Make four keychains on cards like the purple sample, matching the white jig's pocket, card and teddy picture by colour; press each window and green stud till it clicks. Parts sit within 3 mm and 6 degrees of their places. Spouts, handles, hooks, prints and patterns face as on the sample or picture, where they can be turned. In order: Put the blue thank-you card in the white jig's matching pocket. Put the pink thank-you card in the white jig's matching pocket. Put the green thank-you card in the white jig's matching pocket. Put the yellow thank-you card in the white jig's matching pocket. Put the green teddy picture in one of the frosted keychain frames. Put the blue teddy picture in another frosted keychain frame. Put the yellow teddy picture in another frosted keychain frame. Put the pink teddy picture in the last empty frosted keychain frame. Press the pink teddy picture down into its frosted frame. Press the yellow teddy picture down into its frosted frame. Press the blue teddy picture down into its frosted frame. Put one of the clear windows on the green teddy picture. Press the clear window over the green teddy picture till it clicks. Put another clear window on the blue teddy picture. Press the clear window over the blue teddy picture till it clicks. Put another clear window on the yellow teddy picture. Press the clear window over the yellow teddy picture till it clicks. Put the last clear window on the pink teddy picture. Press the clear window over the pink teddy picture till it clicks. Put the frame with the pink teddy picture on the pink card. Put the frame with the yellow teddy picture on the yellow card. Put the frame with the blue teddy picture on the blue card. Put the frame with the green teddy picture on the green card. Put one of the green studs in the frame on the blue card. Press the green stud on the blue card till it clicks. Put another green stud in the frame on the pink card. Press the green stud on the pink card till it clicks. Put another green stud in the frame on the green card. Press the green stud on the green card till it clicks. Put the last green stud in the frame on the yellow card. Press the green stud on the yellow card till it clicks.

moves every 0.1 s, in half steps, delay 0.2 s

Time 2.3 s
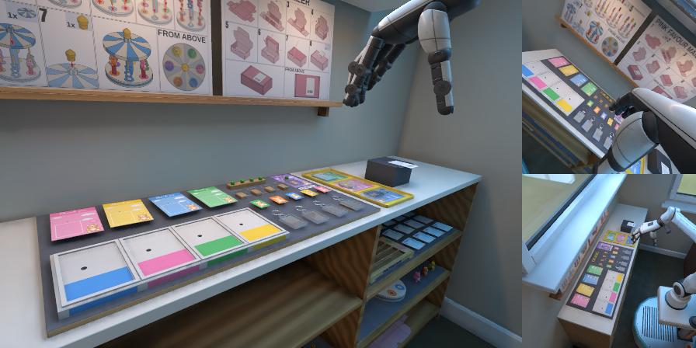C516 R562500384500600501428500570136t521485675i530648677m506649678r482650673l460647646e566442264

hold
R497502500t500506501i500494501m500494500r500494500l500496502
R490504502t500511501i500489501m500488500r500488500l500492504
R474514506t500511501i500488501m500488500r500488500
R451526514t500512500i500489500m500488500r500488500
R430536517500502500500t500505501i500498500m500499500r500494500l501496502
R417542521t500520501i500491501m500495500r500495500l501493503
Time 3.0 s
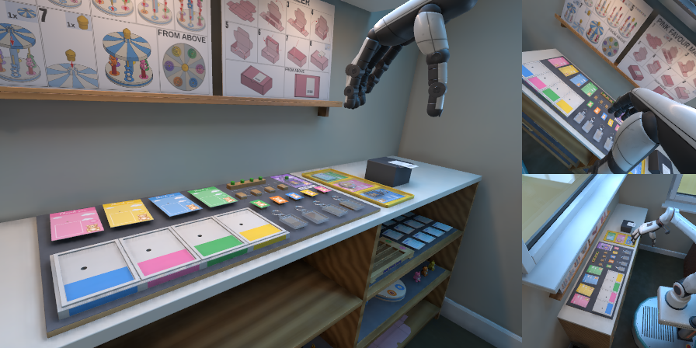C516 R558503385500600500428500570119t521496677i530636678m506637678r482637673l460640650e568442265

R412546523t500503500i500497500m500496500r500497500l500496502
R408548524503502503500l500496502
R407548523t500501500i500500499
R410548523503502503500t501519500i500492501m500495500
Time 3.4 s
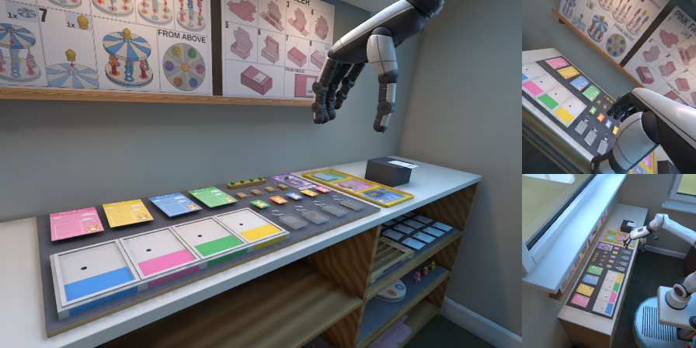C516 R540512390501600499429501571100t521509677i530628679m506631678r482630673l461634652e571441269

R410546523t500503500i500499500m500498500
R408546524503502503500t500491499i500502500m500501500
R410546523i500505499m500502500
R410548523503502503500
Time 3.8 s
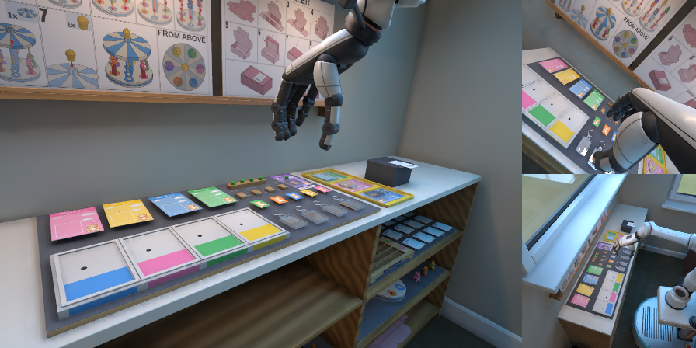C516 R520522395501600500430501572090t522515677i530625679m506627678r482630673l461632653e572440278

R410548523t500498500
R411546524503502503500
R410546523
R410546523503502503500
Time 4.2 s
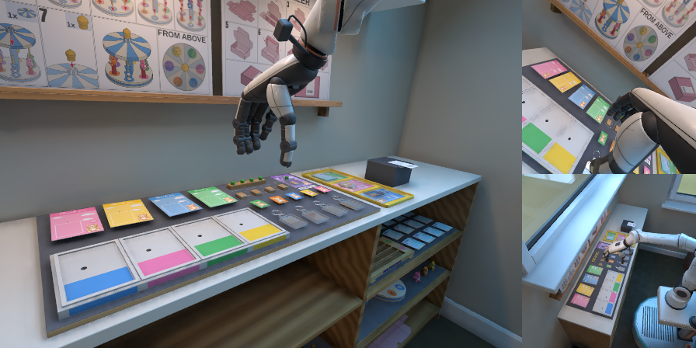C516 R500533400501600500431501572104t521504677i530629678m506629678r482630673l461632653e566441291

R410546523
R411546524503502503500
R411546524502504504500
R410546523
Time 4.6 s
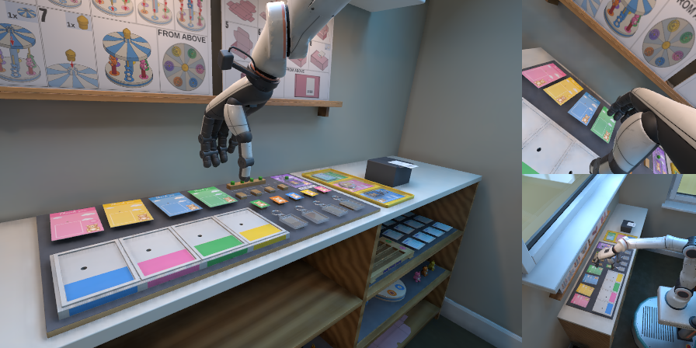C516 R481543405501600500432501573104t521504677i530629678m506629678r482630673l461632653e557444304

R415544522503502503500
R428538520
R449526514
R472512508
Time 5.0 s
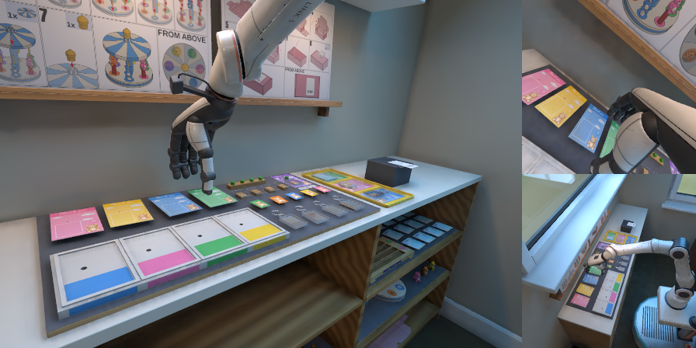C516 R462554410501600500433501575104t521504677i530629678m506629678r482630673l461632653e545450314

R487504502
hold
R502498501
hold
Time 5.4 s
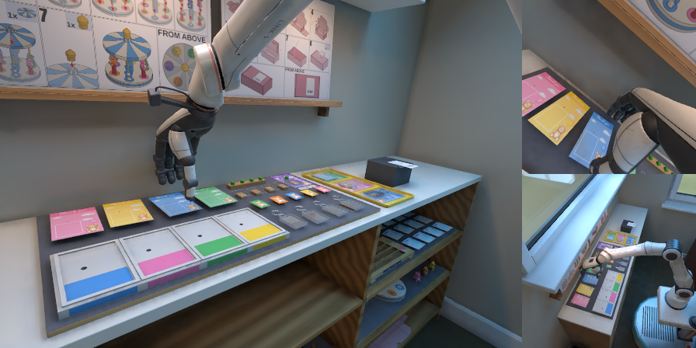C516 R456557411500600501433499575104t521504677i530629678m506629678r482630673l461632653e542452316

hold
hold
R501498498
hold
R503496497
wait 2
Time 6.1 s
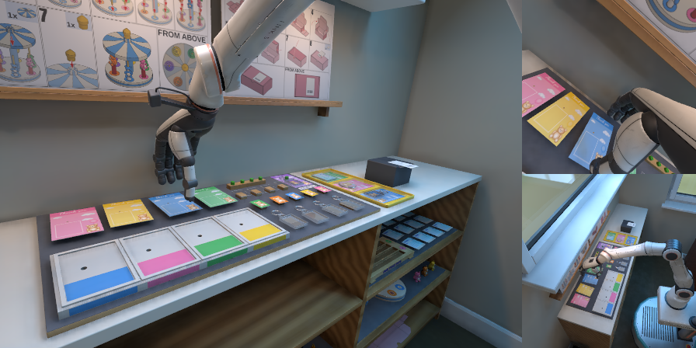C516 R456556412500600501434499575104t521504677i530629678m506629678r482630673l461632653e543452316

hold
R498504496
R495510493500502500500
R493516489499502502500
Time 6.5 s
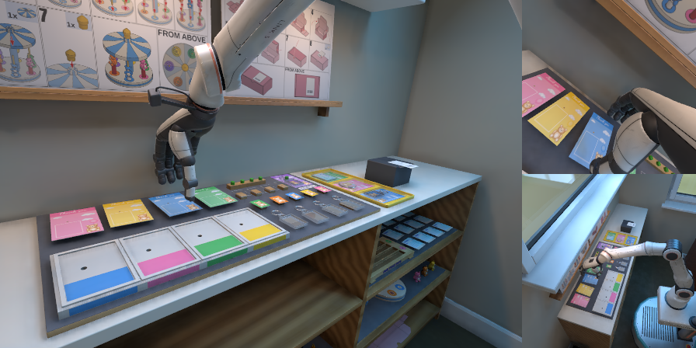C516 R456557411500600501434499575104t521504677i530629678m506629678r482630673l461632653e543452316

R492520488
R493520489
R498518493
R500512497
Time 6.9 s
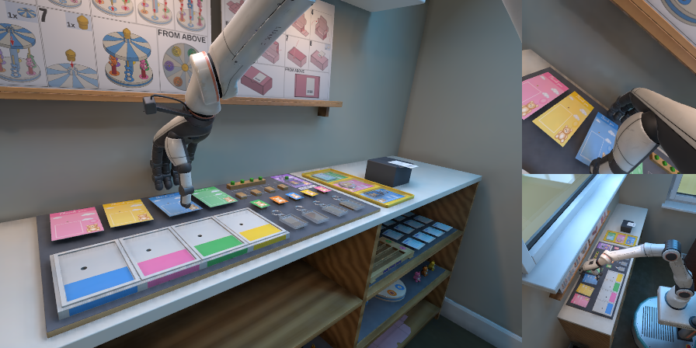C516 R454561409499600501434499575104t521504677i530629678m506629678r482630673l461632653e541452317

R501506498
R501502498
hold
hold
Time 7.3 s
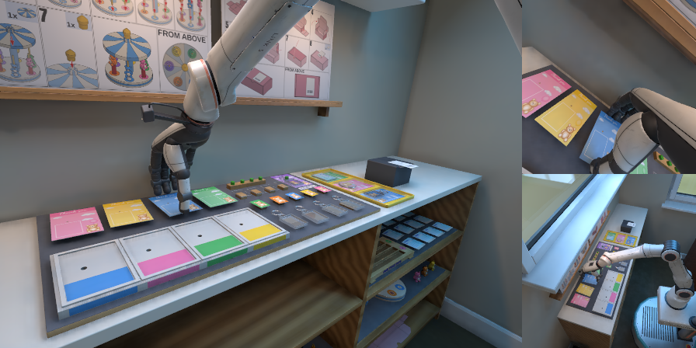C516 R454563409499600501434499575104t521504677i530629678m506629678r482630673l461632653e541453317

hold
Rt500504500i500495500m500495500r500495500l500496502
hold
Rt500504500i500495500m500495500r500495500
Rt500504500i500497500m500497500r500497500l500498501
Rt500502500i500499500m500499500r500494500l500494500
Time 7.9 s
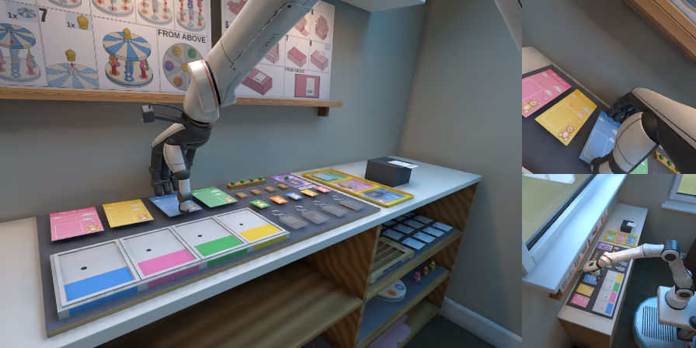C516 R454563409499600501434499575097t522507677i530624678m506625678r482625673l461628655e541453317

Rt500504500i500498500
hold
hold
hold
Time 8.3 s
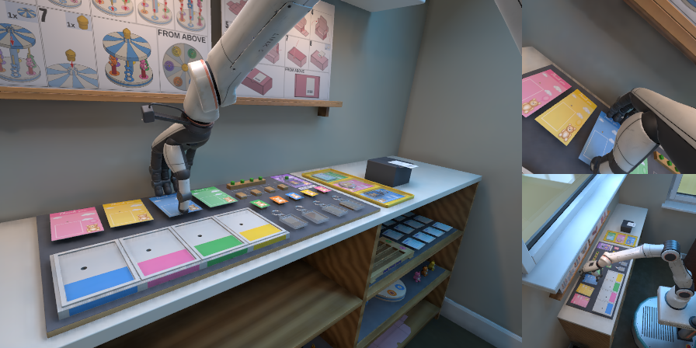C516 R454563409499600500434499575094t522508677i530622678m506625678r482620673l461621655e541453317

R501490498
R501484498
R499474492
R497470479
R492470451500502503500
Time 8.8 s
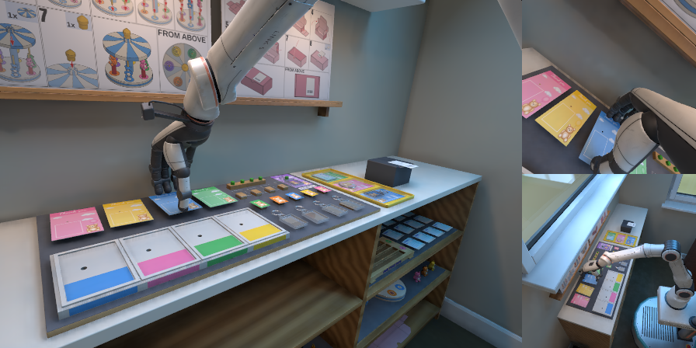C516 R454561408499600501434499575094t522508677i530622678m506625678r482619673l461622655e542452316

R488474422497502503500
R484484395496502505500
R482492382495502506500
R480500375493500505500
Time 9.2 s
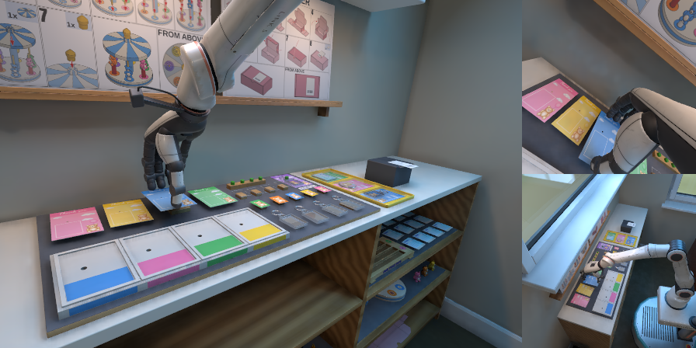C516 R451555396497600500435498576094t522508677i530622678m506625678r482619673l461622655e546447306

R480500375495500503500
R480500373495502503500
R480500375493502505500
R482506388493500505500
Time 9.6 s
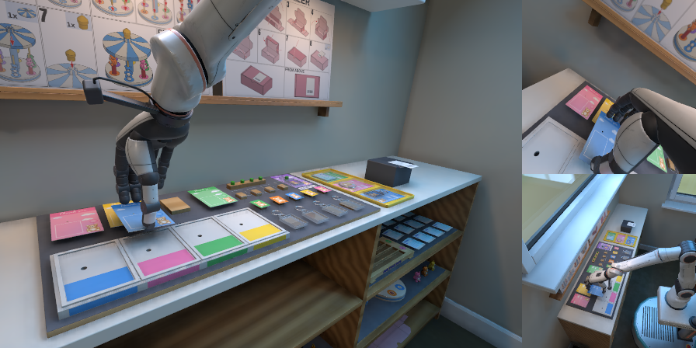C516 R447555369493600498436497577094t522508677i530622678m506625678r482619673l461622655e552443295

R486510409495500503500
R491510437
R496508465496500502500
R499506489
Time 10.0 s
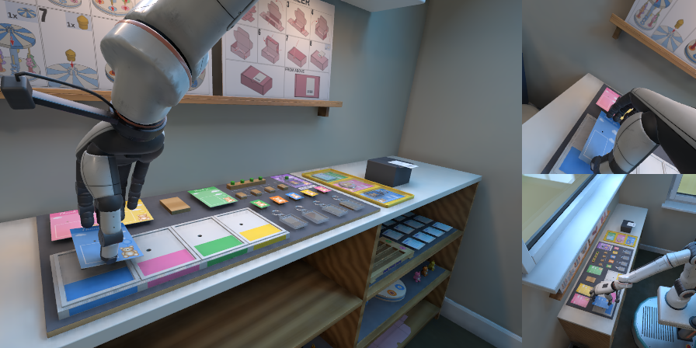C516 R443556347490599495437497578094t522508677i530622678m506625678r482619673l461622655e555442289

hold
hold
hold
hold
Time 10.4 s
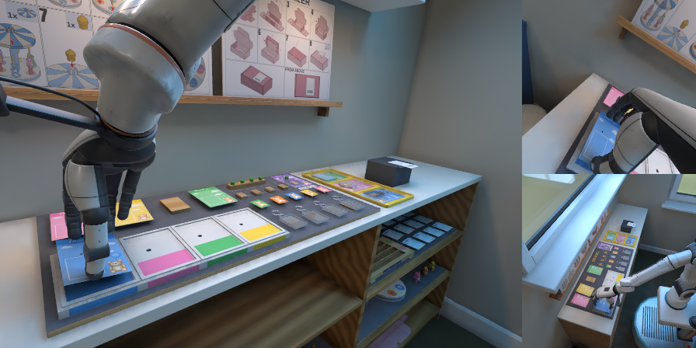C516 R443557344489599494437498578094t522508677i530622678m506625678r482619673l461622655e555442289

hold
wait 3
R504504501
R506510500
R507512498498500499500
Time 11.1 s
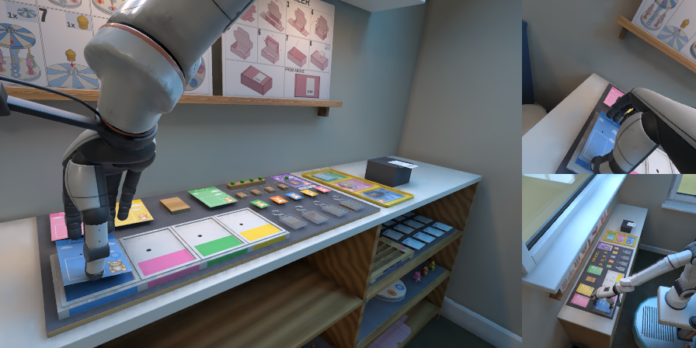C516 R443558344489599493437498578094t522508677i530622678m506625678r482619673l461622655e555442289

R505512497
R503508500
R503504500
hold
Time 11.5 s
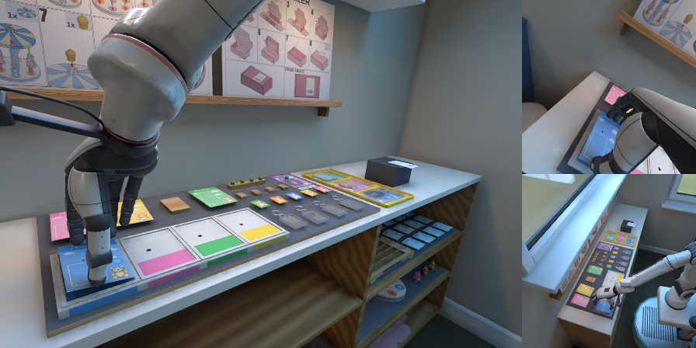C516 R444561344490599493437499578094t522508677i530622678m506625678r482619673l461622655e554442290

hold
hold
Ri500500501r500501500l500501500
Rt499500500i500503500m500501500r500505500l500504500
Rt500497500i500505500m500503500r500509500l500509499
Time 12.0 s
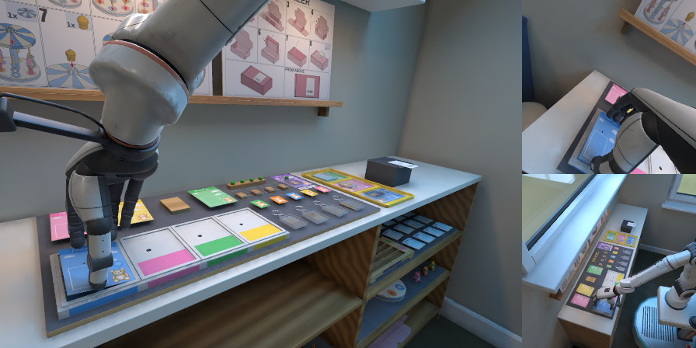C516 R444561344490599493437499578094t522508677i530622678m506625678r482619673l461622655e554442290

Rt500495500i500506500m500504500r500509500l501505500
Rt500496500i500504500
Rl500502499
hold
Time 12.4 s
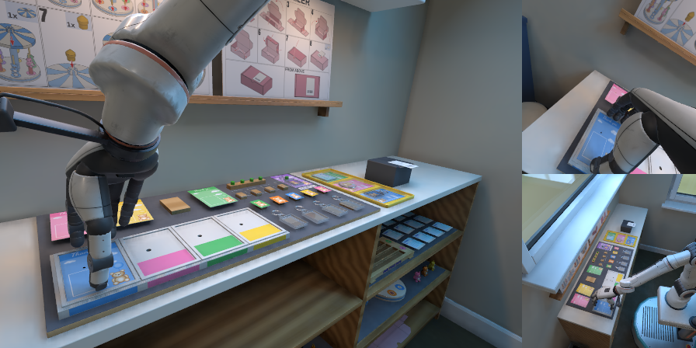C516 R444561344490599493437499578103t521505677i530628678m506629678r482629673l461629654e554442290

hold
R500496500
R500490500
R503484500
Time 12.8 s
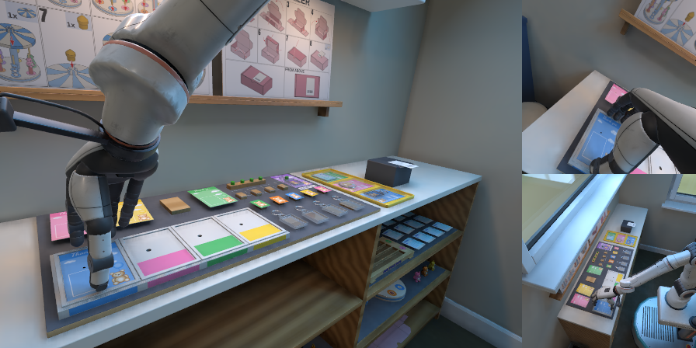C516 R444561344490599493437499578104t521504677i530629678m506629678r482629673l462628655e554442290

R503480500
R500482503
R495488509501500498500
R484494525503502497500
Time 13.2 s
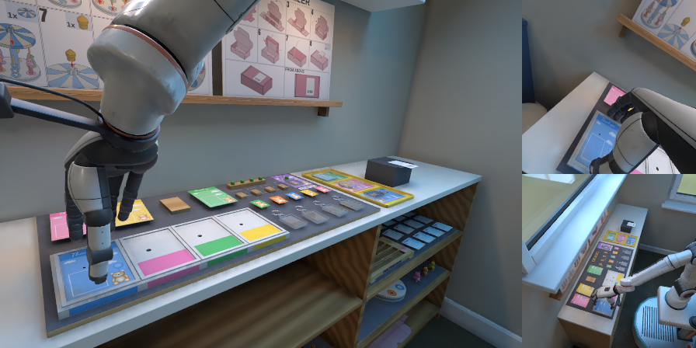C516 R443557344490599493437499578104t521504677i530629678m506629678r482629673l462628655e556441289

R467496545503502497500
R451498566504502495500
R441498581505504494500
R436498587505504494500
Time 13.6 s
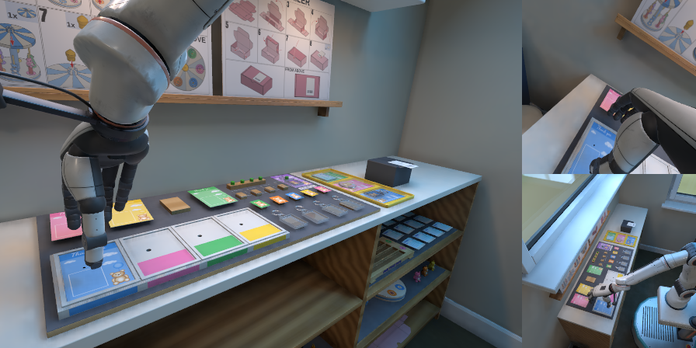C516 R437556353493600495438499578104t521504677i530629678m506629678r482629673l462628655e548444294

R435498589507504495500
R439500584507504498500
R447502575507502498500
R463504555507502498500
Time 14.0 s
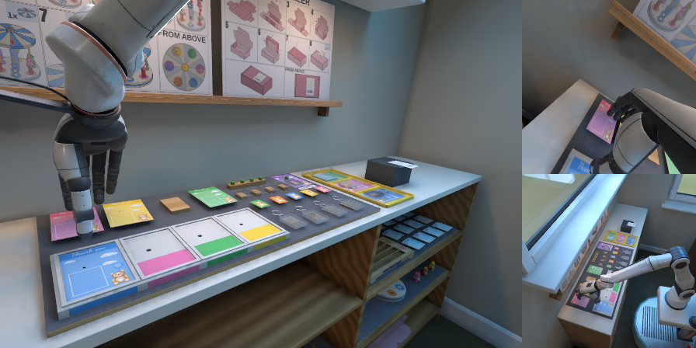C516 R423557372498600498440500580104t521504677i530629678m506629678r482629673l462628655e532452304

R477504533
R491502513
R498498506
hold
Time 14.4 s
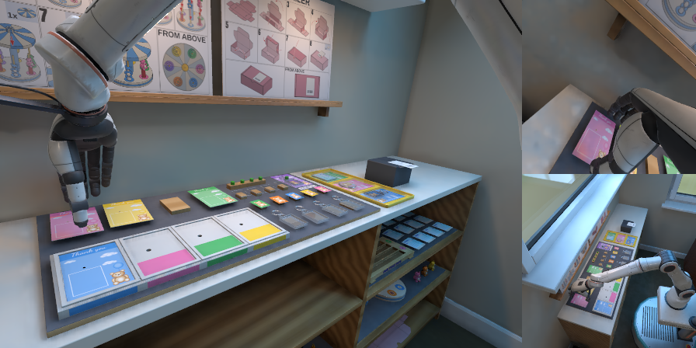C516 R417558380499600500441500581104t521504677i530629678m506629678r482630673l462628655e525457308

hold
hold
hold
R497504495
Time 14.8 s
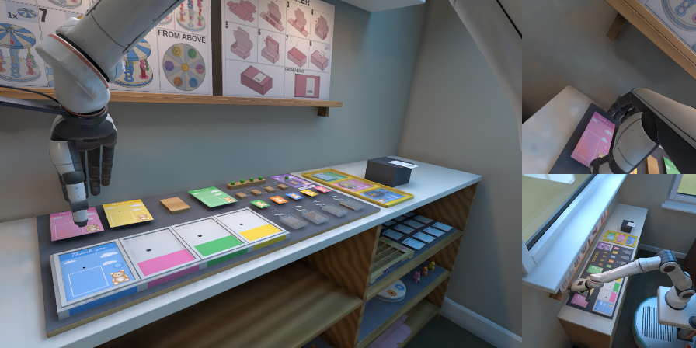C516 R417558380499600501441499581104t521504677i530629678m506629678r482630673l462628655e525457308

R492512491
R489518491
R492518494
R498512496
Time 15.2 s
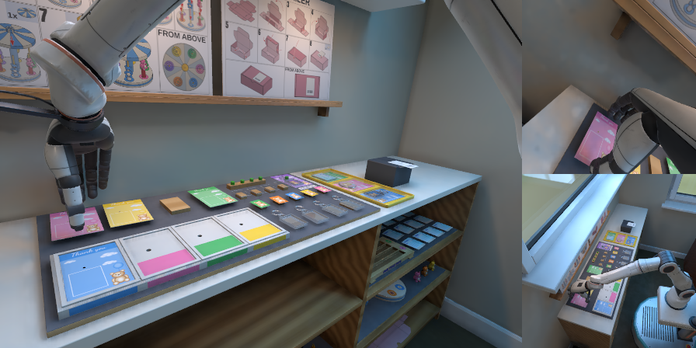C516 R415561379499600501441499581104t521504677i530629678m506629678r482630673l462628655e524458308

R501506498
hold
hold
R503498500
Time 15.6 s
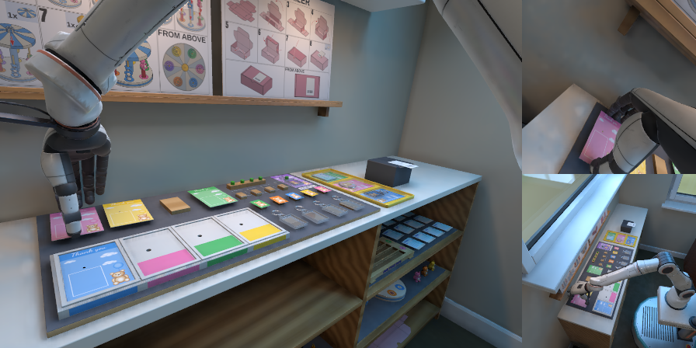C516 R414563378499600501441499581104t521504677i530629678m506629678r482630673l462628655e523459309

hold
Rt500502500i500498500m500497500r500497500l499498500
Rt500505500i500496500m500495500r500495500
hold
Rt500505500i500496500m500496500r500496500
Rt500501500i500501500m500499500
Rt500504500i500499500r500496500l499503498
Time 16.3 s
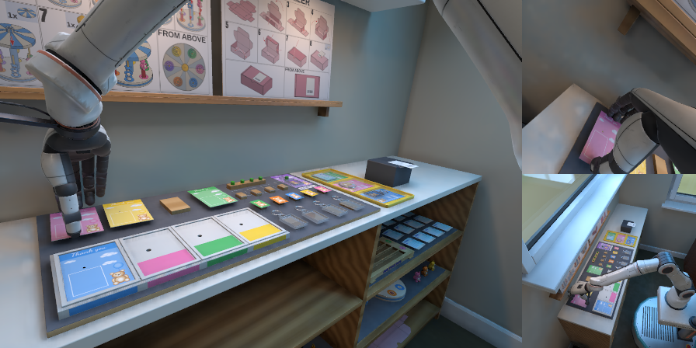C516 R414563378499600501441499581096t521508677i530625678m506625678r482624673l462621657e523459309

Rt500505500m500499500
Rl499503498
Rl499504498
Rl499505498
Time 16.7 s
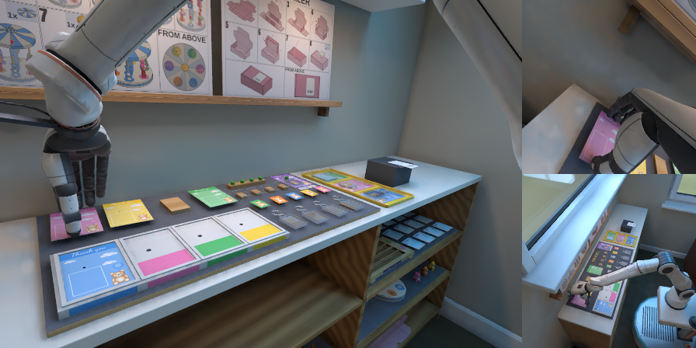C516 R414563378499600501441499581094t522509677i530624678m506626678r482621673l462618657e523459309

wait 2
R502492501
R503484500
R508476496
R516470493
R539470486499500502500
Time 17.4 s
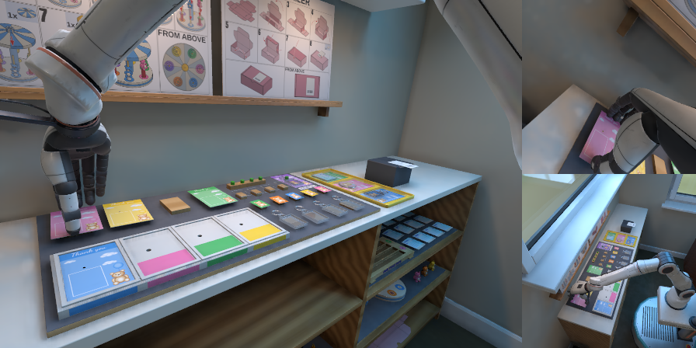C516 R414561378499600501441499581094t522510677i530624678m506626678r482621673l462618657e524458308

R562476474497498503500
R581486466496498505500
R592494460495498506500
R595500460495498506500
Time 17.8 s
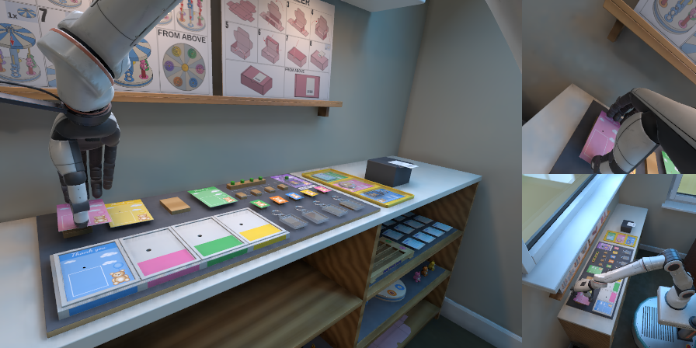C516 R424556374497600500440498580094t522510677i530624678m506626678r482621673l463618657e535450303

R596500458495498503500
R597500459495496503500
R593500461495496503500
R585504465495498503500
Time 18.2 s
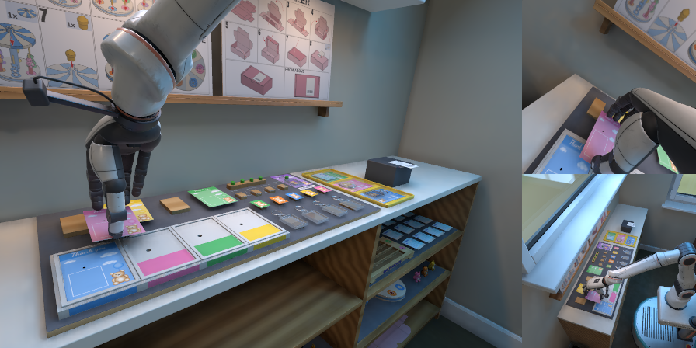C516 R444556365492600497439497579094t522510677i530624678m506626678r482621673l463618657e552443294

R571506469494498500500
R547508479496500499500
R525508489497500500500
R510504495
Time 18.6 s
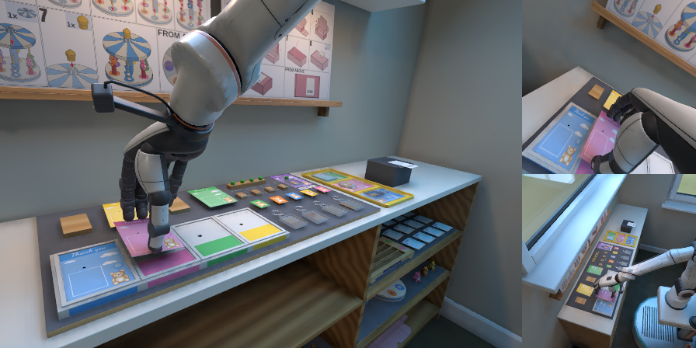C516 R460557358489599494438497578094t522510677i530624678m506626678r482621673l463618657e564440287

R504500498
hold
R500500500498500499500
hold
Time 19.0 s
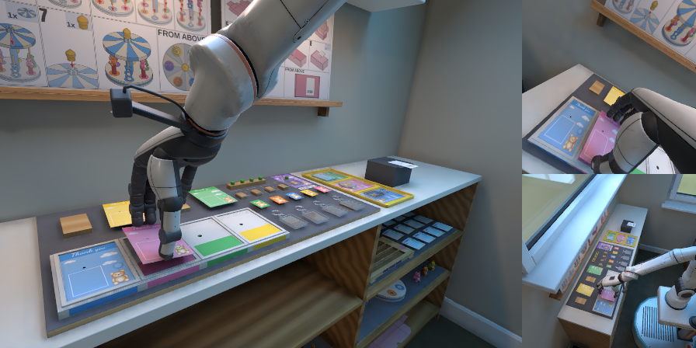C516 R462558358489599494438498578094t522510677i530624678m506626678r482621673l463618657e564440287

hold
hold
R502504501
R503508503
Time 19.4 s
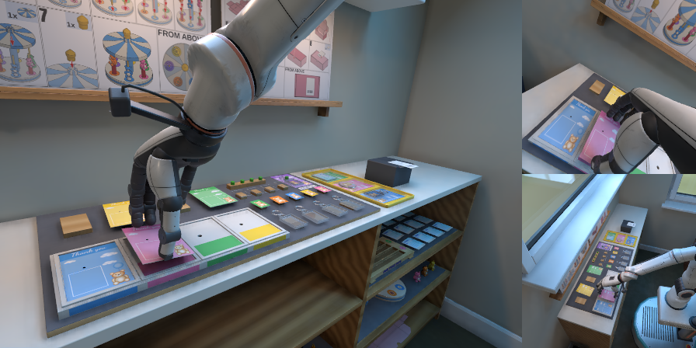C516 R462558357489599493438499578094t522510677i530624678m506626678r482621673l463618657e564440287

R503512503500498500500
R503512503
R504510501
R503506500
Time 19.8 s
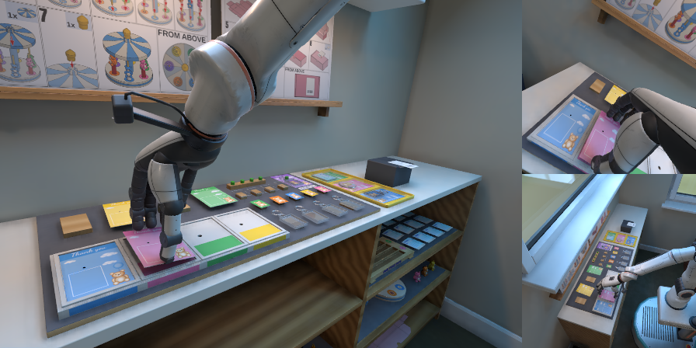C516 R462560358489599493437499578094t522510677i530624678m506626678r482621673l463618657e563441288

hold
hold
hold
Rt500502500r500501500
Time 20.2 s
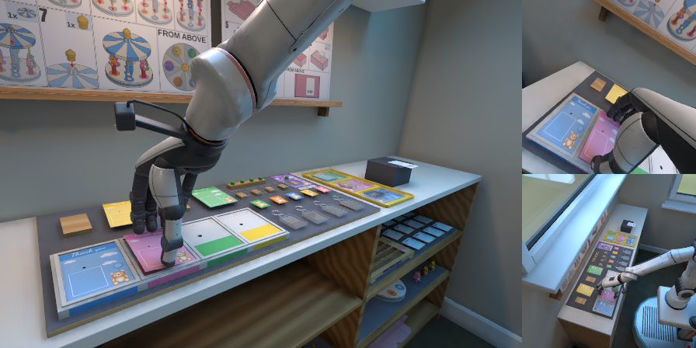C516 R462561358489599493437499578094t522510677i530624678m506626678r482621673l463618657e562441288

Rt500499500i500502500m500500499r500504500l498509497
Rt500495500i500504500m500502500r500508500l498512496
Rt500494500i500505500m500503500r500508500l498513496
Rl499509497
Rl499507498
hold
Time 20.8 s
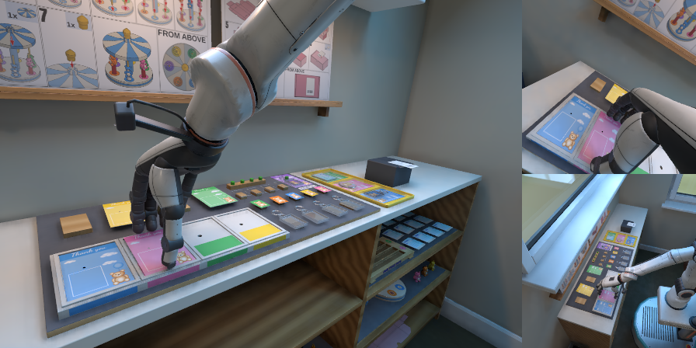C516 R462561358489599493437499578102t521505677i530628678m506629678r482629673l461627655e562441288

hold
R502496501
R500490500
R501482498
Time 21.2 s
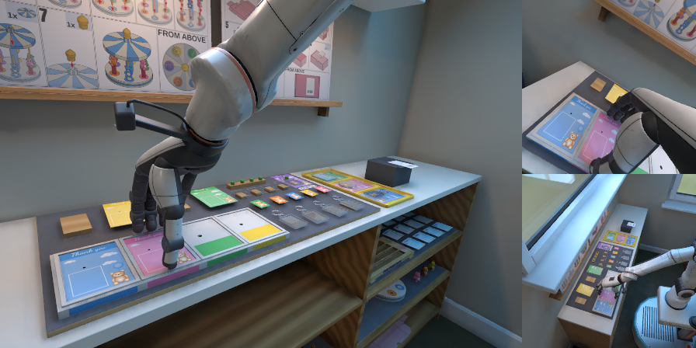C516 R462561358489599493437499578104t521504677i530629678m506629678r482630673l461632653e562441288

R501476498
R502478504
R504484514
R509490536501500498500
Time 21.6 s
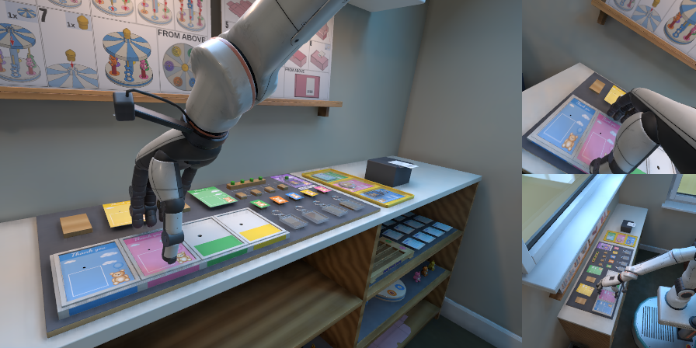C516 R462557358489599493437498578104t521504677i530629678m506629678r482630673l460632653e564440287

R514496567
R521500596503500497500
R525498619504500495500
R527498628505502494500
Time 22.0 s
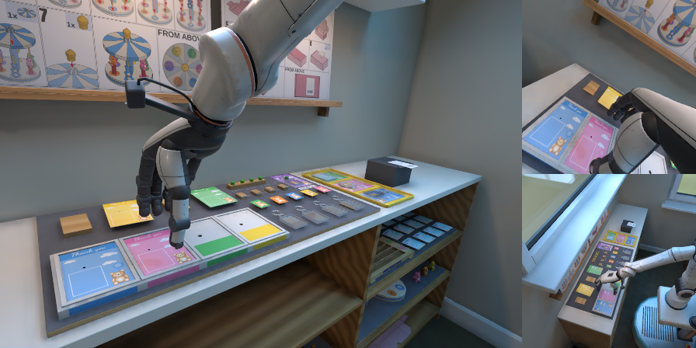C516 R464556369490599494437499577104t522504677i530629678m506629678r482630673l460632653e561441292

R529500630507502495500
R529500630507500495500
R530498631508500494500
R527502620508502494500
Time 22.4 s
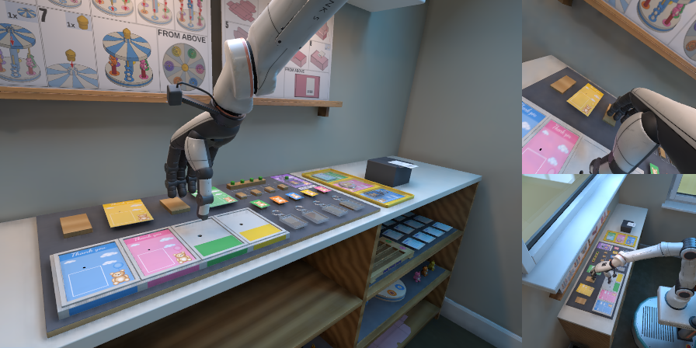C516 R470556396494600496437500578104t522504677i530629678m506629678r482630673l460632653e553445306

R524506607507502495500
R518510578505500497500
R511508546
R504504520
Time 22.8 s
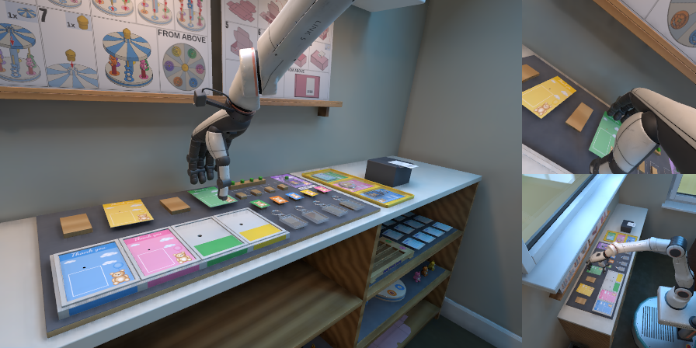C516 R475557422499600499437500578104t521504677i530629678m506629678r482630673l460632653e549451320

hold
hold
hold
hold
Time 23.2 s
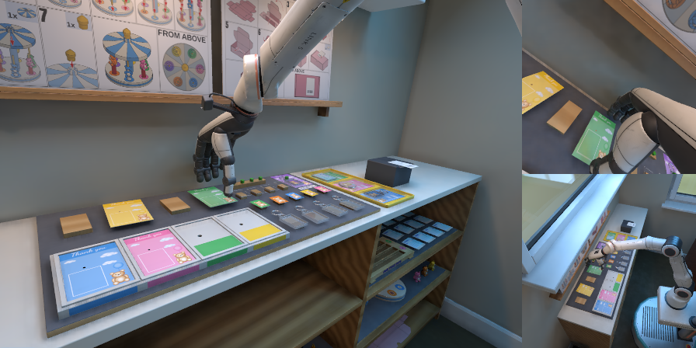C516 R476558426499600500437499578104t522504677i530629678m506629678r482630673l460632653e548452321

hold
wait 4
R495504496
R490512494
R488518492501500498500
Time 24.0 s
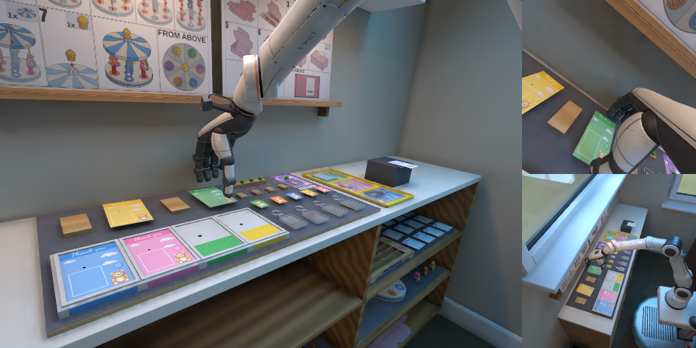C516 R476558426499600500437499578104t522504677i530629678m506629678r482630673l460632653e548452321

R491518492
R494512495
R498506499
hold
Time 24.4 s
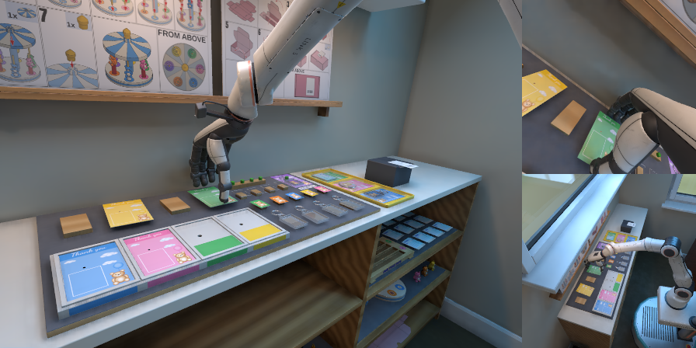C516 R473562425500600501437499578104t522504677i530629678m506629678r482630673l460632653e547453322

hold
R501498498
hold
Rt500503500i500498500m500497500r500497500
Rt500505500i500496500m500495500r500495500l500498501
Rt500505500
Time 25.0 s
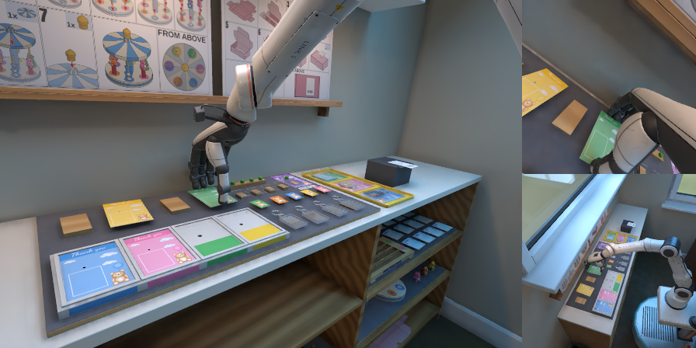C516 R473563425500600501437499578103t522504677i530629678m506629678r482629673l460632653e547453322

Rt500505500i500496500m500495500r500496500l500497501
Rt500501500i500501500m500500499r500496500l501495501
Rt500504500i500499500m500499500r500496500l500494501
Rt500505500l500498500
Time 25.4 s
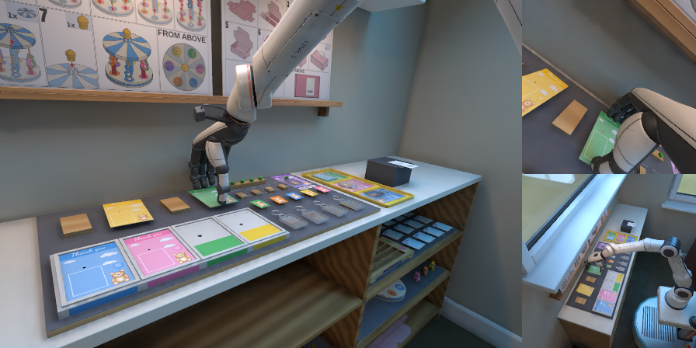C516 R473563425500600501437499578096t522508677i530625678m506625678r482623673l461626655e547453322

hold
hold
R501492498
R501484498
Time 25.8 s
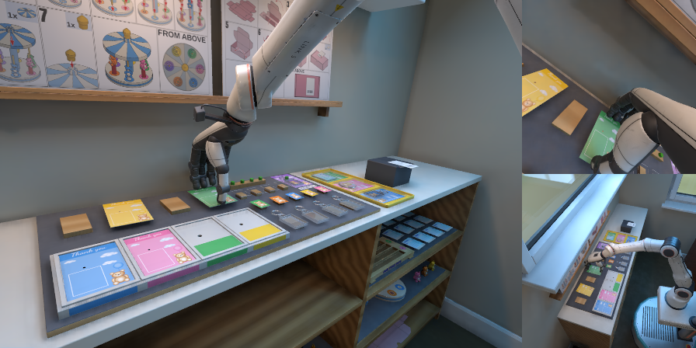C516 R473563425500600501437499578095t522510676i530624678m506627678r482621673l462619657e547453322

R501476493
R504472483500500503500
R507472458
R510478435497500503500
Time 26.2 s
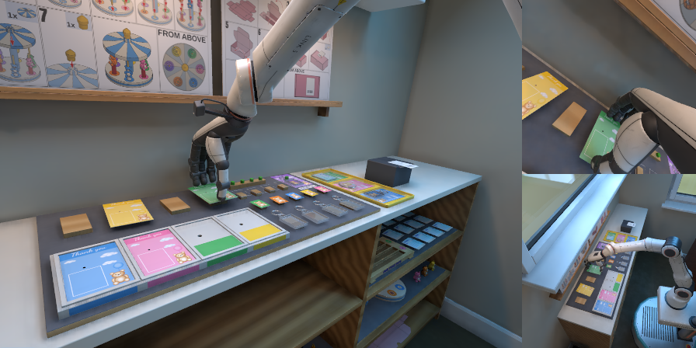C516 R473559423499600501437498578094t522510676i530624678m506627678r482621673l463619657e548451320

R512486415495500503500
R514494407493502505500
R515498400495502506500
R515500400493500505500
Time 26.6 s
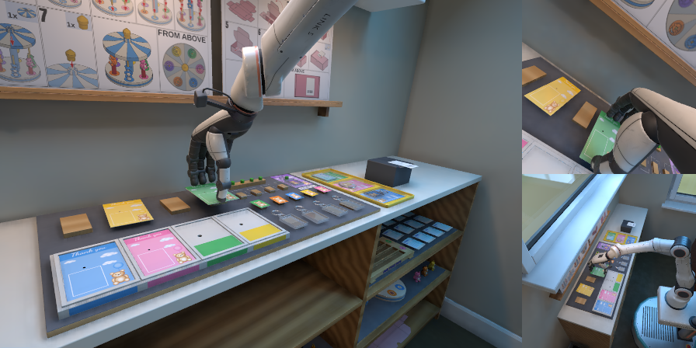C516 R475556406495600499438498578094t522510676i530624678m506627678r482621673l463619657e554445308

R515500400493500505500
R515500402493500505500
R513504411495500503500
R511508425495500503500
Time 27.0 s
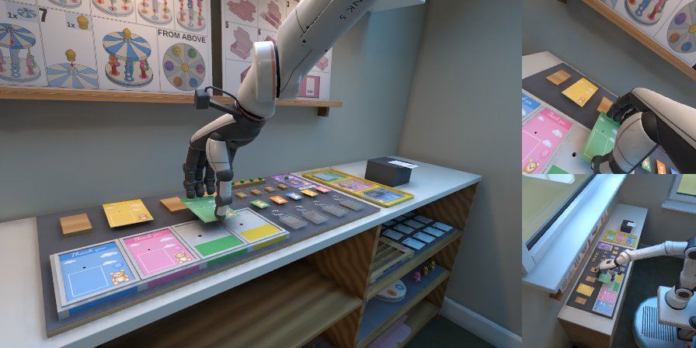C516 R478556385491600497438497579094t522510676i530624678m506627678r482621673l463619657e562441293

R507508451
R504506474
hold
R501500498
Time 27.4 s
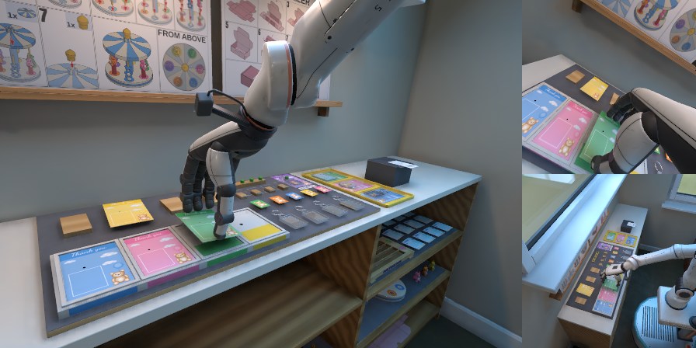C516 R480557373489599495438497579094t522510676i530624678m506627678r482621673l463619657e567440286

R501500498497500500500
hold
hold
R502498501
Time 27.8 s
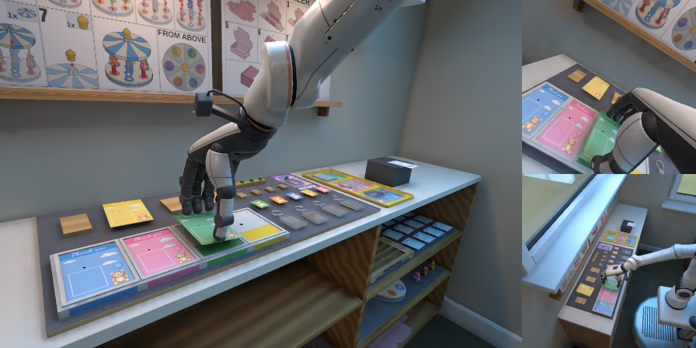C516 R480558373489599494438498579094t522510676i530624678m506627678r482621673l463619657e567440287

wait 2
R501504498500498500500
R504508498
R504512498
R504512498
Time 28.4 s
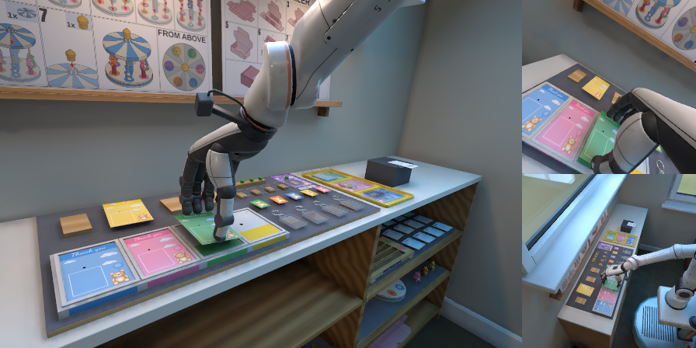C516 R480558373490599493438499578094t522510676i530624678m506627678r482621673l463619657e566440287

R503510500
R501504498
R501500498500498500500
hold
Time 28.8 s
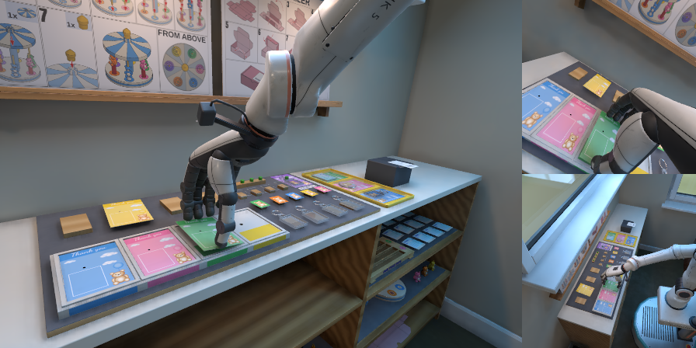C516 R481561373489599493438499578094t522510676i530624678m506627678r482621673l463619657e566440288

hold
hold
Rt500502500r500501500
Rt500499501i500502500m500500499r500504500l498509497
Rt499495500i500504500m500502500r500508500l498512496
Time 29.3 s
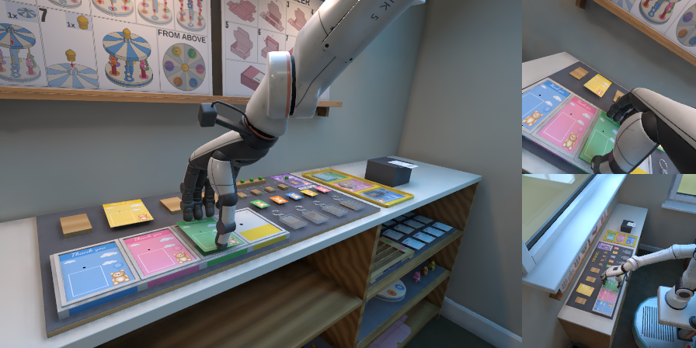C516 R481561373490599493437499578094t522510676i530624678m506627678r482621673l463619657e566440288

Rt499494500i500504500r500508500l498513496
Ri500503500m500502500l499509497
Rt500498500l499506498
hold
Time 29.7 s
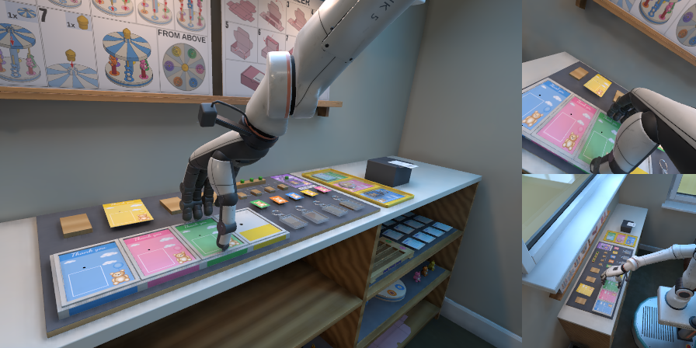C516 R481561373490599493437499578103t521504677i530628678m506628678r482629673l461628654e566440288

hold
R500496500
R500490500
R500484500
R503480500
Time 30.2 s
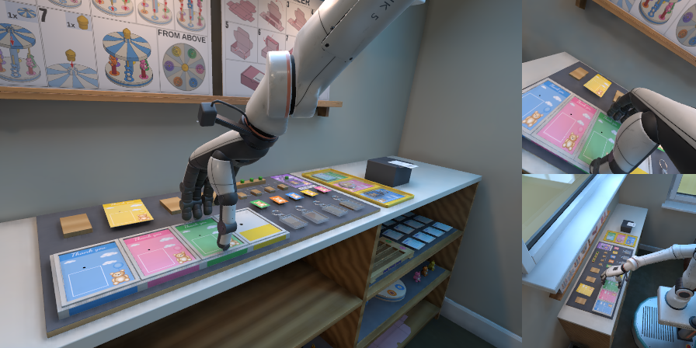C516 R480560373490599493437499578104t521504677i530629678m506629678r482630673l461630654e566440288

R499480502
R492486504
R475492511501502498500
R455498522
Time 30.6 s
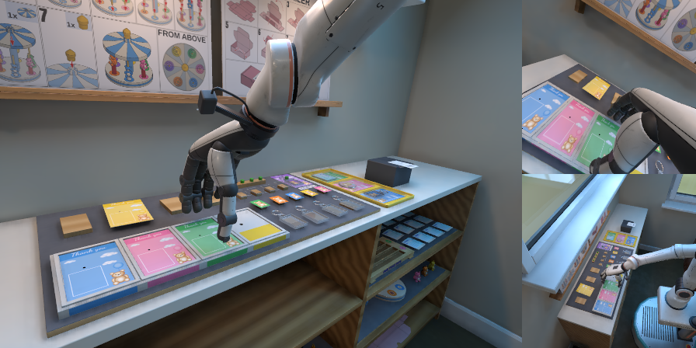C516 R480556373489599493437498578104t521504677i530629678m506629678r482630673l461630654e567440286

R435498534503504497500
R421500540504504495500
R411498543505504494500
R408498543507504495500
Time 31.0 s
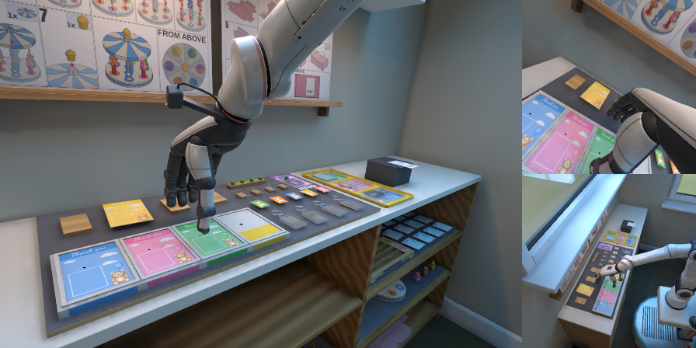C516 R467556380492600495439499579104t521504677i530629678m506629678r482630673l461630654e558442295

R411498543507506495500
R413498544505506497500
R417500542505504497500
R428504536507502498500
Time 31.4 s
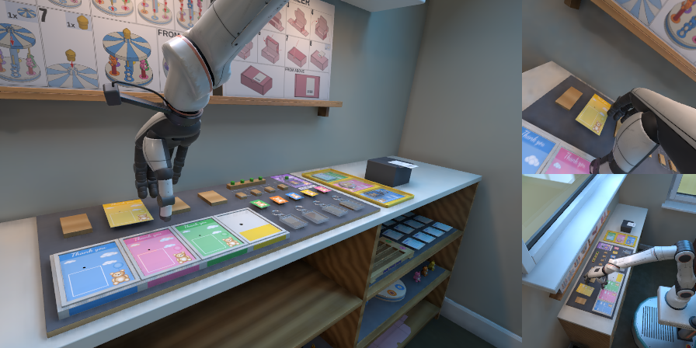C516 R447556389497600498442500582104t521504677i530629678m506629678r482630673l461630654e543448306

R447504526506502500500
R469504515
R488502508
hold
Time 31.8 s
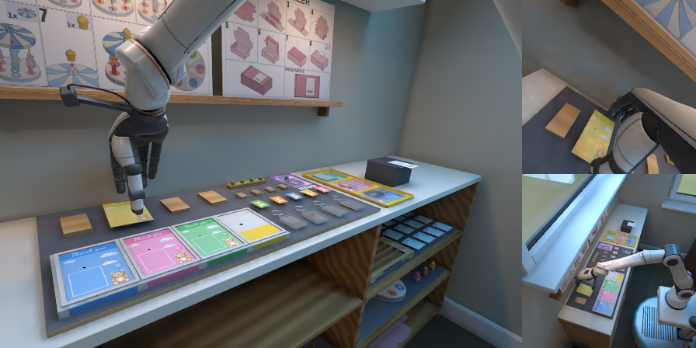C516 R435558395500600500443500582104t521504677i530629678m506629678r482630673l461630654e534453311

R502498501502502501500
hold
hold
hold
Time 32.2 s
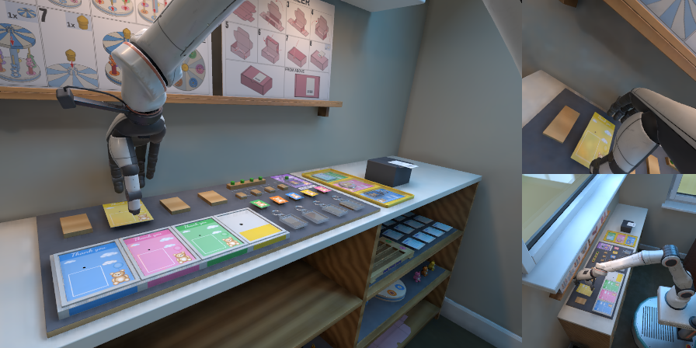C516 R434558395499600501444499583104t521504677i530629678m506629678r482630673l461630654e533454312

hold
hold
R503498500
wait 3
R497506495
R492514491
R491520489
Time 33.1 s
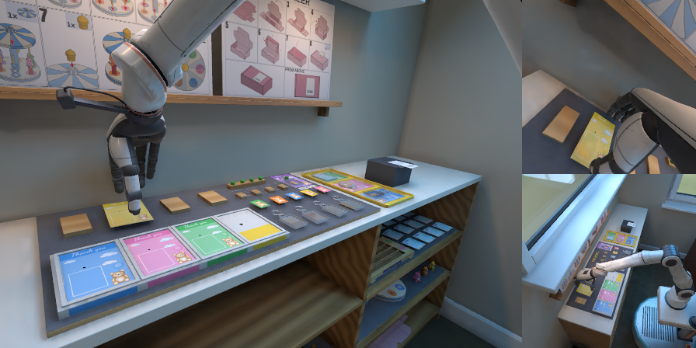C516 R434558395499600501444498583104t521504677i530629678m506629678r482630673l461630654e533454312

R494518492
R497512495
R500506497
R501502498
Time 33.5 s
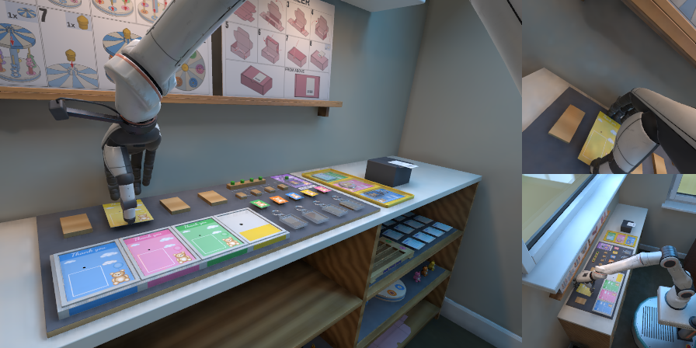C516 R432563393499600501444499583104t521504677i530629678m506629678r482630673l461630654e531455312

hold
hold
Rt500505500i500496500m500495500r500495500l500496501
hold
Rm500495500r500495500
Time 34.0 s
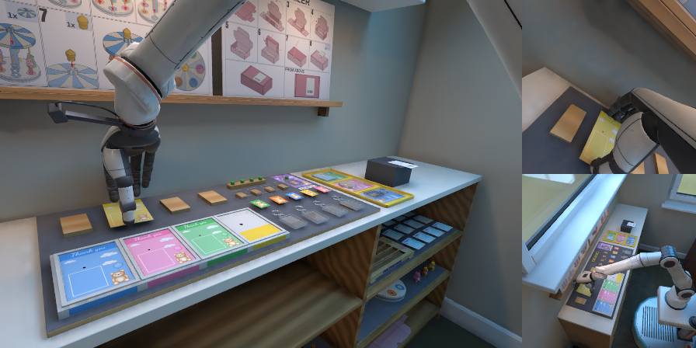C516 R432563393499600501444499583102t521505677i530628678m506628678r482629673l461628655e531455312

Rt500504500i500496500m500501500r500497500
Rt500503500i500499500m500499500r500496500l499503498
Rt500504500l499503498
hold
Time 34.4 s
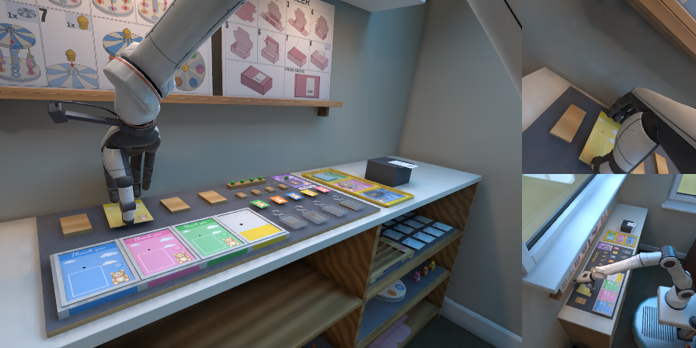C516 R432563393499600501444499583095t521509677i530623678m506626678r482623673l462620657e531455312

hold
R503492500
R503484500
R510474498
R524470497499498502500
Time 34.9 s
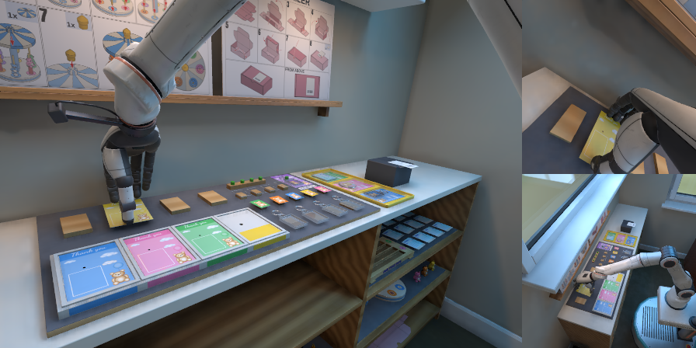C516 R432562393499600501444499583095t522509677i530624678m506626678r482621673l463619657e531455312

R554470496
R585476493497498503500
R610482488496496505500
R624492487495496506500
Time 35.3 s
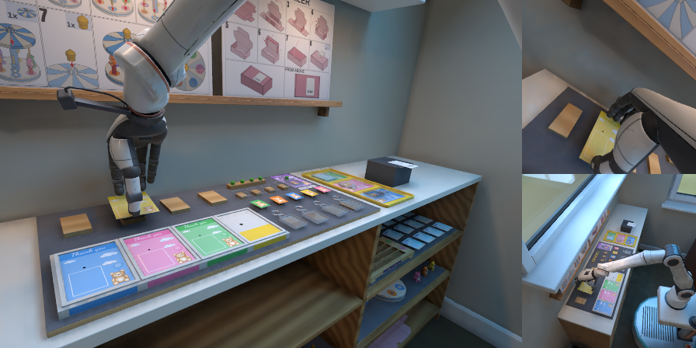C516 R440557393498600501443498582095t522509677i530624678m506626678r482621673l463619657e540449308

R629498487495496506500
R632500486493496505500
R625500488495496503500
R623502489495498503500
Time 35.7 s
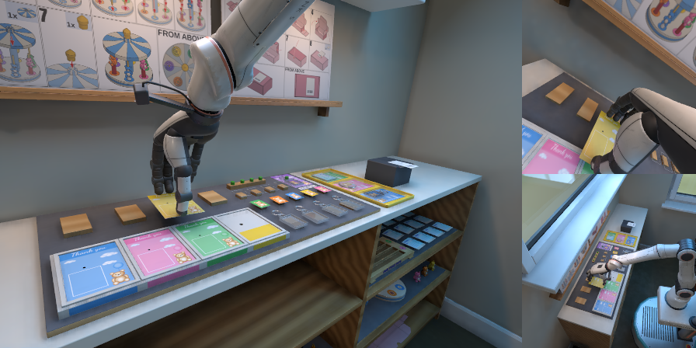C516 R466555390493600498440497580095t522509677i530624678m506626678r482621673l463619657e557443299

R613506488493498502500
R600508490493496502500
R570510494
R539510497
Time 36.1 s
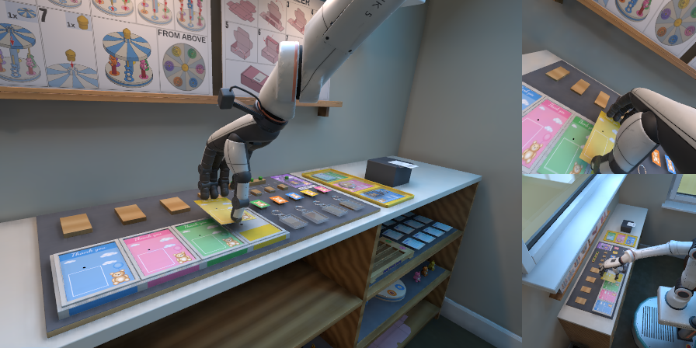C516 R491556388489599495439498579095t522509677i530624678m506626678r482621673l463619657e566440290

R517508499
R506502500
R501500498500500500500
hold
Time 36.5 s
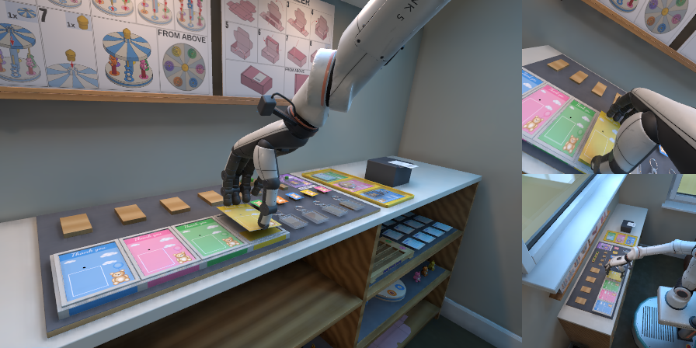C516 R499558387489599494438498578095t521509677i530624678m506626678r482621673l463619657e567440289

hold
R502498501
hold
R500500500
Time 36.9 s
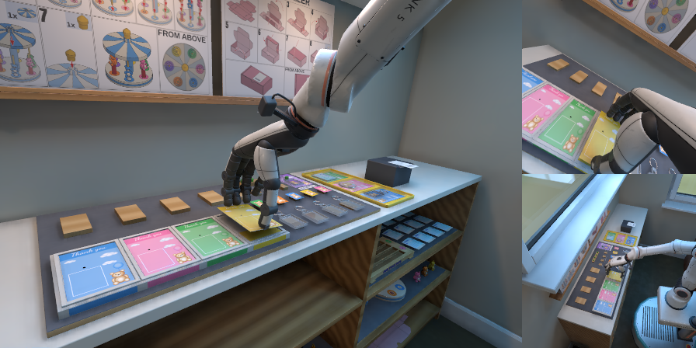C516 R499558387489599494438498578095t521509677i530624678m506626678r482621673l463619657e567440289

R502506501
R503510503
R503514503
R503512503
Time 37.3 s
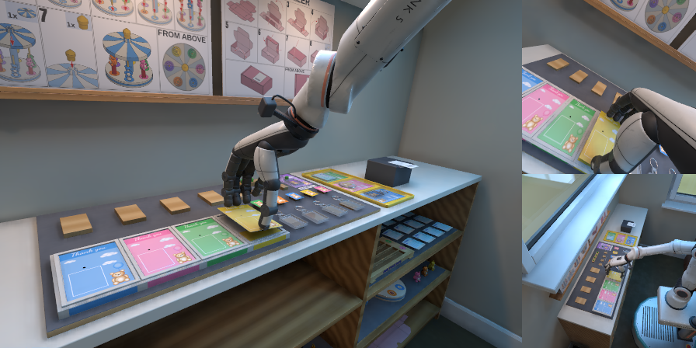C516 R499559388489599494438498578095t521509677i530624678m506626678r482621673l463619657e567440290

R502508501
hold
hold
R501500498
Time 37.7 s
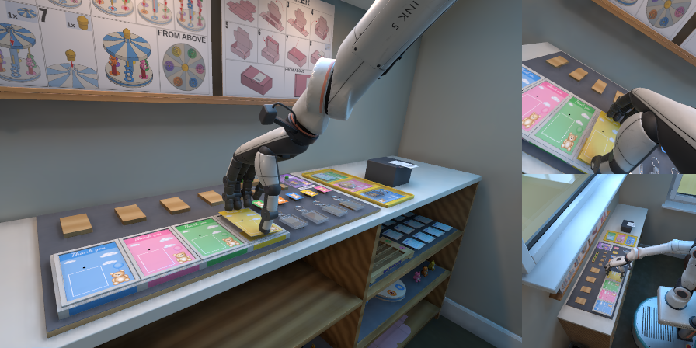C516 R499561388489599494438498579095t521509677i530624678m506626678r482621673l463619657e566441292

hold
hold
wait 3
R498500499499500502500
hold
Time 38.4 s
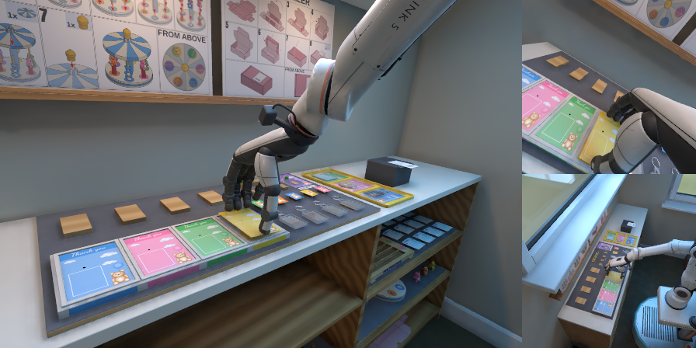C516 R499561388489599494438498578095t521509677i530624678m506626678r482621673l463619657e566441292

hold
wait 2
Rt500500501i500501500m500499500r500503500l498508498
Rt500497500i500503500m500501500r500506500l498511497
Rt500495500i500504500m500502500r500507500l499510497
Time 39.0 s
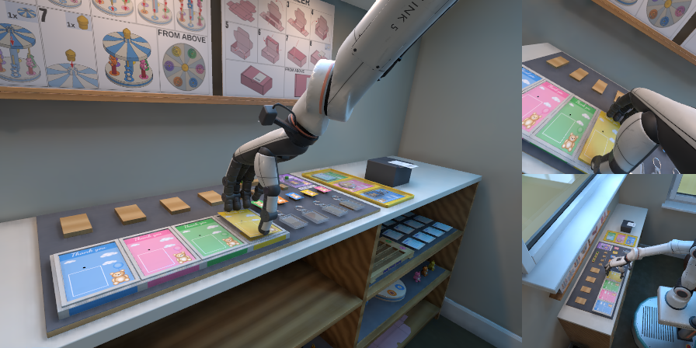C516 R499561388489599493438498578095t521509677i530624678m506626678r482622673l462620657e566441292

Rm500503500l500506498
hold
Rm500501500r500501500
hold
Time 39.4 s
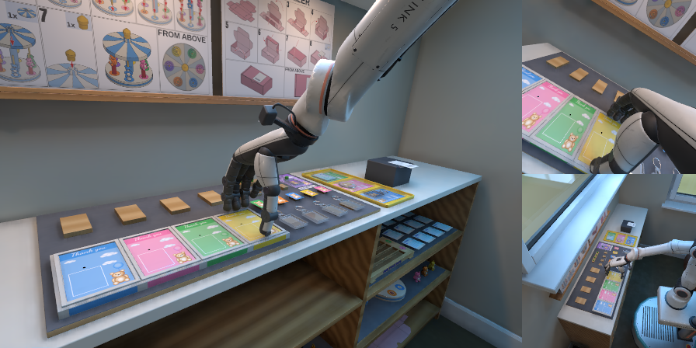C516 R499561388489599493438498578103t521504677i530628678m506628678r482629673l461631654e566441292

hold
R501494498t500504500i500497500m500496500r500496500l500496501
R501488498t500509500i500491500m500490500r500490500l500490502
R503484500t500511500i500489500m500488500r500488500l500489501
R502482501t500511500i500489500m500488500r500488500l500488500
R502486504501498498500t500510500i500489500m500488500r500488500l500490500
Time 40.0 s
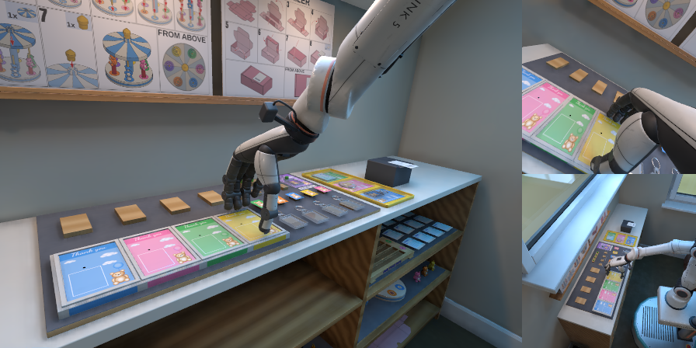C516 R499559388488599493438498578086t521512677i530620678m506619678r482620673l461621655e567440291

R502494507t500510500i500488500m500488500r500488500l500489500
R504500520501496498500t500509500i500488500m500488500r500488500l500489500
R508500533501494498500t500510500i500487500m500488500r500488500l500489500
R513498543503492497500t500510500i500488500m500494500r500494500l500490500
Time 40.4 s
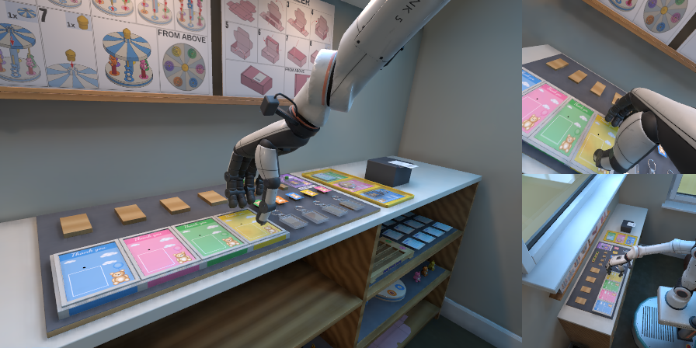C516 R500558390490599494437498577059t522524677i530605678m506604678r482604673l461607655e566441291

R515498547503492497500t500511500i500494500m500494500r500494500l500495500
R514498551504492498500t500501499i500498499m500498499l500497500
R514500551504492498500t500503499i500496499m500495499
R515498550505492497500t500504500i500499500m500498500
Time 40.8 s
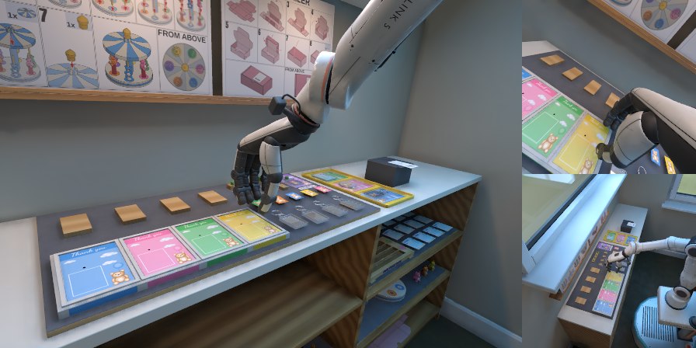C516 R502558400492600495432498573038t522536677i530595678m506595678r482595673l461598655e564442300

R517498551505492497500t500504500i500499500m500500501
R514498551505492497500t500504499i500499500m500501500
R514498551505492497500t499500500i500501500
R512500544504492498500t500503500i500499500m500498500
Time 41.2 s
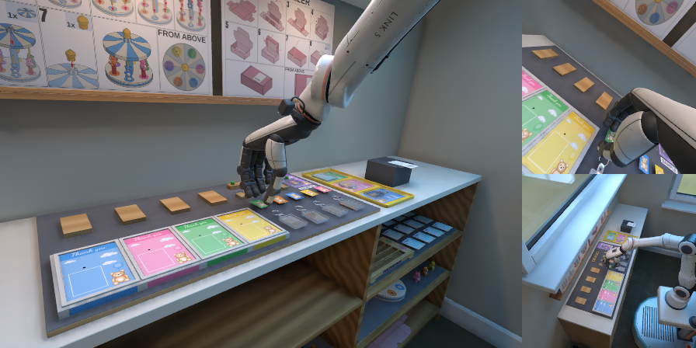C516 R506558412495600497427498569033t522539676i530593678m506594678r482595673l461597655e563444308

R511502536504494498500t500503500i500498500m500498500
R507504522503496497500t500500501i500501500m500500501
R504504511i500501500m500501500
R502502504t500498500
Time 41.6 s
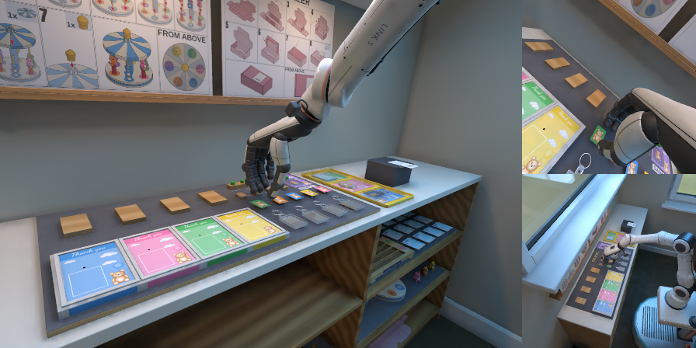C516 R508558420497600499424498565030t522541676i530592678m506592678r482595673l461597655e562447315

R502498501502500501500
hold
hold
hold
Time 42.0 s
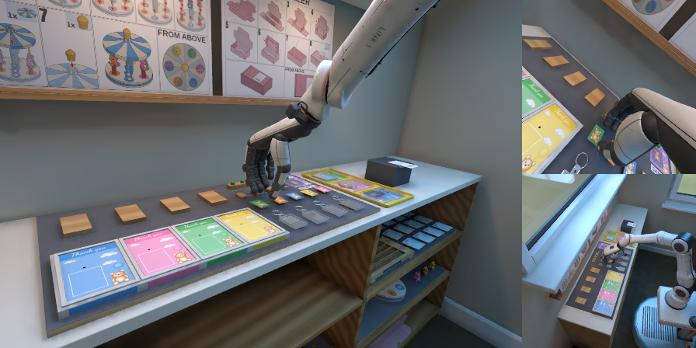C516 R508559421497600499424498564033t522539676i530593678m506593678r482595673l461597655e562447316

R494504492
R489512485
R487516484
R489516485
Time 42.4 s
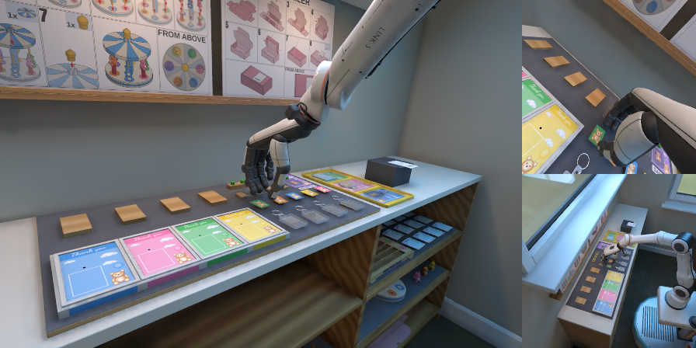C516 R507560419497600500424498565033t522539676i530593678m506593678r482595673l461597655e562447315

R494510492
R500506497
R501502498
hold
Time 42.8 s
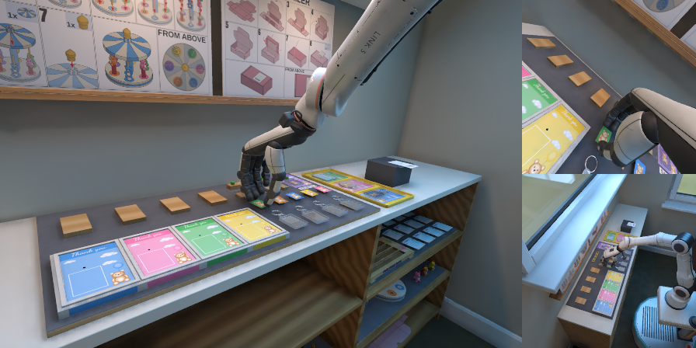C516 R505563418497600500424498565033t522539676i530593678m506593678r482595673l461597655e561447315

hold
Rt500502500i500498500m500497500r500497500l500497500
Rt500504500i500496500m500495500r500495500l500495500
Ri500496500m500495500r500494500l500495500
Rt500504500i500496500
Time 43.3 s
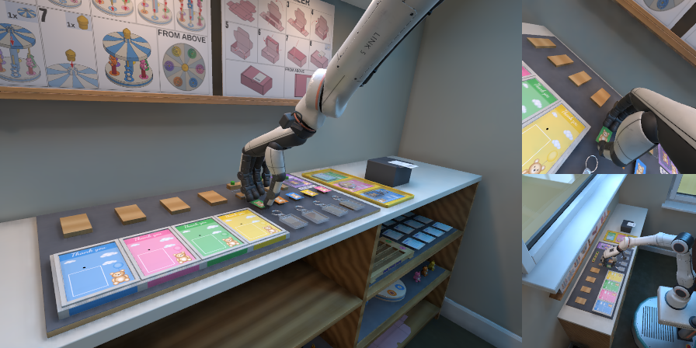C516 R505563418497600500424498565029t522541676i530591678m506591678r482592673l461594655e561447315

Rt499500500i501500500m500499500
Rt500501500i500499500m500499500
Rt500502500
hold
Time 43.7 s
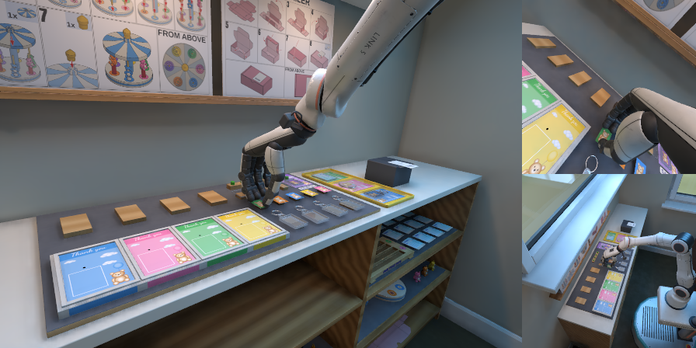C516 R505563418497600500424498565023t522544676i530588678m506588678r482588673l461591655e561447315

Ri500499500m500499500r500495500l500494500
hold
hold
R501492498
R501486498
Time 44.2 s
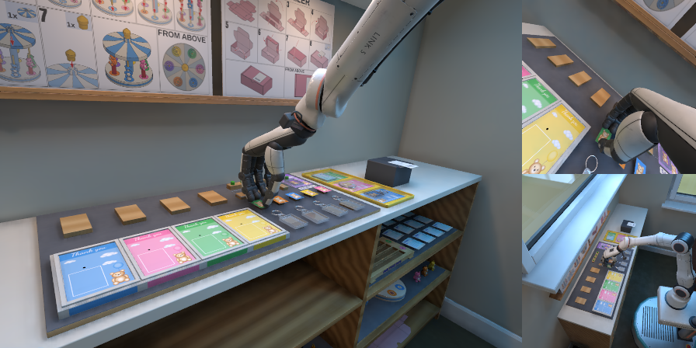C516 R505563418497600500424498565023t522544677i530588678m506588678r482583673l461586655e561447315

R504480495
R512478489
R528480474
R543486458501502498500
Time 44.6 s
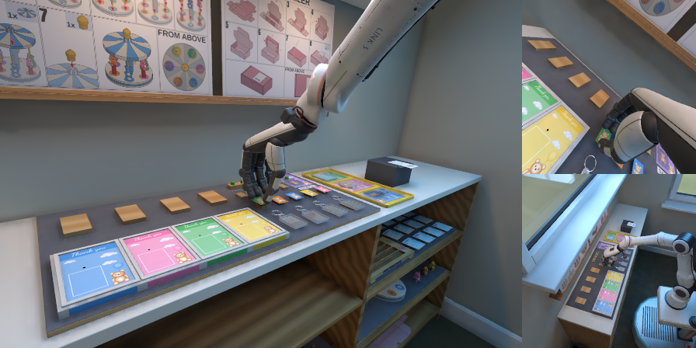C516 R506560417497600500424498565023t522544677i530588678m506588678r482583673l461585655e562446313

R557492446
R565496439
R562500442500502500500
R551502452
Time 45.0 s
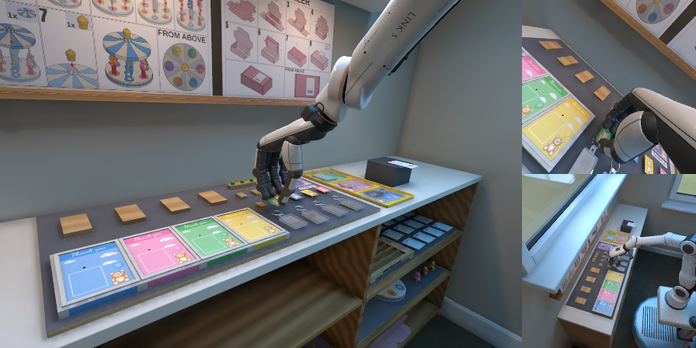C516 R518558407497600501424497565023t522544677i530588678m506588678r482583673l461585655e567442301

R536506467
R520506483
hold
R501500498
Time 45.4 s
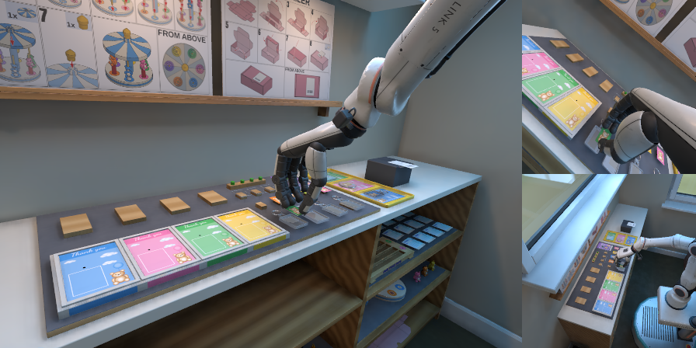C516 R526559399497600502425496566023t522544677i530588678m506588678r482583673l461585655e569441294

R500500500500500497500
hold
hold
hold
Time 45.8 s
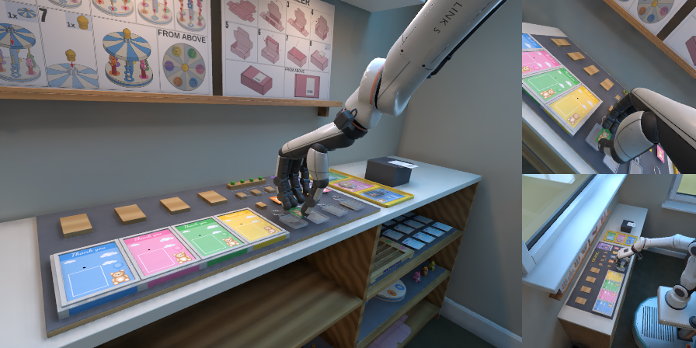C516 R526559399498600501425498566023t522544677i530588678m506588678r482583673l461585655e569441294

R495504493
R492508488
R492512488
R492512491500498500500
R495510493
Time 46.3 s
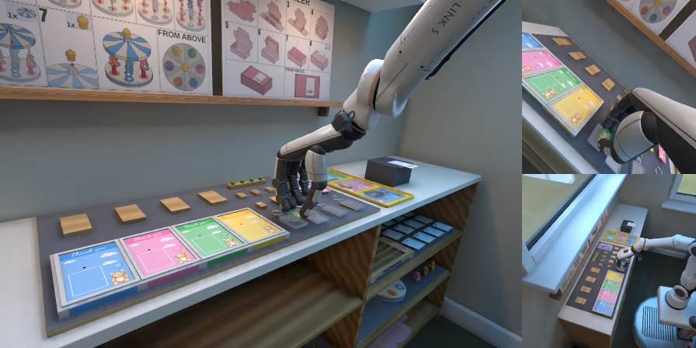C516 R525560398498600501425498566023t522544677i530588678m506588678r482583673l461585655e569441294

R497506497
hold
hold
hold
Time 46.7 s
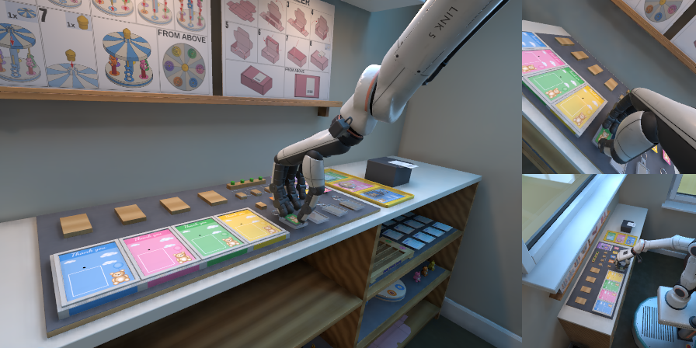C516 R524562397498600501424498565023t522544677i530588678m506588678r482583673l461585655e568441294

Rr500501500l500501500
Rt500500499i500501500m500501500r500504500l500504500
Rt500498500i500503500m500503500r500508500l500508500
Rt500497500i500503500m500503500r500508500l500508500
Rm500503500
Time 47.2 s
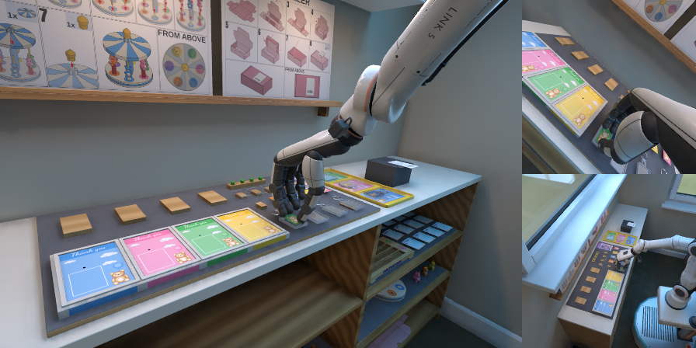C516 R524562397498600501424498565024t522544676i530589678m506589678r482587673l461590655e568441295

hold
hold
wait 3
R501492498t500498500i500502500m500501500r500502500l500502500
R501486498
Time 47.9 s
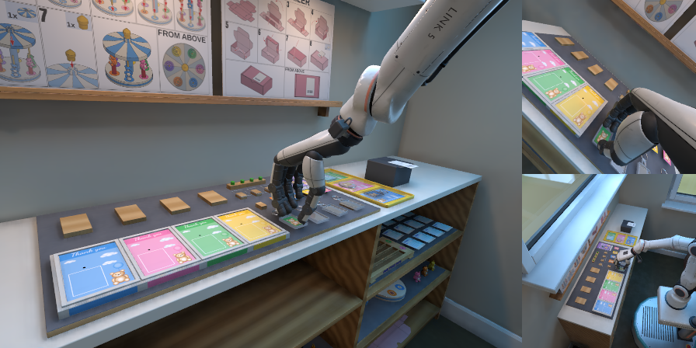C516 R524562397498600501424498565029t521541676i530591678m506592678r482592673l461595655e568441295

R502480501
R502478501
R502480507
R503486515
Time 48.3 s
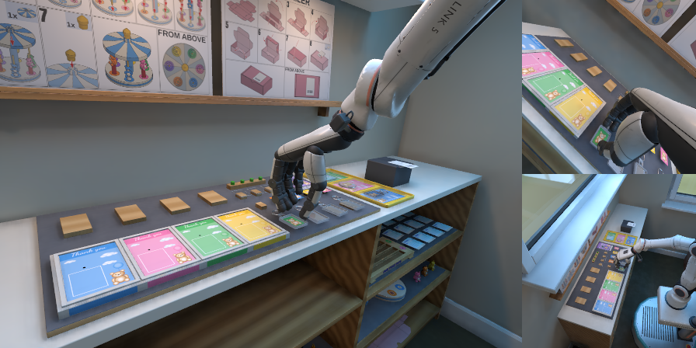C516 R524559397498600501424498565032t521540676i530593678m506593678r482594673l461596655e569441292

R508494541499502502500
R514498564499504502500
R518500584
R519500595500504500500
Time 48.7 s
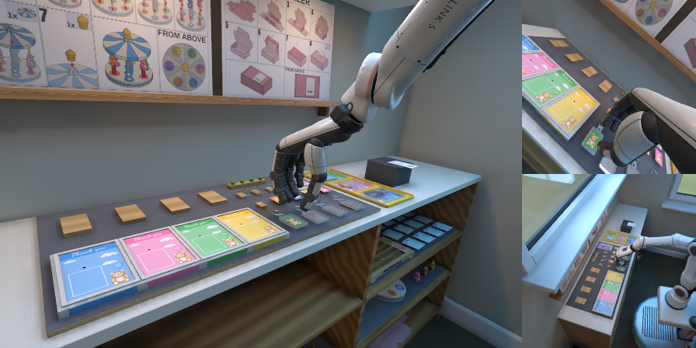C516 R526557406498600500425498566032t521540676i530593678m506593678r482594673l461596655e568442299

R521500599
R521498599502504501500
R517500588
R516504574503504500500
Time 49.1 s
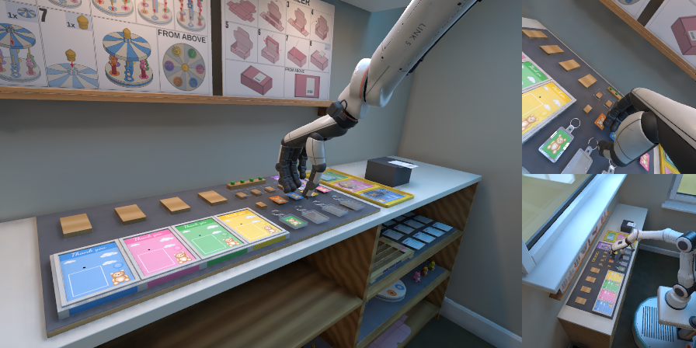C516 R530557427498600499427499568032t521540676i530593678m506593678r482594673l461597655e568447317

R511504549
R506504524504502501500
R502500507
hold
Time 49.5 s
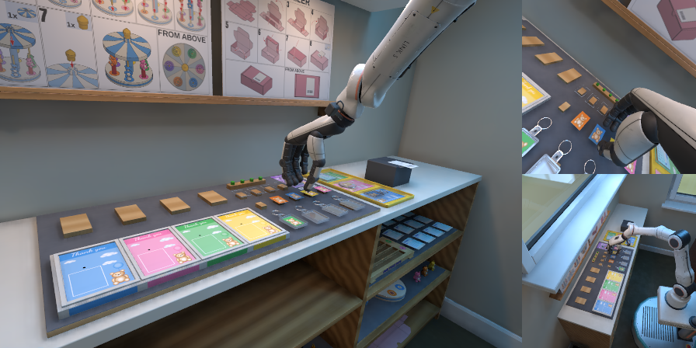C516 R532559438497600499428498569032t521540676i530593678m506593678r482594673l461597655e568452326

hold
hold
hold
hold
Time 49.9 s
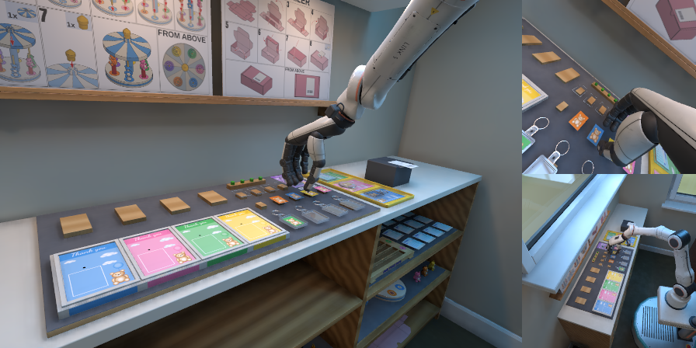C516 R532559439497600501428498569032t521540676i530593678m506593678r482594673l461597655e568451326

hold
R498496499
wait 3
R494506492
R488514487
R485516484
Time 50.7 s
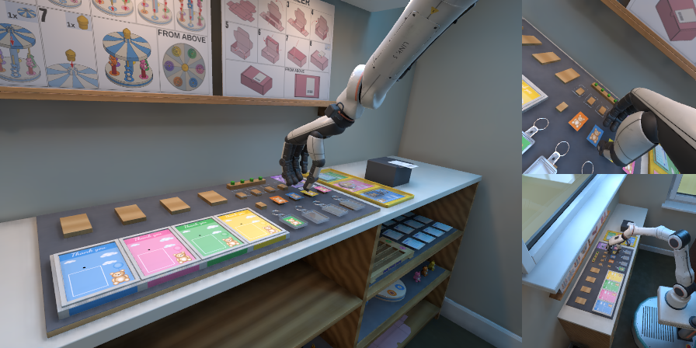C516 R532558439497600501428497569032t521540676i530593678m506593678r482594673l461597655e568451325

R487516484
R492512491
R498506496
R501502498
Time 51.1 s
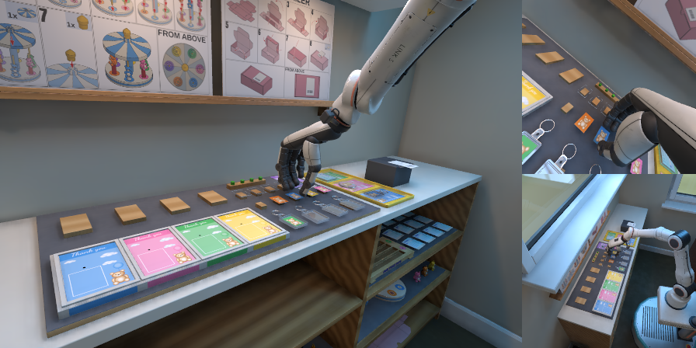C516 R529562436497600501428497569032t521540676i530593678m506593678r482594673l461597655e567451325

hold
hold
hold
Rt500505500i500495500m500495499r500494500l500495500
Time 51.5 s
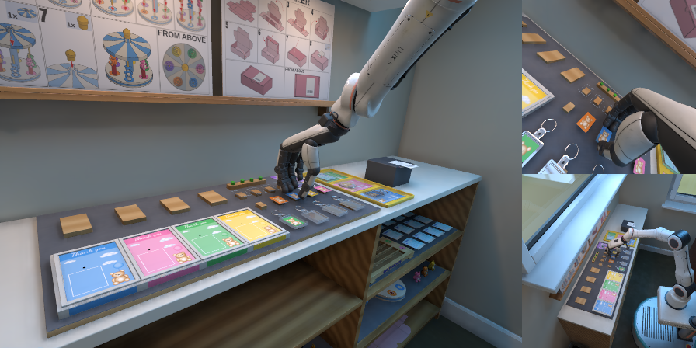C516 R529563436497600501428497569032t521540676i530593678m506593678r482594673l461597655e567451325

hold
Rm500496500
Rm500499500r500495500l500495500
Rl500495500
Rt500502499
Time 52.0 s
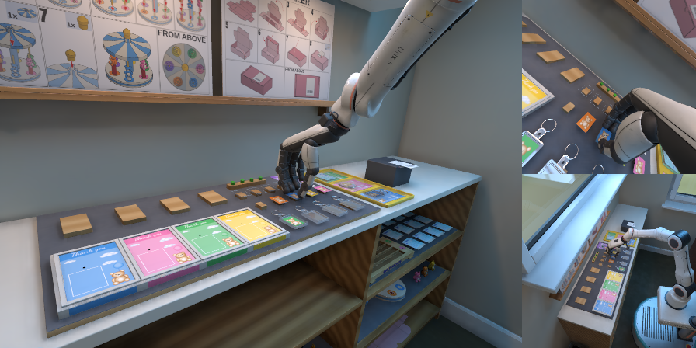C516 R529563436497600501428497569024t521543677i530588678m506589678r482588673l461591655e567451325

hold
Rr500499500
hold
hold
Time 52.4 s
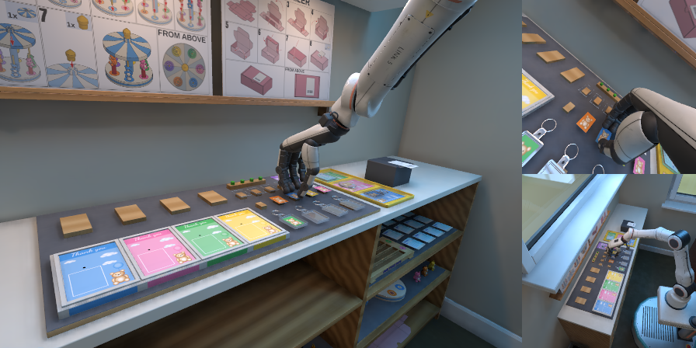C516 R529563436497600501428497569024t522544676i530588678m506589678r482584673l461587655e567451325

R500492497
R500486497
R502480491
R507478482500502500500t500501500i500499500m500499500r500504500l500504500
R515480460500504500500
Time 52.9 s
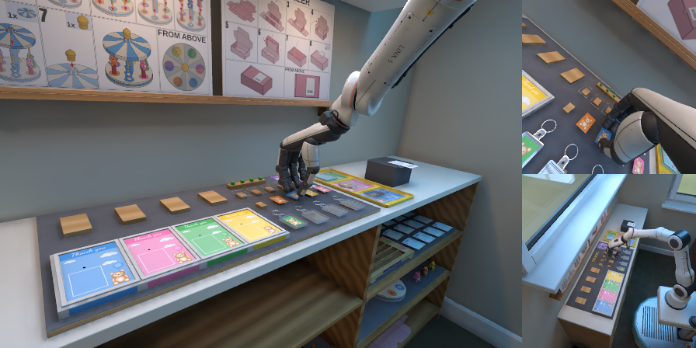C516 R529561436497600501428497570022t522545676i530588678m506589678r482584673l461587655e567450324

R522484443500504500500t500498501
R516492453t500501500i500498499
Rt500500501i500501500r500501500l500501500
R500500497498500499500i500501500
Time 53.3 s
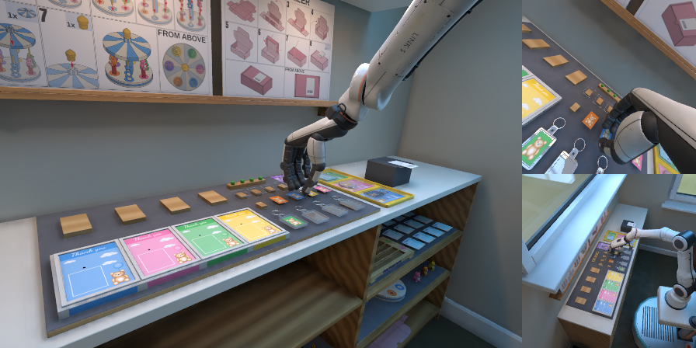C516 R532558427497600501430497571022t522544676i530587678m506588678r482588673l461591655e568446314

hold
R500498500
Rt500496500i500504500m500504500r500504500l500504500
R501500508t500494500i500506500m500506500r500505500l500505500
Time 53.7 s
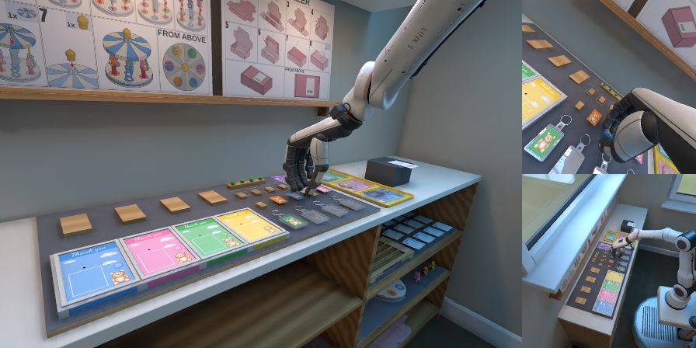C516 R532558426497600501430497571021t522545677i530588678m506588678r482589673l461592655e568446315

R501500524500498500500
R500502547500494500500
R500502558497494500500
R501504545497496500500
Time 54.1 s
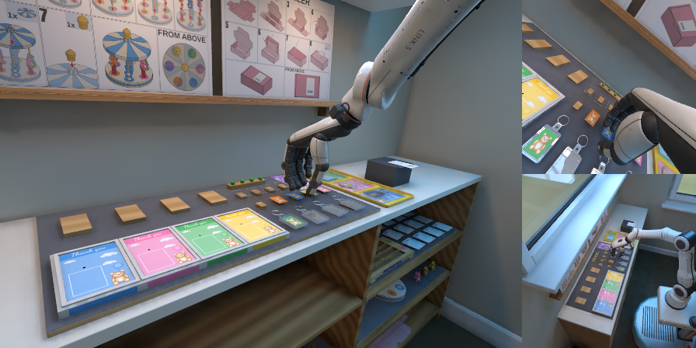C516 R532558430497600501429498571032t521540677i530593678m506593678r482593673l460596655e568448320

R501504527
hold
R500498500
hold
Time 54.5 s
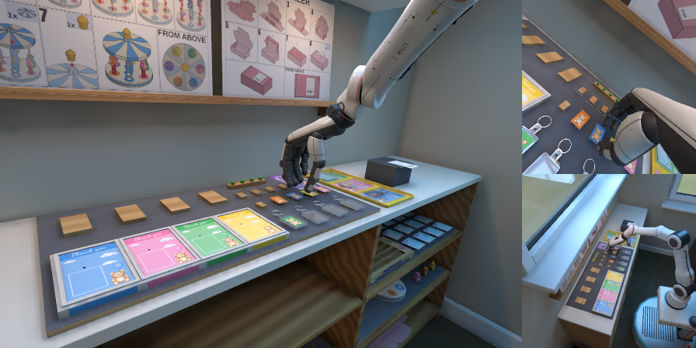C516 R532559439498600499427499568033t521539677i530593678m506594678r482594673l460596655e568452327

hold
hold
R494504492502496501500
R488510487502494501500
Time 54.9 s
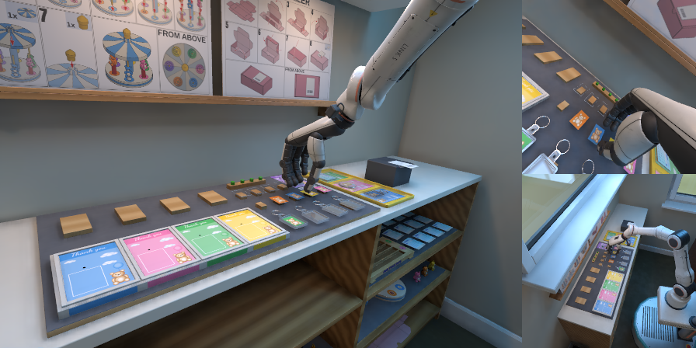C516 R532559439497600499427499569033t521539677i530593678m506594678r482594673l460596655e568452327

R487516484501494498500
R488514487501496498500
R492510491
R497506495
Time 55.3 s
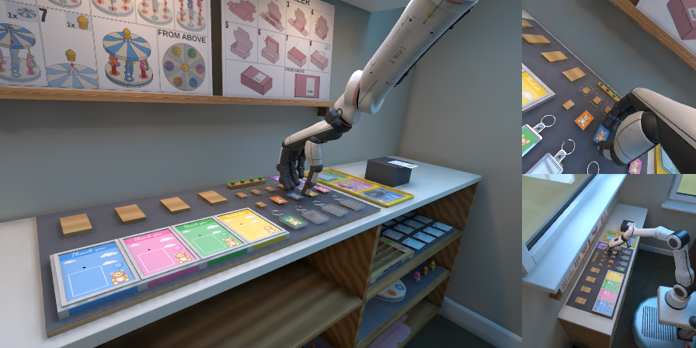C516 R530562436498600500425498566033t521539677i530593678m506594678r482594673l460596655e567452326

hold
hold
hold
Rt500506500i500496500m500495500r500495500l500495500
hold
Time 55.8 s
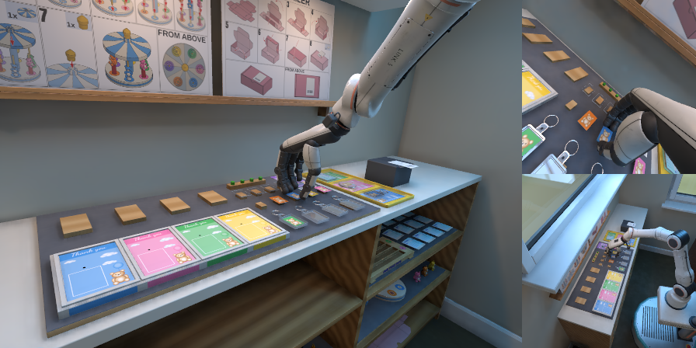C516 R529563436498600500425498566033t521539677i530593678m506594678r482594673l460596655e567452327

Ri500495500m500495500
R501498498500498500500t500504499i500499500m500499500
Rt500504499i500499500r500496500l501496500
Rt500504499i500499500m500499500r500495500l501495500
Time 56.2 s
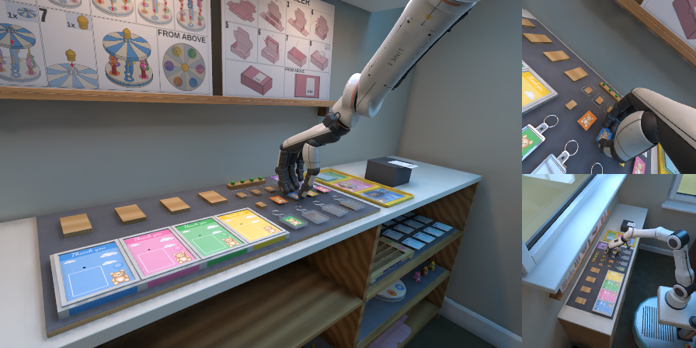C516 R529563436498600500424498565024t522544677i530589678m506589678r482589673l460592655e567452327

hold
hold
Rm500499499
hold
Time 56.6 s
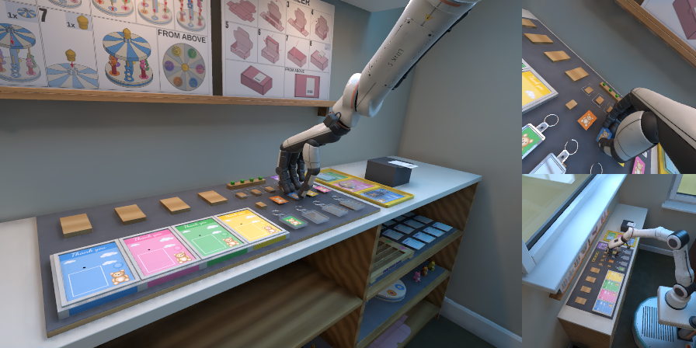C516 R529563436498600500424498565022t522546677i530589678m506589678r482584673l461587655e567452327

hold
R500494497
R500486497
R500478500
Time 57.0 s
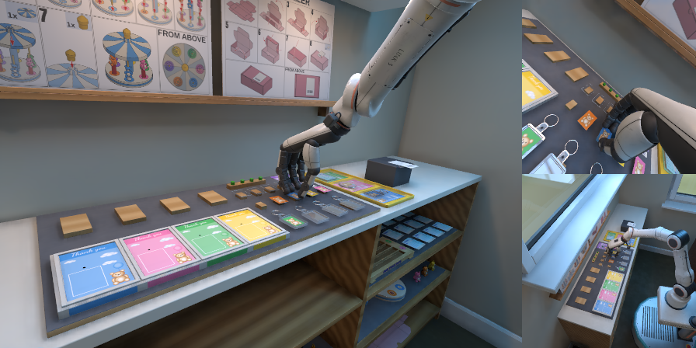C516 R529563436498600500424498565022t521546677i530589678m506590678r482584673l461587655e567452327

R500474500
R501478498
R500486497
R502492491500502500500
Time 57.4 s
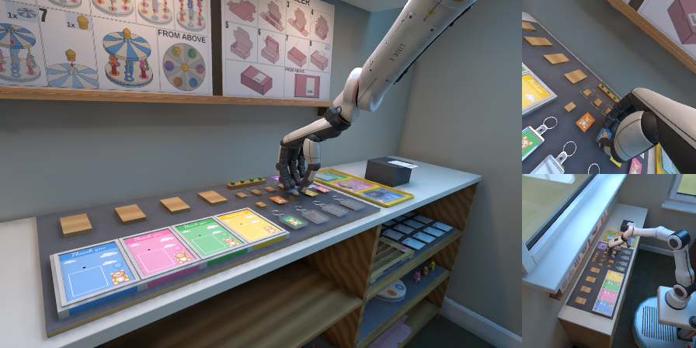C516 R529559436498600500424498565022t521546677i530589678m506590678r482584673l461587655e567451325

R507496482
R515498460500504500500
R521498439500506500500
R529498417500510500500
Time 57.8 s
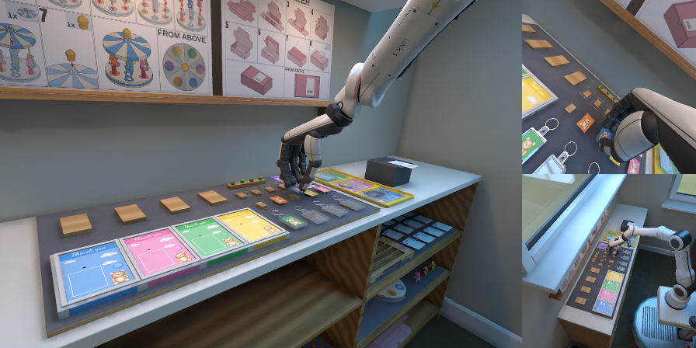C516 R530558433498600500425498566022t521546677i530589678m506590678r482584673l461587655e568449321

R534498408501510498500
R531500411500510497500
R524502429498508499500
R516506453498504499500
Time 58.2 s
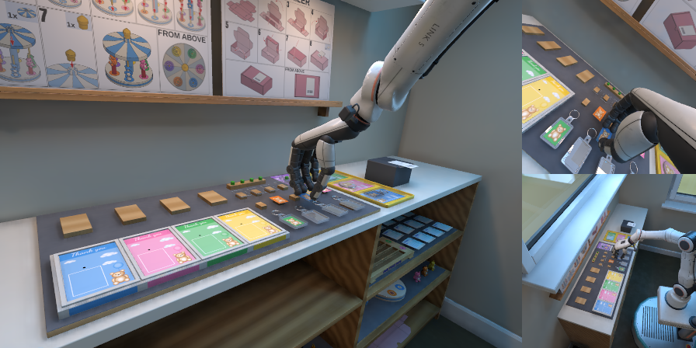C516 R537558416498600502430497571022t521546677i530589678m506590678r482584673l461587655e570443303

R509506474
hold
hold
hold
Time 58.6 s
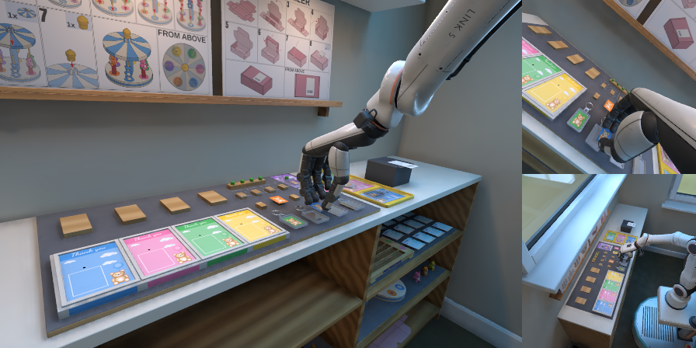C516 R540559407498600502432497573022t521546677i530589678m506590678r482584673l461587655e570441297

R501498498
hold
hold
hold
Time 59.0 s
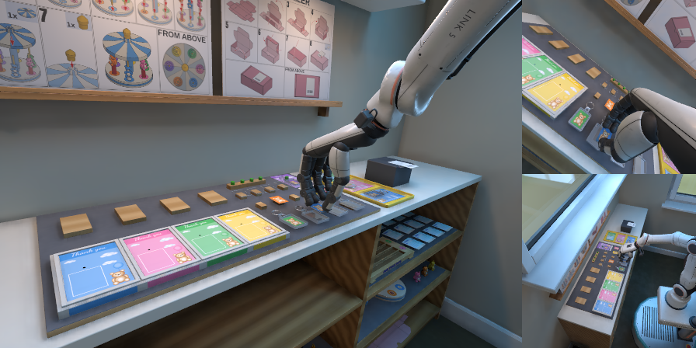C516 R540559407498600501432498573022t521546677i530589678m506590678r482584673l461587655e570441298

R495504496
R491510489497500500500
R489514488
R492512491499500502500
R495508493
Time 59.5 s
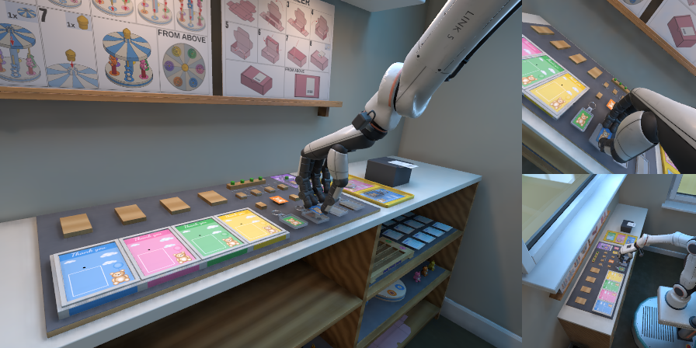C516 R538561405498600500432499573022t521546677i530589678m506590678r482584673l461587655e570441298

R498506496
hold
hold
hold
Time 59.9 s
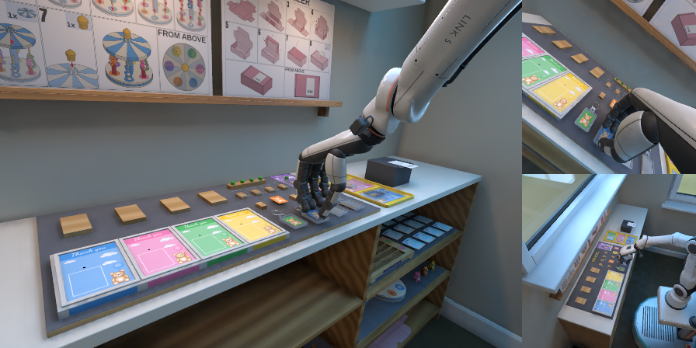C516 R538562405498600500432499573022t521546677i530589678m506590678r482584673l461587655e570441298

Rt500502500r500501500l500501500
Rt500499500i500501500m500500499r500504500l499504500
Rt500497500i500502500m500501500r500507500l500507500
Rt500496500m500502500r500507500l500507500
Ri500502500
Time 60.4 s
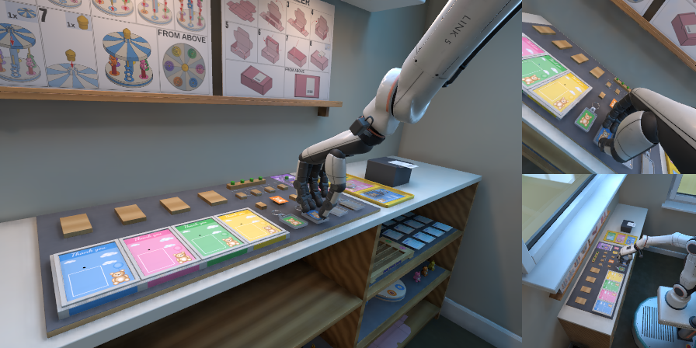C516 R538562405498600500432499573024t521545677i530589678m506590677r482588673l461591655e570441298

Rt500498500
hold
hold
hold
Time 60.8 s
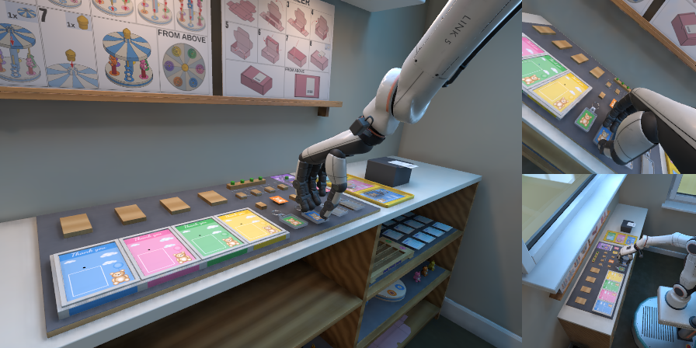C516 R538562405498600500432499573028t521542677i530591678m506591678r482592673l461595655e570441298

hold
R500494500t500498500i500502500m500502500r500502500l500502500
R500486500
R500480500
R500478500
R500482506
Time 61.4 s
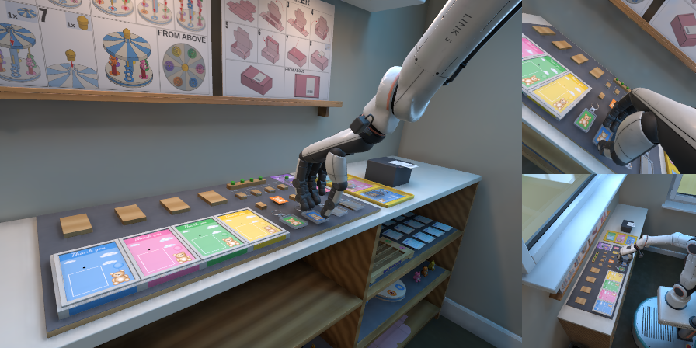C516 R538561405498600500432499573032t521540677i530593678m506593678r482594673l461596655e570441297

R503488515500498500500
R506494539500496500500
R510498566500494500500
R514500585500492500500
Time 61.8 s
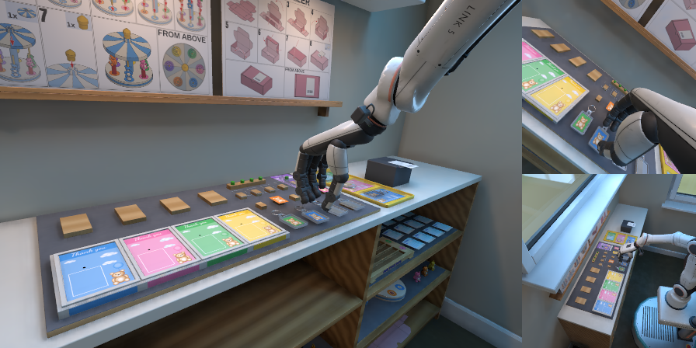C516 R538557407498600500431499572032t521540677i530593678m506593678r482594673l461597655e570442300

R515500597502492501500
R514498601502492501500
R514500598502492501500
R514502591502492501500
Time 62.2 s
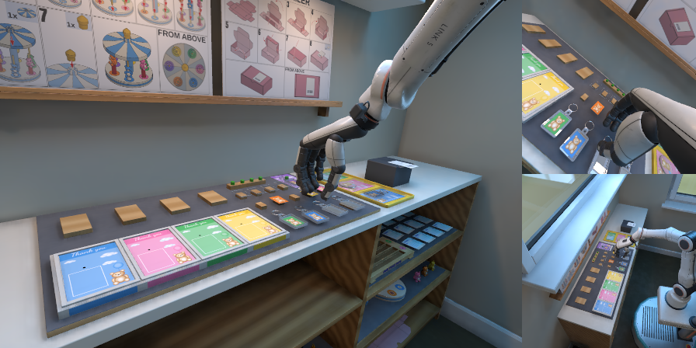C516 R541557426498600499427499568032t521540677i530593678m506593678r482594673l461597655e571448319

R512504576503494503500
R505504549504496501500
R503504524
R502500507503500500500
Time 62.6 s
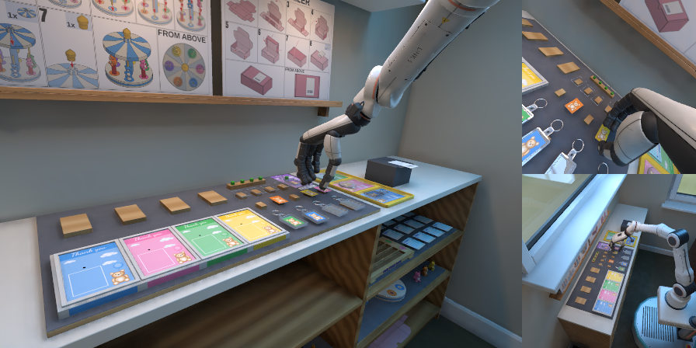C516 R543558445497600498423499564032t521540677i530593678m506593678r482594673l461597655e572456334

R500498500
hold
hold
hold
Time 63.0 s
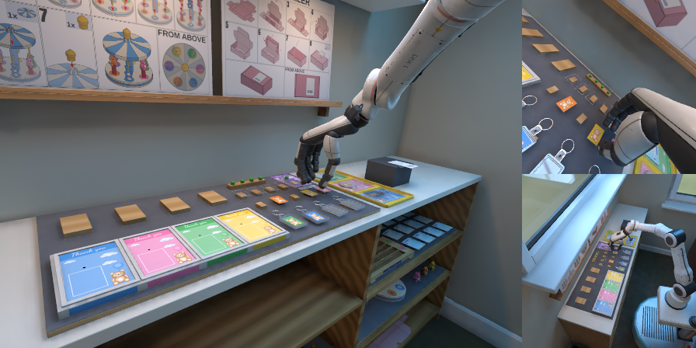C516 R543559447497600499423498563032t521540677i530593678m506593678r482594673l461597655e572457334

R494504492
R487512484
R484516481
R487514484
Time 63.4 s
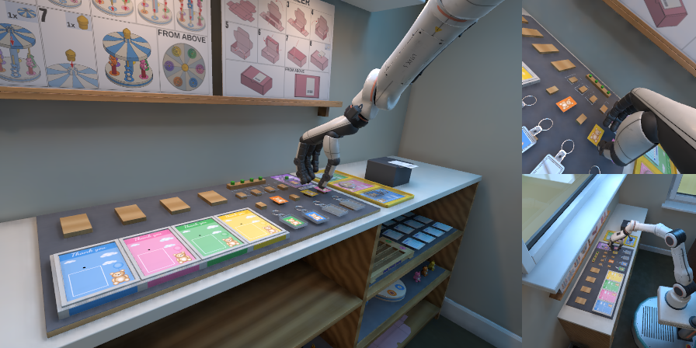C516 R542560446497600500423498563032t521540677i530593678m506593678r482594673l461597655e572457334

R493510489
R498504496
hold
hold
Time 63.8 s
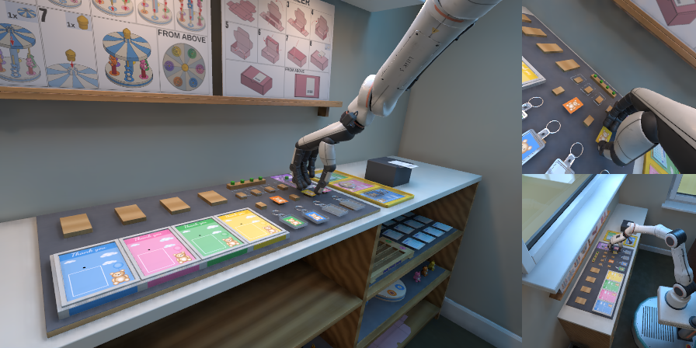C516 R540563444497600500423498563032t521540677i530593678m506593678r482594673l461597655e571456333

hold
Rt500505500i500495500m500495500r500494500l500495500
hold
Ri500495500m500495500
Rt500503499m500499500
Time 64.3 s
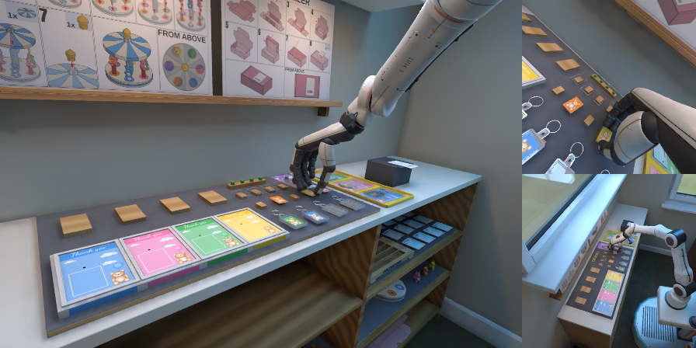C516 R540563444497600500423498563025t521543677i530590678m506590678r482589673l461593655e571456333

Rt500503499r500496500l500495500
Ri500499499
hold
hold
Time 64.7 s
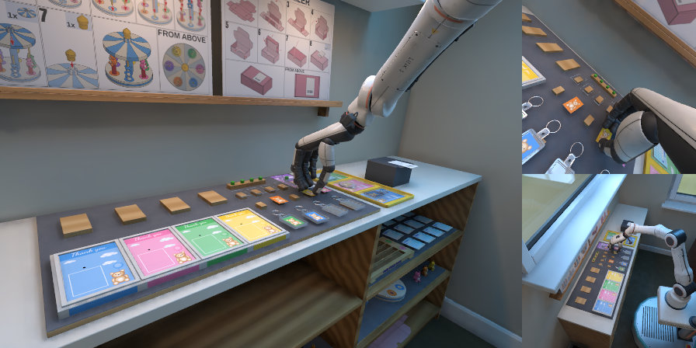C516 R540563444497600500423498563023t521545676i530588678m506589678r482585673l461588655e571456333

R501492498
R501486498
R504478493
R506476484
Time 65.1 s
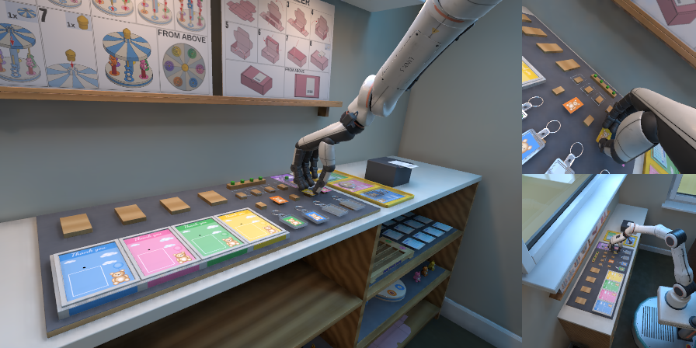C516 R540562444497600500423498563022t521545676i530588678m506589678r482584673l461587655e571456333

R517480465
R528486445
R537490429501502498500
R540496422
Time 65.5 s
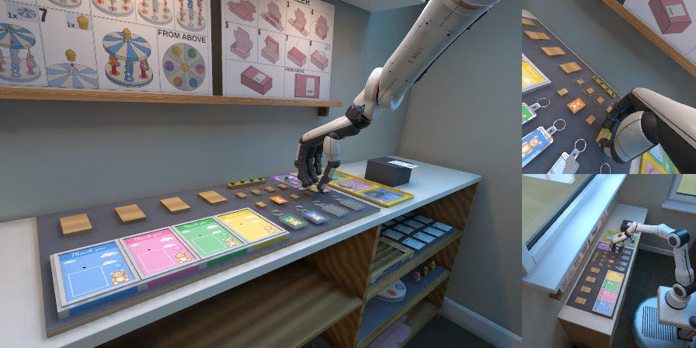C516 R544558437497600500423498564022t521545676i530588678m506589678r482584673l461587655e572452326

R538500425
R533504436498500499500
R522504456
R511504478
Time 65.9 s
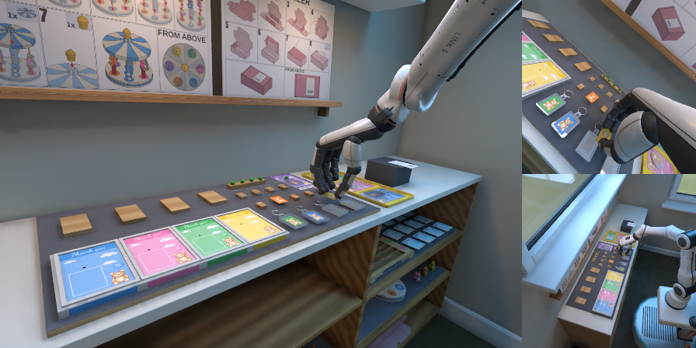C516 R552558422498600502424497564022t521545676i530588678m506589678r482584673l461587655e574446313

R502502491
hold
hold
hold
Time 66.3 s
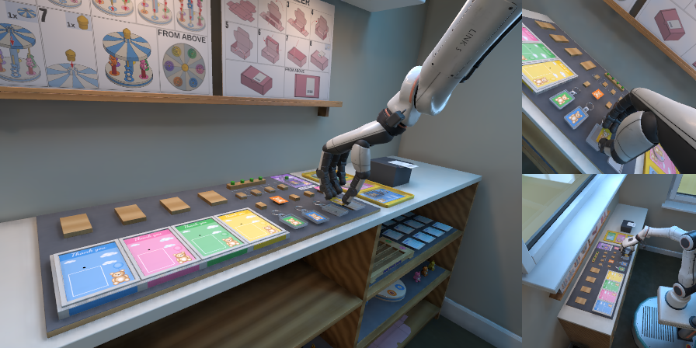C516 R554559419498600501423498564022t521545676i530588678m506589678r482584673l461587655e574445311

hold
R498504493500502500500
R493510489499504502500
R490512487
R491512489498502499500
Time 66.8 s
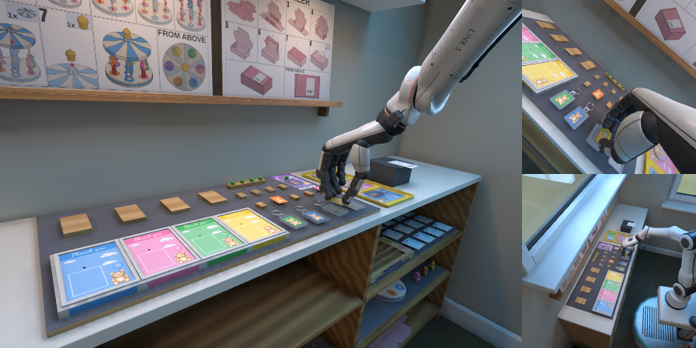C516 R554560418498600500424498565022t521545676i530588678m506589678r482584673l461587655e574445311

R495508493498502499500
R500504497
R501502498
hold
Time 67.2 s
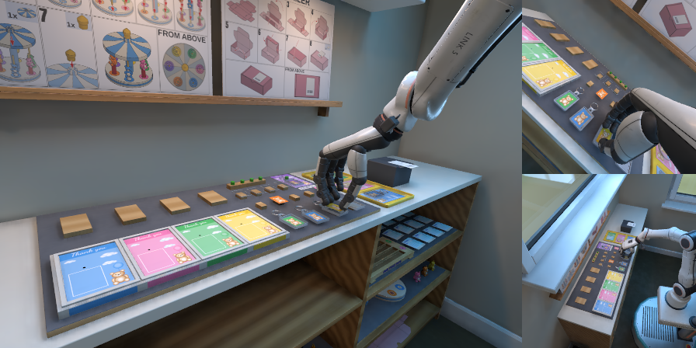C516 R552562417498600499425499566022t521545676i530588678m506589678r482584673l461587655e573445311

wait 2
Ri500499500
Rt500499500i500501500m500501500r500504500l500504500
Rt500496500i500503500m500503500r500507500l500507500
Ri500504500r500508500l500508500
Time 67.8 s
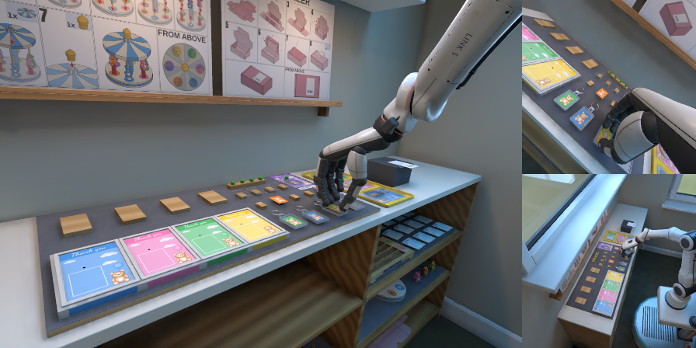C516 R552562417498600499425499566022t521545676i530588678m506589678r482585673l461588655e573445311

hold
hold
hold
hold
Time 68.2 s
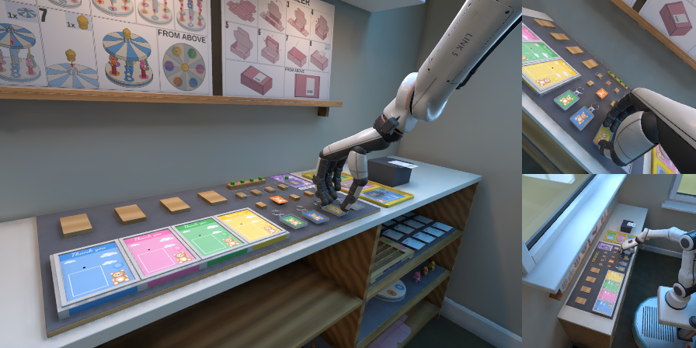C516 R552562417498600499425499566030t521541676i530592678m506592678r482593673l461596655e573445311

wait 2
R500492500t500498500i500501500m500501500r500501500l500501500
R500486500
R500480497m500501500
R500478497
R500480506
R503488515
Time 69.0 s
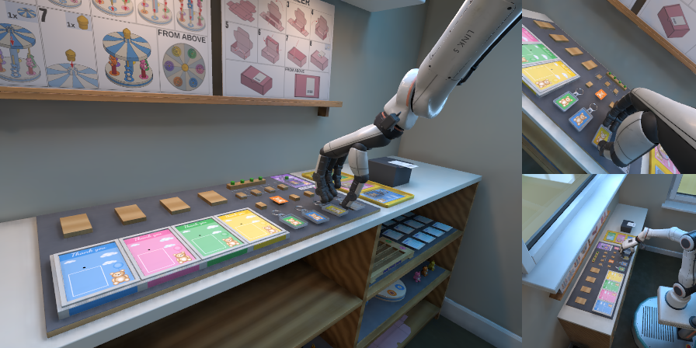C516 R552559417498600499425499566032t521540676i530593678m506593678r482594673l461597655e573444309

R503496537500504500500
R503498561500506500500
R507500582502508501500
R507500590502508501500
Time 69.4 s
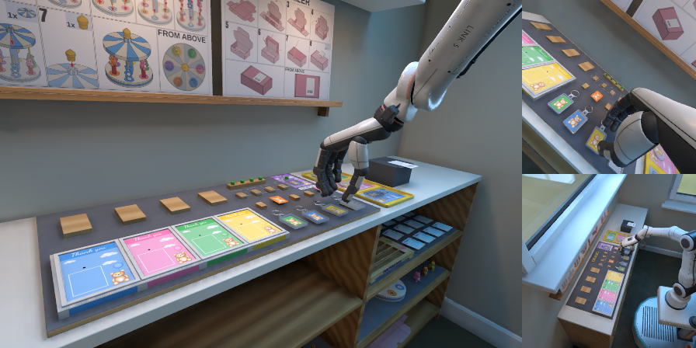C516 R553557423498600499426499568032t521540676i530593678m506593678r482594673l461597655e574446315

R508498596502508501500
R508498596503508500500
R507502585503508500500
R504504572504508501500
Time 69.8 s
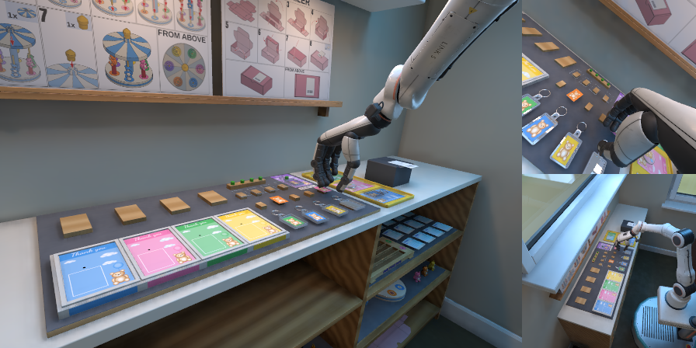C516 R554557442497600498430499572032t521540676i530593678m506593678r482594673l461597655e575454330

R502504547
R502502523
hold
R500498500503502500500
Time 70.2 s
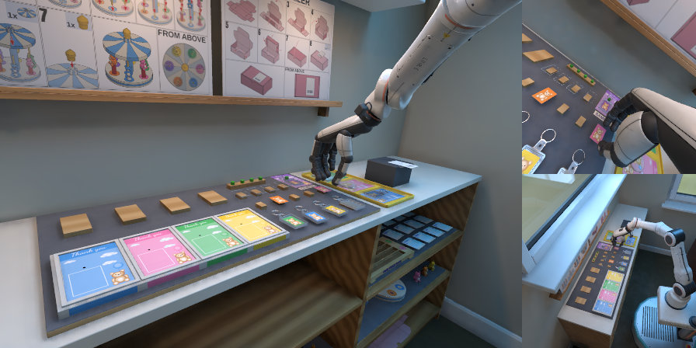C516 R555559456497600499433499575032t521540676i530593678m506593678r482594673l461597655e575460338

hold
hold
hold
R491504492
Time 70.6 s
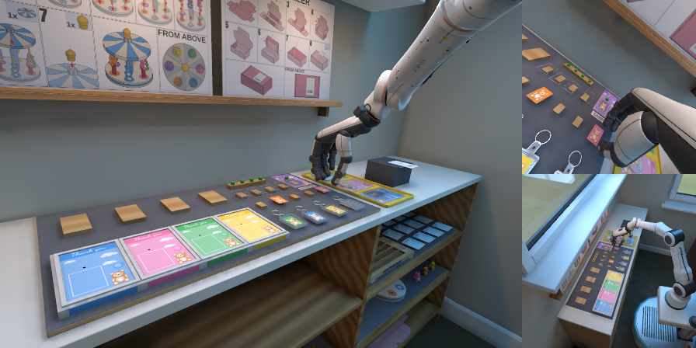C516 R555559457497600500434498575032t521540676i530593678m506593678r482594673l461597655e575460338

R485512487
R485516484
R488514487
R492510491
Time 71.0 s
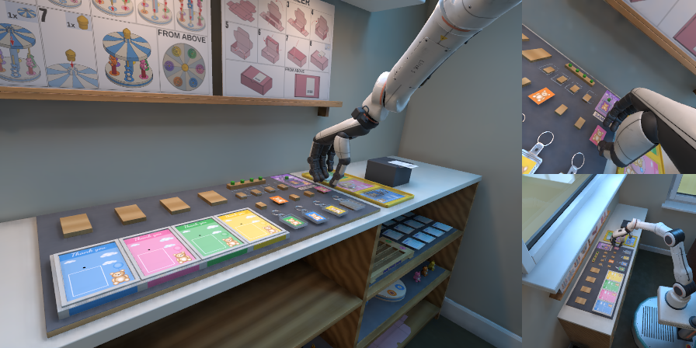C516 R553561455497600500434498575032t521540676i530593678m506593678r482594673l461597655e574459337

R497504495
R500500497
hold
hold
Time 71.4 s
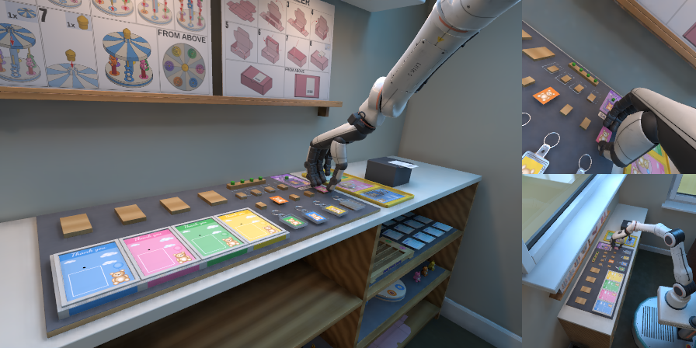C516 R551563454497600500434498575032t521540676i530593678m506593678r482594673l461597655e574459337

Rt501504501i500496501m500495500r500494500l500495500
Ri500496501
Rt500504500i500495500
Rt500503499
Rt500504499i500497499m500498499
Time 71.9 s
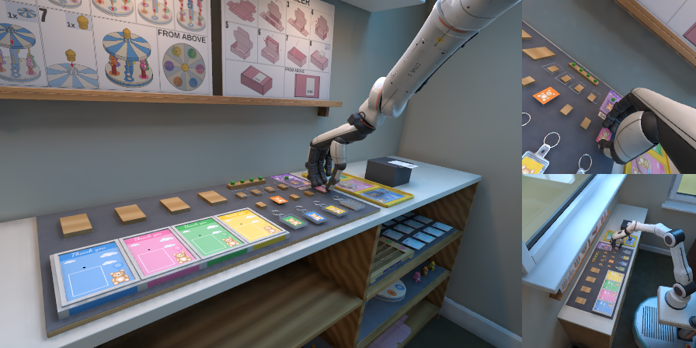C516 R551563454497600500434498575025t521543677i530589679m506589678r482588673l461592655e574459337

Rr500497500l500496500
Rr500494500l500494500
hold
hold
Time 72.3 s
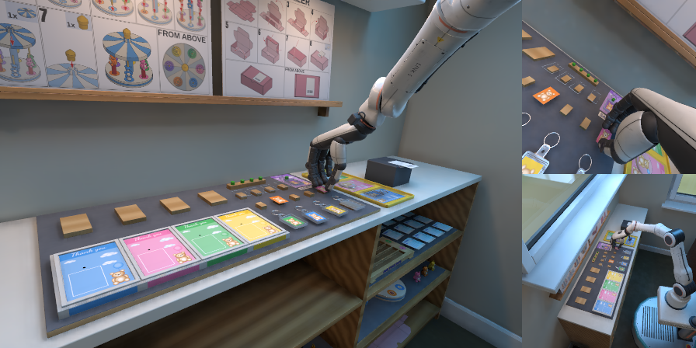C516 R551563454497600500434498575022t521545676i530587678m506588678r482585673l461588655e574459337

R498492499
R500486497
R504478493
R510476485500498500500
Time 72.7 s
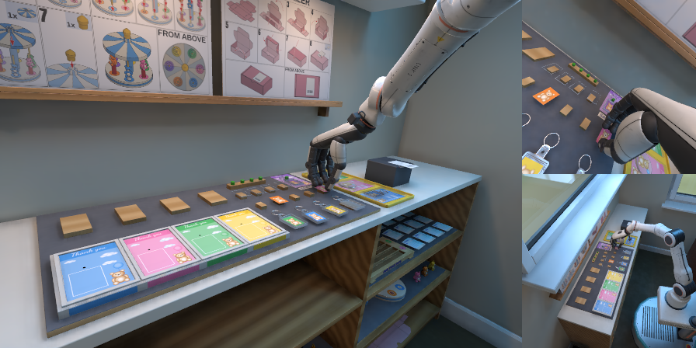C516 R551562454497600500434498575022t521545676i530587678m506588678r482582673l461586655e574459337

R523478467500496500500
R536484449501496498500
R547490432501496498500
R552496423500496500500
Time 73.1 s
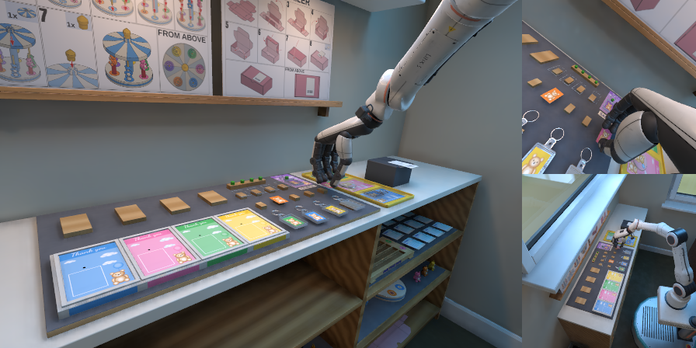C516 R556558448497600501432498574022t521545676i530587678m506588678r482582673l461586655e575455331

R548500428498494499500
R541504440
R527504460
R514504478497498500500
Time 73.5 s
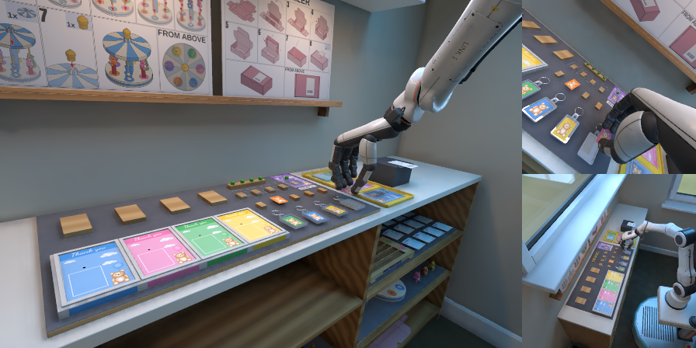C516 R567558433498600502430497572022t521545676i530587678m506588678r482582673l461586655e578449321

R505502491
R501502496
hold
hold
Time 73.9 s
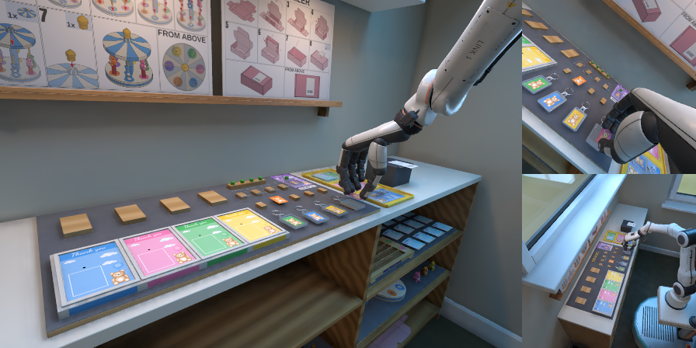C516 R569559430498600501430498571022t521545676i530587678m506588678r482582673l461586655e578449320

hold
R494504495
R491508489498502499500
R489512488
R491512489499502502500
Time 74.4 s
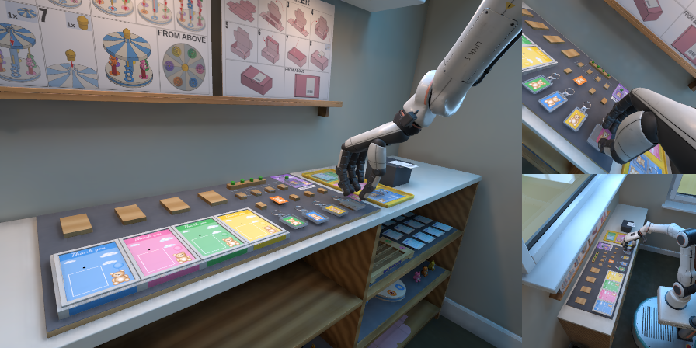C516 R568560430498600500430499571022t521545676i530587678m506588678r482582673l461586655e578449319

R495510493
R498504499
hold
hold
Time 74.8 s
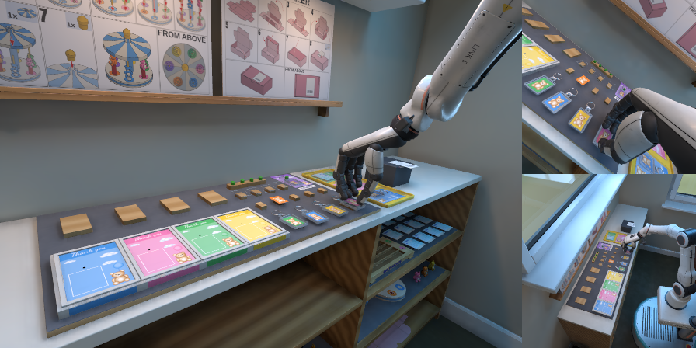C516 R566562428498600500431499572022t521545676i530587678m506588678r482582673l461586655e578449320

R500498497
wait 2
Rt500501500i499500500m500499500r500503500l500502500
Rt500499500i500502500m500502500r500507500l500506500
Rt500497500i500504500m500503500r500509500l500509500
Rm500503500r500507500
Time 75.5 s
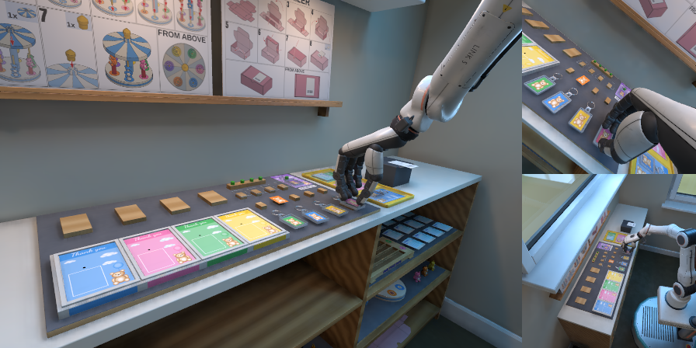C516 R566562428498600500431499572022t521545677i529588678m505589678r482585673l461588655e578449319

hold
hold
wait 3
R498494499
R498488499
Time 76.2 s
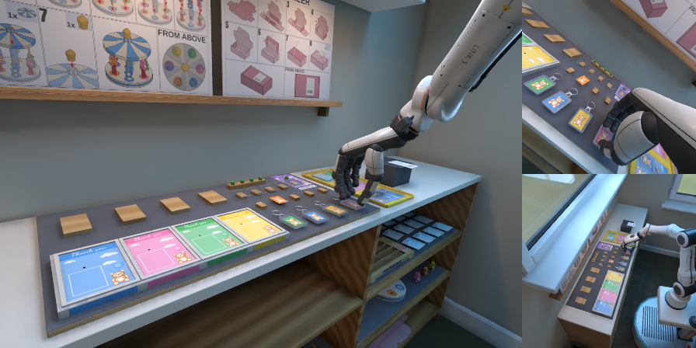C516 R566562428498600500431499572028t521542676i530591678m505591678r482592673l461595655e578449320

R500482500
R501482498
R504486501501502498500
R509494505501506498500
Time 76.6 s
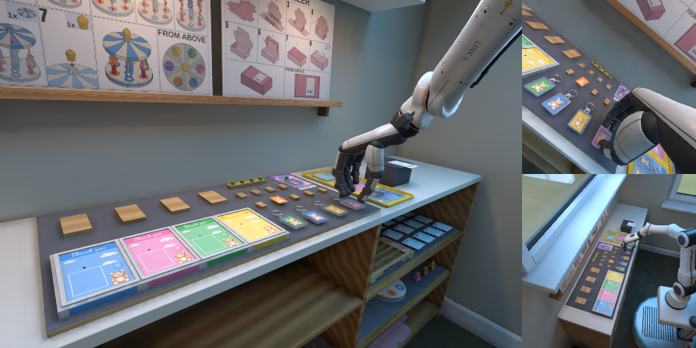C516 R566559428498600500431499572028t521542676i530591678m505591678r482592673l461595655e578448318

R517498511500510497500
R524498515500512497500
R521498512501510498500
R512498508501508498500
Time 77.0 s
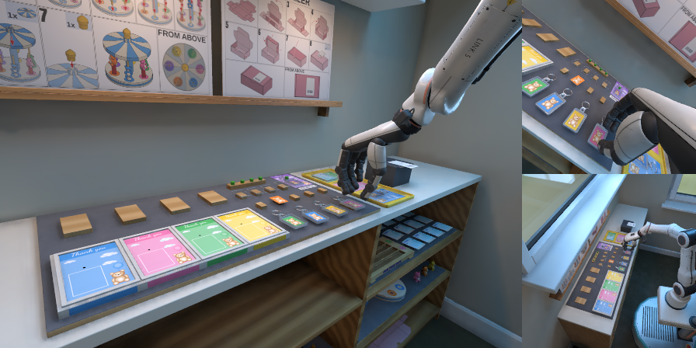C516 R570559431499600500435500576028t521542676i530591678m505591678r482592673l461595655e578448319

R503498503
hold
hold
hold
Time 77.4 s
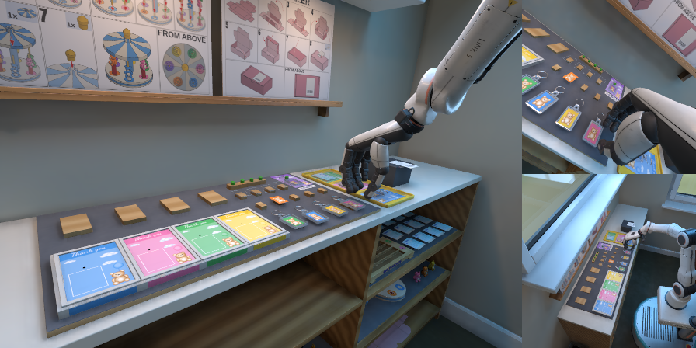C516 R571559432500600500438500579028t521542676i530591678m505591678r482592673l461595655e578448319

hold
R501500493503500497500
R503500484506500492500
R503502471509500487500
R504506464511500483500
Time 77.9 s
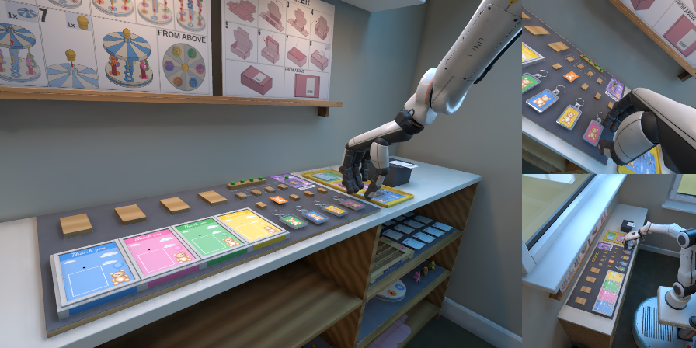C516 R572559431502600502438499579028t521542676i530591678m505591678r482592673l461595655e577447316

R503510469512500486500
R501510480508498491500
R501510490
R500510497
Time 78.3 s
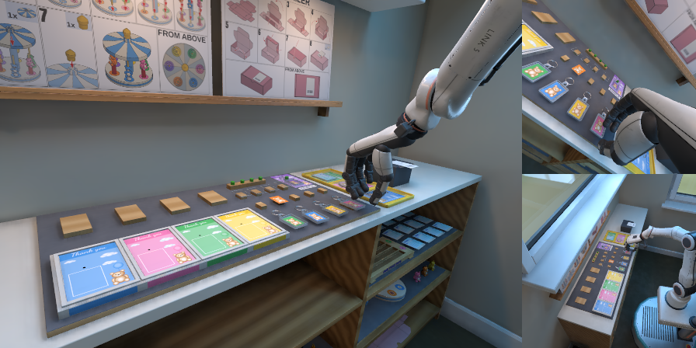C516 R573561425512599510438499579028t521542676i530591678m505591678r482592673l461595655e575444309

R498508499
R498506499
R499502502
R497502503
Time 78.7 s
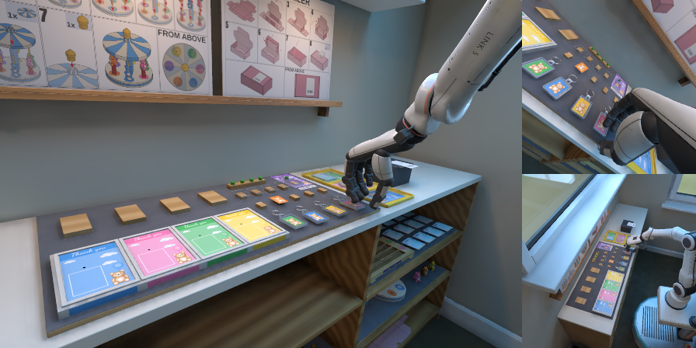C516 R573563425512599510438499578028t521542676i530591678m505591678r482592673l461595655e575444309

R497502500
R497500495
R499500492i500502501
R502500494
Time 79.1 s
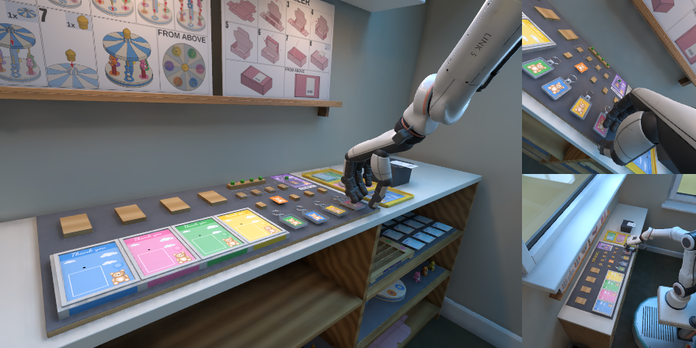C516 R573563425512599510438499578028t521542676i530590678m505591678r482592673l461595655e575444309

R506500500
R506502502
R502500501
R497500500
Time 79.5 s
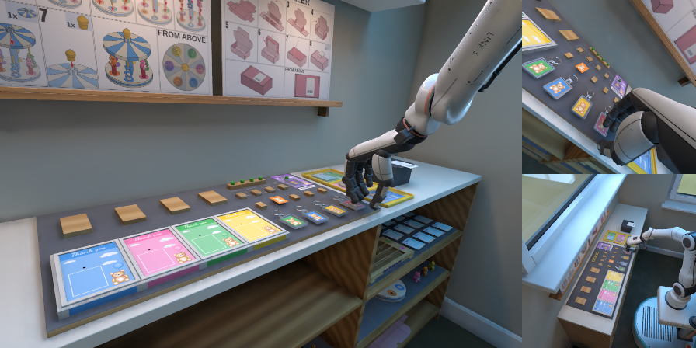C516 R573563425512599510438499578029t521542676i530591678m505591678r482592673l461595655e575444309

R497494500
R498488499
R500482500
R500480500
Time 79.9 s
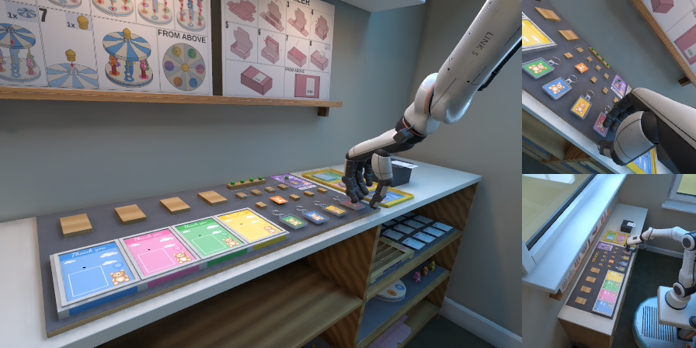C516 R573562425512599510438499578029t521542676i530592679m505591678r482592673l461595655e575444309

R499484504499500502500i500500499
R498490512495500506500
R498496524490500512500
R497498531487500515500
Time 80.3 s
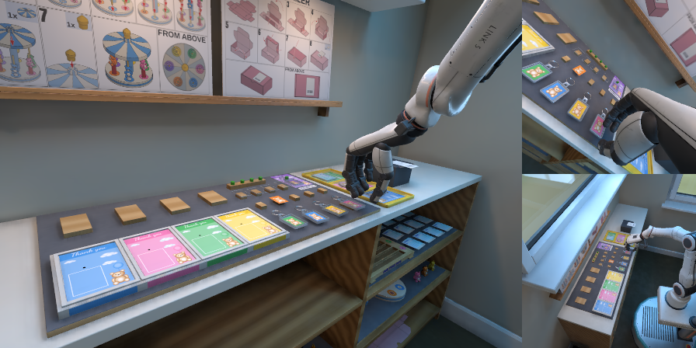C516 R573559427510599509438500578029t521542676i530592678m505591678r482592673l461595655e575444309

R498500527490502515500
R499498517494502510500
R499498507
hold
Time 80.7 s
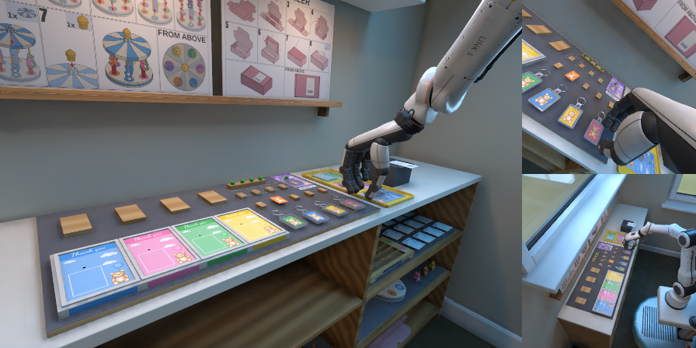C516 R572559432500600500438500579029t521542676i530592678m505591678r482592673l461595655e578448318

hold
hold
hold
R494498492501498498500
R487498481503498497500
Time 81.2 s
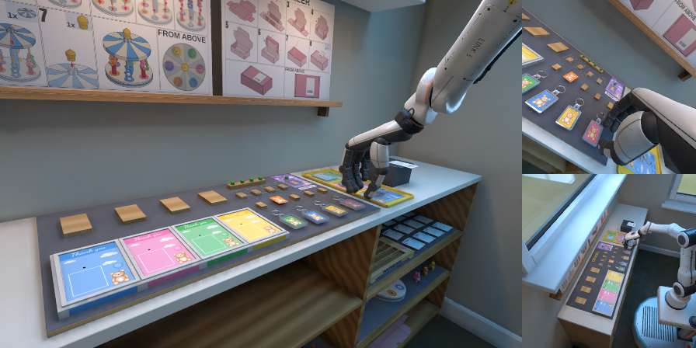C516 R572559432500600501438500579029t521542676i530592678m505591678r482592673l461595655e578448318

R473498458506496492500
R458500438509494489500
R449504428510492488500
R452508430510492488500
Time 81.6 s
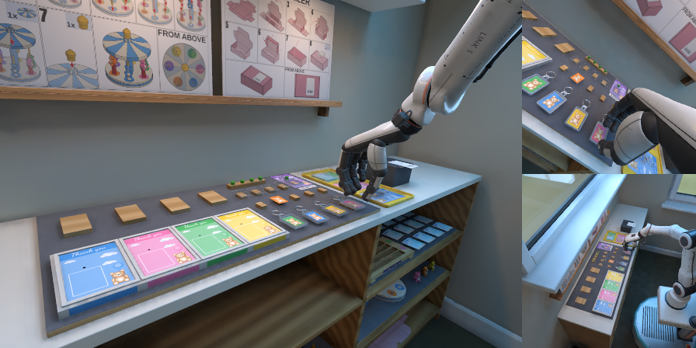C516 R566559424505600505436499577029t521542676i530592678m505591678r482592673l461595655e575445310

R466510450506494490500
R482510474502496494500
R492512491
R497510497
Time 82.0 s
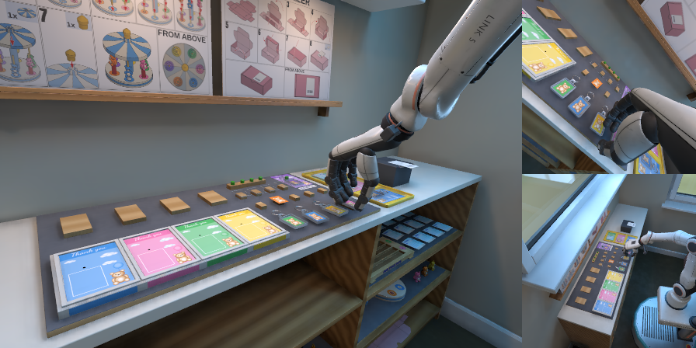C516 R559561414512599511433500574029t521542676i530592678m505591678r482592673l461595655e572442299

R500508500
R502504501
R503502503i500500501
R502502504
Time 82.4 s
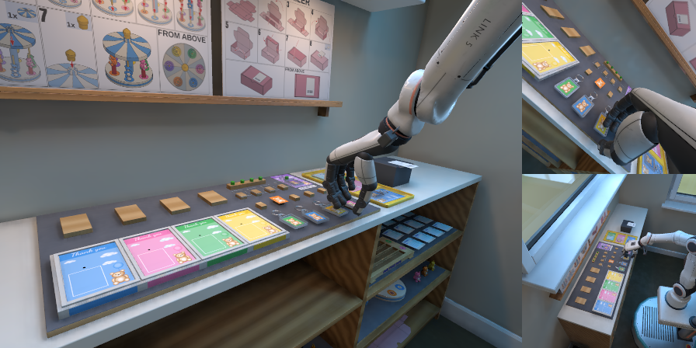C516 R559563414512599511432500574029t521542676i530591677m505591678r482592673l461595655e572442300

R497502503
R496502499
R498502493
R501502493
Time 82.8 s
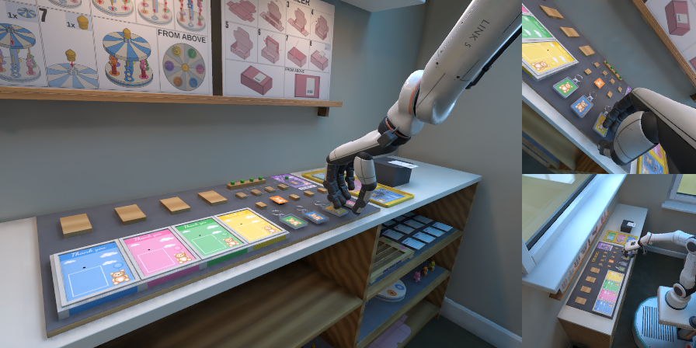C516 R558563414512599511432500574028t521542676i530590678m505591678r482592673l461595655e572442300

R504502495
R507502498i501501500
R504502501
R500500503
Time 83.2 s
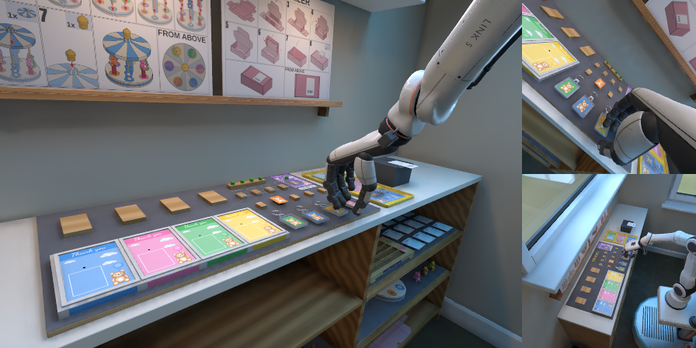C516 R559563414512599511433500574028t521542676i530591678m505591678r482592673l461595655e572442300

R499494502i500501500
R500488500
R500482500
R500480500i499499500
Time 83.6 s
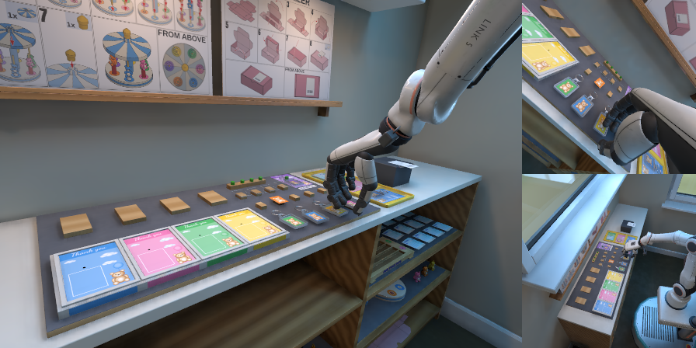C516 R559562414512599511432500574029t521542676i530592678m505591678r482592673l461595655e572442300

R499484504497500503500
R495492512495500506500
R495498525490500512500
R493498533487500515500
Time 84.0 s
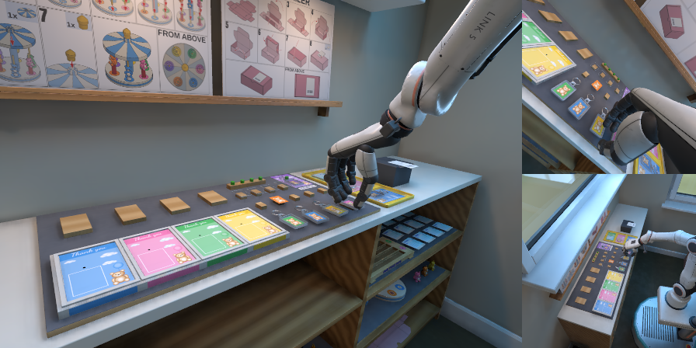C516 R559559415510599509432500574028t521542676i529591678m505591678r482592673l461595655e572442300

R494498529488500514500
R496500517492502509500
hold
R500498500
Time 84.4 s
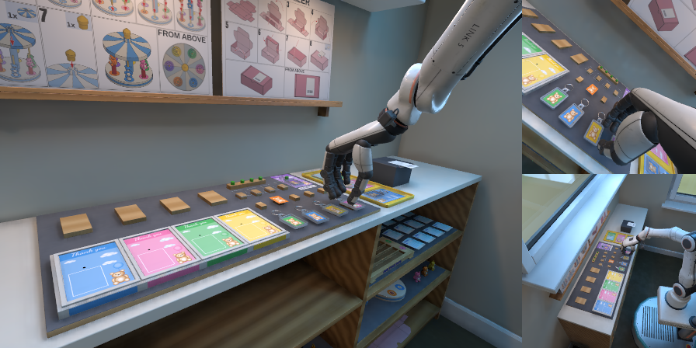C516 R557559421501600500433500574028t521542676i529591678m505591678r482592673l461595655e573444310

hold
hold
hold
R495500493501500498500
R487500481503502497500
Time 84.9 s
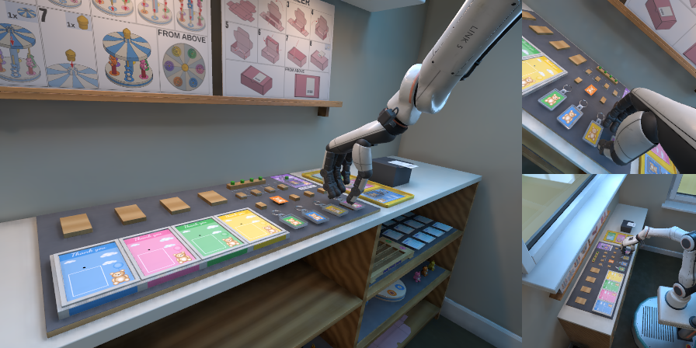C516 R557559421500600500433500574028t521542676i529591678m505591678r482592673l461595655e574444310

R472498455506508492500
R458498435510512488500
R449502425512512486500
R450508426510512488500
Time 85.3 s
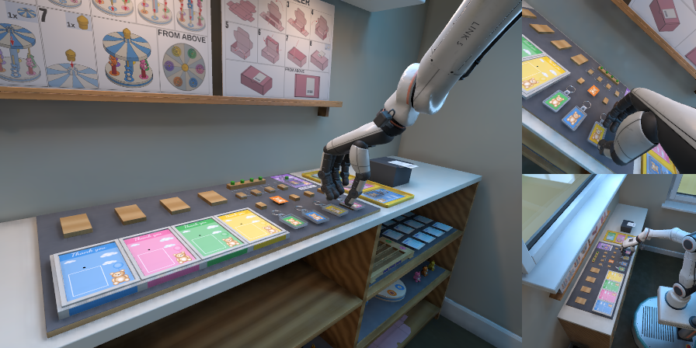C516 R553559415504600503436500577028t521542676i529591678m505591678r482592673l461595655e571442299

R467510449506508492500
R482510472502504494500
R492510491
R497510497
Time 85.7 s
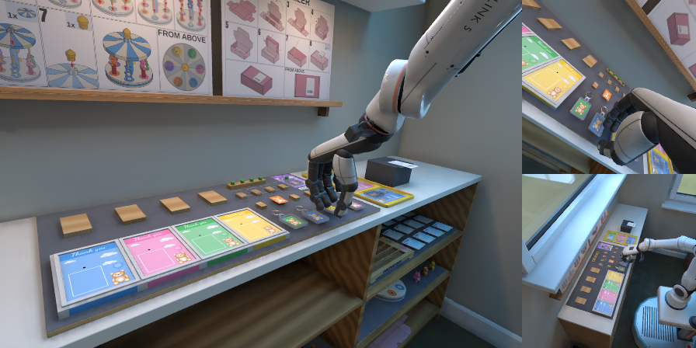C516 R545561402512599510442499582028t521542676i529591678m505591678r482592673l461595655e570440286

R500510500
R503506500
R503504503
R503504505i501501500
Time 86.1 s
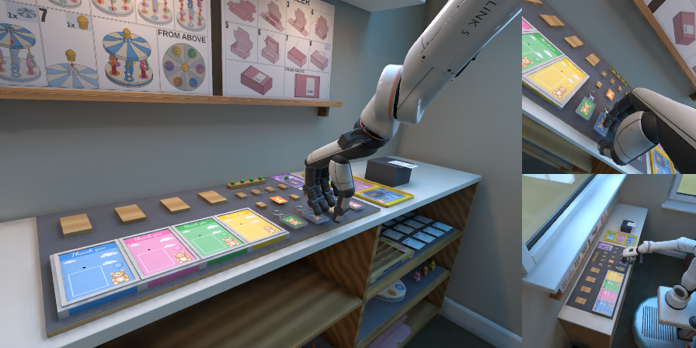C516 R544562402513599510442500582028t521542676i529590678m505591678r482592673l461595655e570440287

R499502504
R497502500
R497502495i500502501
R499500492
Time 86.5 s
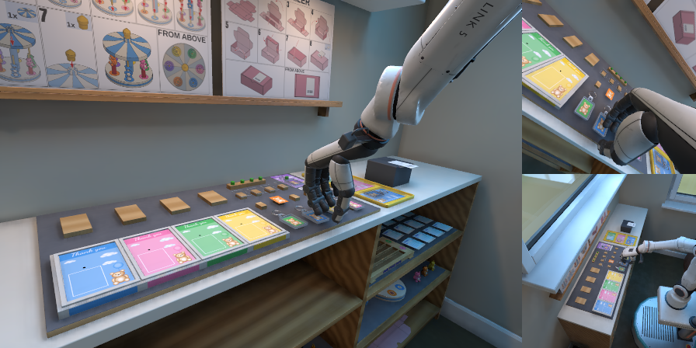C516 R544563402513599510442500582028t521542676i530590678m505591678r482592673l461595655e570440288

R502502494
R507502498
R504502501
R502500501
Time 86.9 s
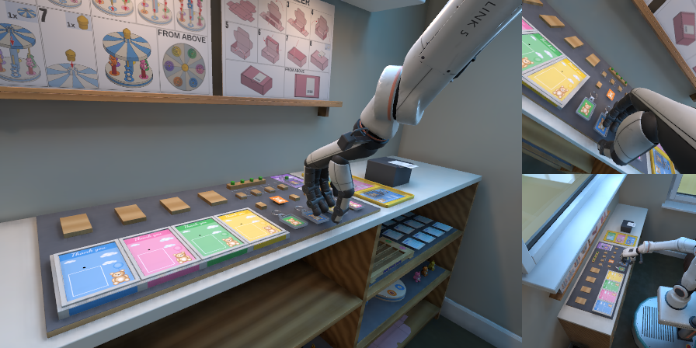C516 R544563401513599510442499582029t521542676i530592678m505591678r482592673l461595655e570440287

R499496502
R500490500i500501500
R502482501
R502480501i500499500
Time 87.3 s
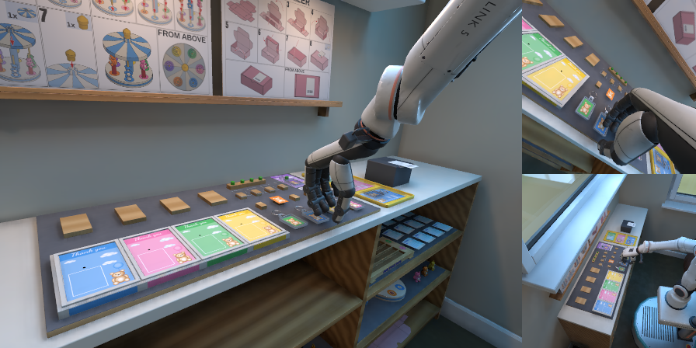C516 R544562402513599509442500582029t521542676i530592678m505591678r482592673l461595655e570440287

R500484506497500503500
R498492512496500507500
R498496524491500513500
R498498533489500517500
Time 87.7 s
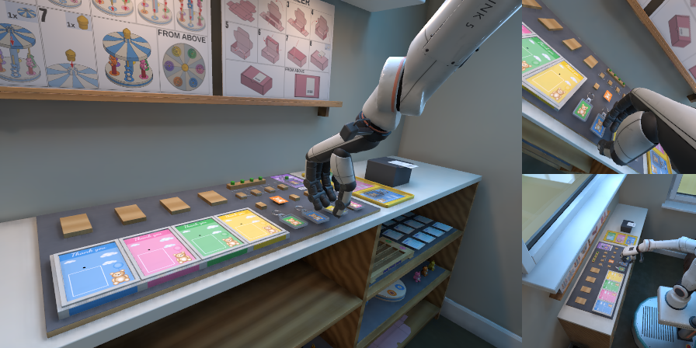C516 R544559403512599508442500582028t521542676i530591678m505591678r482592673l461595655e570440287

R498498530490502515500
R499500517494500510500
R499498507
hold
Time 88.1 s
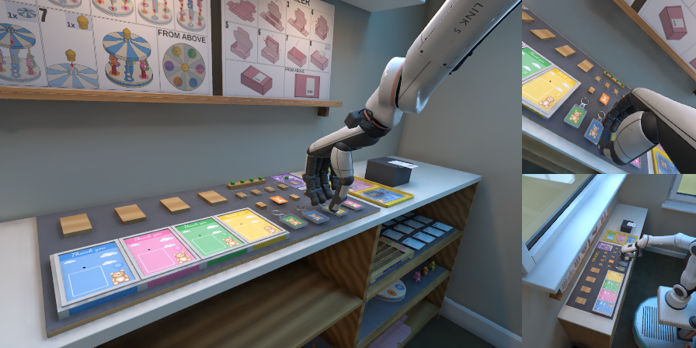C516 R543559408501600501443500582028t521542676i530591678m505591678r482592673l461595655e570441296

hold
hold
hold
hold
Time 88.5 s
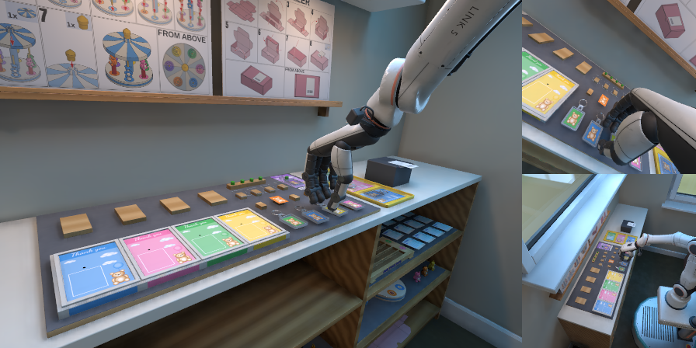C516 R543559409500600501442500582028t521542676i530591678m505591678r482592673l461595655e570441296

hold
R501502498
hold
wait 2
Rt500498501i500503501m500499499
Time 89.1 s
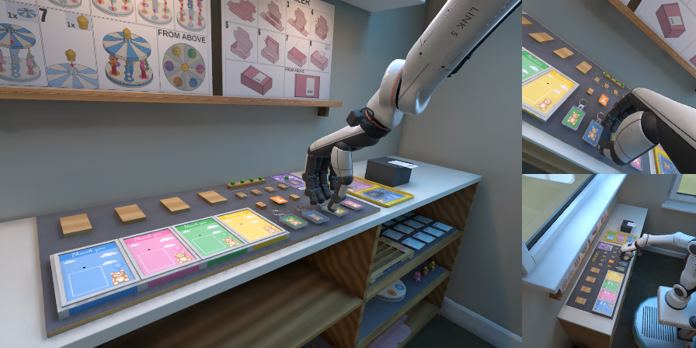C516 R543559409500600501442500582029t521542676i530591679m505591678r482592673l461595655e570441296

Rt499486503i498517503m501489492r500493496l501498499
Rt500467503i496537502m502474467r502474478l505482492
Rt500455500i493548498m502472445r503464450l509466471
Rt501459496i493537495m503485443r503473437l509464446
Rt501474495i496520495m501496468r501494453l505482446
Rm500499488r500504478l501497463
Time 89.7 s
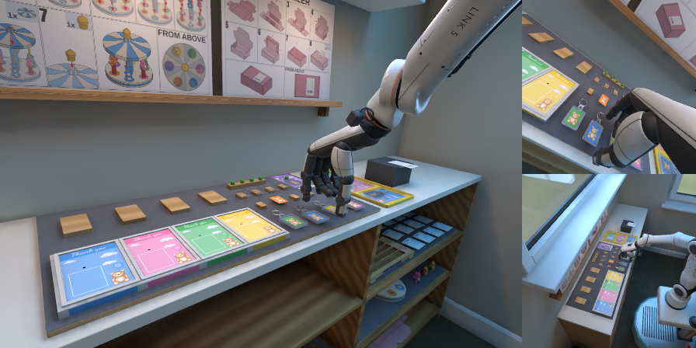C516 R543559409500600501442500582076t521502679i524637680m508561631r485558634l467565635e570441296

Rt500496499m500501494r500500493l500501484
Rr500500497l500500494
R500496500t500510502i500495502r500500495l500500497
R500492500t500512502i500489502
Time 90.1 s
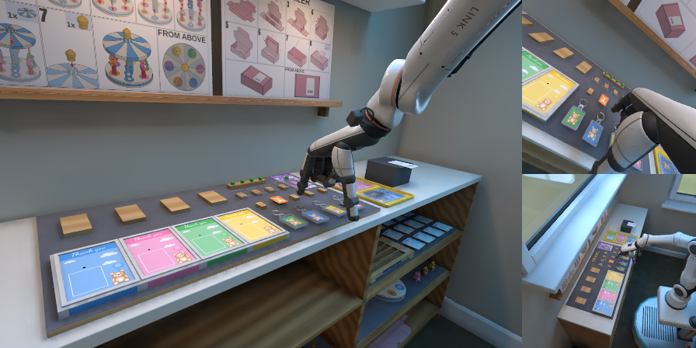C516 R543559409500600501442500582100t522484675i522649676m509561607r486556599l470555587e570441296

R498488499t500511501
R498486499t500510499i500490500
R497488500t500509500i500489500
R495494503t500510500i500489500
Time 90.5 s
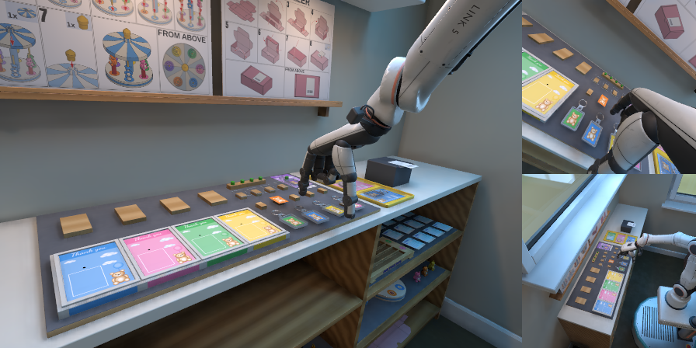C516 R543557409500600501442500582081t522497677i522637678m509562605r486557595l470556584e570441295

R480498512t499512500i499489500
R462500523t500510500i500489500
R444500531500498500500t500509500i500489500
R432500537t500508498i500489494
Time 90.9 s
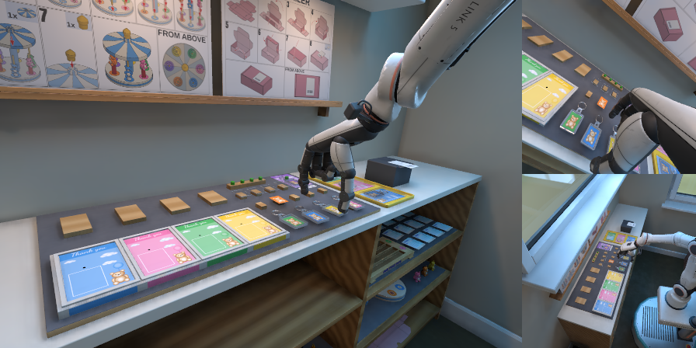C516 R540556410500600501442500582060t521511677i521623678m509562605r486557595l470556584e569441297

R427498540502498501500t500509493i500489486
R425498542502498501500t500510486i501489480
R425498542502496501500t500508486i500497491
R424498543t500503492i501497493
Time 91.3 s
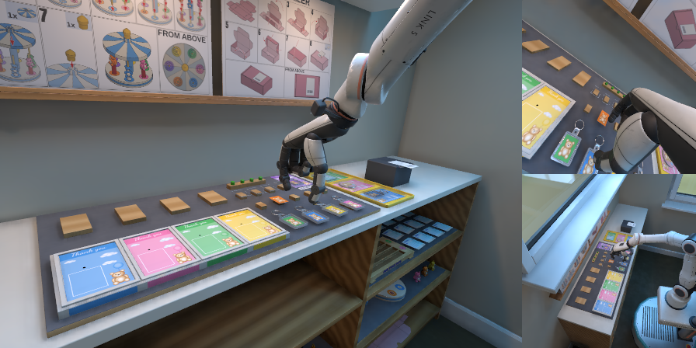C516 R525556419500600500441500581040t522523672i522606668m509562605r486557595l470556584e565444307

R425498542502498501500t502504491i500501501
R425498542502498501500t502504493i501497496
R429500540503498503500t503502496i501499498
R439504535503498503500i500499497
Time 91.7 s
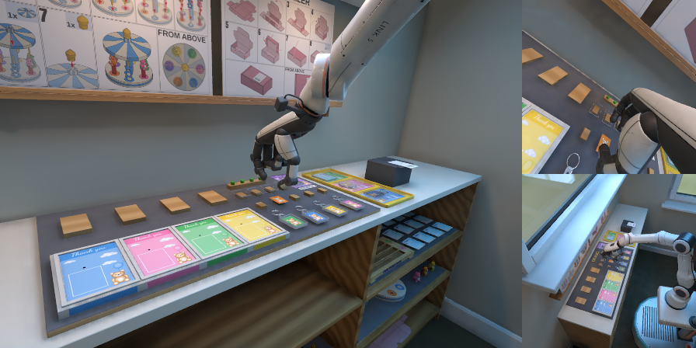C516 R508557428501600499439501579031t523531658i523603660m509562605r486557595l470556584e559448317

R455506525t502499500
R473506514t499500499
R489502504t498500499
R499498502
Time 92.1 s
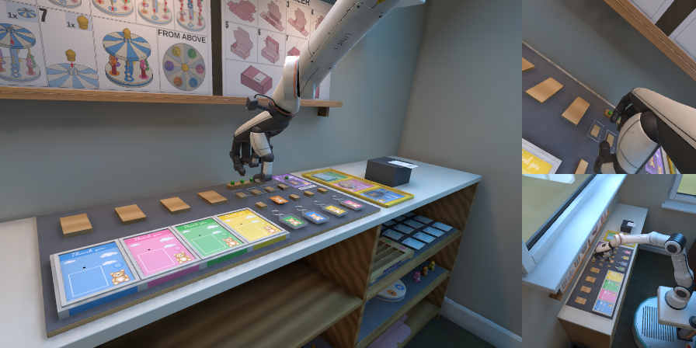C516 R496558434501600499438501579029t525531656i523601656m509562605r486557595l470556584e555452324

Rt499500500
hold
hold
hold
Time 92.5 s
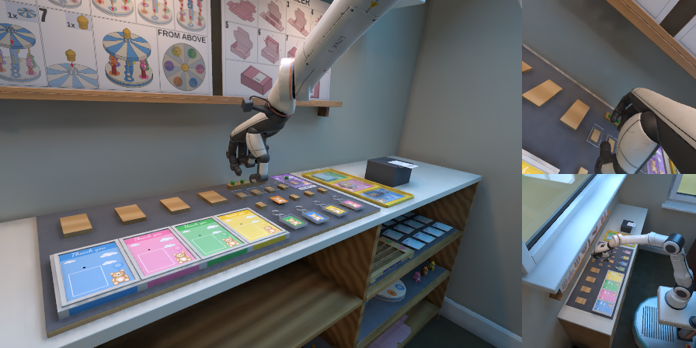C516 R495558435500600500438500579029t523531655i523601656m509562605r486557595l470556584e555452324

hold
hold
R501496498
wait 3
R497506495
R492516491
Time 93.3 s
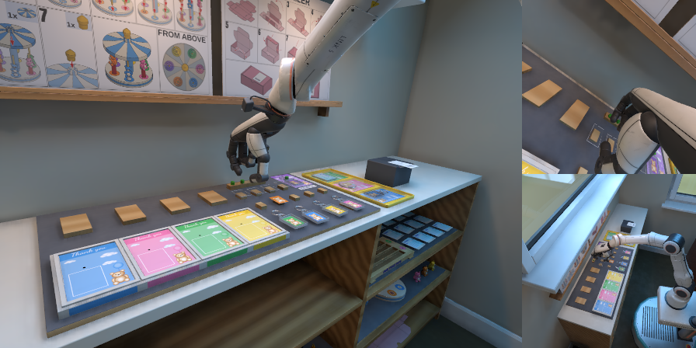C516 R496558435500600500438499579029t523531655i523601656m509562605r486557595l470556584e555452324

R488526487
R488530487
R492532488
R495526493
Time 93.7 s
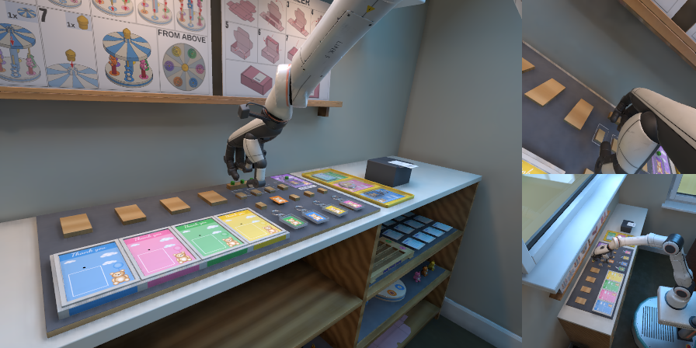C516 R493563433500600500438500579029t523531655i523601656m509562605r486557595l470556584e553453325

R498516496
R500510497
R501504498
hold
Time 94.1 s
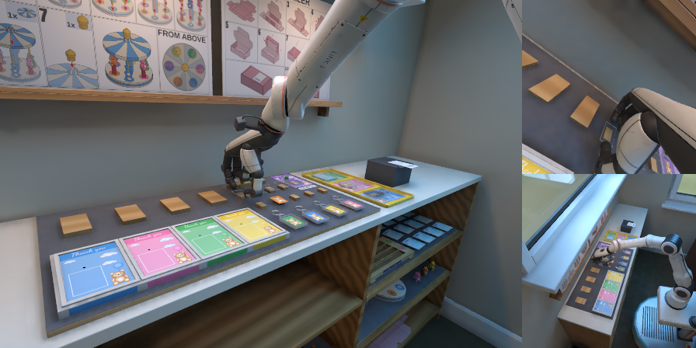C516 R492568432500600500438500579029t523531655i523601656m509562605r486557595l470556584e552454326

hold
Rt501505500i501495500
Rt501510500
Ri501495500
Rt500501500i500499500
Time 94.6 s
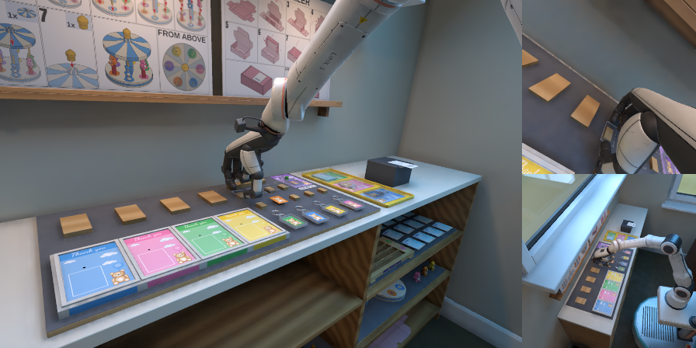C516 R492568432500600500438499579023t524536655i524598656m509562605r486557595l470556584e552454326

Rt499500499i500497499m500500499r500500498l500500499
Rt499501498i500496498m500499495r500500496l501500496
Rt500502498r500500496
Rt501503499m500500495r500500496l501501496
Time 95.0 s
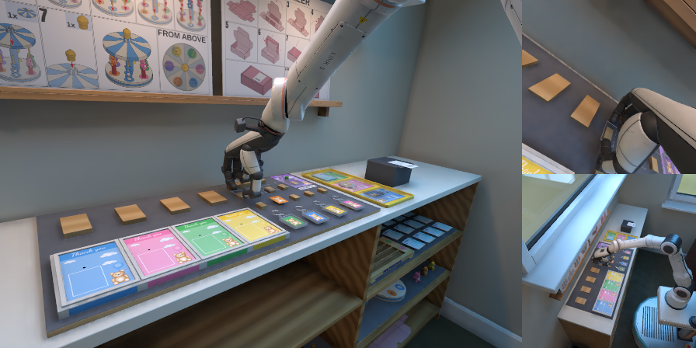C516 R492568432500600500438500579023t524536655i524597656m509562604r486557593l470556583e552454326

Rm500500495r500500496l501501497
Rr500500496l500501497
Rm500501496r500501496l500501497
R501496498
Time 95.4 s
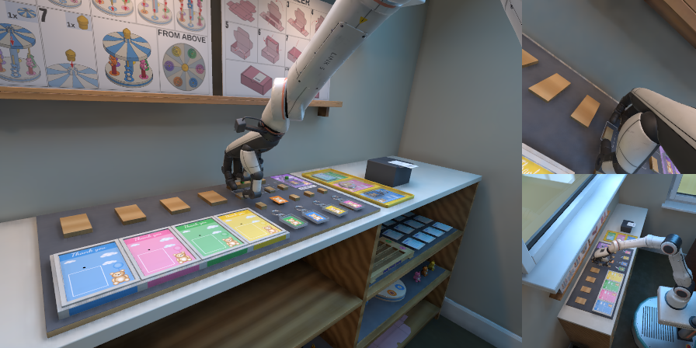C516 R492568432500600500438499579023t524536655i524597656m509562597r486557588l470557578e552454326

R501490498
R503482497t500504499r500502498
R506474492500498500500
R517476480
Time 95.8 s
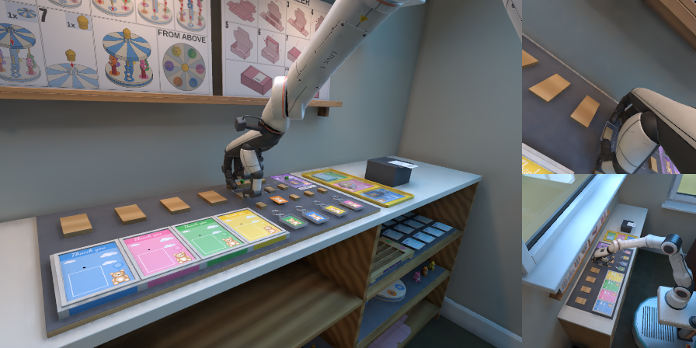C516 R493567432500600501438499579023t524536655i524597656m509563595r486558585l469558576e553453325

R534482463
R548488449
R560492438
R564498434498498499500
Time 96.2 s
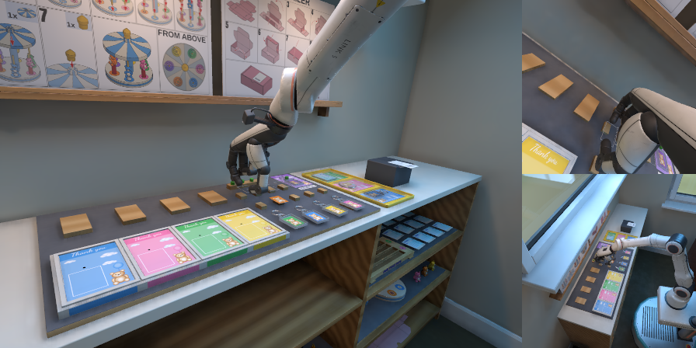C516 R499563425500600501438499578023t524536655i524598656m509563594r486559584l469558576e557448318

R565500432
R566500435
R568500432497498500500
R562502437
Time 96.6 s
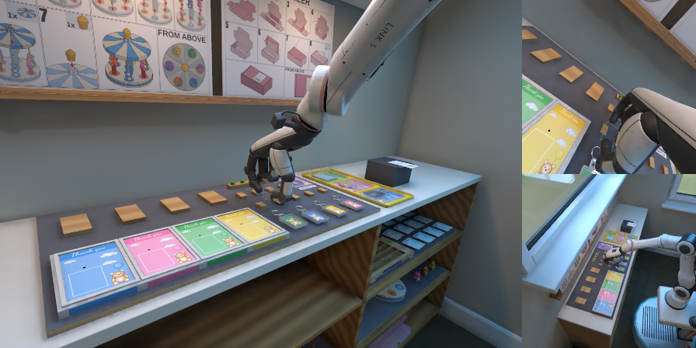C516 R513563411500600501437499578023t524536655i524598656m509563594r486559584l469558576e564443305

R556504443
R541508458
R524508475
R510506488
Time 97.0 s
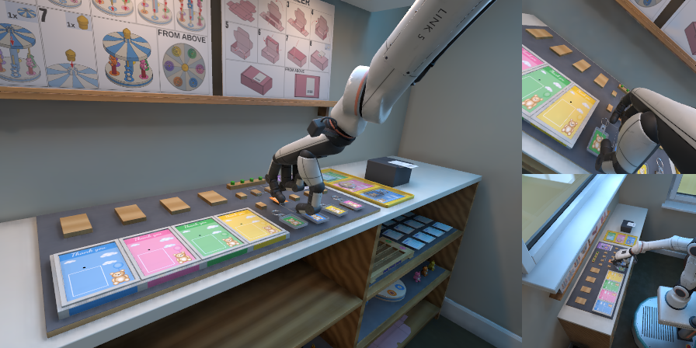C516 R525563400499600501437498577023t524536655i524598656m509563594r486559584l469558576e568441294

R504504495
hold
hold
hold
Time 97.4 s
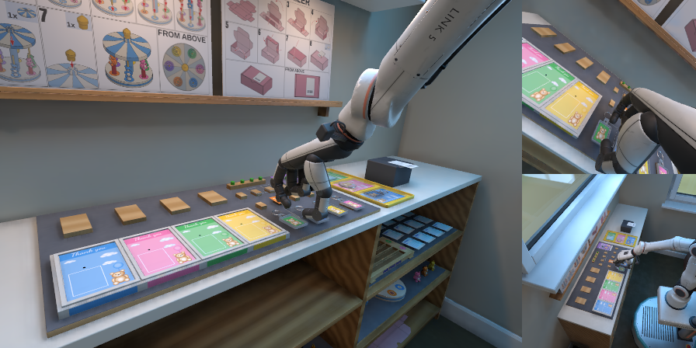C516 R526564398499600500437499577023t524536655i524598656m509563594r486559584l469558576e568441293

hold
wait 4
R495504496500498500500
R491510492
R489514491501498498500
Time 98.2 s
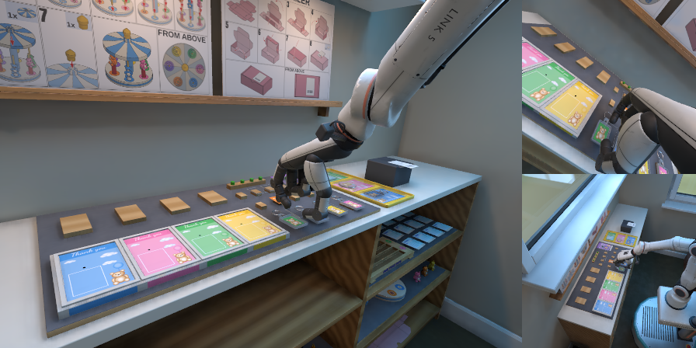C516 R526564398500600500436500577023t524536655i524598656m509563594r486559584l469558576e568441294

R491512492
R494508495
R498504499
R500502500
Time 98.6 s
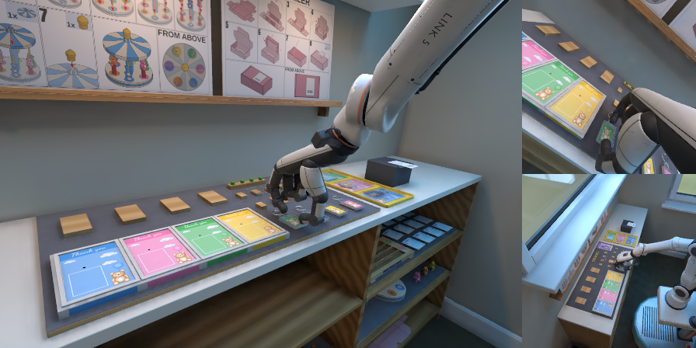C516 R524567397500600501435500576023t524536655i524598656m509563594r486559584l469558576e568441294

hold
hold
hold
Rt499502500i500498500
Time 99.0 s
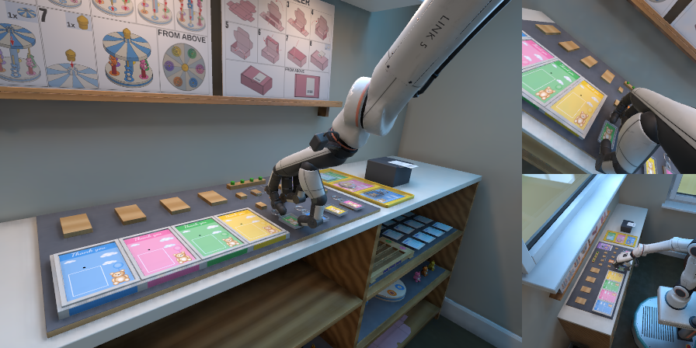C516 R524568397500600501435500576023t524536655i524598656m509563594r486559584l469558576e568441295

Rt500499500i500499500
Ri500501500
Rt500498500i500502500
Rt500497500i500503500m500500501r500500501
Rm500499505r500499503l500499502
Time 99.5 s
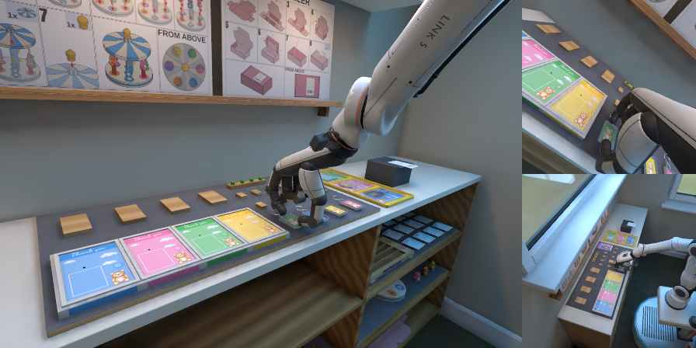C516 R524568397500600501435500576024t524535655i524598656m509563594r486559584l469558576e568441295

Rm500499508r499501505l500500504
Rm500499508r499501505l500500504
Rm500500505r500500504l500500504
R501498498m500500503
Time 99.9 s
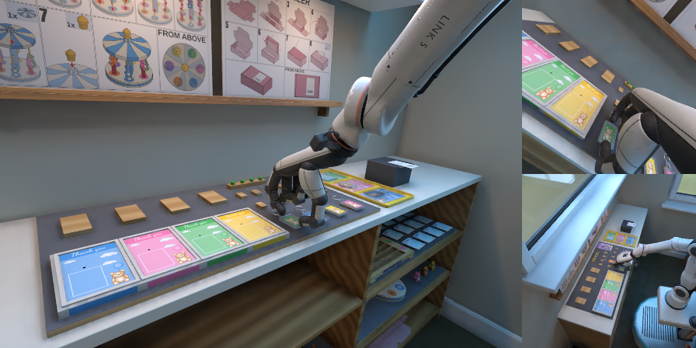C516 R524568397500600501435500576027t524532655i524600656m509562601r486559588l469557579e568441295

R501496498t499500500r500499502l500500502
R500494500r500499502l501499502
R500494500r500499502
R500494500r500499502
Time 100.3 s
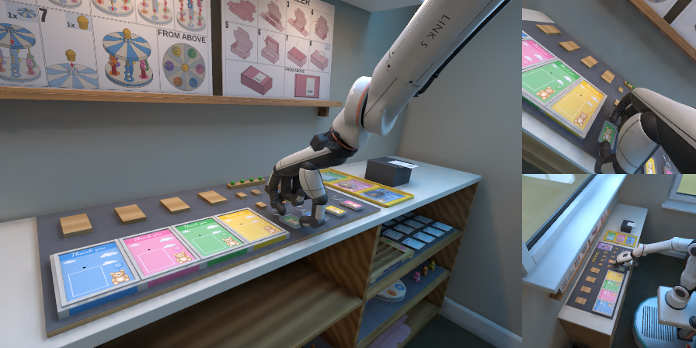C516 R524568397500600501435500576028t523532655i524600656m509561605r486559591l469557583e568441294

R501494498l501499501
hold
hold
R500500500
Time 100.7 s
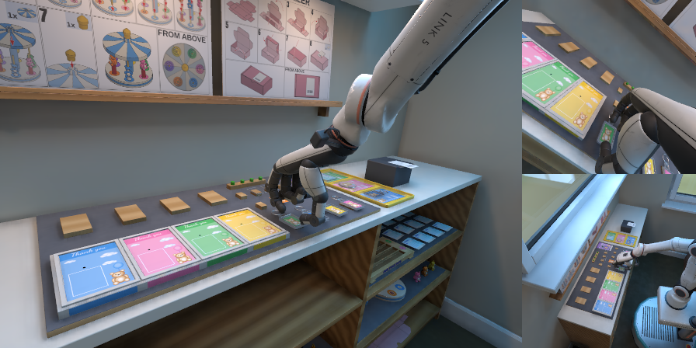C516 R524566397500600501436500576028t523532655i524600656m509561605r486557593l470555584e568441294

hold
Rt501508500i500494500
R503500500t501514499i501489500
R506500502i501488500
R506500502t501508500i501493500
R505498504t500504500i500495500
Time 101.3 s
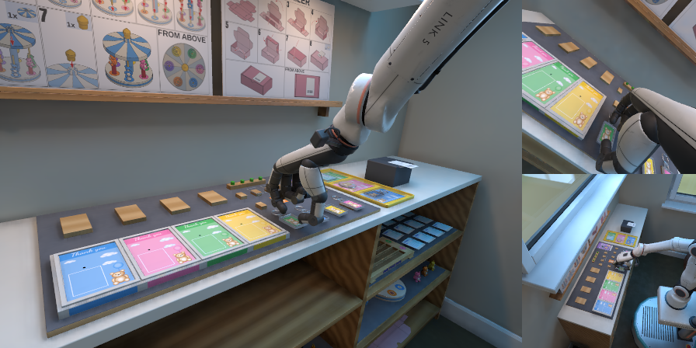C516 R524567397500600501435500576014t524542655i524593657m509561605r486557594l470555585e568441294

R505500504t500494500i500499500
Rt500495499i501495499m500500498r500500498l500501498
Rt500499500i500497500m500501501r500499500l500501500
R501502498t500502500i500499500r500500501l500500501
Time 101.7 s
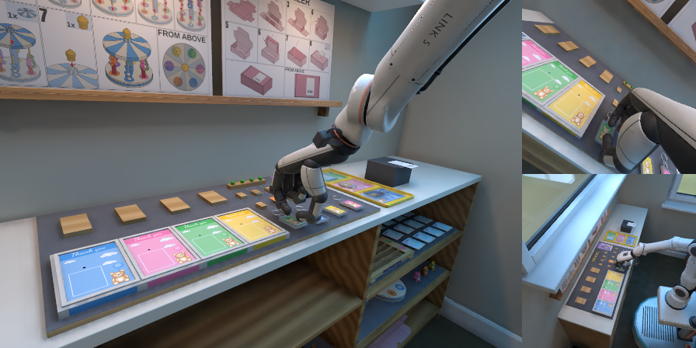C516 R525567398500600501435500576009t524544654i525588657m509561605r486557594l470555585e568441295

R501506498t500505500i500498499m500501500r500500499l501500500
R501508498t500503500i500499500m500500501r500500501l501500500
R500510500t500501500i500498500m500500501r499500500
R501514498t500502499i500497499m500500497r500501497l500500498
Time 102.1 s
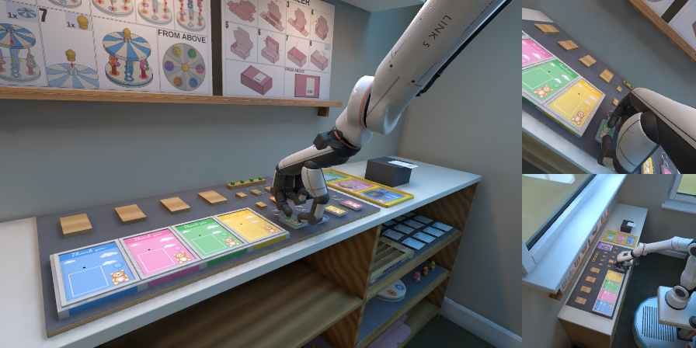C516 R525568398500600501435500576007t524546654i525585656m509562604r486557593l470556584e568441295

R500522497m500499495r500500496l500500496
R501528496m500500495r500500496
R502530494m500500495r500500496l501501496
R502532494m500500496r500501496l501501497
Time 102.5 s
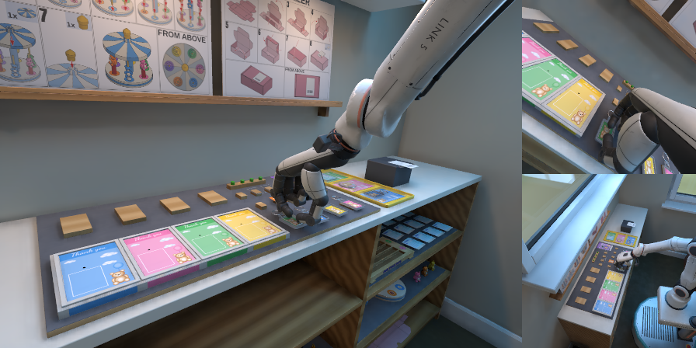C516 R525569398500600501436499577002t524548652i526581654m509561601r486557590l470556581e567441297

Rm500500496r500501496l500501497
hold
Rm500501498r500502498l500501498
hold
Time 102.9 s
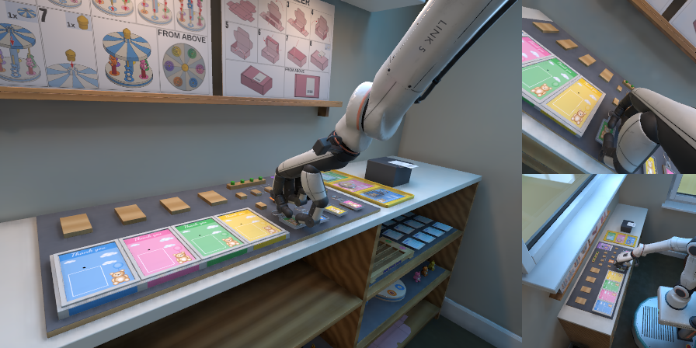C516 R525569399499600502436498577002t524548651i526581653m509562596r486558585l470557577e567441297

R501526493t500499503i499502503l501500500
R501520493t499493504i498509504m500500503r500499503l501498503
R502508494t499489502i497517504m500499508r500498507l501498505
R502492494t499484504i497519504m500500506r499500506l500499503
R500478497t499484504i497520504m499502505r499501505l500500502
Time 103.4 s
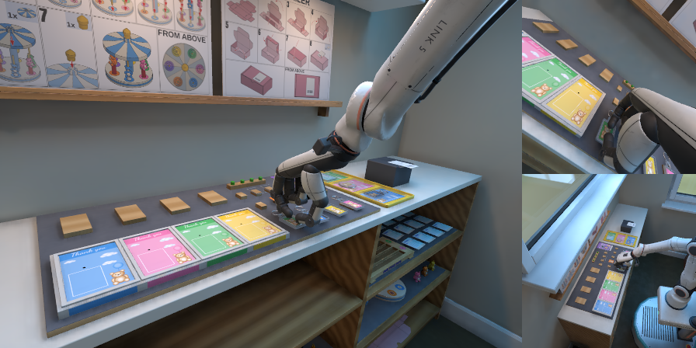C516 R525569398500600501436499577003t524548651i526583653m509562596r486558586l470557578e568441296

R498468499t500491502i498514502m500500504r500500503l500500502
R497468503t500498500i500503500l501499503
R496476507i500498499m500499502r500499502l500500503
R491488523i501496500l500500502
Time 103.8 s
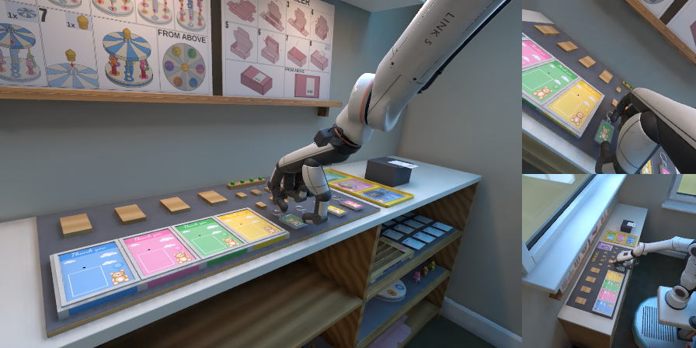C516 R525564398500600501436499576032t523531655i523606657m509562604r486558592l469556582e568441292

R482496543
R472500563i500499500
R466500576500498500500
R464498585l501500500
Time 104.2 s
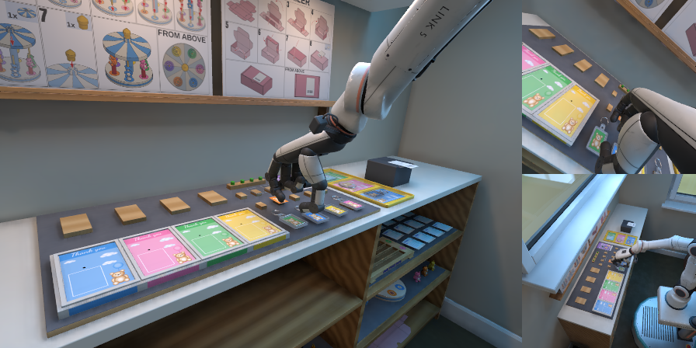C516 R522562405500600500435500576029t523532655i524602657m509562605r486557594l469556584e566442300

R463498587
R462498585503500503500
R463498584
R465500581
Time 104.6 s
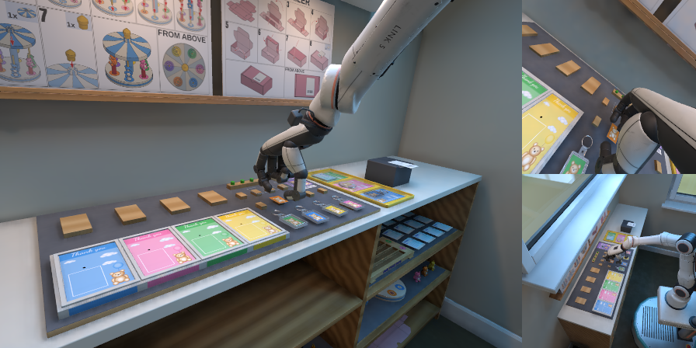C516 R514562422501600499435501576029t523532655i523602656m509562605r486557594l470556584e562447316

R469502571
R477504552503498503500
R487504528
R494502513
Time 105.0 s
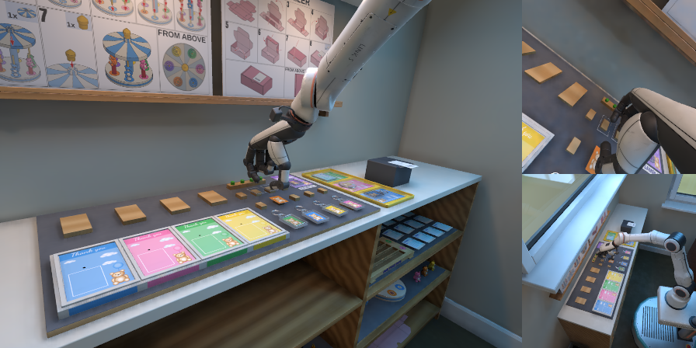C516 R507563439501600499434501575029t523532655i523602656m509562605r486557594l470556584e558454329

hold
hold
hold
hold
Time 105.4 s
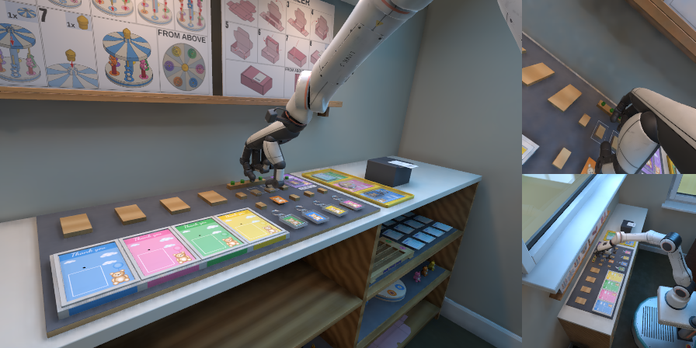C516 R506564442500600500434500575029t523532655i523602656m509562605r486557594l470556584e557455330

hold
R494506492
R488514487
R486518486
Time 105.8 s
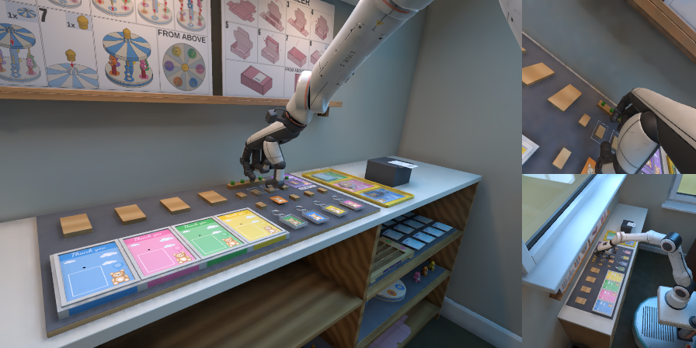C516 R505564441499600501434499575029t523532655i523602656m509562605r486557594l470556584e557455330

R489516488
R494512492
R498506496
R501502498
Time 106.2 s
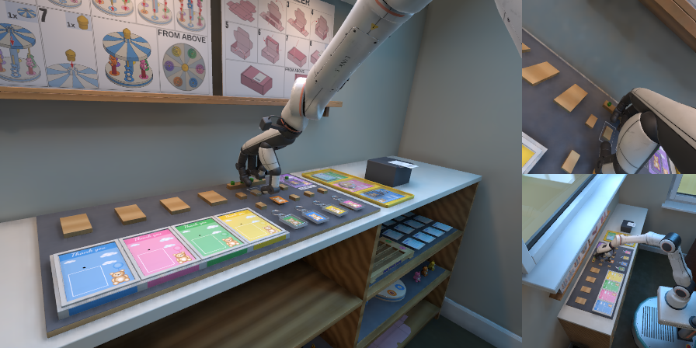C516 R503568439500600501434499575029t523532655i523602656m509562605r486557594l470556584e556456330

hold
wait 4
R500496497
hold
hold
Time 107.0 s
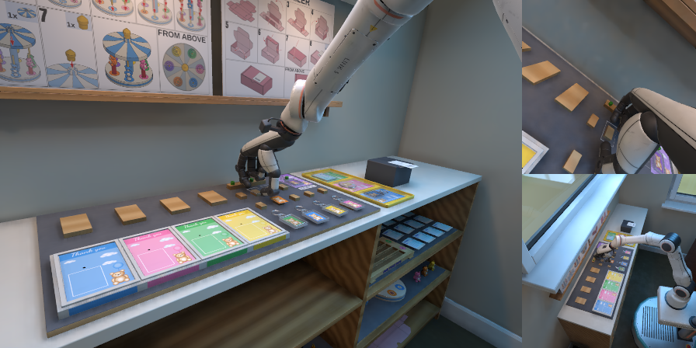C516 R503569439499600501434499575029t523532655i523602656m509562605r486557594l470556584e556456330

hold
Rt501505500i501495500
Rt501510500
Rt501507500i501495500
Rt500501500i500499500
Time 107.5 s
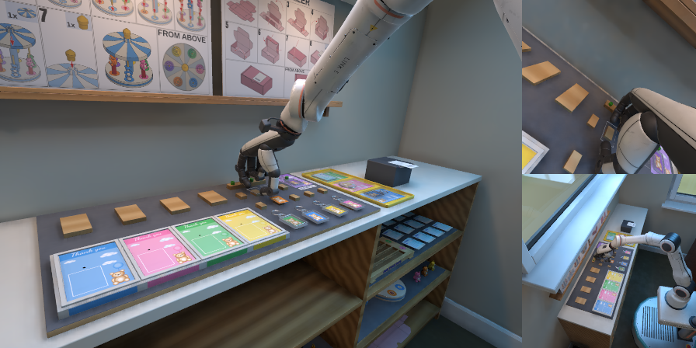C516 R502568439499600501434499575023t524536655i524598656m509562605r486557594l470556584e556456330

Rt500500499i500497499m500500499r500500499l500500499
Rt500501498i500496498m500500496r500500496l500500496
Rt500502498m500500495l501500496
Rt500503499m500500495r500500496l501501496
Rt500504499m500500496r500500496l501501497
Rm500500496r500500496l500501497
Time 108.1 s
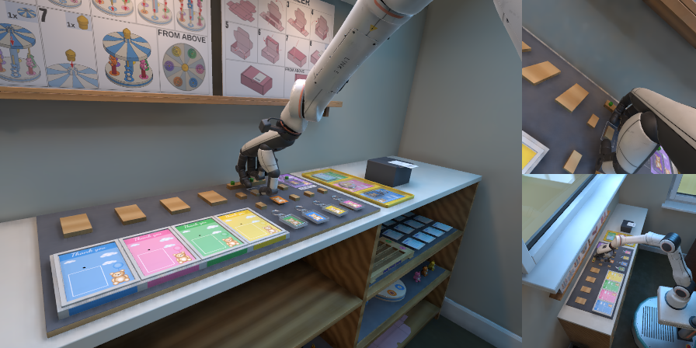C516 R502568439499600501434499575023t524535655i524597656m509562601r486557590l470556581e556456330

Rm500500496r500501496l500501497
R501494498
R501488498
R504482495m500501499r500502498
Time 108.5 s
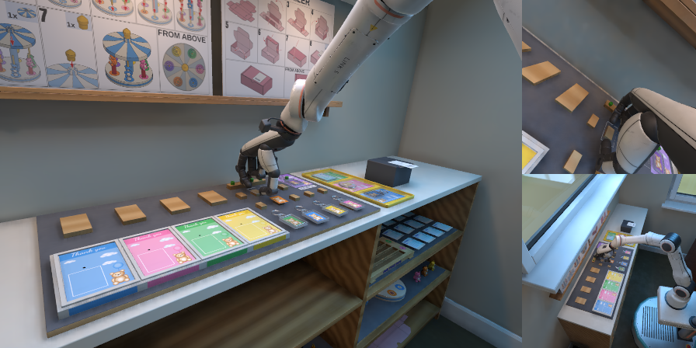C516 R503568439499600501434499575023t524536655i524597656m509562596r486558585l469557577e556455330

R506476492
R520476480500502500500
R537480466500504500500
R554488452498504499500
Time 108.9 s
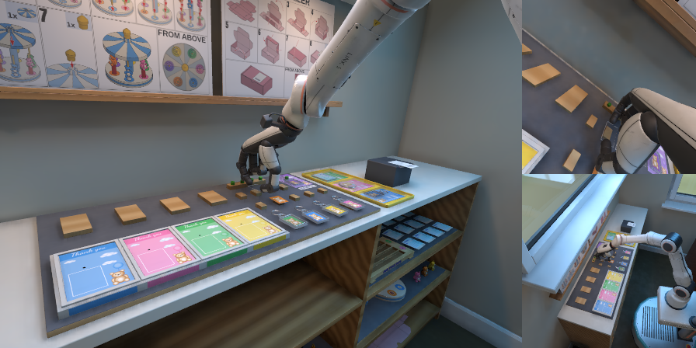C516 R504565438499600501434499575023t524536655i524597656m509563594r486560584l469558576e557453327

R565494442498506499500
R572498437500506500500
R575500433498506499500
R573500433498506499500
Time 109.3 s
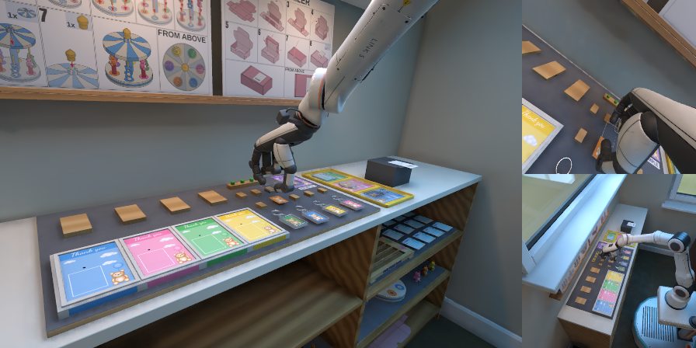C516 R516563428500600501437499578023t524536655i524597656m509563594r486560583l469558576e563447315

R573500433498506499500
R569502438
R562506445496504499500
R545508459497504497500
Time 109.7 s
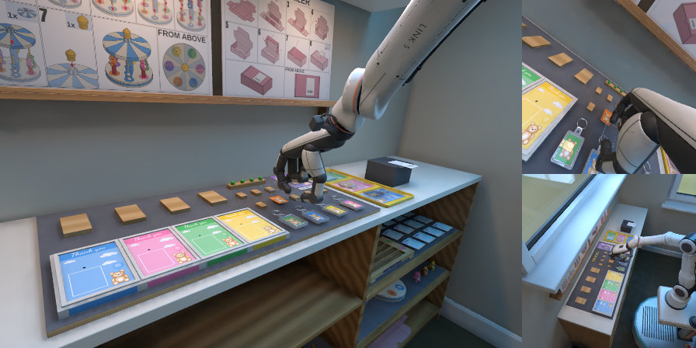C516 R532563414499600502441498581023t524536655i524597656m509563594r486560583l469558576e568442302

R526508475
R513506488
hold
hold
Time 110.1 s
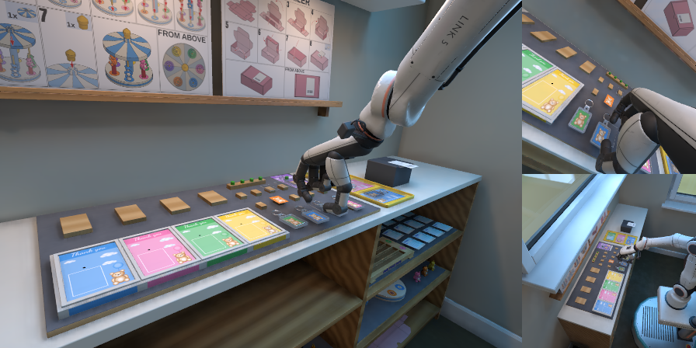C516 R540564406500600501443499582023t524536655i524597656m509563594r486560583l469558576e570441297

hold
hold
hold
hold
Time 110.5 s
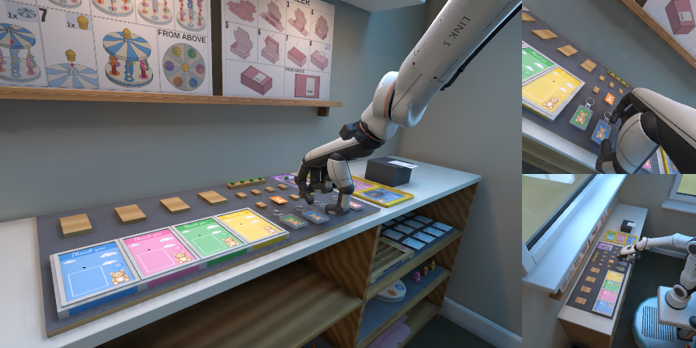C516 R540564406500600501442500582023t524536655i524597656m509563594r486560583l469558576e570441297

hold
R500500500
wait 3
R494504498
R488510492
R487514491
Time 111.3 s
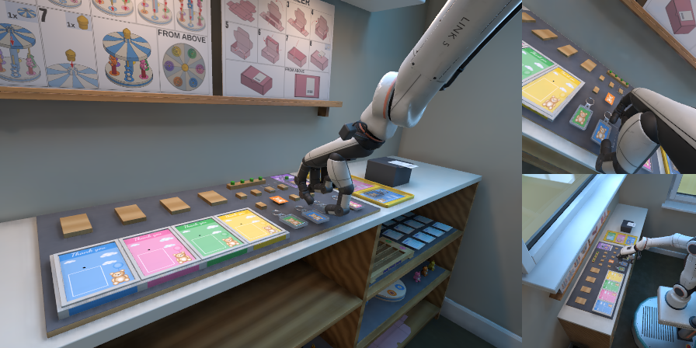C516 R540565406500600501442500582023t524536655i524597656m509563594r486560583l469558576e569441298

R489512491
R494508495
R498504499
R500502500
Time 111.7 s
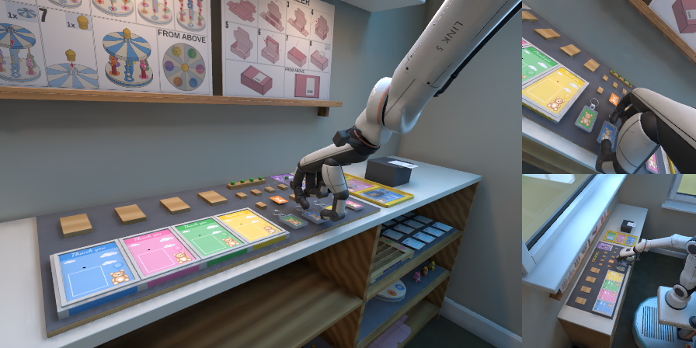C516 R538568405500600501442500582023t524536655i524597656m509563594r486560583l469558576e569441298

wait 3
Rt500502500i500498500
Rt500501500i500499500
Rt500499500i500501500
Rt500498500i500502500
Rt500497500i500503500
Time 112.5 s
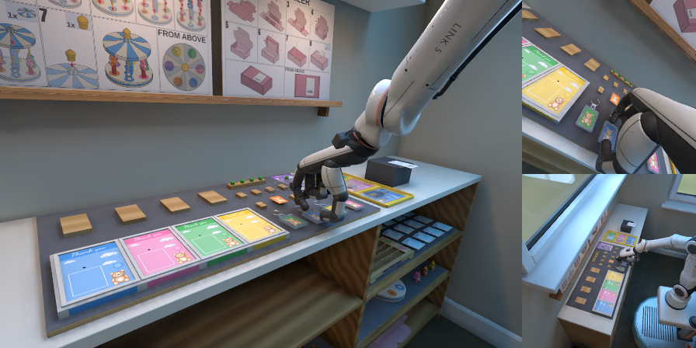C516 R537568405500600501442500582023t524536655i524597657m509563594r486560583l469558576e569442299

Rm500499505r500498504l500499502
Rm500499507r500498506l500500504
Rm500499508r500498507l500500504
Rm500500506r500499506l500500504
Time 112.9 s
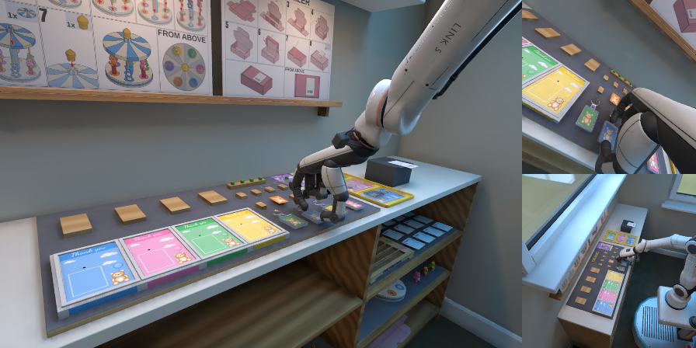C516 R537568405500600501442500582027t524533655i524600657m509562597r486558586l469557577e569442299

Rr500500503
R501496498m500500502r500500502l500500502
R501494498l501500502
R500494500m500500501r500500501
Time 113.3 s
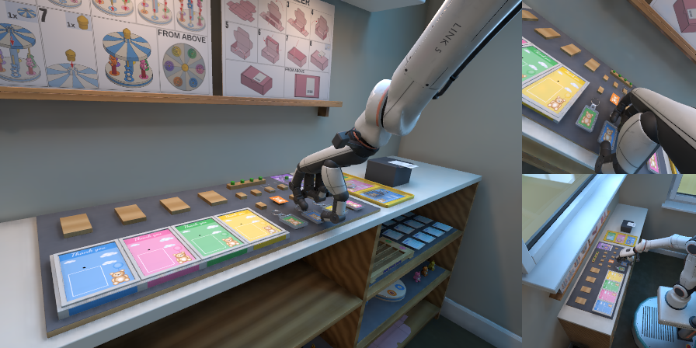C516 R537568405500600501442500582027t524533655i524600657m509562604r486557592l469557582e569442298

R500494500l501499501
R500494500l500499501
Rl500499501
hold
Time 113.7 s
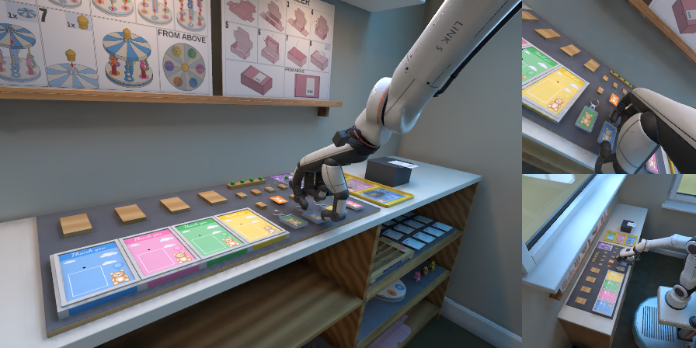C516 R538567405500600501442500582027t524533655i524600657m509562605r486557593l470556584e569441298

hold
R503500500t500508500i500494500
R504500501t501513500i501489500
R506500502t500513500i501488500
R506498502i501493500
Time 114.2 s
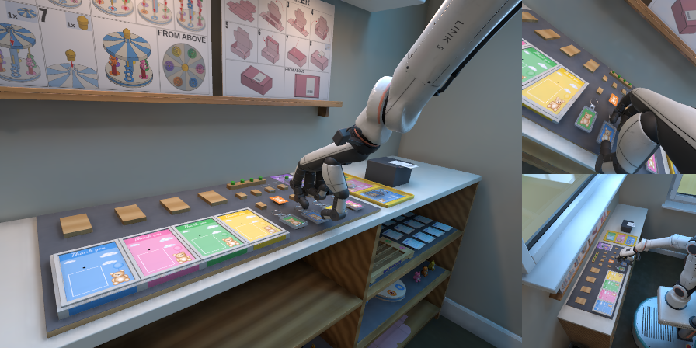C516 R538567405500600501442500582018t524539655i524595657m509562605r486557593l470556585e569441298

R506500502t500504500i501495500
R504500501500502500500t500493499i500498499
R503502500t500495499i500495499m500500496r499500497l501500497
R501502498t501500500i500498500m500501500r499500500l501500500
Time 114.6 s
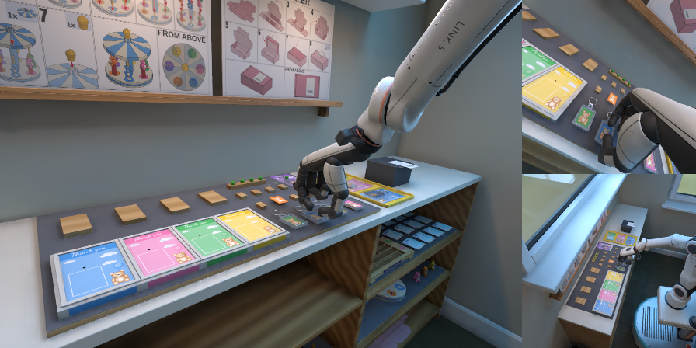C516 R539567406500600501443500582007t524546655i525587657m509562605r486557593l470556585e569442299

R500504500t500502500i500500501m500500501r500500501l500500501
R498506499t500505499i500498499m500500501r500501500l500500501
R498508499t500503500i500499500m500500501r500500501l500500501
R500512497t500502500i500498500l501500500
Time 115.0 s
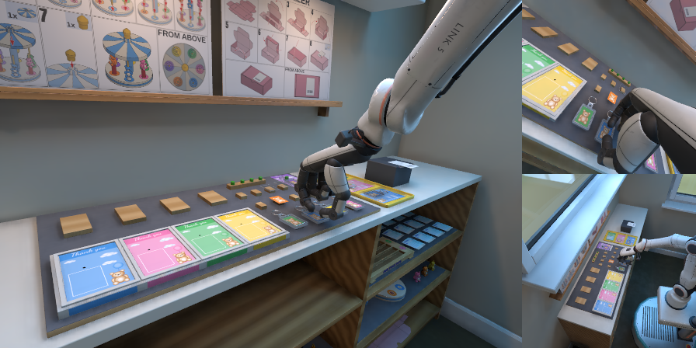C516 R539568406500600501443500582007t524545654i525586657m509562605r486557593l470556584e569442299

R501518498t500502500i500498500m500500497r500500497l501500497
R501524496i500498500m500500495r500500496
R501530496r500500496l501500496
R502534494m500500495r500500496l501501496
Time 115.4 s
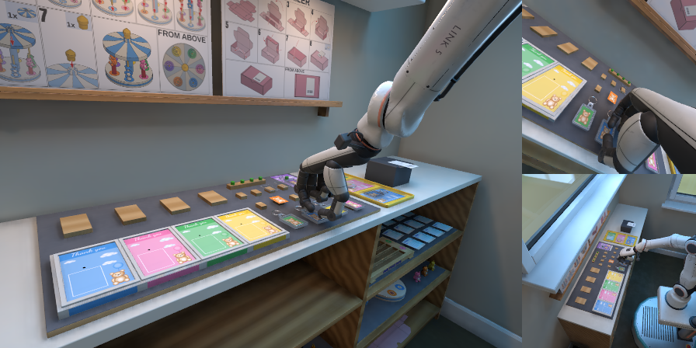C516 R539569407500600501443499582003t524548653i526583654m509562602r486557591l470556582e569442300

R501532493m500500496r500500496
Rm500500496r500501496l500501497
Rm500501497l500501498
hold
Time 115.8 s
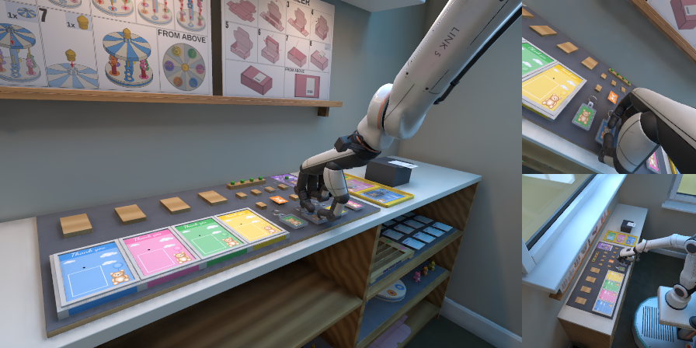C516 R539569407499600502443498582002t524548652i526582653m509562596r486557586l470557578e569442301

R501530493r499501499
R501524493t500496502i499505503m500500502r500501501l501500501
R501516493t500489505i498513504m500498505r500500503l500499502
R501500493t499485504i497518504m500498507l501497505
R500484494t499484504i497520504m500498506r500500503l501497505
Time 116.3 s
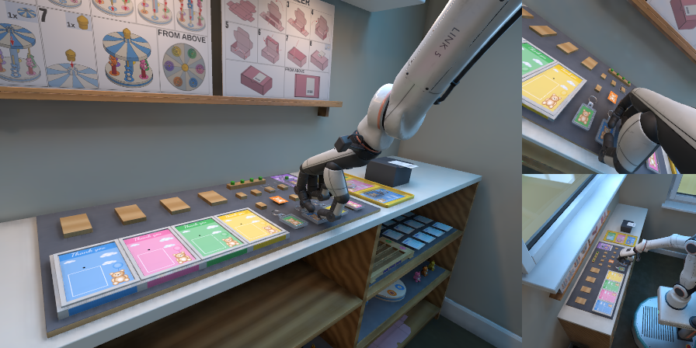C516 R539569407499600502443498582003t524549652i526583653m509562596r486558585l470558577e569442300

R500474497t499485503i497516503m499501506r500500503
R499466502t500494500i499507501r500500503l500500502
R498470506t500499499i500499500r500500503l500501502
R494480513r499500503
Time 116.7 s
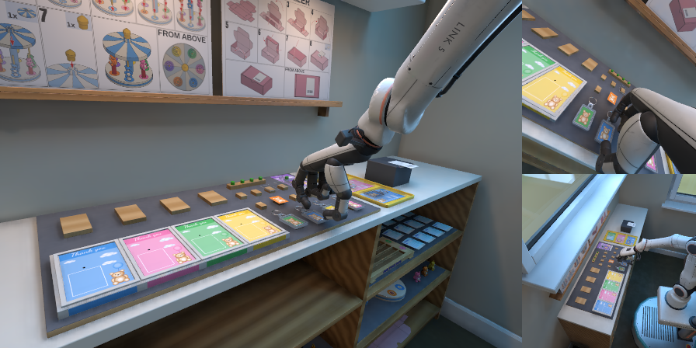C516 R539565406500600501443499582031t523531656i523604657m509561604r486558590l470554583e569441297

R483492533500498500500
R470498553
R463500571r500500501
R457500579
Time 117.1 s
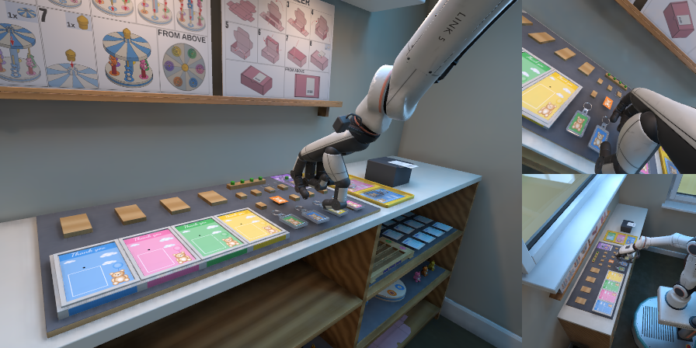C516 R536562411500600501442500582029t523531655i523602657m508562605r486557593l470555584e568442302

R456498583502498501500
R453498586
R453498586
R453498583
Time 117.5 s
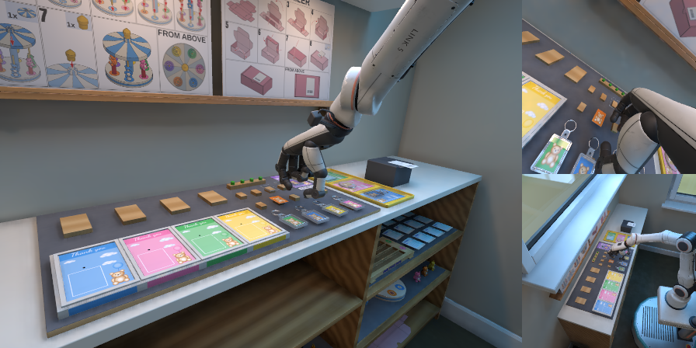C516 R527562428500600499442501581029t523531655i523602657m508562605r486557594l470555584e565448318

R458500574
R465504562504498501500
R476506540
R488504521
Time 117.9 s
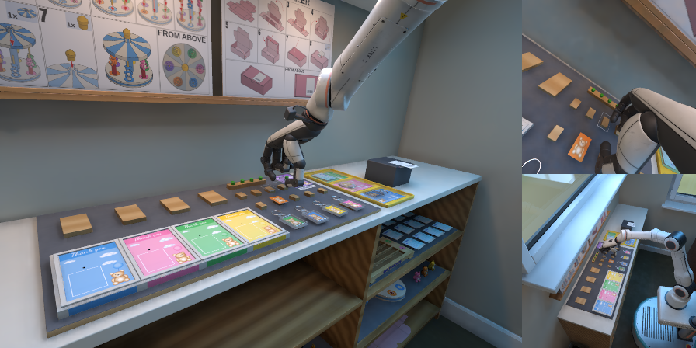C516 R517563445501600499441501581029t523531655i523602657m508562605r486557594l470555584e560456331

R498500506
hold
R501498498
hold
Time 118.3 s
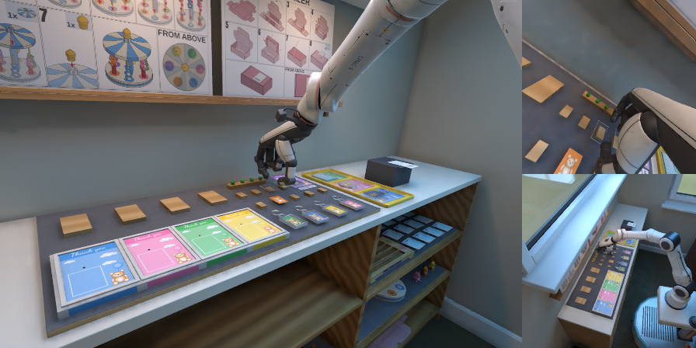C516 R515564449500600500441500580029t523531655i523602657m508562605r486557594l470555584e559457334

hold
hold
R494506492
R486512488
R485516487
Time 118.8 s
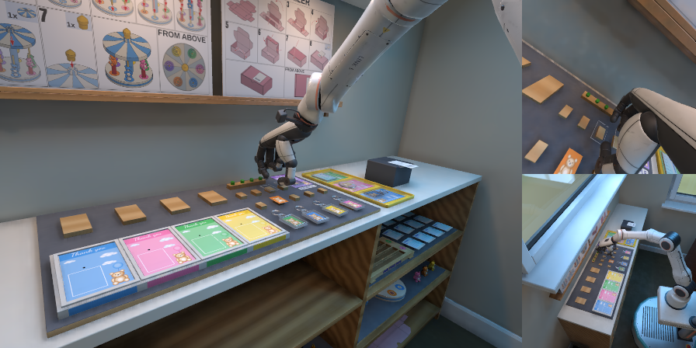C516 R515564450500600501441499581029t523531655i523602657m508562605r486557594l470555584e559457333

R488516490
R494512492
R497506495499500502500
R500500497
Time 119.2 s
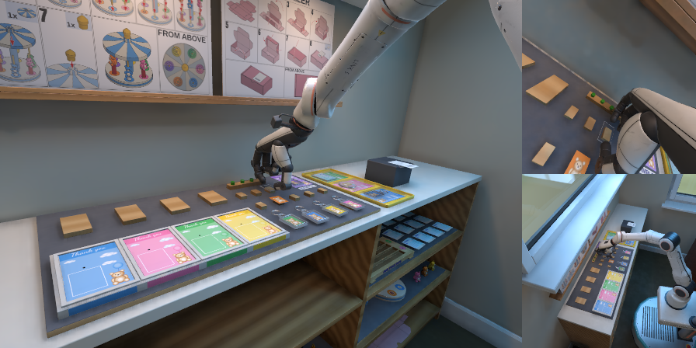C516 R512568447500600501441499581029t523531655i523602657m508562605r486557594l470555584e558457334

hold
R501498498
hold
Rt500503500i500497500
Rt501508500i501495500
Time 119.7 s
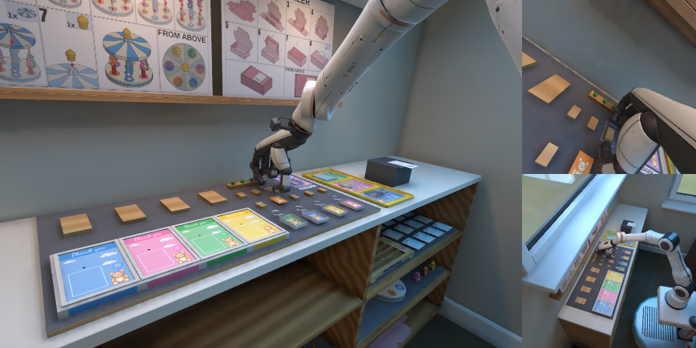C516 R512568447500600500441500581029t523531655i523602657m508562605r486557594l470555584e558458334

hold
Ri501494500
Rt500500499i500498499
Rt500502499i500496498m501500497r500500497l500501497
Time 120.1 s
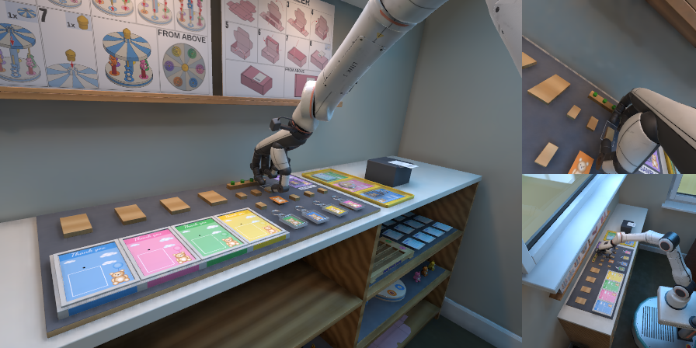C516 R512568447500600500441500581022t524537655i524598657m508562605r486557594l470555584e558458334

Rm501500495r500500496l501500496
Rt500504499r500500496l501501496
Rm500500495r500500496l501501496
Rm500500496r500501496
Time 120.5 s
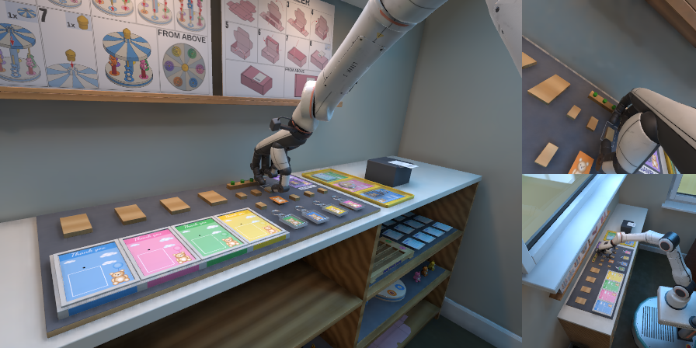C516 R512568447500600500441500581023t524536655i524597657m509562601r486557590l470556581e558458334

Rm500500496r500501496l500501497
Rm500501497r500501497l500501498
hold
R501494498
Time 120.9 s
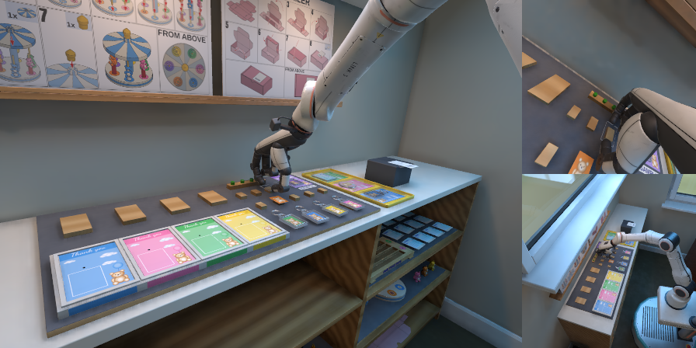C516 R512568447500600500441500581023t523536655i524597657m509562596r486558585l469558577e558458334

R501488498
R504482495
R508476494
R521476484
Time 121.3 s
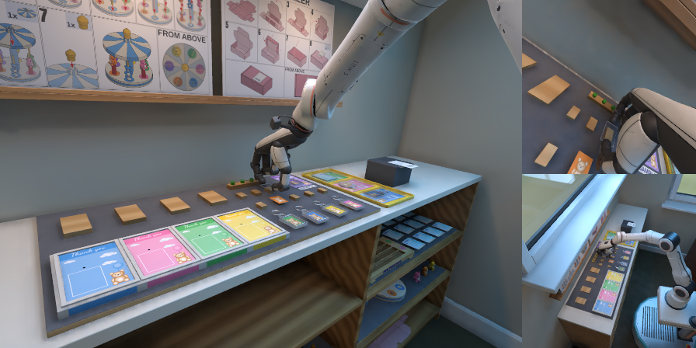C516 R512567447500600500441499581023t523536655i524597657m509563595r486558585l469558576e558457333

R542480470500498500500
R562486455500494500500
R577494447500494500500
R579498444500494500500
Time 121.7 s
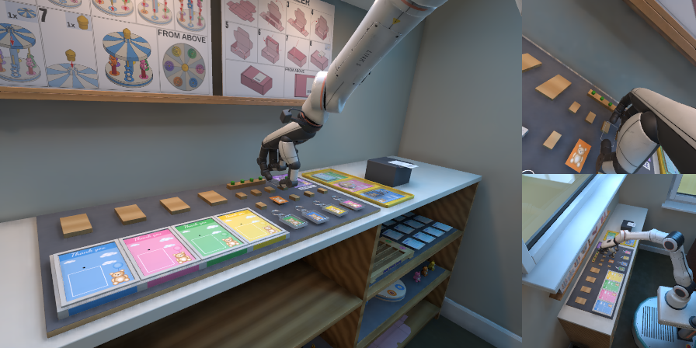C516 R520563441500600501439499579023t523536655i524597657m509563595r486558585l469558576e562452327

R582500441497494500500
R583498442497494500500
R583500442498494499500
R578502445497494497500
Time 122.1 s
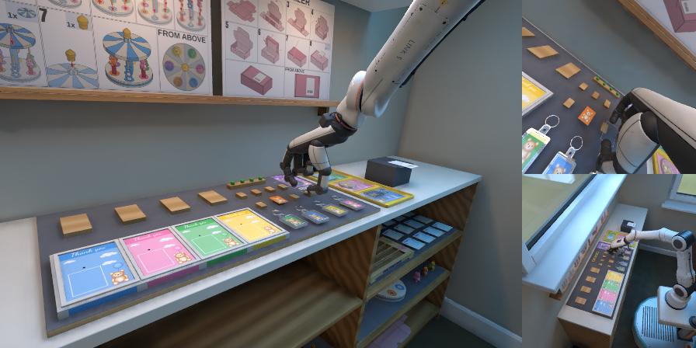C516 R538562430499600502436498577023t523536655i524597657m509563595r486558585l469558576e569447317

R568506450496496499500
R552508463497496500500
R529508478
R513506490
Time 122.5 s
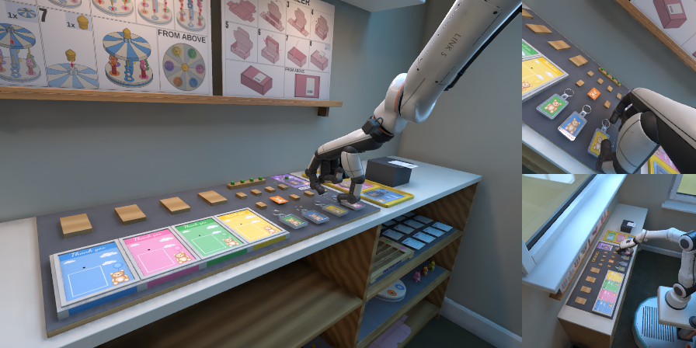C516 R553564420499600502433498575023t523536655i524597657m509563595r486558585l469558576e573445311

hold
R501500498
R501498498498500499500
hold
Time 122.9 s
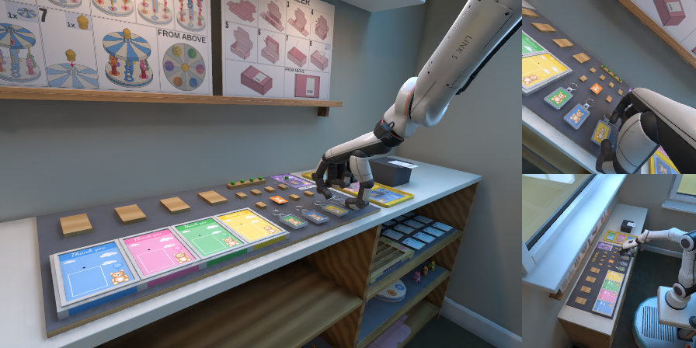C516 R554564419499600501433499574023t523536655i524597657m509563595r486558585l469558576e573445311

hold
R498498499
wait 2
R495504496
R491510492
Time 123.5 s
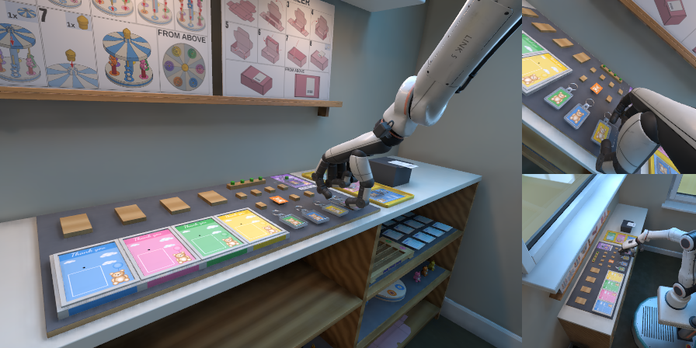C516 R554564419500600500433500574023t523536655i524597657m509563595r486558585l469558576e573445311

R488514490
R489512491
R495508493
R500504497
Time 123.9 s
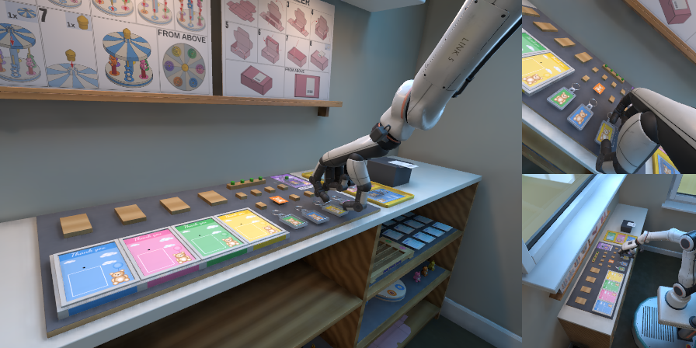C516 R552567417500600500433500574023t523536655i524597657m509563595r486558585l469558576e573445311

R500502500
hold
hold
hold
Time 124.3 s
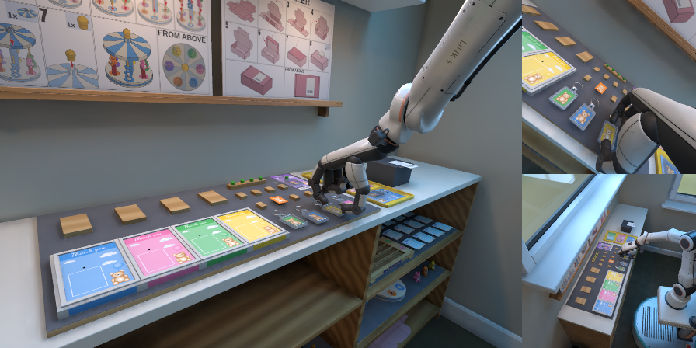C516 R552568417500600500433500574023t523536655i524597657m509563595r486558585l469558576e573445311

Rt500502499i500498500
Rt500499500i500499500
Ri500501500
Rt500498500i500502500
Rt500497500i500504500m500500501r500500501l500500501
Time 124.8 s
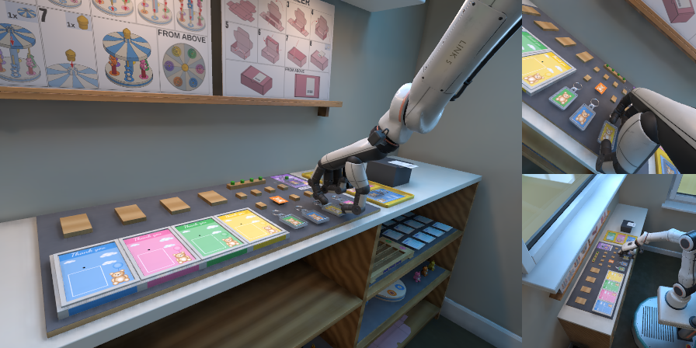C516 R552568417500600500433500574024t523535655i524597657m509563595r486558585l469558576e573445311

Rm500499504r500500503l500499502
Rm500499505l501498503
Rm500499506r500500503l501498504
Rm500500505r500500503l501498504
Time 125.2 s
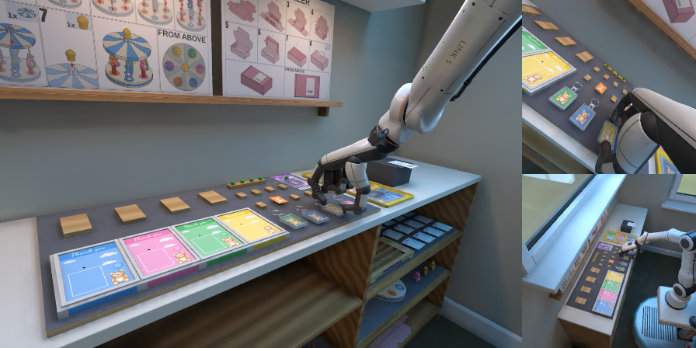C516 R552568417500600500433500574028t523532655i524601657m509562599r486558587l469557578e573445311

Rm500500504r500500503l500500502
R500496497m500500503r500500503l500500503
R500494497r500500503
R501492498l501500502
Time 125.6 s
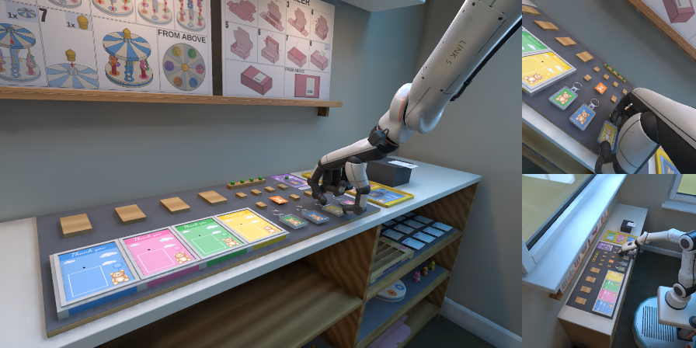C516 R552568417500600500433500574028t523532655i524601657m509562604r486558591l469556582e573445311

R500492500r500499502
R500494500
hold
hold
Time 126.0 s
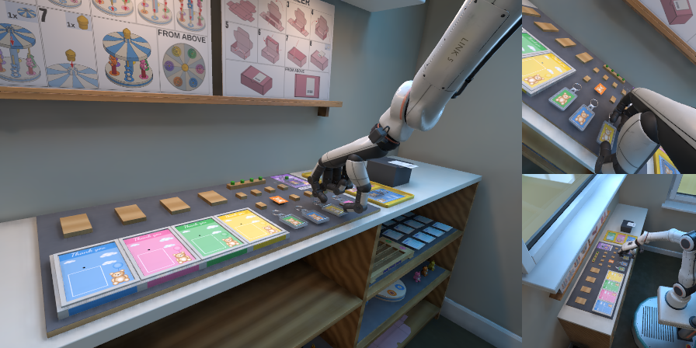C516 R552567417500600500433500574028t523532655i524601657m509562605r486557594l470556584e573445310

Rt501508500i500495500
R503500500t501514500i501489500
R506500502i501488500
R505498504t500508500i501489500
R503498503501498498500t500504500i501494500
R503500500t499493499i500499499
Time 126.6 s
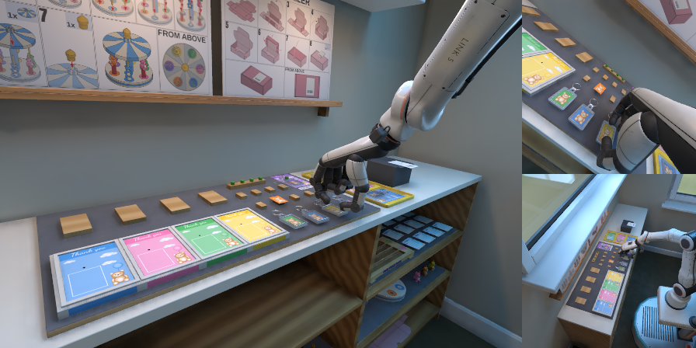C516 R553567417500600500433500574010t524545655i525590657m509562605r486557594l470556584e573445311

R503502500t500496498i501496498m500500498r500500497l500500498
Rt500500499i500499500m500500501r499500500l500500501
R500504500t501506500l500500501
R498506499t501504500i500499500m499500500r500500501l501500500
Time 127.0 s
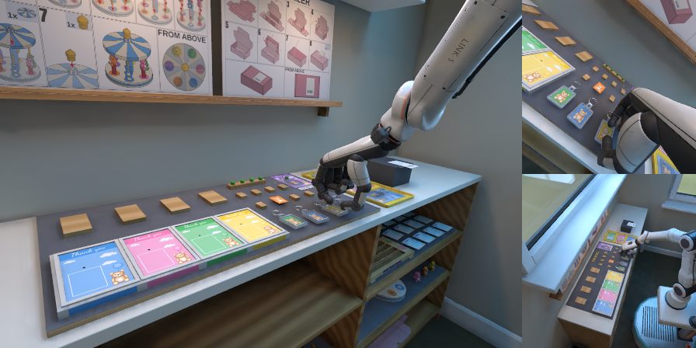C516 R553567418500600501432500574010t524542654i526585656m509562604r486557592l470556583e573445311

R500510497t500502501i500499500m499501500l501500500
R500512497t499500500
R500516497t500502499i500498499m500500497r500501497l500501497
R501524496i500498500m500500495r500500496l500500496
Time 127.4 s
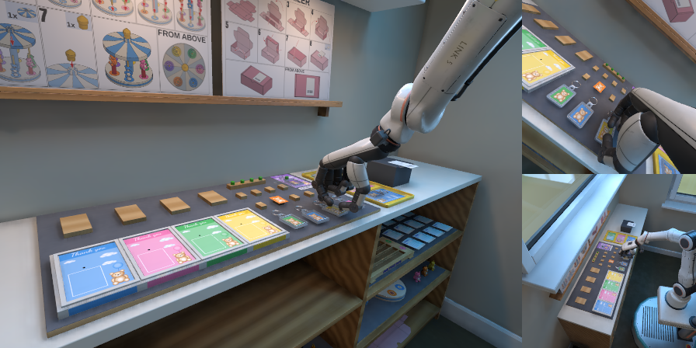C516 R553568418500600501433499574005t525547654i526584656m509562605r486557593l470555584e573445312

R501530496r500500496
R501532496m500500495r500500496l501501497
R501532493m500500496r500500496l501501497
Rt500499502m500500496r500501496l500501497
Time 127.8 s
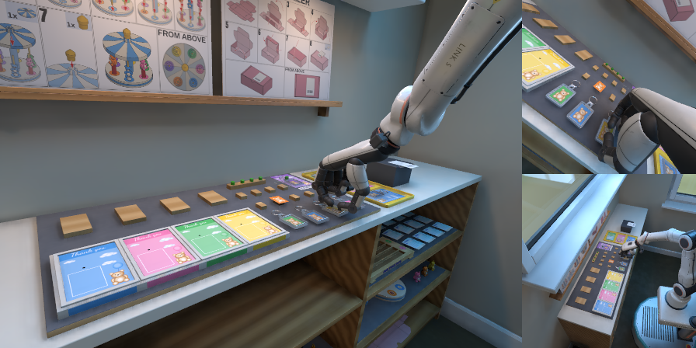C516 R553569419500600501433499574000t525550651i526581653m509562600r486557589l470556580e573446313

hold
Rm500501498r499502498l500501498
R501528493
R501522493t500495503i499506504m500500502r500500501l501500501
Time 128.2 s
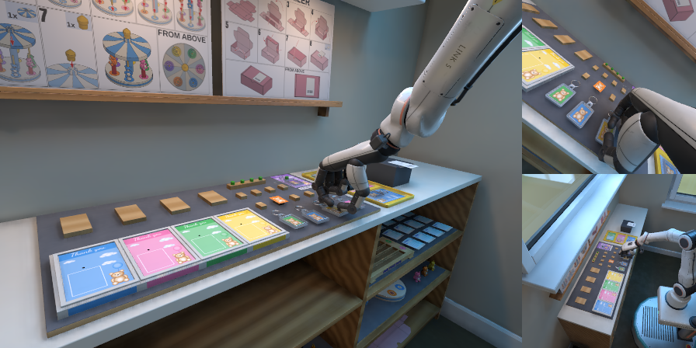C516 R553569419499600502433498574001t525550651i526581652m509563595r486559584l469558576e573446313

R501514493t499488505i498514504m500499507r500498504l501497504
R502500494t499485504i497520504m500501506r500496506l500499504
R501484496t499484504i497521504m500501505l500499503
R500472497t499485504i497516503m500500503r500500503l500500502
R497466500t500493500i499506501m500499504r500501502l500500502
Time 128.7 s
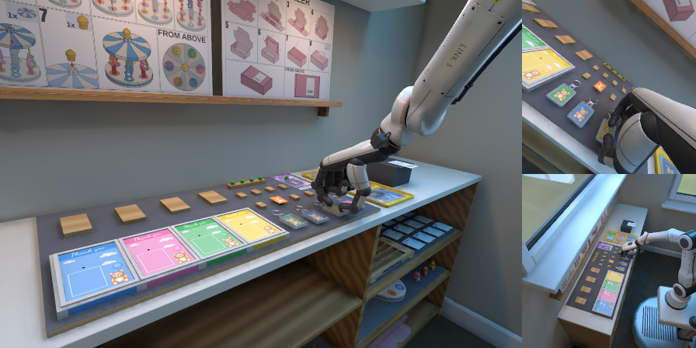C516 R554568418500600501433499574018t524540654i524595655m509563601r486555589l469556580e573445312

R496470505t500498499i500499500r500501502l501500503
R491482513r500501502
R480490533t500501500m500500501r500501502l501500502
R466498552500502500500t500501500
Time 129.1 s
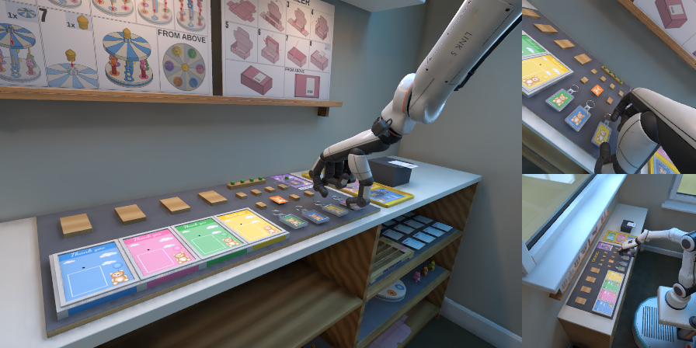C516 R553562419500600501432500574031t523530655i523603657m509562605r486556592l470556583e573444310

R456500570i500499500
R450500578502502501500
R446498582502502501500
R446498582503502500500
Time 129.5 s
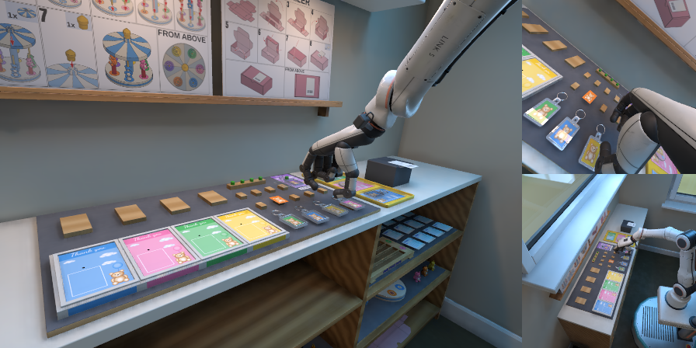C516 R545562431500600500433500574029t523531655i523602657m509562606r486557594l470556584e570449321

R446498582503504500500
R447498581
R453502573
R460504563504502501500
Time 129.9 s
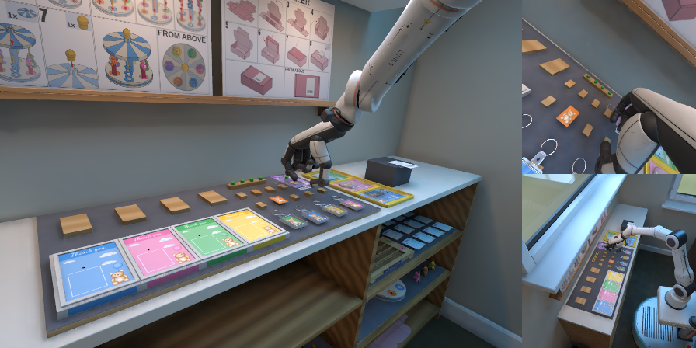C516 R533562449501600499435501576029t523532655i523601657m509562606r486557594l470556584e566457335

R473506540
R486504520
hold
hold
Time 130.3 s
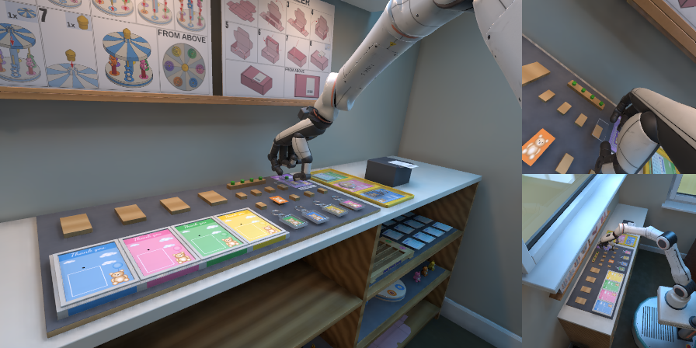C516 R525564460501600499435501576029t523532655i523601657m509562606r486557594l470556584e563464342

hold
hold
hold
R492506494
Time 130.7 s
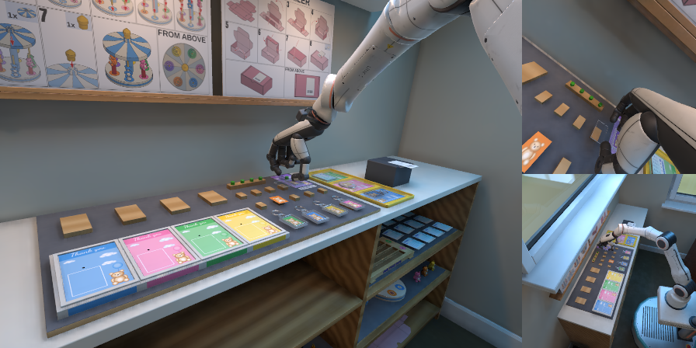C516 R525564461500600500435500576029t523532655i523601657m509562606r486557594l470556584e563464342

R486512488
R485516484
R488514487
R492512491
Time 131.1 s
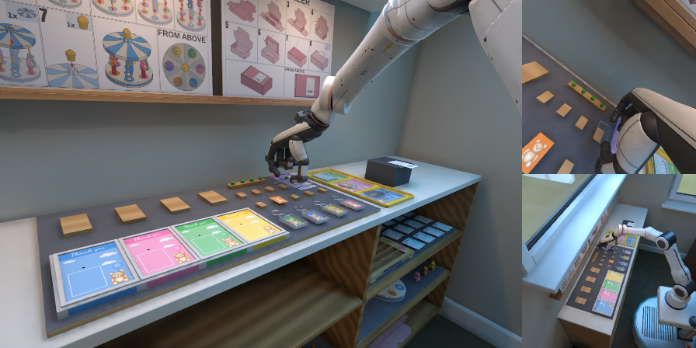C516 R523566459500600500435500576029t523532655i523601657m509562606r486557594l470556584e562463342

R498508496
R501502498
hold
hold
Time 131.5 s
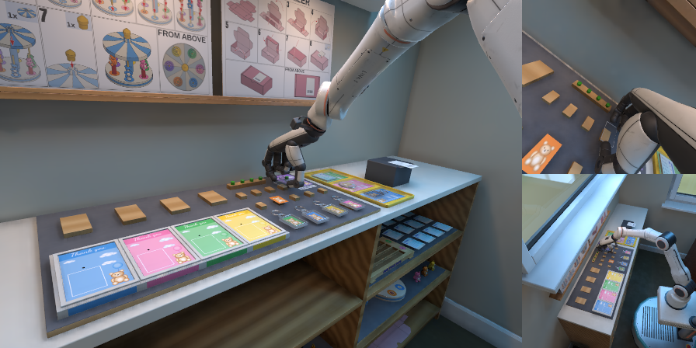C516 R522569458500600501435500576029t523532655i523601657m509562606r486557594l470556584e562464342

hold
Rt500502500i500498500
Rt501508500i501495500
Rt501509500
Rt501506500i501495500
Rt500500499i500498499
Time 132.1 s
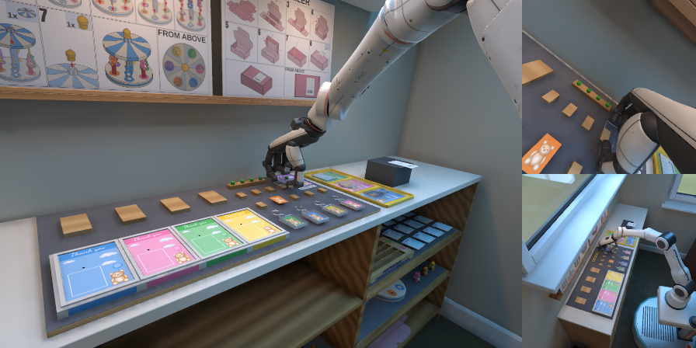C516 R522568458500600501435500576022t524536655i524598657m509562606r486557594l470556584e562464342

Rt500501498i500496498m500500496r500501497l500500497
Rt500502498m500499495r500500496
Rt500504499r500500496l501500496
Rm500500495r500500496l501501496
hold
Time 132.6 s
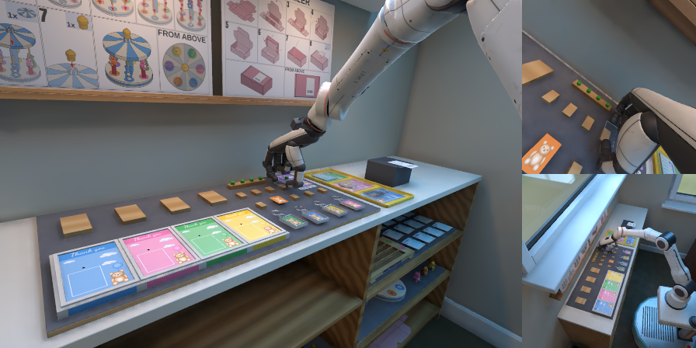C516 R522569458500600501435500576023t524535655i524597656m509561601r486557591l470556582e562464342

Rm500500496r500501496l500501497
Rm500501497l500501497
hold
Rm500501498r499502498
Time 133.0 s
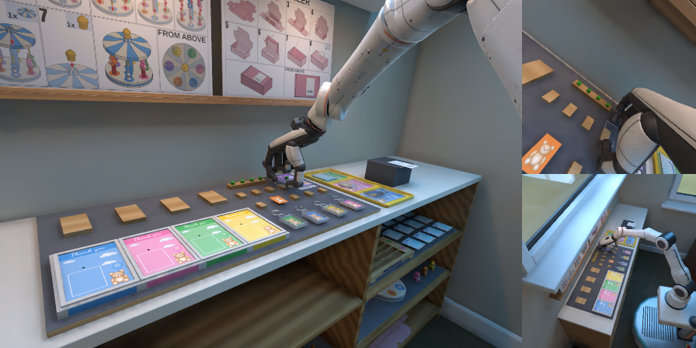C516 R522569458500600501435500576023t524536655i524597656m509562597r486557586l470557577e562464342

R500496497
hold
hold
hold
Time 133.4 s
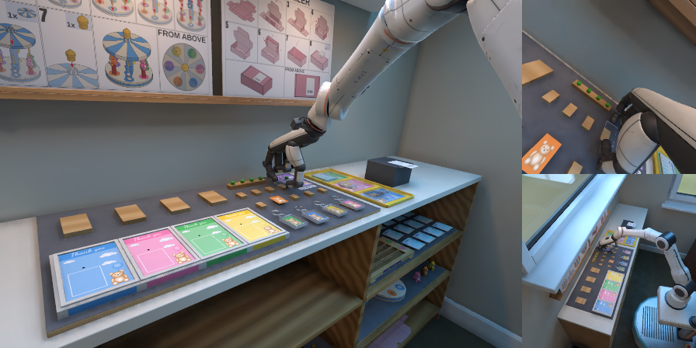C516 R522568458500600501435500576023t524536655i524597656m509563594r486559584l470558576e562463342

R500492497
R503486497
R507478495
R515474489
R535476474
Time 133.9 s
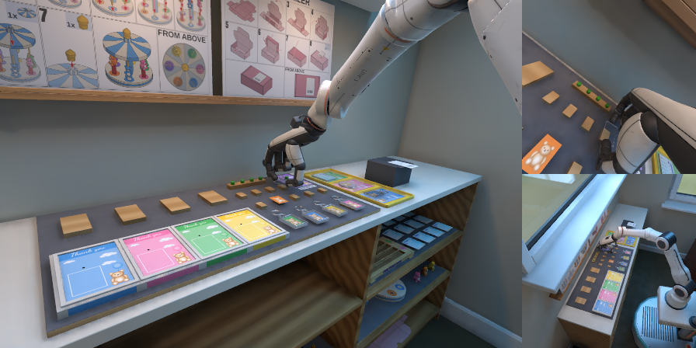C516 R522567458500600501435500576023t524536655i524597656m509563594r486559584l469558576e562463341

R558482463499502502500
R577490453
R585496446500502500500
R589498442500502500500
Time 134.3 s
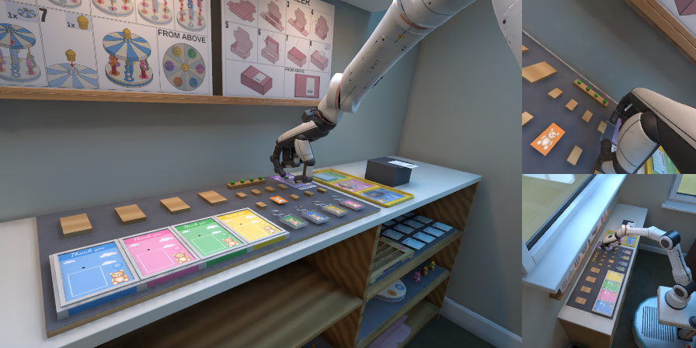C516 R531562452500600501436499577023t524536655i524597656m509563594r486559584l469558576e567457334

R592498441498502499500
R590500443497502500500
R590500443497502500500
R578502448
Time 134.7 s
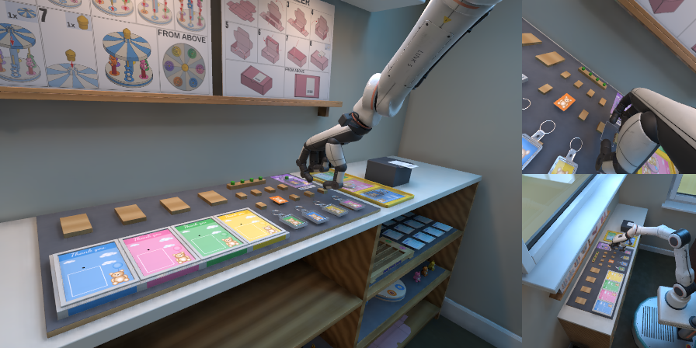C516 R551562441500600502437498578023t524536655i524597656m509563594r486559584l469558576e573451324

R566506456497502497500
R543508471497502497500
R524508484
R508504494
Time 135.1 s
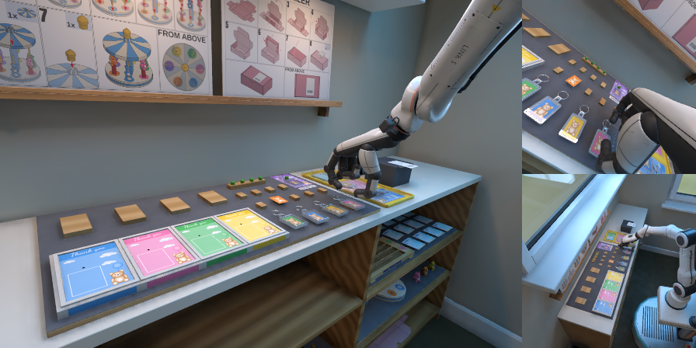C516 R567563431499600502439498579023t524536655i524597656m509563594r486559584l469558576e577448319

hold
hold
hold
hold
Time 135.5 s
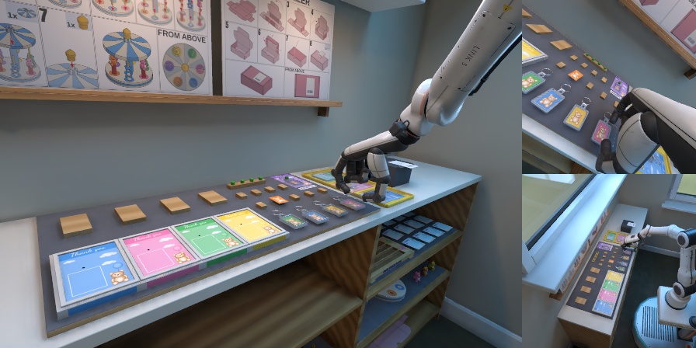C516 R569564430500600501439499579023t524536655i524597656m509563594r486559584l469558576e577448319

R495504496
R491510492
R489512491
R488512492
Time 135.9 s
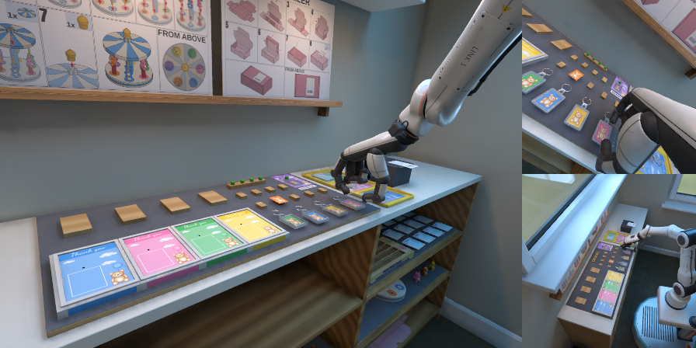C516 R568566429500600500439500579023t524536655i524597656m509563594r486559584l469558576e577448319

R493508496
R497506497
hold
hold
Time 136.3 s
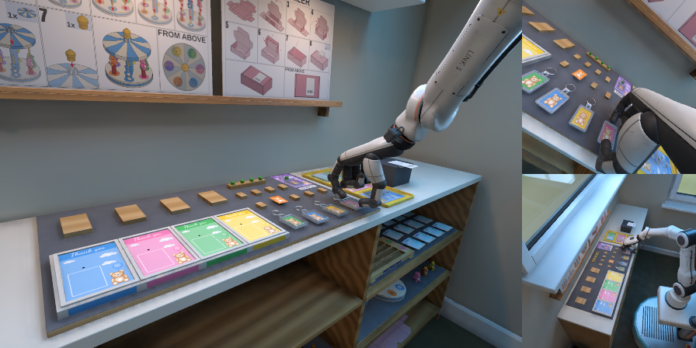C516 R567568428500600501439500579023t524536655i524597656m509563594r486559584l469558576e577448319

hold
Rt500502499i500498499
Rt500501500i500499500
Rt500499500i500501500
Rt500498500i500502500
Rt500497500i500503500
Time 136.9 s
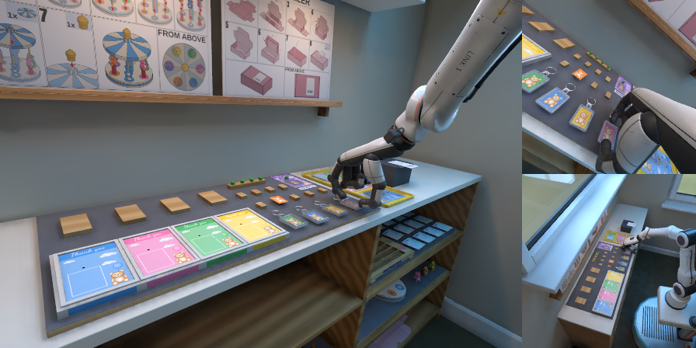C516 R567568428500600501439500579023t524536655i524598657m509563594r486559584l469558576e577448319

Rm500499505r500499503l500498503
Rm500499508r500498507l501497504
Rm500500508l501498504
Rm500500506r500499506l501499504
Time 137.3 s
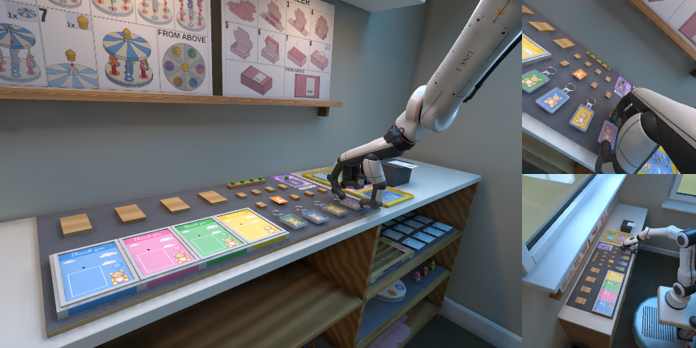C516 R567568428500600501439500579027t524533655i524600657m509562599r486558587l469556578e577448319

Rr500500503
Rm500500502r500500503l500500503
hold
R501496498l500501502
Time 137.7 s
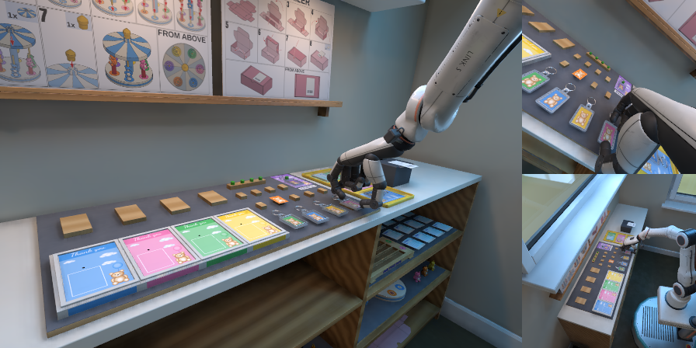C516 R567568428500600501439500579027t524533655i524600657m509562605r486557594l469555583e577448319

R501494498
R498492499
R498492499
hold
R501496498
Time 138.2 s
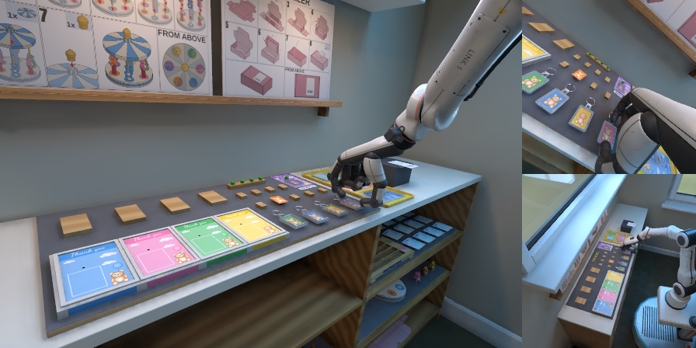C516 R566567428500600500439499579027t524533655i524600657m509562605r486557594l469556585e577448319

hold
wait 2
R500498500t500508500i500494500
R503498500t500513500i501489500
R504500501t500513499i501488500
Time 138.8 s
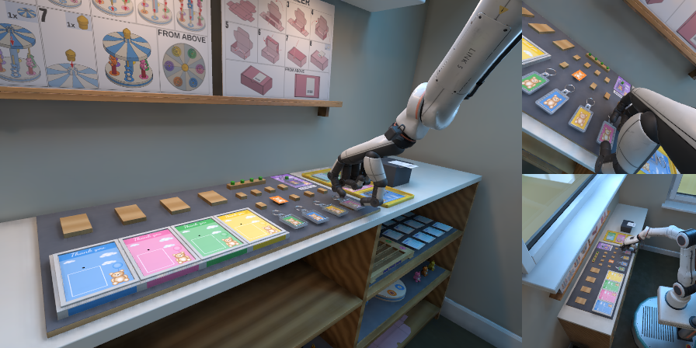C516 R567566428500600501439499579025t524534655i524599657m509562605r486557594l469556585e577448318

R506500502500498500500i501493500
Rt501504500i501495500
R502498501t500492500i500498499r500500499
R500500500t500495499i500495498m500500497r500501496l501500497
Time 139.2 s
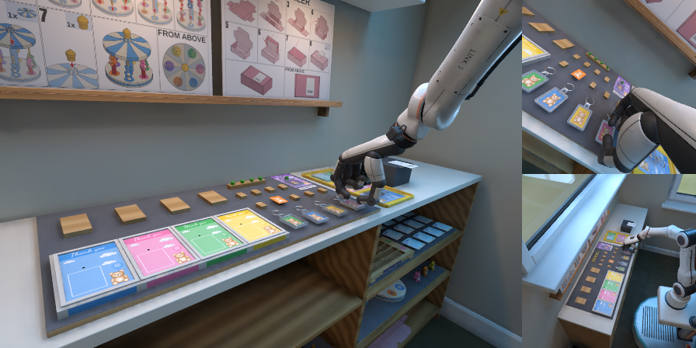C516 R568567429500600500438500578007t524547655i525588657m509562605r486557594l469556585e577448319

R501502498t500501500i500498500m500500501r499500500l501500500
R501504498t500503500i500501500r500500501
R498506499t500504500i500499500m500500501r500500501l500500501
R498508499t500502500i500499500m500500501r500500501l500500501
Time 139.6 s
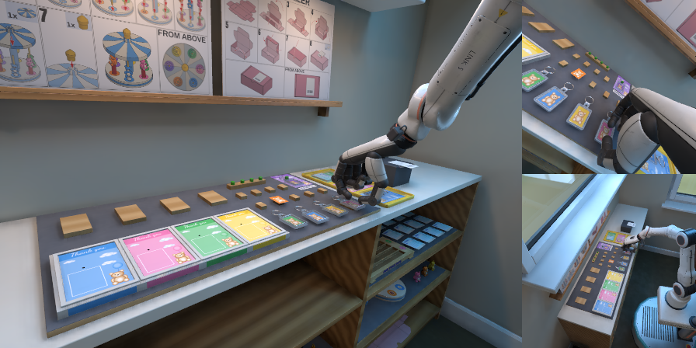C516 R568567429500600500438500579007t524545655i525586656m509562605r486557593l470556584e577449320

R500510497i500499500m499500500r500499500l501500500
R500516497t500503499i500498499m500500497r500500497l501500497
R501524496i500498500m500499495r500500496
R501528496m500500495r500500496l501500496
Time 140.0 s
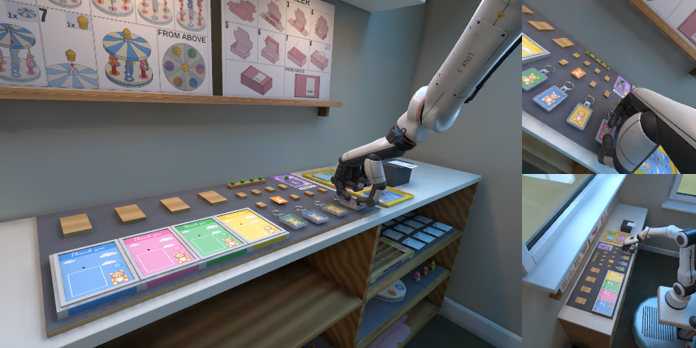C516 R568568430500600501438499579005t524547654i526585655m509562604r486557593l470556584e578449321

R501532496m500500495r500500496l500501496
Rm500500496r500500496
R501530493m500500496r500501497l500501497
hold
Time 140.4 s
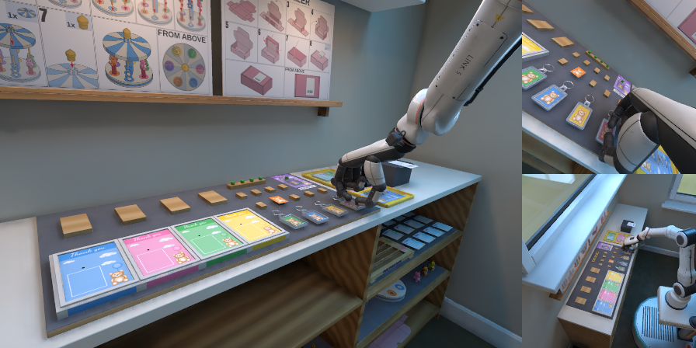C516 R568569430499600501438498579001t524550651i526582653m509561598r486557587l470557579e578449321

Rm500501498r500502498l500501498
R500528494m500501499
R500522494t500495503i499505503m500501502r500501501l501500501
R501514493t500489503i498512503m500498505r500499503l501498505
R500502494t499485505i497517504m500497507l500499505
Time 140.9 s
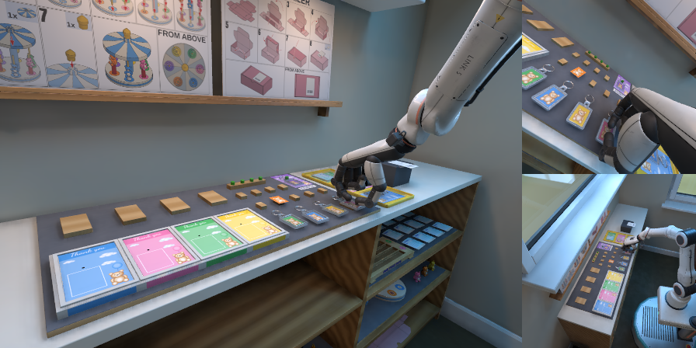C516 R568569430499600501438498579001t524550651i526582653m509562595r486559585l469558576e578449321

R498488496t499484505i497518504m500498506r500500503l499500504
R500478497t499486504i497515503m500500503r500500503l500500503
R501474498t500492500i499508501m500502504
R500478500500504500500t500499499i500501500r499500503
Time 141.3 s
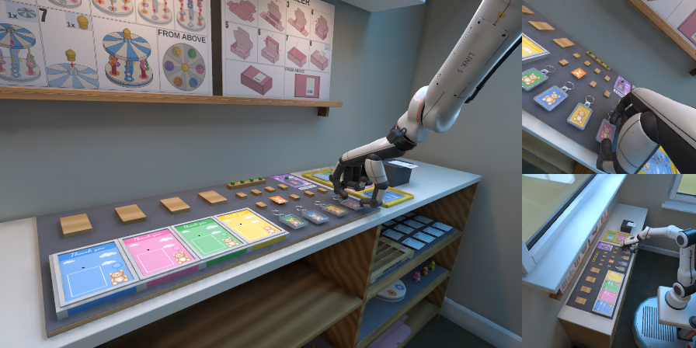C516 R568567429500600500438499578026t523533656i523601656m509560603r486558589l469557582e577449319

R498488499500510500500t500502499i500497500r499500503l501499502
R498496499498524499500t500503499r500500503
R498498499498536499500i500498500
R500498497500542500500r500500501
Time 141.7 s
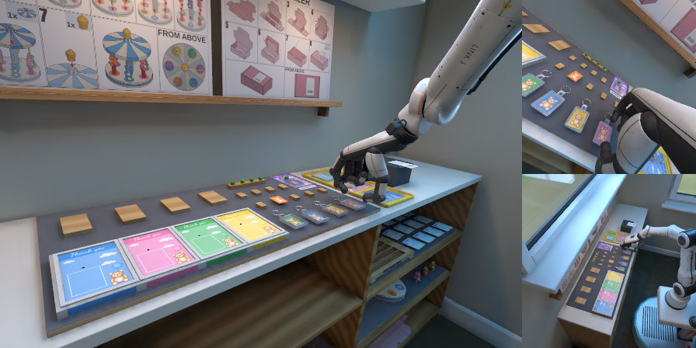C516 R568564429500600500446500584028t523532655i523601657m509561605r486557593l470555585e576447317

R500498497500544500500
R500500497498542499500
R498498499500536497500
R498498499500530497500
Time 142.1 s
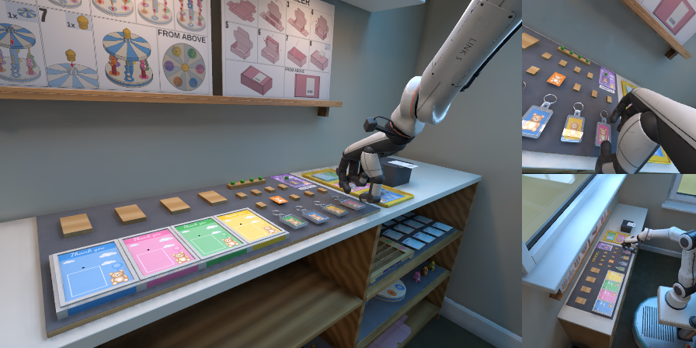C516 R568564429499600499475501597027t523533654i523600657m509561606r486557594l470555585e574445312

R498498499498528499500
R498500499498528499500
R498498499501526498500
R498498499500526500500
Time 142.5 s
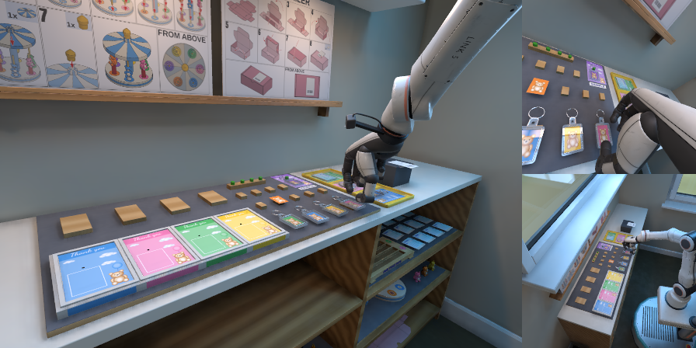C516 R568564429499600498497502600027t523533654i523600657m509561606r486557594l470555585e572444310

R501498498498528499500
R501500498498528499500
R498500499498530499500
R498500499498536499500
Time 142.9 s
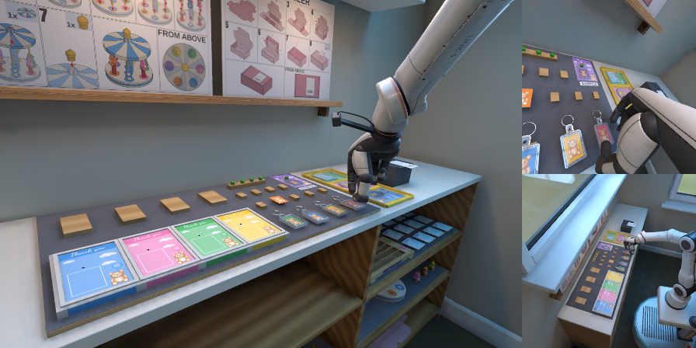C516 R568564429498600498517502598026t523533654i523600657m509561606r486557594l470555585e570444309

R501498498498542499500
R501498498498548499500
R498498499498556499500
R498500499497558497500
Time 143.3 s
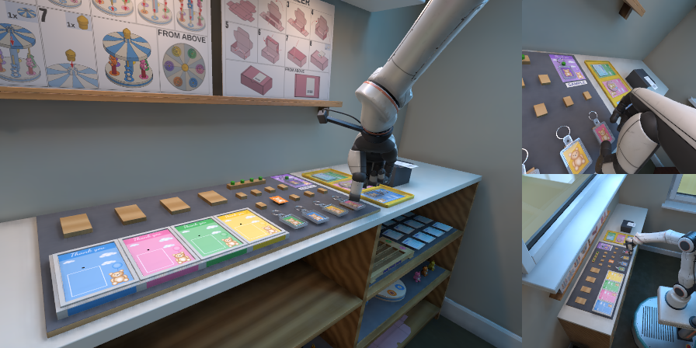C516 R567564429497600498546504589026t523533654i523600657m509561606r486557594l470555585e568445311

R500500500497550497500
R500500497497538500500
R500500497497522500500
R500500497498510499500
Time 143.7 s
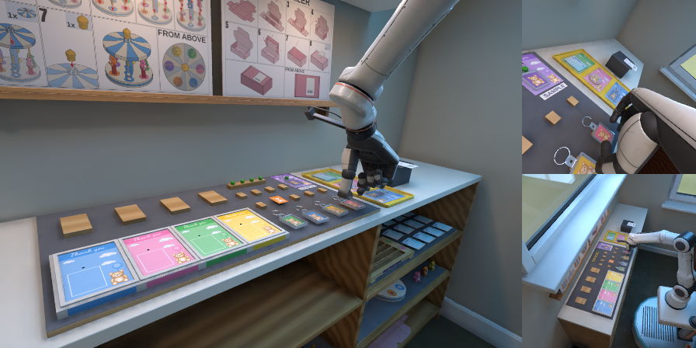C516 R567564429496600498575504566026t523533654i523600657m509561606r486557594l470555585e564447316

hold
hold
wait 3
R496506505
R491514508
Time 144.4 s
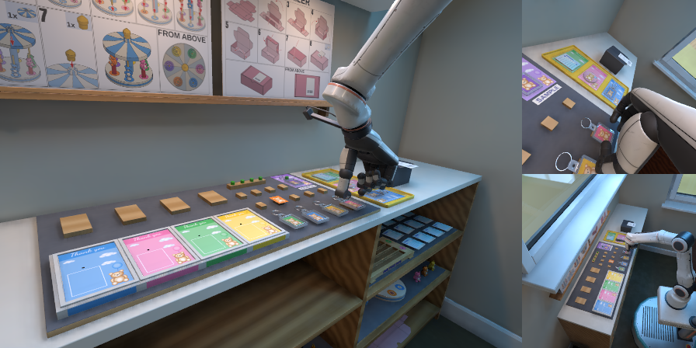C516 R567564429496600497578504562026t523533654i523600657m509561606r486557594l470555585e564447317

R489518509499500502500
R491516508
R496514505502500501500
R498508499
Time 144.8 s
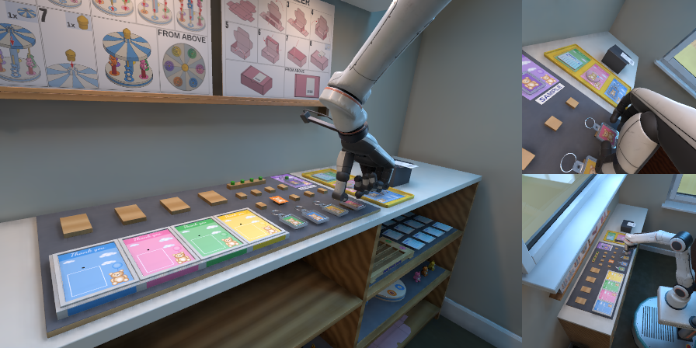C516 R565567430496600497578505562026t523533654i523600657m509561606r486557594l470555585e563449321

hold
hold
R500498500
hold
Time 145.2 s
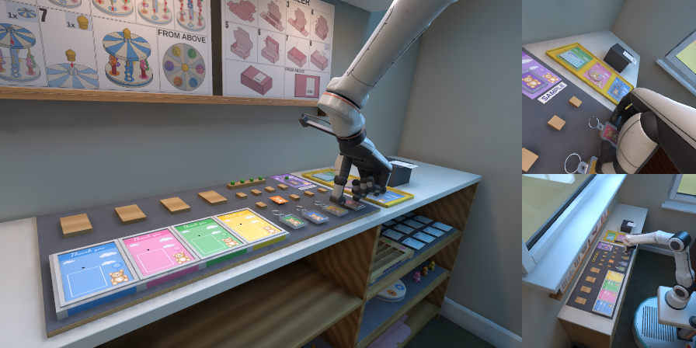C516 R565569431495600497578505562026t523533654i523600657m509561606r486557594l470555585e563449321

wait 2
Rt501506500i501495500
hold
Rt501505500i501495500
Rt500503500i500495500
Rt500497500i500499500
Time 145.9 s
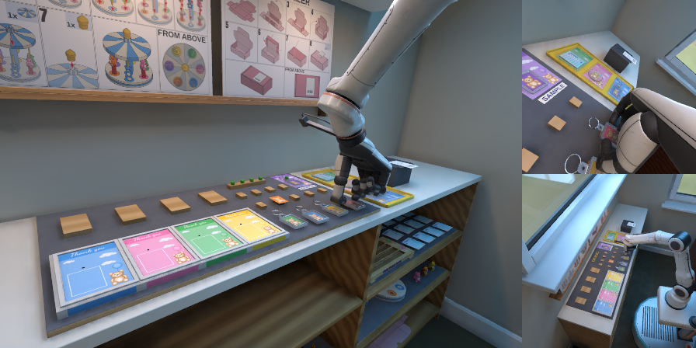C516 R565569431495600497578505562019t524538655i524595657m509561606r486557594l470555585e563449321

Rt500500499i500498499m500500499r500500499l500500499
Rt500502498i500497498m500499495r500500496l501500496
Rt500504499i500495498
Ri501496499m500500495r500500496l501501496
Rm500500495r500500496l501501496
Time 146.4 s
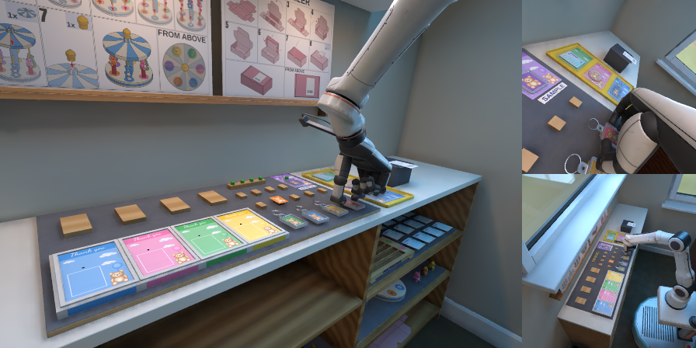C516 R565569431495600497578505562019t524537654i524594656m509561602r486557591l470555583e563449321

Rr500501496
Rm500500496r500501496l500501497
Rm500501496r500501496l500501497
R501496498
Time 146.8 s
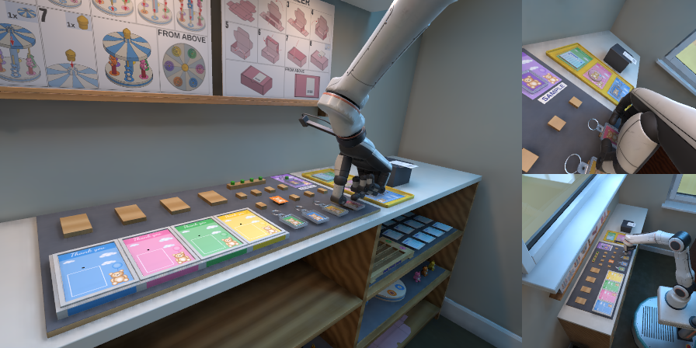C516 R565569431495600497578505562019t524537654i525593656m509561597r486558586l470556578e563449321

R501488498t501504499m500501497r499501497l500501498
R501478498
R498470499
R495468496m500501499r500502499
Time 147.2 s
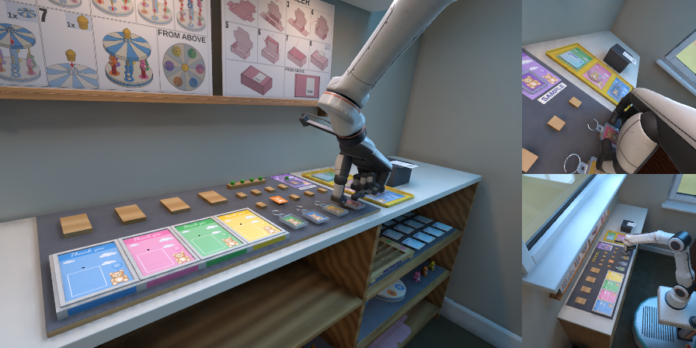C516 R565568431495600497578505562019t524537655i525593656m509562592r486558582l469558575e563449320

R489472491
R471478478
R446486459
R420494440
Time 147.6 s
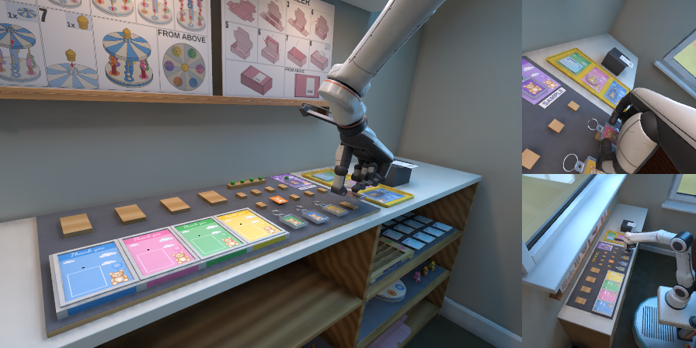C516 R563562430495600498578505562020t524537655i525593656m509563591r486560581l469558575e563447316

R402498427
R394500421497502500500
R394500421497502500500
R393500422
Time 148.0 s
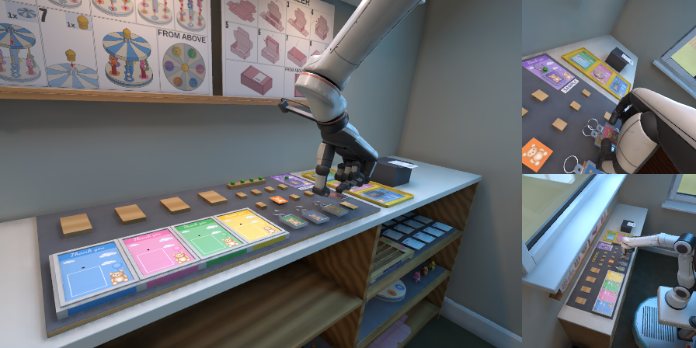C516 R545561416496600498578504562020t524537655i525593656m509563591r486560581l469558575e559445308

R393498422
R391500421497500503500
R391500421497502503500
R393500419
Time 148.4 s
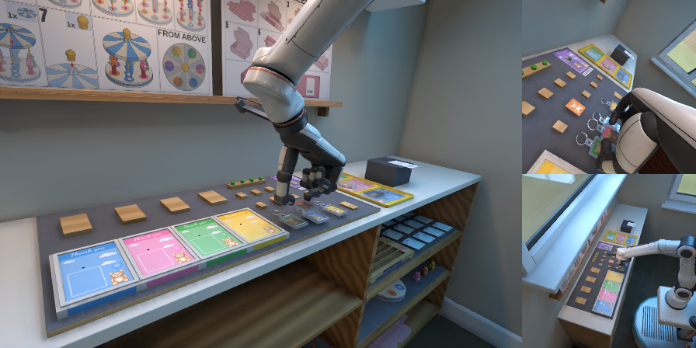C516 R522561399496600498579504561020t524537655i525593656m509563591r486560581l469558575e554444303

R393498422
R391500421
R391500421497502500500
R393500422
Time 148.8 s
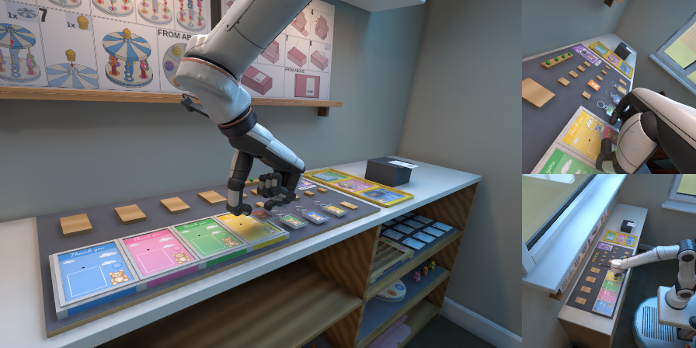C516 R499561381496600499580504560020t524537655i525593656m509563591r486560581l469558575e547445301

R389502421
R398504426497500503500
R411508435
R434510451
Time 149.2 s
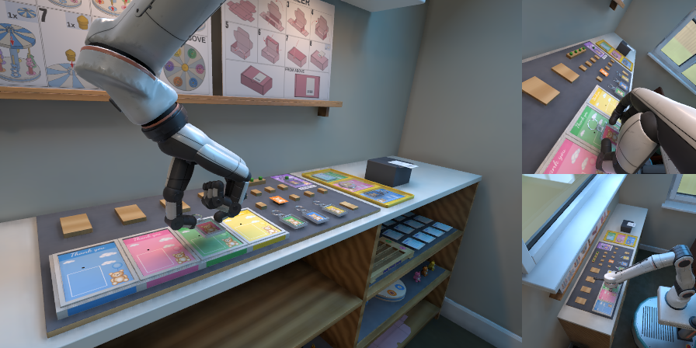C516 R476561364497600499580503559020t524537655i525593656m509563591r486560581l469558575e535449299

R461510472
R483506489
hold
hold
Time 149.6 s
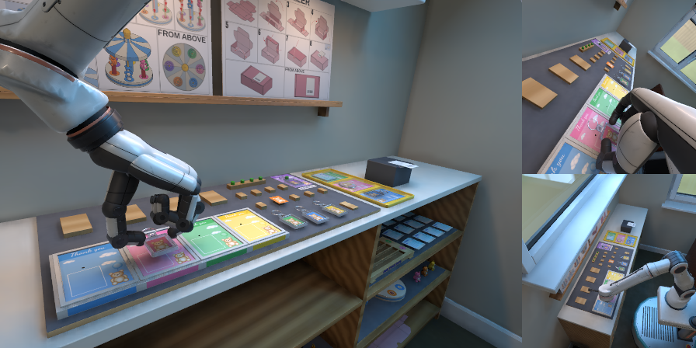C516 R463563355497600498581504559020t524537655i525593656m509563591r486560581l469558575e528452299

hold
R503498500499500502500
hold
hold
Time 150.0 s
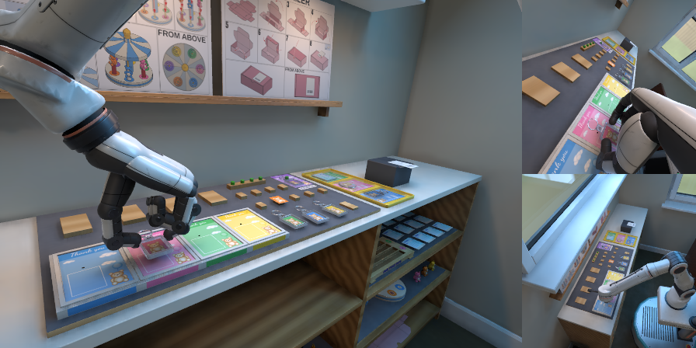C516 R463563355496600498580505559020t524537655i525593656m509563591r486560581l469558575e529452299

hold
hold
R503500503
hold
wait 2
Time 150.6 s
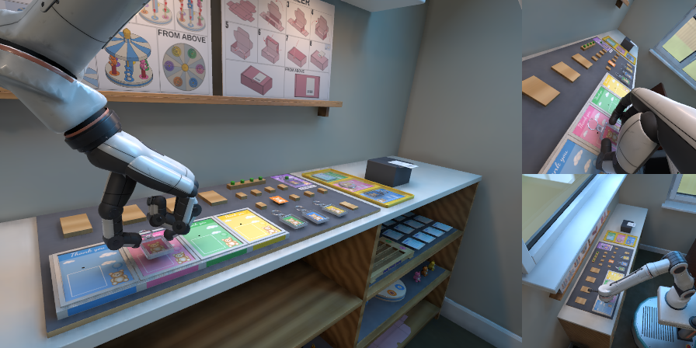C516 R463563355495600497580505559020t524537655i525593656m509563591r486560581l469558575e529452299

R503504497
R502510494
R504514493499500502500
R502514494
R503510497
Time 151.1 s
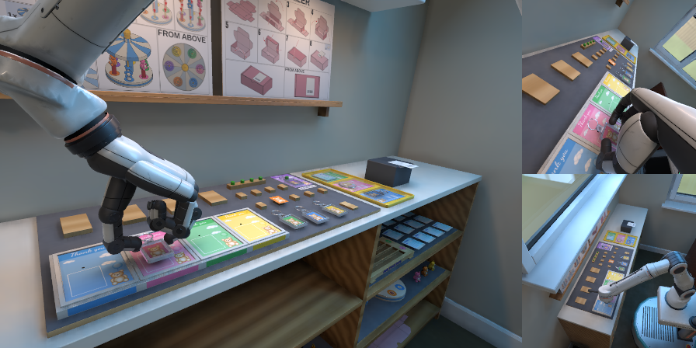C516 R463566354495600497580506559020t524537655i525593656m509563591r486560581l469558575e528452299

R501506498
R503502500
hold
hold
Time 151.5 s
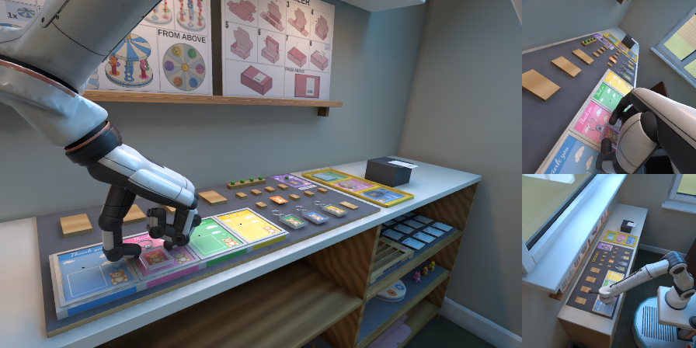C516 R463568354495600497580506559020t524537655i525593656m509563591r486560581l469558575e528453299

hold
Rt500502499i500498500
Rt501500500i500499500
Rt500499500i500501500
Rt500498500i500502500
Rt499497500i500503500
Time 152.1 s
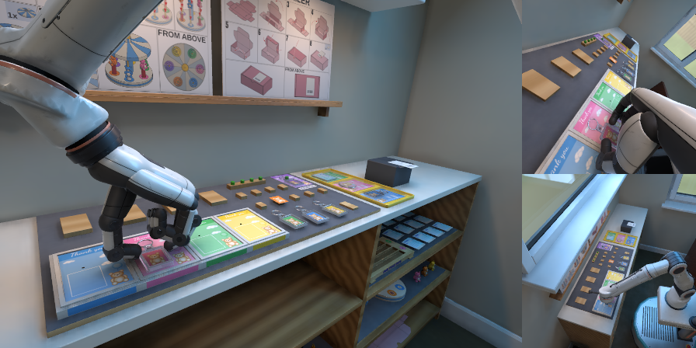C516 R463568354495600497580506559020t524537655i525593657m509563591r486560581l469558575e528453299

Rt499496500i499506500m500499504r500499502l500499502
Rt499498500m500499508l500500504
Rm500500509r500498509l500500505
Rm500500508l500500504
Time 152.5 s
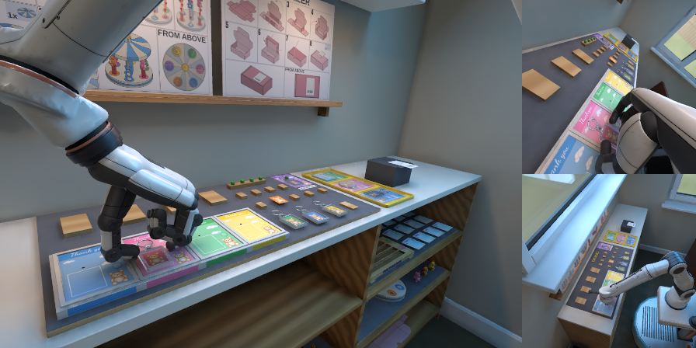C516 R463568354495600497580506559026t523533655i524599657m509562595r486559583l469558576e528453299

Rr500499506
Rr500500503l501500502
Rl501499502
R503494500
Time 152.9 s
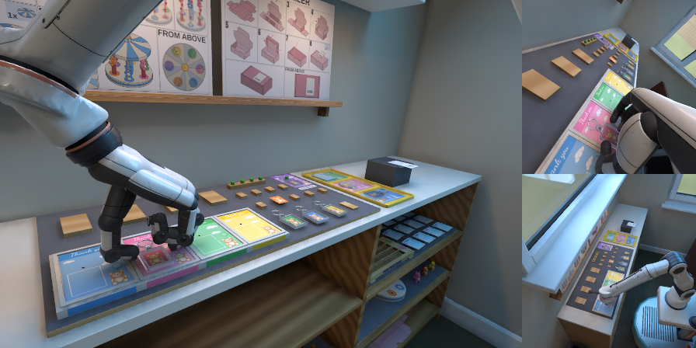C516 R463568354495600497580506559027t523533655i524600657m509562603r486558592l469558581e528453299

R503488500
R503482500m500500501l500499501
R501480498m500500502r500499501
R506480502l501499502
R512486508r500500501
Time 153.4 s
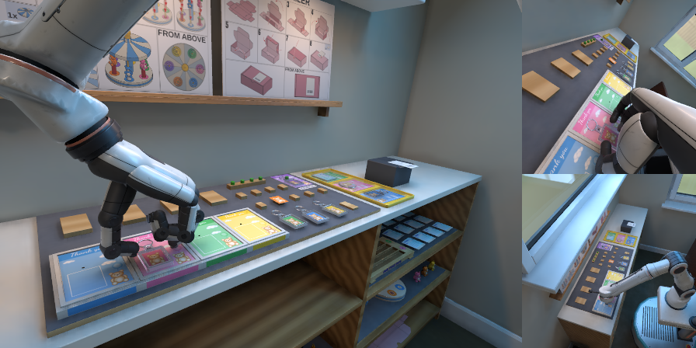C516 R463565354495600497580506559027t523533655i524600657m509562604r486558592l469556583e529452298

R530492520
R557496538500498500500
R582498554
R600498564500498500500
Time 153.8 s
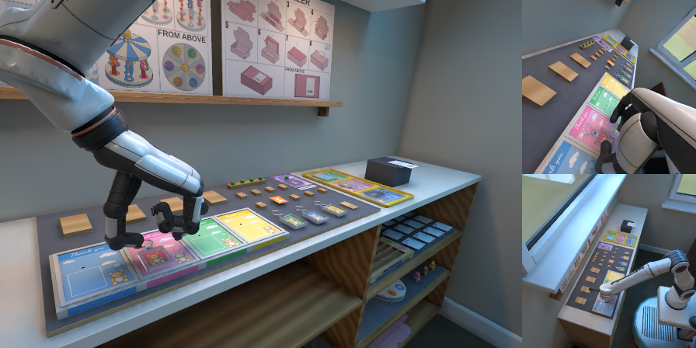C516 R467563357495600497580506559027t523533655i524600657m509562605r486557594l470555584e534450299

R606498569500496500500
R608498571
R611498570501498498500
R609498569504498498500
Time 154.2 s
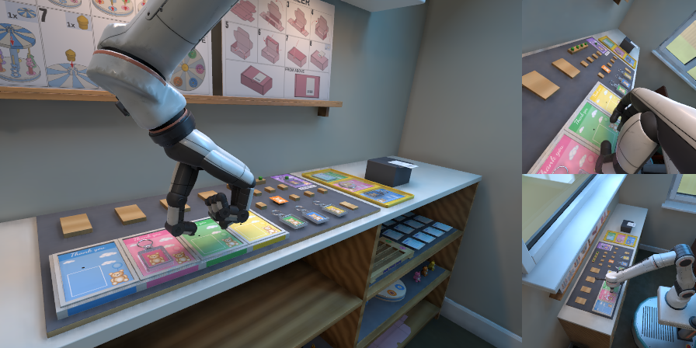C516 R488563371494600495578507562027t523533655i524600657m509562605r486557594l470555584e546445300

R609498572504496498500
R609498572
R609498572501498498500
R608498571503498497500
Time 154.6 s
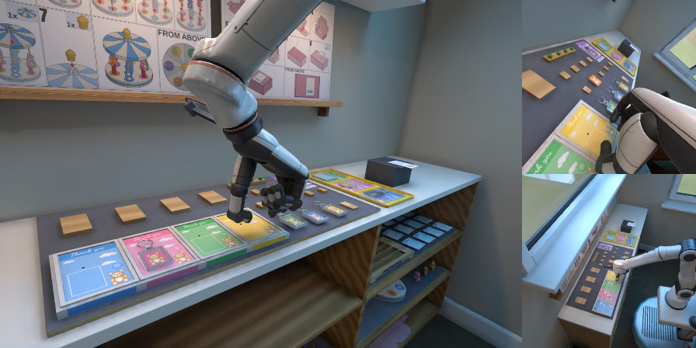C516 R512563387494600496577507564027t523533655i524600657m509562605r486557594l470555584e555443300

R607498572504496498500
R607500572
R602502568503498497500
R589506560503498497500
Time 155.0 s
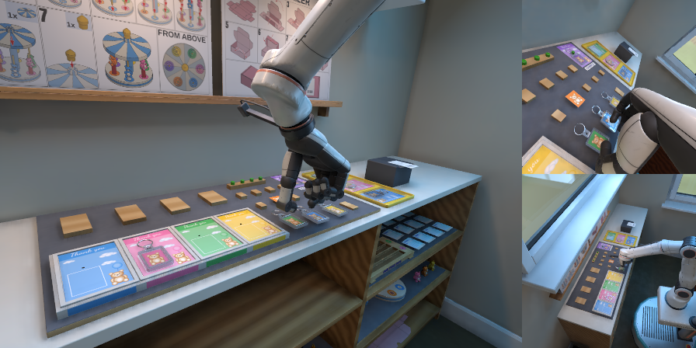C516 R535563403494600495575508566027t523533655i524600657m509562605r486557594l470555584e560443303

R567510544
R539508525504500498500
R517504511
hold
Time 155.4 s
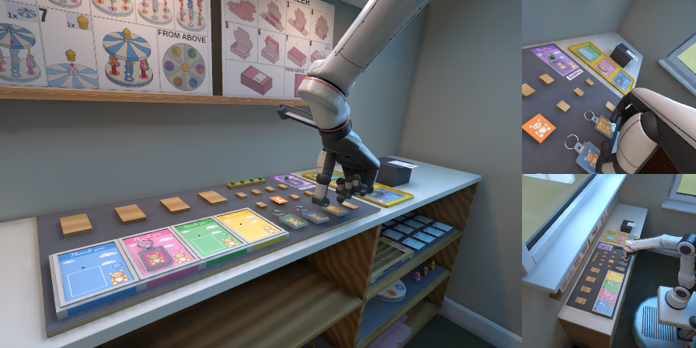C516 R552565415494600495574507567027t523533655i524600657m509562605r486557594l470555584e562444308

hold
R500498500
hold
hold
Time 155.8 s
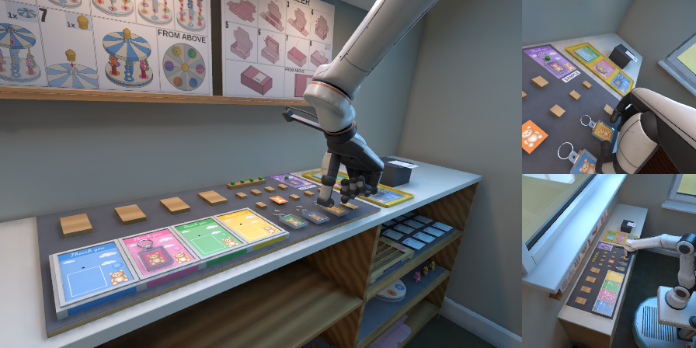C516 R553565416495600496574506567027t523533655i524600657m509562605r486557594l470555584e562444309

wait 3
R500500497
hold
R498498499
hold
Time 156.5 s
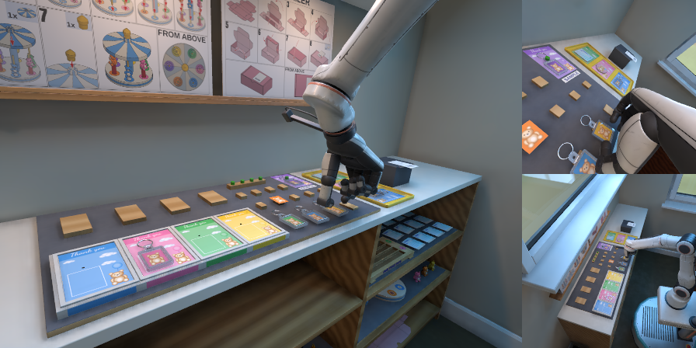C516 R553565416495600497574506567027t523533655i524600657m509562605r486557594l470555584e562444309

hold
R495506506
R491512513
R489514517
R491512513501500498500
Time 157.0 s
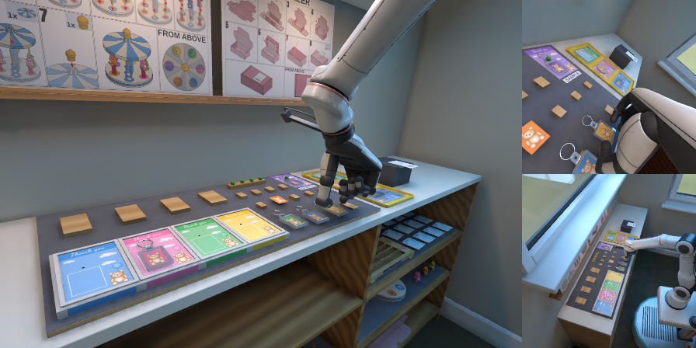C516 R552567417495600497574506567027t523533655i524600657m509562605r486557594l470555584e561445311

R495510506
R497506500
hold
hold
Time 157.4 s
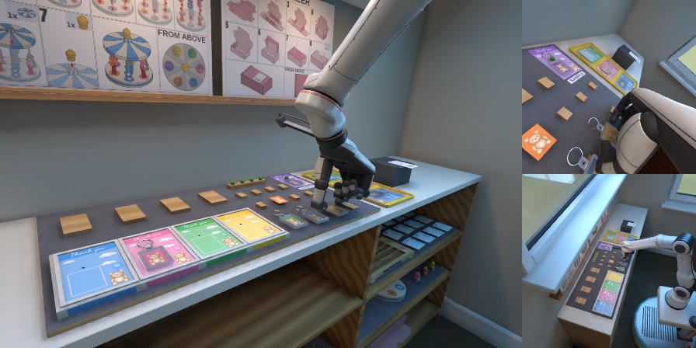C516 R550569419496600497574505567027t523533655i524600657m509562605r486557594l470555584e560446314

hold
Rt501506500i500495500
hold
Ri501495500
Rt500503500i500495500
Rt499497500i500498500
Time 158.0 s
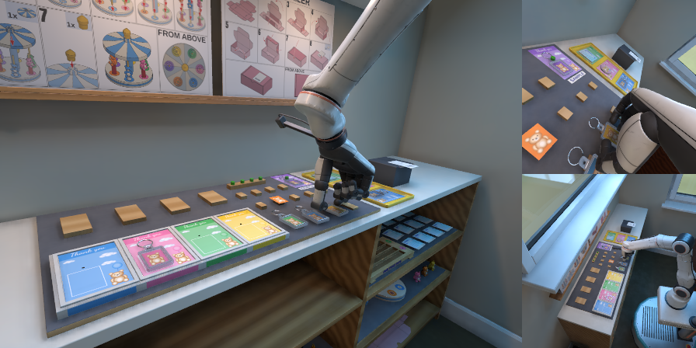C516 R550569419496600497574505567019t524538655i524596657m509562605r486557594l470555584e560446314

R501500498t500499499i500498499m500500499r500500499
R501500498t500502498i500497498m500500495r500500496l500500497
Rt501504499i501496499l501500496
Rm500500495r500500496l501501496
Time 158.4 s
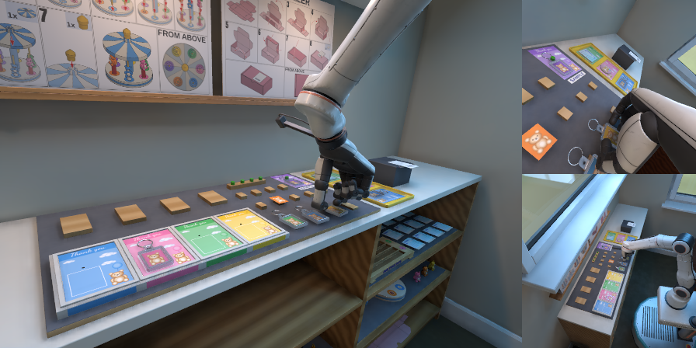C516 R550569419496600497574505567020t524537654i524593656m509562604r486557593l470555584e560446314

Rm500500496r500500496l501501496
Rt500504499m500500496r500500496
Rm500500496r500501496l500501497
Rm500500496r500501496l500501497
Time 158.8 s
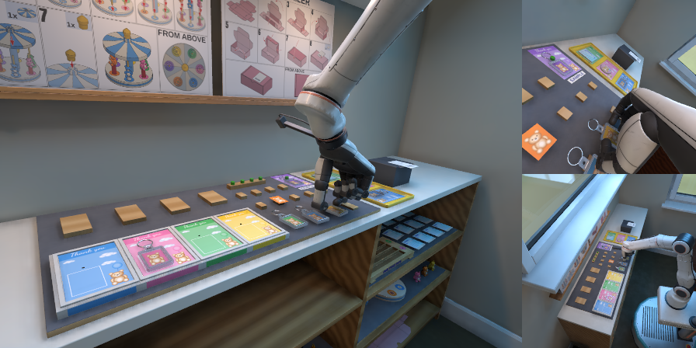C516 R550569419496600497574505567019t524537655i525593657m509562598r486557587l470556579e560446314

hold
Rm500501497r499501497l500501498
R501496498
R501490498r499502499
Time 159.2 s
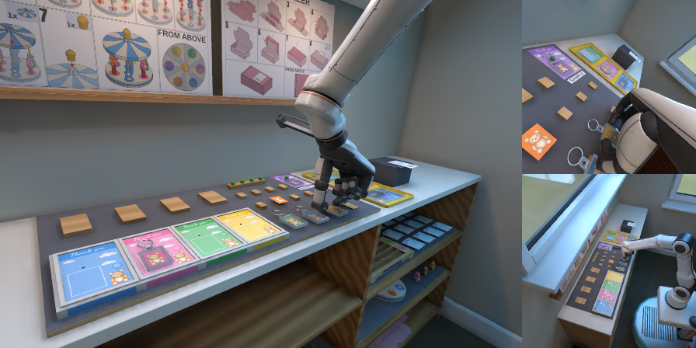C516 R550569419496600497574505567019t524537655i525593657m509562593r486558583l470558575e560446314

R500480500
R500472500
R497468497
R491470492
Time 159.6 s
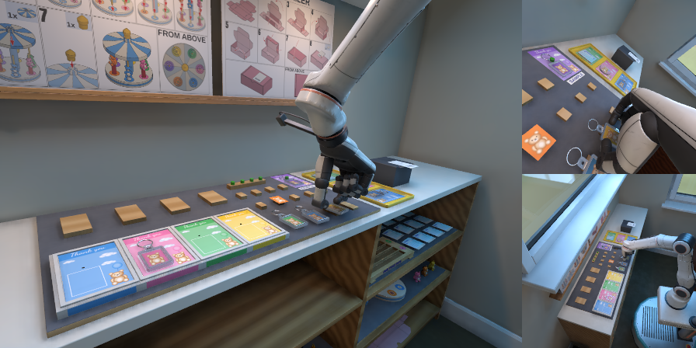C516 R550566419496600497574505567020t524537655i525593657m509563591r486560582l469558574e560446312

R474480481500502500500
R449490464
R428496449500504500500
R413498439500506500500
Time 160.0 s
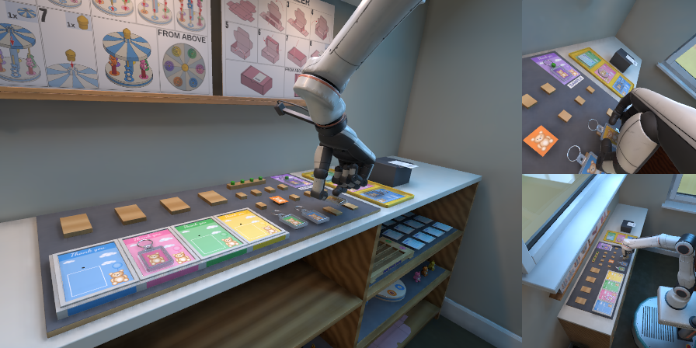C516 R546561416496600497575505566020t524537655i525593657m509563591r486560582l469558574e560444308

R402500433499508502500
R401500431497506500500
R402500433497506500500
R401500431499506502500
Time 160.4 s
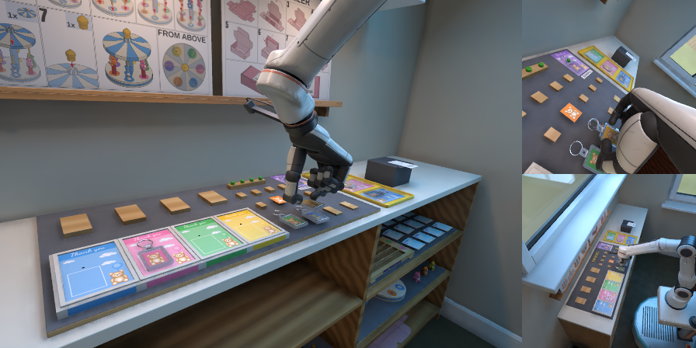C516 R527561403496600498578504562020t524537655i525593657m509563591r486560582l469558574e555444304

R407502437497506503500
R419508444496504502500
R438510458496504502500
R465508476
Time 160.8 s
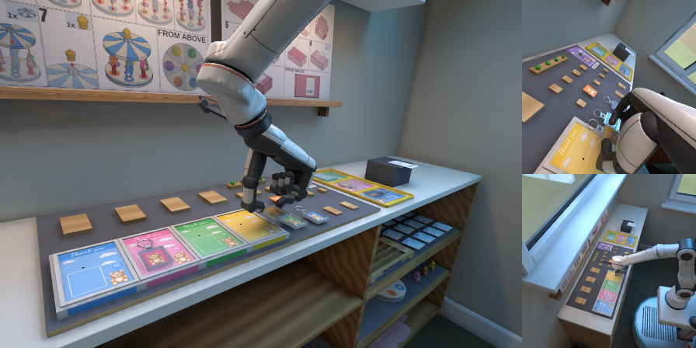C516 R507562389496600499581504559020t524537655i525593657m509563591r486560582l469558574e548445303

R486506488
hold
R500500500
R500498500
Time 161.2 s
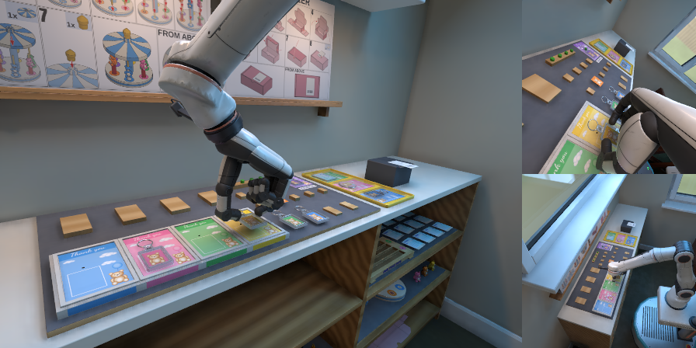C516 R500563384496600498582505557020t524537655i525593657m509563591r486560582l469558574e546446303

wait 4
R503498500
hold
hold
hold
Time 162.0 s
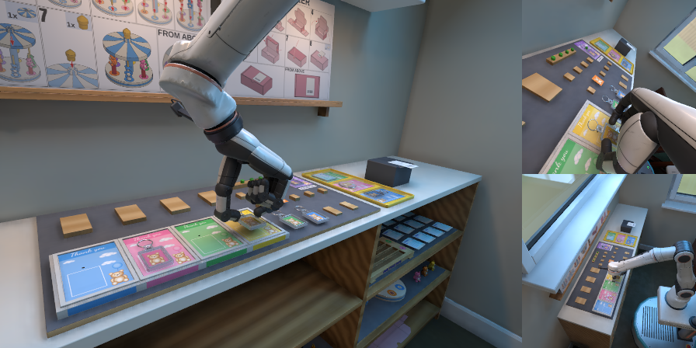C516 R500563384495600497582505558020t524537655i525593657m509563591r486560582l469558574e546446303

R501504498502500501500
R503512497
R503514497
R503514497
R503510497
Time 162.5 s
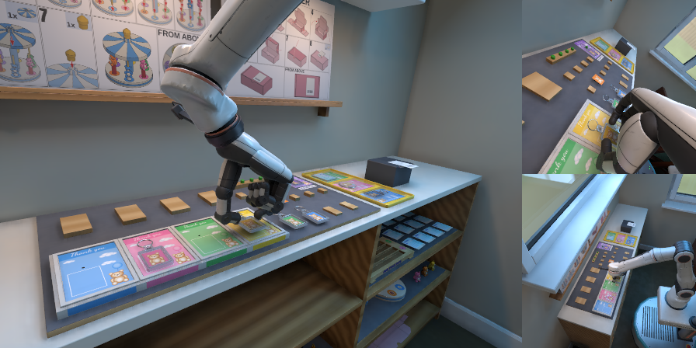C516 R500566384495600498582505558020t524537655i525593657m509563591r486560582l469558574e546446304

R503506497
R501500498502500501500
hold
hold
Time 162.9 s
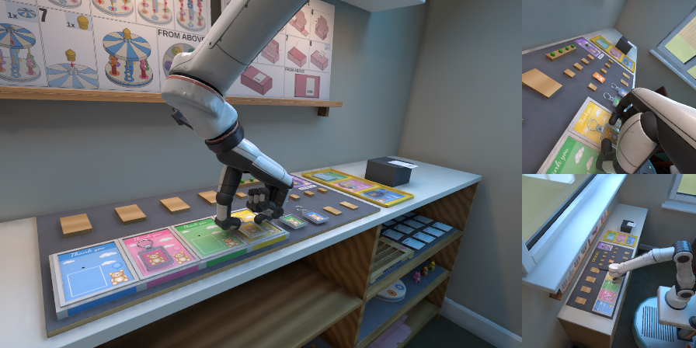C516 R500567383495600498582505558020t524537655i525593657m509563591r486560582l469558574e545446304

hold
Rt501503499i500497499
Rt500501500i500499500
Rt500499500i500501500
Ri500502500
Rt500497500i500503500
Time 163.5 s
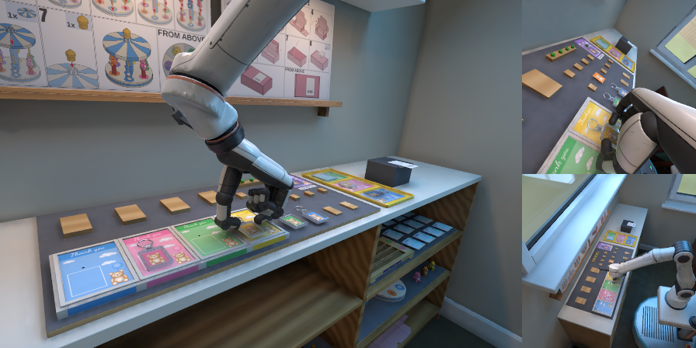C516 R500567383494600498582505558020t524537655i524593657m509563591r486560582l469558574e546446304

Rt499495500i499506500m500499505r500498503l500498503
Rt499497500m500499508r501496505l501497504
Rt500499500m500499510r500498509l501497505
Rm500500508l501498504
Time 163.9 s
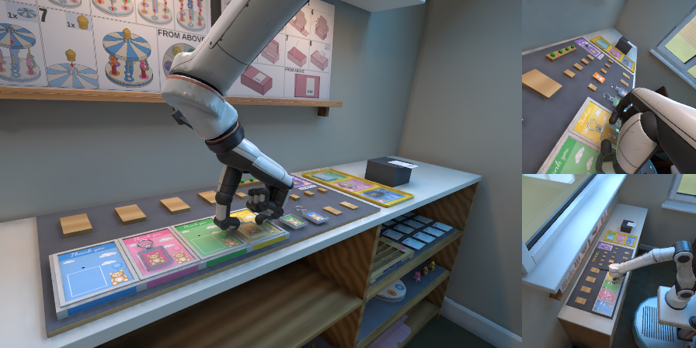C516 R500567383494600498582505558026t523533655i524598657m509562594r486558584l469557576e546446304

Rm500500505r500501505l501500502
Rm500500503r500500503l501500503
Rr500500502
Rl500500502
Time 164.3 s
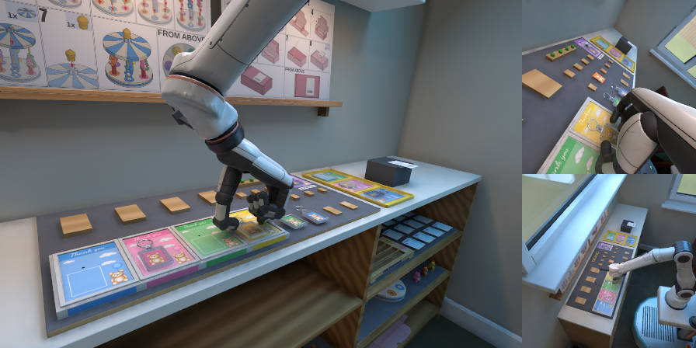C516 R500567383494600498582505558026t524533655i524600657m509562604r486557592l470555581e546446304

R500494500l500501502
R500488500
R503482500
R503480500
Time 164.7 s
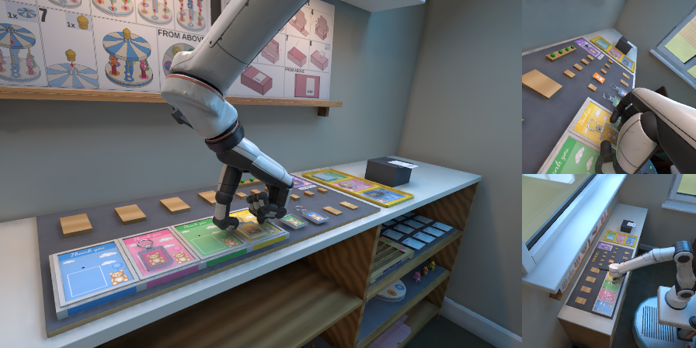C516 R500566383494600498582505557026t524533655i524600657m509562605r486557593l470555584e546446304

R507484504
R516490509
R540496518
R561498531
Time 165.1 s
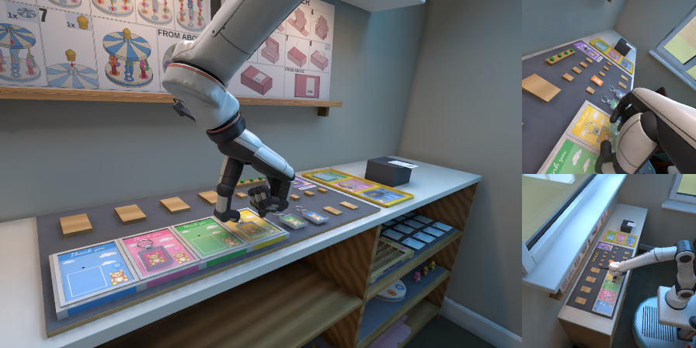C516 R501563384494600498582505558026t524533655i524600657m509562605r486557593l470556584e548445303

R580498542
R592498546498500499500
R595498549
R593500548
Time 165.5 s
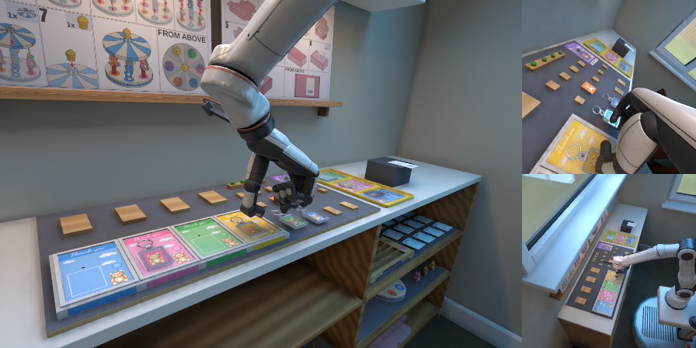C516 R517563393494600497581506558026t524533655i524600657m509562605r486557593l470556584e554444303

R587502545
R571504537
R546506523
R524506512
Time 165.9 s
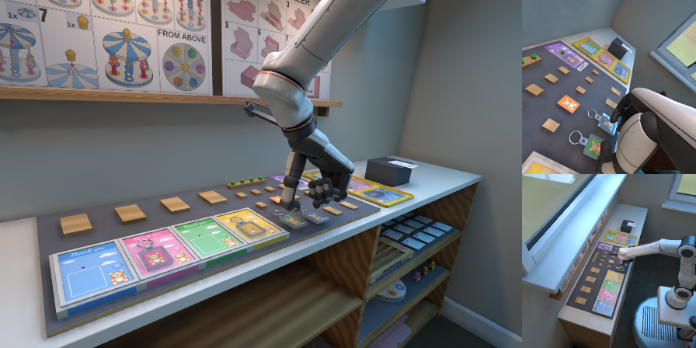C516 R535564403494600497581507558026t524533655i523600657m509562605r486557593l470556584e558444304

R509502505
R503500500
hold
hold
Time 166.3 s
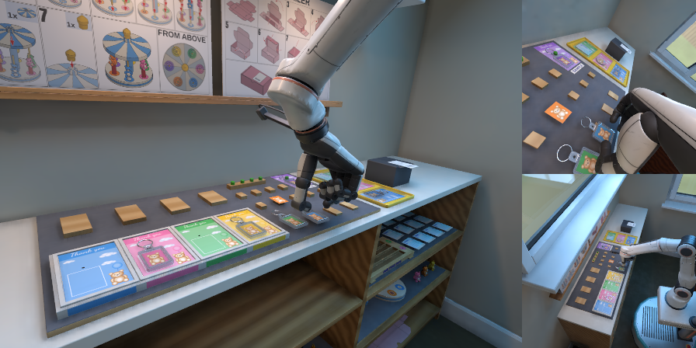C516 R538564405495600497581506558026t524533655i523600657m509562605r486557593l470556584e558444305

hold
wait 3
R498498499
hold
hold
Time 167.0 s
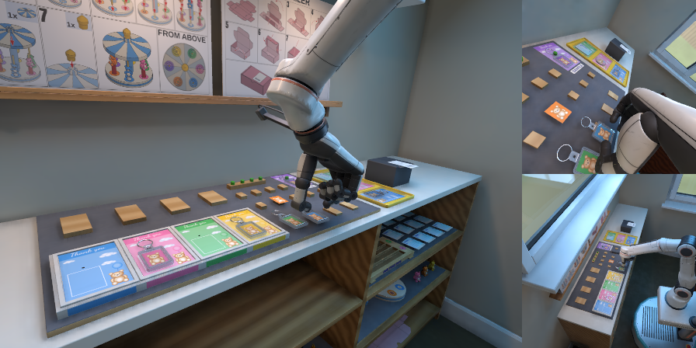C516 R538564405495600498582505558026t524533655i523600657m509562605r486557593l470556584e558444305

R501500498
R500500500
R498506506
R494514510
R492518512
R492516512
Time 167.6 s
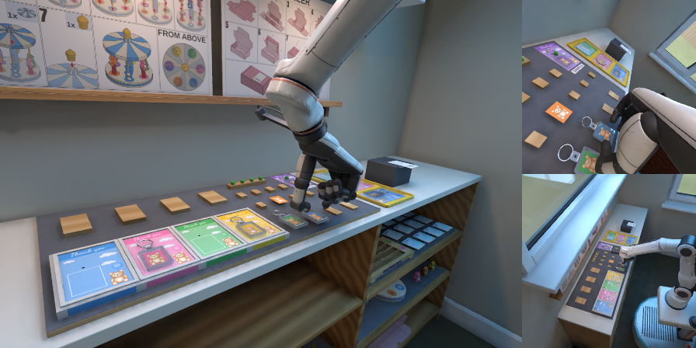C516 R538566405495600498582505558026t524533655i523600657m509562605r486557593l470556584e557445307

R496510507
R499508502
hold
R501500498
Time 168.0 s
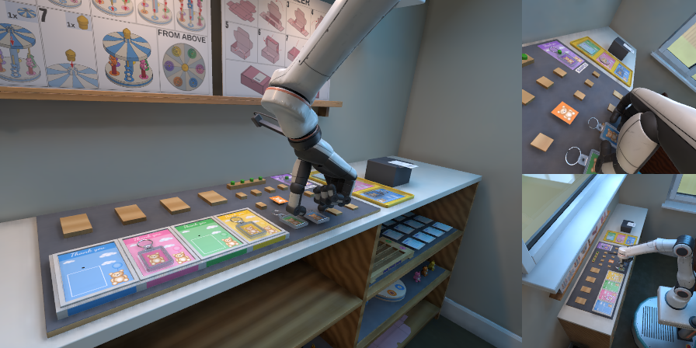C516 R536569408495600497582505558026t524533655i523600657m509562605r486557593l470556584e556446310

hold
hold
Rt501506500i501494500
hold
Ri500494500
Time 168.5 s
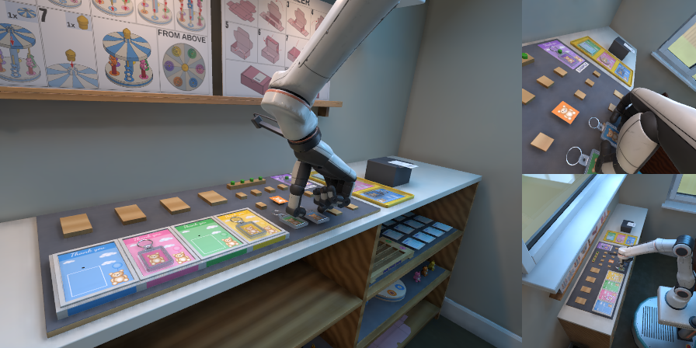C516 R536569408495600498582505558026t524534655i524600657m509562605r486557593l470556584e556446310

Rt500503500i500494500
Rt499499499i500498499
Rt500502498i501496498m500500496r500501496l500501497
Ri501497498r500500496l501501496
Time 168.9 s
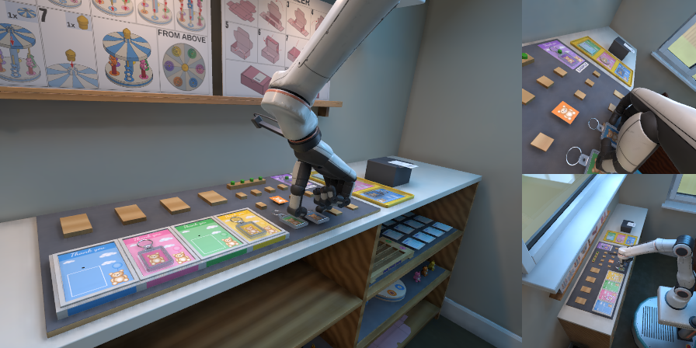C516 R536569408495600498582505558019t524538655i524594658m509562605r486557593l470556584e556446310

Rt501505499i501496499m500500495r500500496
Rm500500495r500500496l501501497
Rr500500496l500501497
Rm500500496r500501496l500501497
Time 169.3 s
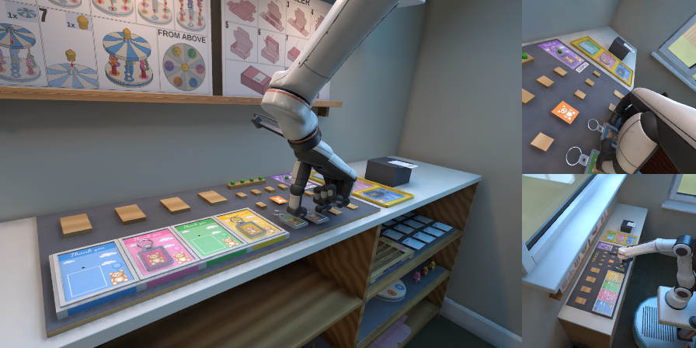C516 R536569407495600498582505558019t524537655i525593657m509562600r486557589l470557581e556446310

R501496498m500500496r500501496l500501497
R501488498
R500480500m500501497r499501497l500501497
R500472500
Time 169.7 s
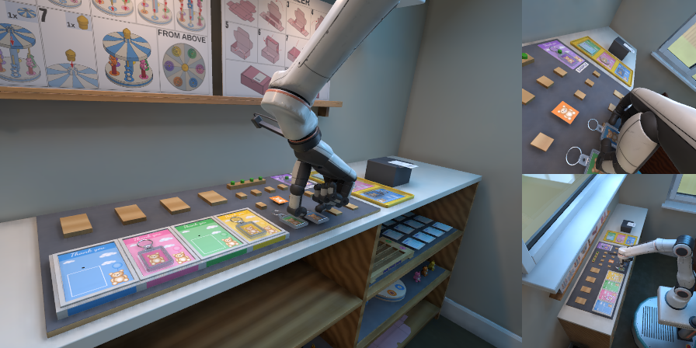C516 R536569407495600498582505558019t524537655i525593657m509562594r486558584l469558576e556446310

R497470497m500501498r499502498
R491470492
R471476478
R444486458
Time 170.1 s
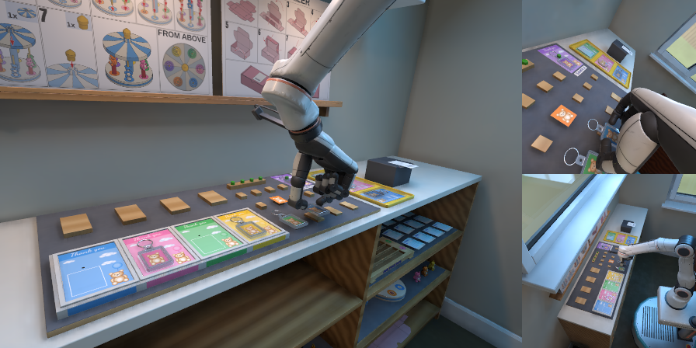C516 R536563407495600498581505558020t524537655i525593657m509563592r485559582l469559574e557444307

R419496441
R402498430
R393500422
R390500422
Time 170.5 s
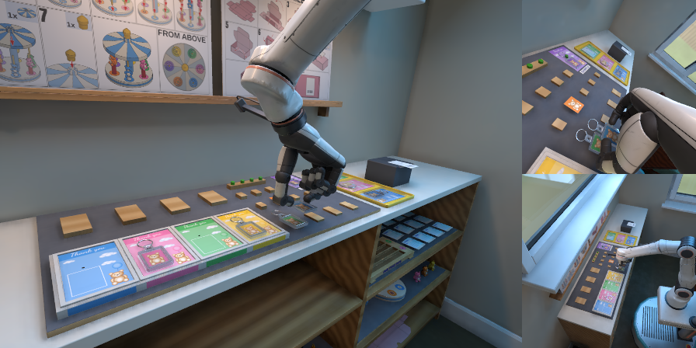C516 R522561397495600498582505558020t524537655i525593657m509563591r485560581l469559574e554444303

R390500422
R389500421
R390500420
R391500421
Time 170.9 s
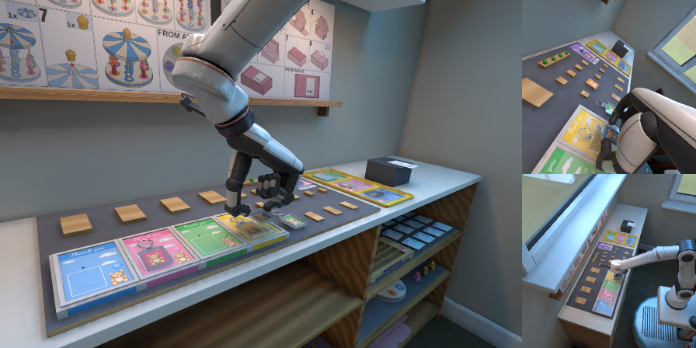C516 R498561380496600499582504557020t524537655i525593657m509563591r485560581l469559574e546445301

R389500421
R389500421499502502500
R390500422
R390502422
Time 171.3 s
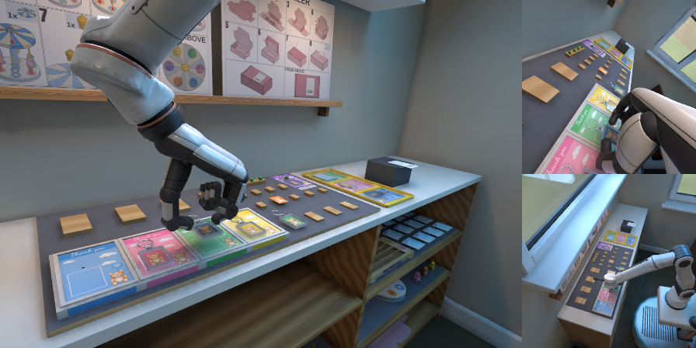C516 R474561362496600499582504557020t524537655i525593657m509563591r485560581l469559574e534450299

R396504428
R408510435
R434510451
R459510471
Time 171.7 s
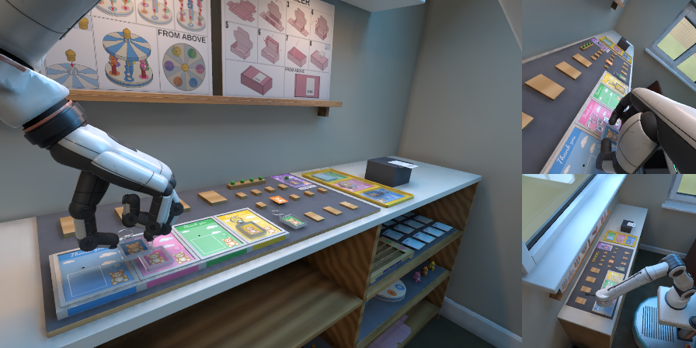C516 R452561346497600499582503556020t524537655i525593657m509563591r485560581l469559574e520457296

R483506489
hold
hold
hold
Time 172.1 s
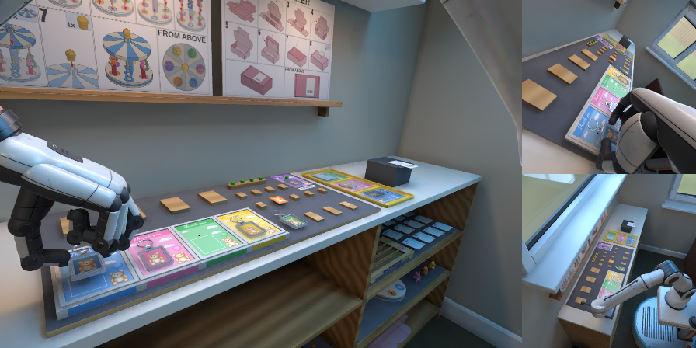C516 R444563340496600498582504557020t524537655i525593657m509563591r485560581l469559574e516460296

R502498501499500502500
hold
hold
hold
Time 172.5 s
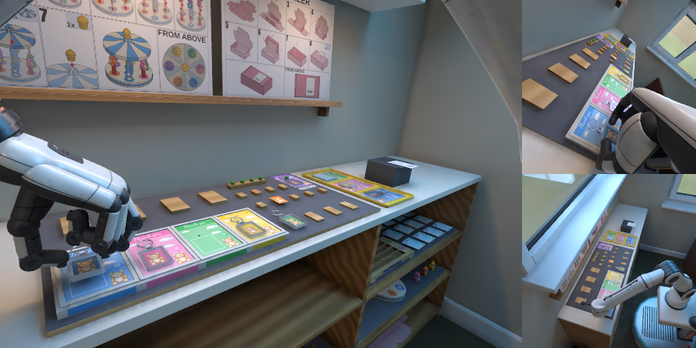C516 R444563340495600498582505557020t524537655i525593657m509563591r485560581l469559574e516460296

hold
hold
R504496501
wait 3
R505504497
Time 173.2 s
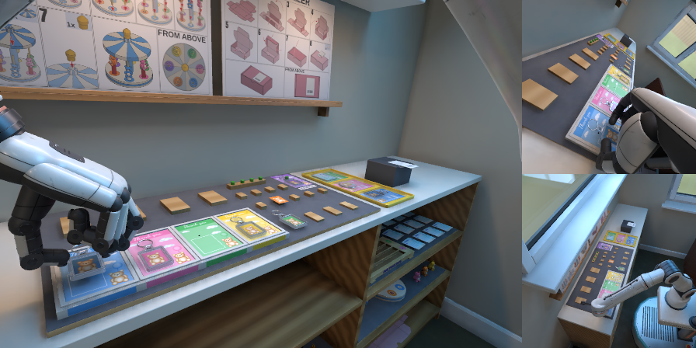C516 R444563340495600498582506557020t524537655i525593657m509563591r485560581l469559574e516460296

R505510494500498500500
R505514494
R505514494
R504510495
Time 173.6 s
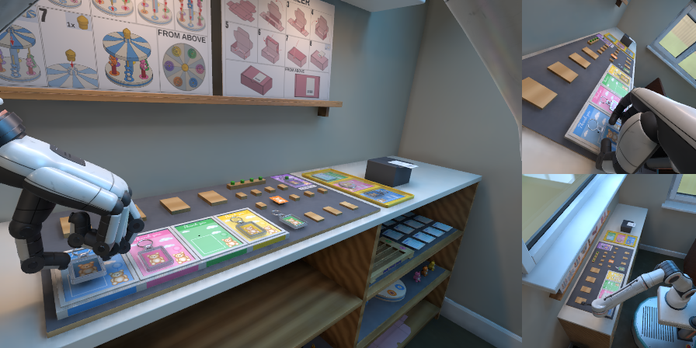C516 R444565340495600498582505557020t524537655i525593657m509563591r485560581l469559574e516460295

R503504500
hold
hold
hold
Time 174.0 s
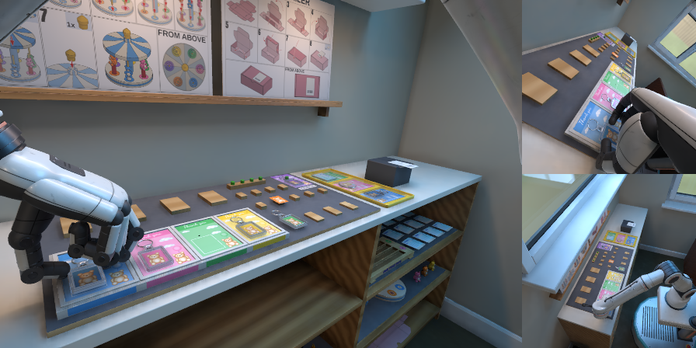C516 R445567339495600498582505557020t524537655i525593657m509563591r485560581l469559574e516460295

Rt501502499i500498499
Rt500501500i500499500
Rt500499500i500501500
Rt499498500i500502500
Rt500497500i500503500
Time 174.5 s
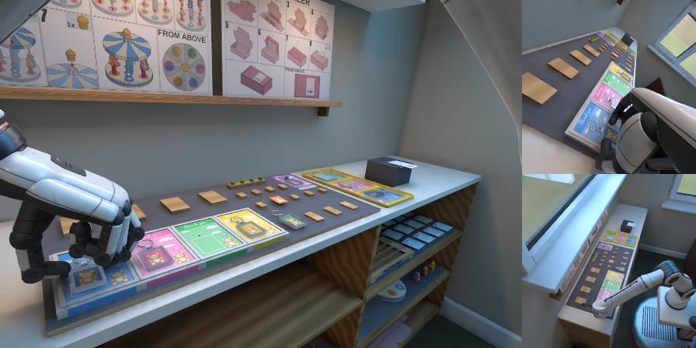C516 R445567339495600498582505557020t525537655i524593657m509563591r485560581l469559574e516460295

Rt499496500i499506500m500499506r500499502l501498503
Rm500500508r501496505l500499504
Ri499503499m500500509r500498509l501497507
Rm500499508r500499507
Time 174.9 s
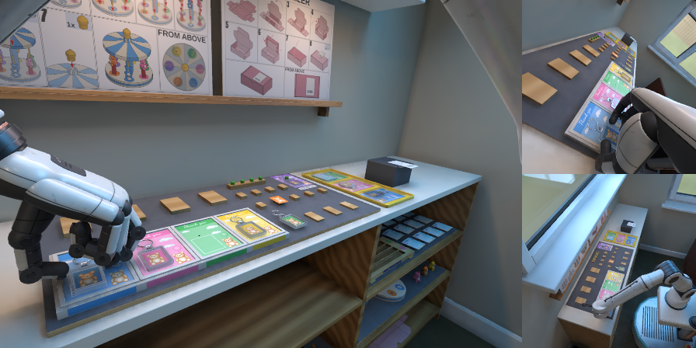C516 R445567339495600498582505557025t524534655i524598657m509562595r486559583l469558575e516460295

Rr500501505l501499505
Rt500501499r500500503
Rm500500501r500500503l500500502
R501496498t500501500l500500502
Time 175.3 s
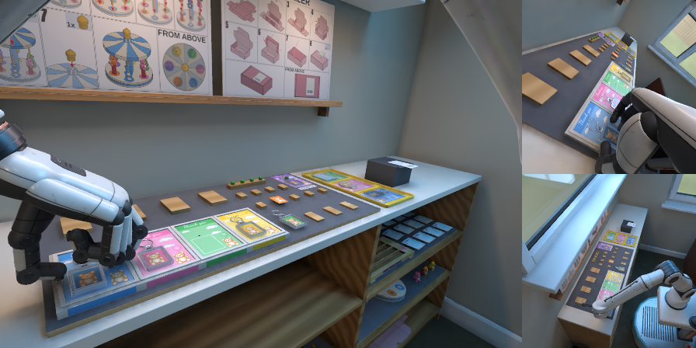C516 R445567339495600498582505557027t523533655i523600656m509561604r486557591l470556583e516460295

R501490498
R503482500
R503476500
R506480502
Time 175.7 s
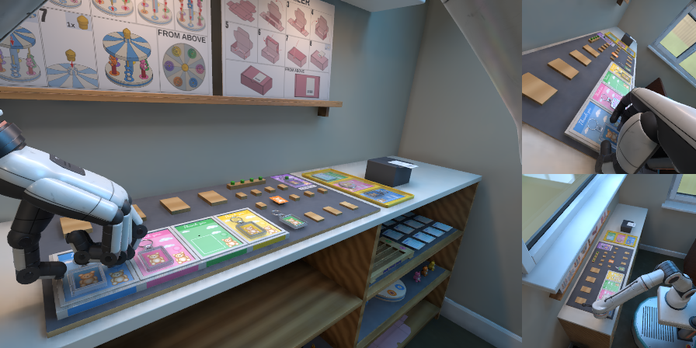C516 R445566339495600498582505557026t524534655i523600656m509561605r486557594l469556585e516460295

R512486508
R532492522500498500500
R559496539
R585496557499498502500
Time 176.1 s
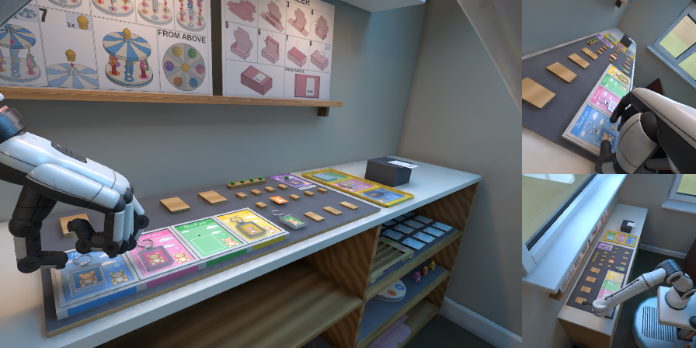C516 R446563340495600498582505558026t524534655i523600656m509561605r486557594l469556585e519457295

R602498568499496502500
R612498575500496500500
R612498575501496498500
R614496576
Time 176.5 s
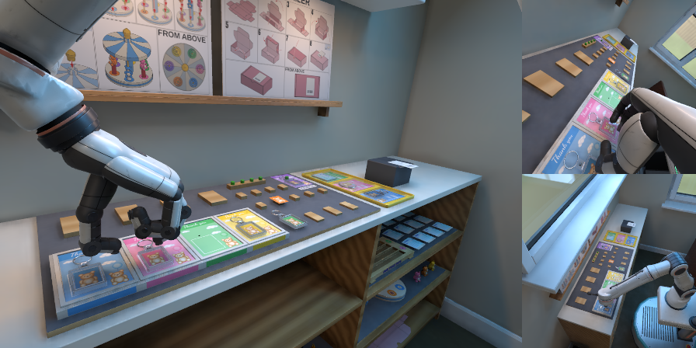C516 R465563353494600496580507560026t524534655i523600656m509561605r486557594l469556585e533450298

R614496576503498497500
R612498575503498497500
R614498576501496498500
R611498576
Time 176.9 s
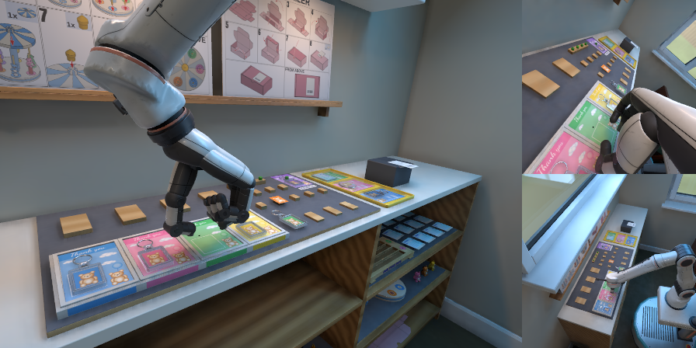C516 R488562370494600496578507562026t524534655i523600656m509561605r486557594l469556585e546445299

R610500575503498497500
R605504571503498497500
R595508565504498498500
R570508547504498498500
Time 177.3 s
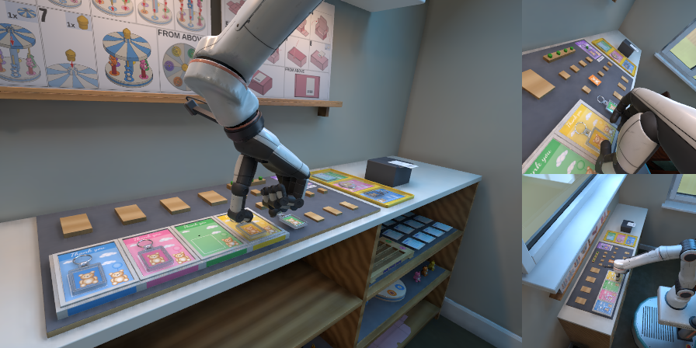C516 R512563387494600495577507564026t524534655i523600656m509561605r486557594l469556585e555443300

R540506527
R517504511
R506502505
hold
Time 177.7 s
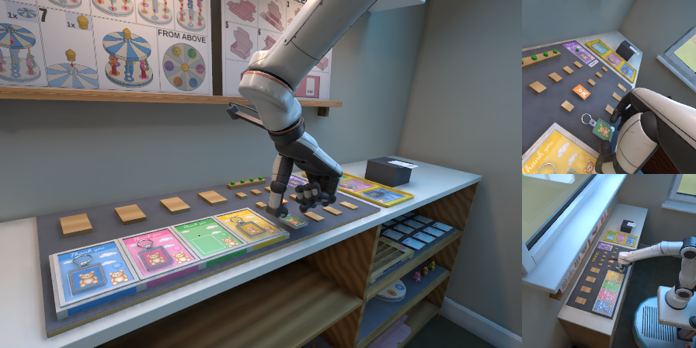C516 R525565395494600496576507565026t524534655i523600656m509561605r486557594l469556585e557443301

hold
hold
hold
hold
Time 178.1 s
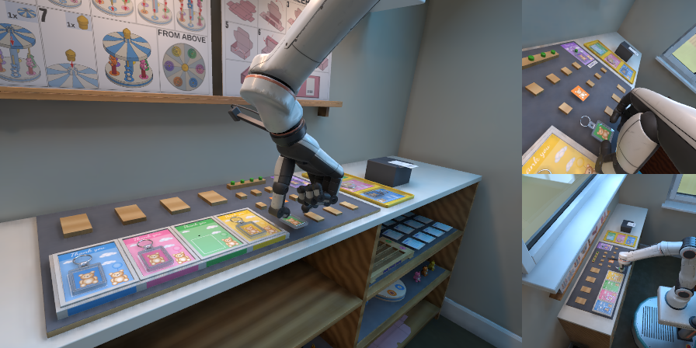C516 R525565396495600497576506565026t524534655i523600656m509561605r486557594l469556585e557443301

hold
R498500499
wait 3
R498506506
R491512513
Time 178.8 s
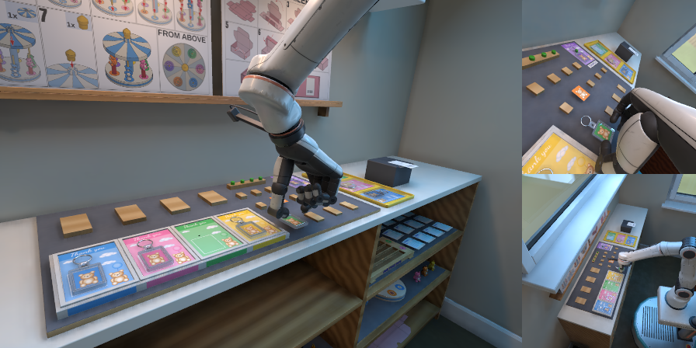C516 R525565396495600497576506565026t524534655i523600656m509561605r486557594l469556585e557443302

R489516517
R490516512
R495512506
R499506502
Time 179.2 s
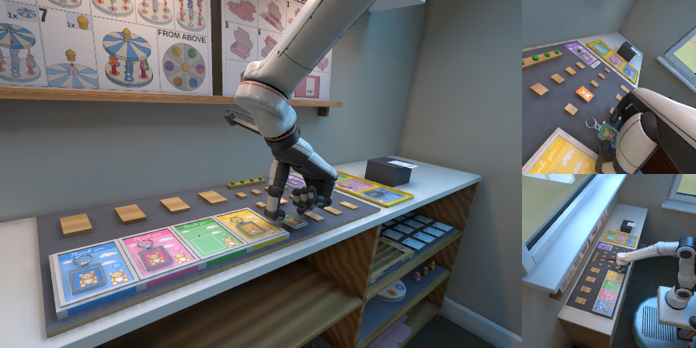C516 R522568399495600497576506565026t524534655i523600656m509561605r486557594l469556585e554445306

hold
hold
Rt500504500i500498500
Rt501506500i501495500
hold
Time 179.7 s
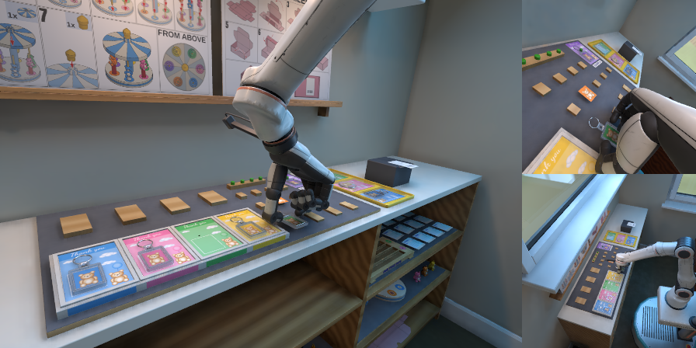C516 R522569399495600497576506565025t524534655i523599656m509561605r486557594l469556585e553445306

Ri500495501
Rt499499500i500495500
Ri500499499l501500499
Rt500502498i501498498m500500496r500500496l501500496
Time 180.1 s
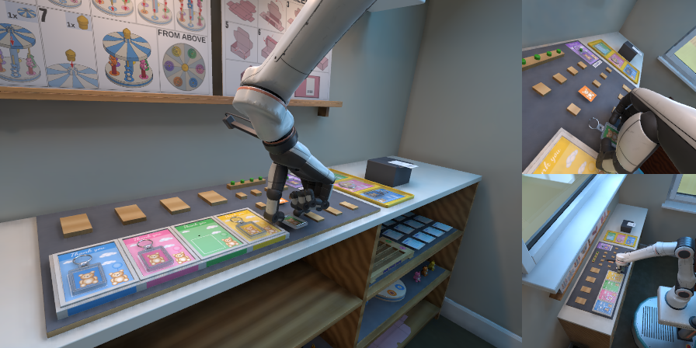C516 R522569399495600497576506565019t524538655i524594657m509561605r486557594l469556585e553445306

Ri500499499
Rt501505499i500497500m500500495r500500496l501501496
Rm500500495r500500496l501501496
Rt501504499r500500496
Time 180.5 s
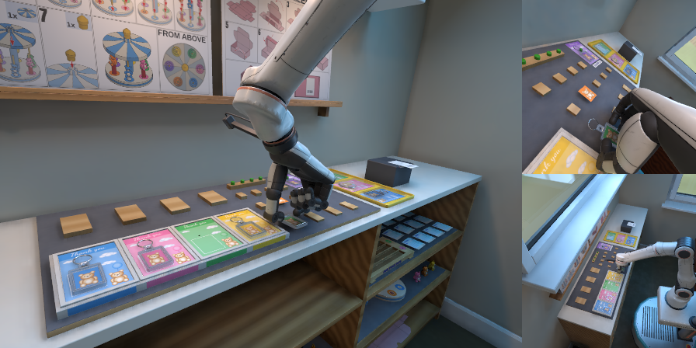C516 R522569399495600497576506565019t524538654i524594656m509562601r486557590l470556581e553445306

Ri501496499m500500496r500501496l500501497
Rm500500496r500501496l500501497
hold
R503494500m500501497r499501497l500501498
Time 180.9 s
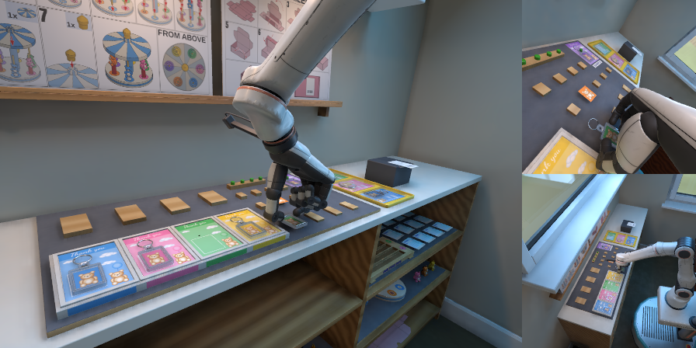C516 R522569399495600497576506565019t524538655i524594657m509562595r486558585l470558576e553445306

R503486500
R500476500m500501498r499502499
R498470499
R495472496
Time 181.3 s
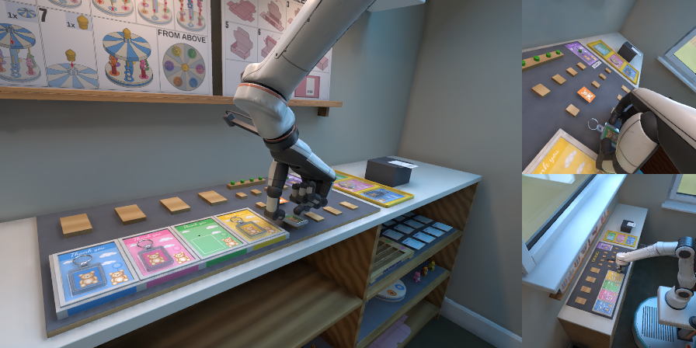C516 R522566399495600497576506565019t524538655i525594657m509563592r486559582l469559575e554445305

R488476490
R468486478501502498500
R450494463
R434498451500504500500
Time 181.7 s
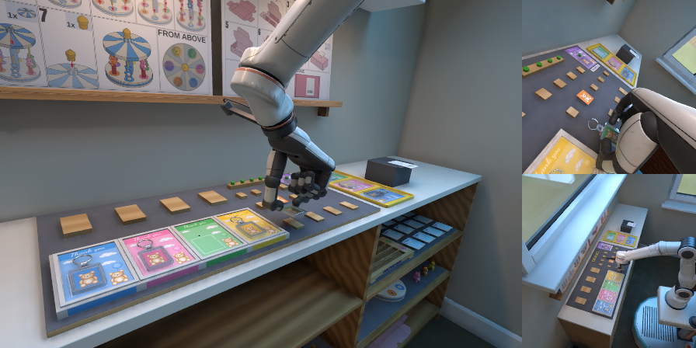C516 R519562397495600497576505564019t524538655i525594657m509563591r485559582l469559575e555444303

R425498447
R422500444497504500500
R420500443497504500500
R419500441499504502500
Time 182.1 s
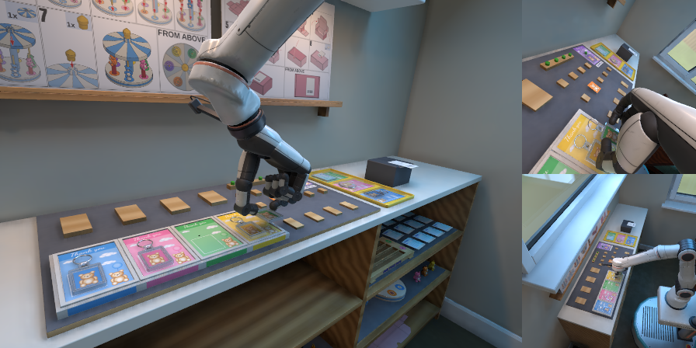C516 R503562385496600498578505562019t524538655i525594657m509563591r485559582l469559575e550445301

R422500444499504502500
R431504449
R443508456
R464508472497502503500
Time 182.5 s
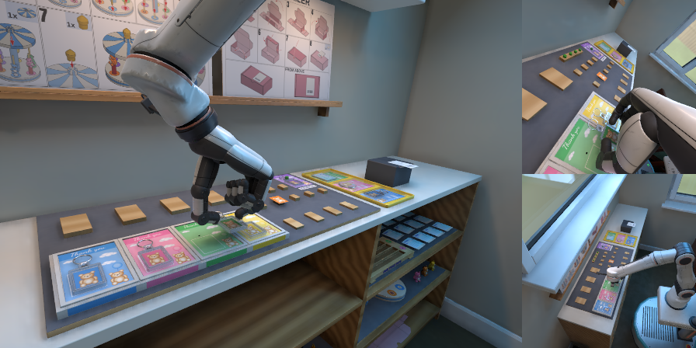C516 R487562373496600498580504560019t524538655i525594657m509563591r485559582l469559575e542447301

R480506486
hold
hold
R503498500
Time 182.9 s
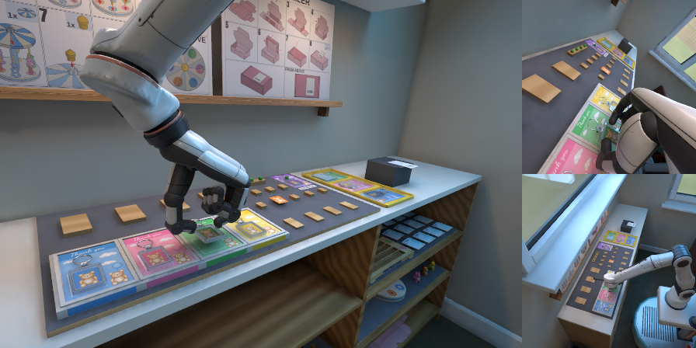C516 R481563369495600498581505559019t524538655i525594657m509563591r485559582l469559575e538448301

hold
hold
R501506498
R503512497
R504514495
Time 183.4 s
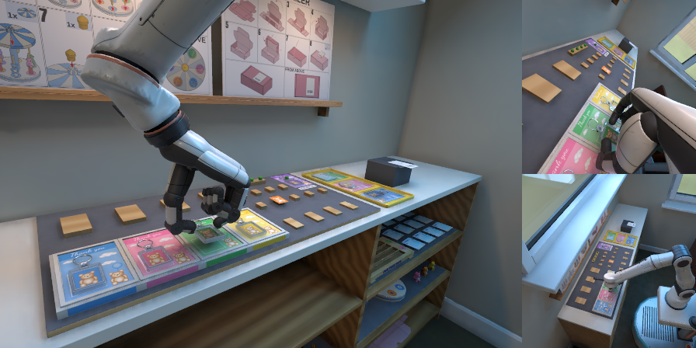C516 R481563369495600497581506559019t524538655i525594657m509563591r485559582l469559575e539448301

R503512497
R501510498
R501506498
hold
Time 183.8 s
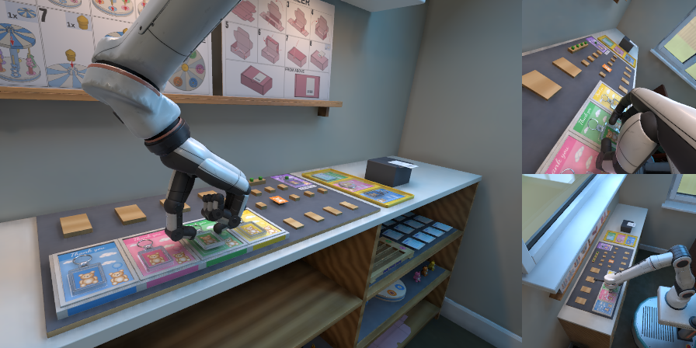C516 R481567368495600497581506559019t524538655i525594657m509563591r485559582l469559575e538449302

hold
Rt500503499i500497498r500501499
Rt500501500i500499500r500500499
Rt500499500i500501500r500499500
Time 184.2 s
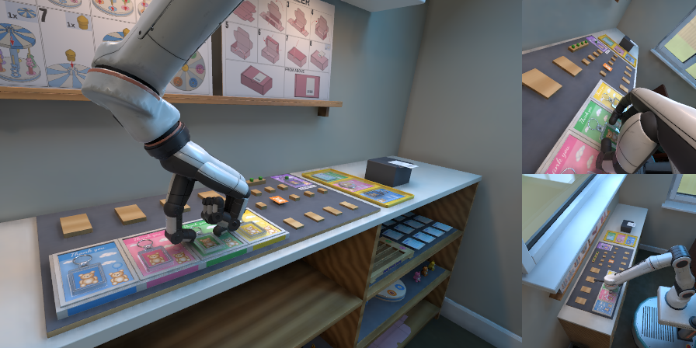C516 R481567368495600497581506559019t524538655i524594657m509563591r485560582l469559575e537449302

Rt500498500i500502500r500499500
Rt500497500i500503500
Ri500503500m500499504r500499503l500499502
Rt500499500m500499508
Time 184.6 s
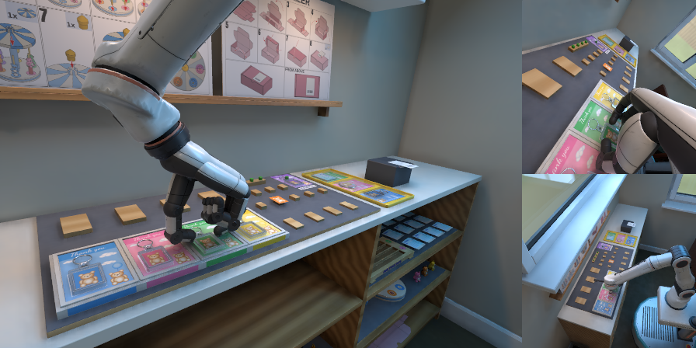C516 R481567368495600497581506559022t524536655i524596657m509563591r486559582l469559574e537449302

Ri499501500m500500509r500499508l501497505
Rm500500509l501499504
Rr500500506
Rm499500504r500500503l500500502
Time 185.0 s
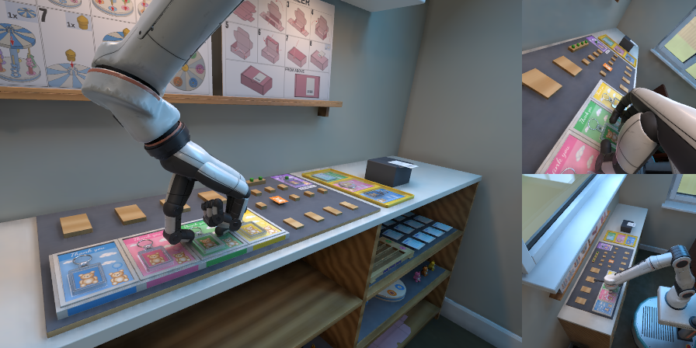C516 R481567368495600497581506559023t524535655i524597657m509562601r486557589l469556579e537449302

R503494500r500500503l500500502
R503492500l500500502
R500490500l501500502
R500492500r500500501l501500502
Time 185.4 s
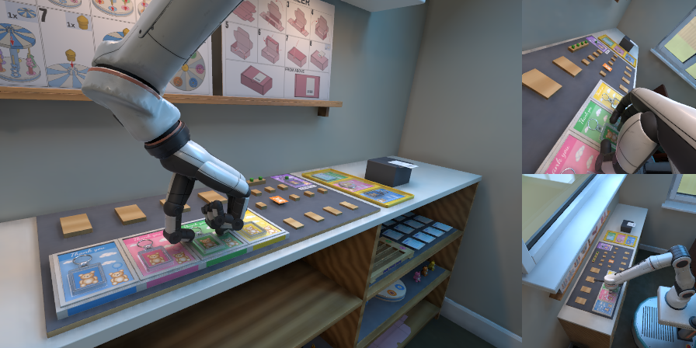C516 R481567368495600497581506559023t524535655i524598657m508562605r486557593l469556582e538448301

hold
Rl500499501
R503498500l500499501
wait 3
R501492498t500506500i501494500
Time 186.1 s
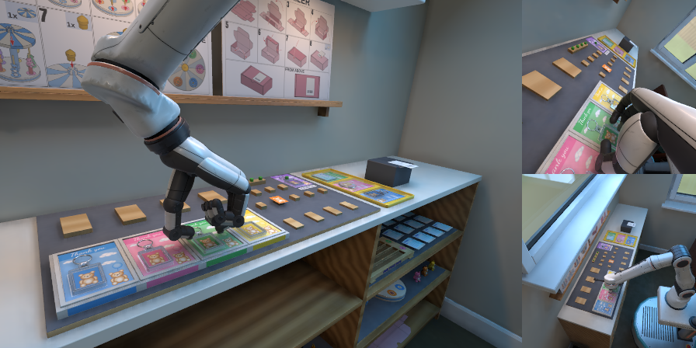C516 R481566368495600497581506559023t524535655i524598657m508562605r486557594l469555584e538448301

R501486498t500512500i501489500
R500482500t499502499i500498499r500500499l501500499
R502482501t500498500i500499500r500500499l501500500
R505486510500498500500t500499500i500496500r500499500
R510492522503494500500i501495500r500500501
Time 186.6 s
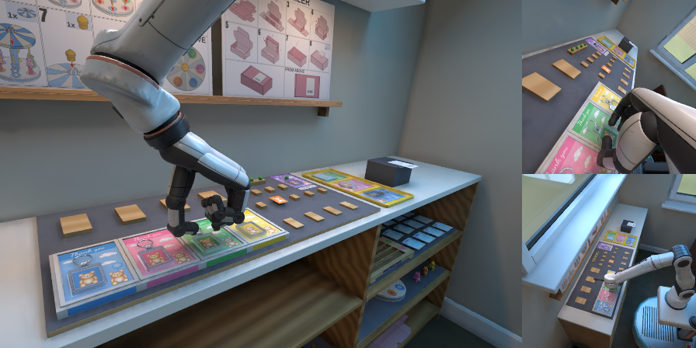C516 R481563368495600497581506559014t524542654i524592656m508562605r486557594l470555584e539448300

R518496550503486500500t500505500i500495500
R528498581503478500500t500505500i500497500
R536500609503474500500
R541500624504470501500t500499500i500499499r500500499
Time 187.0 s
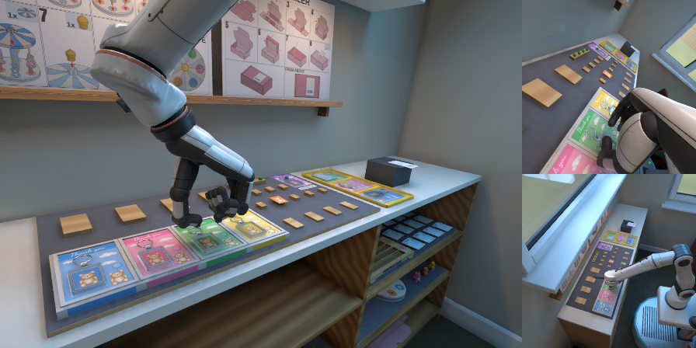C516 R484562376495600498576505565010t524543655i525588657m508562605r486557594l470555584e541447303

R545498633507466501500t501500499i501497498m500500499r500500498l500500499
R543496634509466502500t500501500i500499500m500500501r500500499l500500501
R542498630509468502500t500501500i500498500m500500501l500501500
R543498631508468499500t500503499i500497499m500500497r500501497l500501498
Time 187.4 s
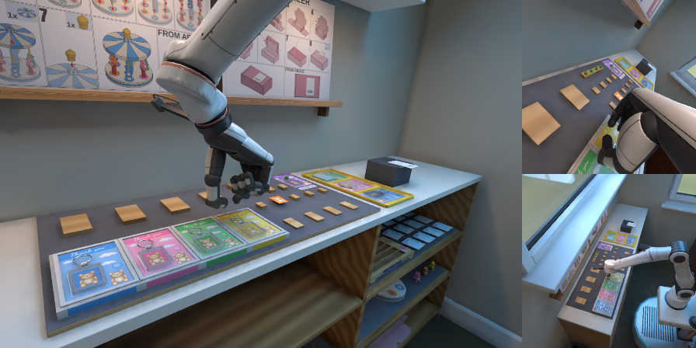C516 R492562403496600499559503581008t525545654i525586656m509562604r486557593l470555584e544449310

R543498631510468501500t500501500i500500499m500501501r500500501l501500500
R542498633509466502500i500501500l500499501
R543498631509466502500
R543498631510468501500m500500501
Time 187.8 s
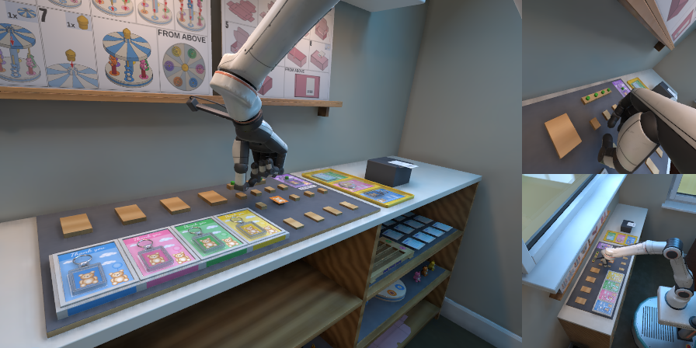C516 R500562432496600501537501593005t525547654i525586656m509562604r486557593l470556584e546453322

R539504617510472501500
R532508601509476502500
R524508568507484504500
R513504534506492502500
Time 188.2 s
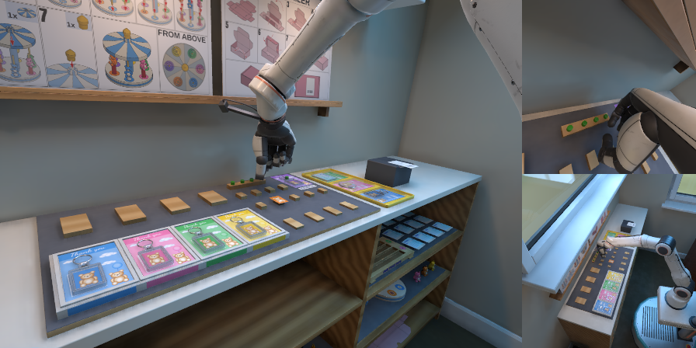C516 R508563459496600503515497599006t525547654i525587657m509562606r486557594l469555585e549462336

R505500512
R500498503
hold
hold
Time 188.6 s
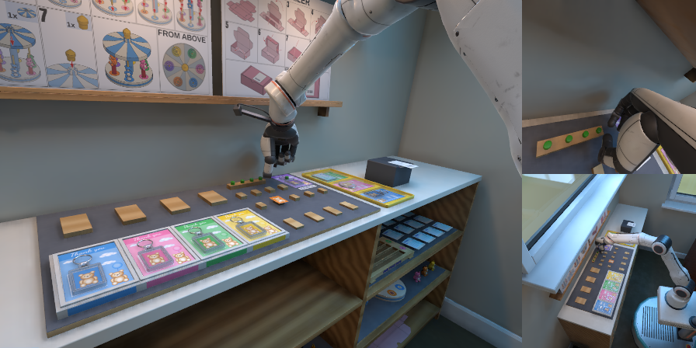C516 R511564466494600505509496600006t525547655i525587657m509562606r486557594l469555585e550464339

hold
hold
hold
hold
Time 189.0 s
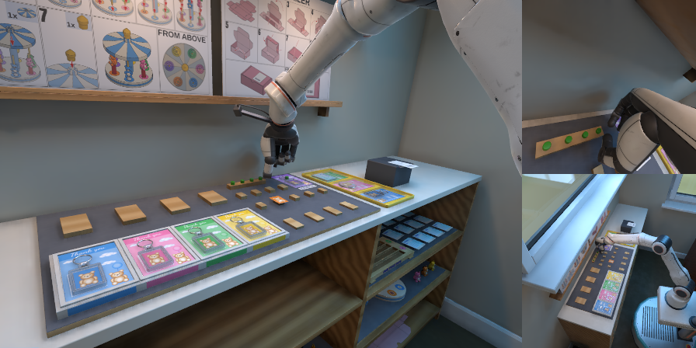C516 R511564466494600506509495599006t525547655i525587657m509562606r486557594l469555585e550464339

R500496497
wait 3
R490504499
R480512502
R477516502501500498500
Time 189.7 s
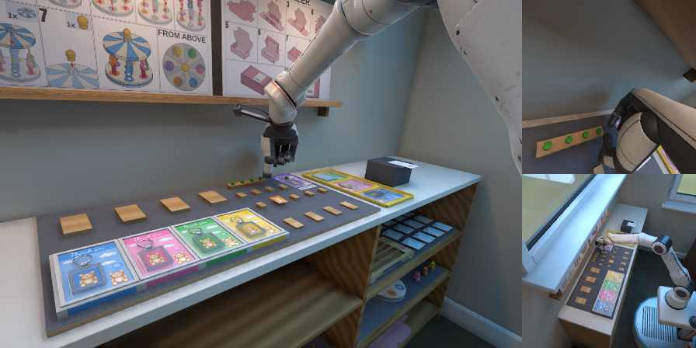C516 R510564466494600506509495599006t524547654i525587657m509562606r486557594l469555585e550464339

R483514501
R492506501
R498504499
hold
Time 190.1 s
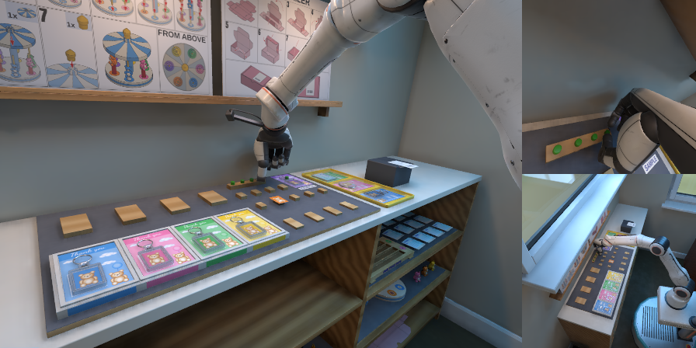C516 R506568467495600506509494599006t525547655i525587657m509562606r486557594l469555585e547466341

hold
R500498500
hold
Rt500503500i500497500
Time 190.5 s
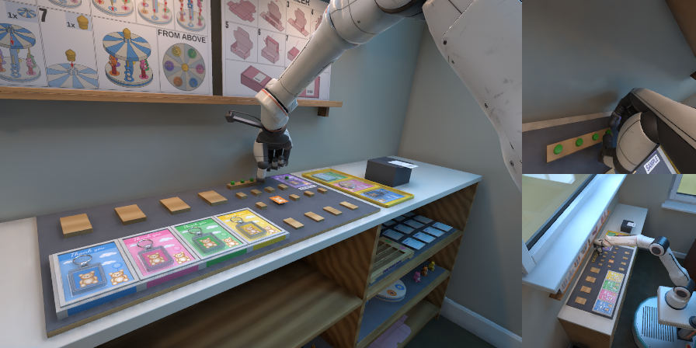C516 R506568467495600506509494599006t525547655i525587657m509562606r486557594l469555585e547466341

Rt500505500i500495500
R501500498i500495500
Rt500499500i501495500
Ri501495500
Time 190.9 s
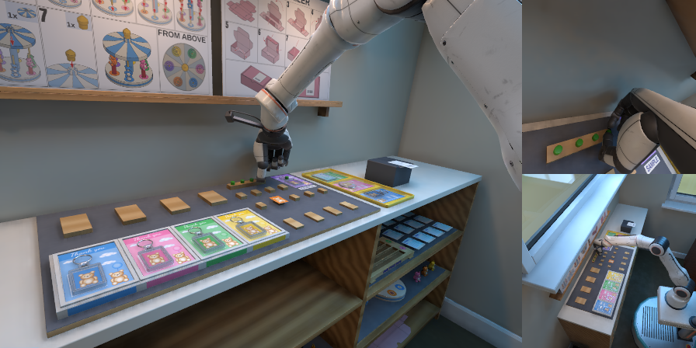C516 R506568467495600506509494599001t525551655i525583657m509562605r486557594l469555585e547466341

Ri501495500
Ri500495500
Rt500499500i500494499
Rt500503499i500498498m500500499r500500499l501500499
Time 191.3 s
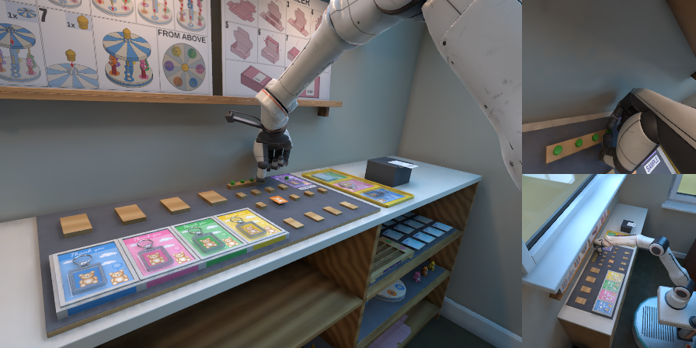C516 R506568467495600506509494599000t524548655i526579657m509562605r486557594l469555585e547466341

Rt501505498i501497497m500500496r500500496l501501496
Rm500500495
Rt500505499i500497499m500500495r500500496l501501496
Rm500500495r500500496l501501496
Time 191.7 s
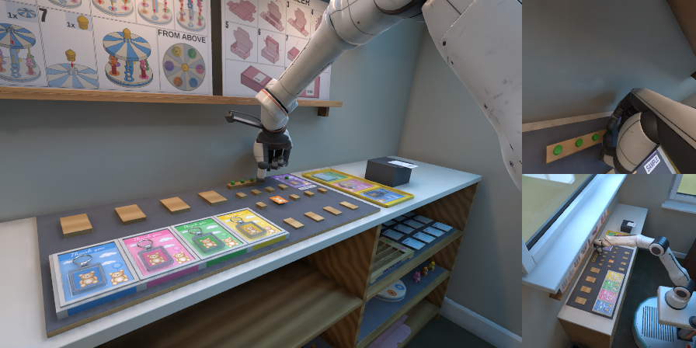C516 R506568467495600506509494599000t525549654i527577656m509562602r486557591l470556582e547466341

R500496500m500500496r500500496
R500494500m500500496r500501496l500501497
R501490498m500500496r500501496l500501497
R501488498
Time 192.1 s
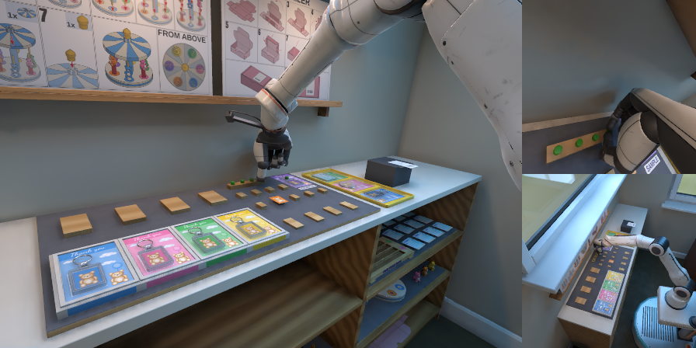C516 R506568467495600506509494599000t524550654i526578657m509562596r486557586l470557577e547466341

R501490498m500501497r499501497l500501498
hold
Rr499502499
hold
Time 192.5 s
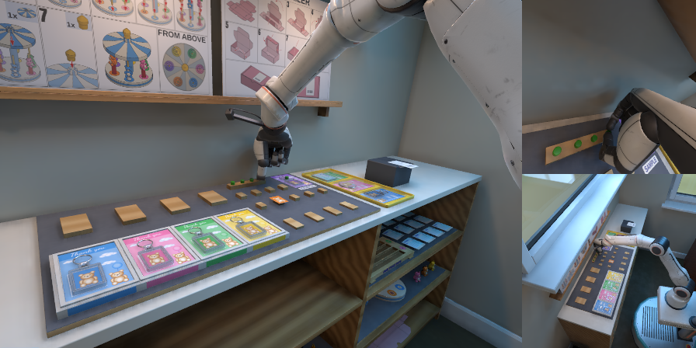C516 R506567467495600506509494599000t524550654i526578657m509563592r486558582l469559574e547466340

hold
R501492498
R500484497
R496476492
R491472479
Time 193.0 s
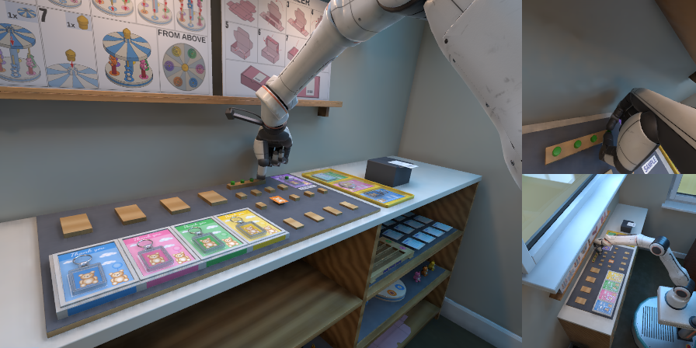C516 R506565467495600506509494599000t524550654i526578657m509563592r486559582l469559574e548465340

R476474454
R461480425
R449488402
R443494388
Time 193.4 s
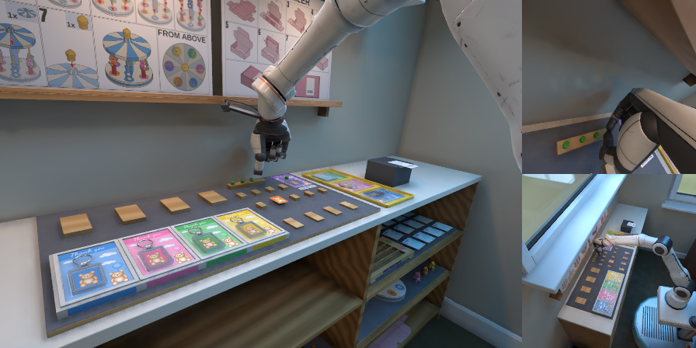C516 R501560458495600507509494599000t524550654i526578657m509563592r486559582l469559574e547460333

R439498383
R441500381
R441500384
R439500383
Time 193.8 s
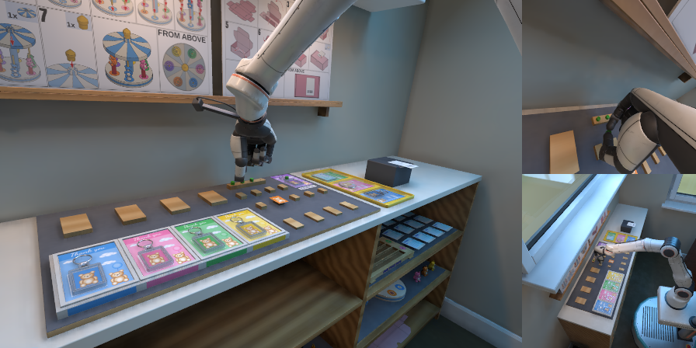C516 R489560433495600508509493599000t524550654i526578657m509563592r486559582l469559574e546452319

R438500382
R441500381
R441500384
R442500385
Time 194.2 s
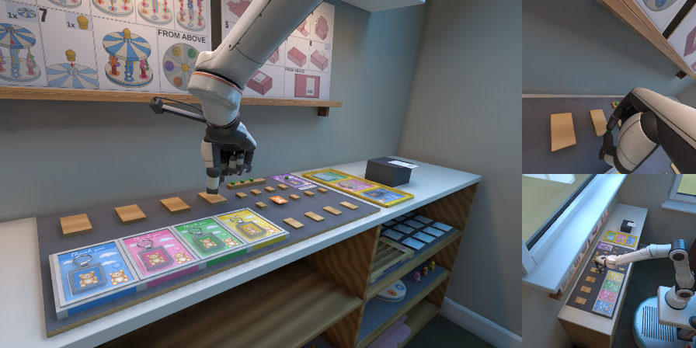C516 R476560408495600508509493599000t524550654i526578657m509563592r486559582l469559574e546447307

R441500384
R441500384
R439500383
R440500386
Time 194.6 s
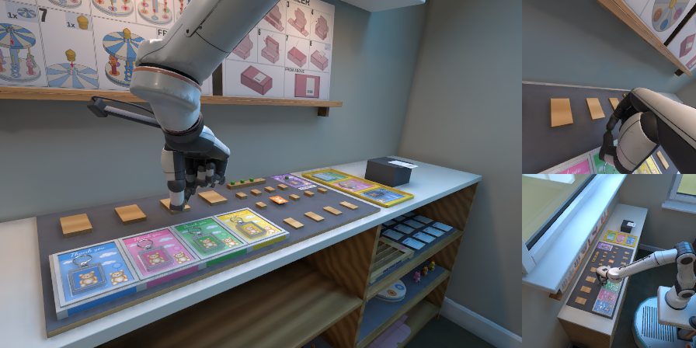C516 R463560383495600508509493599000t524550654i526578657m509563592r486559582l469559574e544445298

R441500384
R443502388
R448506398
R456510416
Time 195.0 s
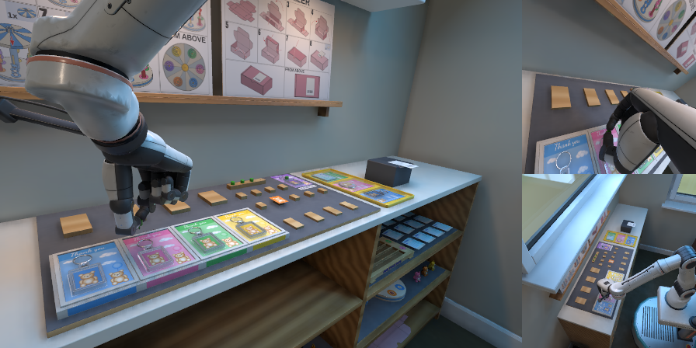C516 R450560358494600508509493599000t524550654i526578657m509563592r486559582l469559574e541446292

R471510444
R485508469497498500500
R496504489
R500502497
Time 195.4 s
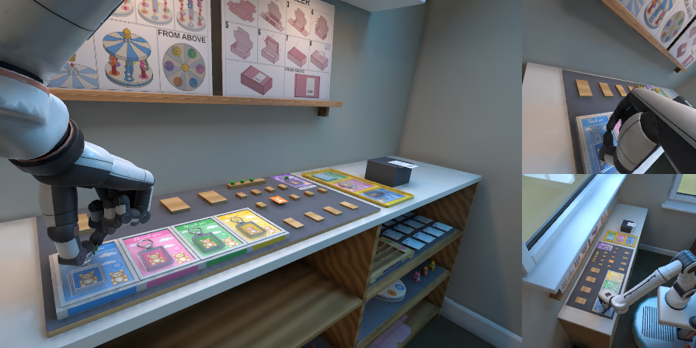C516 R444562345495600507509493599000t524550654i526578657m509563592r486559582l469559574e536447289

hold
hold
hold
hold
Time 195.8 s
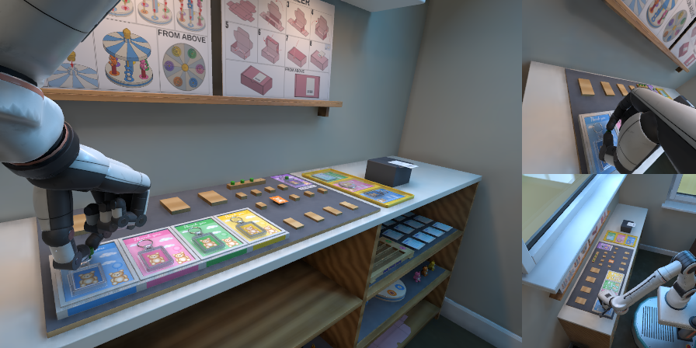C516 R443562345495600506509494599000t524550654i526578657m509563592r486559582l469559574e536447289

hold
hold
hold
R504498501
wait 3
R498500499
R494502498
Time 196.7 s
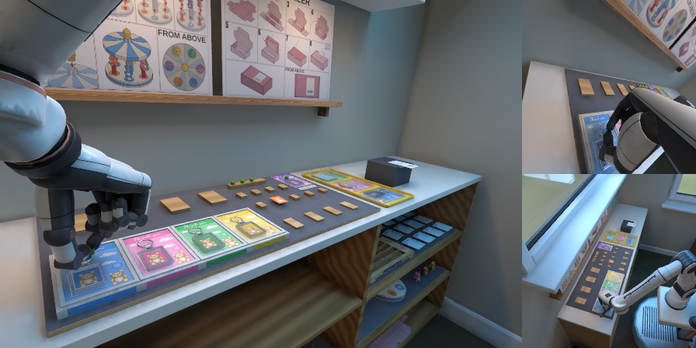C516 R444562345495600506509494599000t524550654i526578657m509563592r486559582l469559574e536447289

R491504498
R494504498
R497504497
R500504500
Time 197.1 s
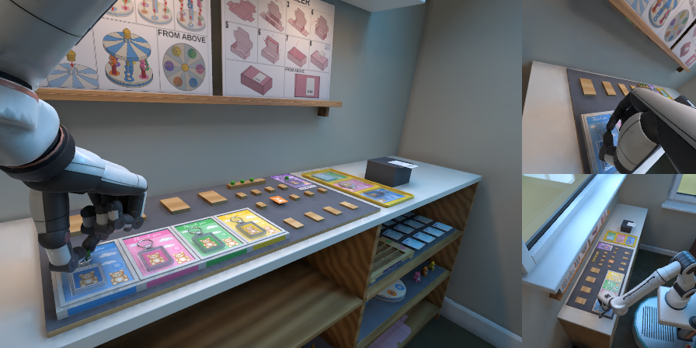C516 R442564344495600506508494599000t524550654i526578657m509563592r486559582l469559574e534448290

R502506501
R502508501
R503508500
R503506500
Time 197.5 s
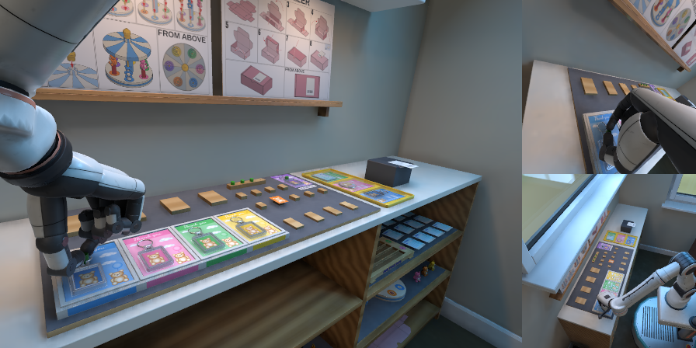C516 R442565344495600506509494599000t524550654i526578657m509563592r486559582l469559574e533448290

hold
hold
R503496500
R503494500
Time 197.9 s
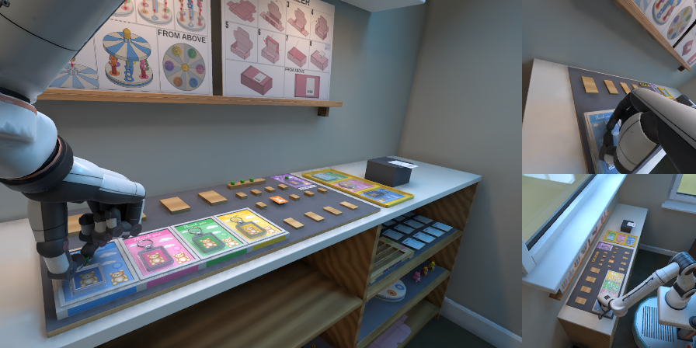C516 R442566344495600506508494599000t524550654i526578657m509563592r486559582l469559574e533449290

R502494501
R502494504
hold
R502500501
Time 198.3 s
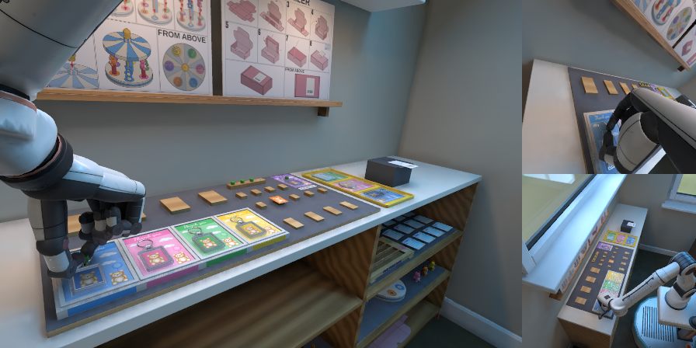C516 R442565344495600506509494599000t524550654i526578657m509563592r486559582l469559574e533448290

R502504501
R503506500
R503504500
hold
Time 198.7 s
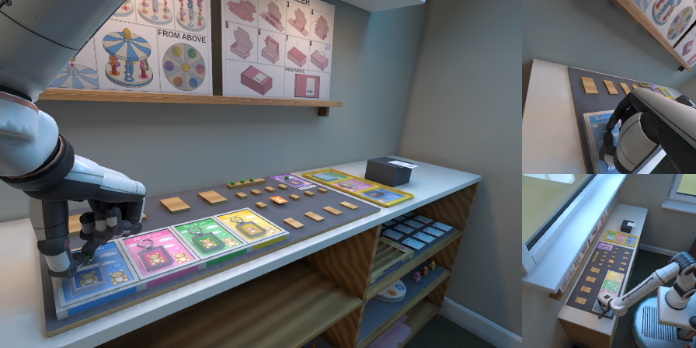C516 R442566345495600506509494599000t524550654i526578657m509563592r486559582l469559574e533449290

hold
R503496500
R503492500
R503494497
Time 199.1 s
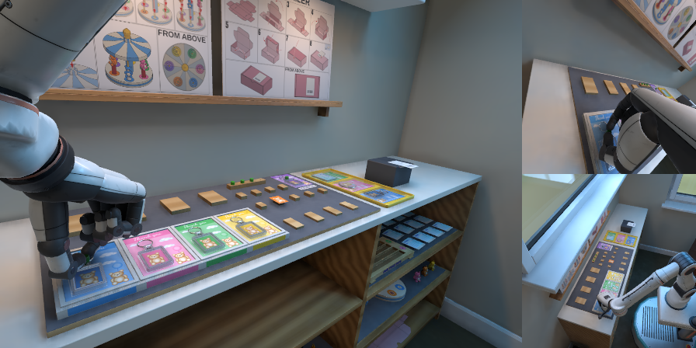C516 R442566345495600506508494599000t524550654i526578657m509563592r486559582l469559574e533449290

R501496493
hold
hold
R502504501
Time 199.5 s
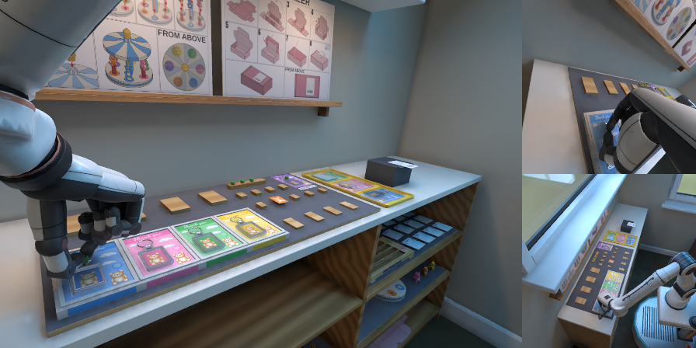C516 R441565344495600506509494599000t524550654i526578657m509563592r486559582l469559574e533448290

R503506500
R503504500
hold
hold
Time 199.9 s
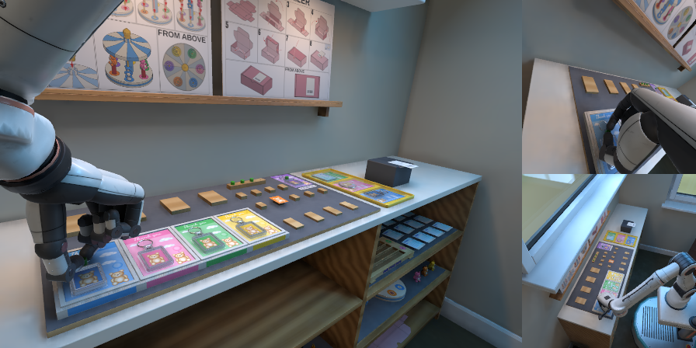C516 R441566344495600506508494599000t524551654i526578657m509563592r486559582l469559574e533449290

hold
R504500501i500498500r500501499
R504498501t500501500i500499500r500500499
R503498500t500499500i500501500r500499500
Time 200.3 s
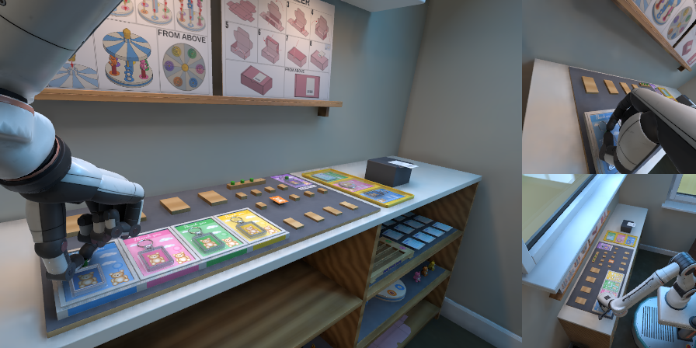C516 R441566344494600506508494599000t524551654i526577657m509563592r486560582l469559574e533449290

Rt500498500i500502500r500499500
R501496498t500497500i500503500
R503490500t500497500r500501500
R503488500i499506500m500499505r500499503l501498503
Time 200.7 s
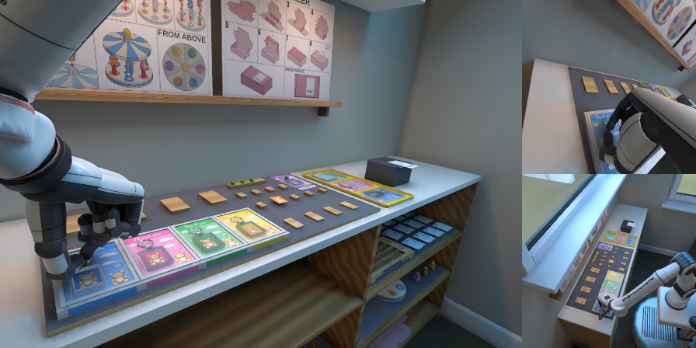C516 R442566343495600506509494599001t524549654i526579657m509563592r486559582l469559574e533449290

R502490501t500500501m500499508l501497504
Rm500500509r500498508l500499503
R502496501t500501500m500500507l500499502
Rm500499504r500500506l500500502
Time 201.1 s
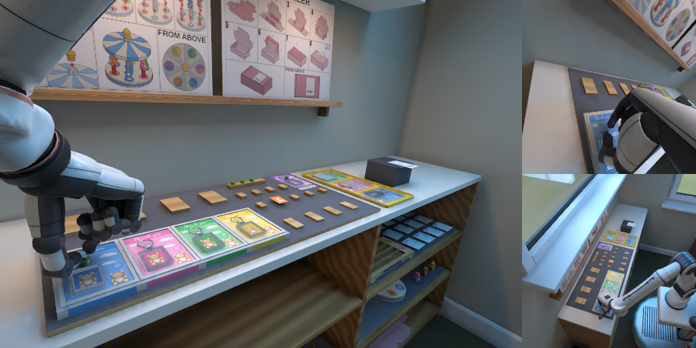C516 R441564343495600506508494599005t524548655i525585657m509562599r486557586l470556578e534448289

Rm500500503r500500503l500500502
Rt500503500i500497500m499501503r500500503l501499506
R503496500497500497500t500505500i500494500l501499505
R503496500492500494500m500500501
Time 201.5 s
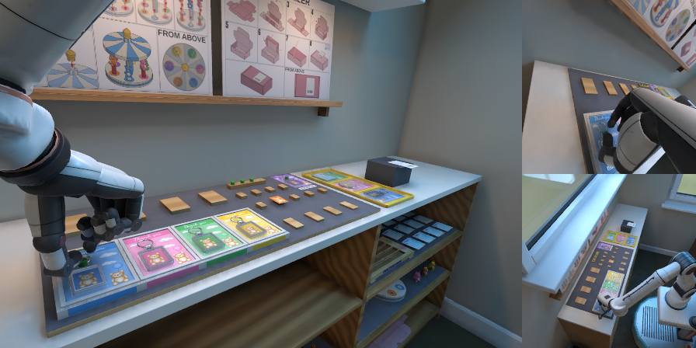C516 R441564344495600506508494599003t524549654i525585657m509562604r486557593l469556581e534448289

R503498500490500494500t500503500i501494499
R501500498493500496500t500503500i501494499
R501500498497500497500t500503500i501494500
R503504500498500499500t500503500
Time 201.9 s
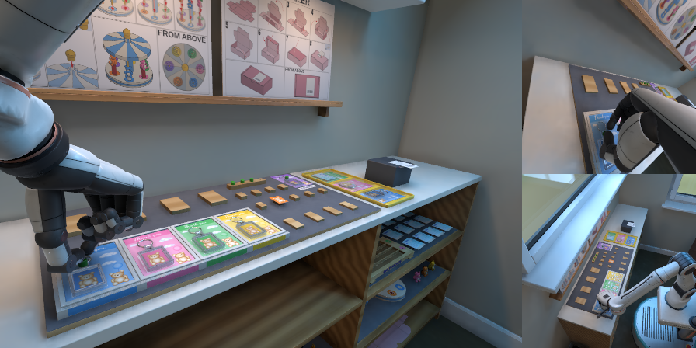C516 R442564343499600500509500600000t524554655i526578657m509561605r486557594l470555585e533449290

R503508500t500504500i500497500
R503510500t500504500
R503516500t500501499i500498499m500500499r500500499l500500499
R504524498t501503498i501496498m500500496r500500496l501501497
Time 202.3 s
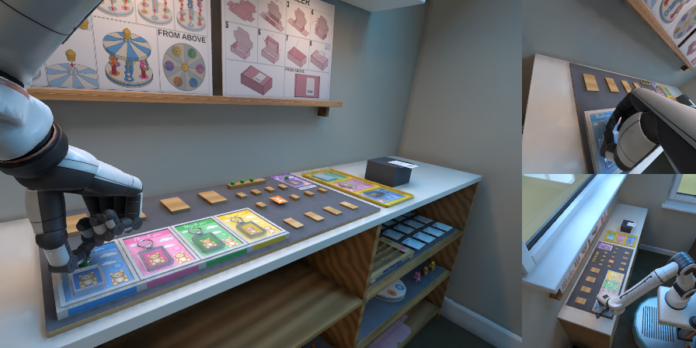C516 R442565343499600500509500600000t524557655i527574656m509561605r486557594l470555585e532449291

R506530500t501502499m500499495l501501496
R506534500m500500495r500500496l501501496
R507534498m500500495r500500496l501501496
Rm500500495r500500496
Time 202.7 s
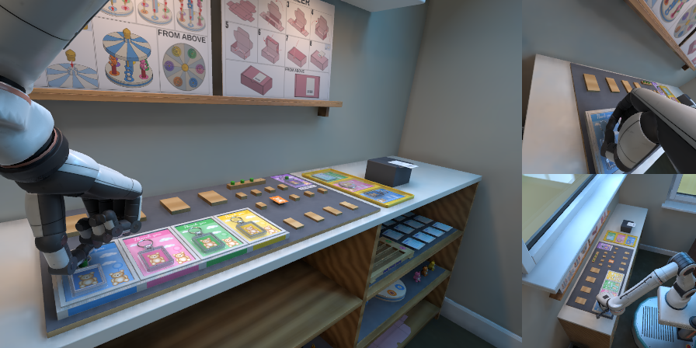C516 R441566343498600500508500600000t524557652i527573654m509561600r486557590l470556581e532449291

Rm500500496r500501496l500501497
Rm500500496r500501496l500501497
R507530498i500498502
R507524498t501499502i499501502m500500501r500500501l501499501
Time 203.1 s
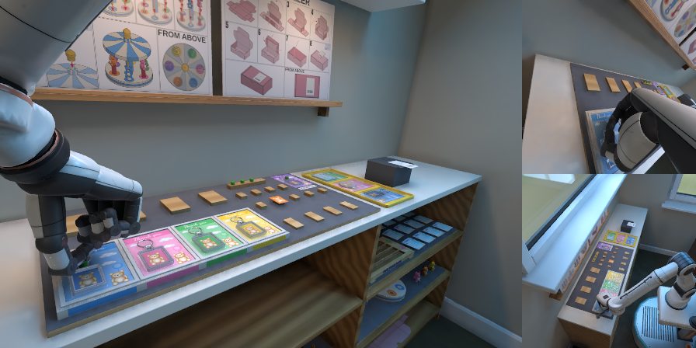C516 R441566343498600500508500600000t524557652i527573653m509561594r486557585l470558576e532449291

R507516498t500494503i498508503m500498505r499500505l501497504
R507504498t500490503i497513503m499500510r499499505l501498508
R507490498t500489503i498514503l500499506
R504482498t500490503i498513503r500500503l500501504
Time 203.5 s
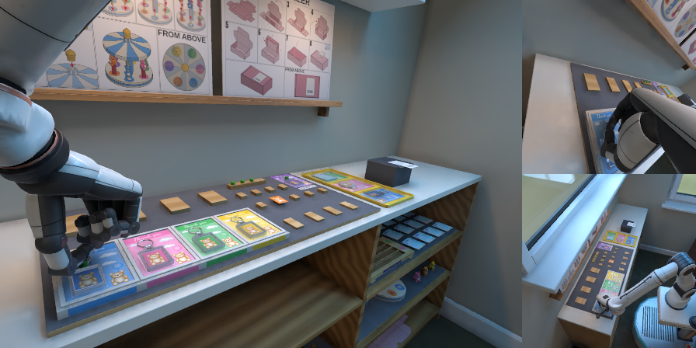C516 R441566343499600500508500600000t524555652i527577654m509560599r486557588l470555580e532449291

R502476501t500497501i499504501m500501503r500500503l500500502
R506482508i500499500r500500503
R514490520t500501500r500500503
R529498549
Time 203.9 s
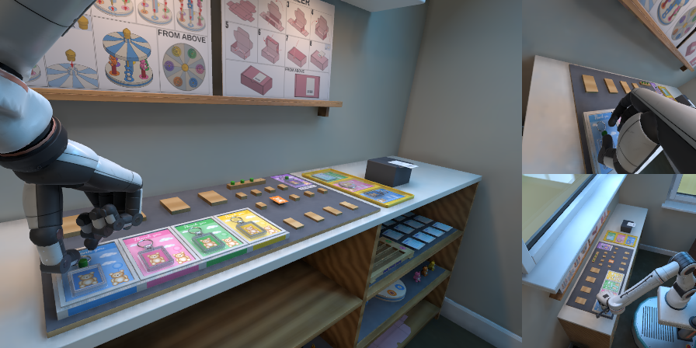C516 R442562344499600500509500600008t524546655i525589657m509561605r486557592l470555584e534448290

R545500577502500501500
R558498602
R566496614503500503500
R571498621
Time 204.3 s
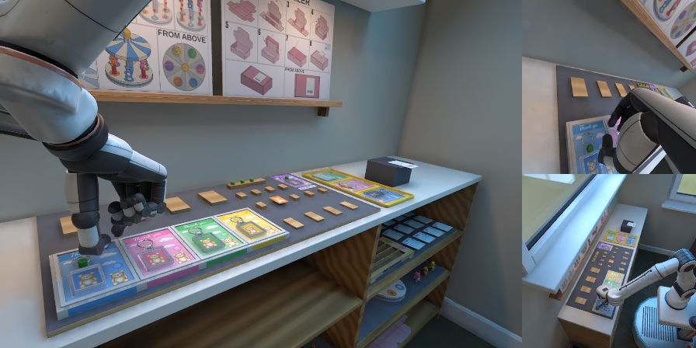C516 R450562359499600500508500600007t524546655i525587657m509562605r486557594l470555584e538447294

R569498622503502503500
R569498622
R571498623504500501500
R568498621506500502500
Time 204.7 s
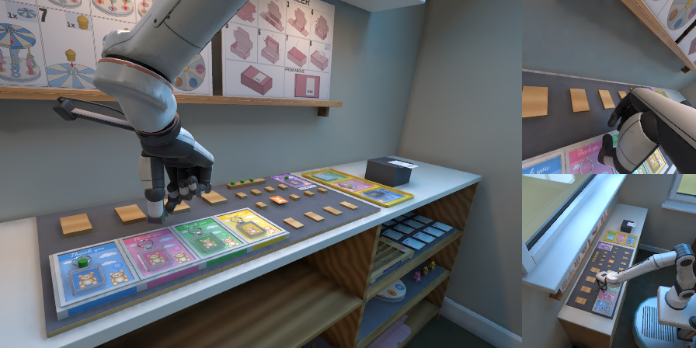C516 R465562386498600500509500600007t524546655i525587657m509562605r486557594l470555584e543447301

R569498622
R569498622
R569498622506502502500
R568498621
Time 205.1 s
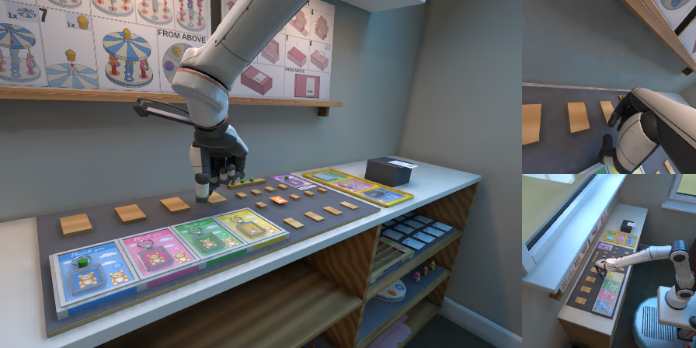C516 R479562412497600501508499600007t524546655i525587657m509562605r486557594l470555584e545449311

R568498624506500502500
R567498622506500502500
R568500621
R561504607
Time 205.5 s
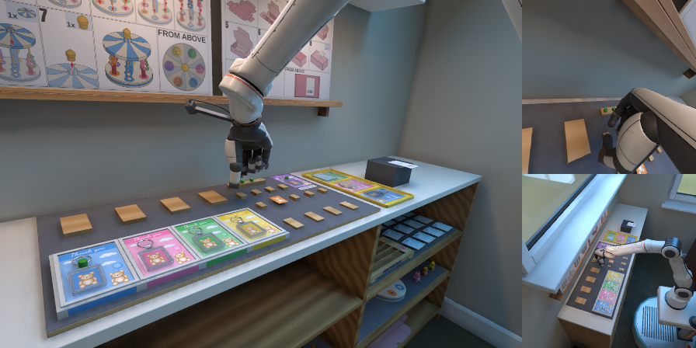C516 R493562439495600503508498600007t524546655i525587657m509562605r486557594l470555584e546454324

R553506592506500502500
R533506560
R517506533506502500500
R504502511
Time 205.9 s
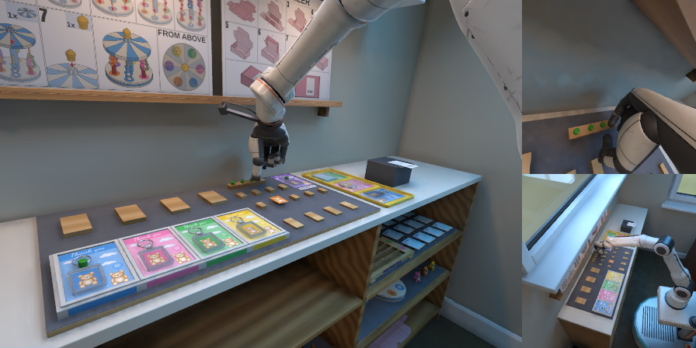C516 R504564459494600504508497600007t524546655i525587657m509562605r486557594l470555584e548461335

hold
hold
hold
hold
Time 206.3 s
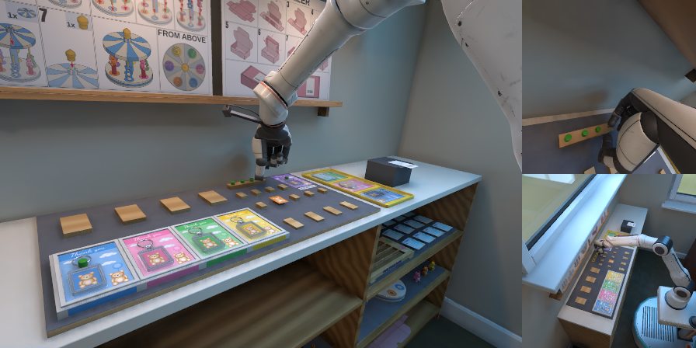C516 R505565460495600505509495599007t524546655i525587657m509562605r486557594l470555584e548462336

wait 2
R500498497
hold
R500498497
hold
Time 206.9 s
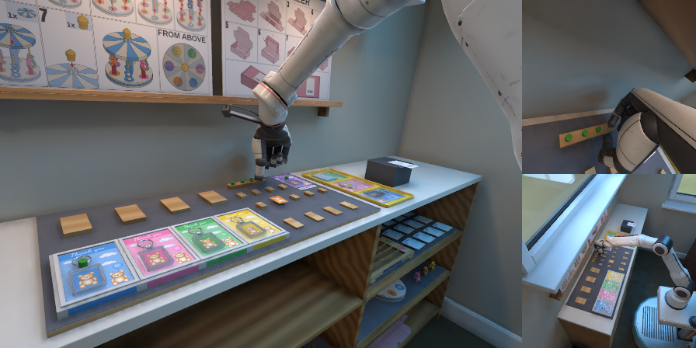C516 R504565460495600506509495599007t524546655i525587657m509562605r486557594l470555584e548462336

hold
R490504502
R480510504
R476514503
R480510502
R489506501
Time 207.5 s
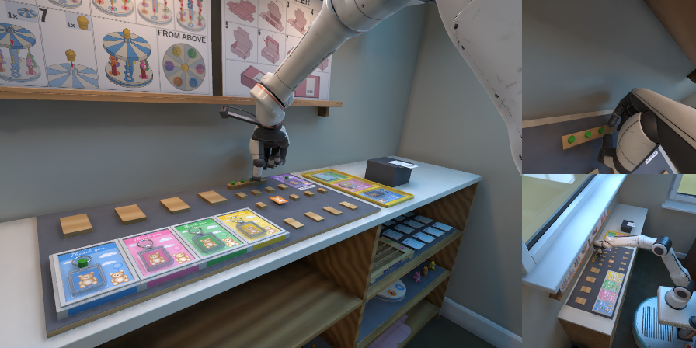C516 R502566461495600505509495599007t524546655i525587657m509562605r486557594l470555584e546464337

R497504500
hold
hold
Rt500502500i500497500
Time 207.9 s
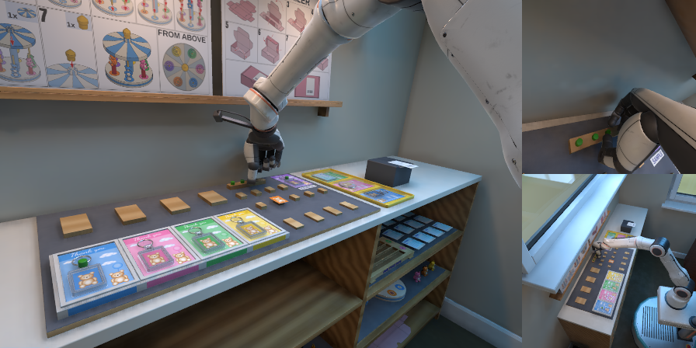C516 R499568461495600506509495599007t524546655i525587657m509562605r486557594l470555584e545465338

Rt500504500i500495500
R500498500
Rt500499500i501495500
Ri501495500
Ri500495500
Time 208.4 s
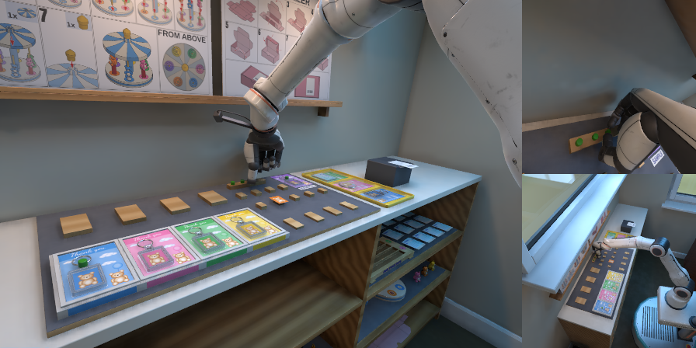C516 R499568461495600506509495599002t524550655i525583657m509562605r486557594l470555584e545465338

R501498498i500495500
Ri500495500
Rt500503499i500498498r500501499
R501500498t501507498i501496497m500500496r500500496l501501497
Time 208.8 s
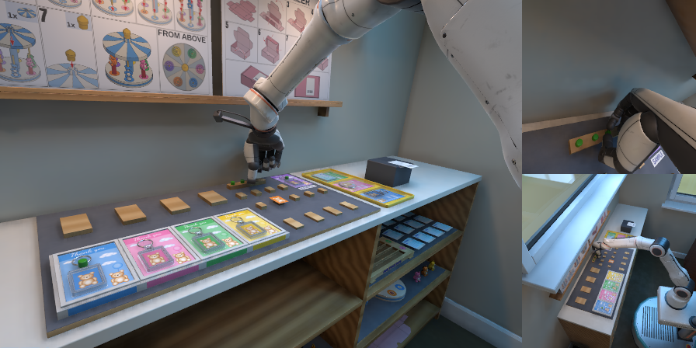C516 R499568461495600506509495599002t524547655i526578657m509562605r486557594l470555584e545465338

Rl501501496
Rt501505499m500500495r500500496
Rm500500495r500500496l501501496
Rr500500496
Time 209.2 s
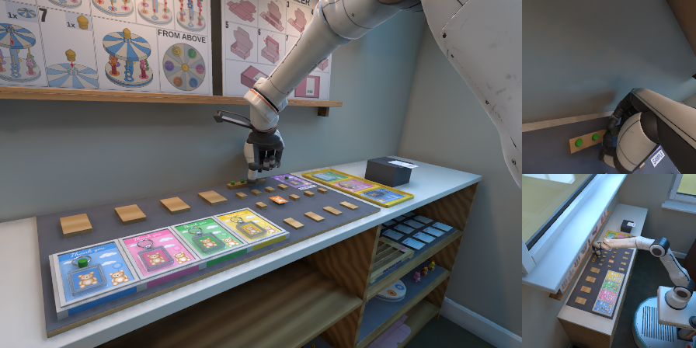C516 R499568461495600506509495599000t524549654i526577656m509562601r486557590l470556581e545465338

Rm500500496r500501496l500501497
Rm500500496r500501496l500501497
hold
Ri500497499m500501497r499501497l500501497
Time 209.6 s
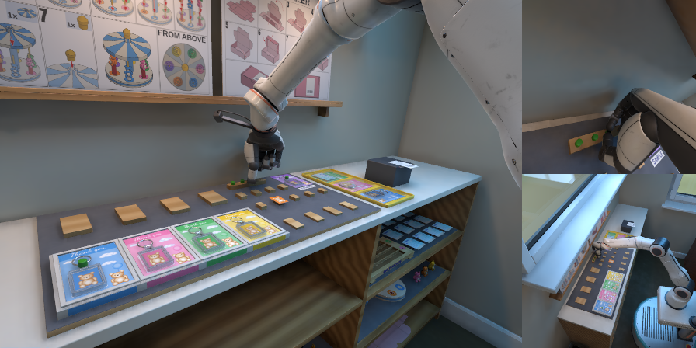C516 R499568461495600506509495599000t524549655i526577656m509562596r486557585l470557577e545465338

hold
Rm500501498r499502499
hold
R501496498
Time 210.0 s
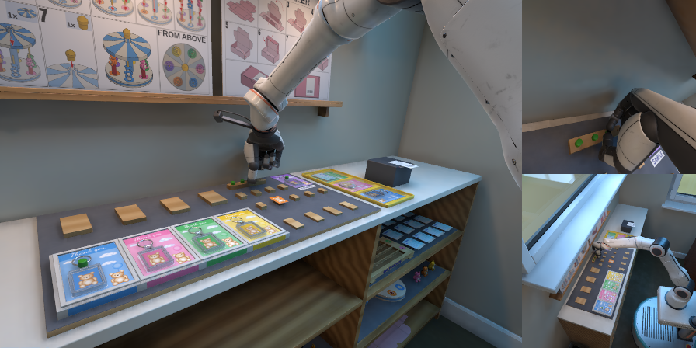C516 R499568461495600506509495599000t524549655i526577657m509563592r486558582l469559574e545465338

R501494498
R501490498
R501488498
hold
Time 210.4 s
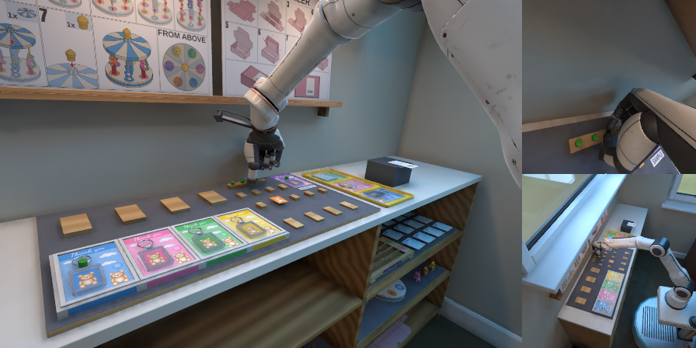C516 R499568461495600506509495599000t524550655i526577657m509563591r485559582l469559574e545464338

hold
R498498499
hold
R501496498
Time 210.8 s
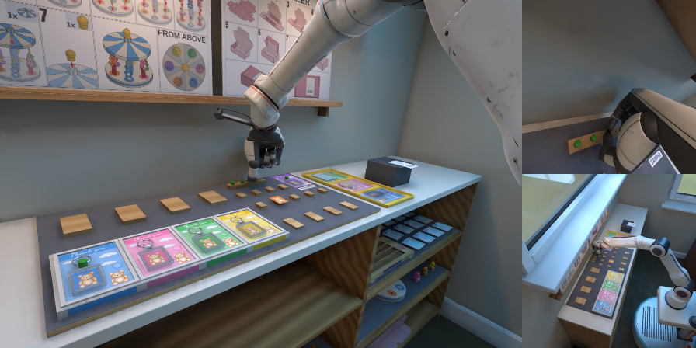C516 R499566461495600506509495599000t524550655i526577657m509563591r485559582l469559574e545464338

R501492498
R500484497
R498476490
R494472479
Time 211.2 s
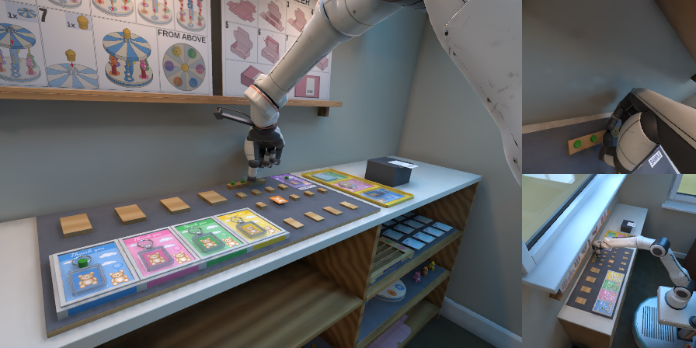C516 R499566461495600506509495599000t525550655i526577657m509563591r485559582l469559574e545464337

R483474452
R472480421
R462488397
R457496384
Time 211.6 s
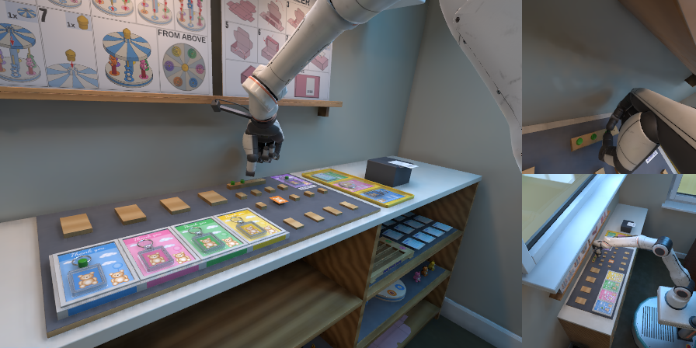C516 R497561454494600506509495599000t525550655i526577657m509563591r485559582l469559574e546458330

R456500379
R456500376
R456498376
R456500376
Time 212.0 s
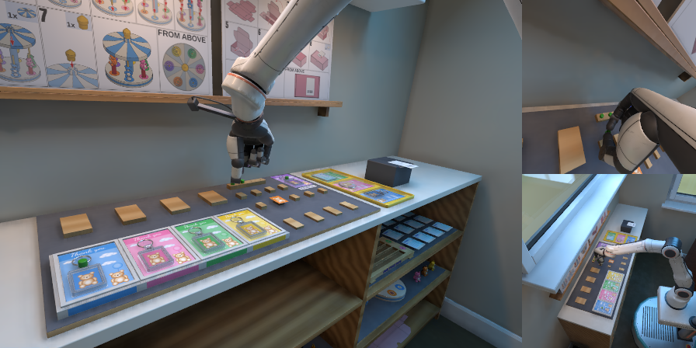C516 R488560430494600507509493599000t525550655i526577657m509563591r485559582l469559574e547450315

R457500377
R455500377
R454500375
R456500379497498497500
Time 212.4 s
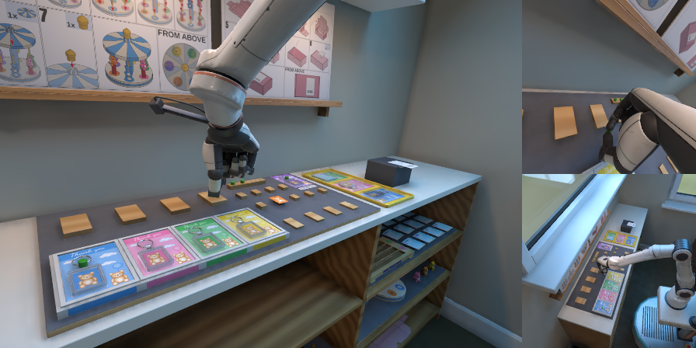C516 R478560403494600507509493599000t525550655i526577657m509563591r485559582l469559574e549445302

R458502380
R456502379
R461506391
R467510409
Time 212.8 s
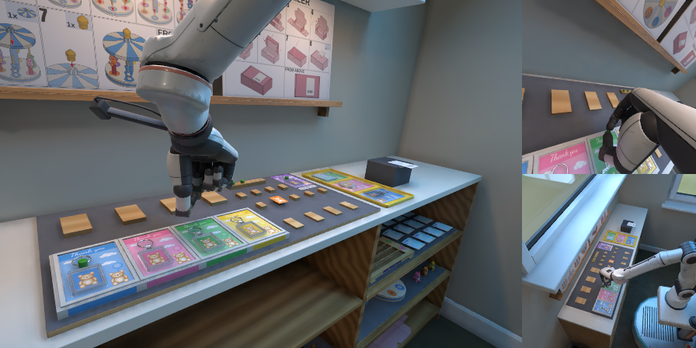C516 R469560377495600508509493599000t525550655i526577657m509563591r485559582l469559574e550443294

R478512439
R489510467
hold
R500500497
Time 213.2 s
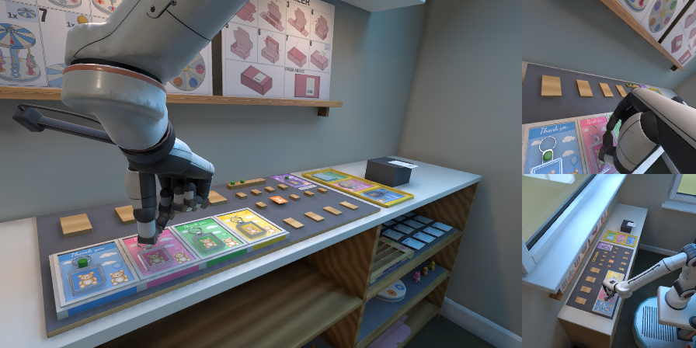C516 R463562360495600507509493599000t525550655i526577657m509563591r485559582l469559574e548443291

R500498500499500502500
hold
hold
hold
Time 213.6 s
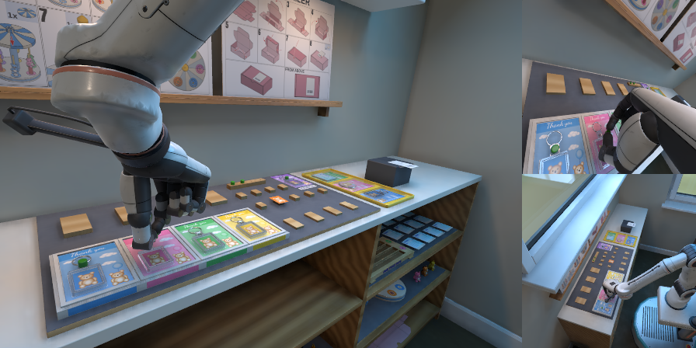C516 R462562359495600506509494599000t525550655i526577657m509563591r485559582l469559574e548443291

hold
Rt500504498r500501499
hold
R504500501
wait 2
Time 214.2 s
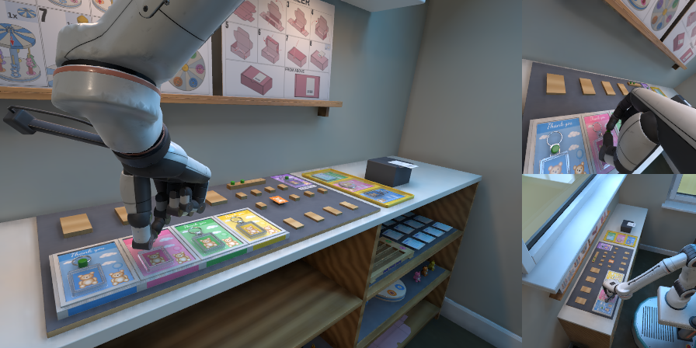C516 R462562359495600506509494599000t524550655i526577657m509563591r486560581l469559574e548443291

R502498501
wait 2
R496500499
R491502498
R491504498
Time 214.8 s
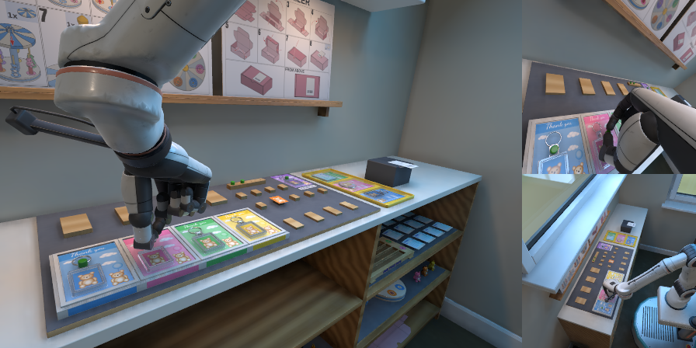C516 R462562359495600506509494599000t524550655i526577657m509563591r486560581l469559574e548443291

R493504499
R496504499
R498506499
R501508498
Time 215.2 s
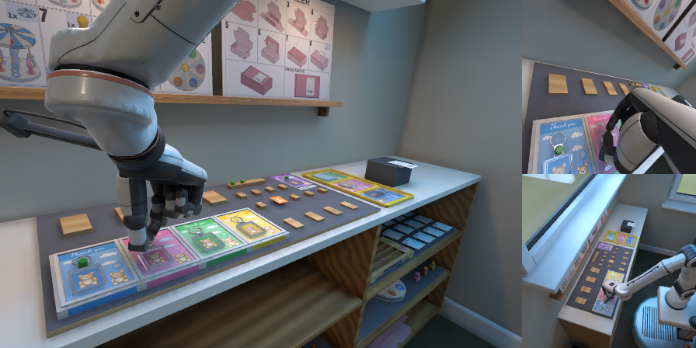C516 R460563359495600506509494599000t524550655i526577657m509563591r486560581l469559574e546444291

R503508500
R502508501
R502506501
hold
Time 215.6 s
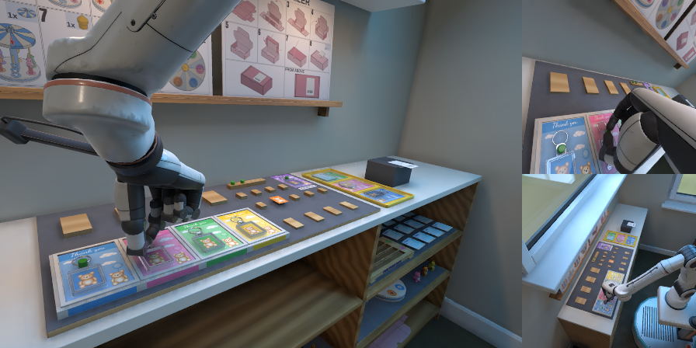C516 R460565359495600506509494599000t524550655i526577657m509563591r486560581l469559574e545444292

R503500500
hold
hold
R501496498
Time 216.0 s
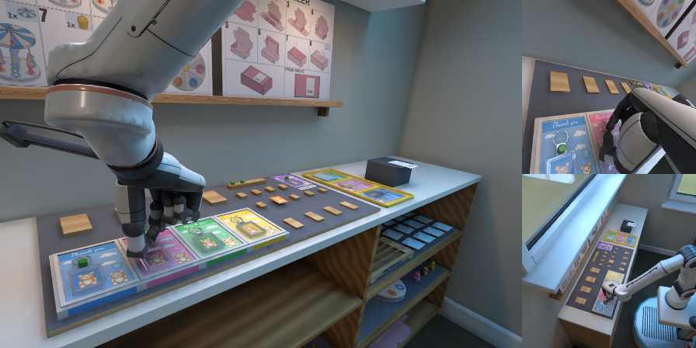C516 R460566359495600506509494599000t524550654i526577657m509563591r486560581l469559574e545444292

R503492500
R502492501
R502496504
hold
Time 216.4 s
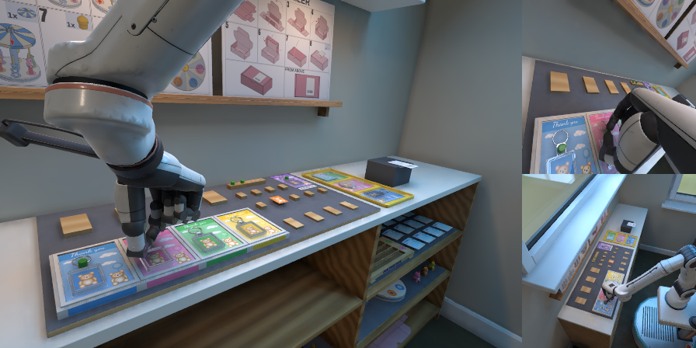C516 R460565359495600506509494599000t524550654i526577657m509563591r486560581l469559574e545444292

R502500501
R502504501
R502506501
R503504500
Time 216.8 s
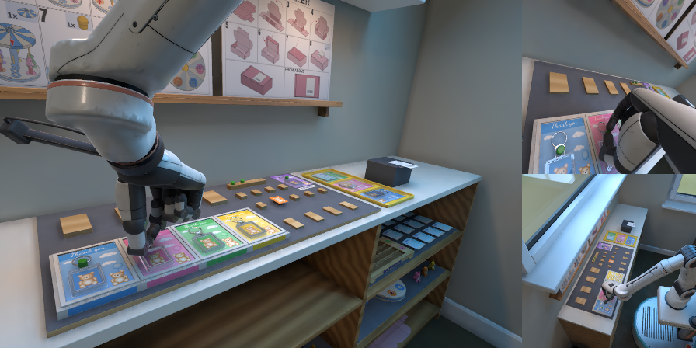C516 R460565359495600506509495599000t524550654i526577657m509563591r486560581l469559574e545444292

hold
hold
hold
R500496500
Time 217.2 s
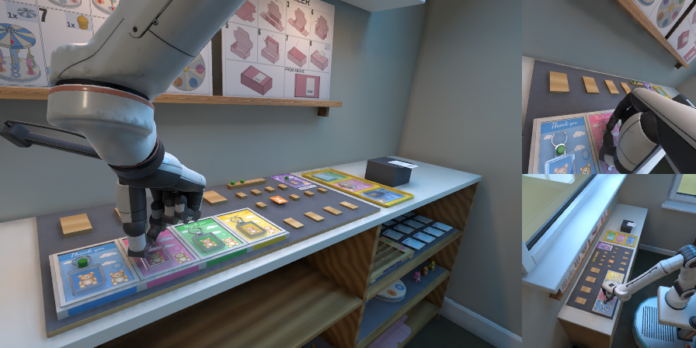C516 R460566359495600506509494599000t524550654i526577657m509563591r486560581l469559574e545444292

R501492498
R501492496
R501496493
hold
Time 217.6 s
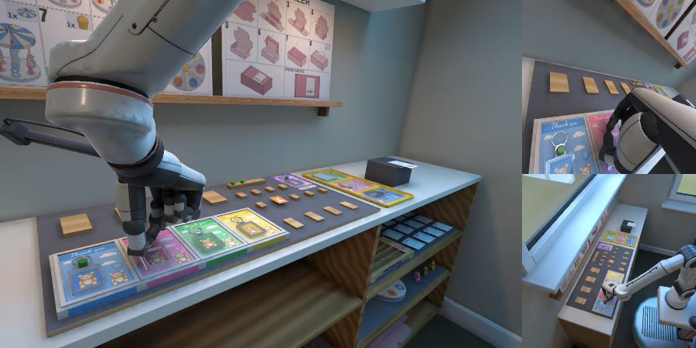C516 R460565359495600506509494599000t524550654i526577657m509563591r486560581l469559574e545444292

R501500498
R502504501
R502506501
R503504500
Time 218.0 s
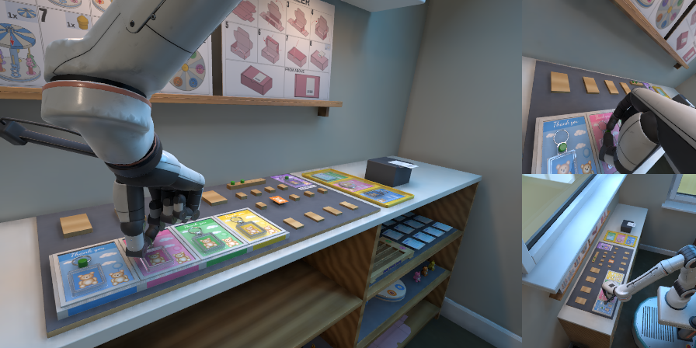C516 R460566358495600506509494599000t524550654i526577657m509563591r486560581l469559574e545444292

R503500500
hold
hold
Rt500502499i500498499
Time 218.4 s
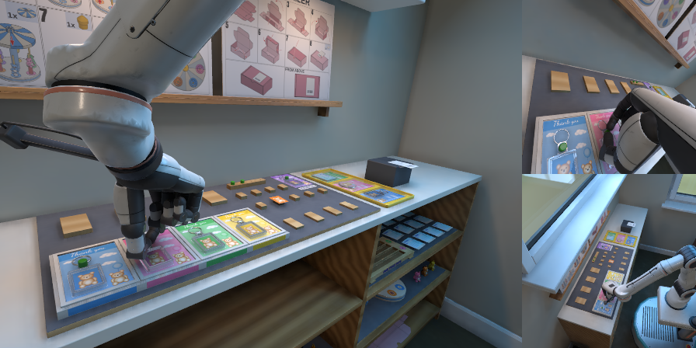C516 R460566358495600506509495599000t524550654i526577657m509563591r486560581l469559574e545444292

R503496500t500501500i500499500
Rt500499500i500501500
R501496498t500498500i500502500
R501494498t500497500i500502499
R501490498t500496500i500503500
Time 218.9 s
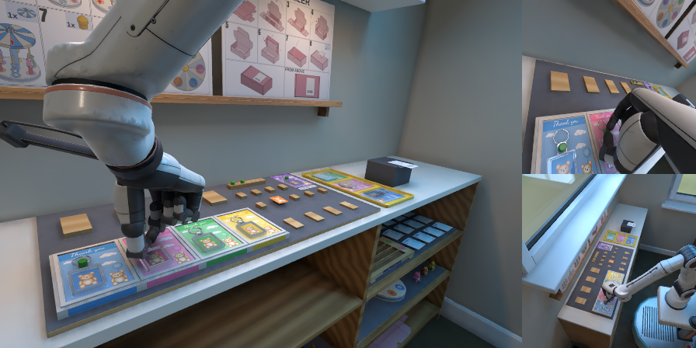C516 R460566358495600506509495599000t524550654i526579657m509563591r486560581l469559574e545444292

R503488500t500498500i499505500m500499503r500499502l500499502
R502490501t500501500i499505500m500499508r500498506l500500504
R502492501m500499510r500499506l500499505
Rm500500504r500499503l500499505
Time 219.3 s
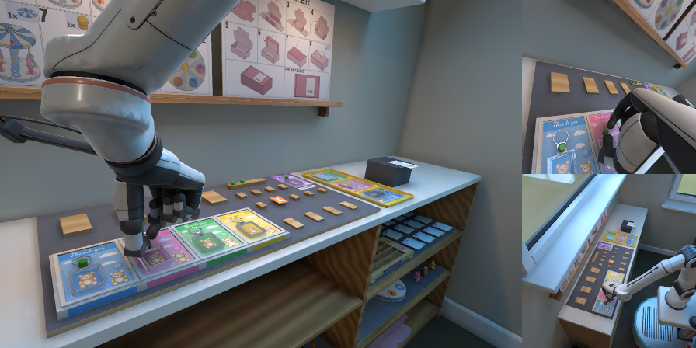C516 R460564358495600506509494599005t524547654i525584657m509562595r486559584l469558576e546444291

Rm500500503r500500503l500499503
Rm499500503r500500503l501500502
Rt500503501i500497500m499500506r500499506l502498505
R501498498497500497500t500505501i501494500
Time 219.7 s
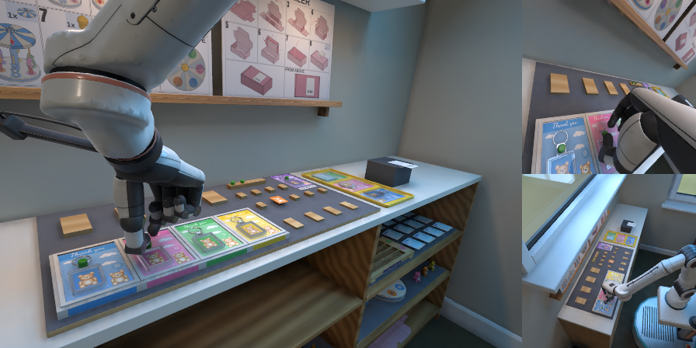C516 R460564358495600506509494599004t524548654i525586657m509561601r486558589l469557581e546444291

R501498498492500494500t500504500
R500500500491500495500t500504499i501494499
R500500500493500496500t500503500i500494500
R503502500t500503500i500494500
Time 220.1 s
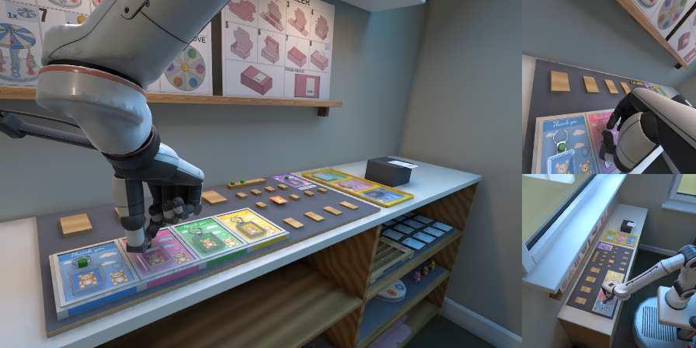C516 R460564358498600502509498600000t524553655i526580657m509561605r486557594l470555585e545444292

R503504500498500499500t500503500
R502506501t500504500
R503510500t500500499i500499499
R503518500t500501499i501497499m500500499r500500499l500501499
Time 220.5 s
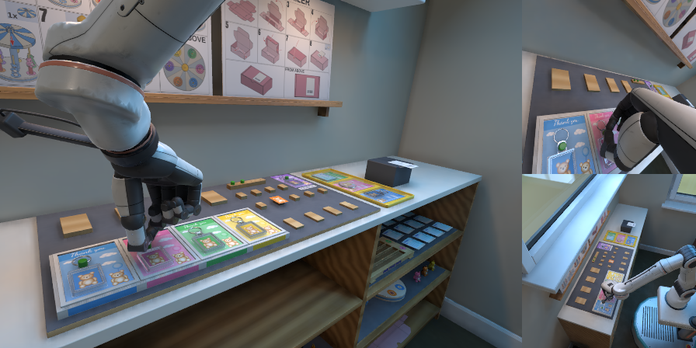C516 R460564358499600500509500600000t524557655i526575657m509561605r486557594l470555585e544445293

R501524498t500502499i501496499m500500496r500500496l500501497
R503528497m500500495l501500496
R503532497t501502500i500497500m500500495r500500496l501501496
R503532497m500500495r500500496l501501496
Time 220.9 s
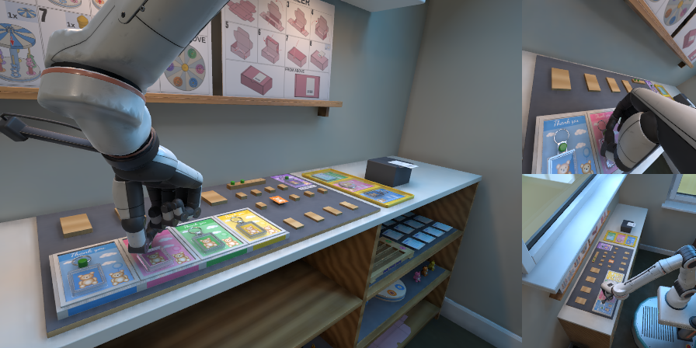C516 R460566358498600501509500600000t524557653i527574654m509562602r486557591l470556582e543445293

Ri500497501m500500496r500500496
Rm500500496r500501496l500501497
Rm500500496r500501496l500501497
hold
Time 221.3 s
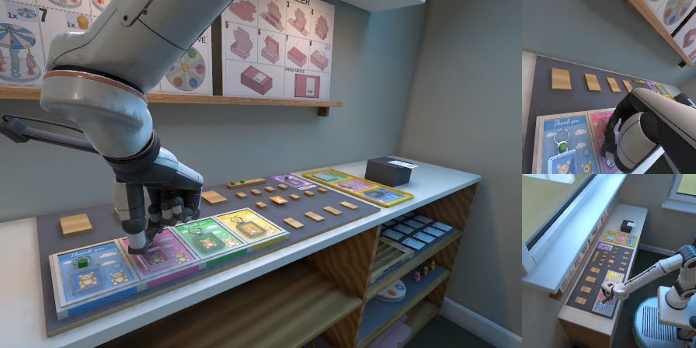C516 R460566358498600501509500600000t524557652i527573653m509562596r486557586l470557578e543445293

R504524495t501500502i499501502m500500501r500500501l501499501
R504516495t501494503i498508503m500500507r499500505l501498506
R504504495t501491503i498513503m500500506r500499505l500499505
R504490498t501489503i498513503m500500504l500499503
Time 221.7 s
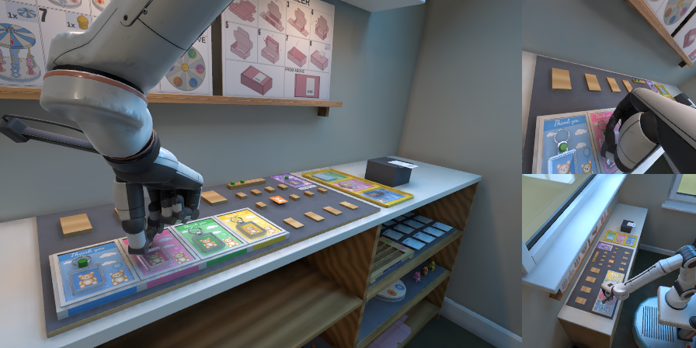C516 R460566358498600500509500600000t524557652i527574653m509561596r486557586l470557578e544445293

R503480500t500490503i498512504m500500503r500500503l500500503
R502472501t500497501i499504501m500500503r500500503
R505480507i500500501m500500503r500500503l500500503
R509492521i500498500m500500503r500500503
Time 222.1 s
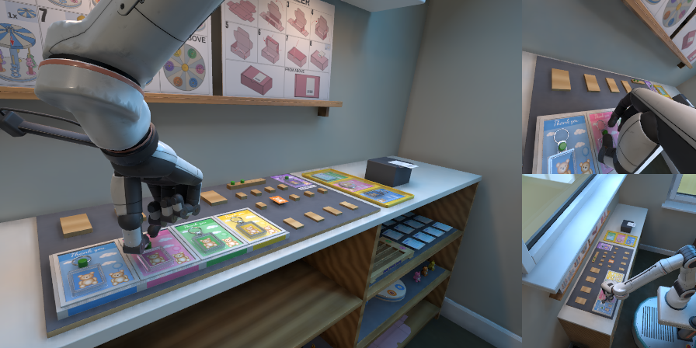C516 R460563358499600500509500600008t524546655i525588657m509561602r486557591l470556583e545444292

R519498545m500501503
R530498573502500501500i500499499
R540498595
R546500607503500503500
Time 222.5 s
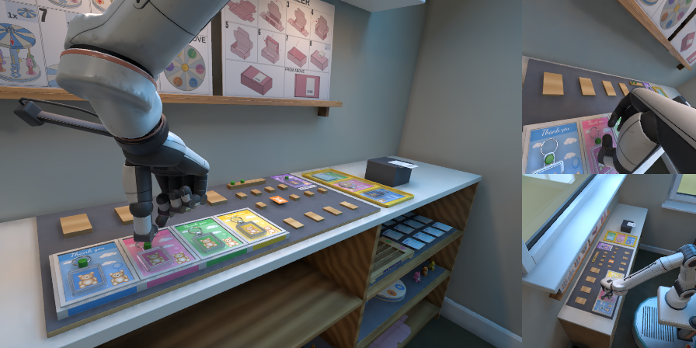C516 R464562367499600500509500600007t524546655i525587657m509562605r486557594l469556584e546444294

R547500611
R548498617503500503500
R548498614505500504500
R549498615506502502500
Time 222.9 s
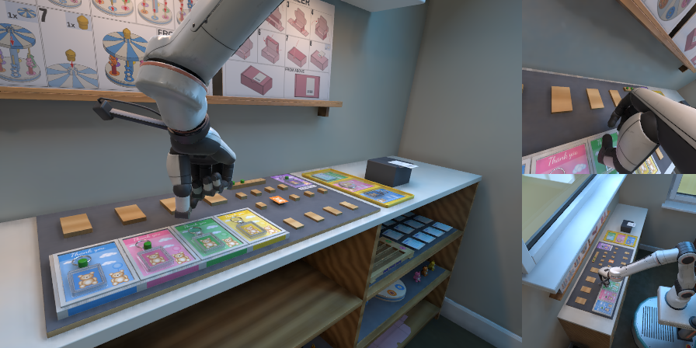C516 R473562391498600500508500600007t524546655i525587657m509562605r486557594l469556584e546446302

R548498614506502502500
R546498615
R548498614506500502500
R548498614
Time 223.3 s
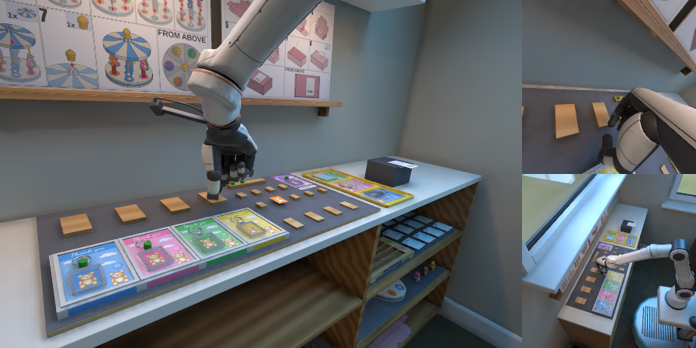C516 R483562417496600502509499600007t524546655i525587657m509562605r486557594l469556584e546449312

R548498614506502502500
R545500614
R541504600506500502500
R537508586
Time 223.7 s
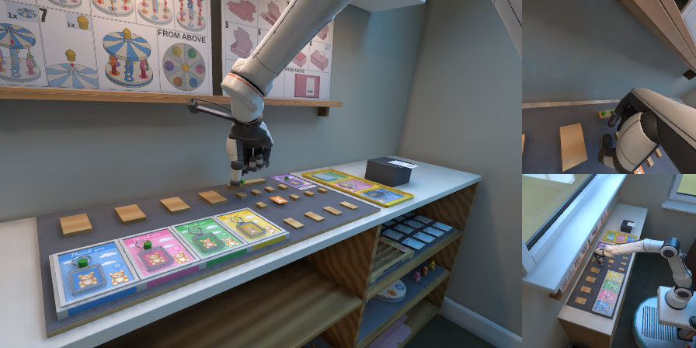C516 R492562441495600503509497600007t524546655i525587657m509562605r486557594l469556584e545455325

R523508556
R511504530
hold
R502498501
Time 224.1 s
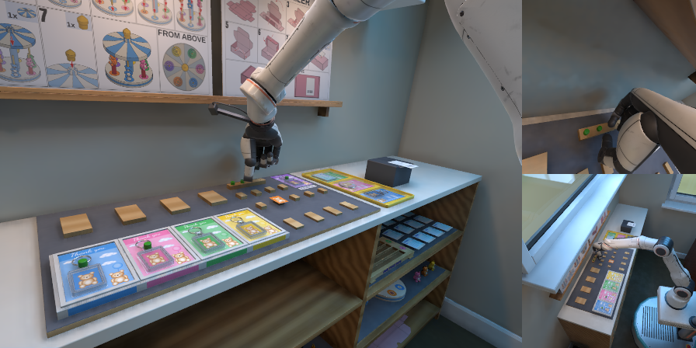C516 R497564455494600504508496600007t524546655i525587657m509562605r486557594l469556584e546461333

hold
hold
hold
hold
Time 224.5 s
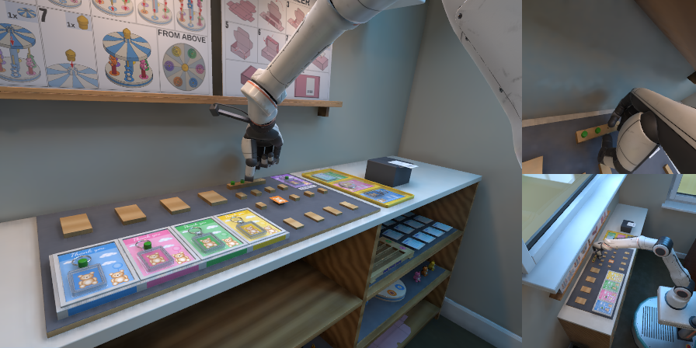C516 R498564455494600505509495600007t524546655i525587657m509562605r486557594l469556584e546461333

hold
R498498496
hold
hold
hold
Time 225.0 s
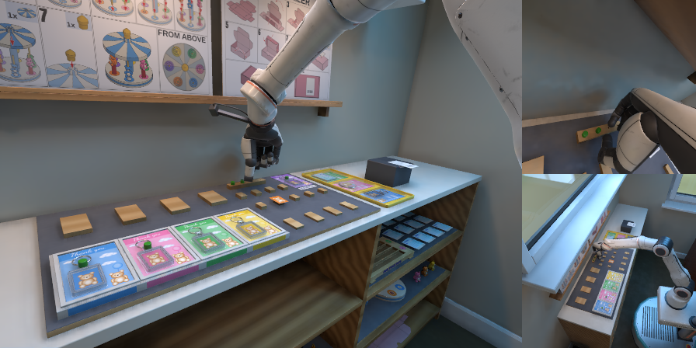C516 R497564455494600505509495600007t524546655i525587657m509562605r486557594l469556584e545460333

R492504501
R482512503
R476516503
R482512503
R490510499503500500500
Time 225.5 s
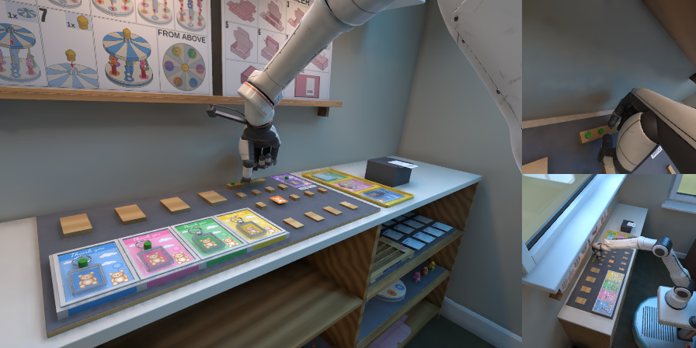C516 R495566455494600505509495600007t524546655i525587657m509562605r486557594l469556584e544462335

R497504500
hold
R501500498
Rt500501500
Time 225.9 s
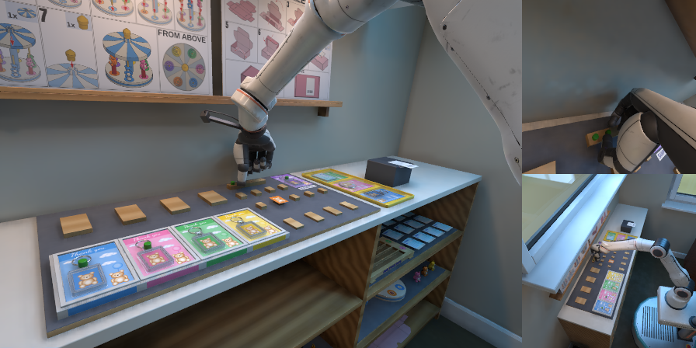C516 R493568456495600506509494599007t524546655i525587657m509562605r486557594l469556584e543463335

hold
Rt500502500i500497500
R500498500t500504500i501495500
Rt500504500
Rt500504500i501495500
Rt500499500i500495500
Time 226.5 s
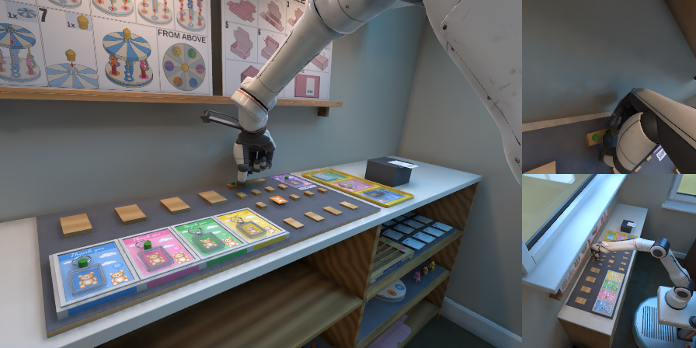C516 R492568456495600506509494599002t524550655i526583657m509562605r486557594l469556584e543463335

Ri500495500
Ri500498500
Rt500503499i500499499m500500499r500500499l501500499
R501498498m500500495r500500496l501500496
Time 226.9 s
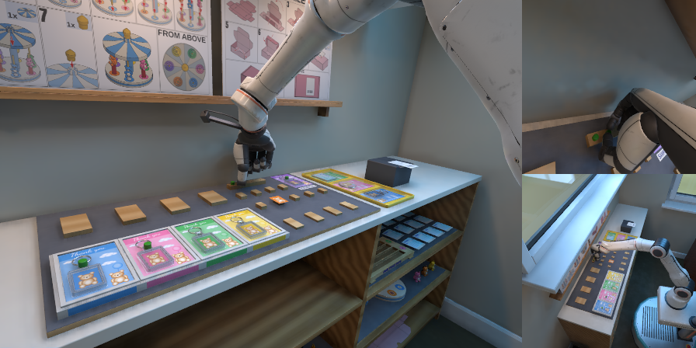C516 R492568456495600506509494599000t524549655i526579657m509562605r486557594l469556584e543463335

Rt500504499i500498499
Rm500500495r500500496l500500496
Rm500500496r500501497l500501497
Rr500501497
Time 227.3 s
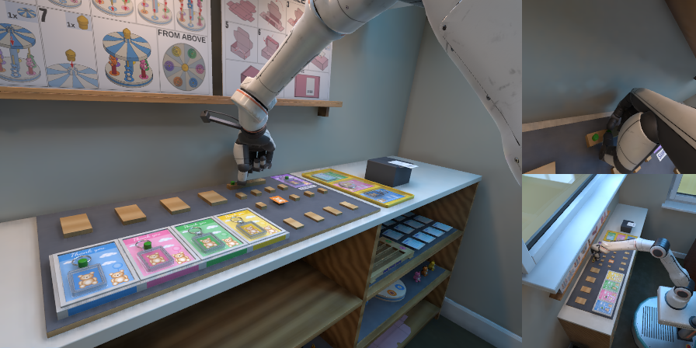C516 R492568456495600506509494599000t524550655i526579657m509562600r486557590l470556580e543463335

Rr499502498
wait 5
R501496498
R501494498
R501490498m500500499r500500499l501500499
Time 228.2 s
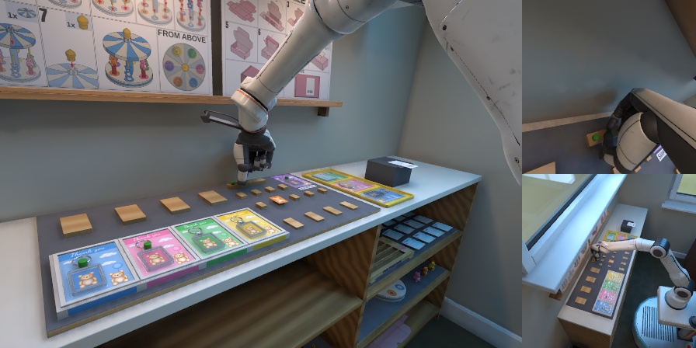C516 R492568456495600506509494599000t524550655i526579657m509562597r486559587l469557578e543463335

R501488498t500503499i500497499
Rm500500498
R500496500r500501499
Rt501504499l500501499
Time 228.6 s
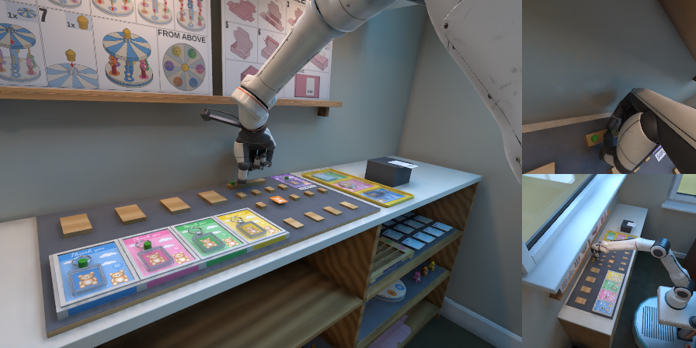C516 R493566456495600506509494599000t524551655i526579657m509562597r486558586l470557578e543463335

Ri501497498r500501499
R501496498m500500499r500500499
R501492498r500500499
R500484497r500500499l501500499
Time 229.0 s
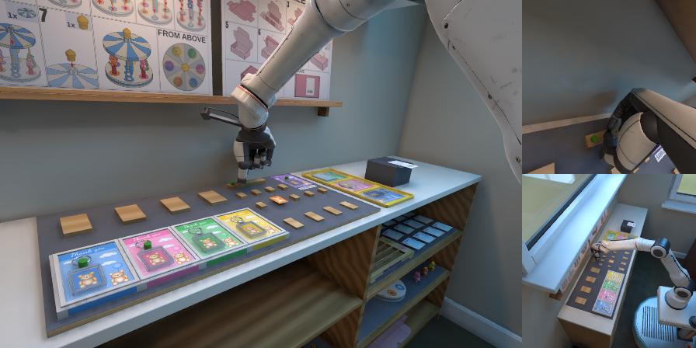C516 R492566456495600506509494599000t524551655i526578657m510562595r486559585l469558577e543463335

R501476490m500500499r500501499
R498472477r500501499
R493476447r499501499
R488482416t500504498m500501499l500500499
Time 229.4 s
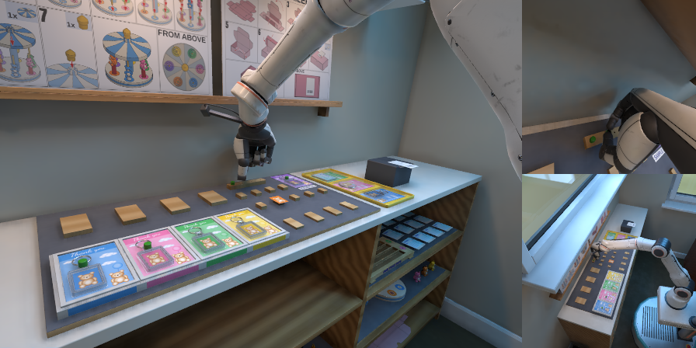C516 R493563455495600506509494599000t525551655i526578657m510562594r486559584l470558576e544461332

R484488389i500496498r500500498
R481494371m500501498
R481498365
R482500364l501501499
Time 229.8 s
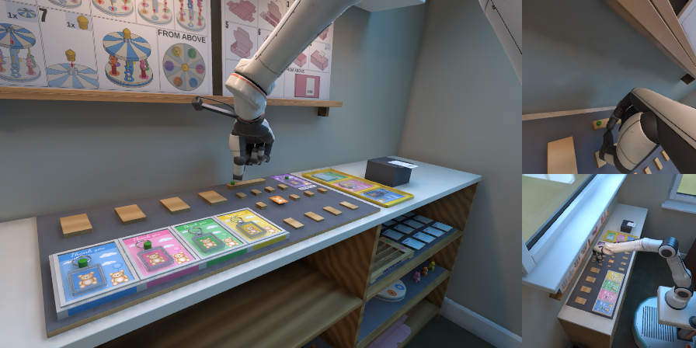C516 R490559436494600507509493599000t524551655i526578657m510563593r486560583l469558575e547451318

R482502364t501504498
R482502367
R481502365
R481502368
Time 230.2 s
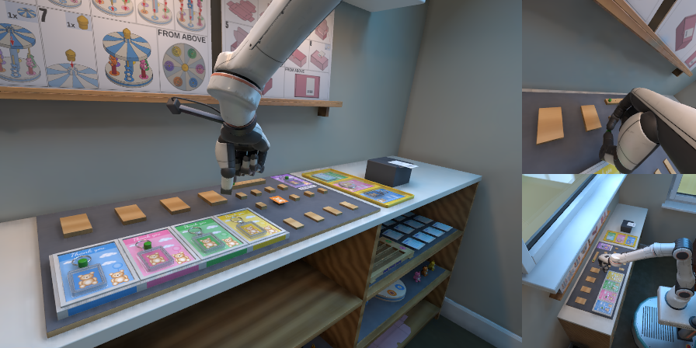C516 R486559407494600508509493599000t524551655i526578657m510564592r486560582l470559574e552444302

R483508381
R488512400
R492512433
R496510465
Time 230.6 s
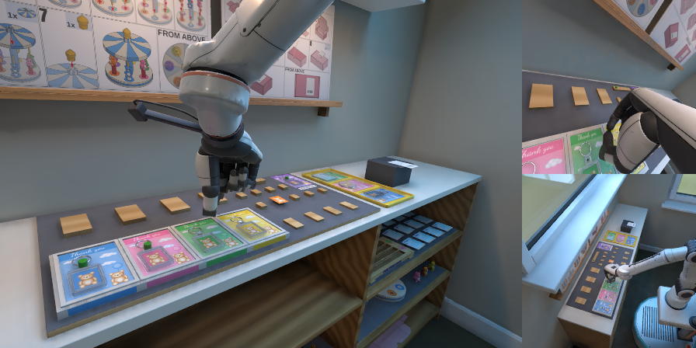C516 R482560381494599508509492599000t525551655i526578657m510564592r486560582l470559574e558441291

R498504487
hold
hold
hold
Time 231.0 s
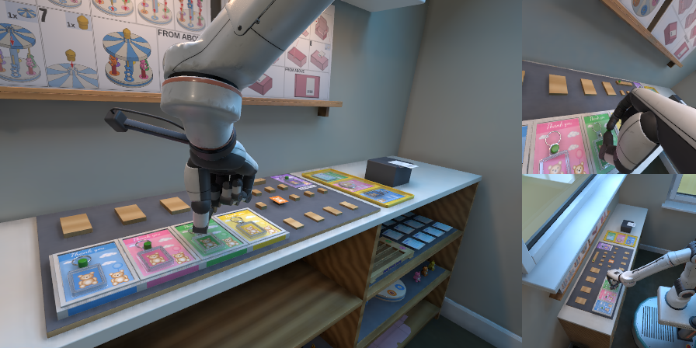C516 R481562373494600507509494599000t525551655i526578657m510564592r486560582l470559574e558441290

hold
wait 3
R503500500
hold
R502500501
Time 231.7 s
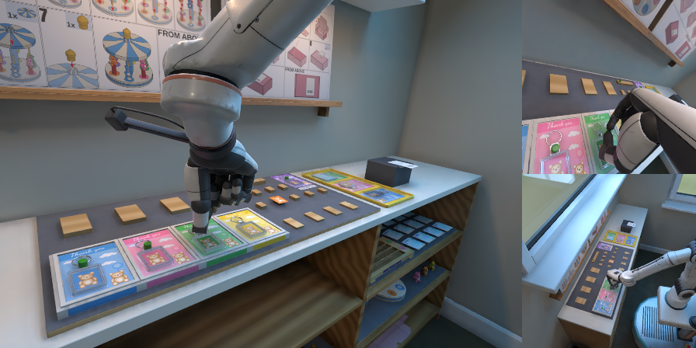C516 R481562373494600506509494599000t525551655i526578657m510564592r486560582l470559574e558441290

hold
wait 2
R497500500
R493502499
R490504499
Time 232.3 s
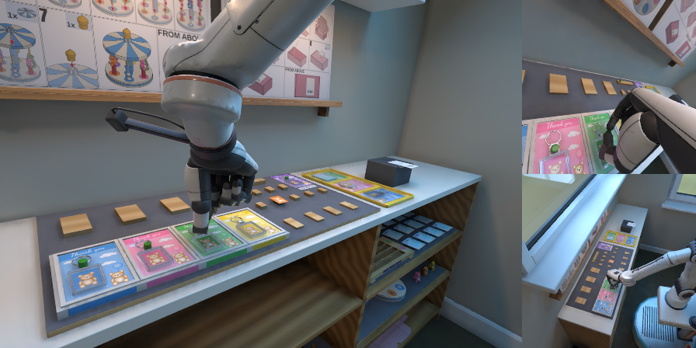C516 R481562374494600506509494599000t525551655i526578657m510564592r486560582l470559574e558441290

R492506501
R496506499
R498506499
R501508498
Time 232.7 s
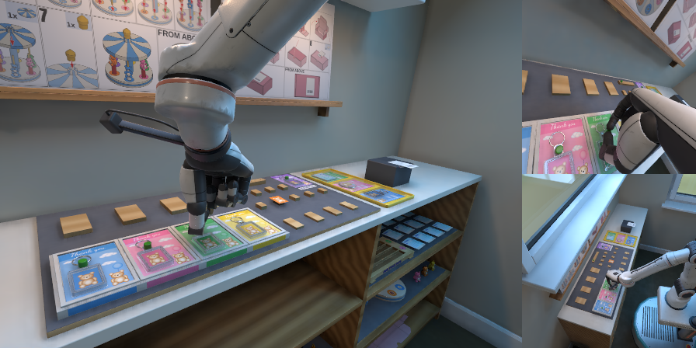C516 R479564374495600506509494599000t525551655i526578657m510564592r486560582l470559574e556442292

R503510500
R503508500
R502506501
hold
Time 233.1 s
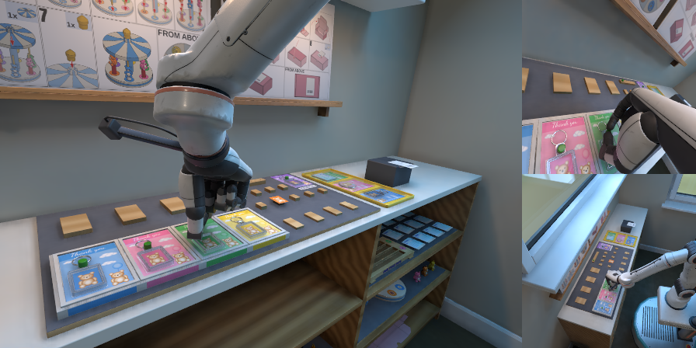C516 R478566373494600506509494599000t525551655i526578657m510564592r486560582l470559574e555442292

hold
hold
R501496498
R501494498
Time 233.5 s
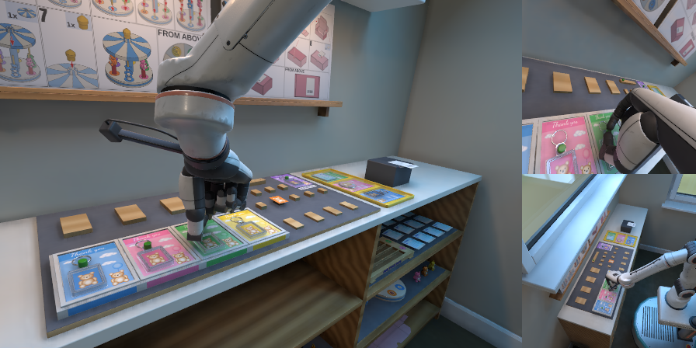C516 R478566374494600506509494599000t525551654i526578656m510564592r486560582l470559574e554442292

R502494501
R502496504
hold
R502500501
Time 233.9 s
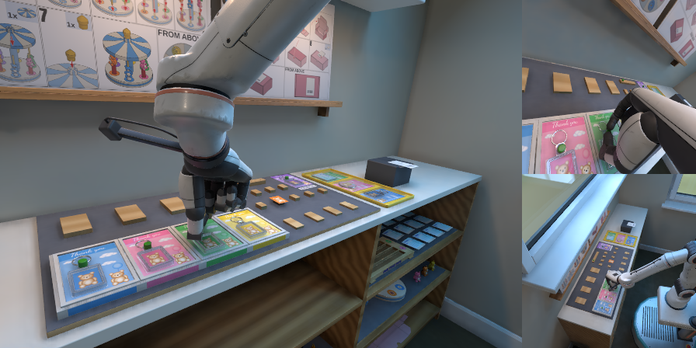C516 R478565374494600506509494599000t525551655i526578656m510564592r486560582l470559574e555442292

R503504500
R503506500
hold
R500502500
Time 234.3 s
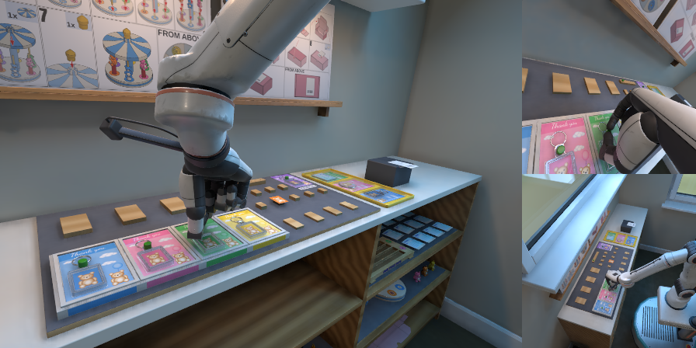C516 R479566374494600506509494599000t525551655i526578656m510564592r486560582l470559574e554442292

hold
hold
R503498500
R503494500
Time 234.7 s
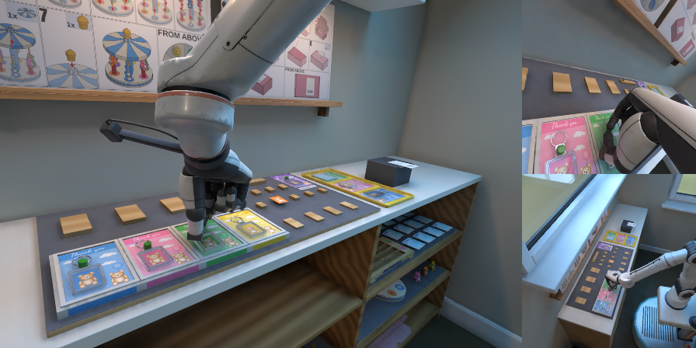C516 R478566374494600506509494599000t524551654i526578656m510564592r486560582l470559574e554442293

R501494496
R501494493
hold
R501500498
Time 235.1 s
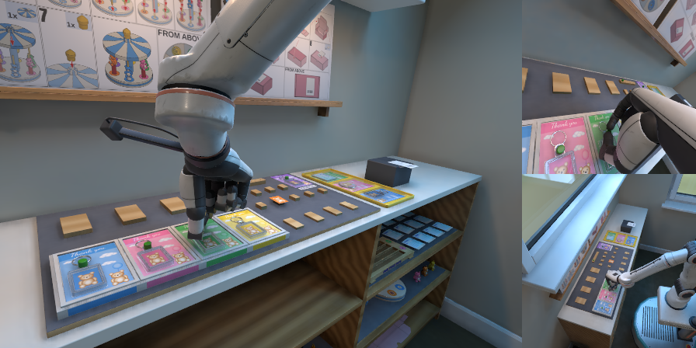C516 R478565373494600506509494599000t525551655i526578656m510564592r486560582l470559574e555442292

R500504500
R500508500
hold
hold
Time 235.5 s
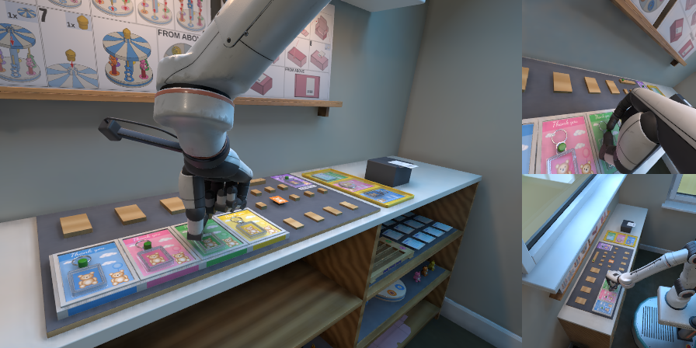C516 R478566373494600506509494599000t525551654i526578656m510564592r486560582l470559574e554442292

R503498500
R503494500
R499492502
R497494503
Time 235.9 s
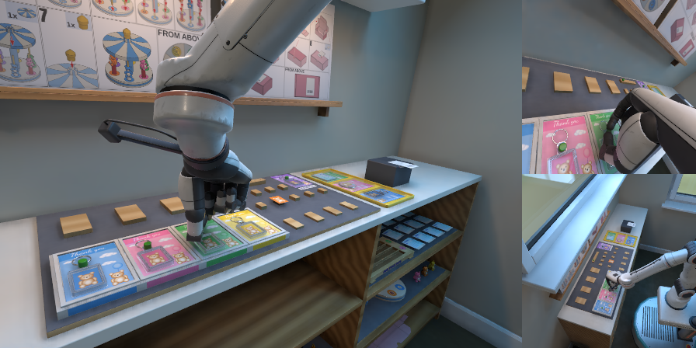C516 R478566373494600506509494599000t525551654i526578656m510564592r486560582l470559574e555442292

hold
R502502501
R502504501
R500506500
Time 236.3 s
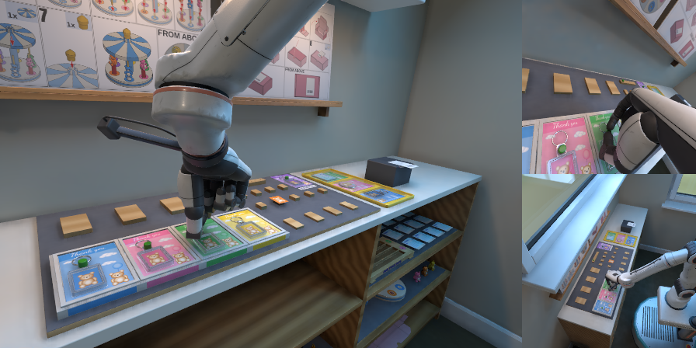C516 R478565373494600506509494599000t525551654i526578656m510564592r486560582l470559574e554442292

R501504498
hold
R503500500
hold
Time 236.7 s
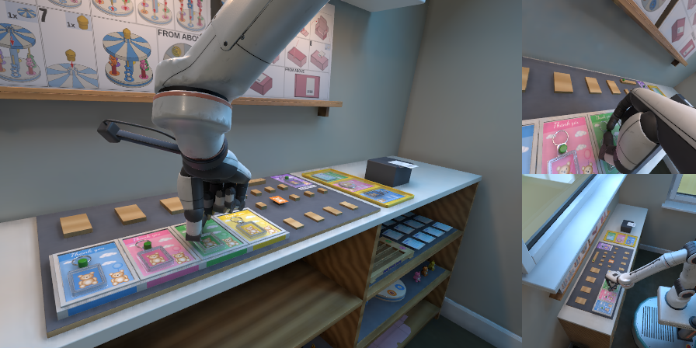C516 R478566373494600506509494599000t525551654i526578656m510564592r486560582l470559574e554442293

Rt500503499i500497499
R503498500t500501500i500499500
R503496500t500499500i500501500
Rt500498500i500502500
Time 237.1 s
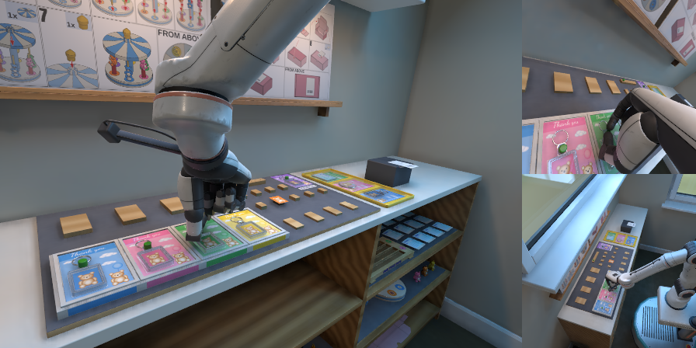C516 R478566373494600506509494599000t525551655i526578657m510564592r486560582l470559574e554442293

R501496498t500498500i500502500
R500494500t500497500i499505500m500500501r500500501l500499501
R500492500t500498500i499505500m500499507r500497504l500499502
R500490500t500499500m499498510r500496505l501496505
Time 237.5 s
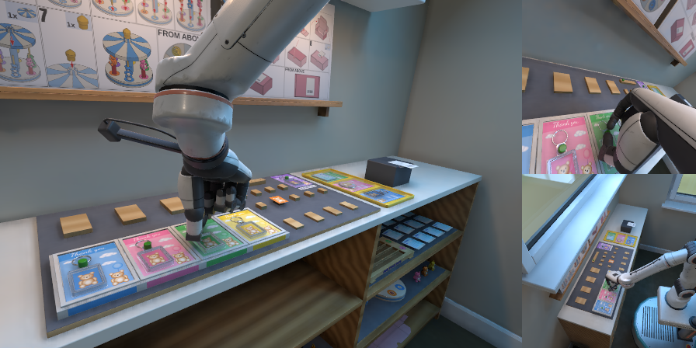C516 R478565373494600506509494599002t525549655i526581657m510564592r486560582l469559574e554442292

R501490498m499499509r500496505l501498507
R501492498m500499505r500500503
Rm500500503r500500503l500501504
Rm500500503r500500503l500500503
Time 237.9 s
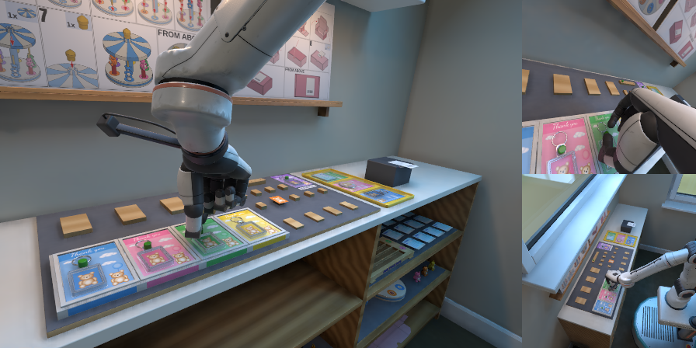C516 R478564373494600506509494599004t524548655i525585657m509561602r486555588l470556581e555442292

Rr500500503
R502500501498500499500t500503500i500497500r499501504
R503500500495500496500t500505500i501495500
R503498497492500494500i501495500r500501502
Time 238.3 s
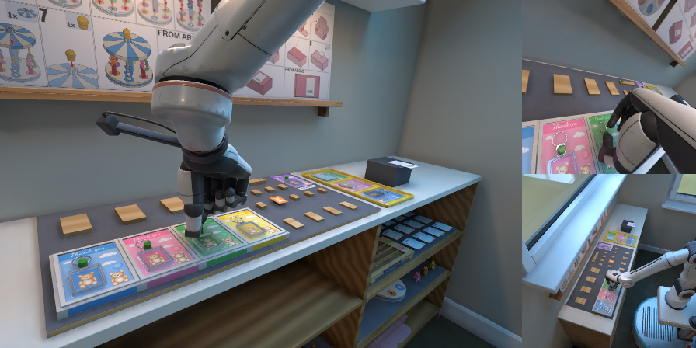C516 R478564373495600506509495599003t524548655i525585657m509561605r486556592l470556584e555442292

R503498497492500494500t500504500i501494500
R501500498493500496500t500503500i500495500
R503502500t500503500i500495500
R503504500t500504500i500496500
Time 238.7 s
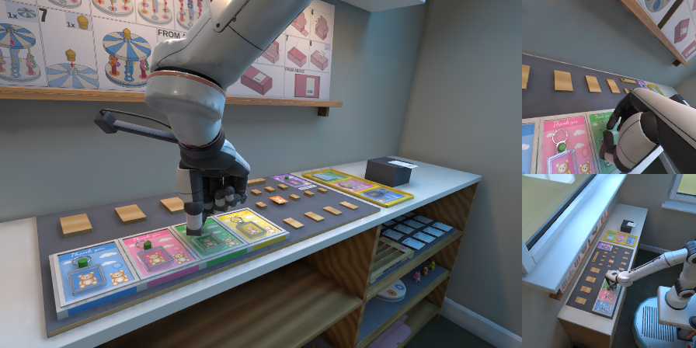C516 R478564372499600500508500600000t525554655i526578657m509561605r486557594l470556584e554442293

R503508500t500504500
R501512498t500504500
R501518498t500501499i500497499m500501499r500500498l501500499
R503526497t501502498i501496498m500500496r500500496l501500496
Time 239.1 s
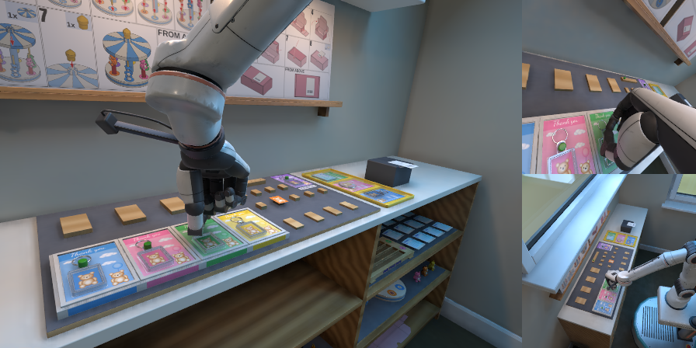C516 R478565373499600500509500600000t524557655i527575656m509561605r486557594l470556584e553442293

R504532498m500500495r500500496
R505534497m500500495r500500496l501501496
R505532497i500498501m500500495r500500496l501501496
Rm500500496r500500496
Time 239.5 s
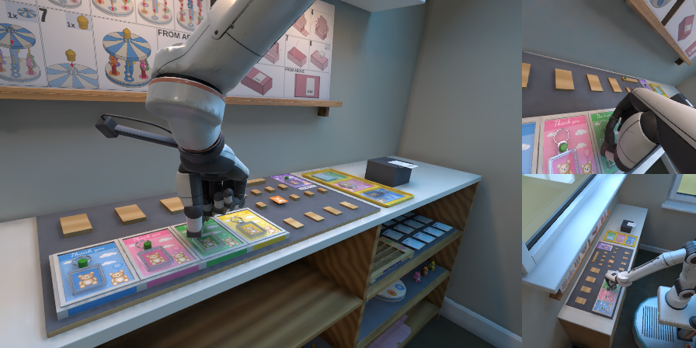C516 R478566373498600501508500600000t524557652i527573653m509562600r486557590l470556580e552442294

Rm500500496r500501496l500501497
Rm500500496r499501496l500501497
Ri500498502
R507524495t500500502i499502503m500500501r500500501l501499501
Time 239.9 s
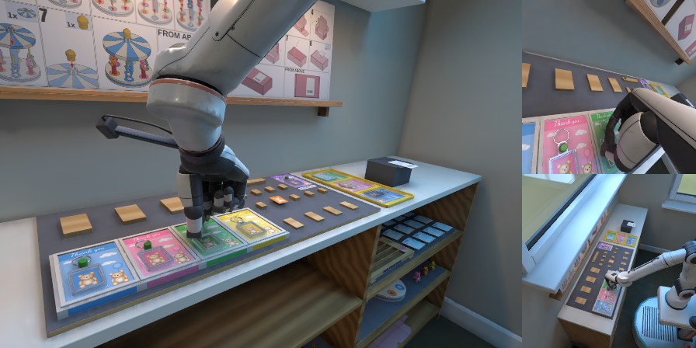C516 R478566373498600501508500600000t524557651i527573653m509562594r486557584l470558576e552443294

R507516495t500494503i498508503m500500503r500498504l501497504
R505504497t500490503i498513503m499500510r500500508l501498508
R505490497i498514504l500499506
R504478498t500490503i498512504m500500507r500501505
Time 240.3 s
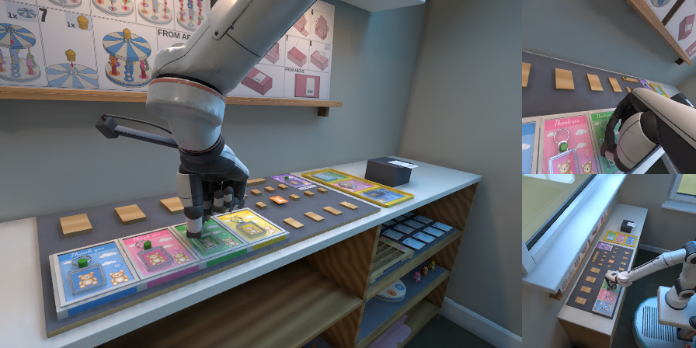C516 R478566373498600500509500600000t525555652i527577654m509561598r486556588l470555579e553443294

R502472501t500497501i499504501m500500503l500500502
R502480507i500499500m500500502r500500502l500500502
R504492520t500501500
R510498547
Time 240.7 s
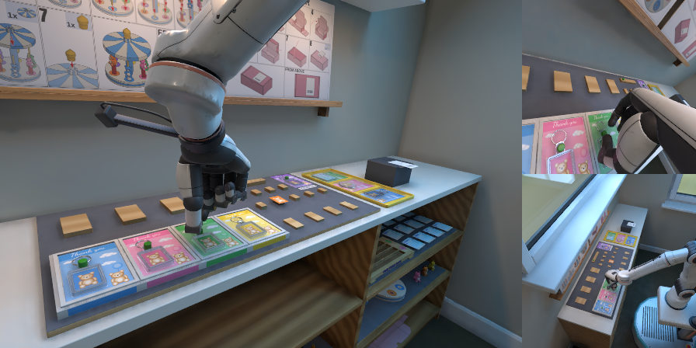C516 R479562373499600500509500600008t524546655i525588657m509561605r486557593l470555584e555442292

R515500578502500501500
R518500602503500503500
R521498617
R521498623506500502500
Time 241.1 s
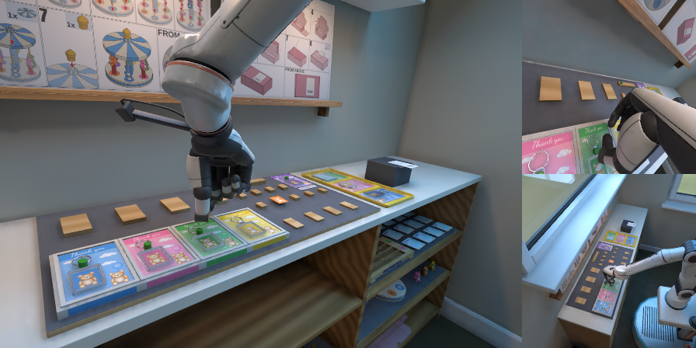C516 R481561388498600500508500600006t524547655i525587657m509561605r486557594l470555584e552443298

R523498624
R523498624506502502500
R523498622507502504500
R523498622
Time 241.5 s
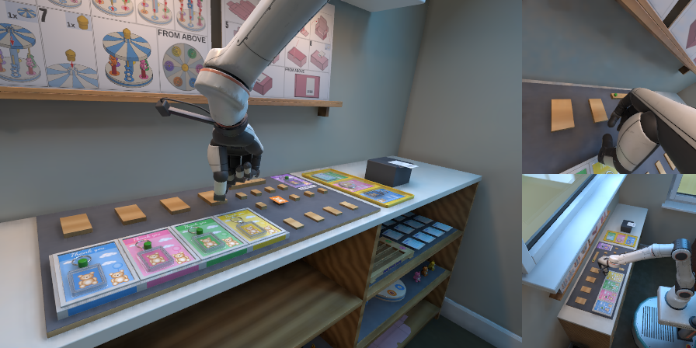C516 R485562416497600501508499600006t524547655i525587657m509561605r486557594l470555584e547448311

R523500622507500504500
R520504612
R519508592
R512506560506502502500
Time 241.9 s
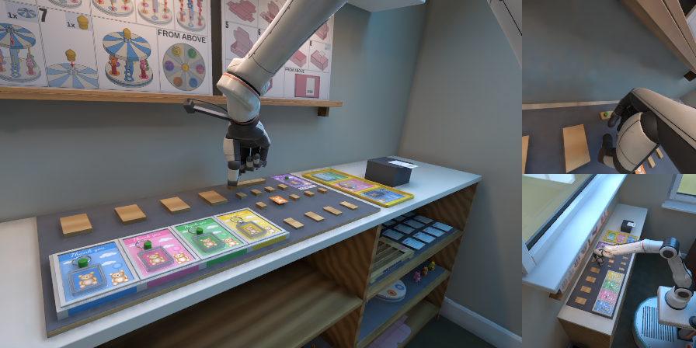C516 R489562441496600503508497600006t524547655i525587657m509561605r486557594l470555584e544456326

R505506531
R501500511
R500498503
hold
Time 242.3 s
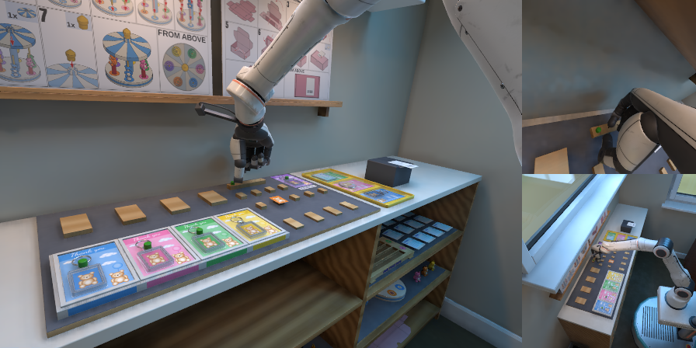C516 R491564450495600505509496599006t524547655i525587657m509561605r486557594l470555584e543460331

hold
hold
hold
hold
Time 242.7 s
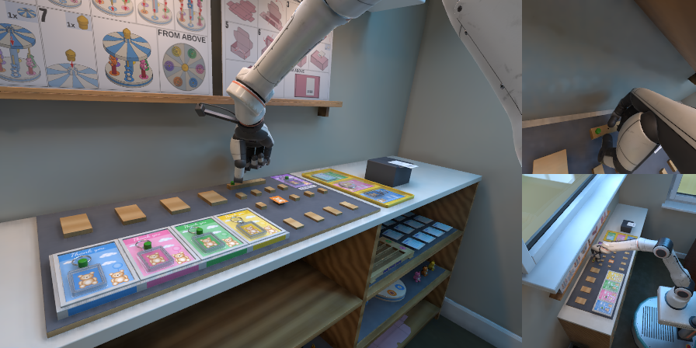C516 R491564450495600506509495599006t524547655i525587657m509561605r486557594l470555584e543460331

hold
R500496497
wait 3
R492506501
R483512501
R479516500
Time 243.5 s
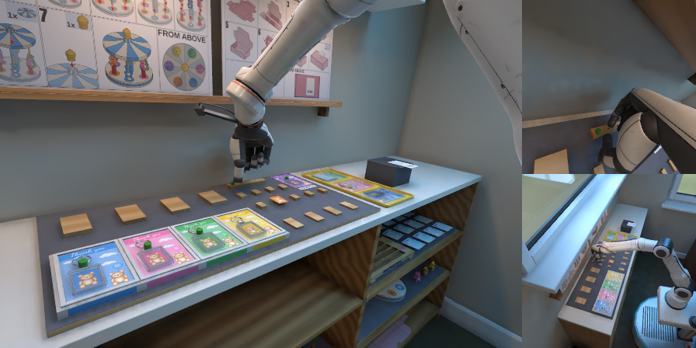C516 R490564450495600506509495599006t524547655i525587657m509561605r486557594l470555584e543460331

R483516501
R489512501
R497506500
hold
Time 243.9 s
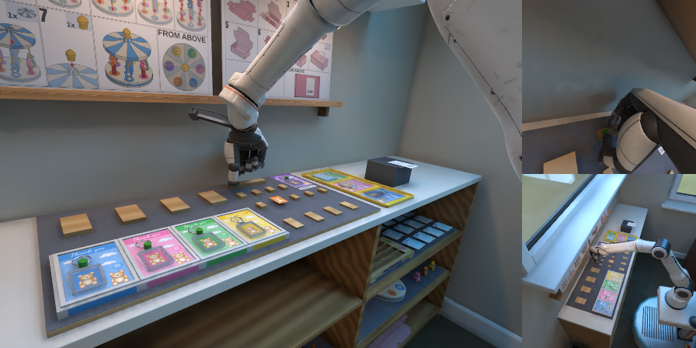C516 R486567451495600506509495599006t524547655i525587657m509561605r486557594l470555584e540463333

hold
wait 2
Rt500504500i501494500
hold
Rt500504500i501494500
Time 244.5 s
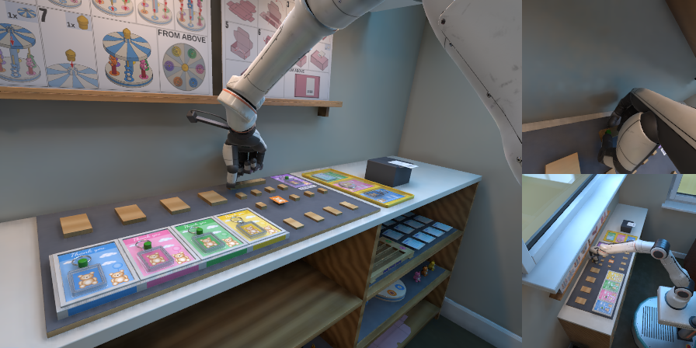C516 R486568451495600506509495599005t525547655i525586657m509561605r486557594l470555584e540463333

Rt500503500i500494500
Rt500498500i500494500
Rt500500499i500499499
Rt500503498i500498497m500500498r500501498l500500498
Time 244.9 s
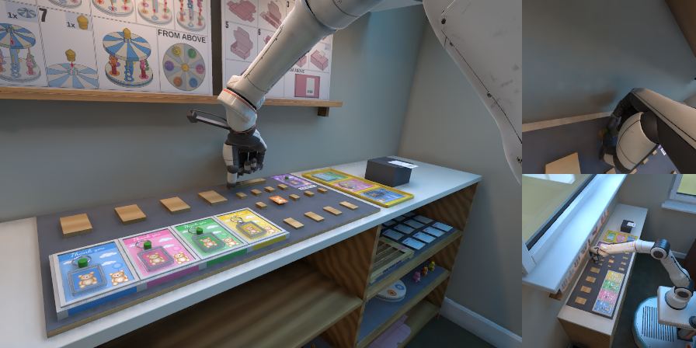C516 R486568451495600506509495599000t524550655i526579658m509561605r486557594l470555584e540463333

R501500498t500505498i500498498m500500495r500500496l501501496
Ri500496498r500500496
Rm500500495r500500496l501501496
Rt501504499m500500496r500500496l501501497
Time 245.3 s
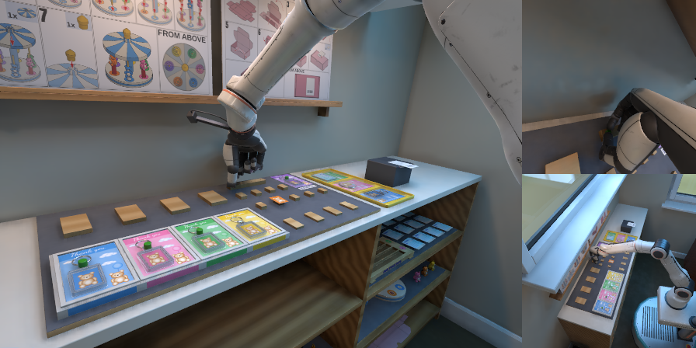C516 R486568451495600506509495599000t524550654i526578656m509562601r486557590l470556581e540463333

Rm500500496r500500496l500501497
Rm500500496r499501496l500501497
Rm500500496r499501496l500501497
hold
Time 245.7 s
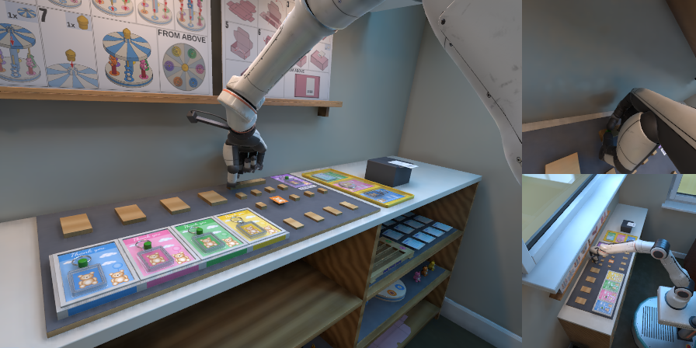C516 R486568451495600506509495599000t524550655i526578656m509562596r486557586l470557577e540463333

Rm500501497r500502498l500501498
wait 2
Rm500501500r500501499
R501494498
R501492498
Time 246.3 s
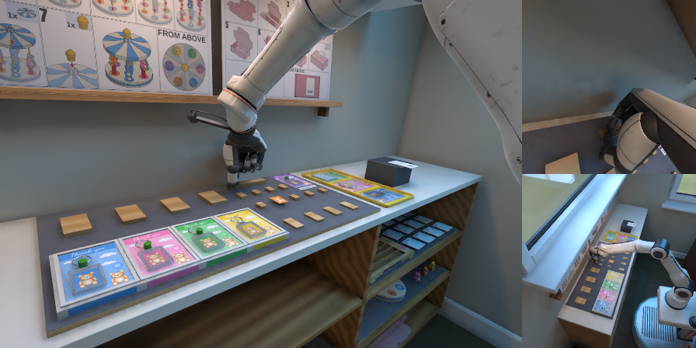C516 R486568451495600506509495599000t524551655i526578656m509563591r486560582l469559574e540463333

R500488500
R500490500
hold
hold
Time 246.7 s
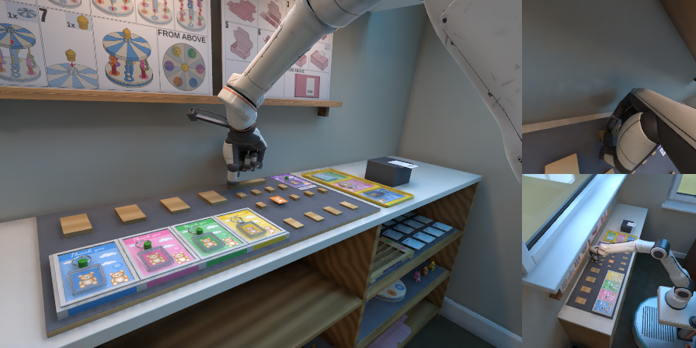C516 R486566451495600506509495599000t524551655i526578656m509563592r486560582l469559574e540462333

hold
R501492498
R503486497
R502476491
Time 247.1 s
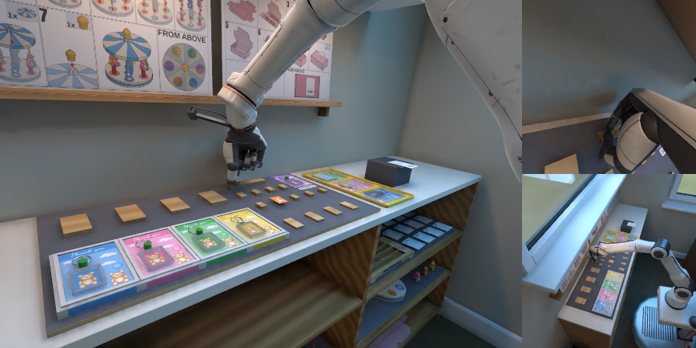C516 R486566451495600506509495599000t525551655i526578656m509563592r486560582l469559574e541462333

R505474478
R510474451
R516482422
R520490396
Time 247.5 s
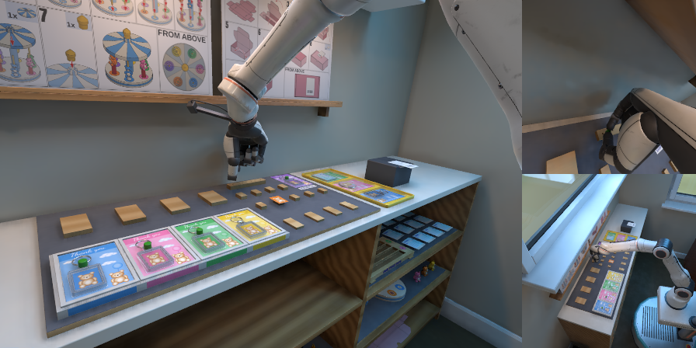C516 R487561446494600506509495599000t525551655i526578656m509563592r486560582l469559574e543458328

R524496382
R527498376
R525500375
R525502375
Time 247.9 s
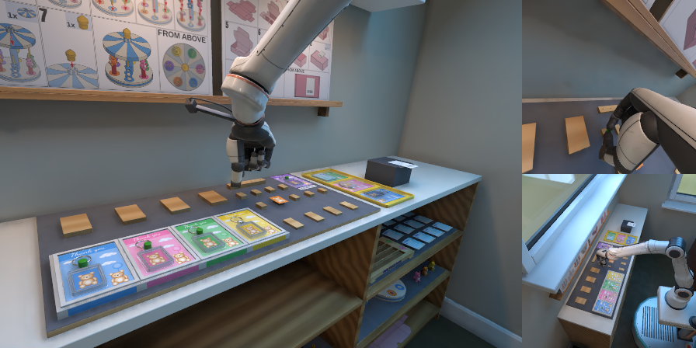C516 R492560422494600507509493599000t525551655i526578656m509563592r486560582l469559574e550447311

R526502377
R524506392
R521510408
R513512438
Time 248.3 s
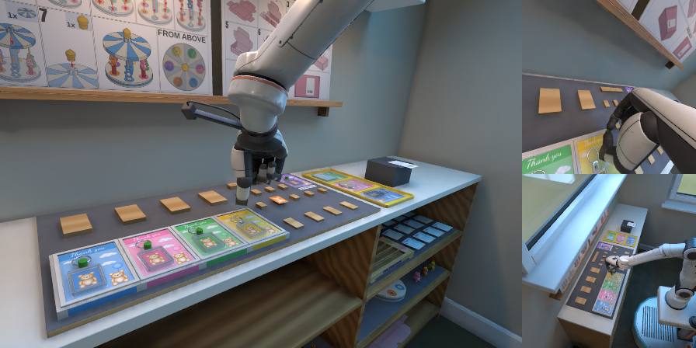C516 R497560397494600508509493599000t525551655i526578656m509563592r486560582l469559574e560441294

R507508470
R503506490
R501502496
hold
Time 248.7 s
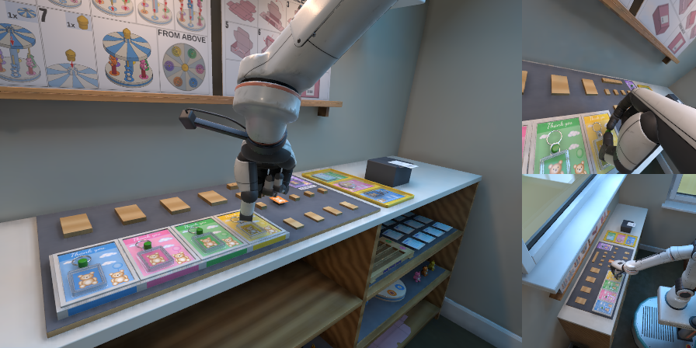C516 R499562388494600507509494599000t525551655i526578656m509563592r486560582l469559574e563441290

hold
hold
hold
hold
hold
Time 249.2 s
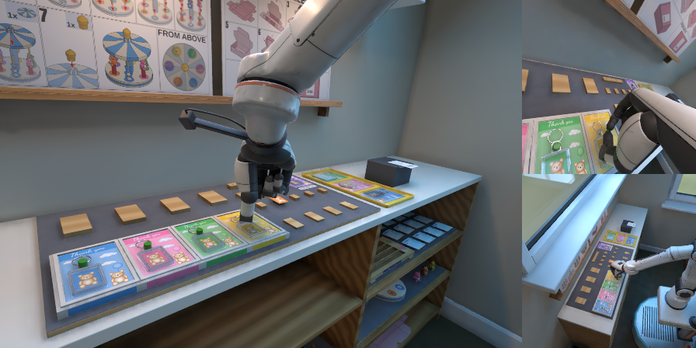C516 R499562388495600506509495599000t525551655i526578656m509563592r486560582l469559574e563441290

hold
R502500501
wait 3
R497500500t500504498i500497499
R492502501
R489504501
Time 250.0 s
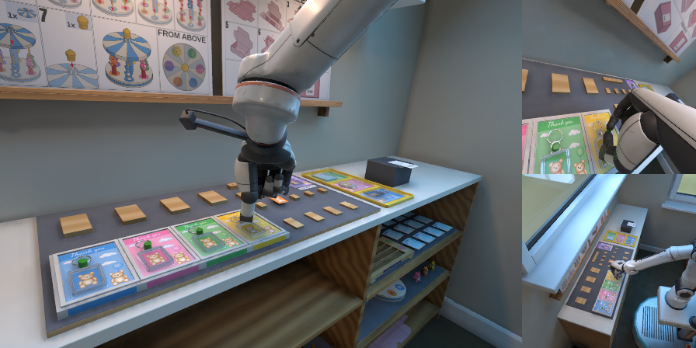C516 R499563388495600506509495599000t525551655i526578656m509563592r486560582l469559574e563441290

R490504502
R496506502
R500506500
R501508498
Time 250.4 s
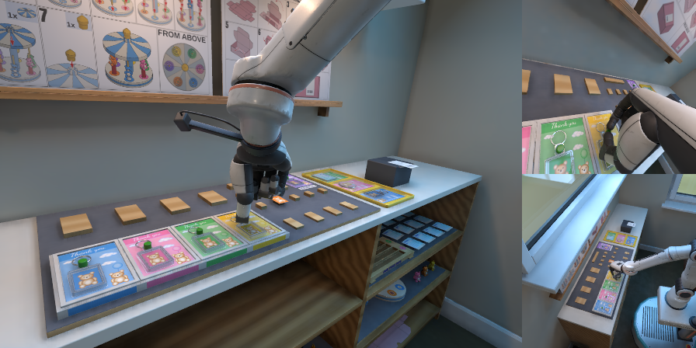C516 R497564388495600506509495599000t524551654i526579657m509563592r486560582l469559574e561441292

R501508498
R501508498
R500506500
R500504500
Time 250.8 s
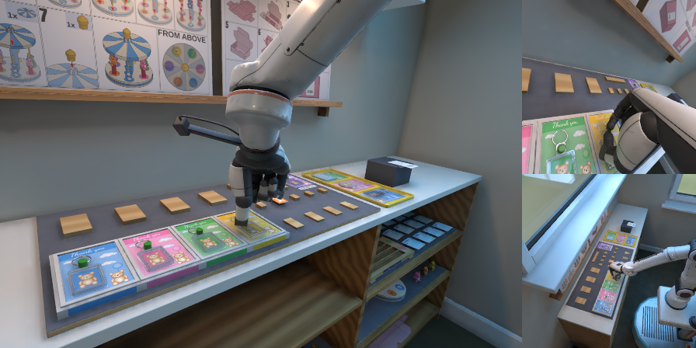C516 R497566388495600506509495599000t524551654i526579657m509563592r486560582l469559574e560441293

hold
hold
R503498500
R503494500
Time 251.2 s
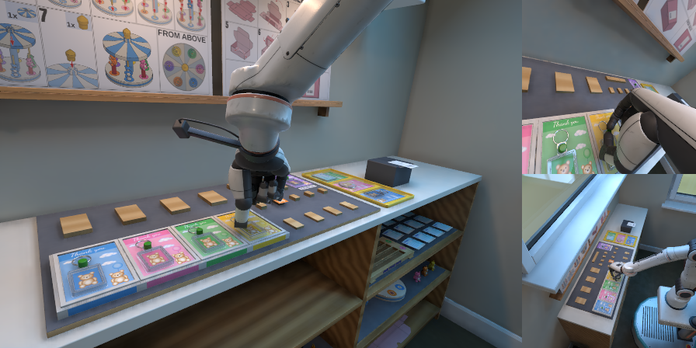C516 R497566388494600506509495599000t524551654i526579657m509563592r486560582l469559574e560441293

R502494501
R500494503
R500498503
hold
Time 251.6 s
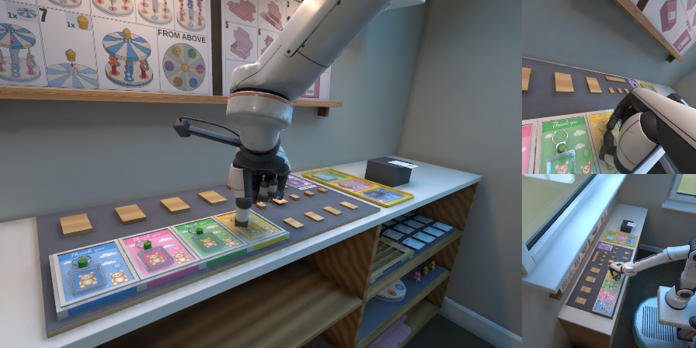C516 R497565389495600506509495599000t524551654i526579657m509563592r486560582l469559574e560441292

R501504498
R501506498
R501506498
hold
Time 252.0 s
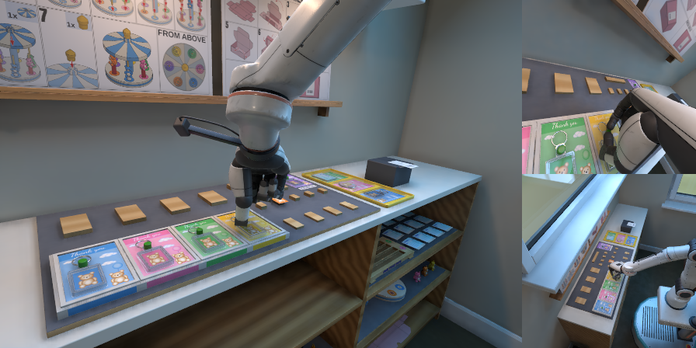C516 R497566389495600506509495599000t524551654i526579657m509563592r486560582l469559574e560441293

hold
R502498501
R502494501
R501494496
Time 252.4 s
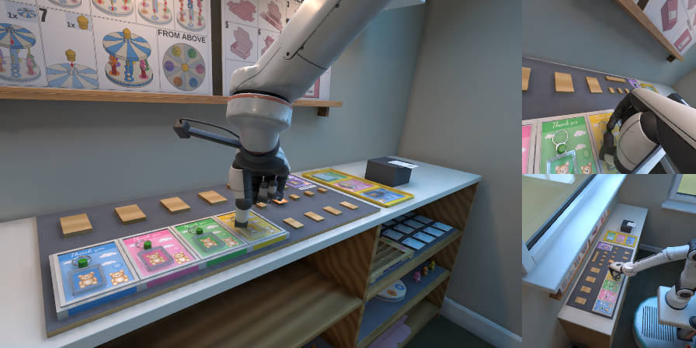C516 R497566389494600506509495599000t524551654i526579657m509563592r486560582l469559574e560441293

R501494493
R500498494
R500502497
R501506498
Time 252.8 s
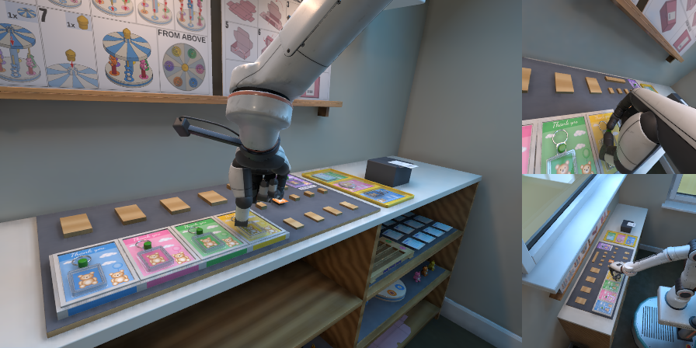C516 R497565388494600506509495599000t524551654i526579657m509563592r486560582l469559574e561441292

R503506500
R502504501
hold
hold
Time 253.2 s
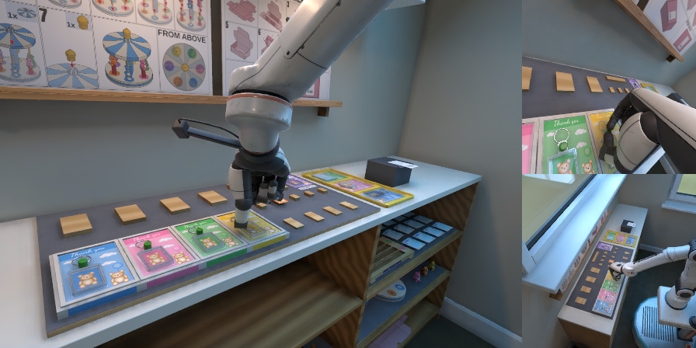C516 R497566388494600506509495599000t524551654i526579657m509563592r486560582l469559574e560441293

hold
R501498498
R500494500
R500494503
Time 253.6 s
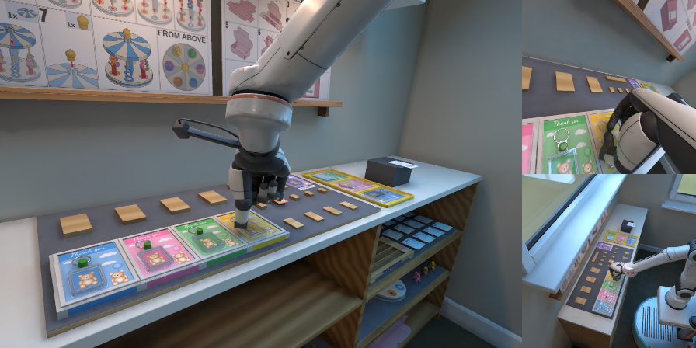C516 R497566388494600506509495599000t524551654i526579657m509563592r486560582l469559574e560441292

R499494504
hold
R500500500
R500506500
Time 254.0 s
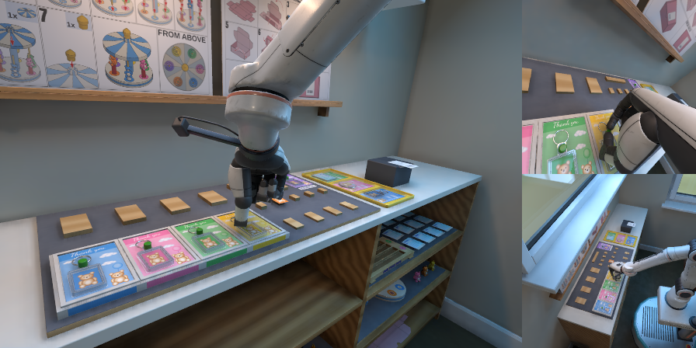C516 R497565388495600506509495599000t524551654i526579657m509563592r486560582l469559574e560441292

R500508500
hold
hold
hold
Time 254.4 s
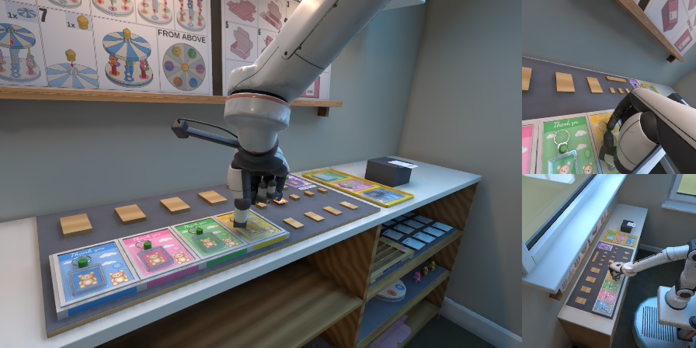C516 R496566388495600506509495599000t524551654i526579657m509563592r486560582l469559574e560441293

Rt500502499i500498499
R501496498t500499500i500499500
Ri500501500
R501496498t500498500i500502500
R501494498t500498500i500503500
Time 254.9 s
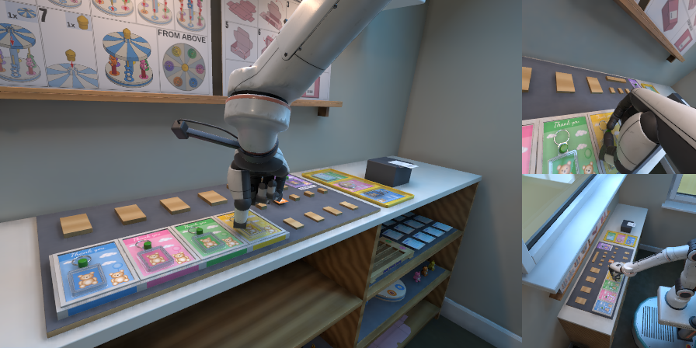C516 R496566388495600506509495599000t524550654i526579657m509563592r486560582l469559574e560441293

R501490498t500497500i499503500
R500490500t500498500i499505500m500499504r500499503l500499502
R502492501t501500500m500499508r500496505
R503494500m500499510r500498509l501497505
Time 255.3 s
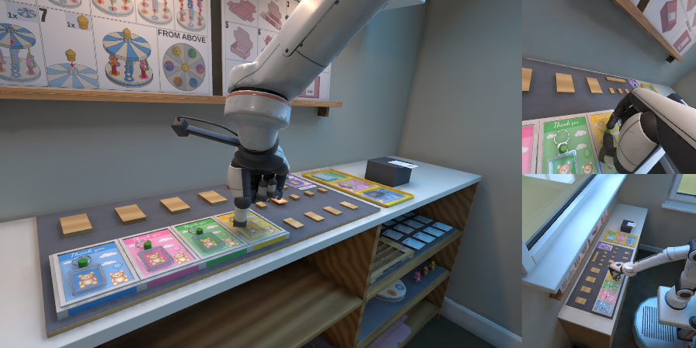C516 R496565388494600506509495599004t524547654i525582657m509563592r486560582l469559574e561441292

Ri500500499l501499504
Rt500501500m500499505r500501505
R500500500m499500503r500500503l500500502
Rt500503500i501497500m499500503r500500503l501499505
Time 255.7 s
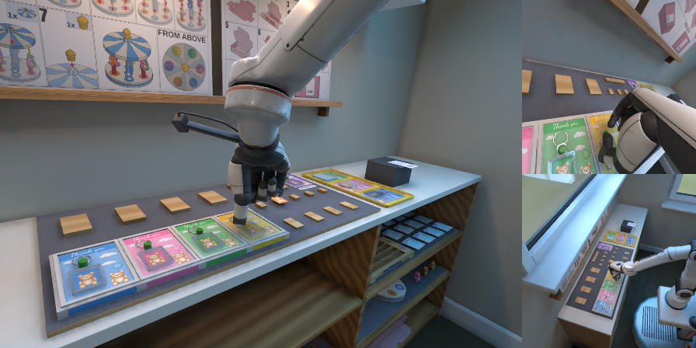C516 R497564388494600506509495599005t525548654i525586657m509562602r486557591l470556579e561441292

R501498498497500497500t500504500i501495500
R503498497492500494500t500504500
R503498497492500494500t500503500i500495500l500500501
R501500498494498495500t500503500i500495500
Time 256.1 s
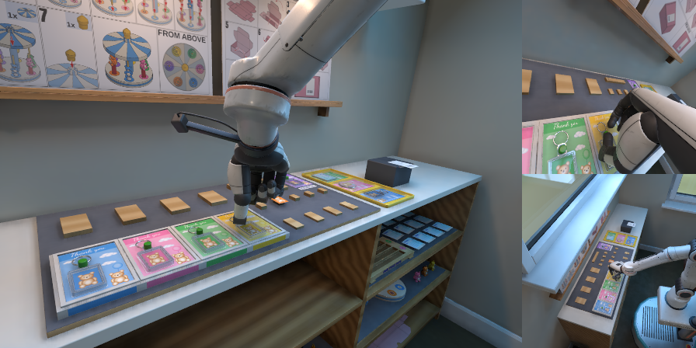C516 R497564388496600504509496599000t525551654i526582657m509561605r486557594l470556584e560441292

R501502498t500503500i500495500
R501504498498500499500t500503500i501495500
R501506498t500504500
R501512498t500504500i500497500
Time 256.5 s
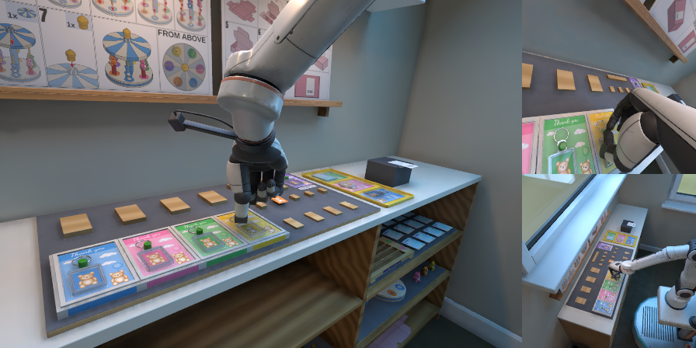C516 R497564387499600500508500600000t525555654i526577657m509561605r486557594l470556584e559441293

R501518498t500504500
R503524497t500501499i500498499m500500499r500500499l500500499
R503530497t500502499i500497499m500500496r500500496l500500496
R503536497m500500495l501501496
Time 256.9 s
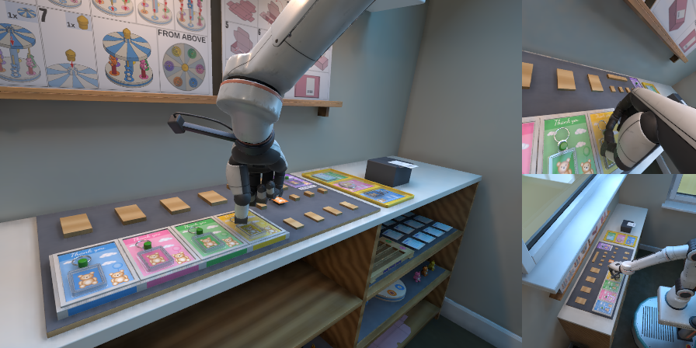C516 R497565388499600501509499600000t524557654i527574656m509561605r486557594l470556584e559441294

Rt501502501m500500495r500500496l501501496
R504532495m500500495r500500496l501501497
Rm500500496r500500496l500501497
Rm500500496r499501496l500501497
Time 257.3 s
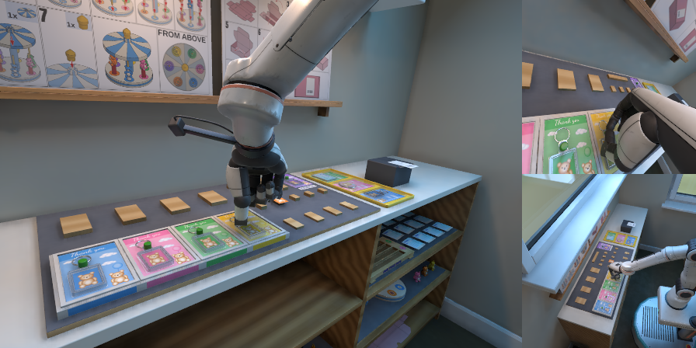C516 R497566388498600501508499600000t524557652i527573653m509562600r486557589l470557580e558442294

R504530495m500500497r499500497
R504524495t500495503i499505503m501500500r499500500l501499500
R504514495t499483506i497519505m500501505r500500503l500499502
R504494495t499478504i496526505m500501506r500500503l501497505
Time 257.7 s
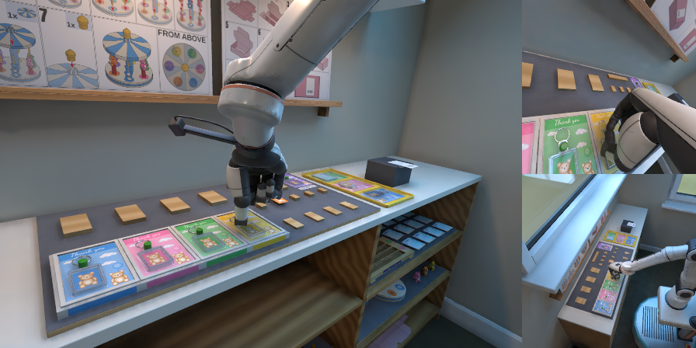C516 R497566388498600501508499600000t524557652i527573653m509562595r486557585l470558576e559442294

R504474498t499477504i496529505m499500504r500502506l501497505
R500450500t499484502i498514501m500500503r500501505l501498504
R502440501t500493501i500504500m500499505r500500503l500500502
R508442496t500498501i500499500r500499502l500501502
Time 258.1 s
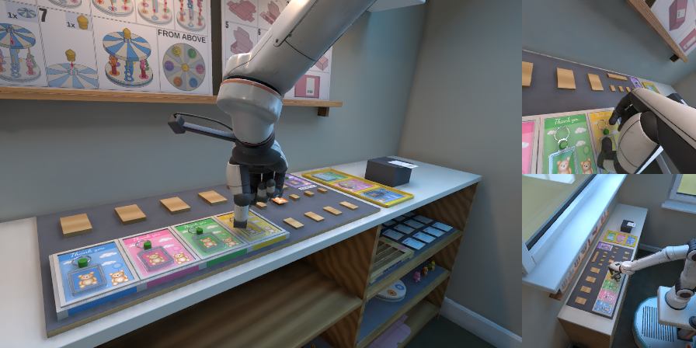C516 R497563387499600500509500600026t523535656i523601658m509562601r486558590l470554582e561441292

R516448490i500499500
R532456480
R543466474r500500501
R537482479
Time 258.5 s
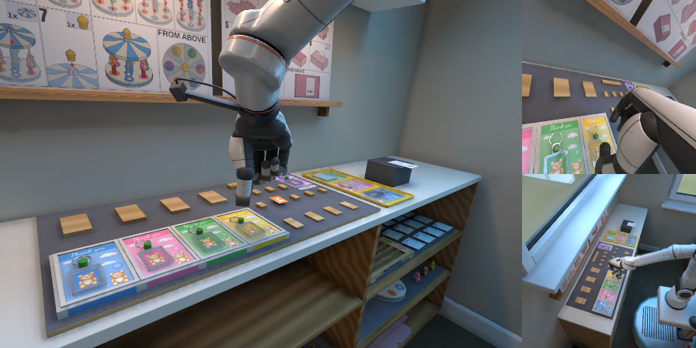C516 R499550386499600501508500600030t523531657i523602658m509561605r486557593l470555584e568440285

R523492485
R511500493
hold
hold
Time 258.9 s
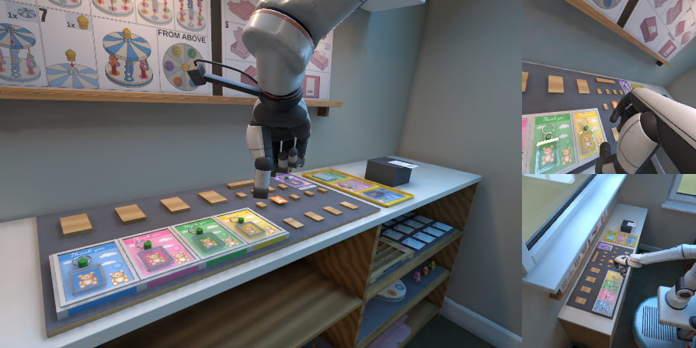C516 R506547382499600501509500600030t523531657i523602658m509561605r486557594l470555584e573440279

hold
hold
hold
hold
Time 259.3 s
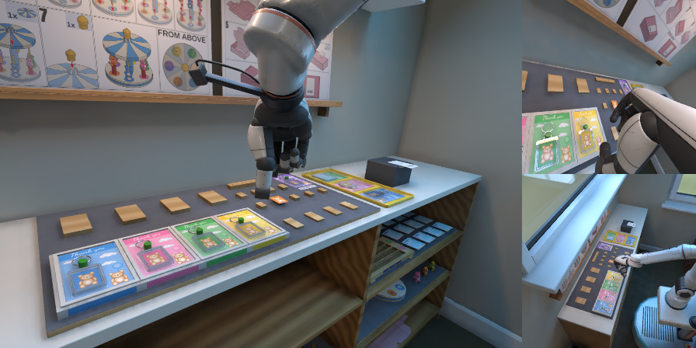C516 R506547382500600500509500600030t523531657i523602658m509561605r486557594l470555584e573440279

hold
hold
hold
hold
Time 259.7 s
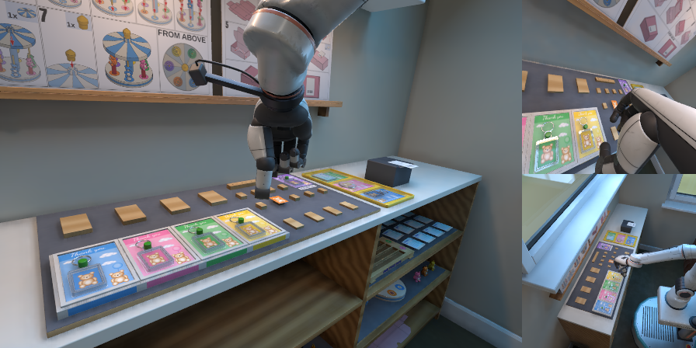C516 R506547382500600500509500600030t523531657i523602658m509561605r486557594l470555584e573440279

hold
hold
hold
hold
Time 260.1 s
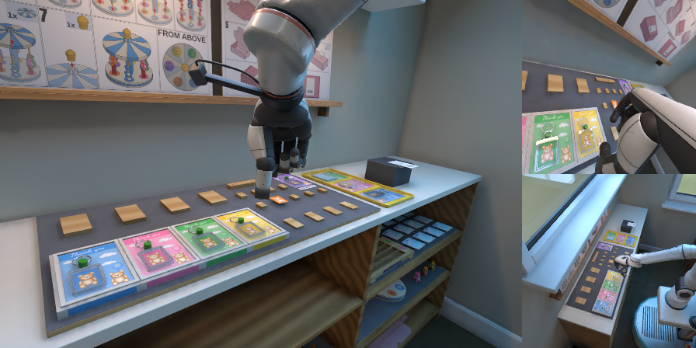C516 R506547382500600500509500600030t523531657i523602658m509561605r486557594l470555584e573440279

done
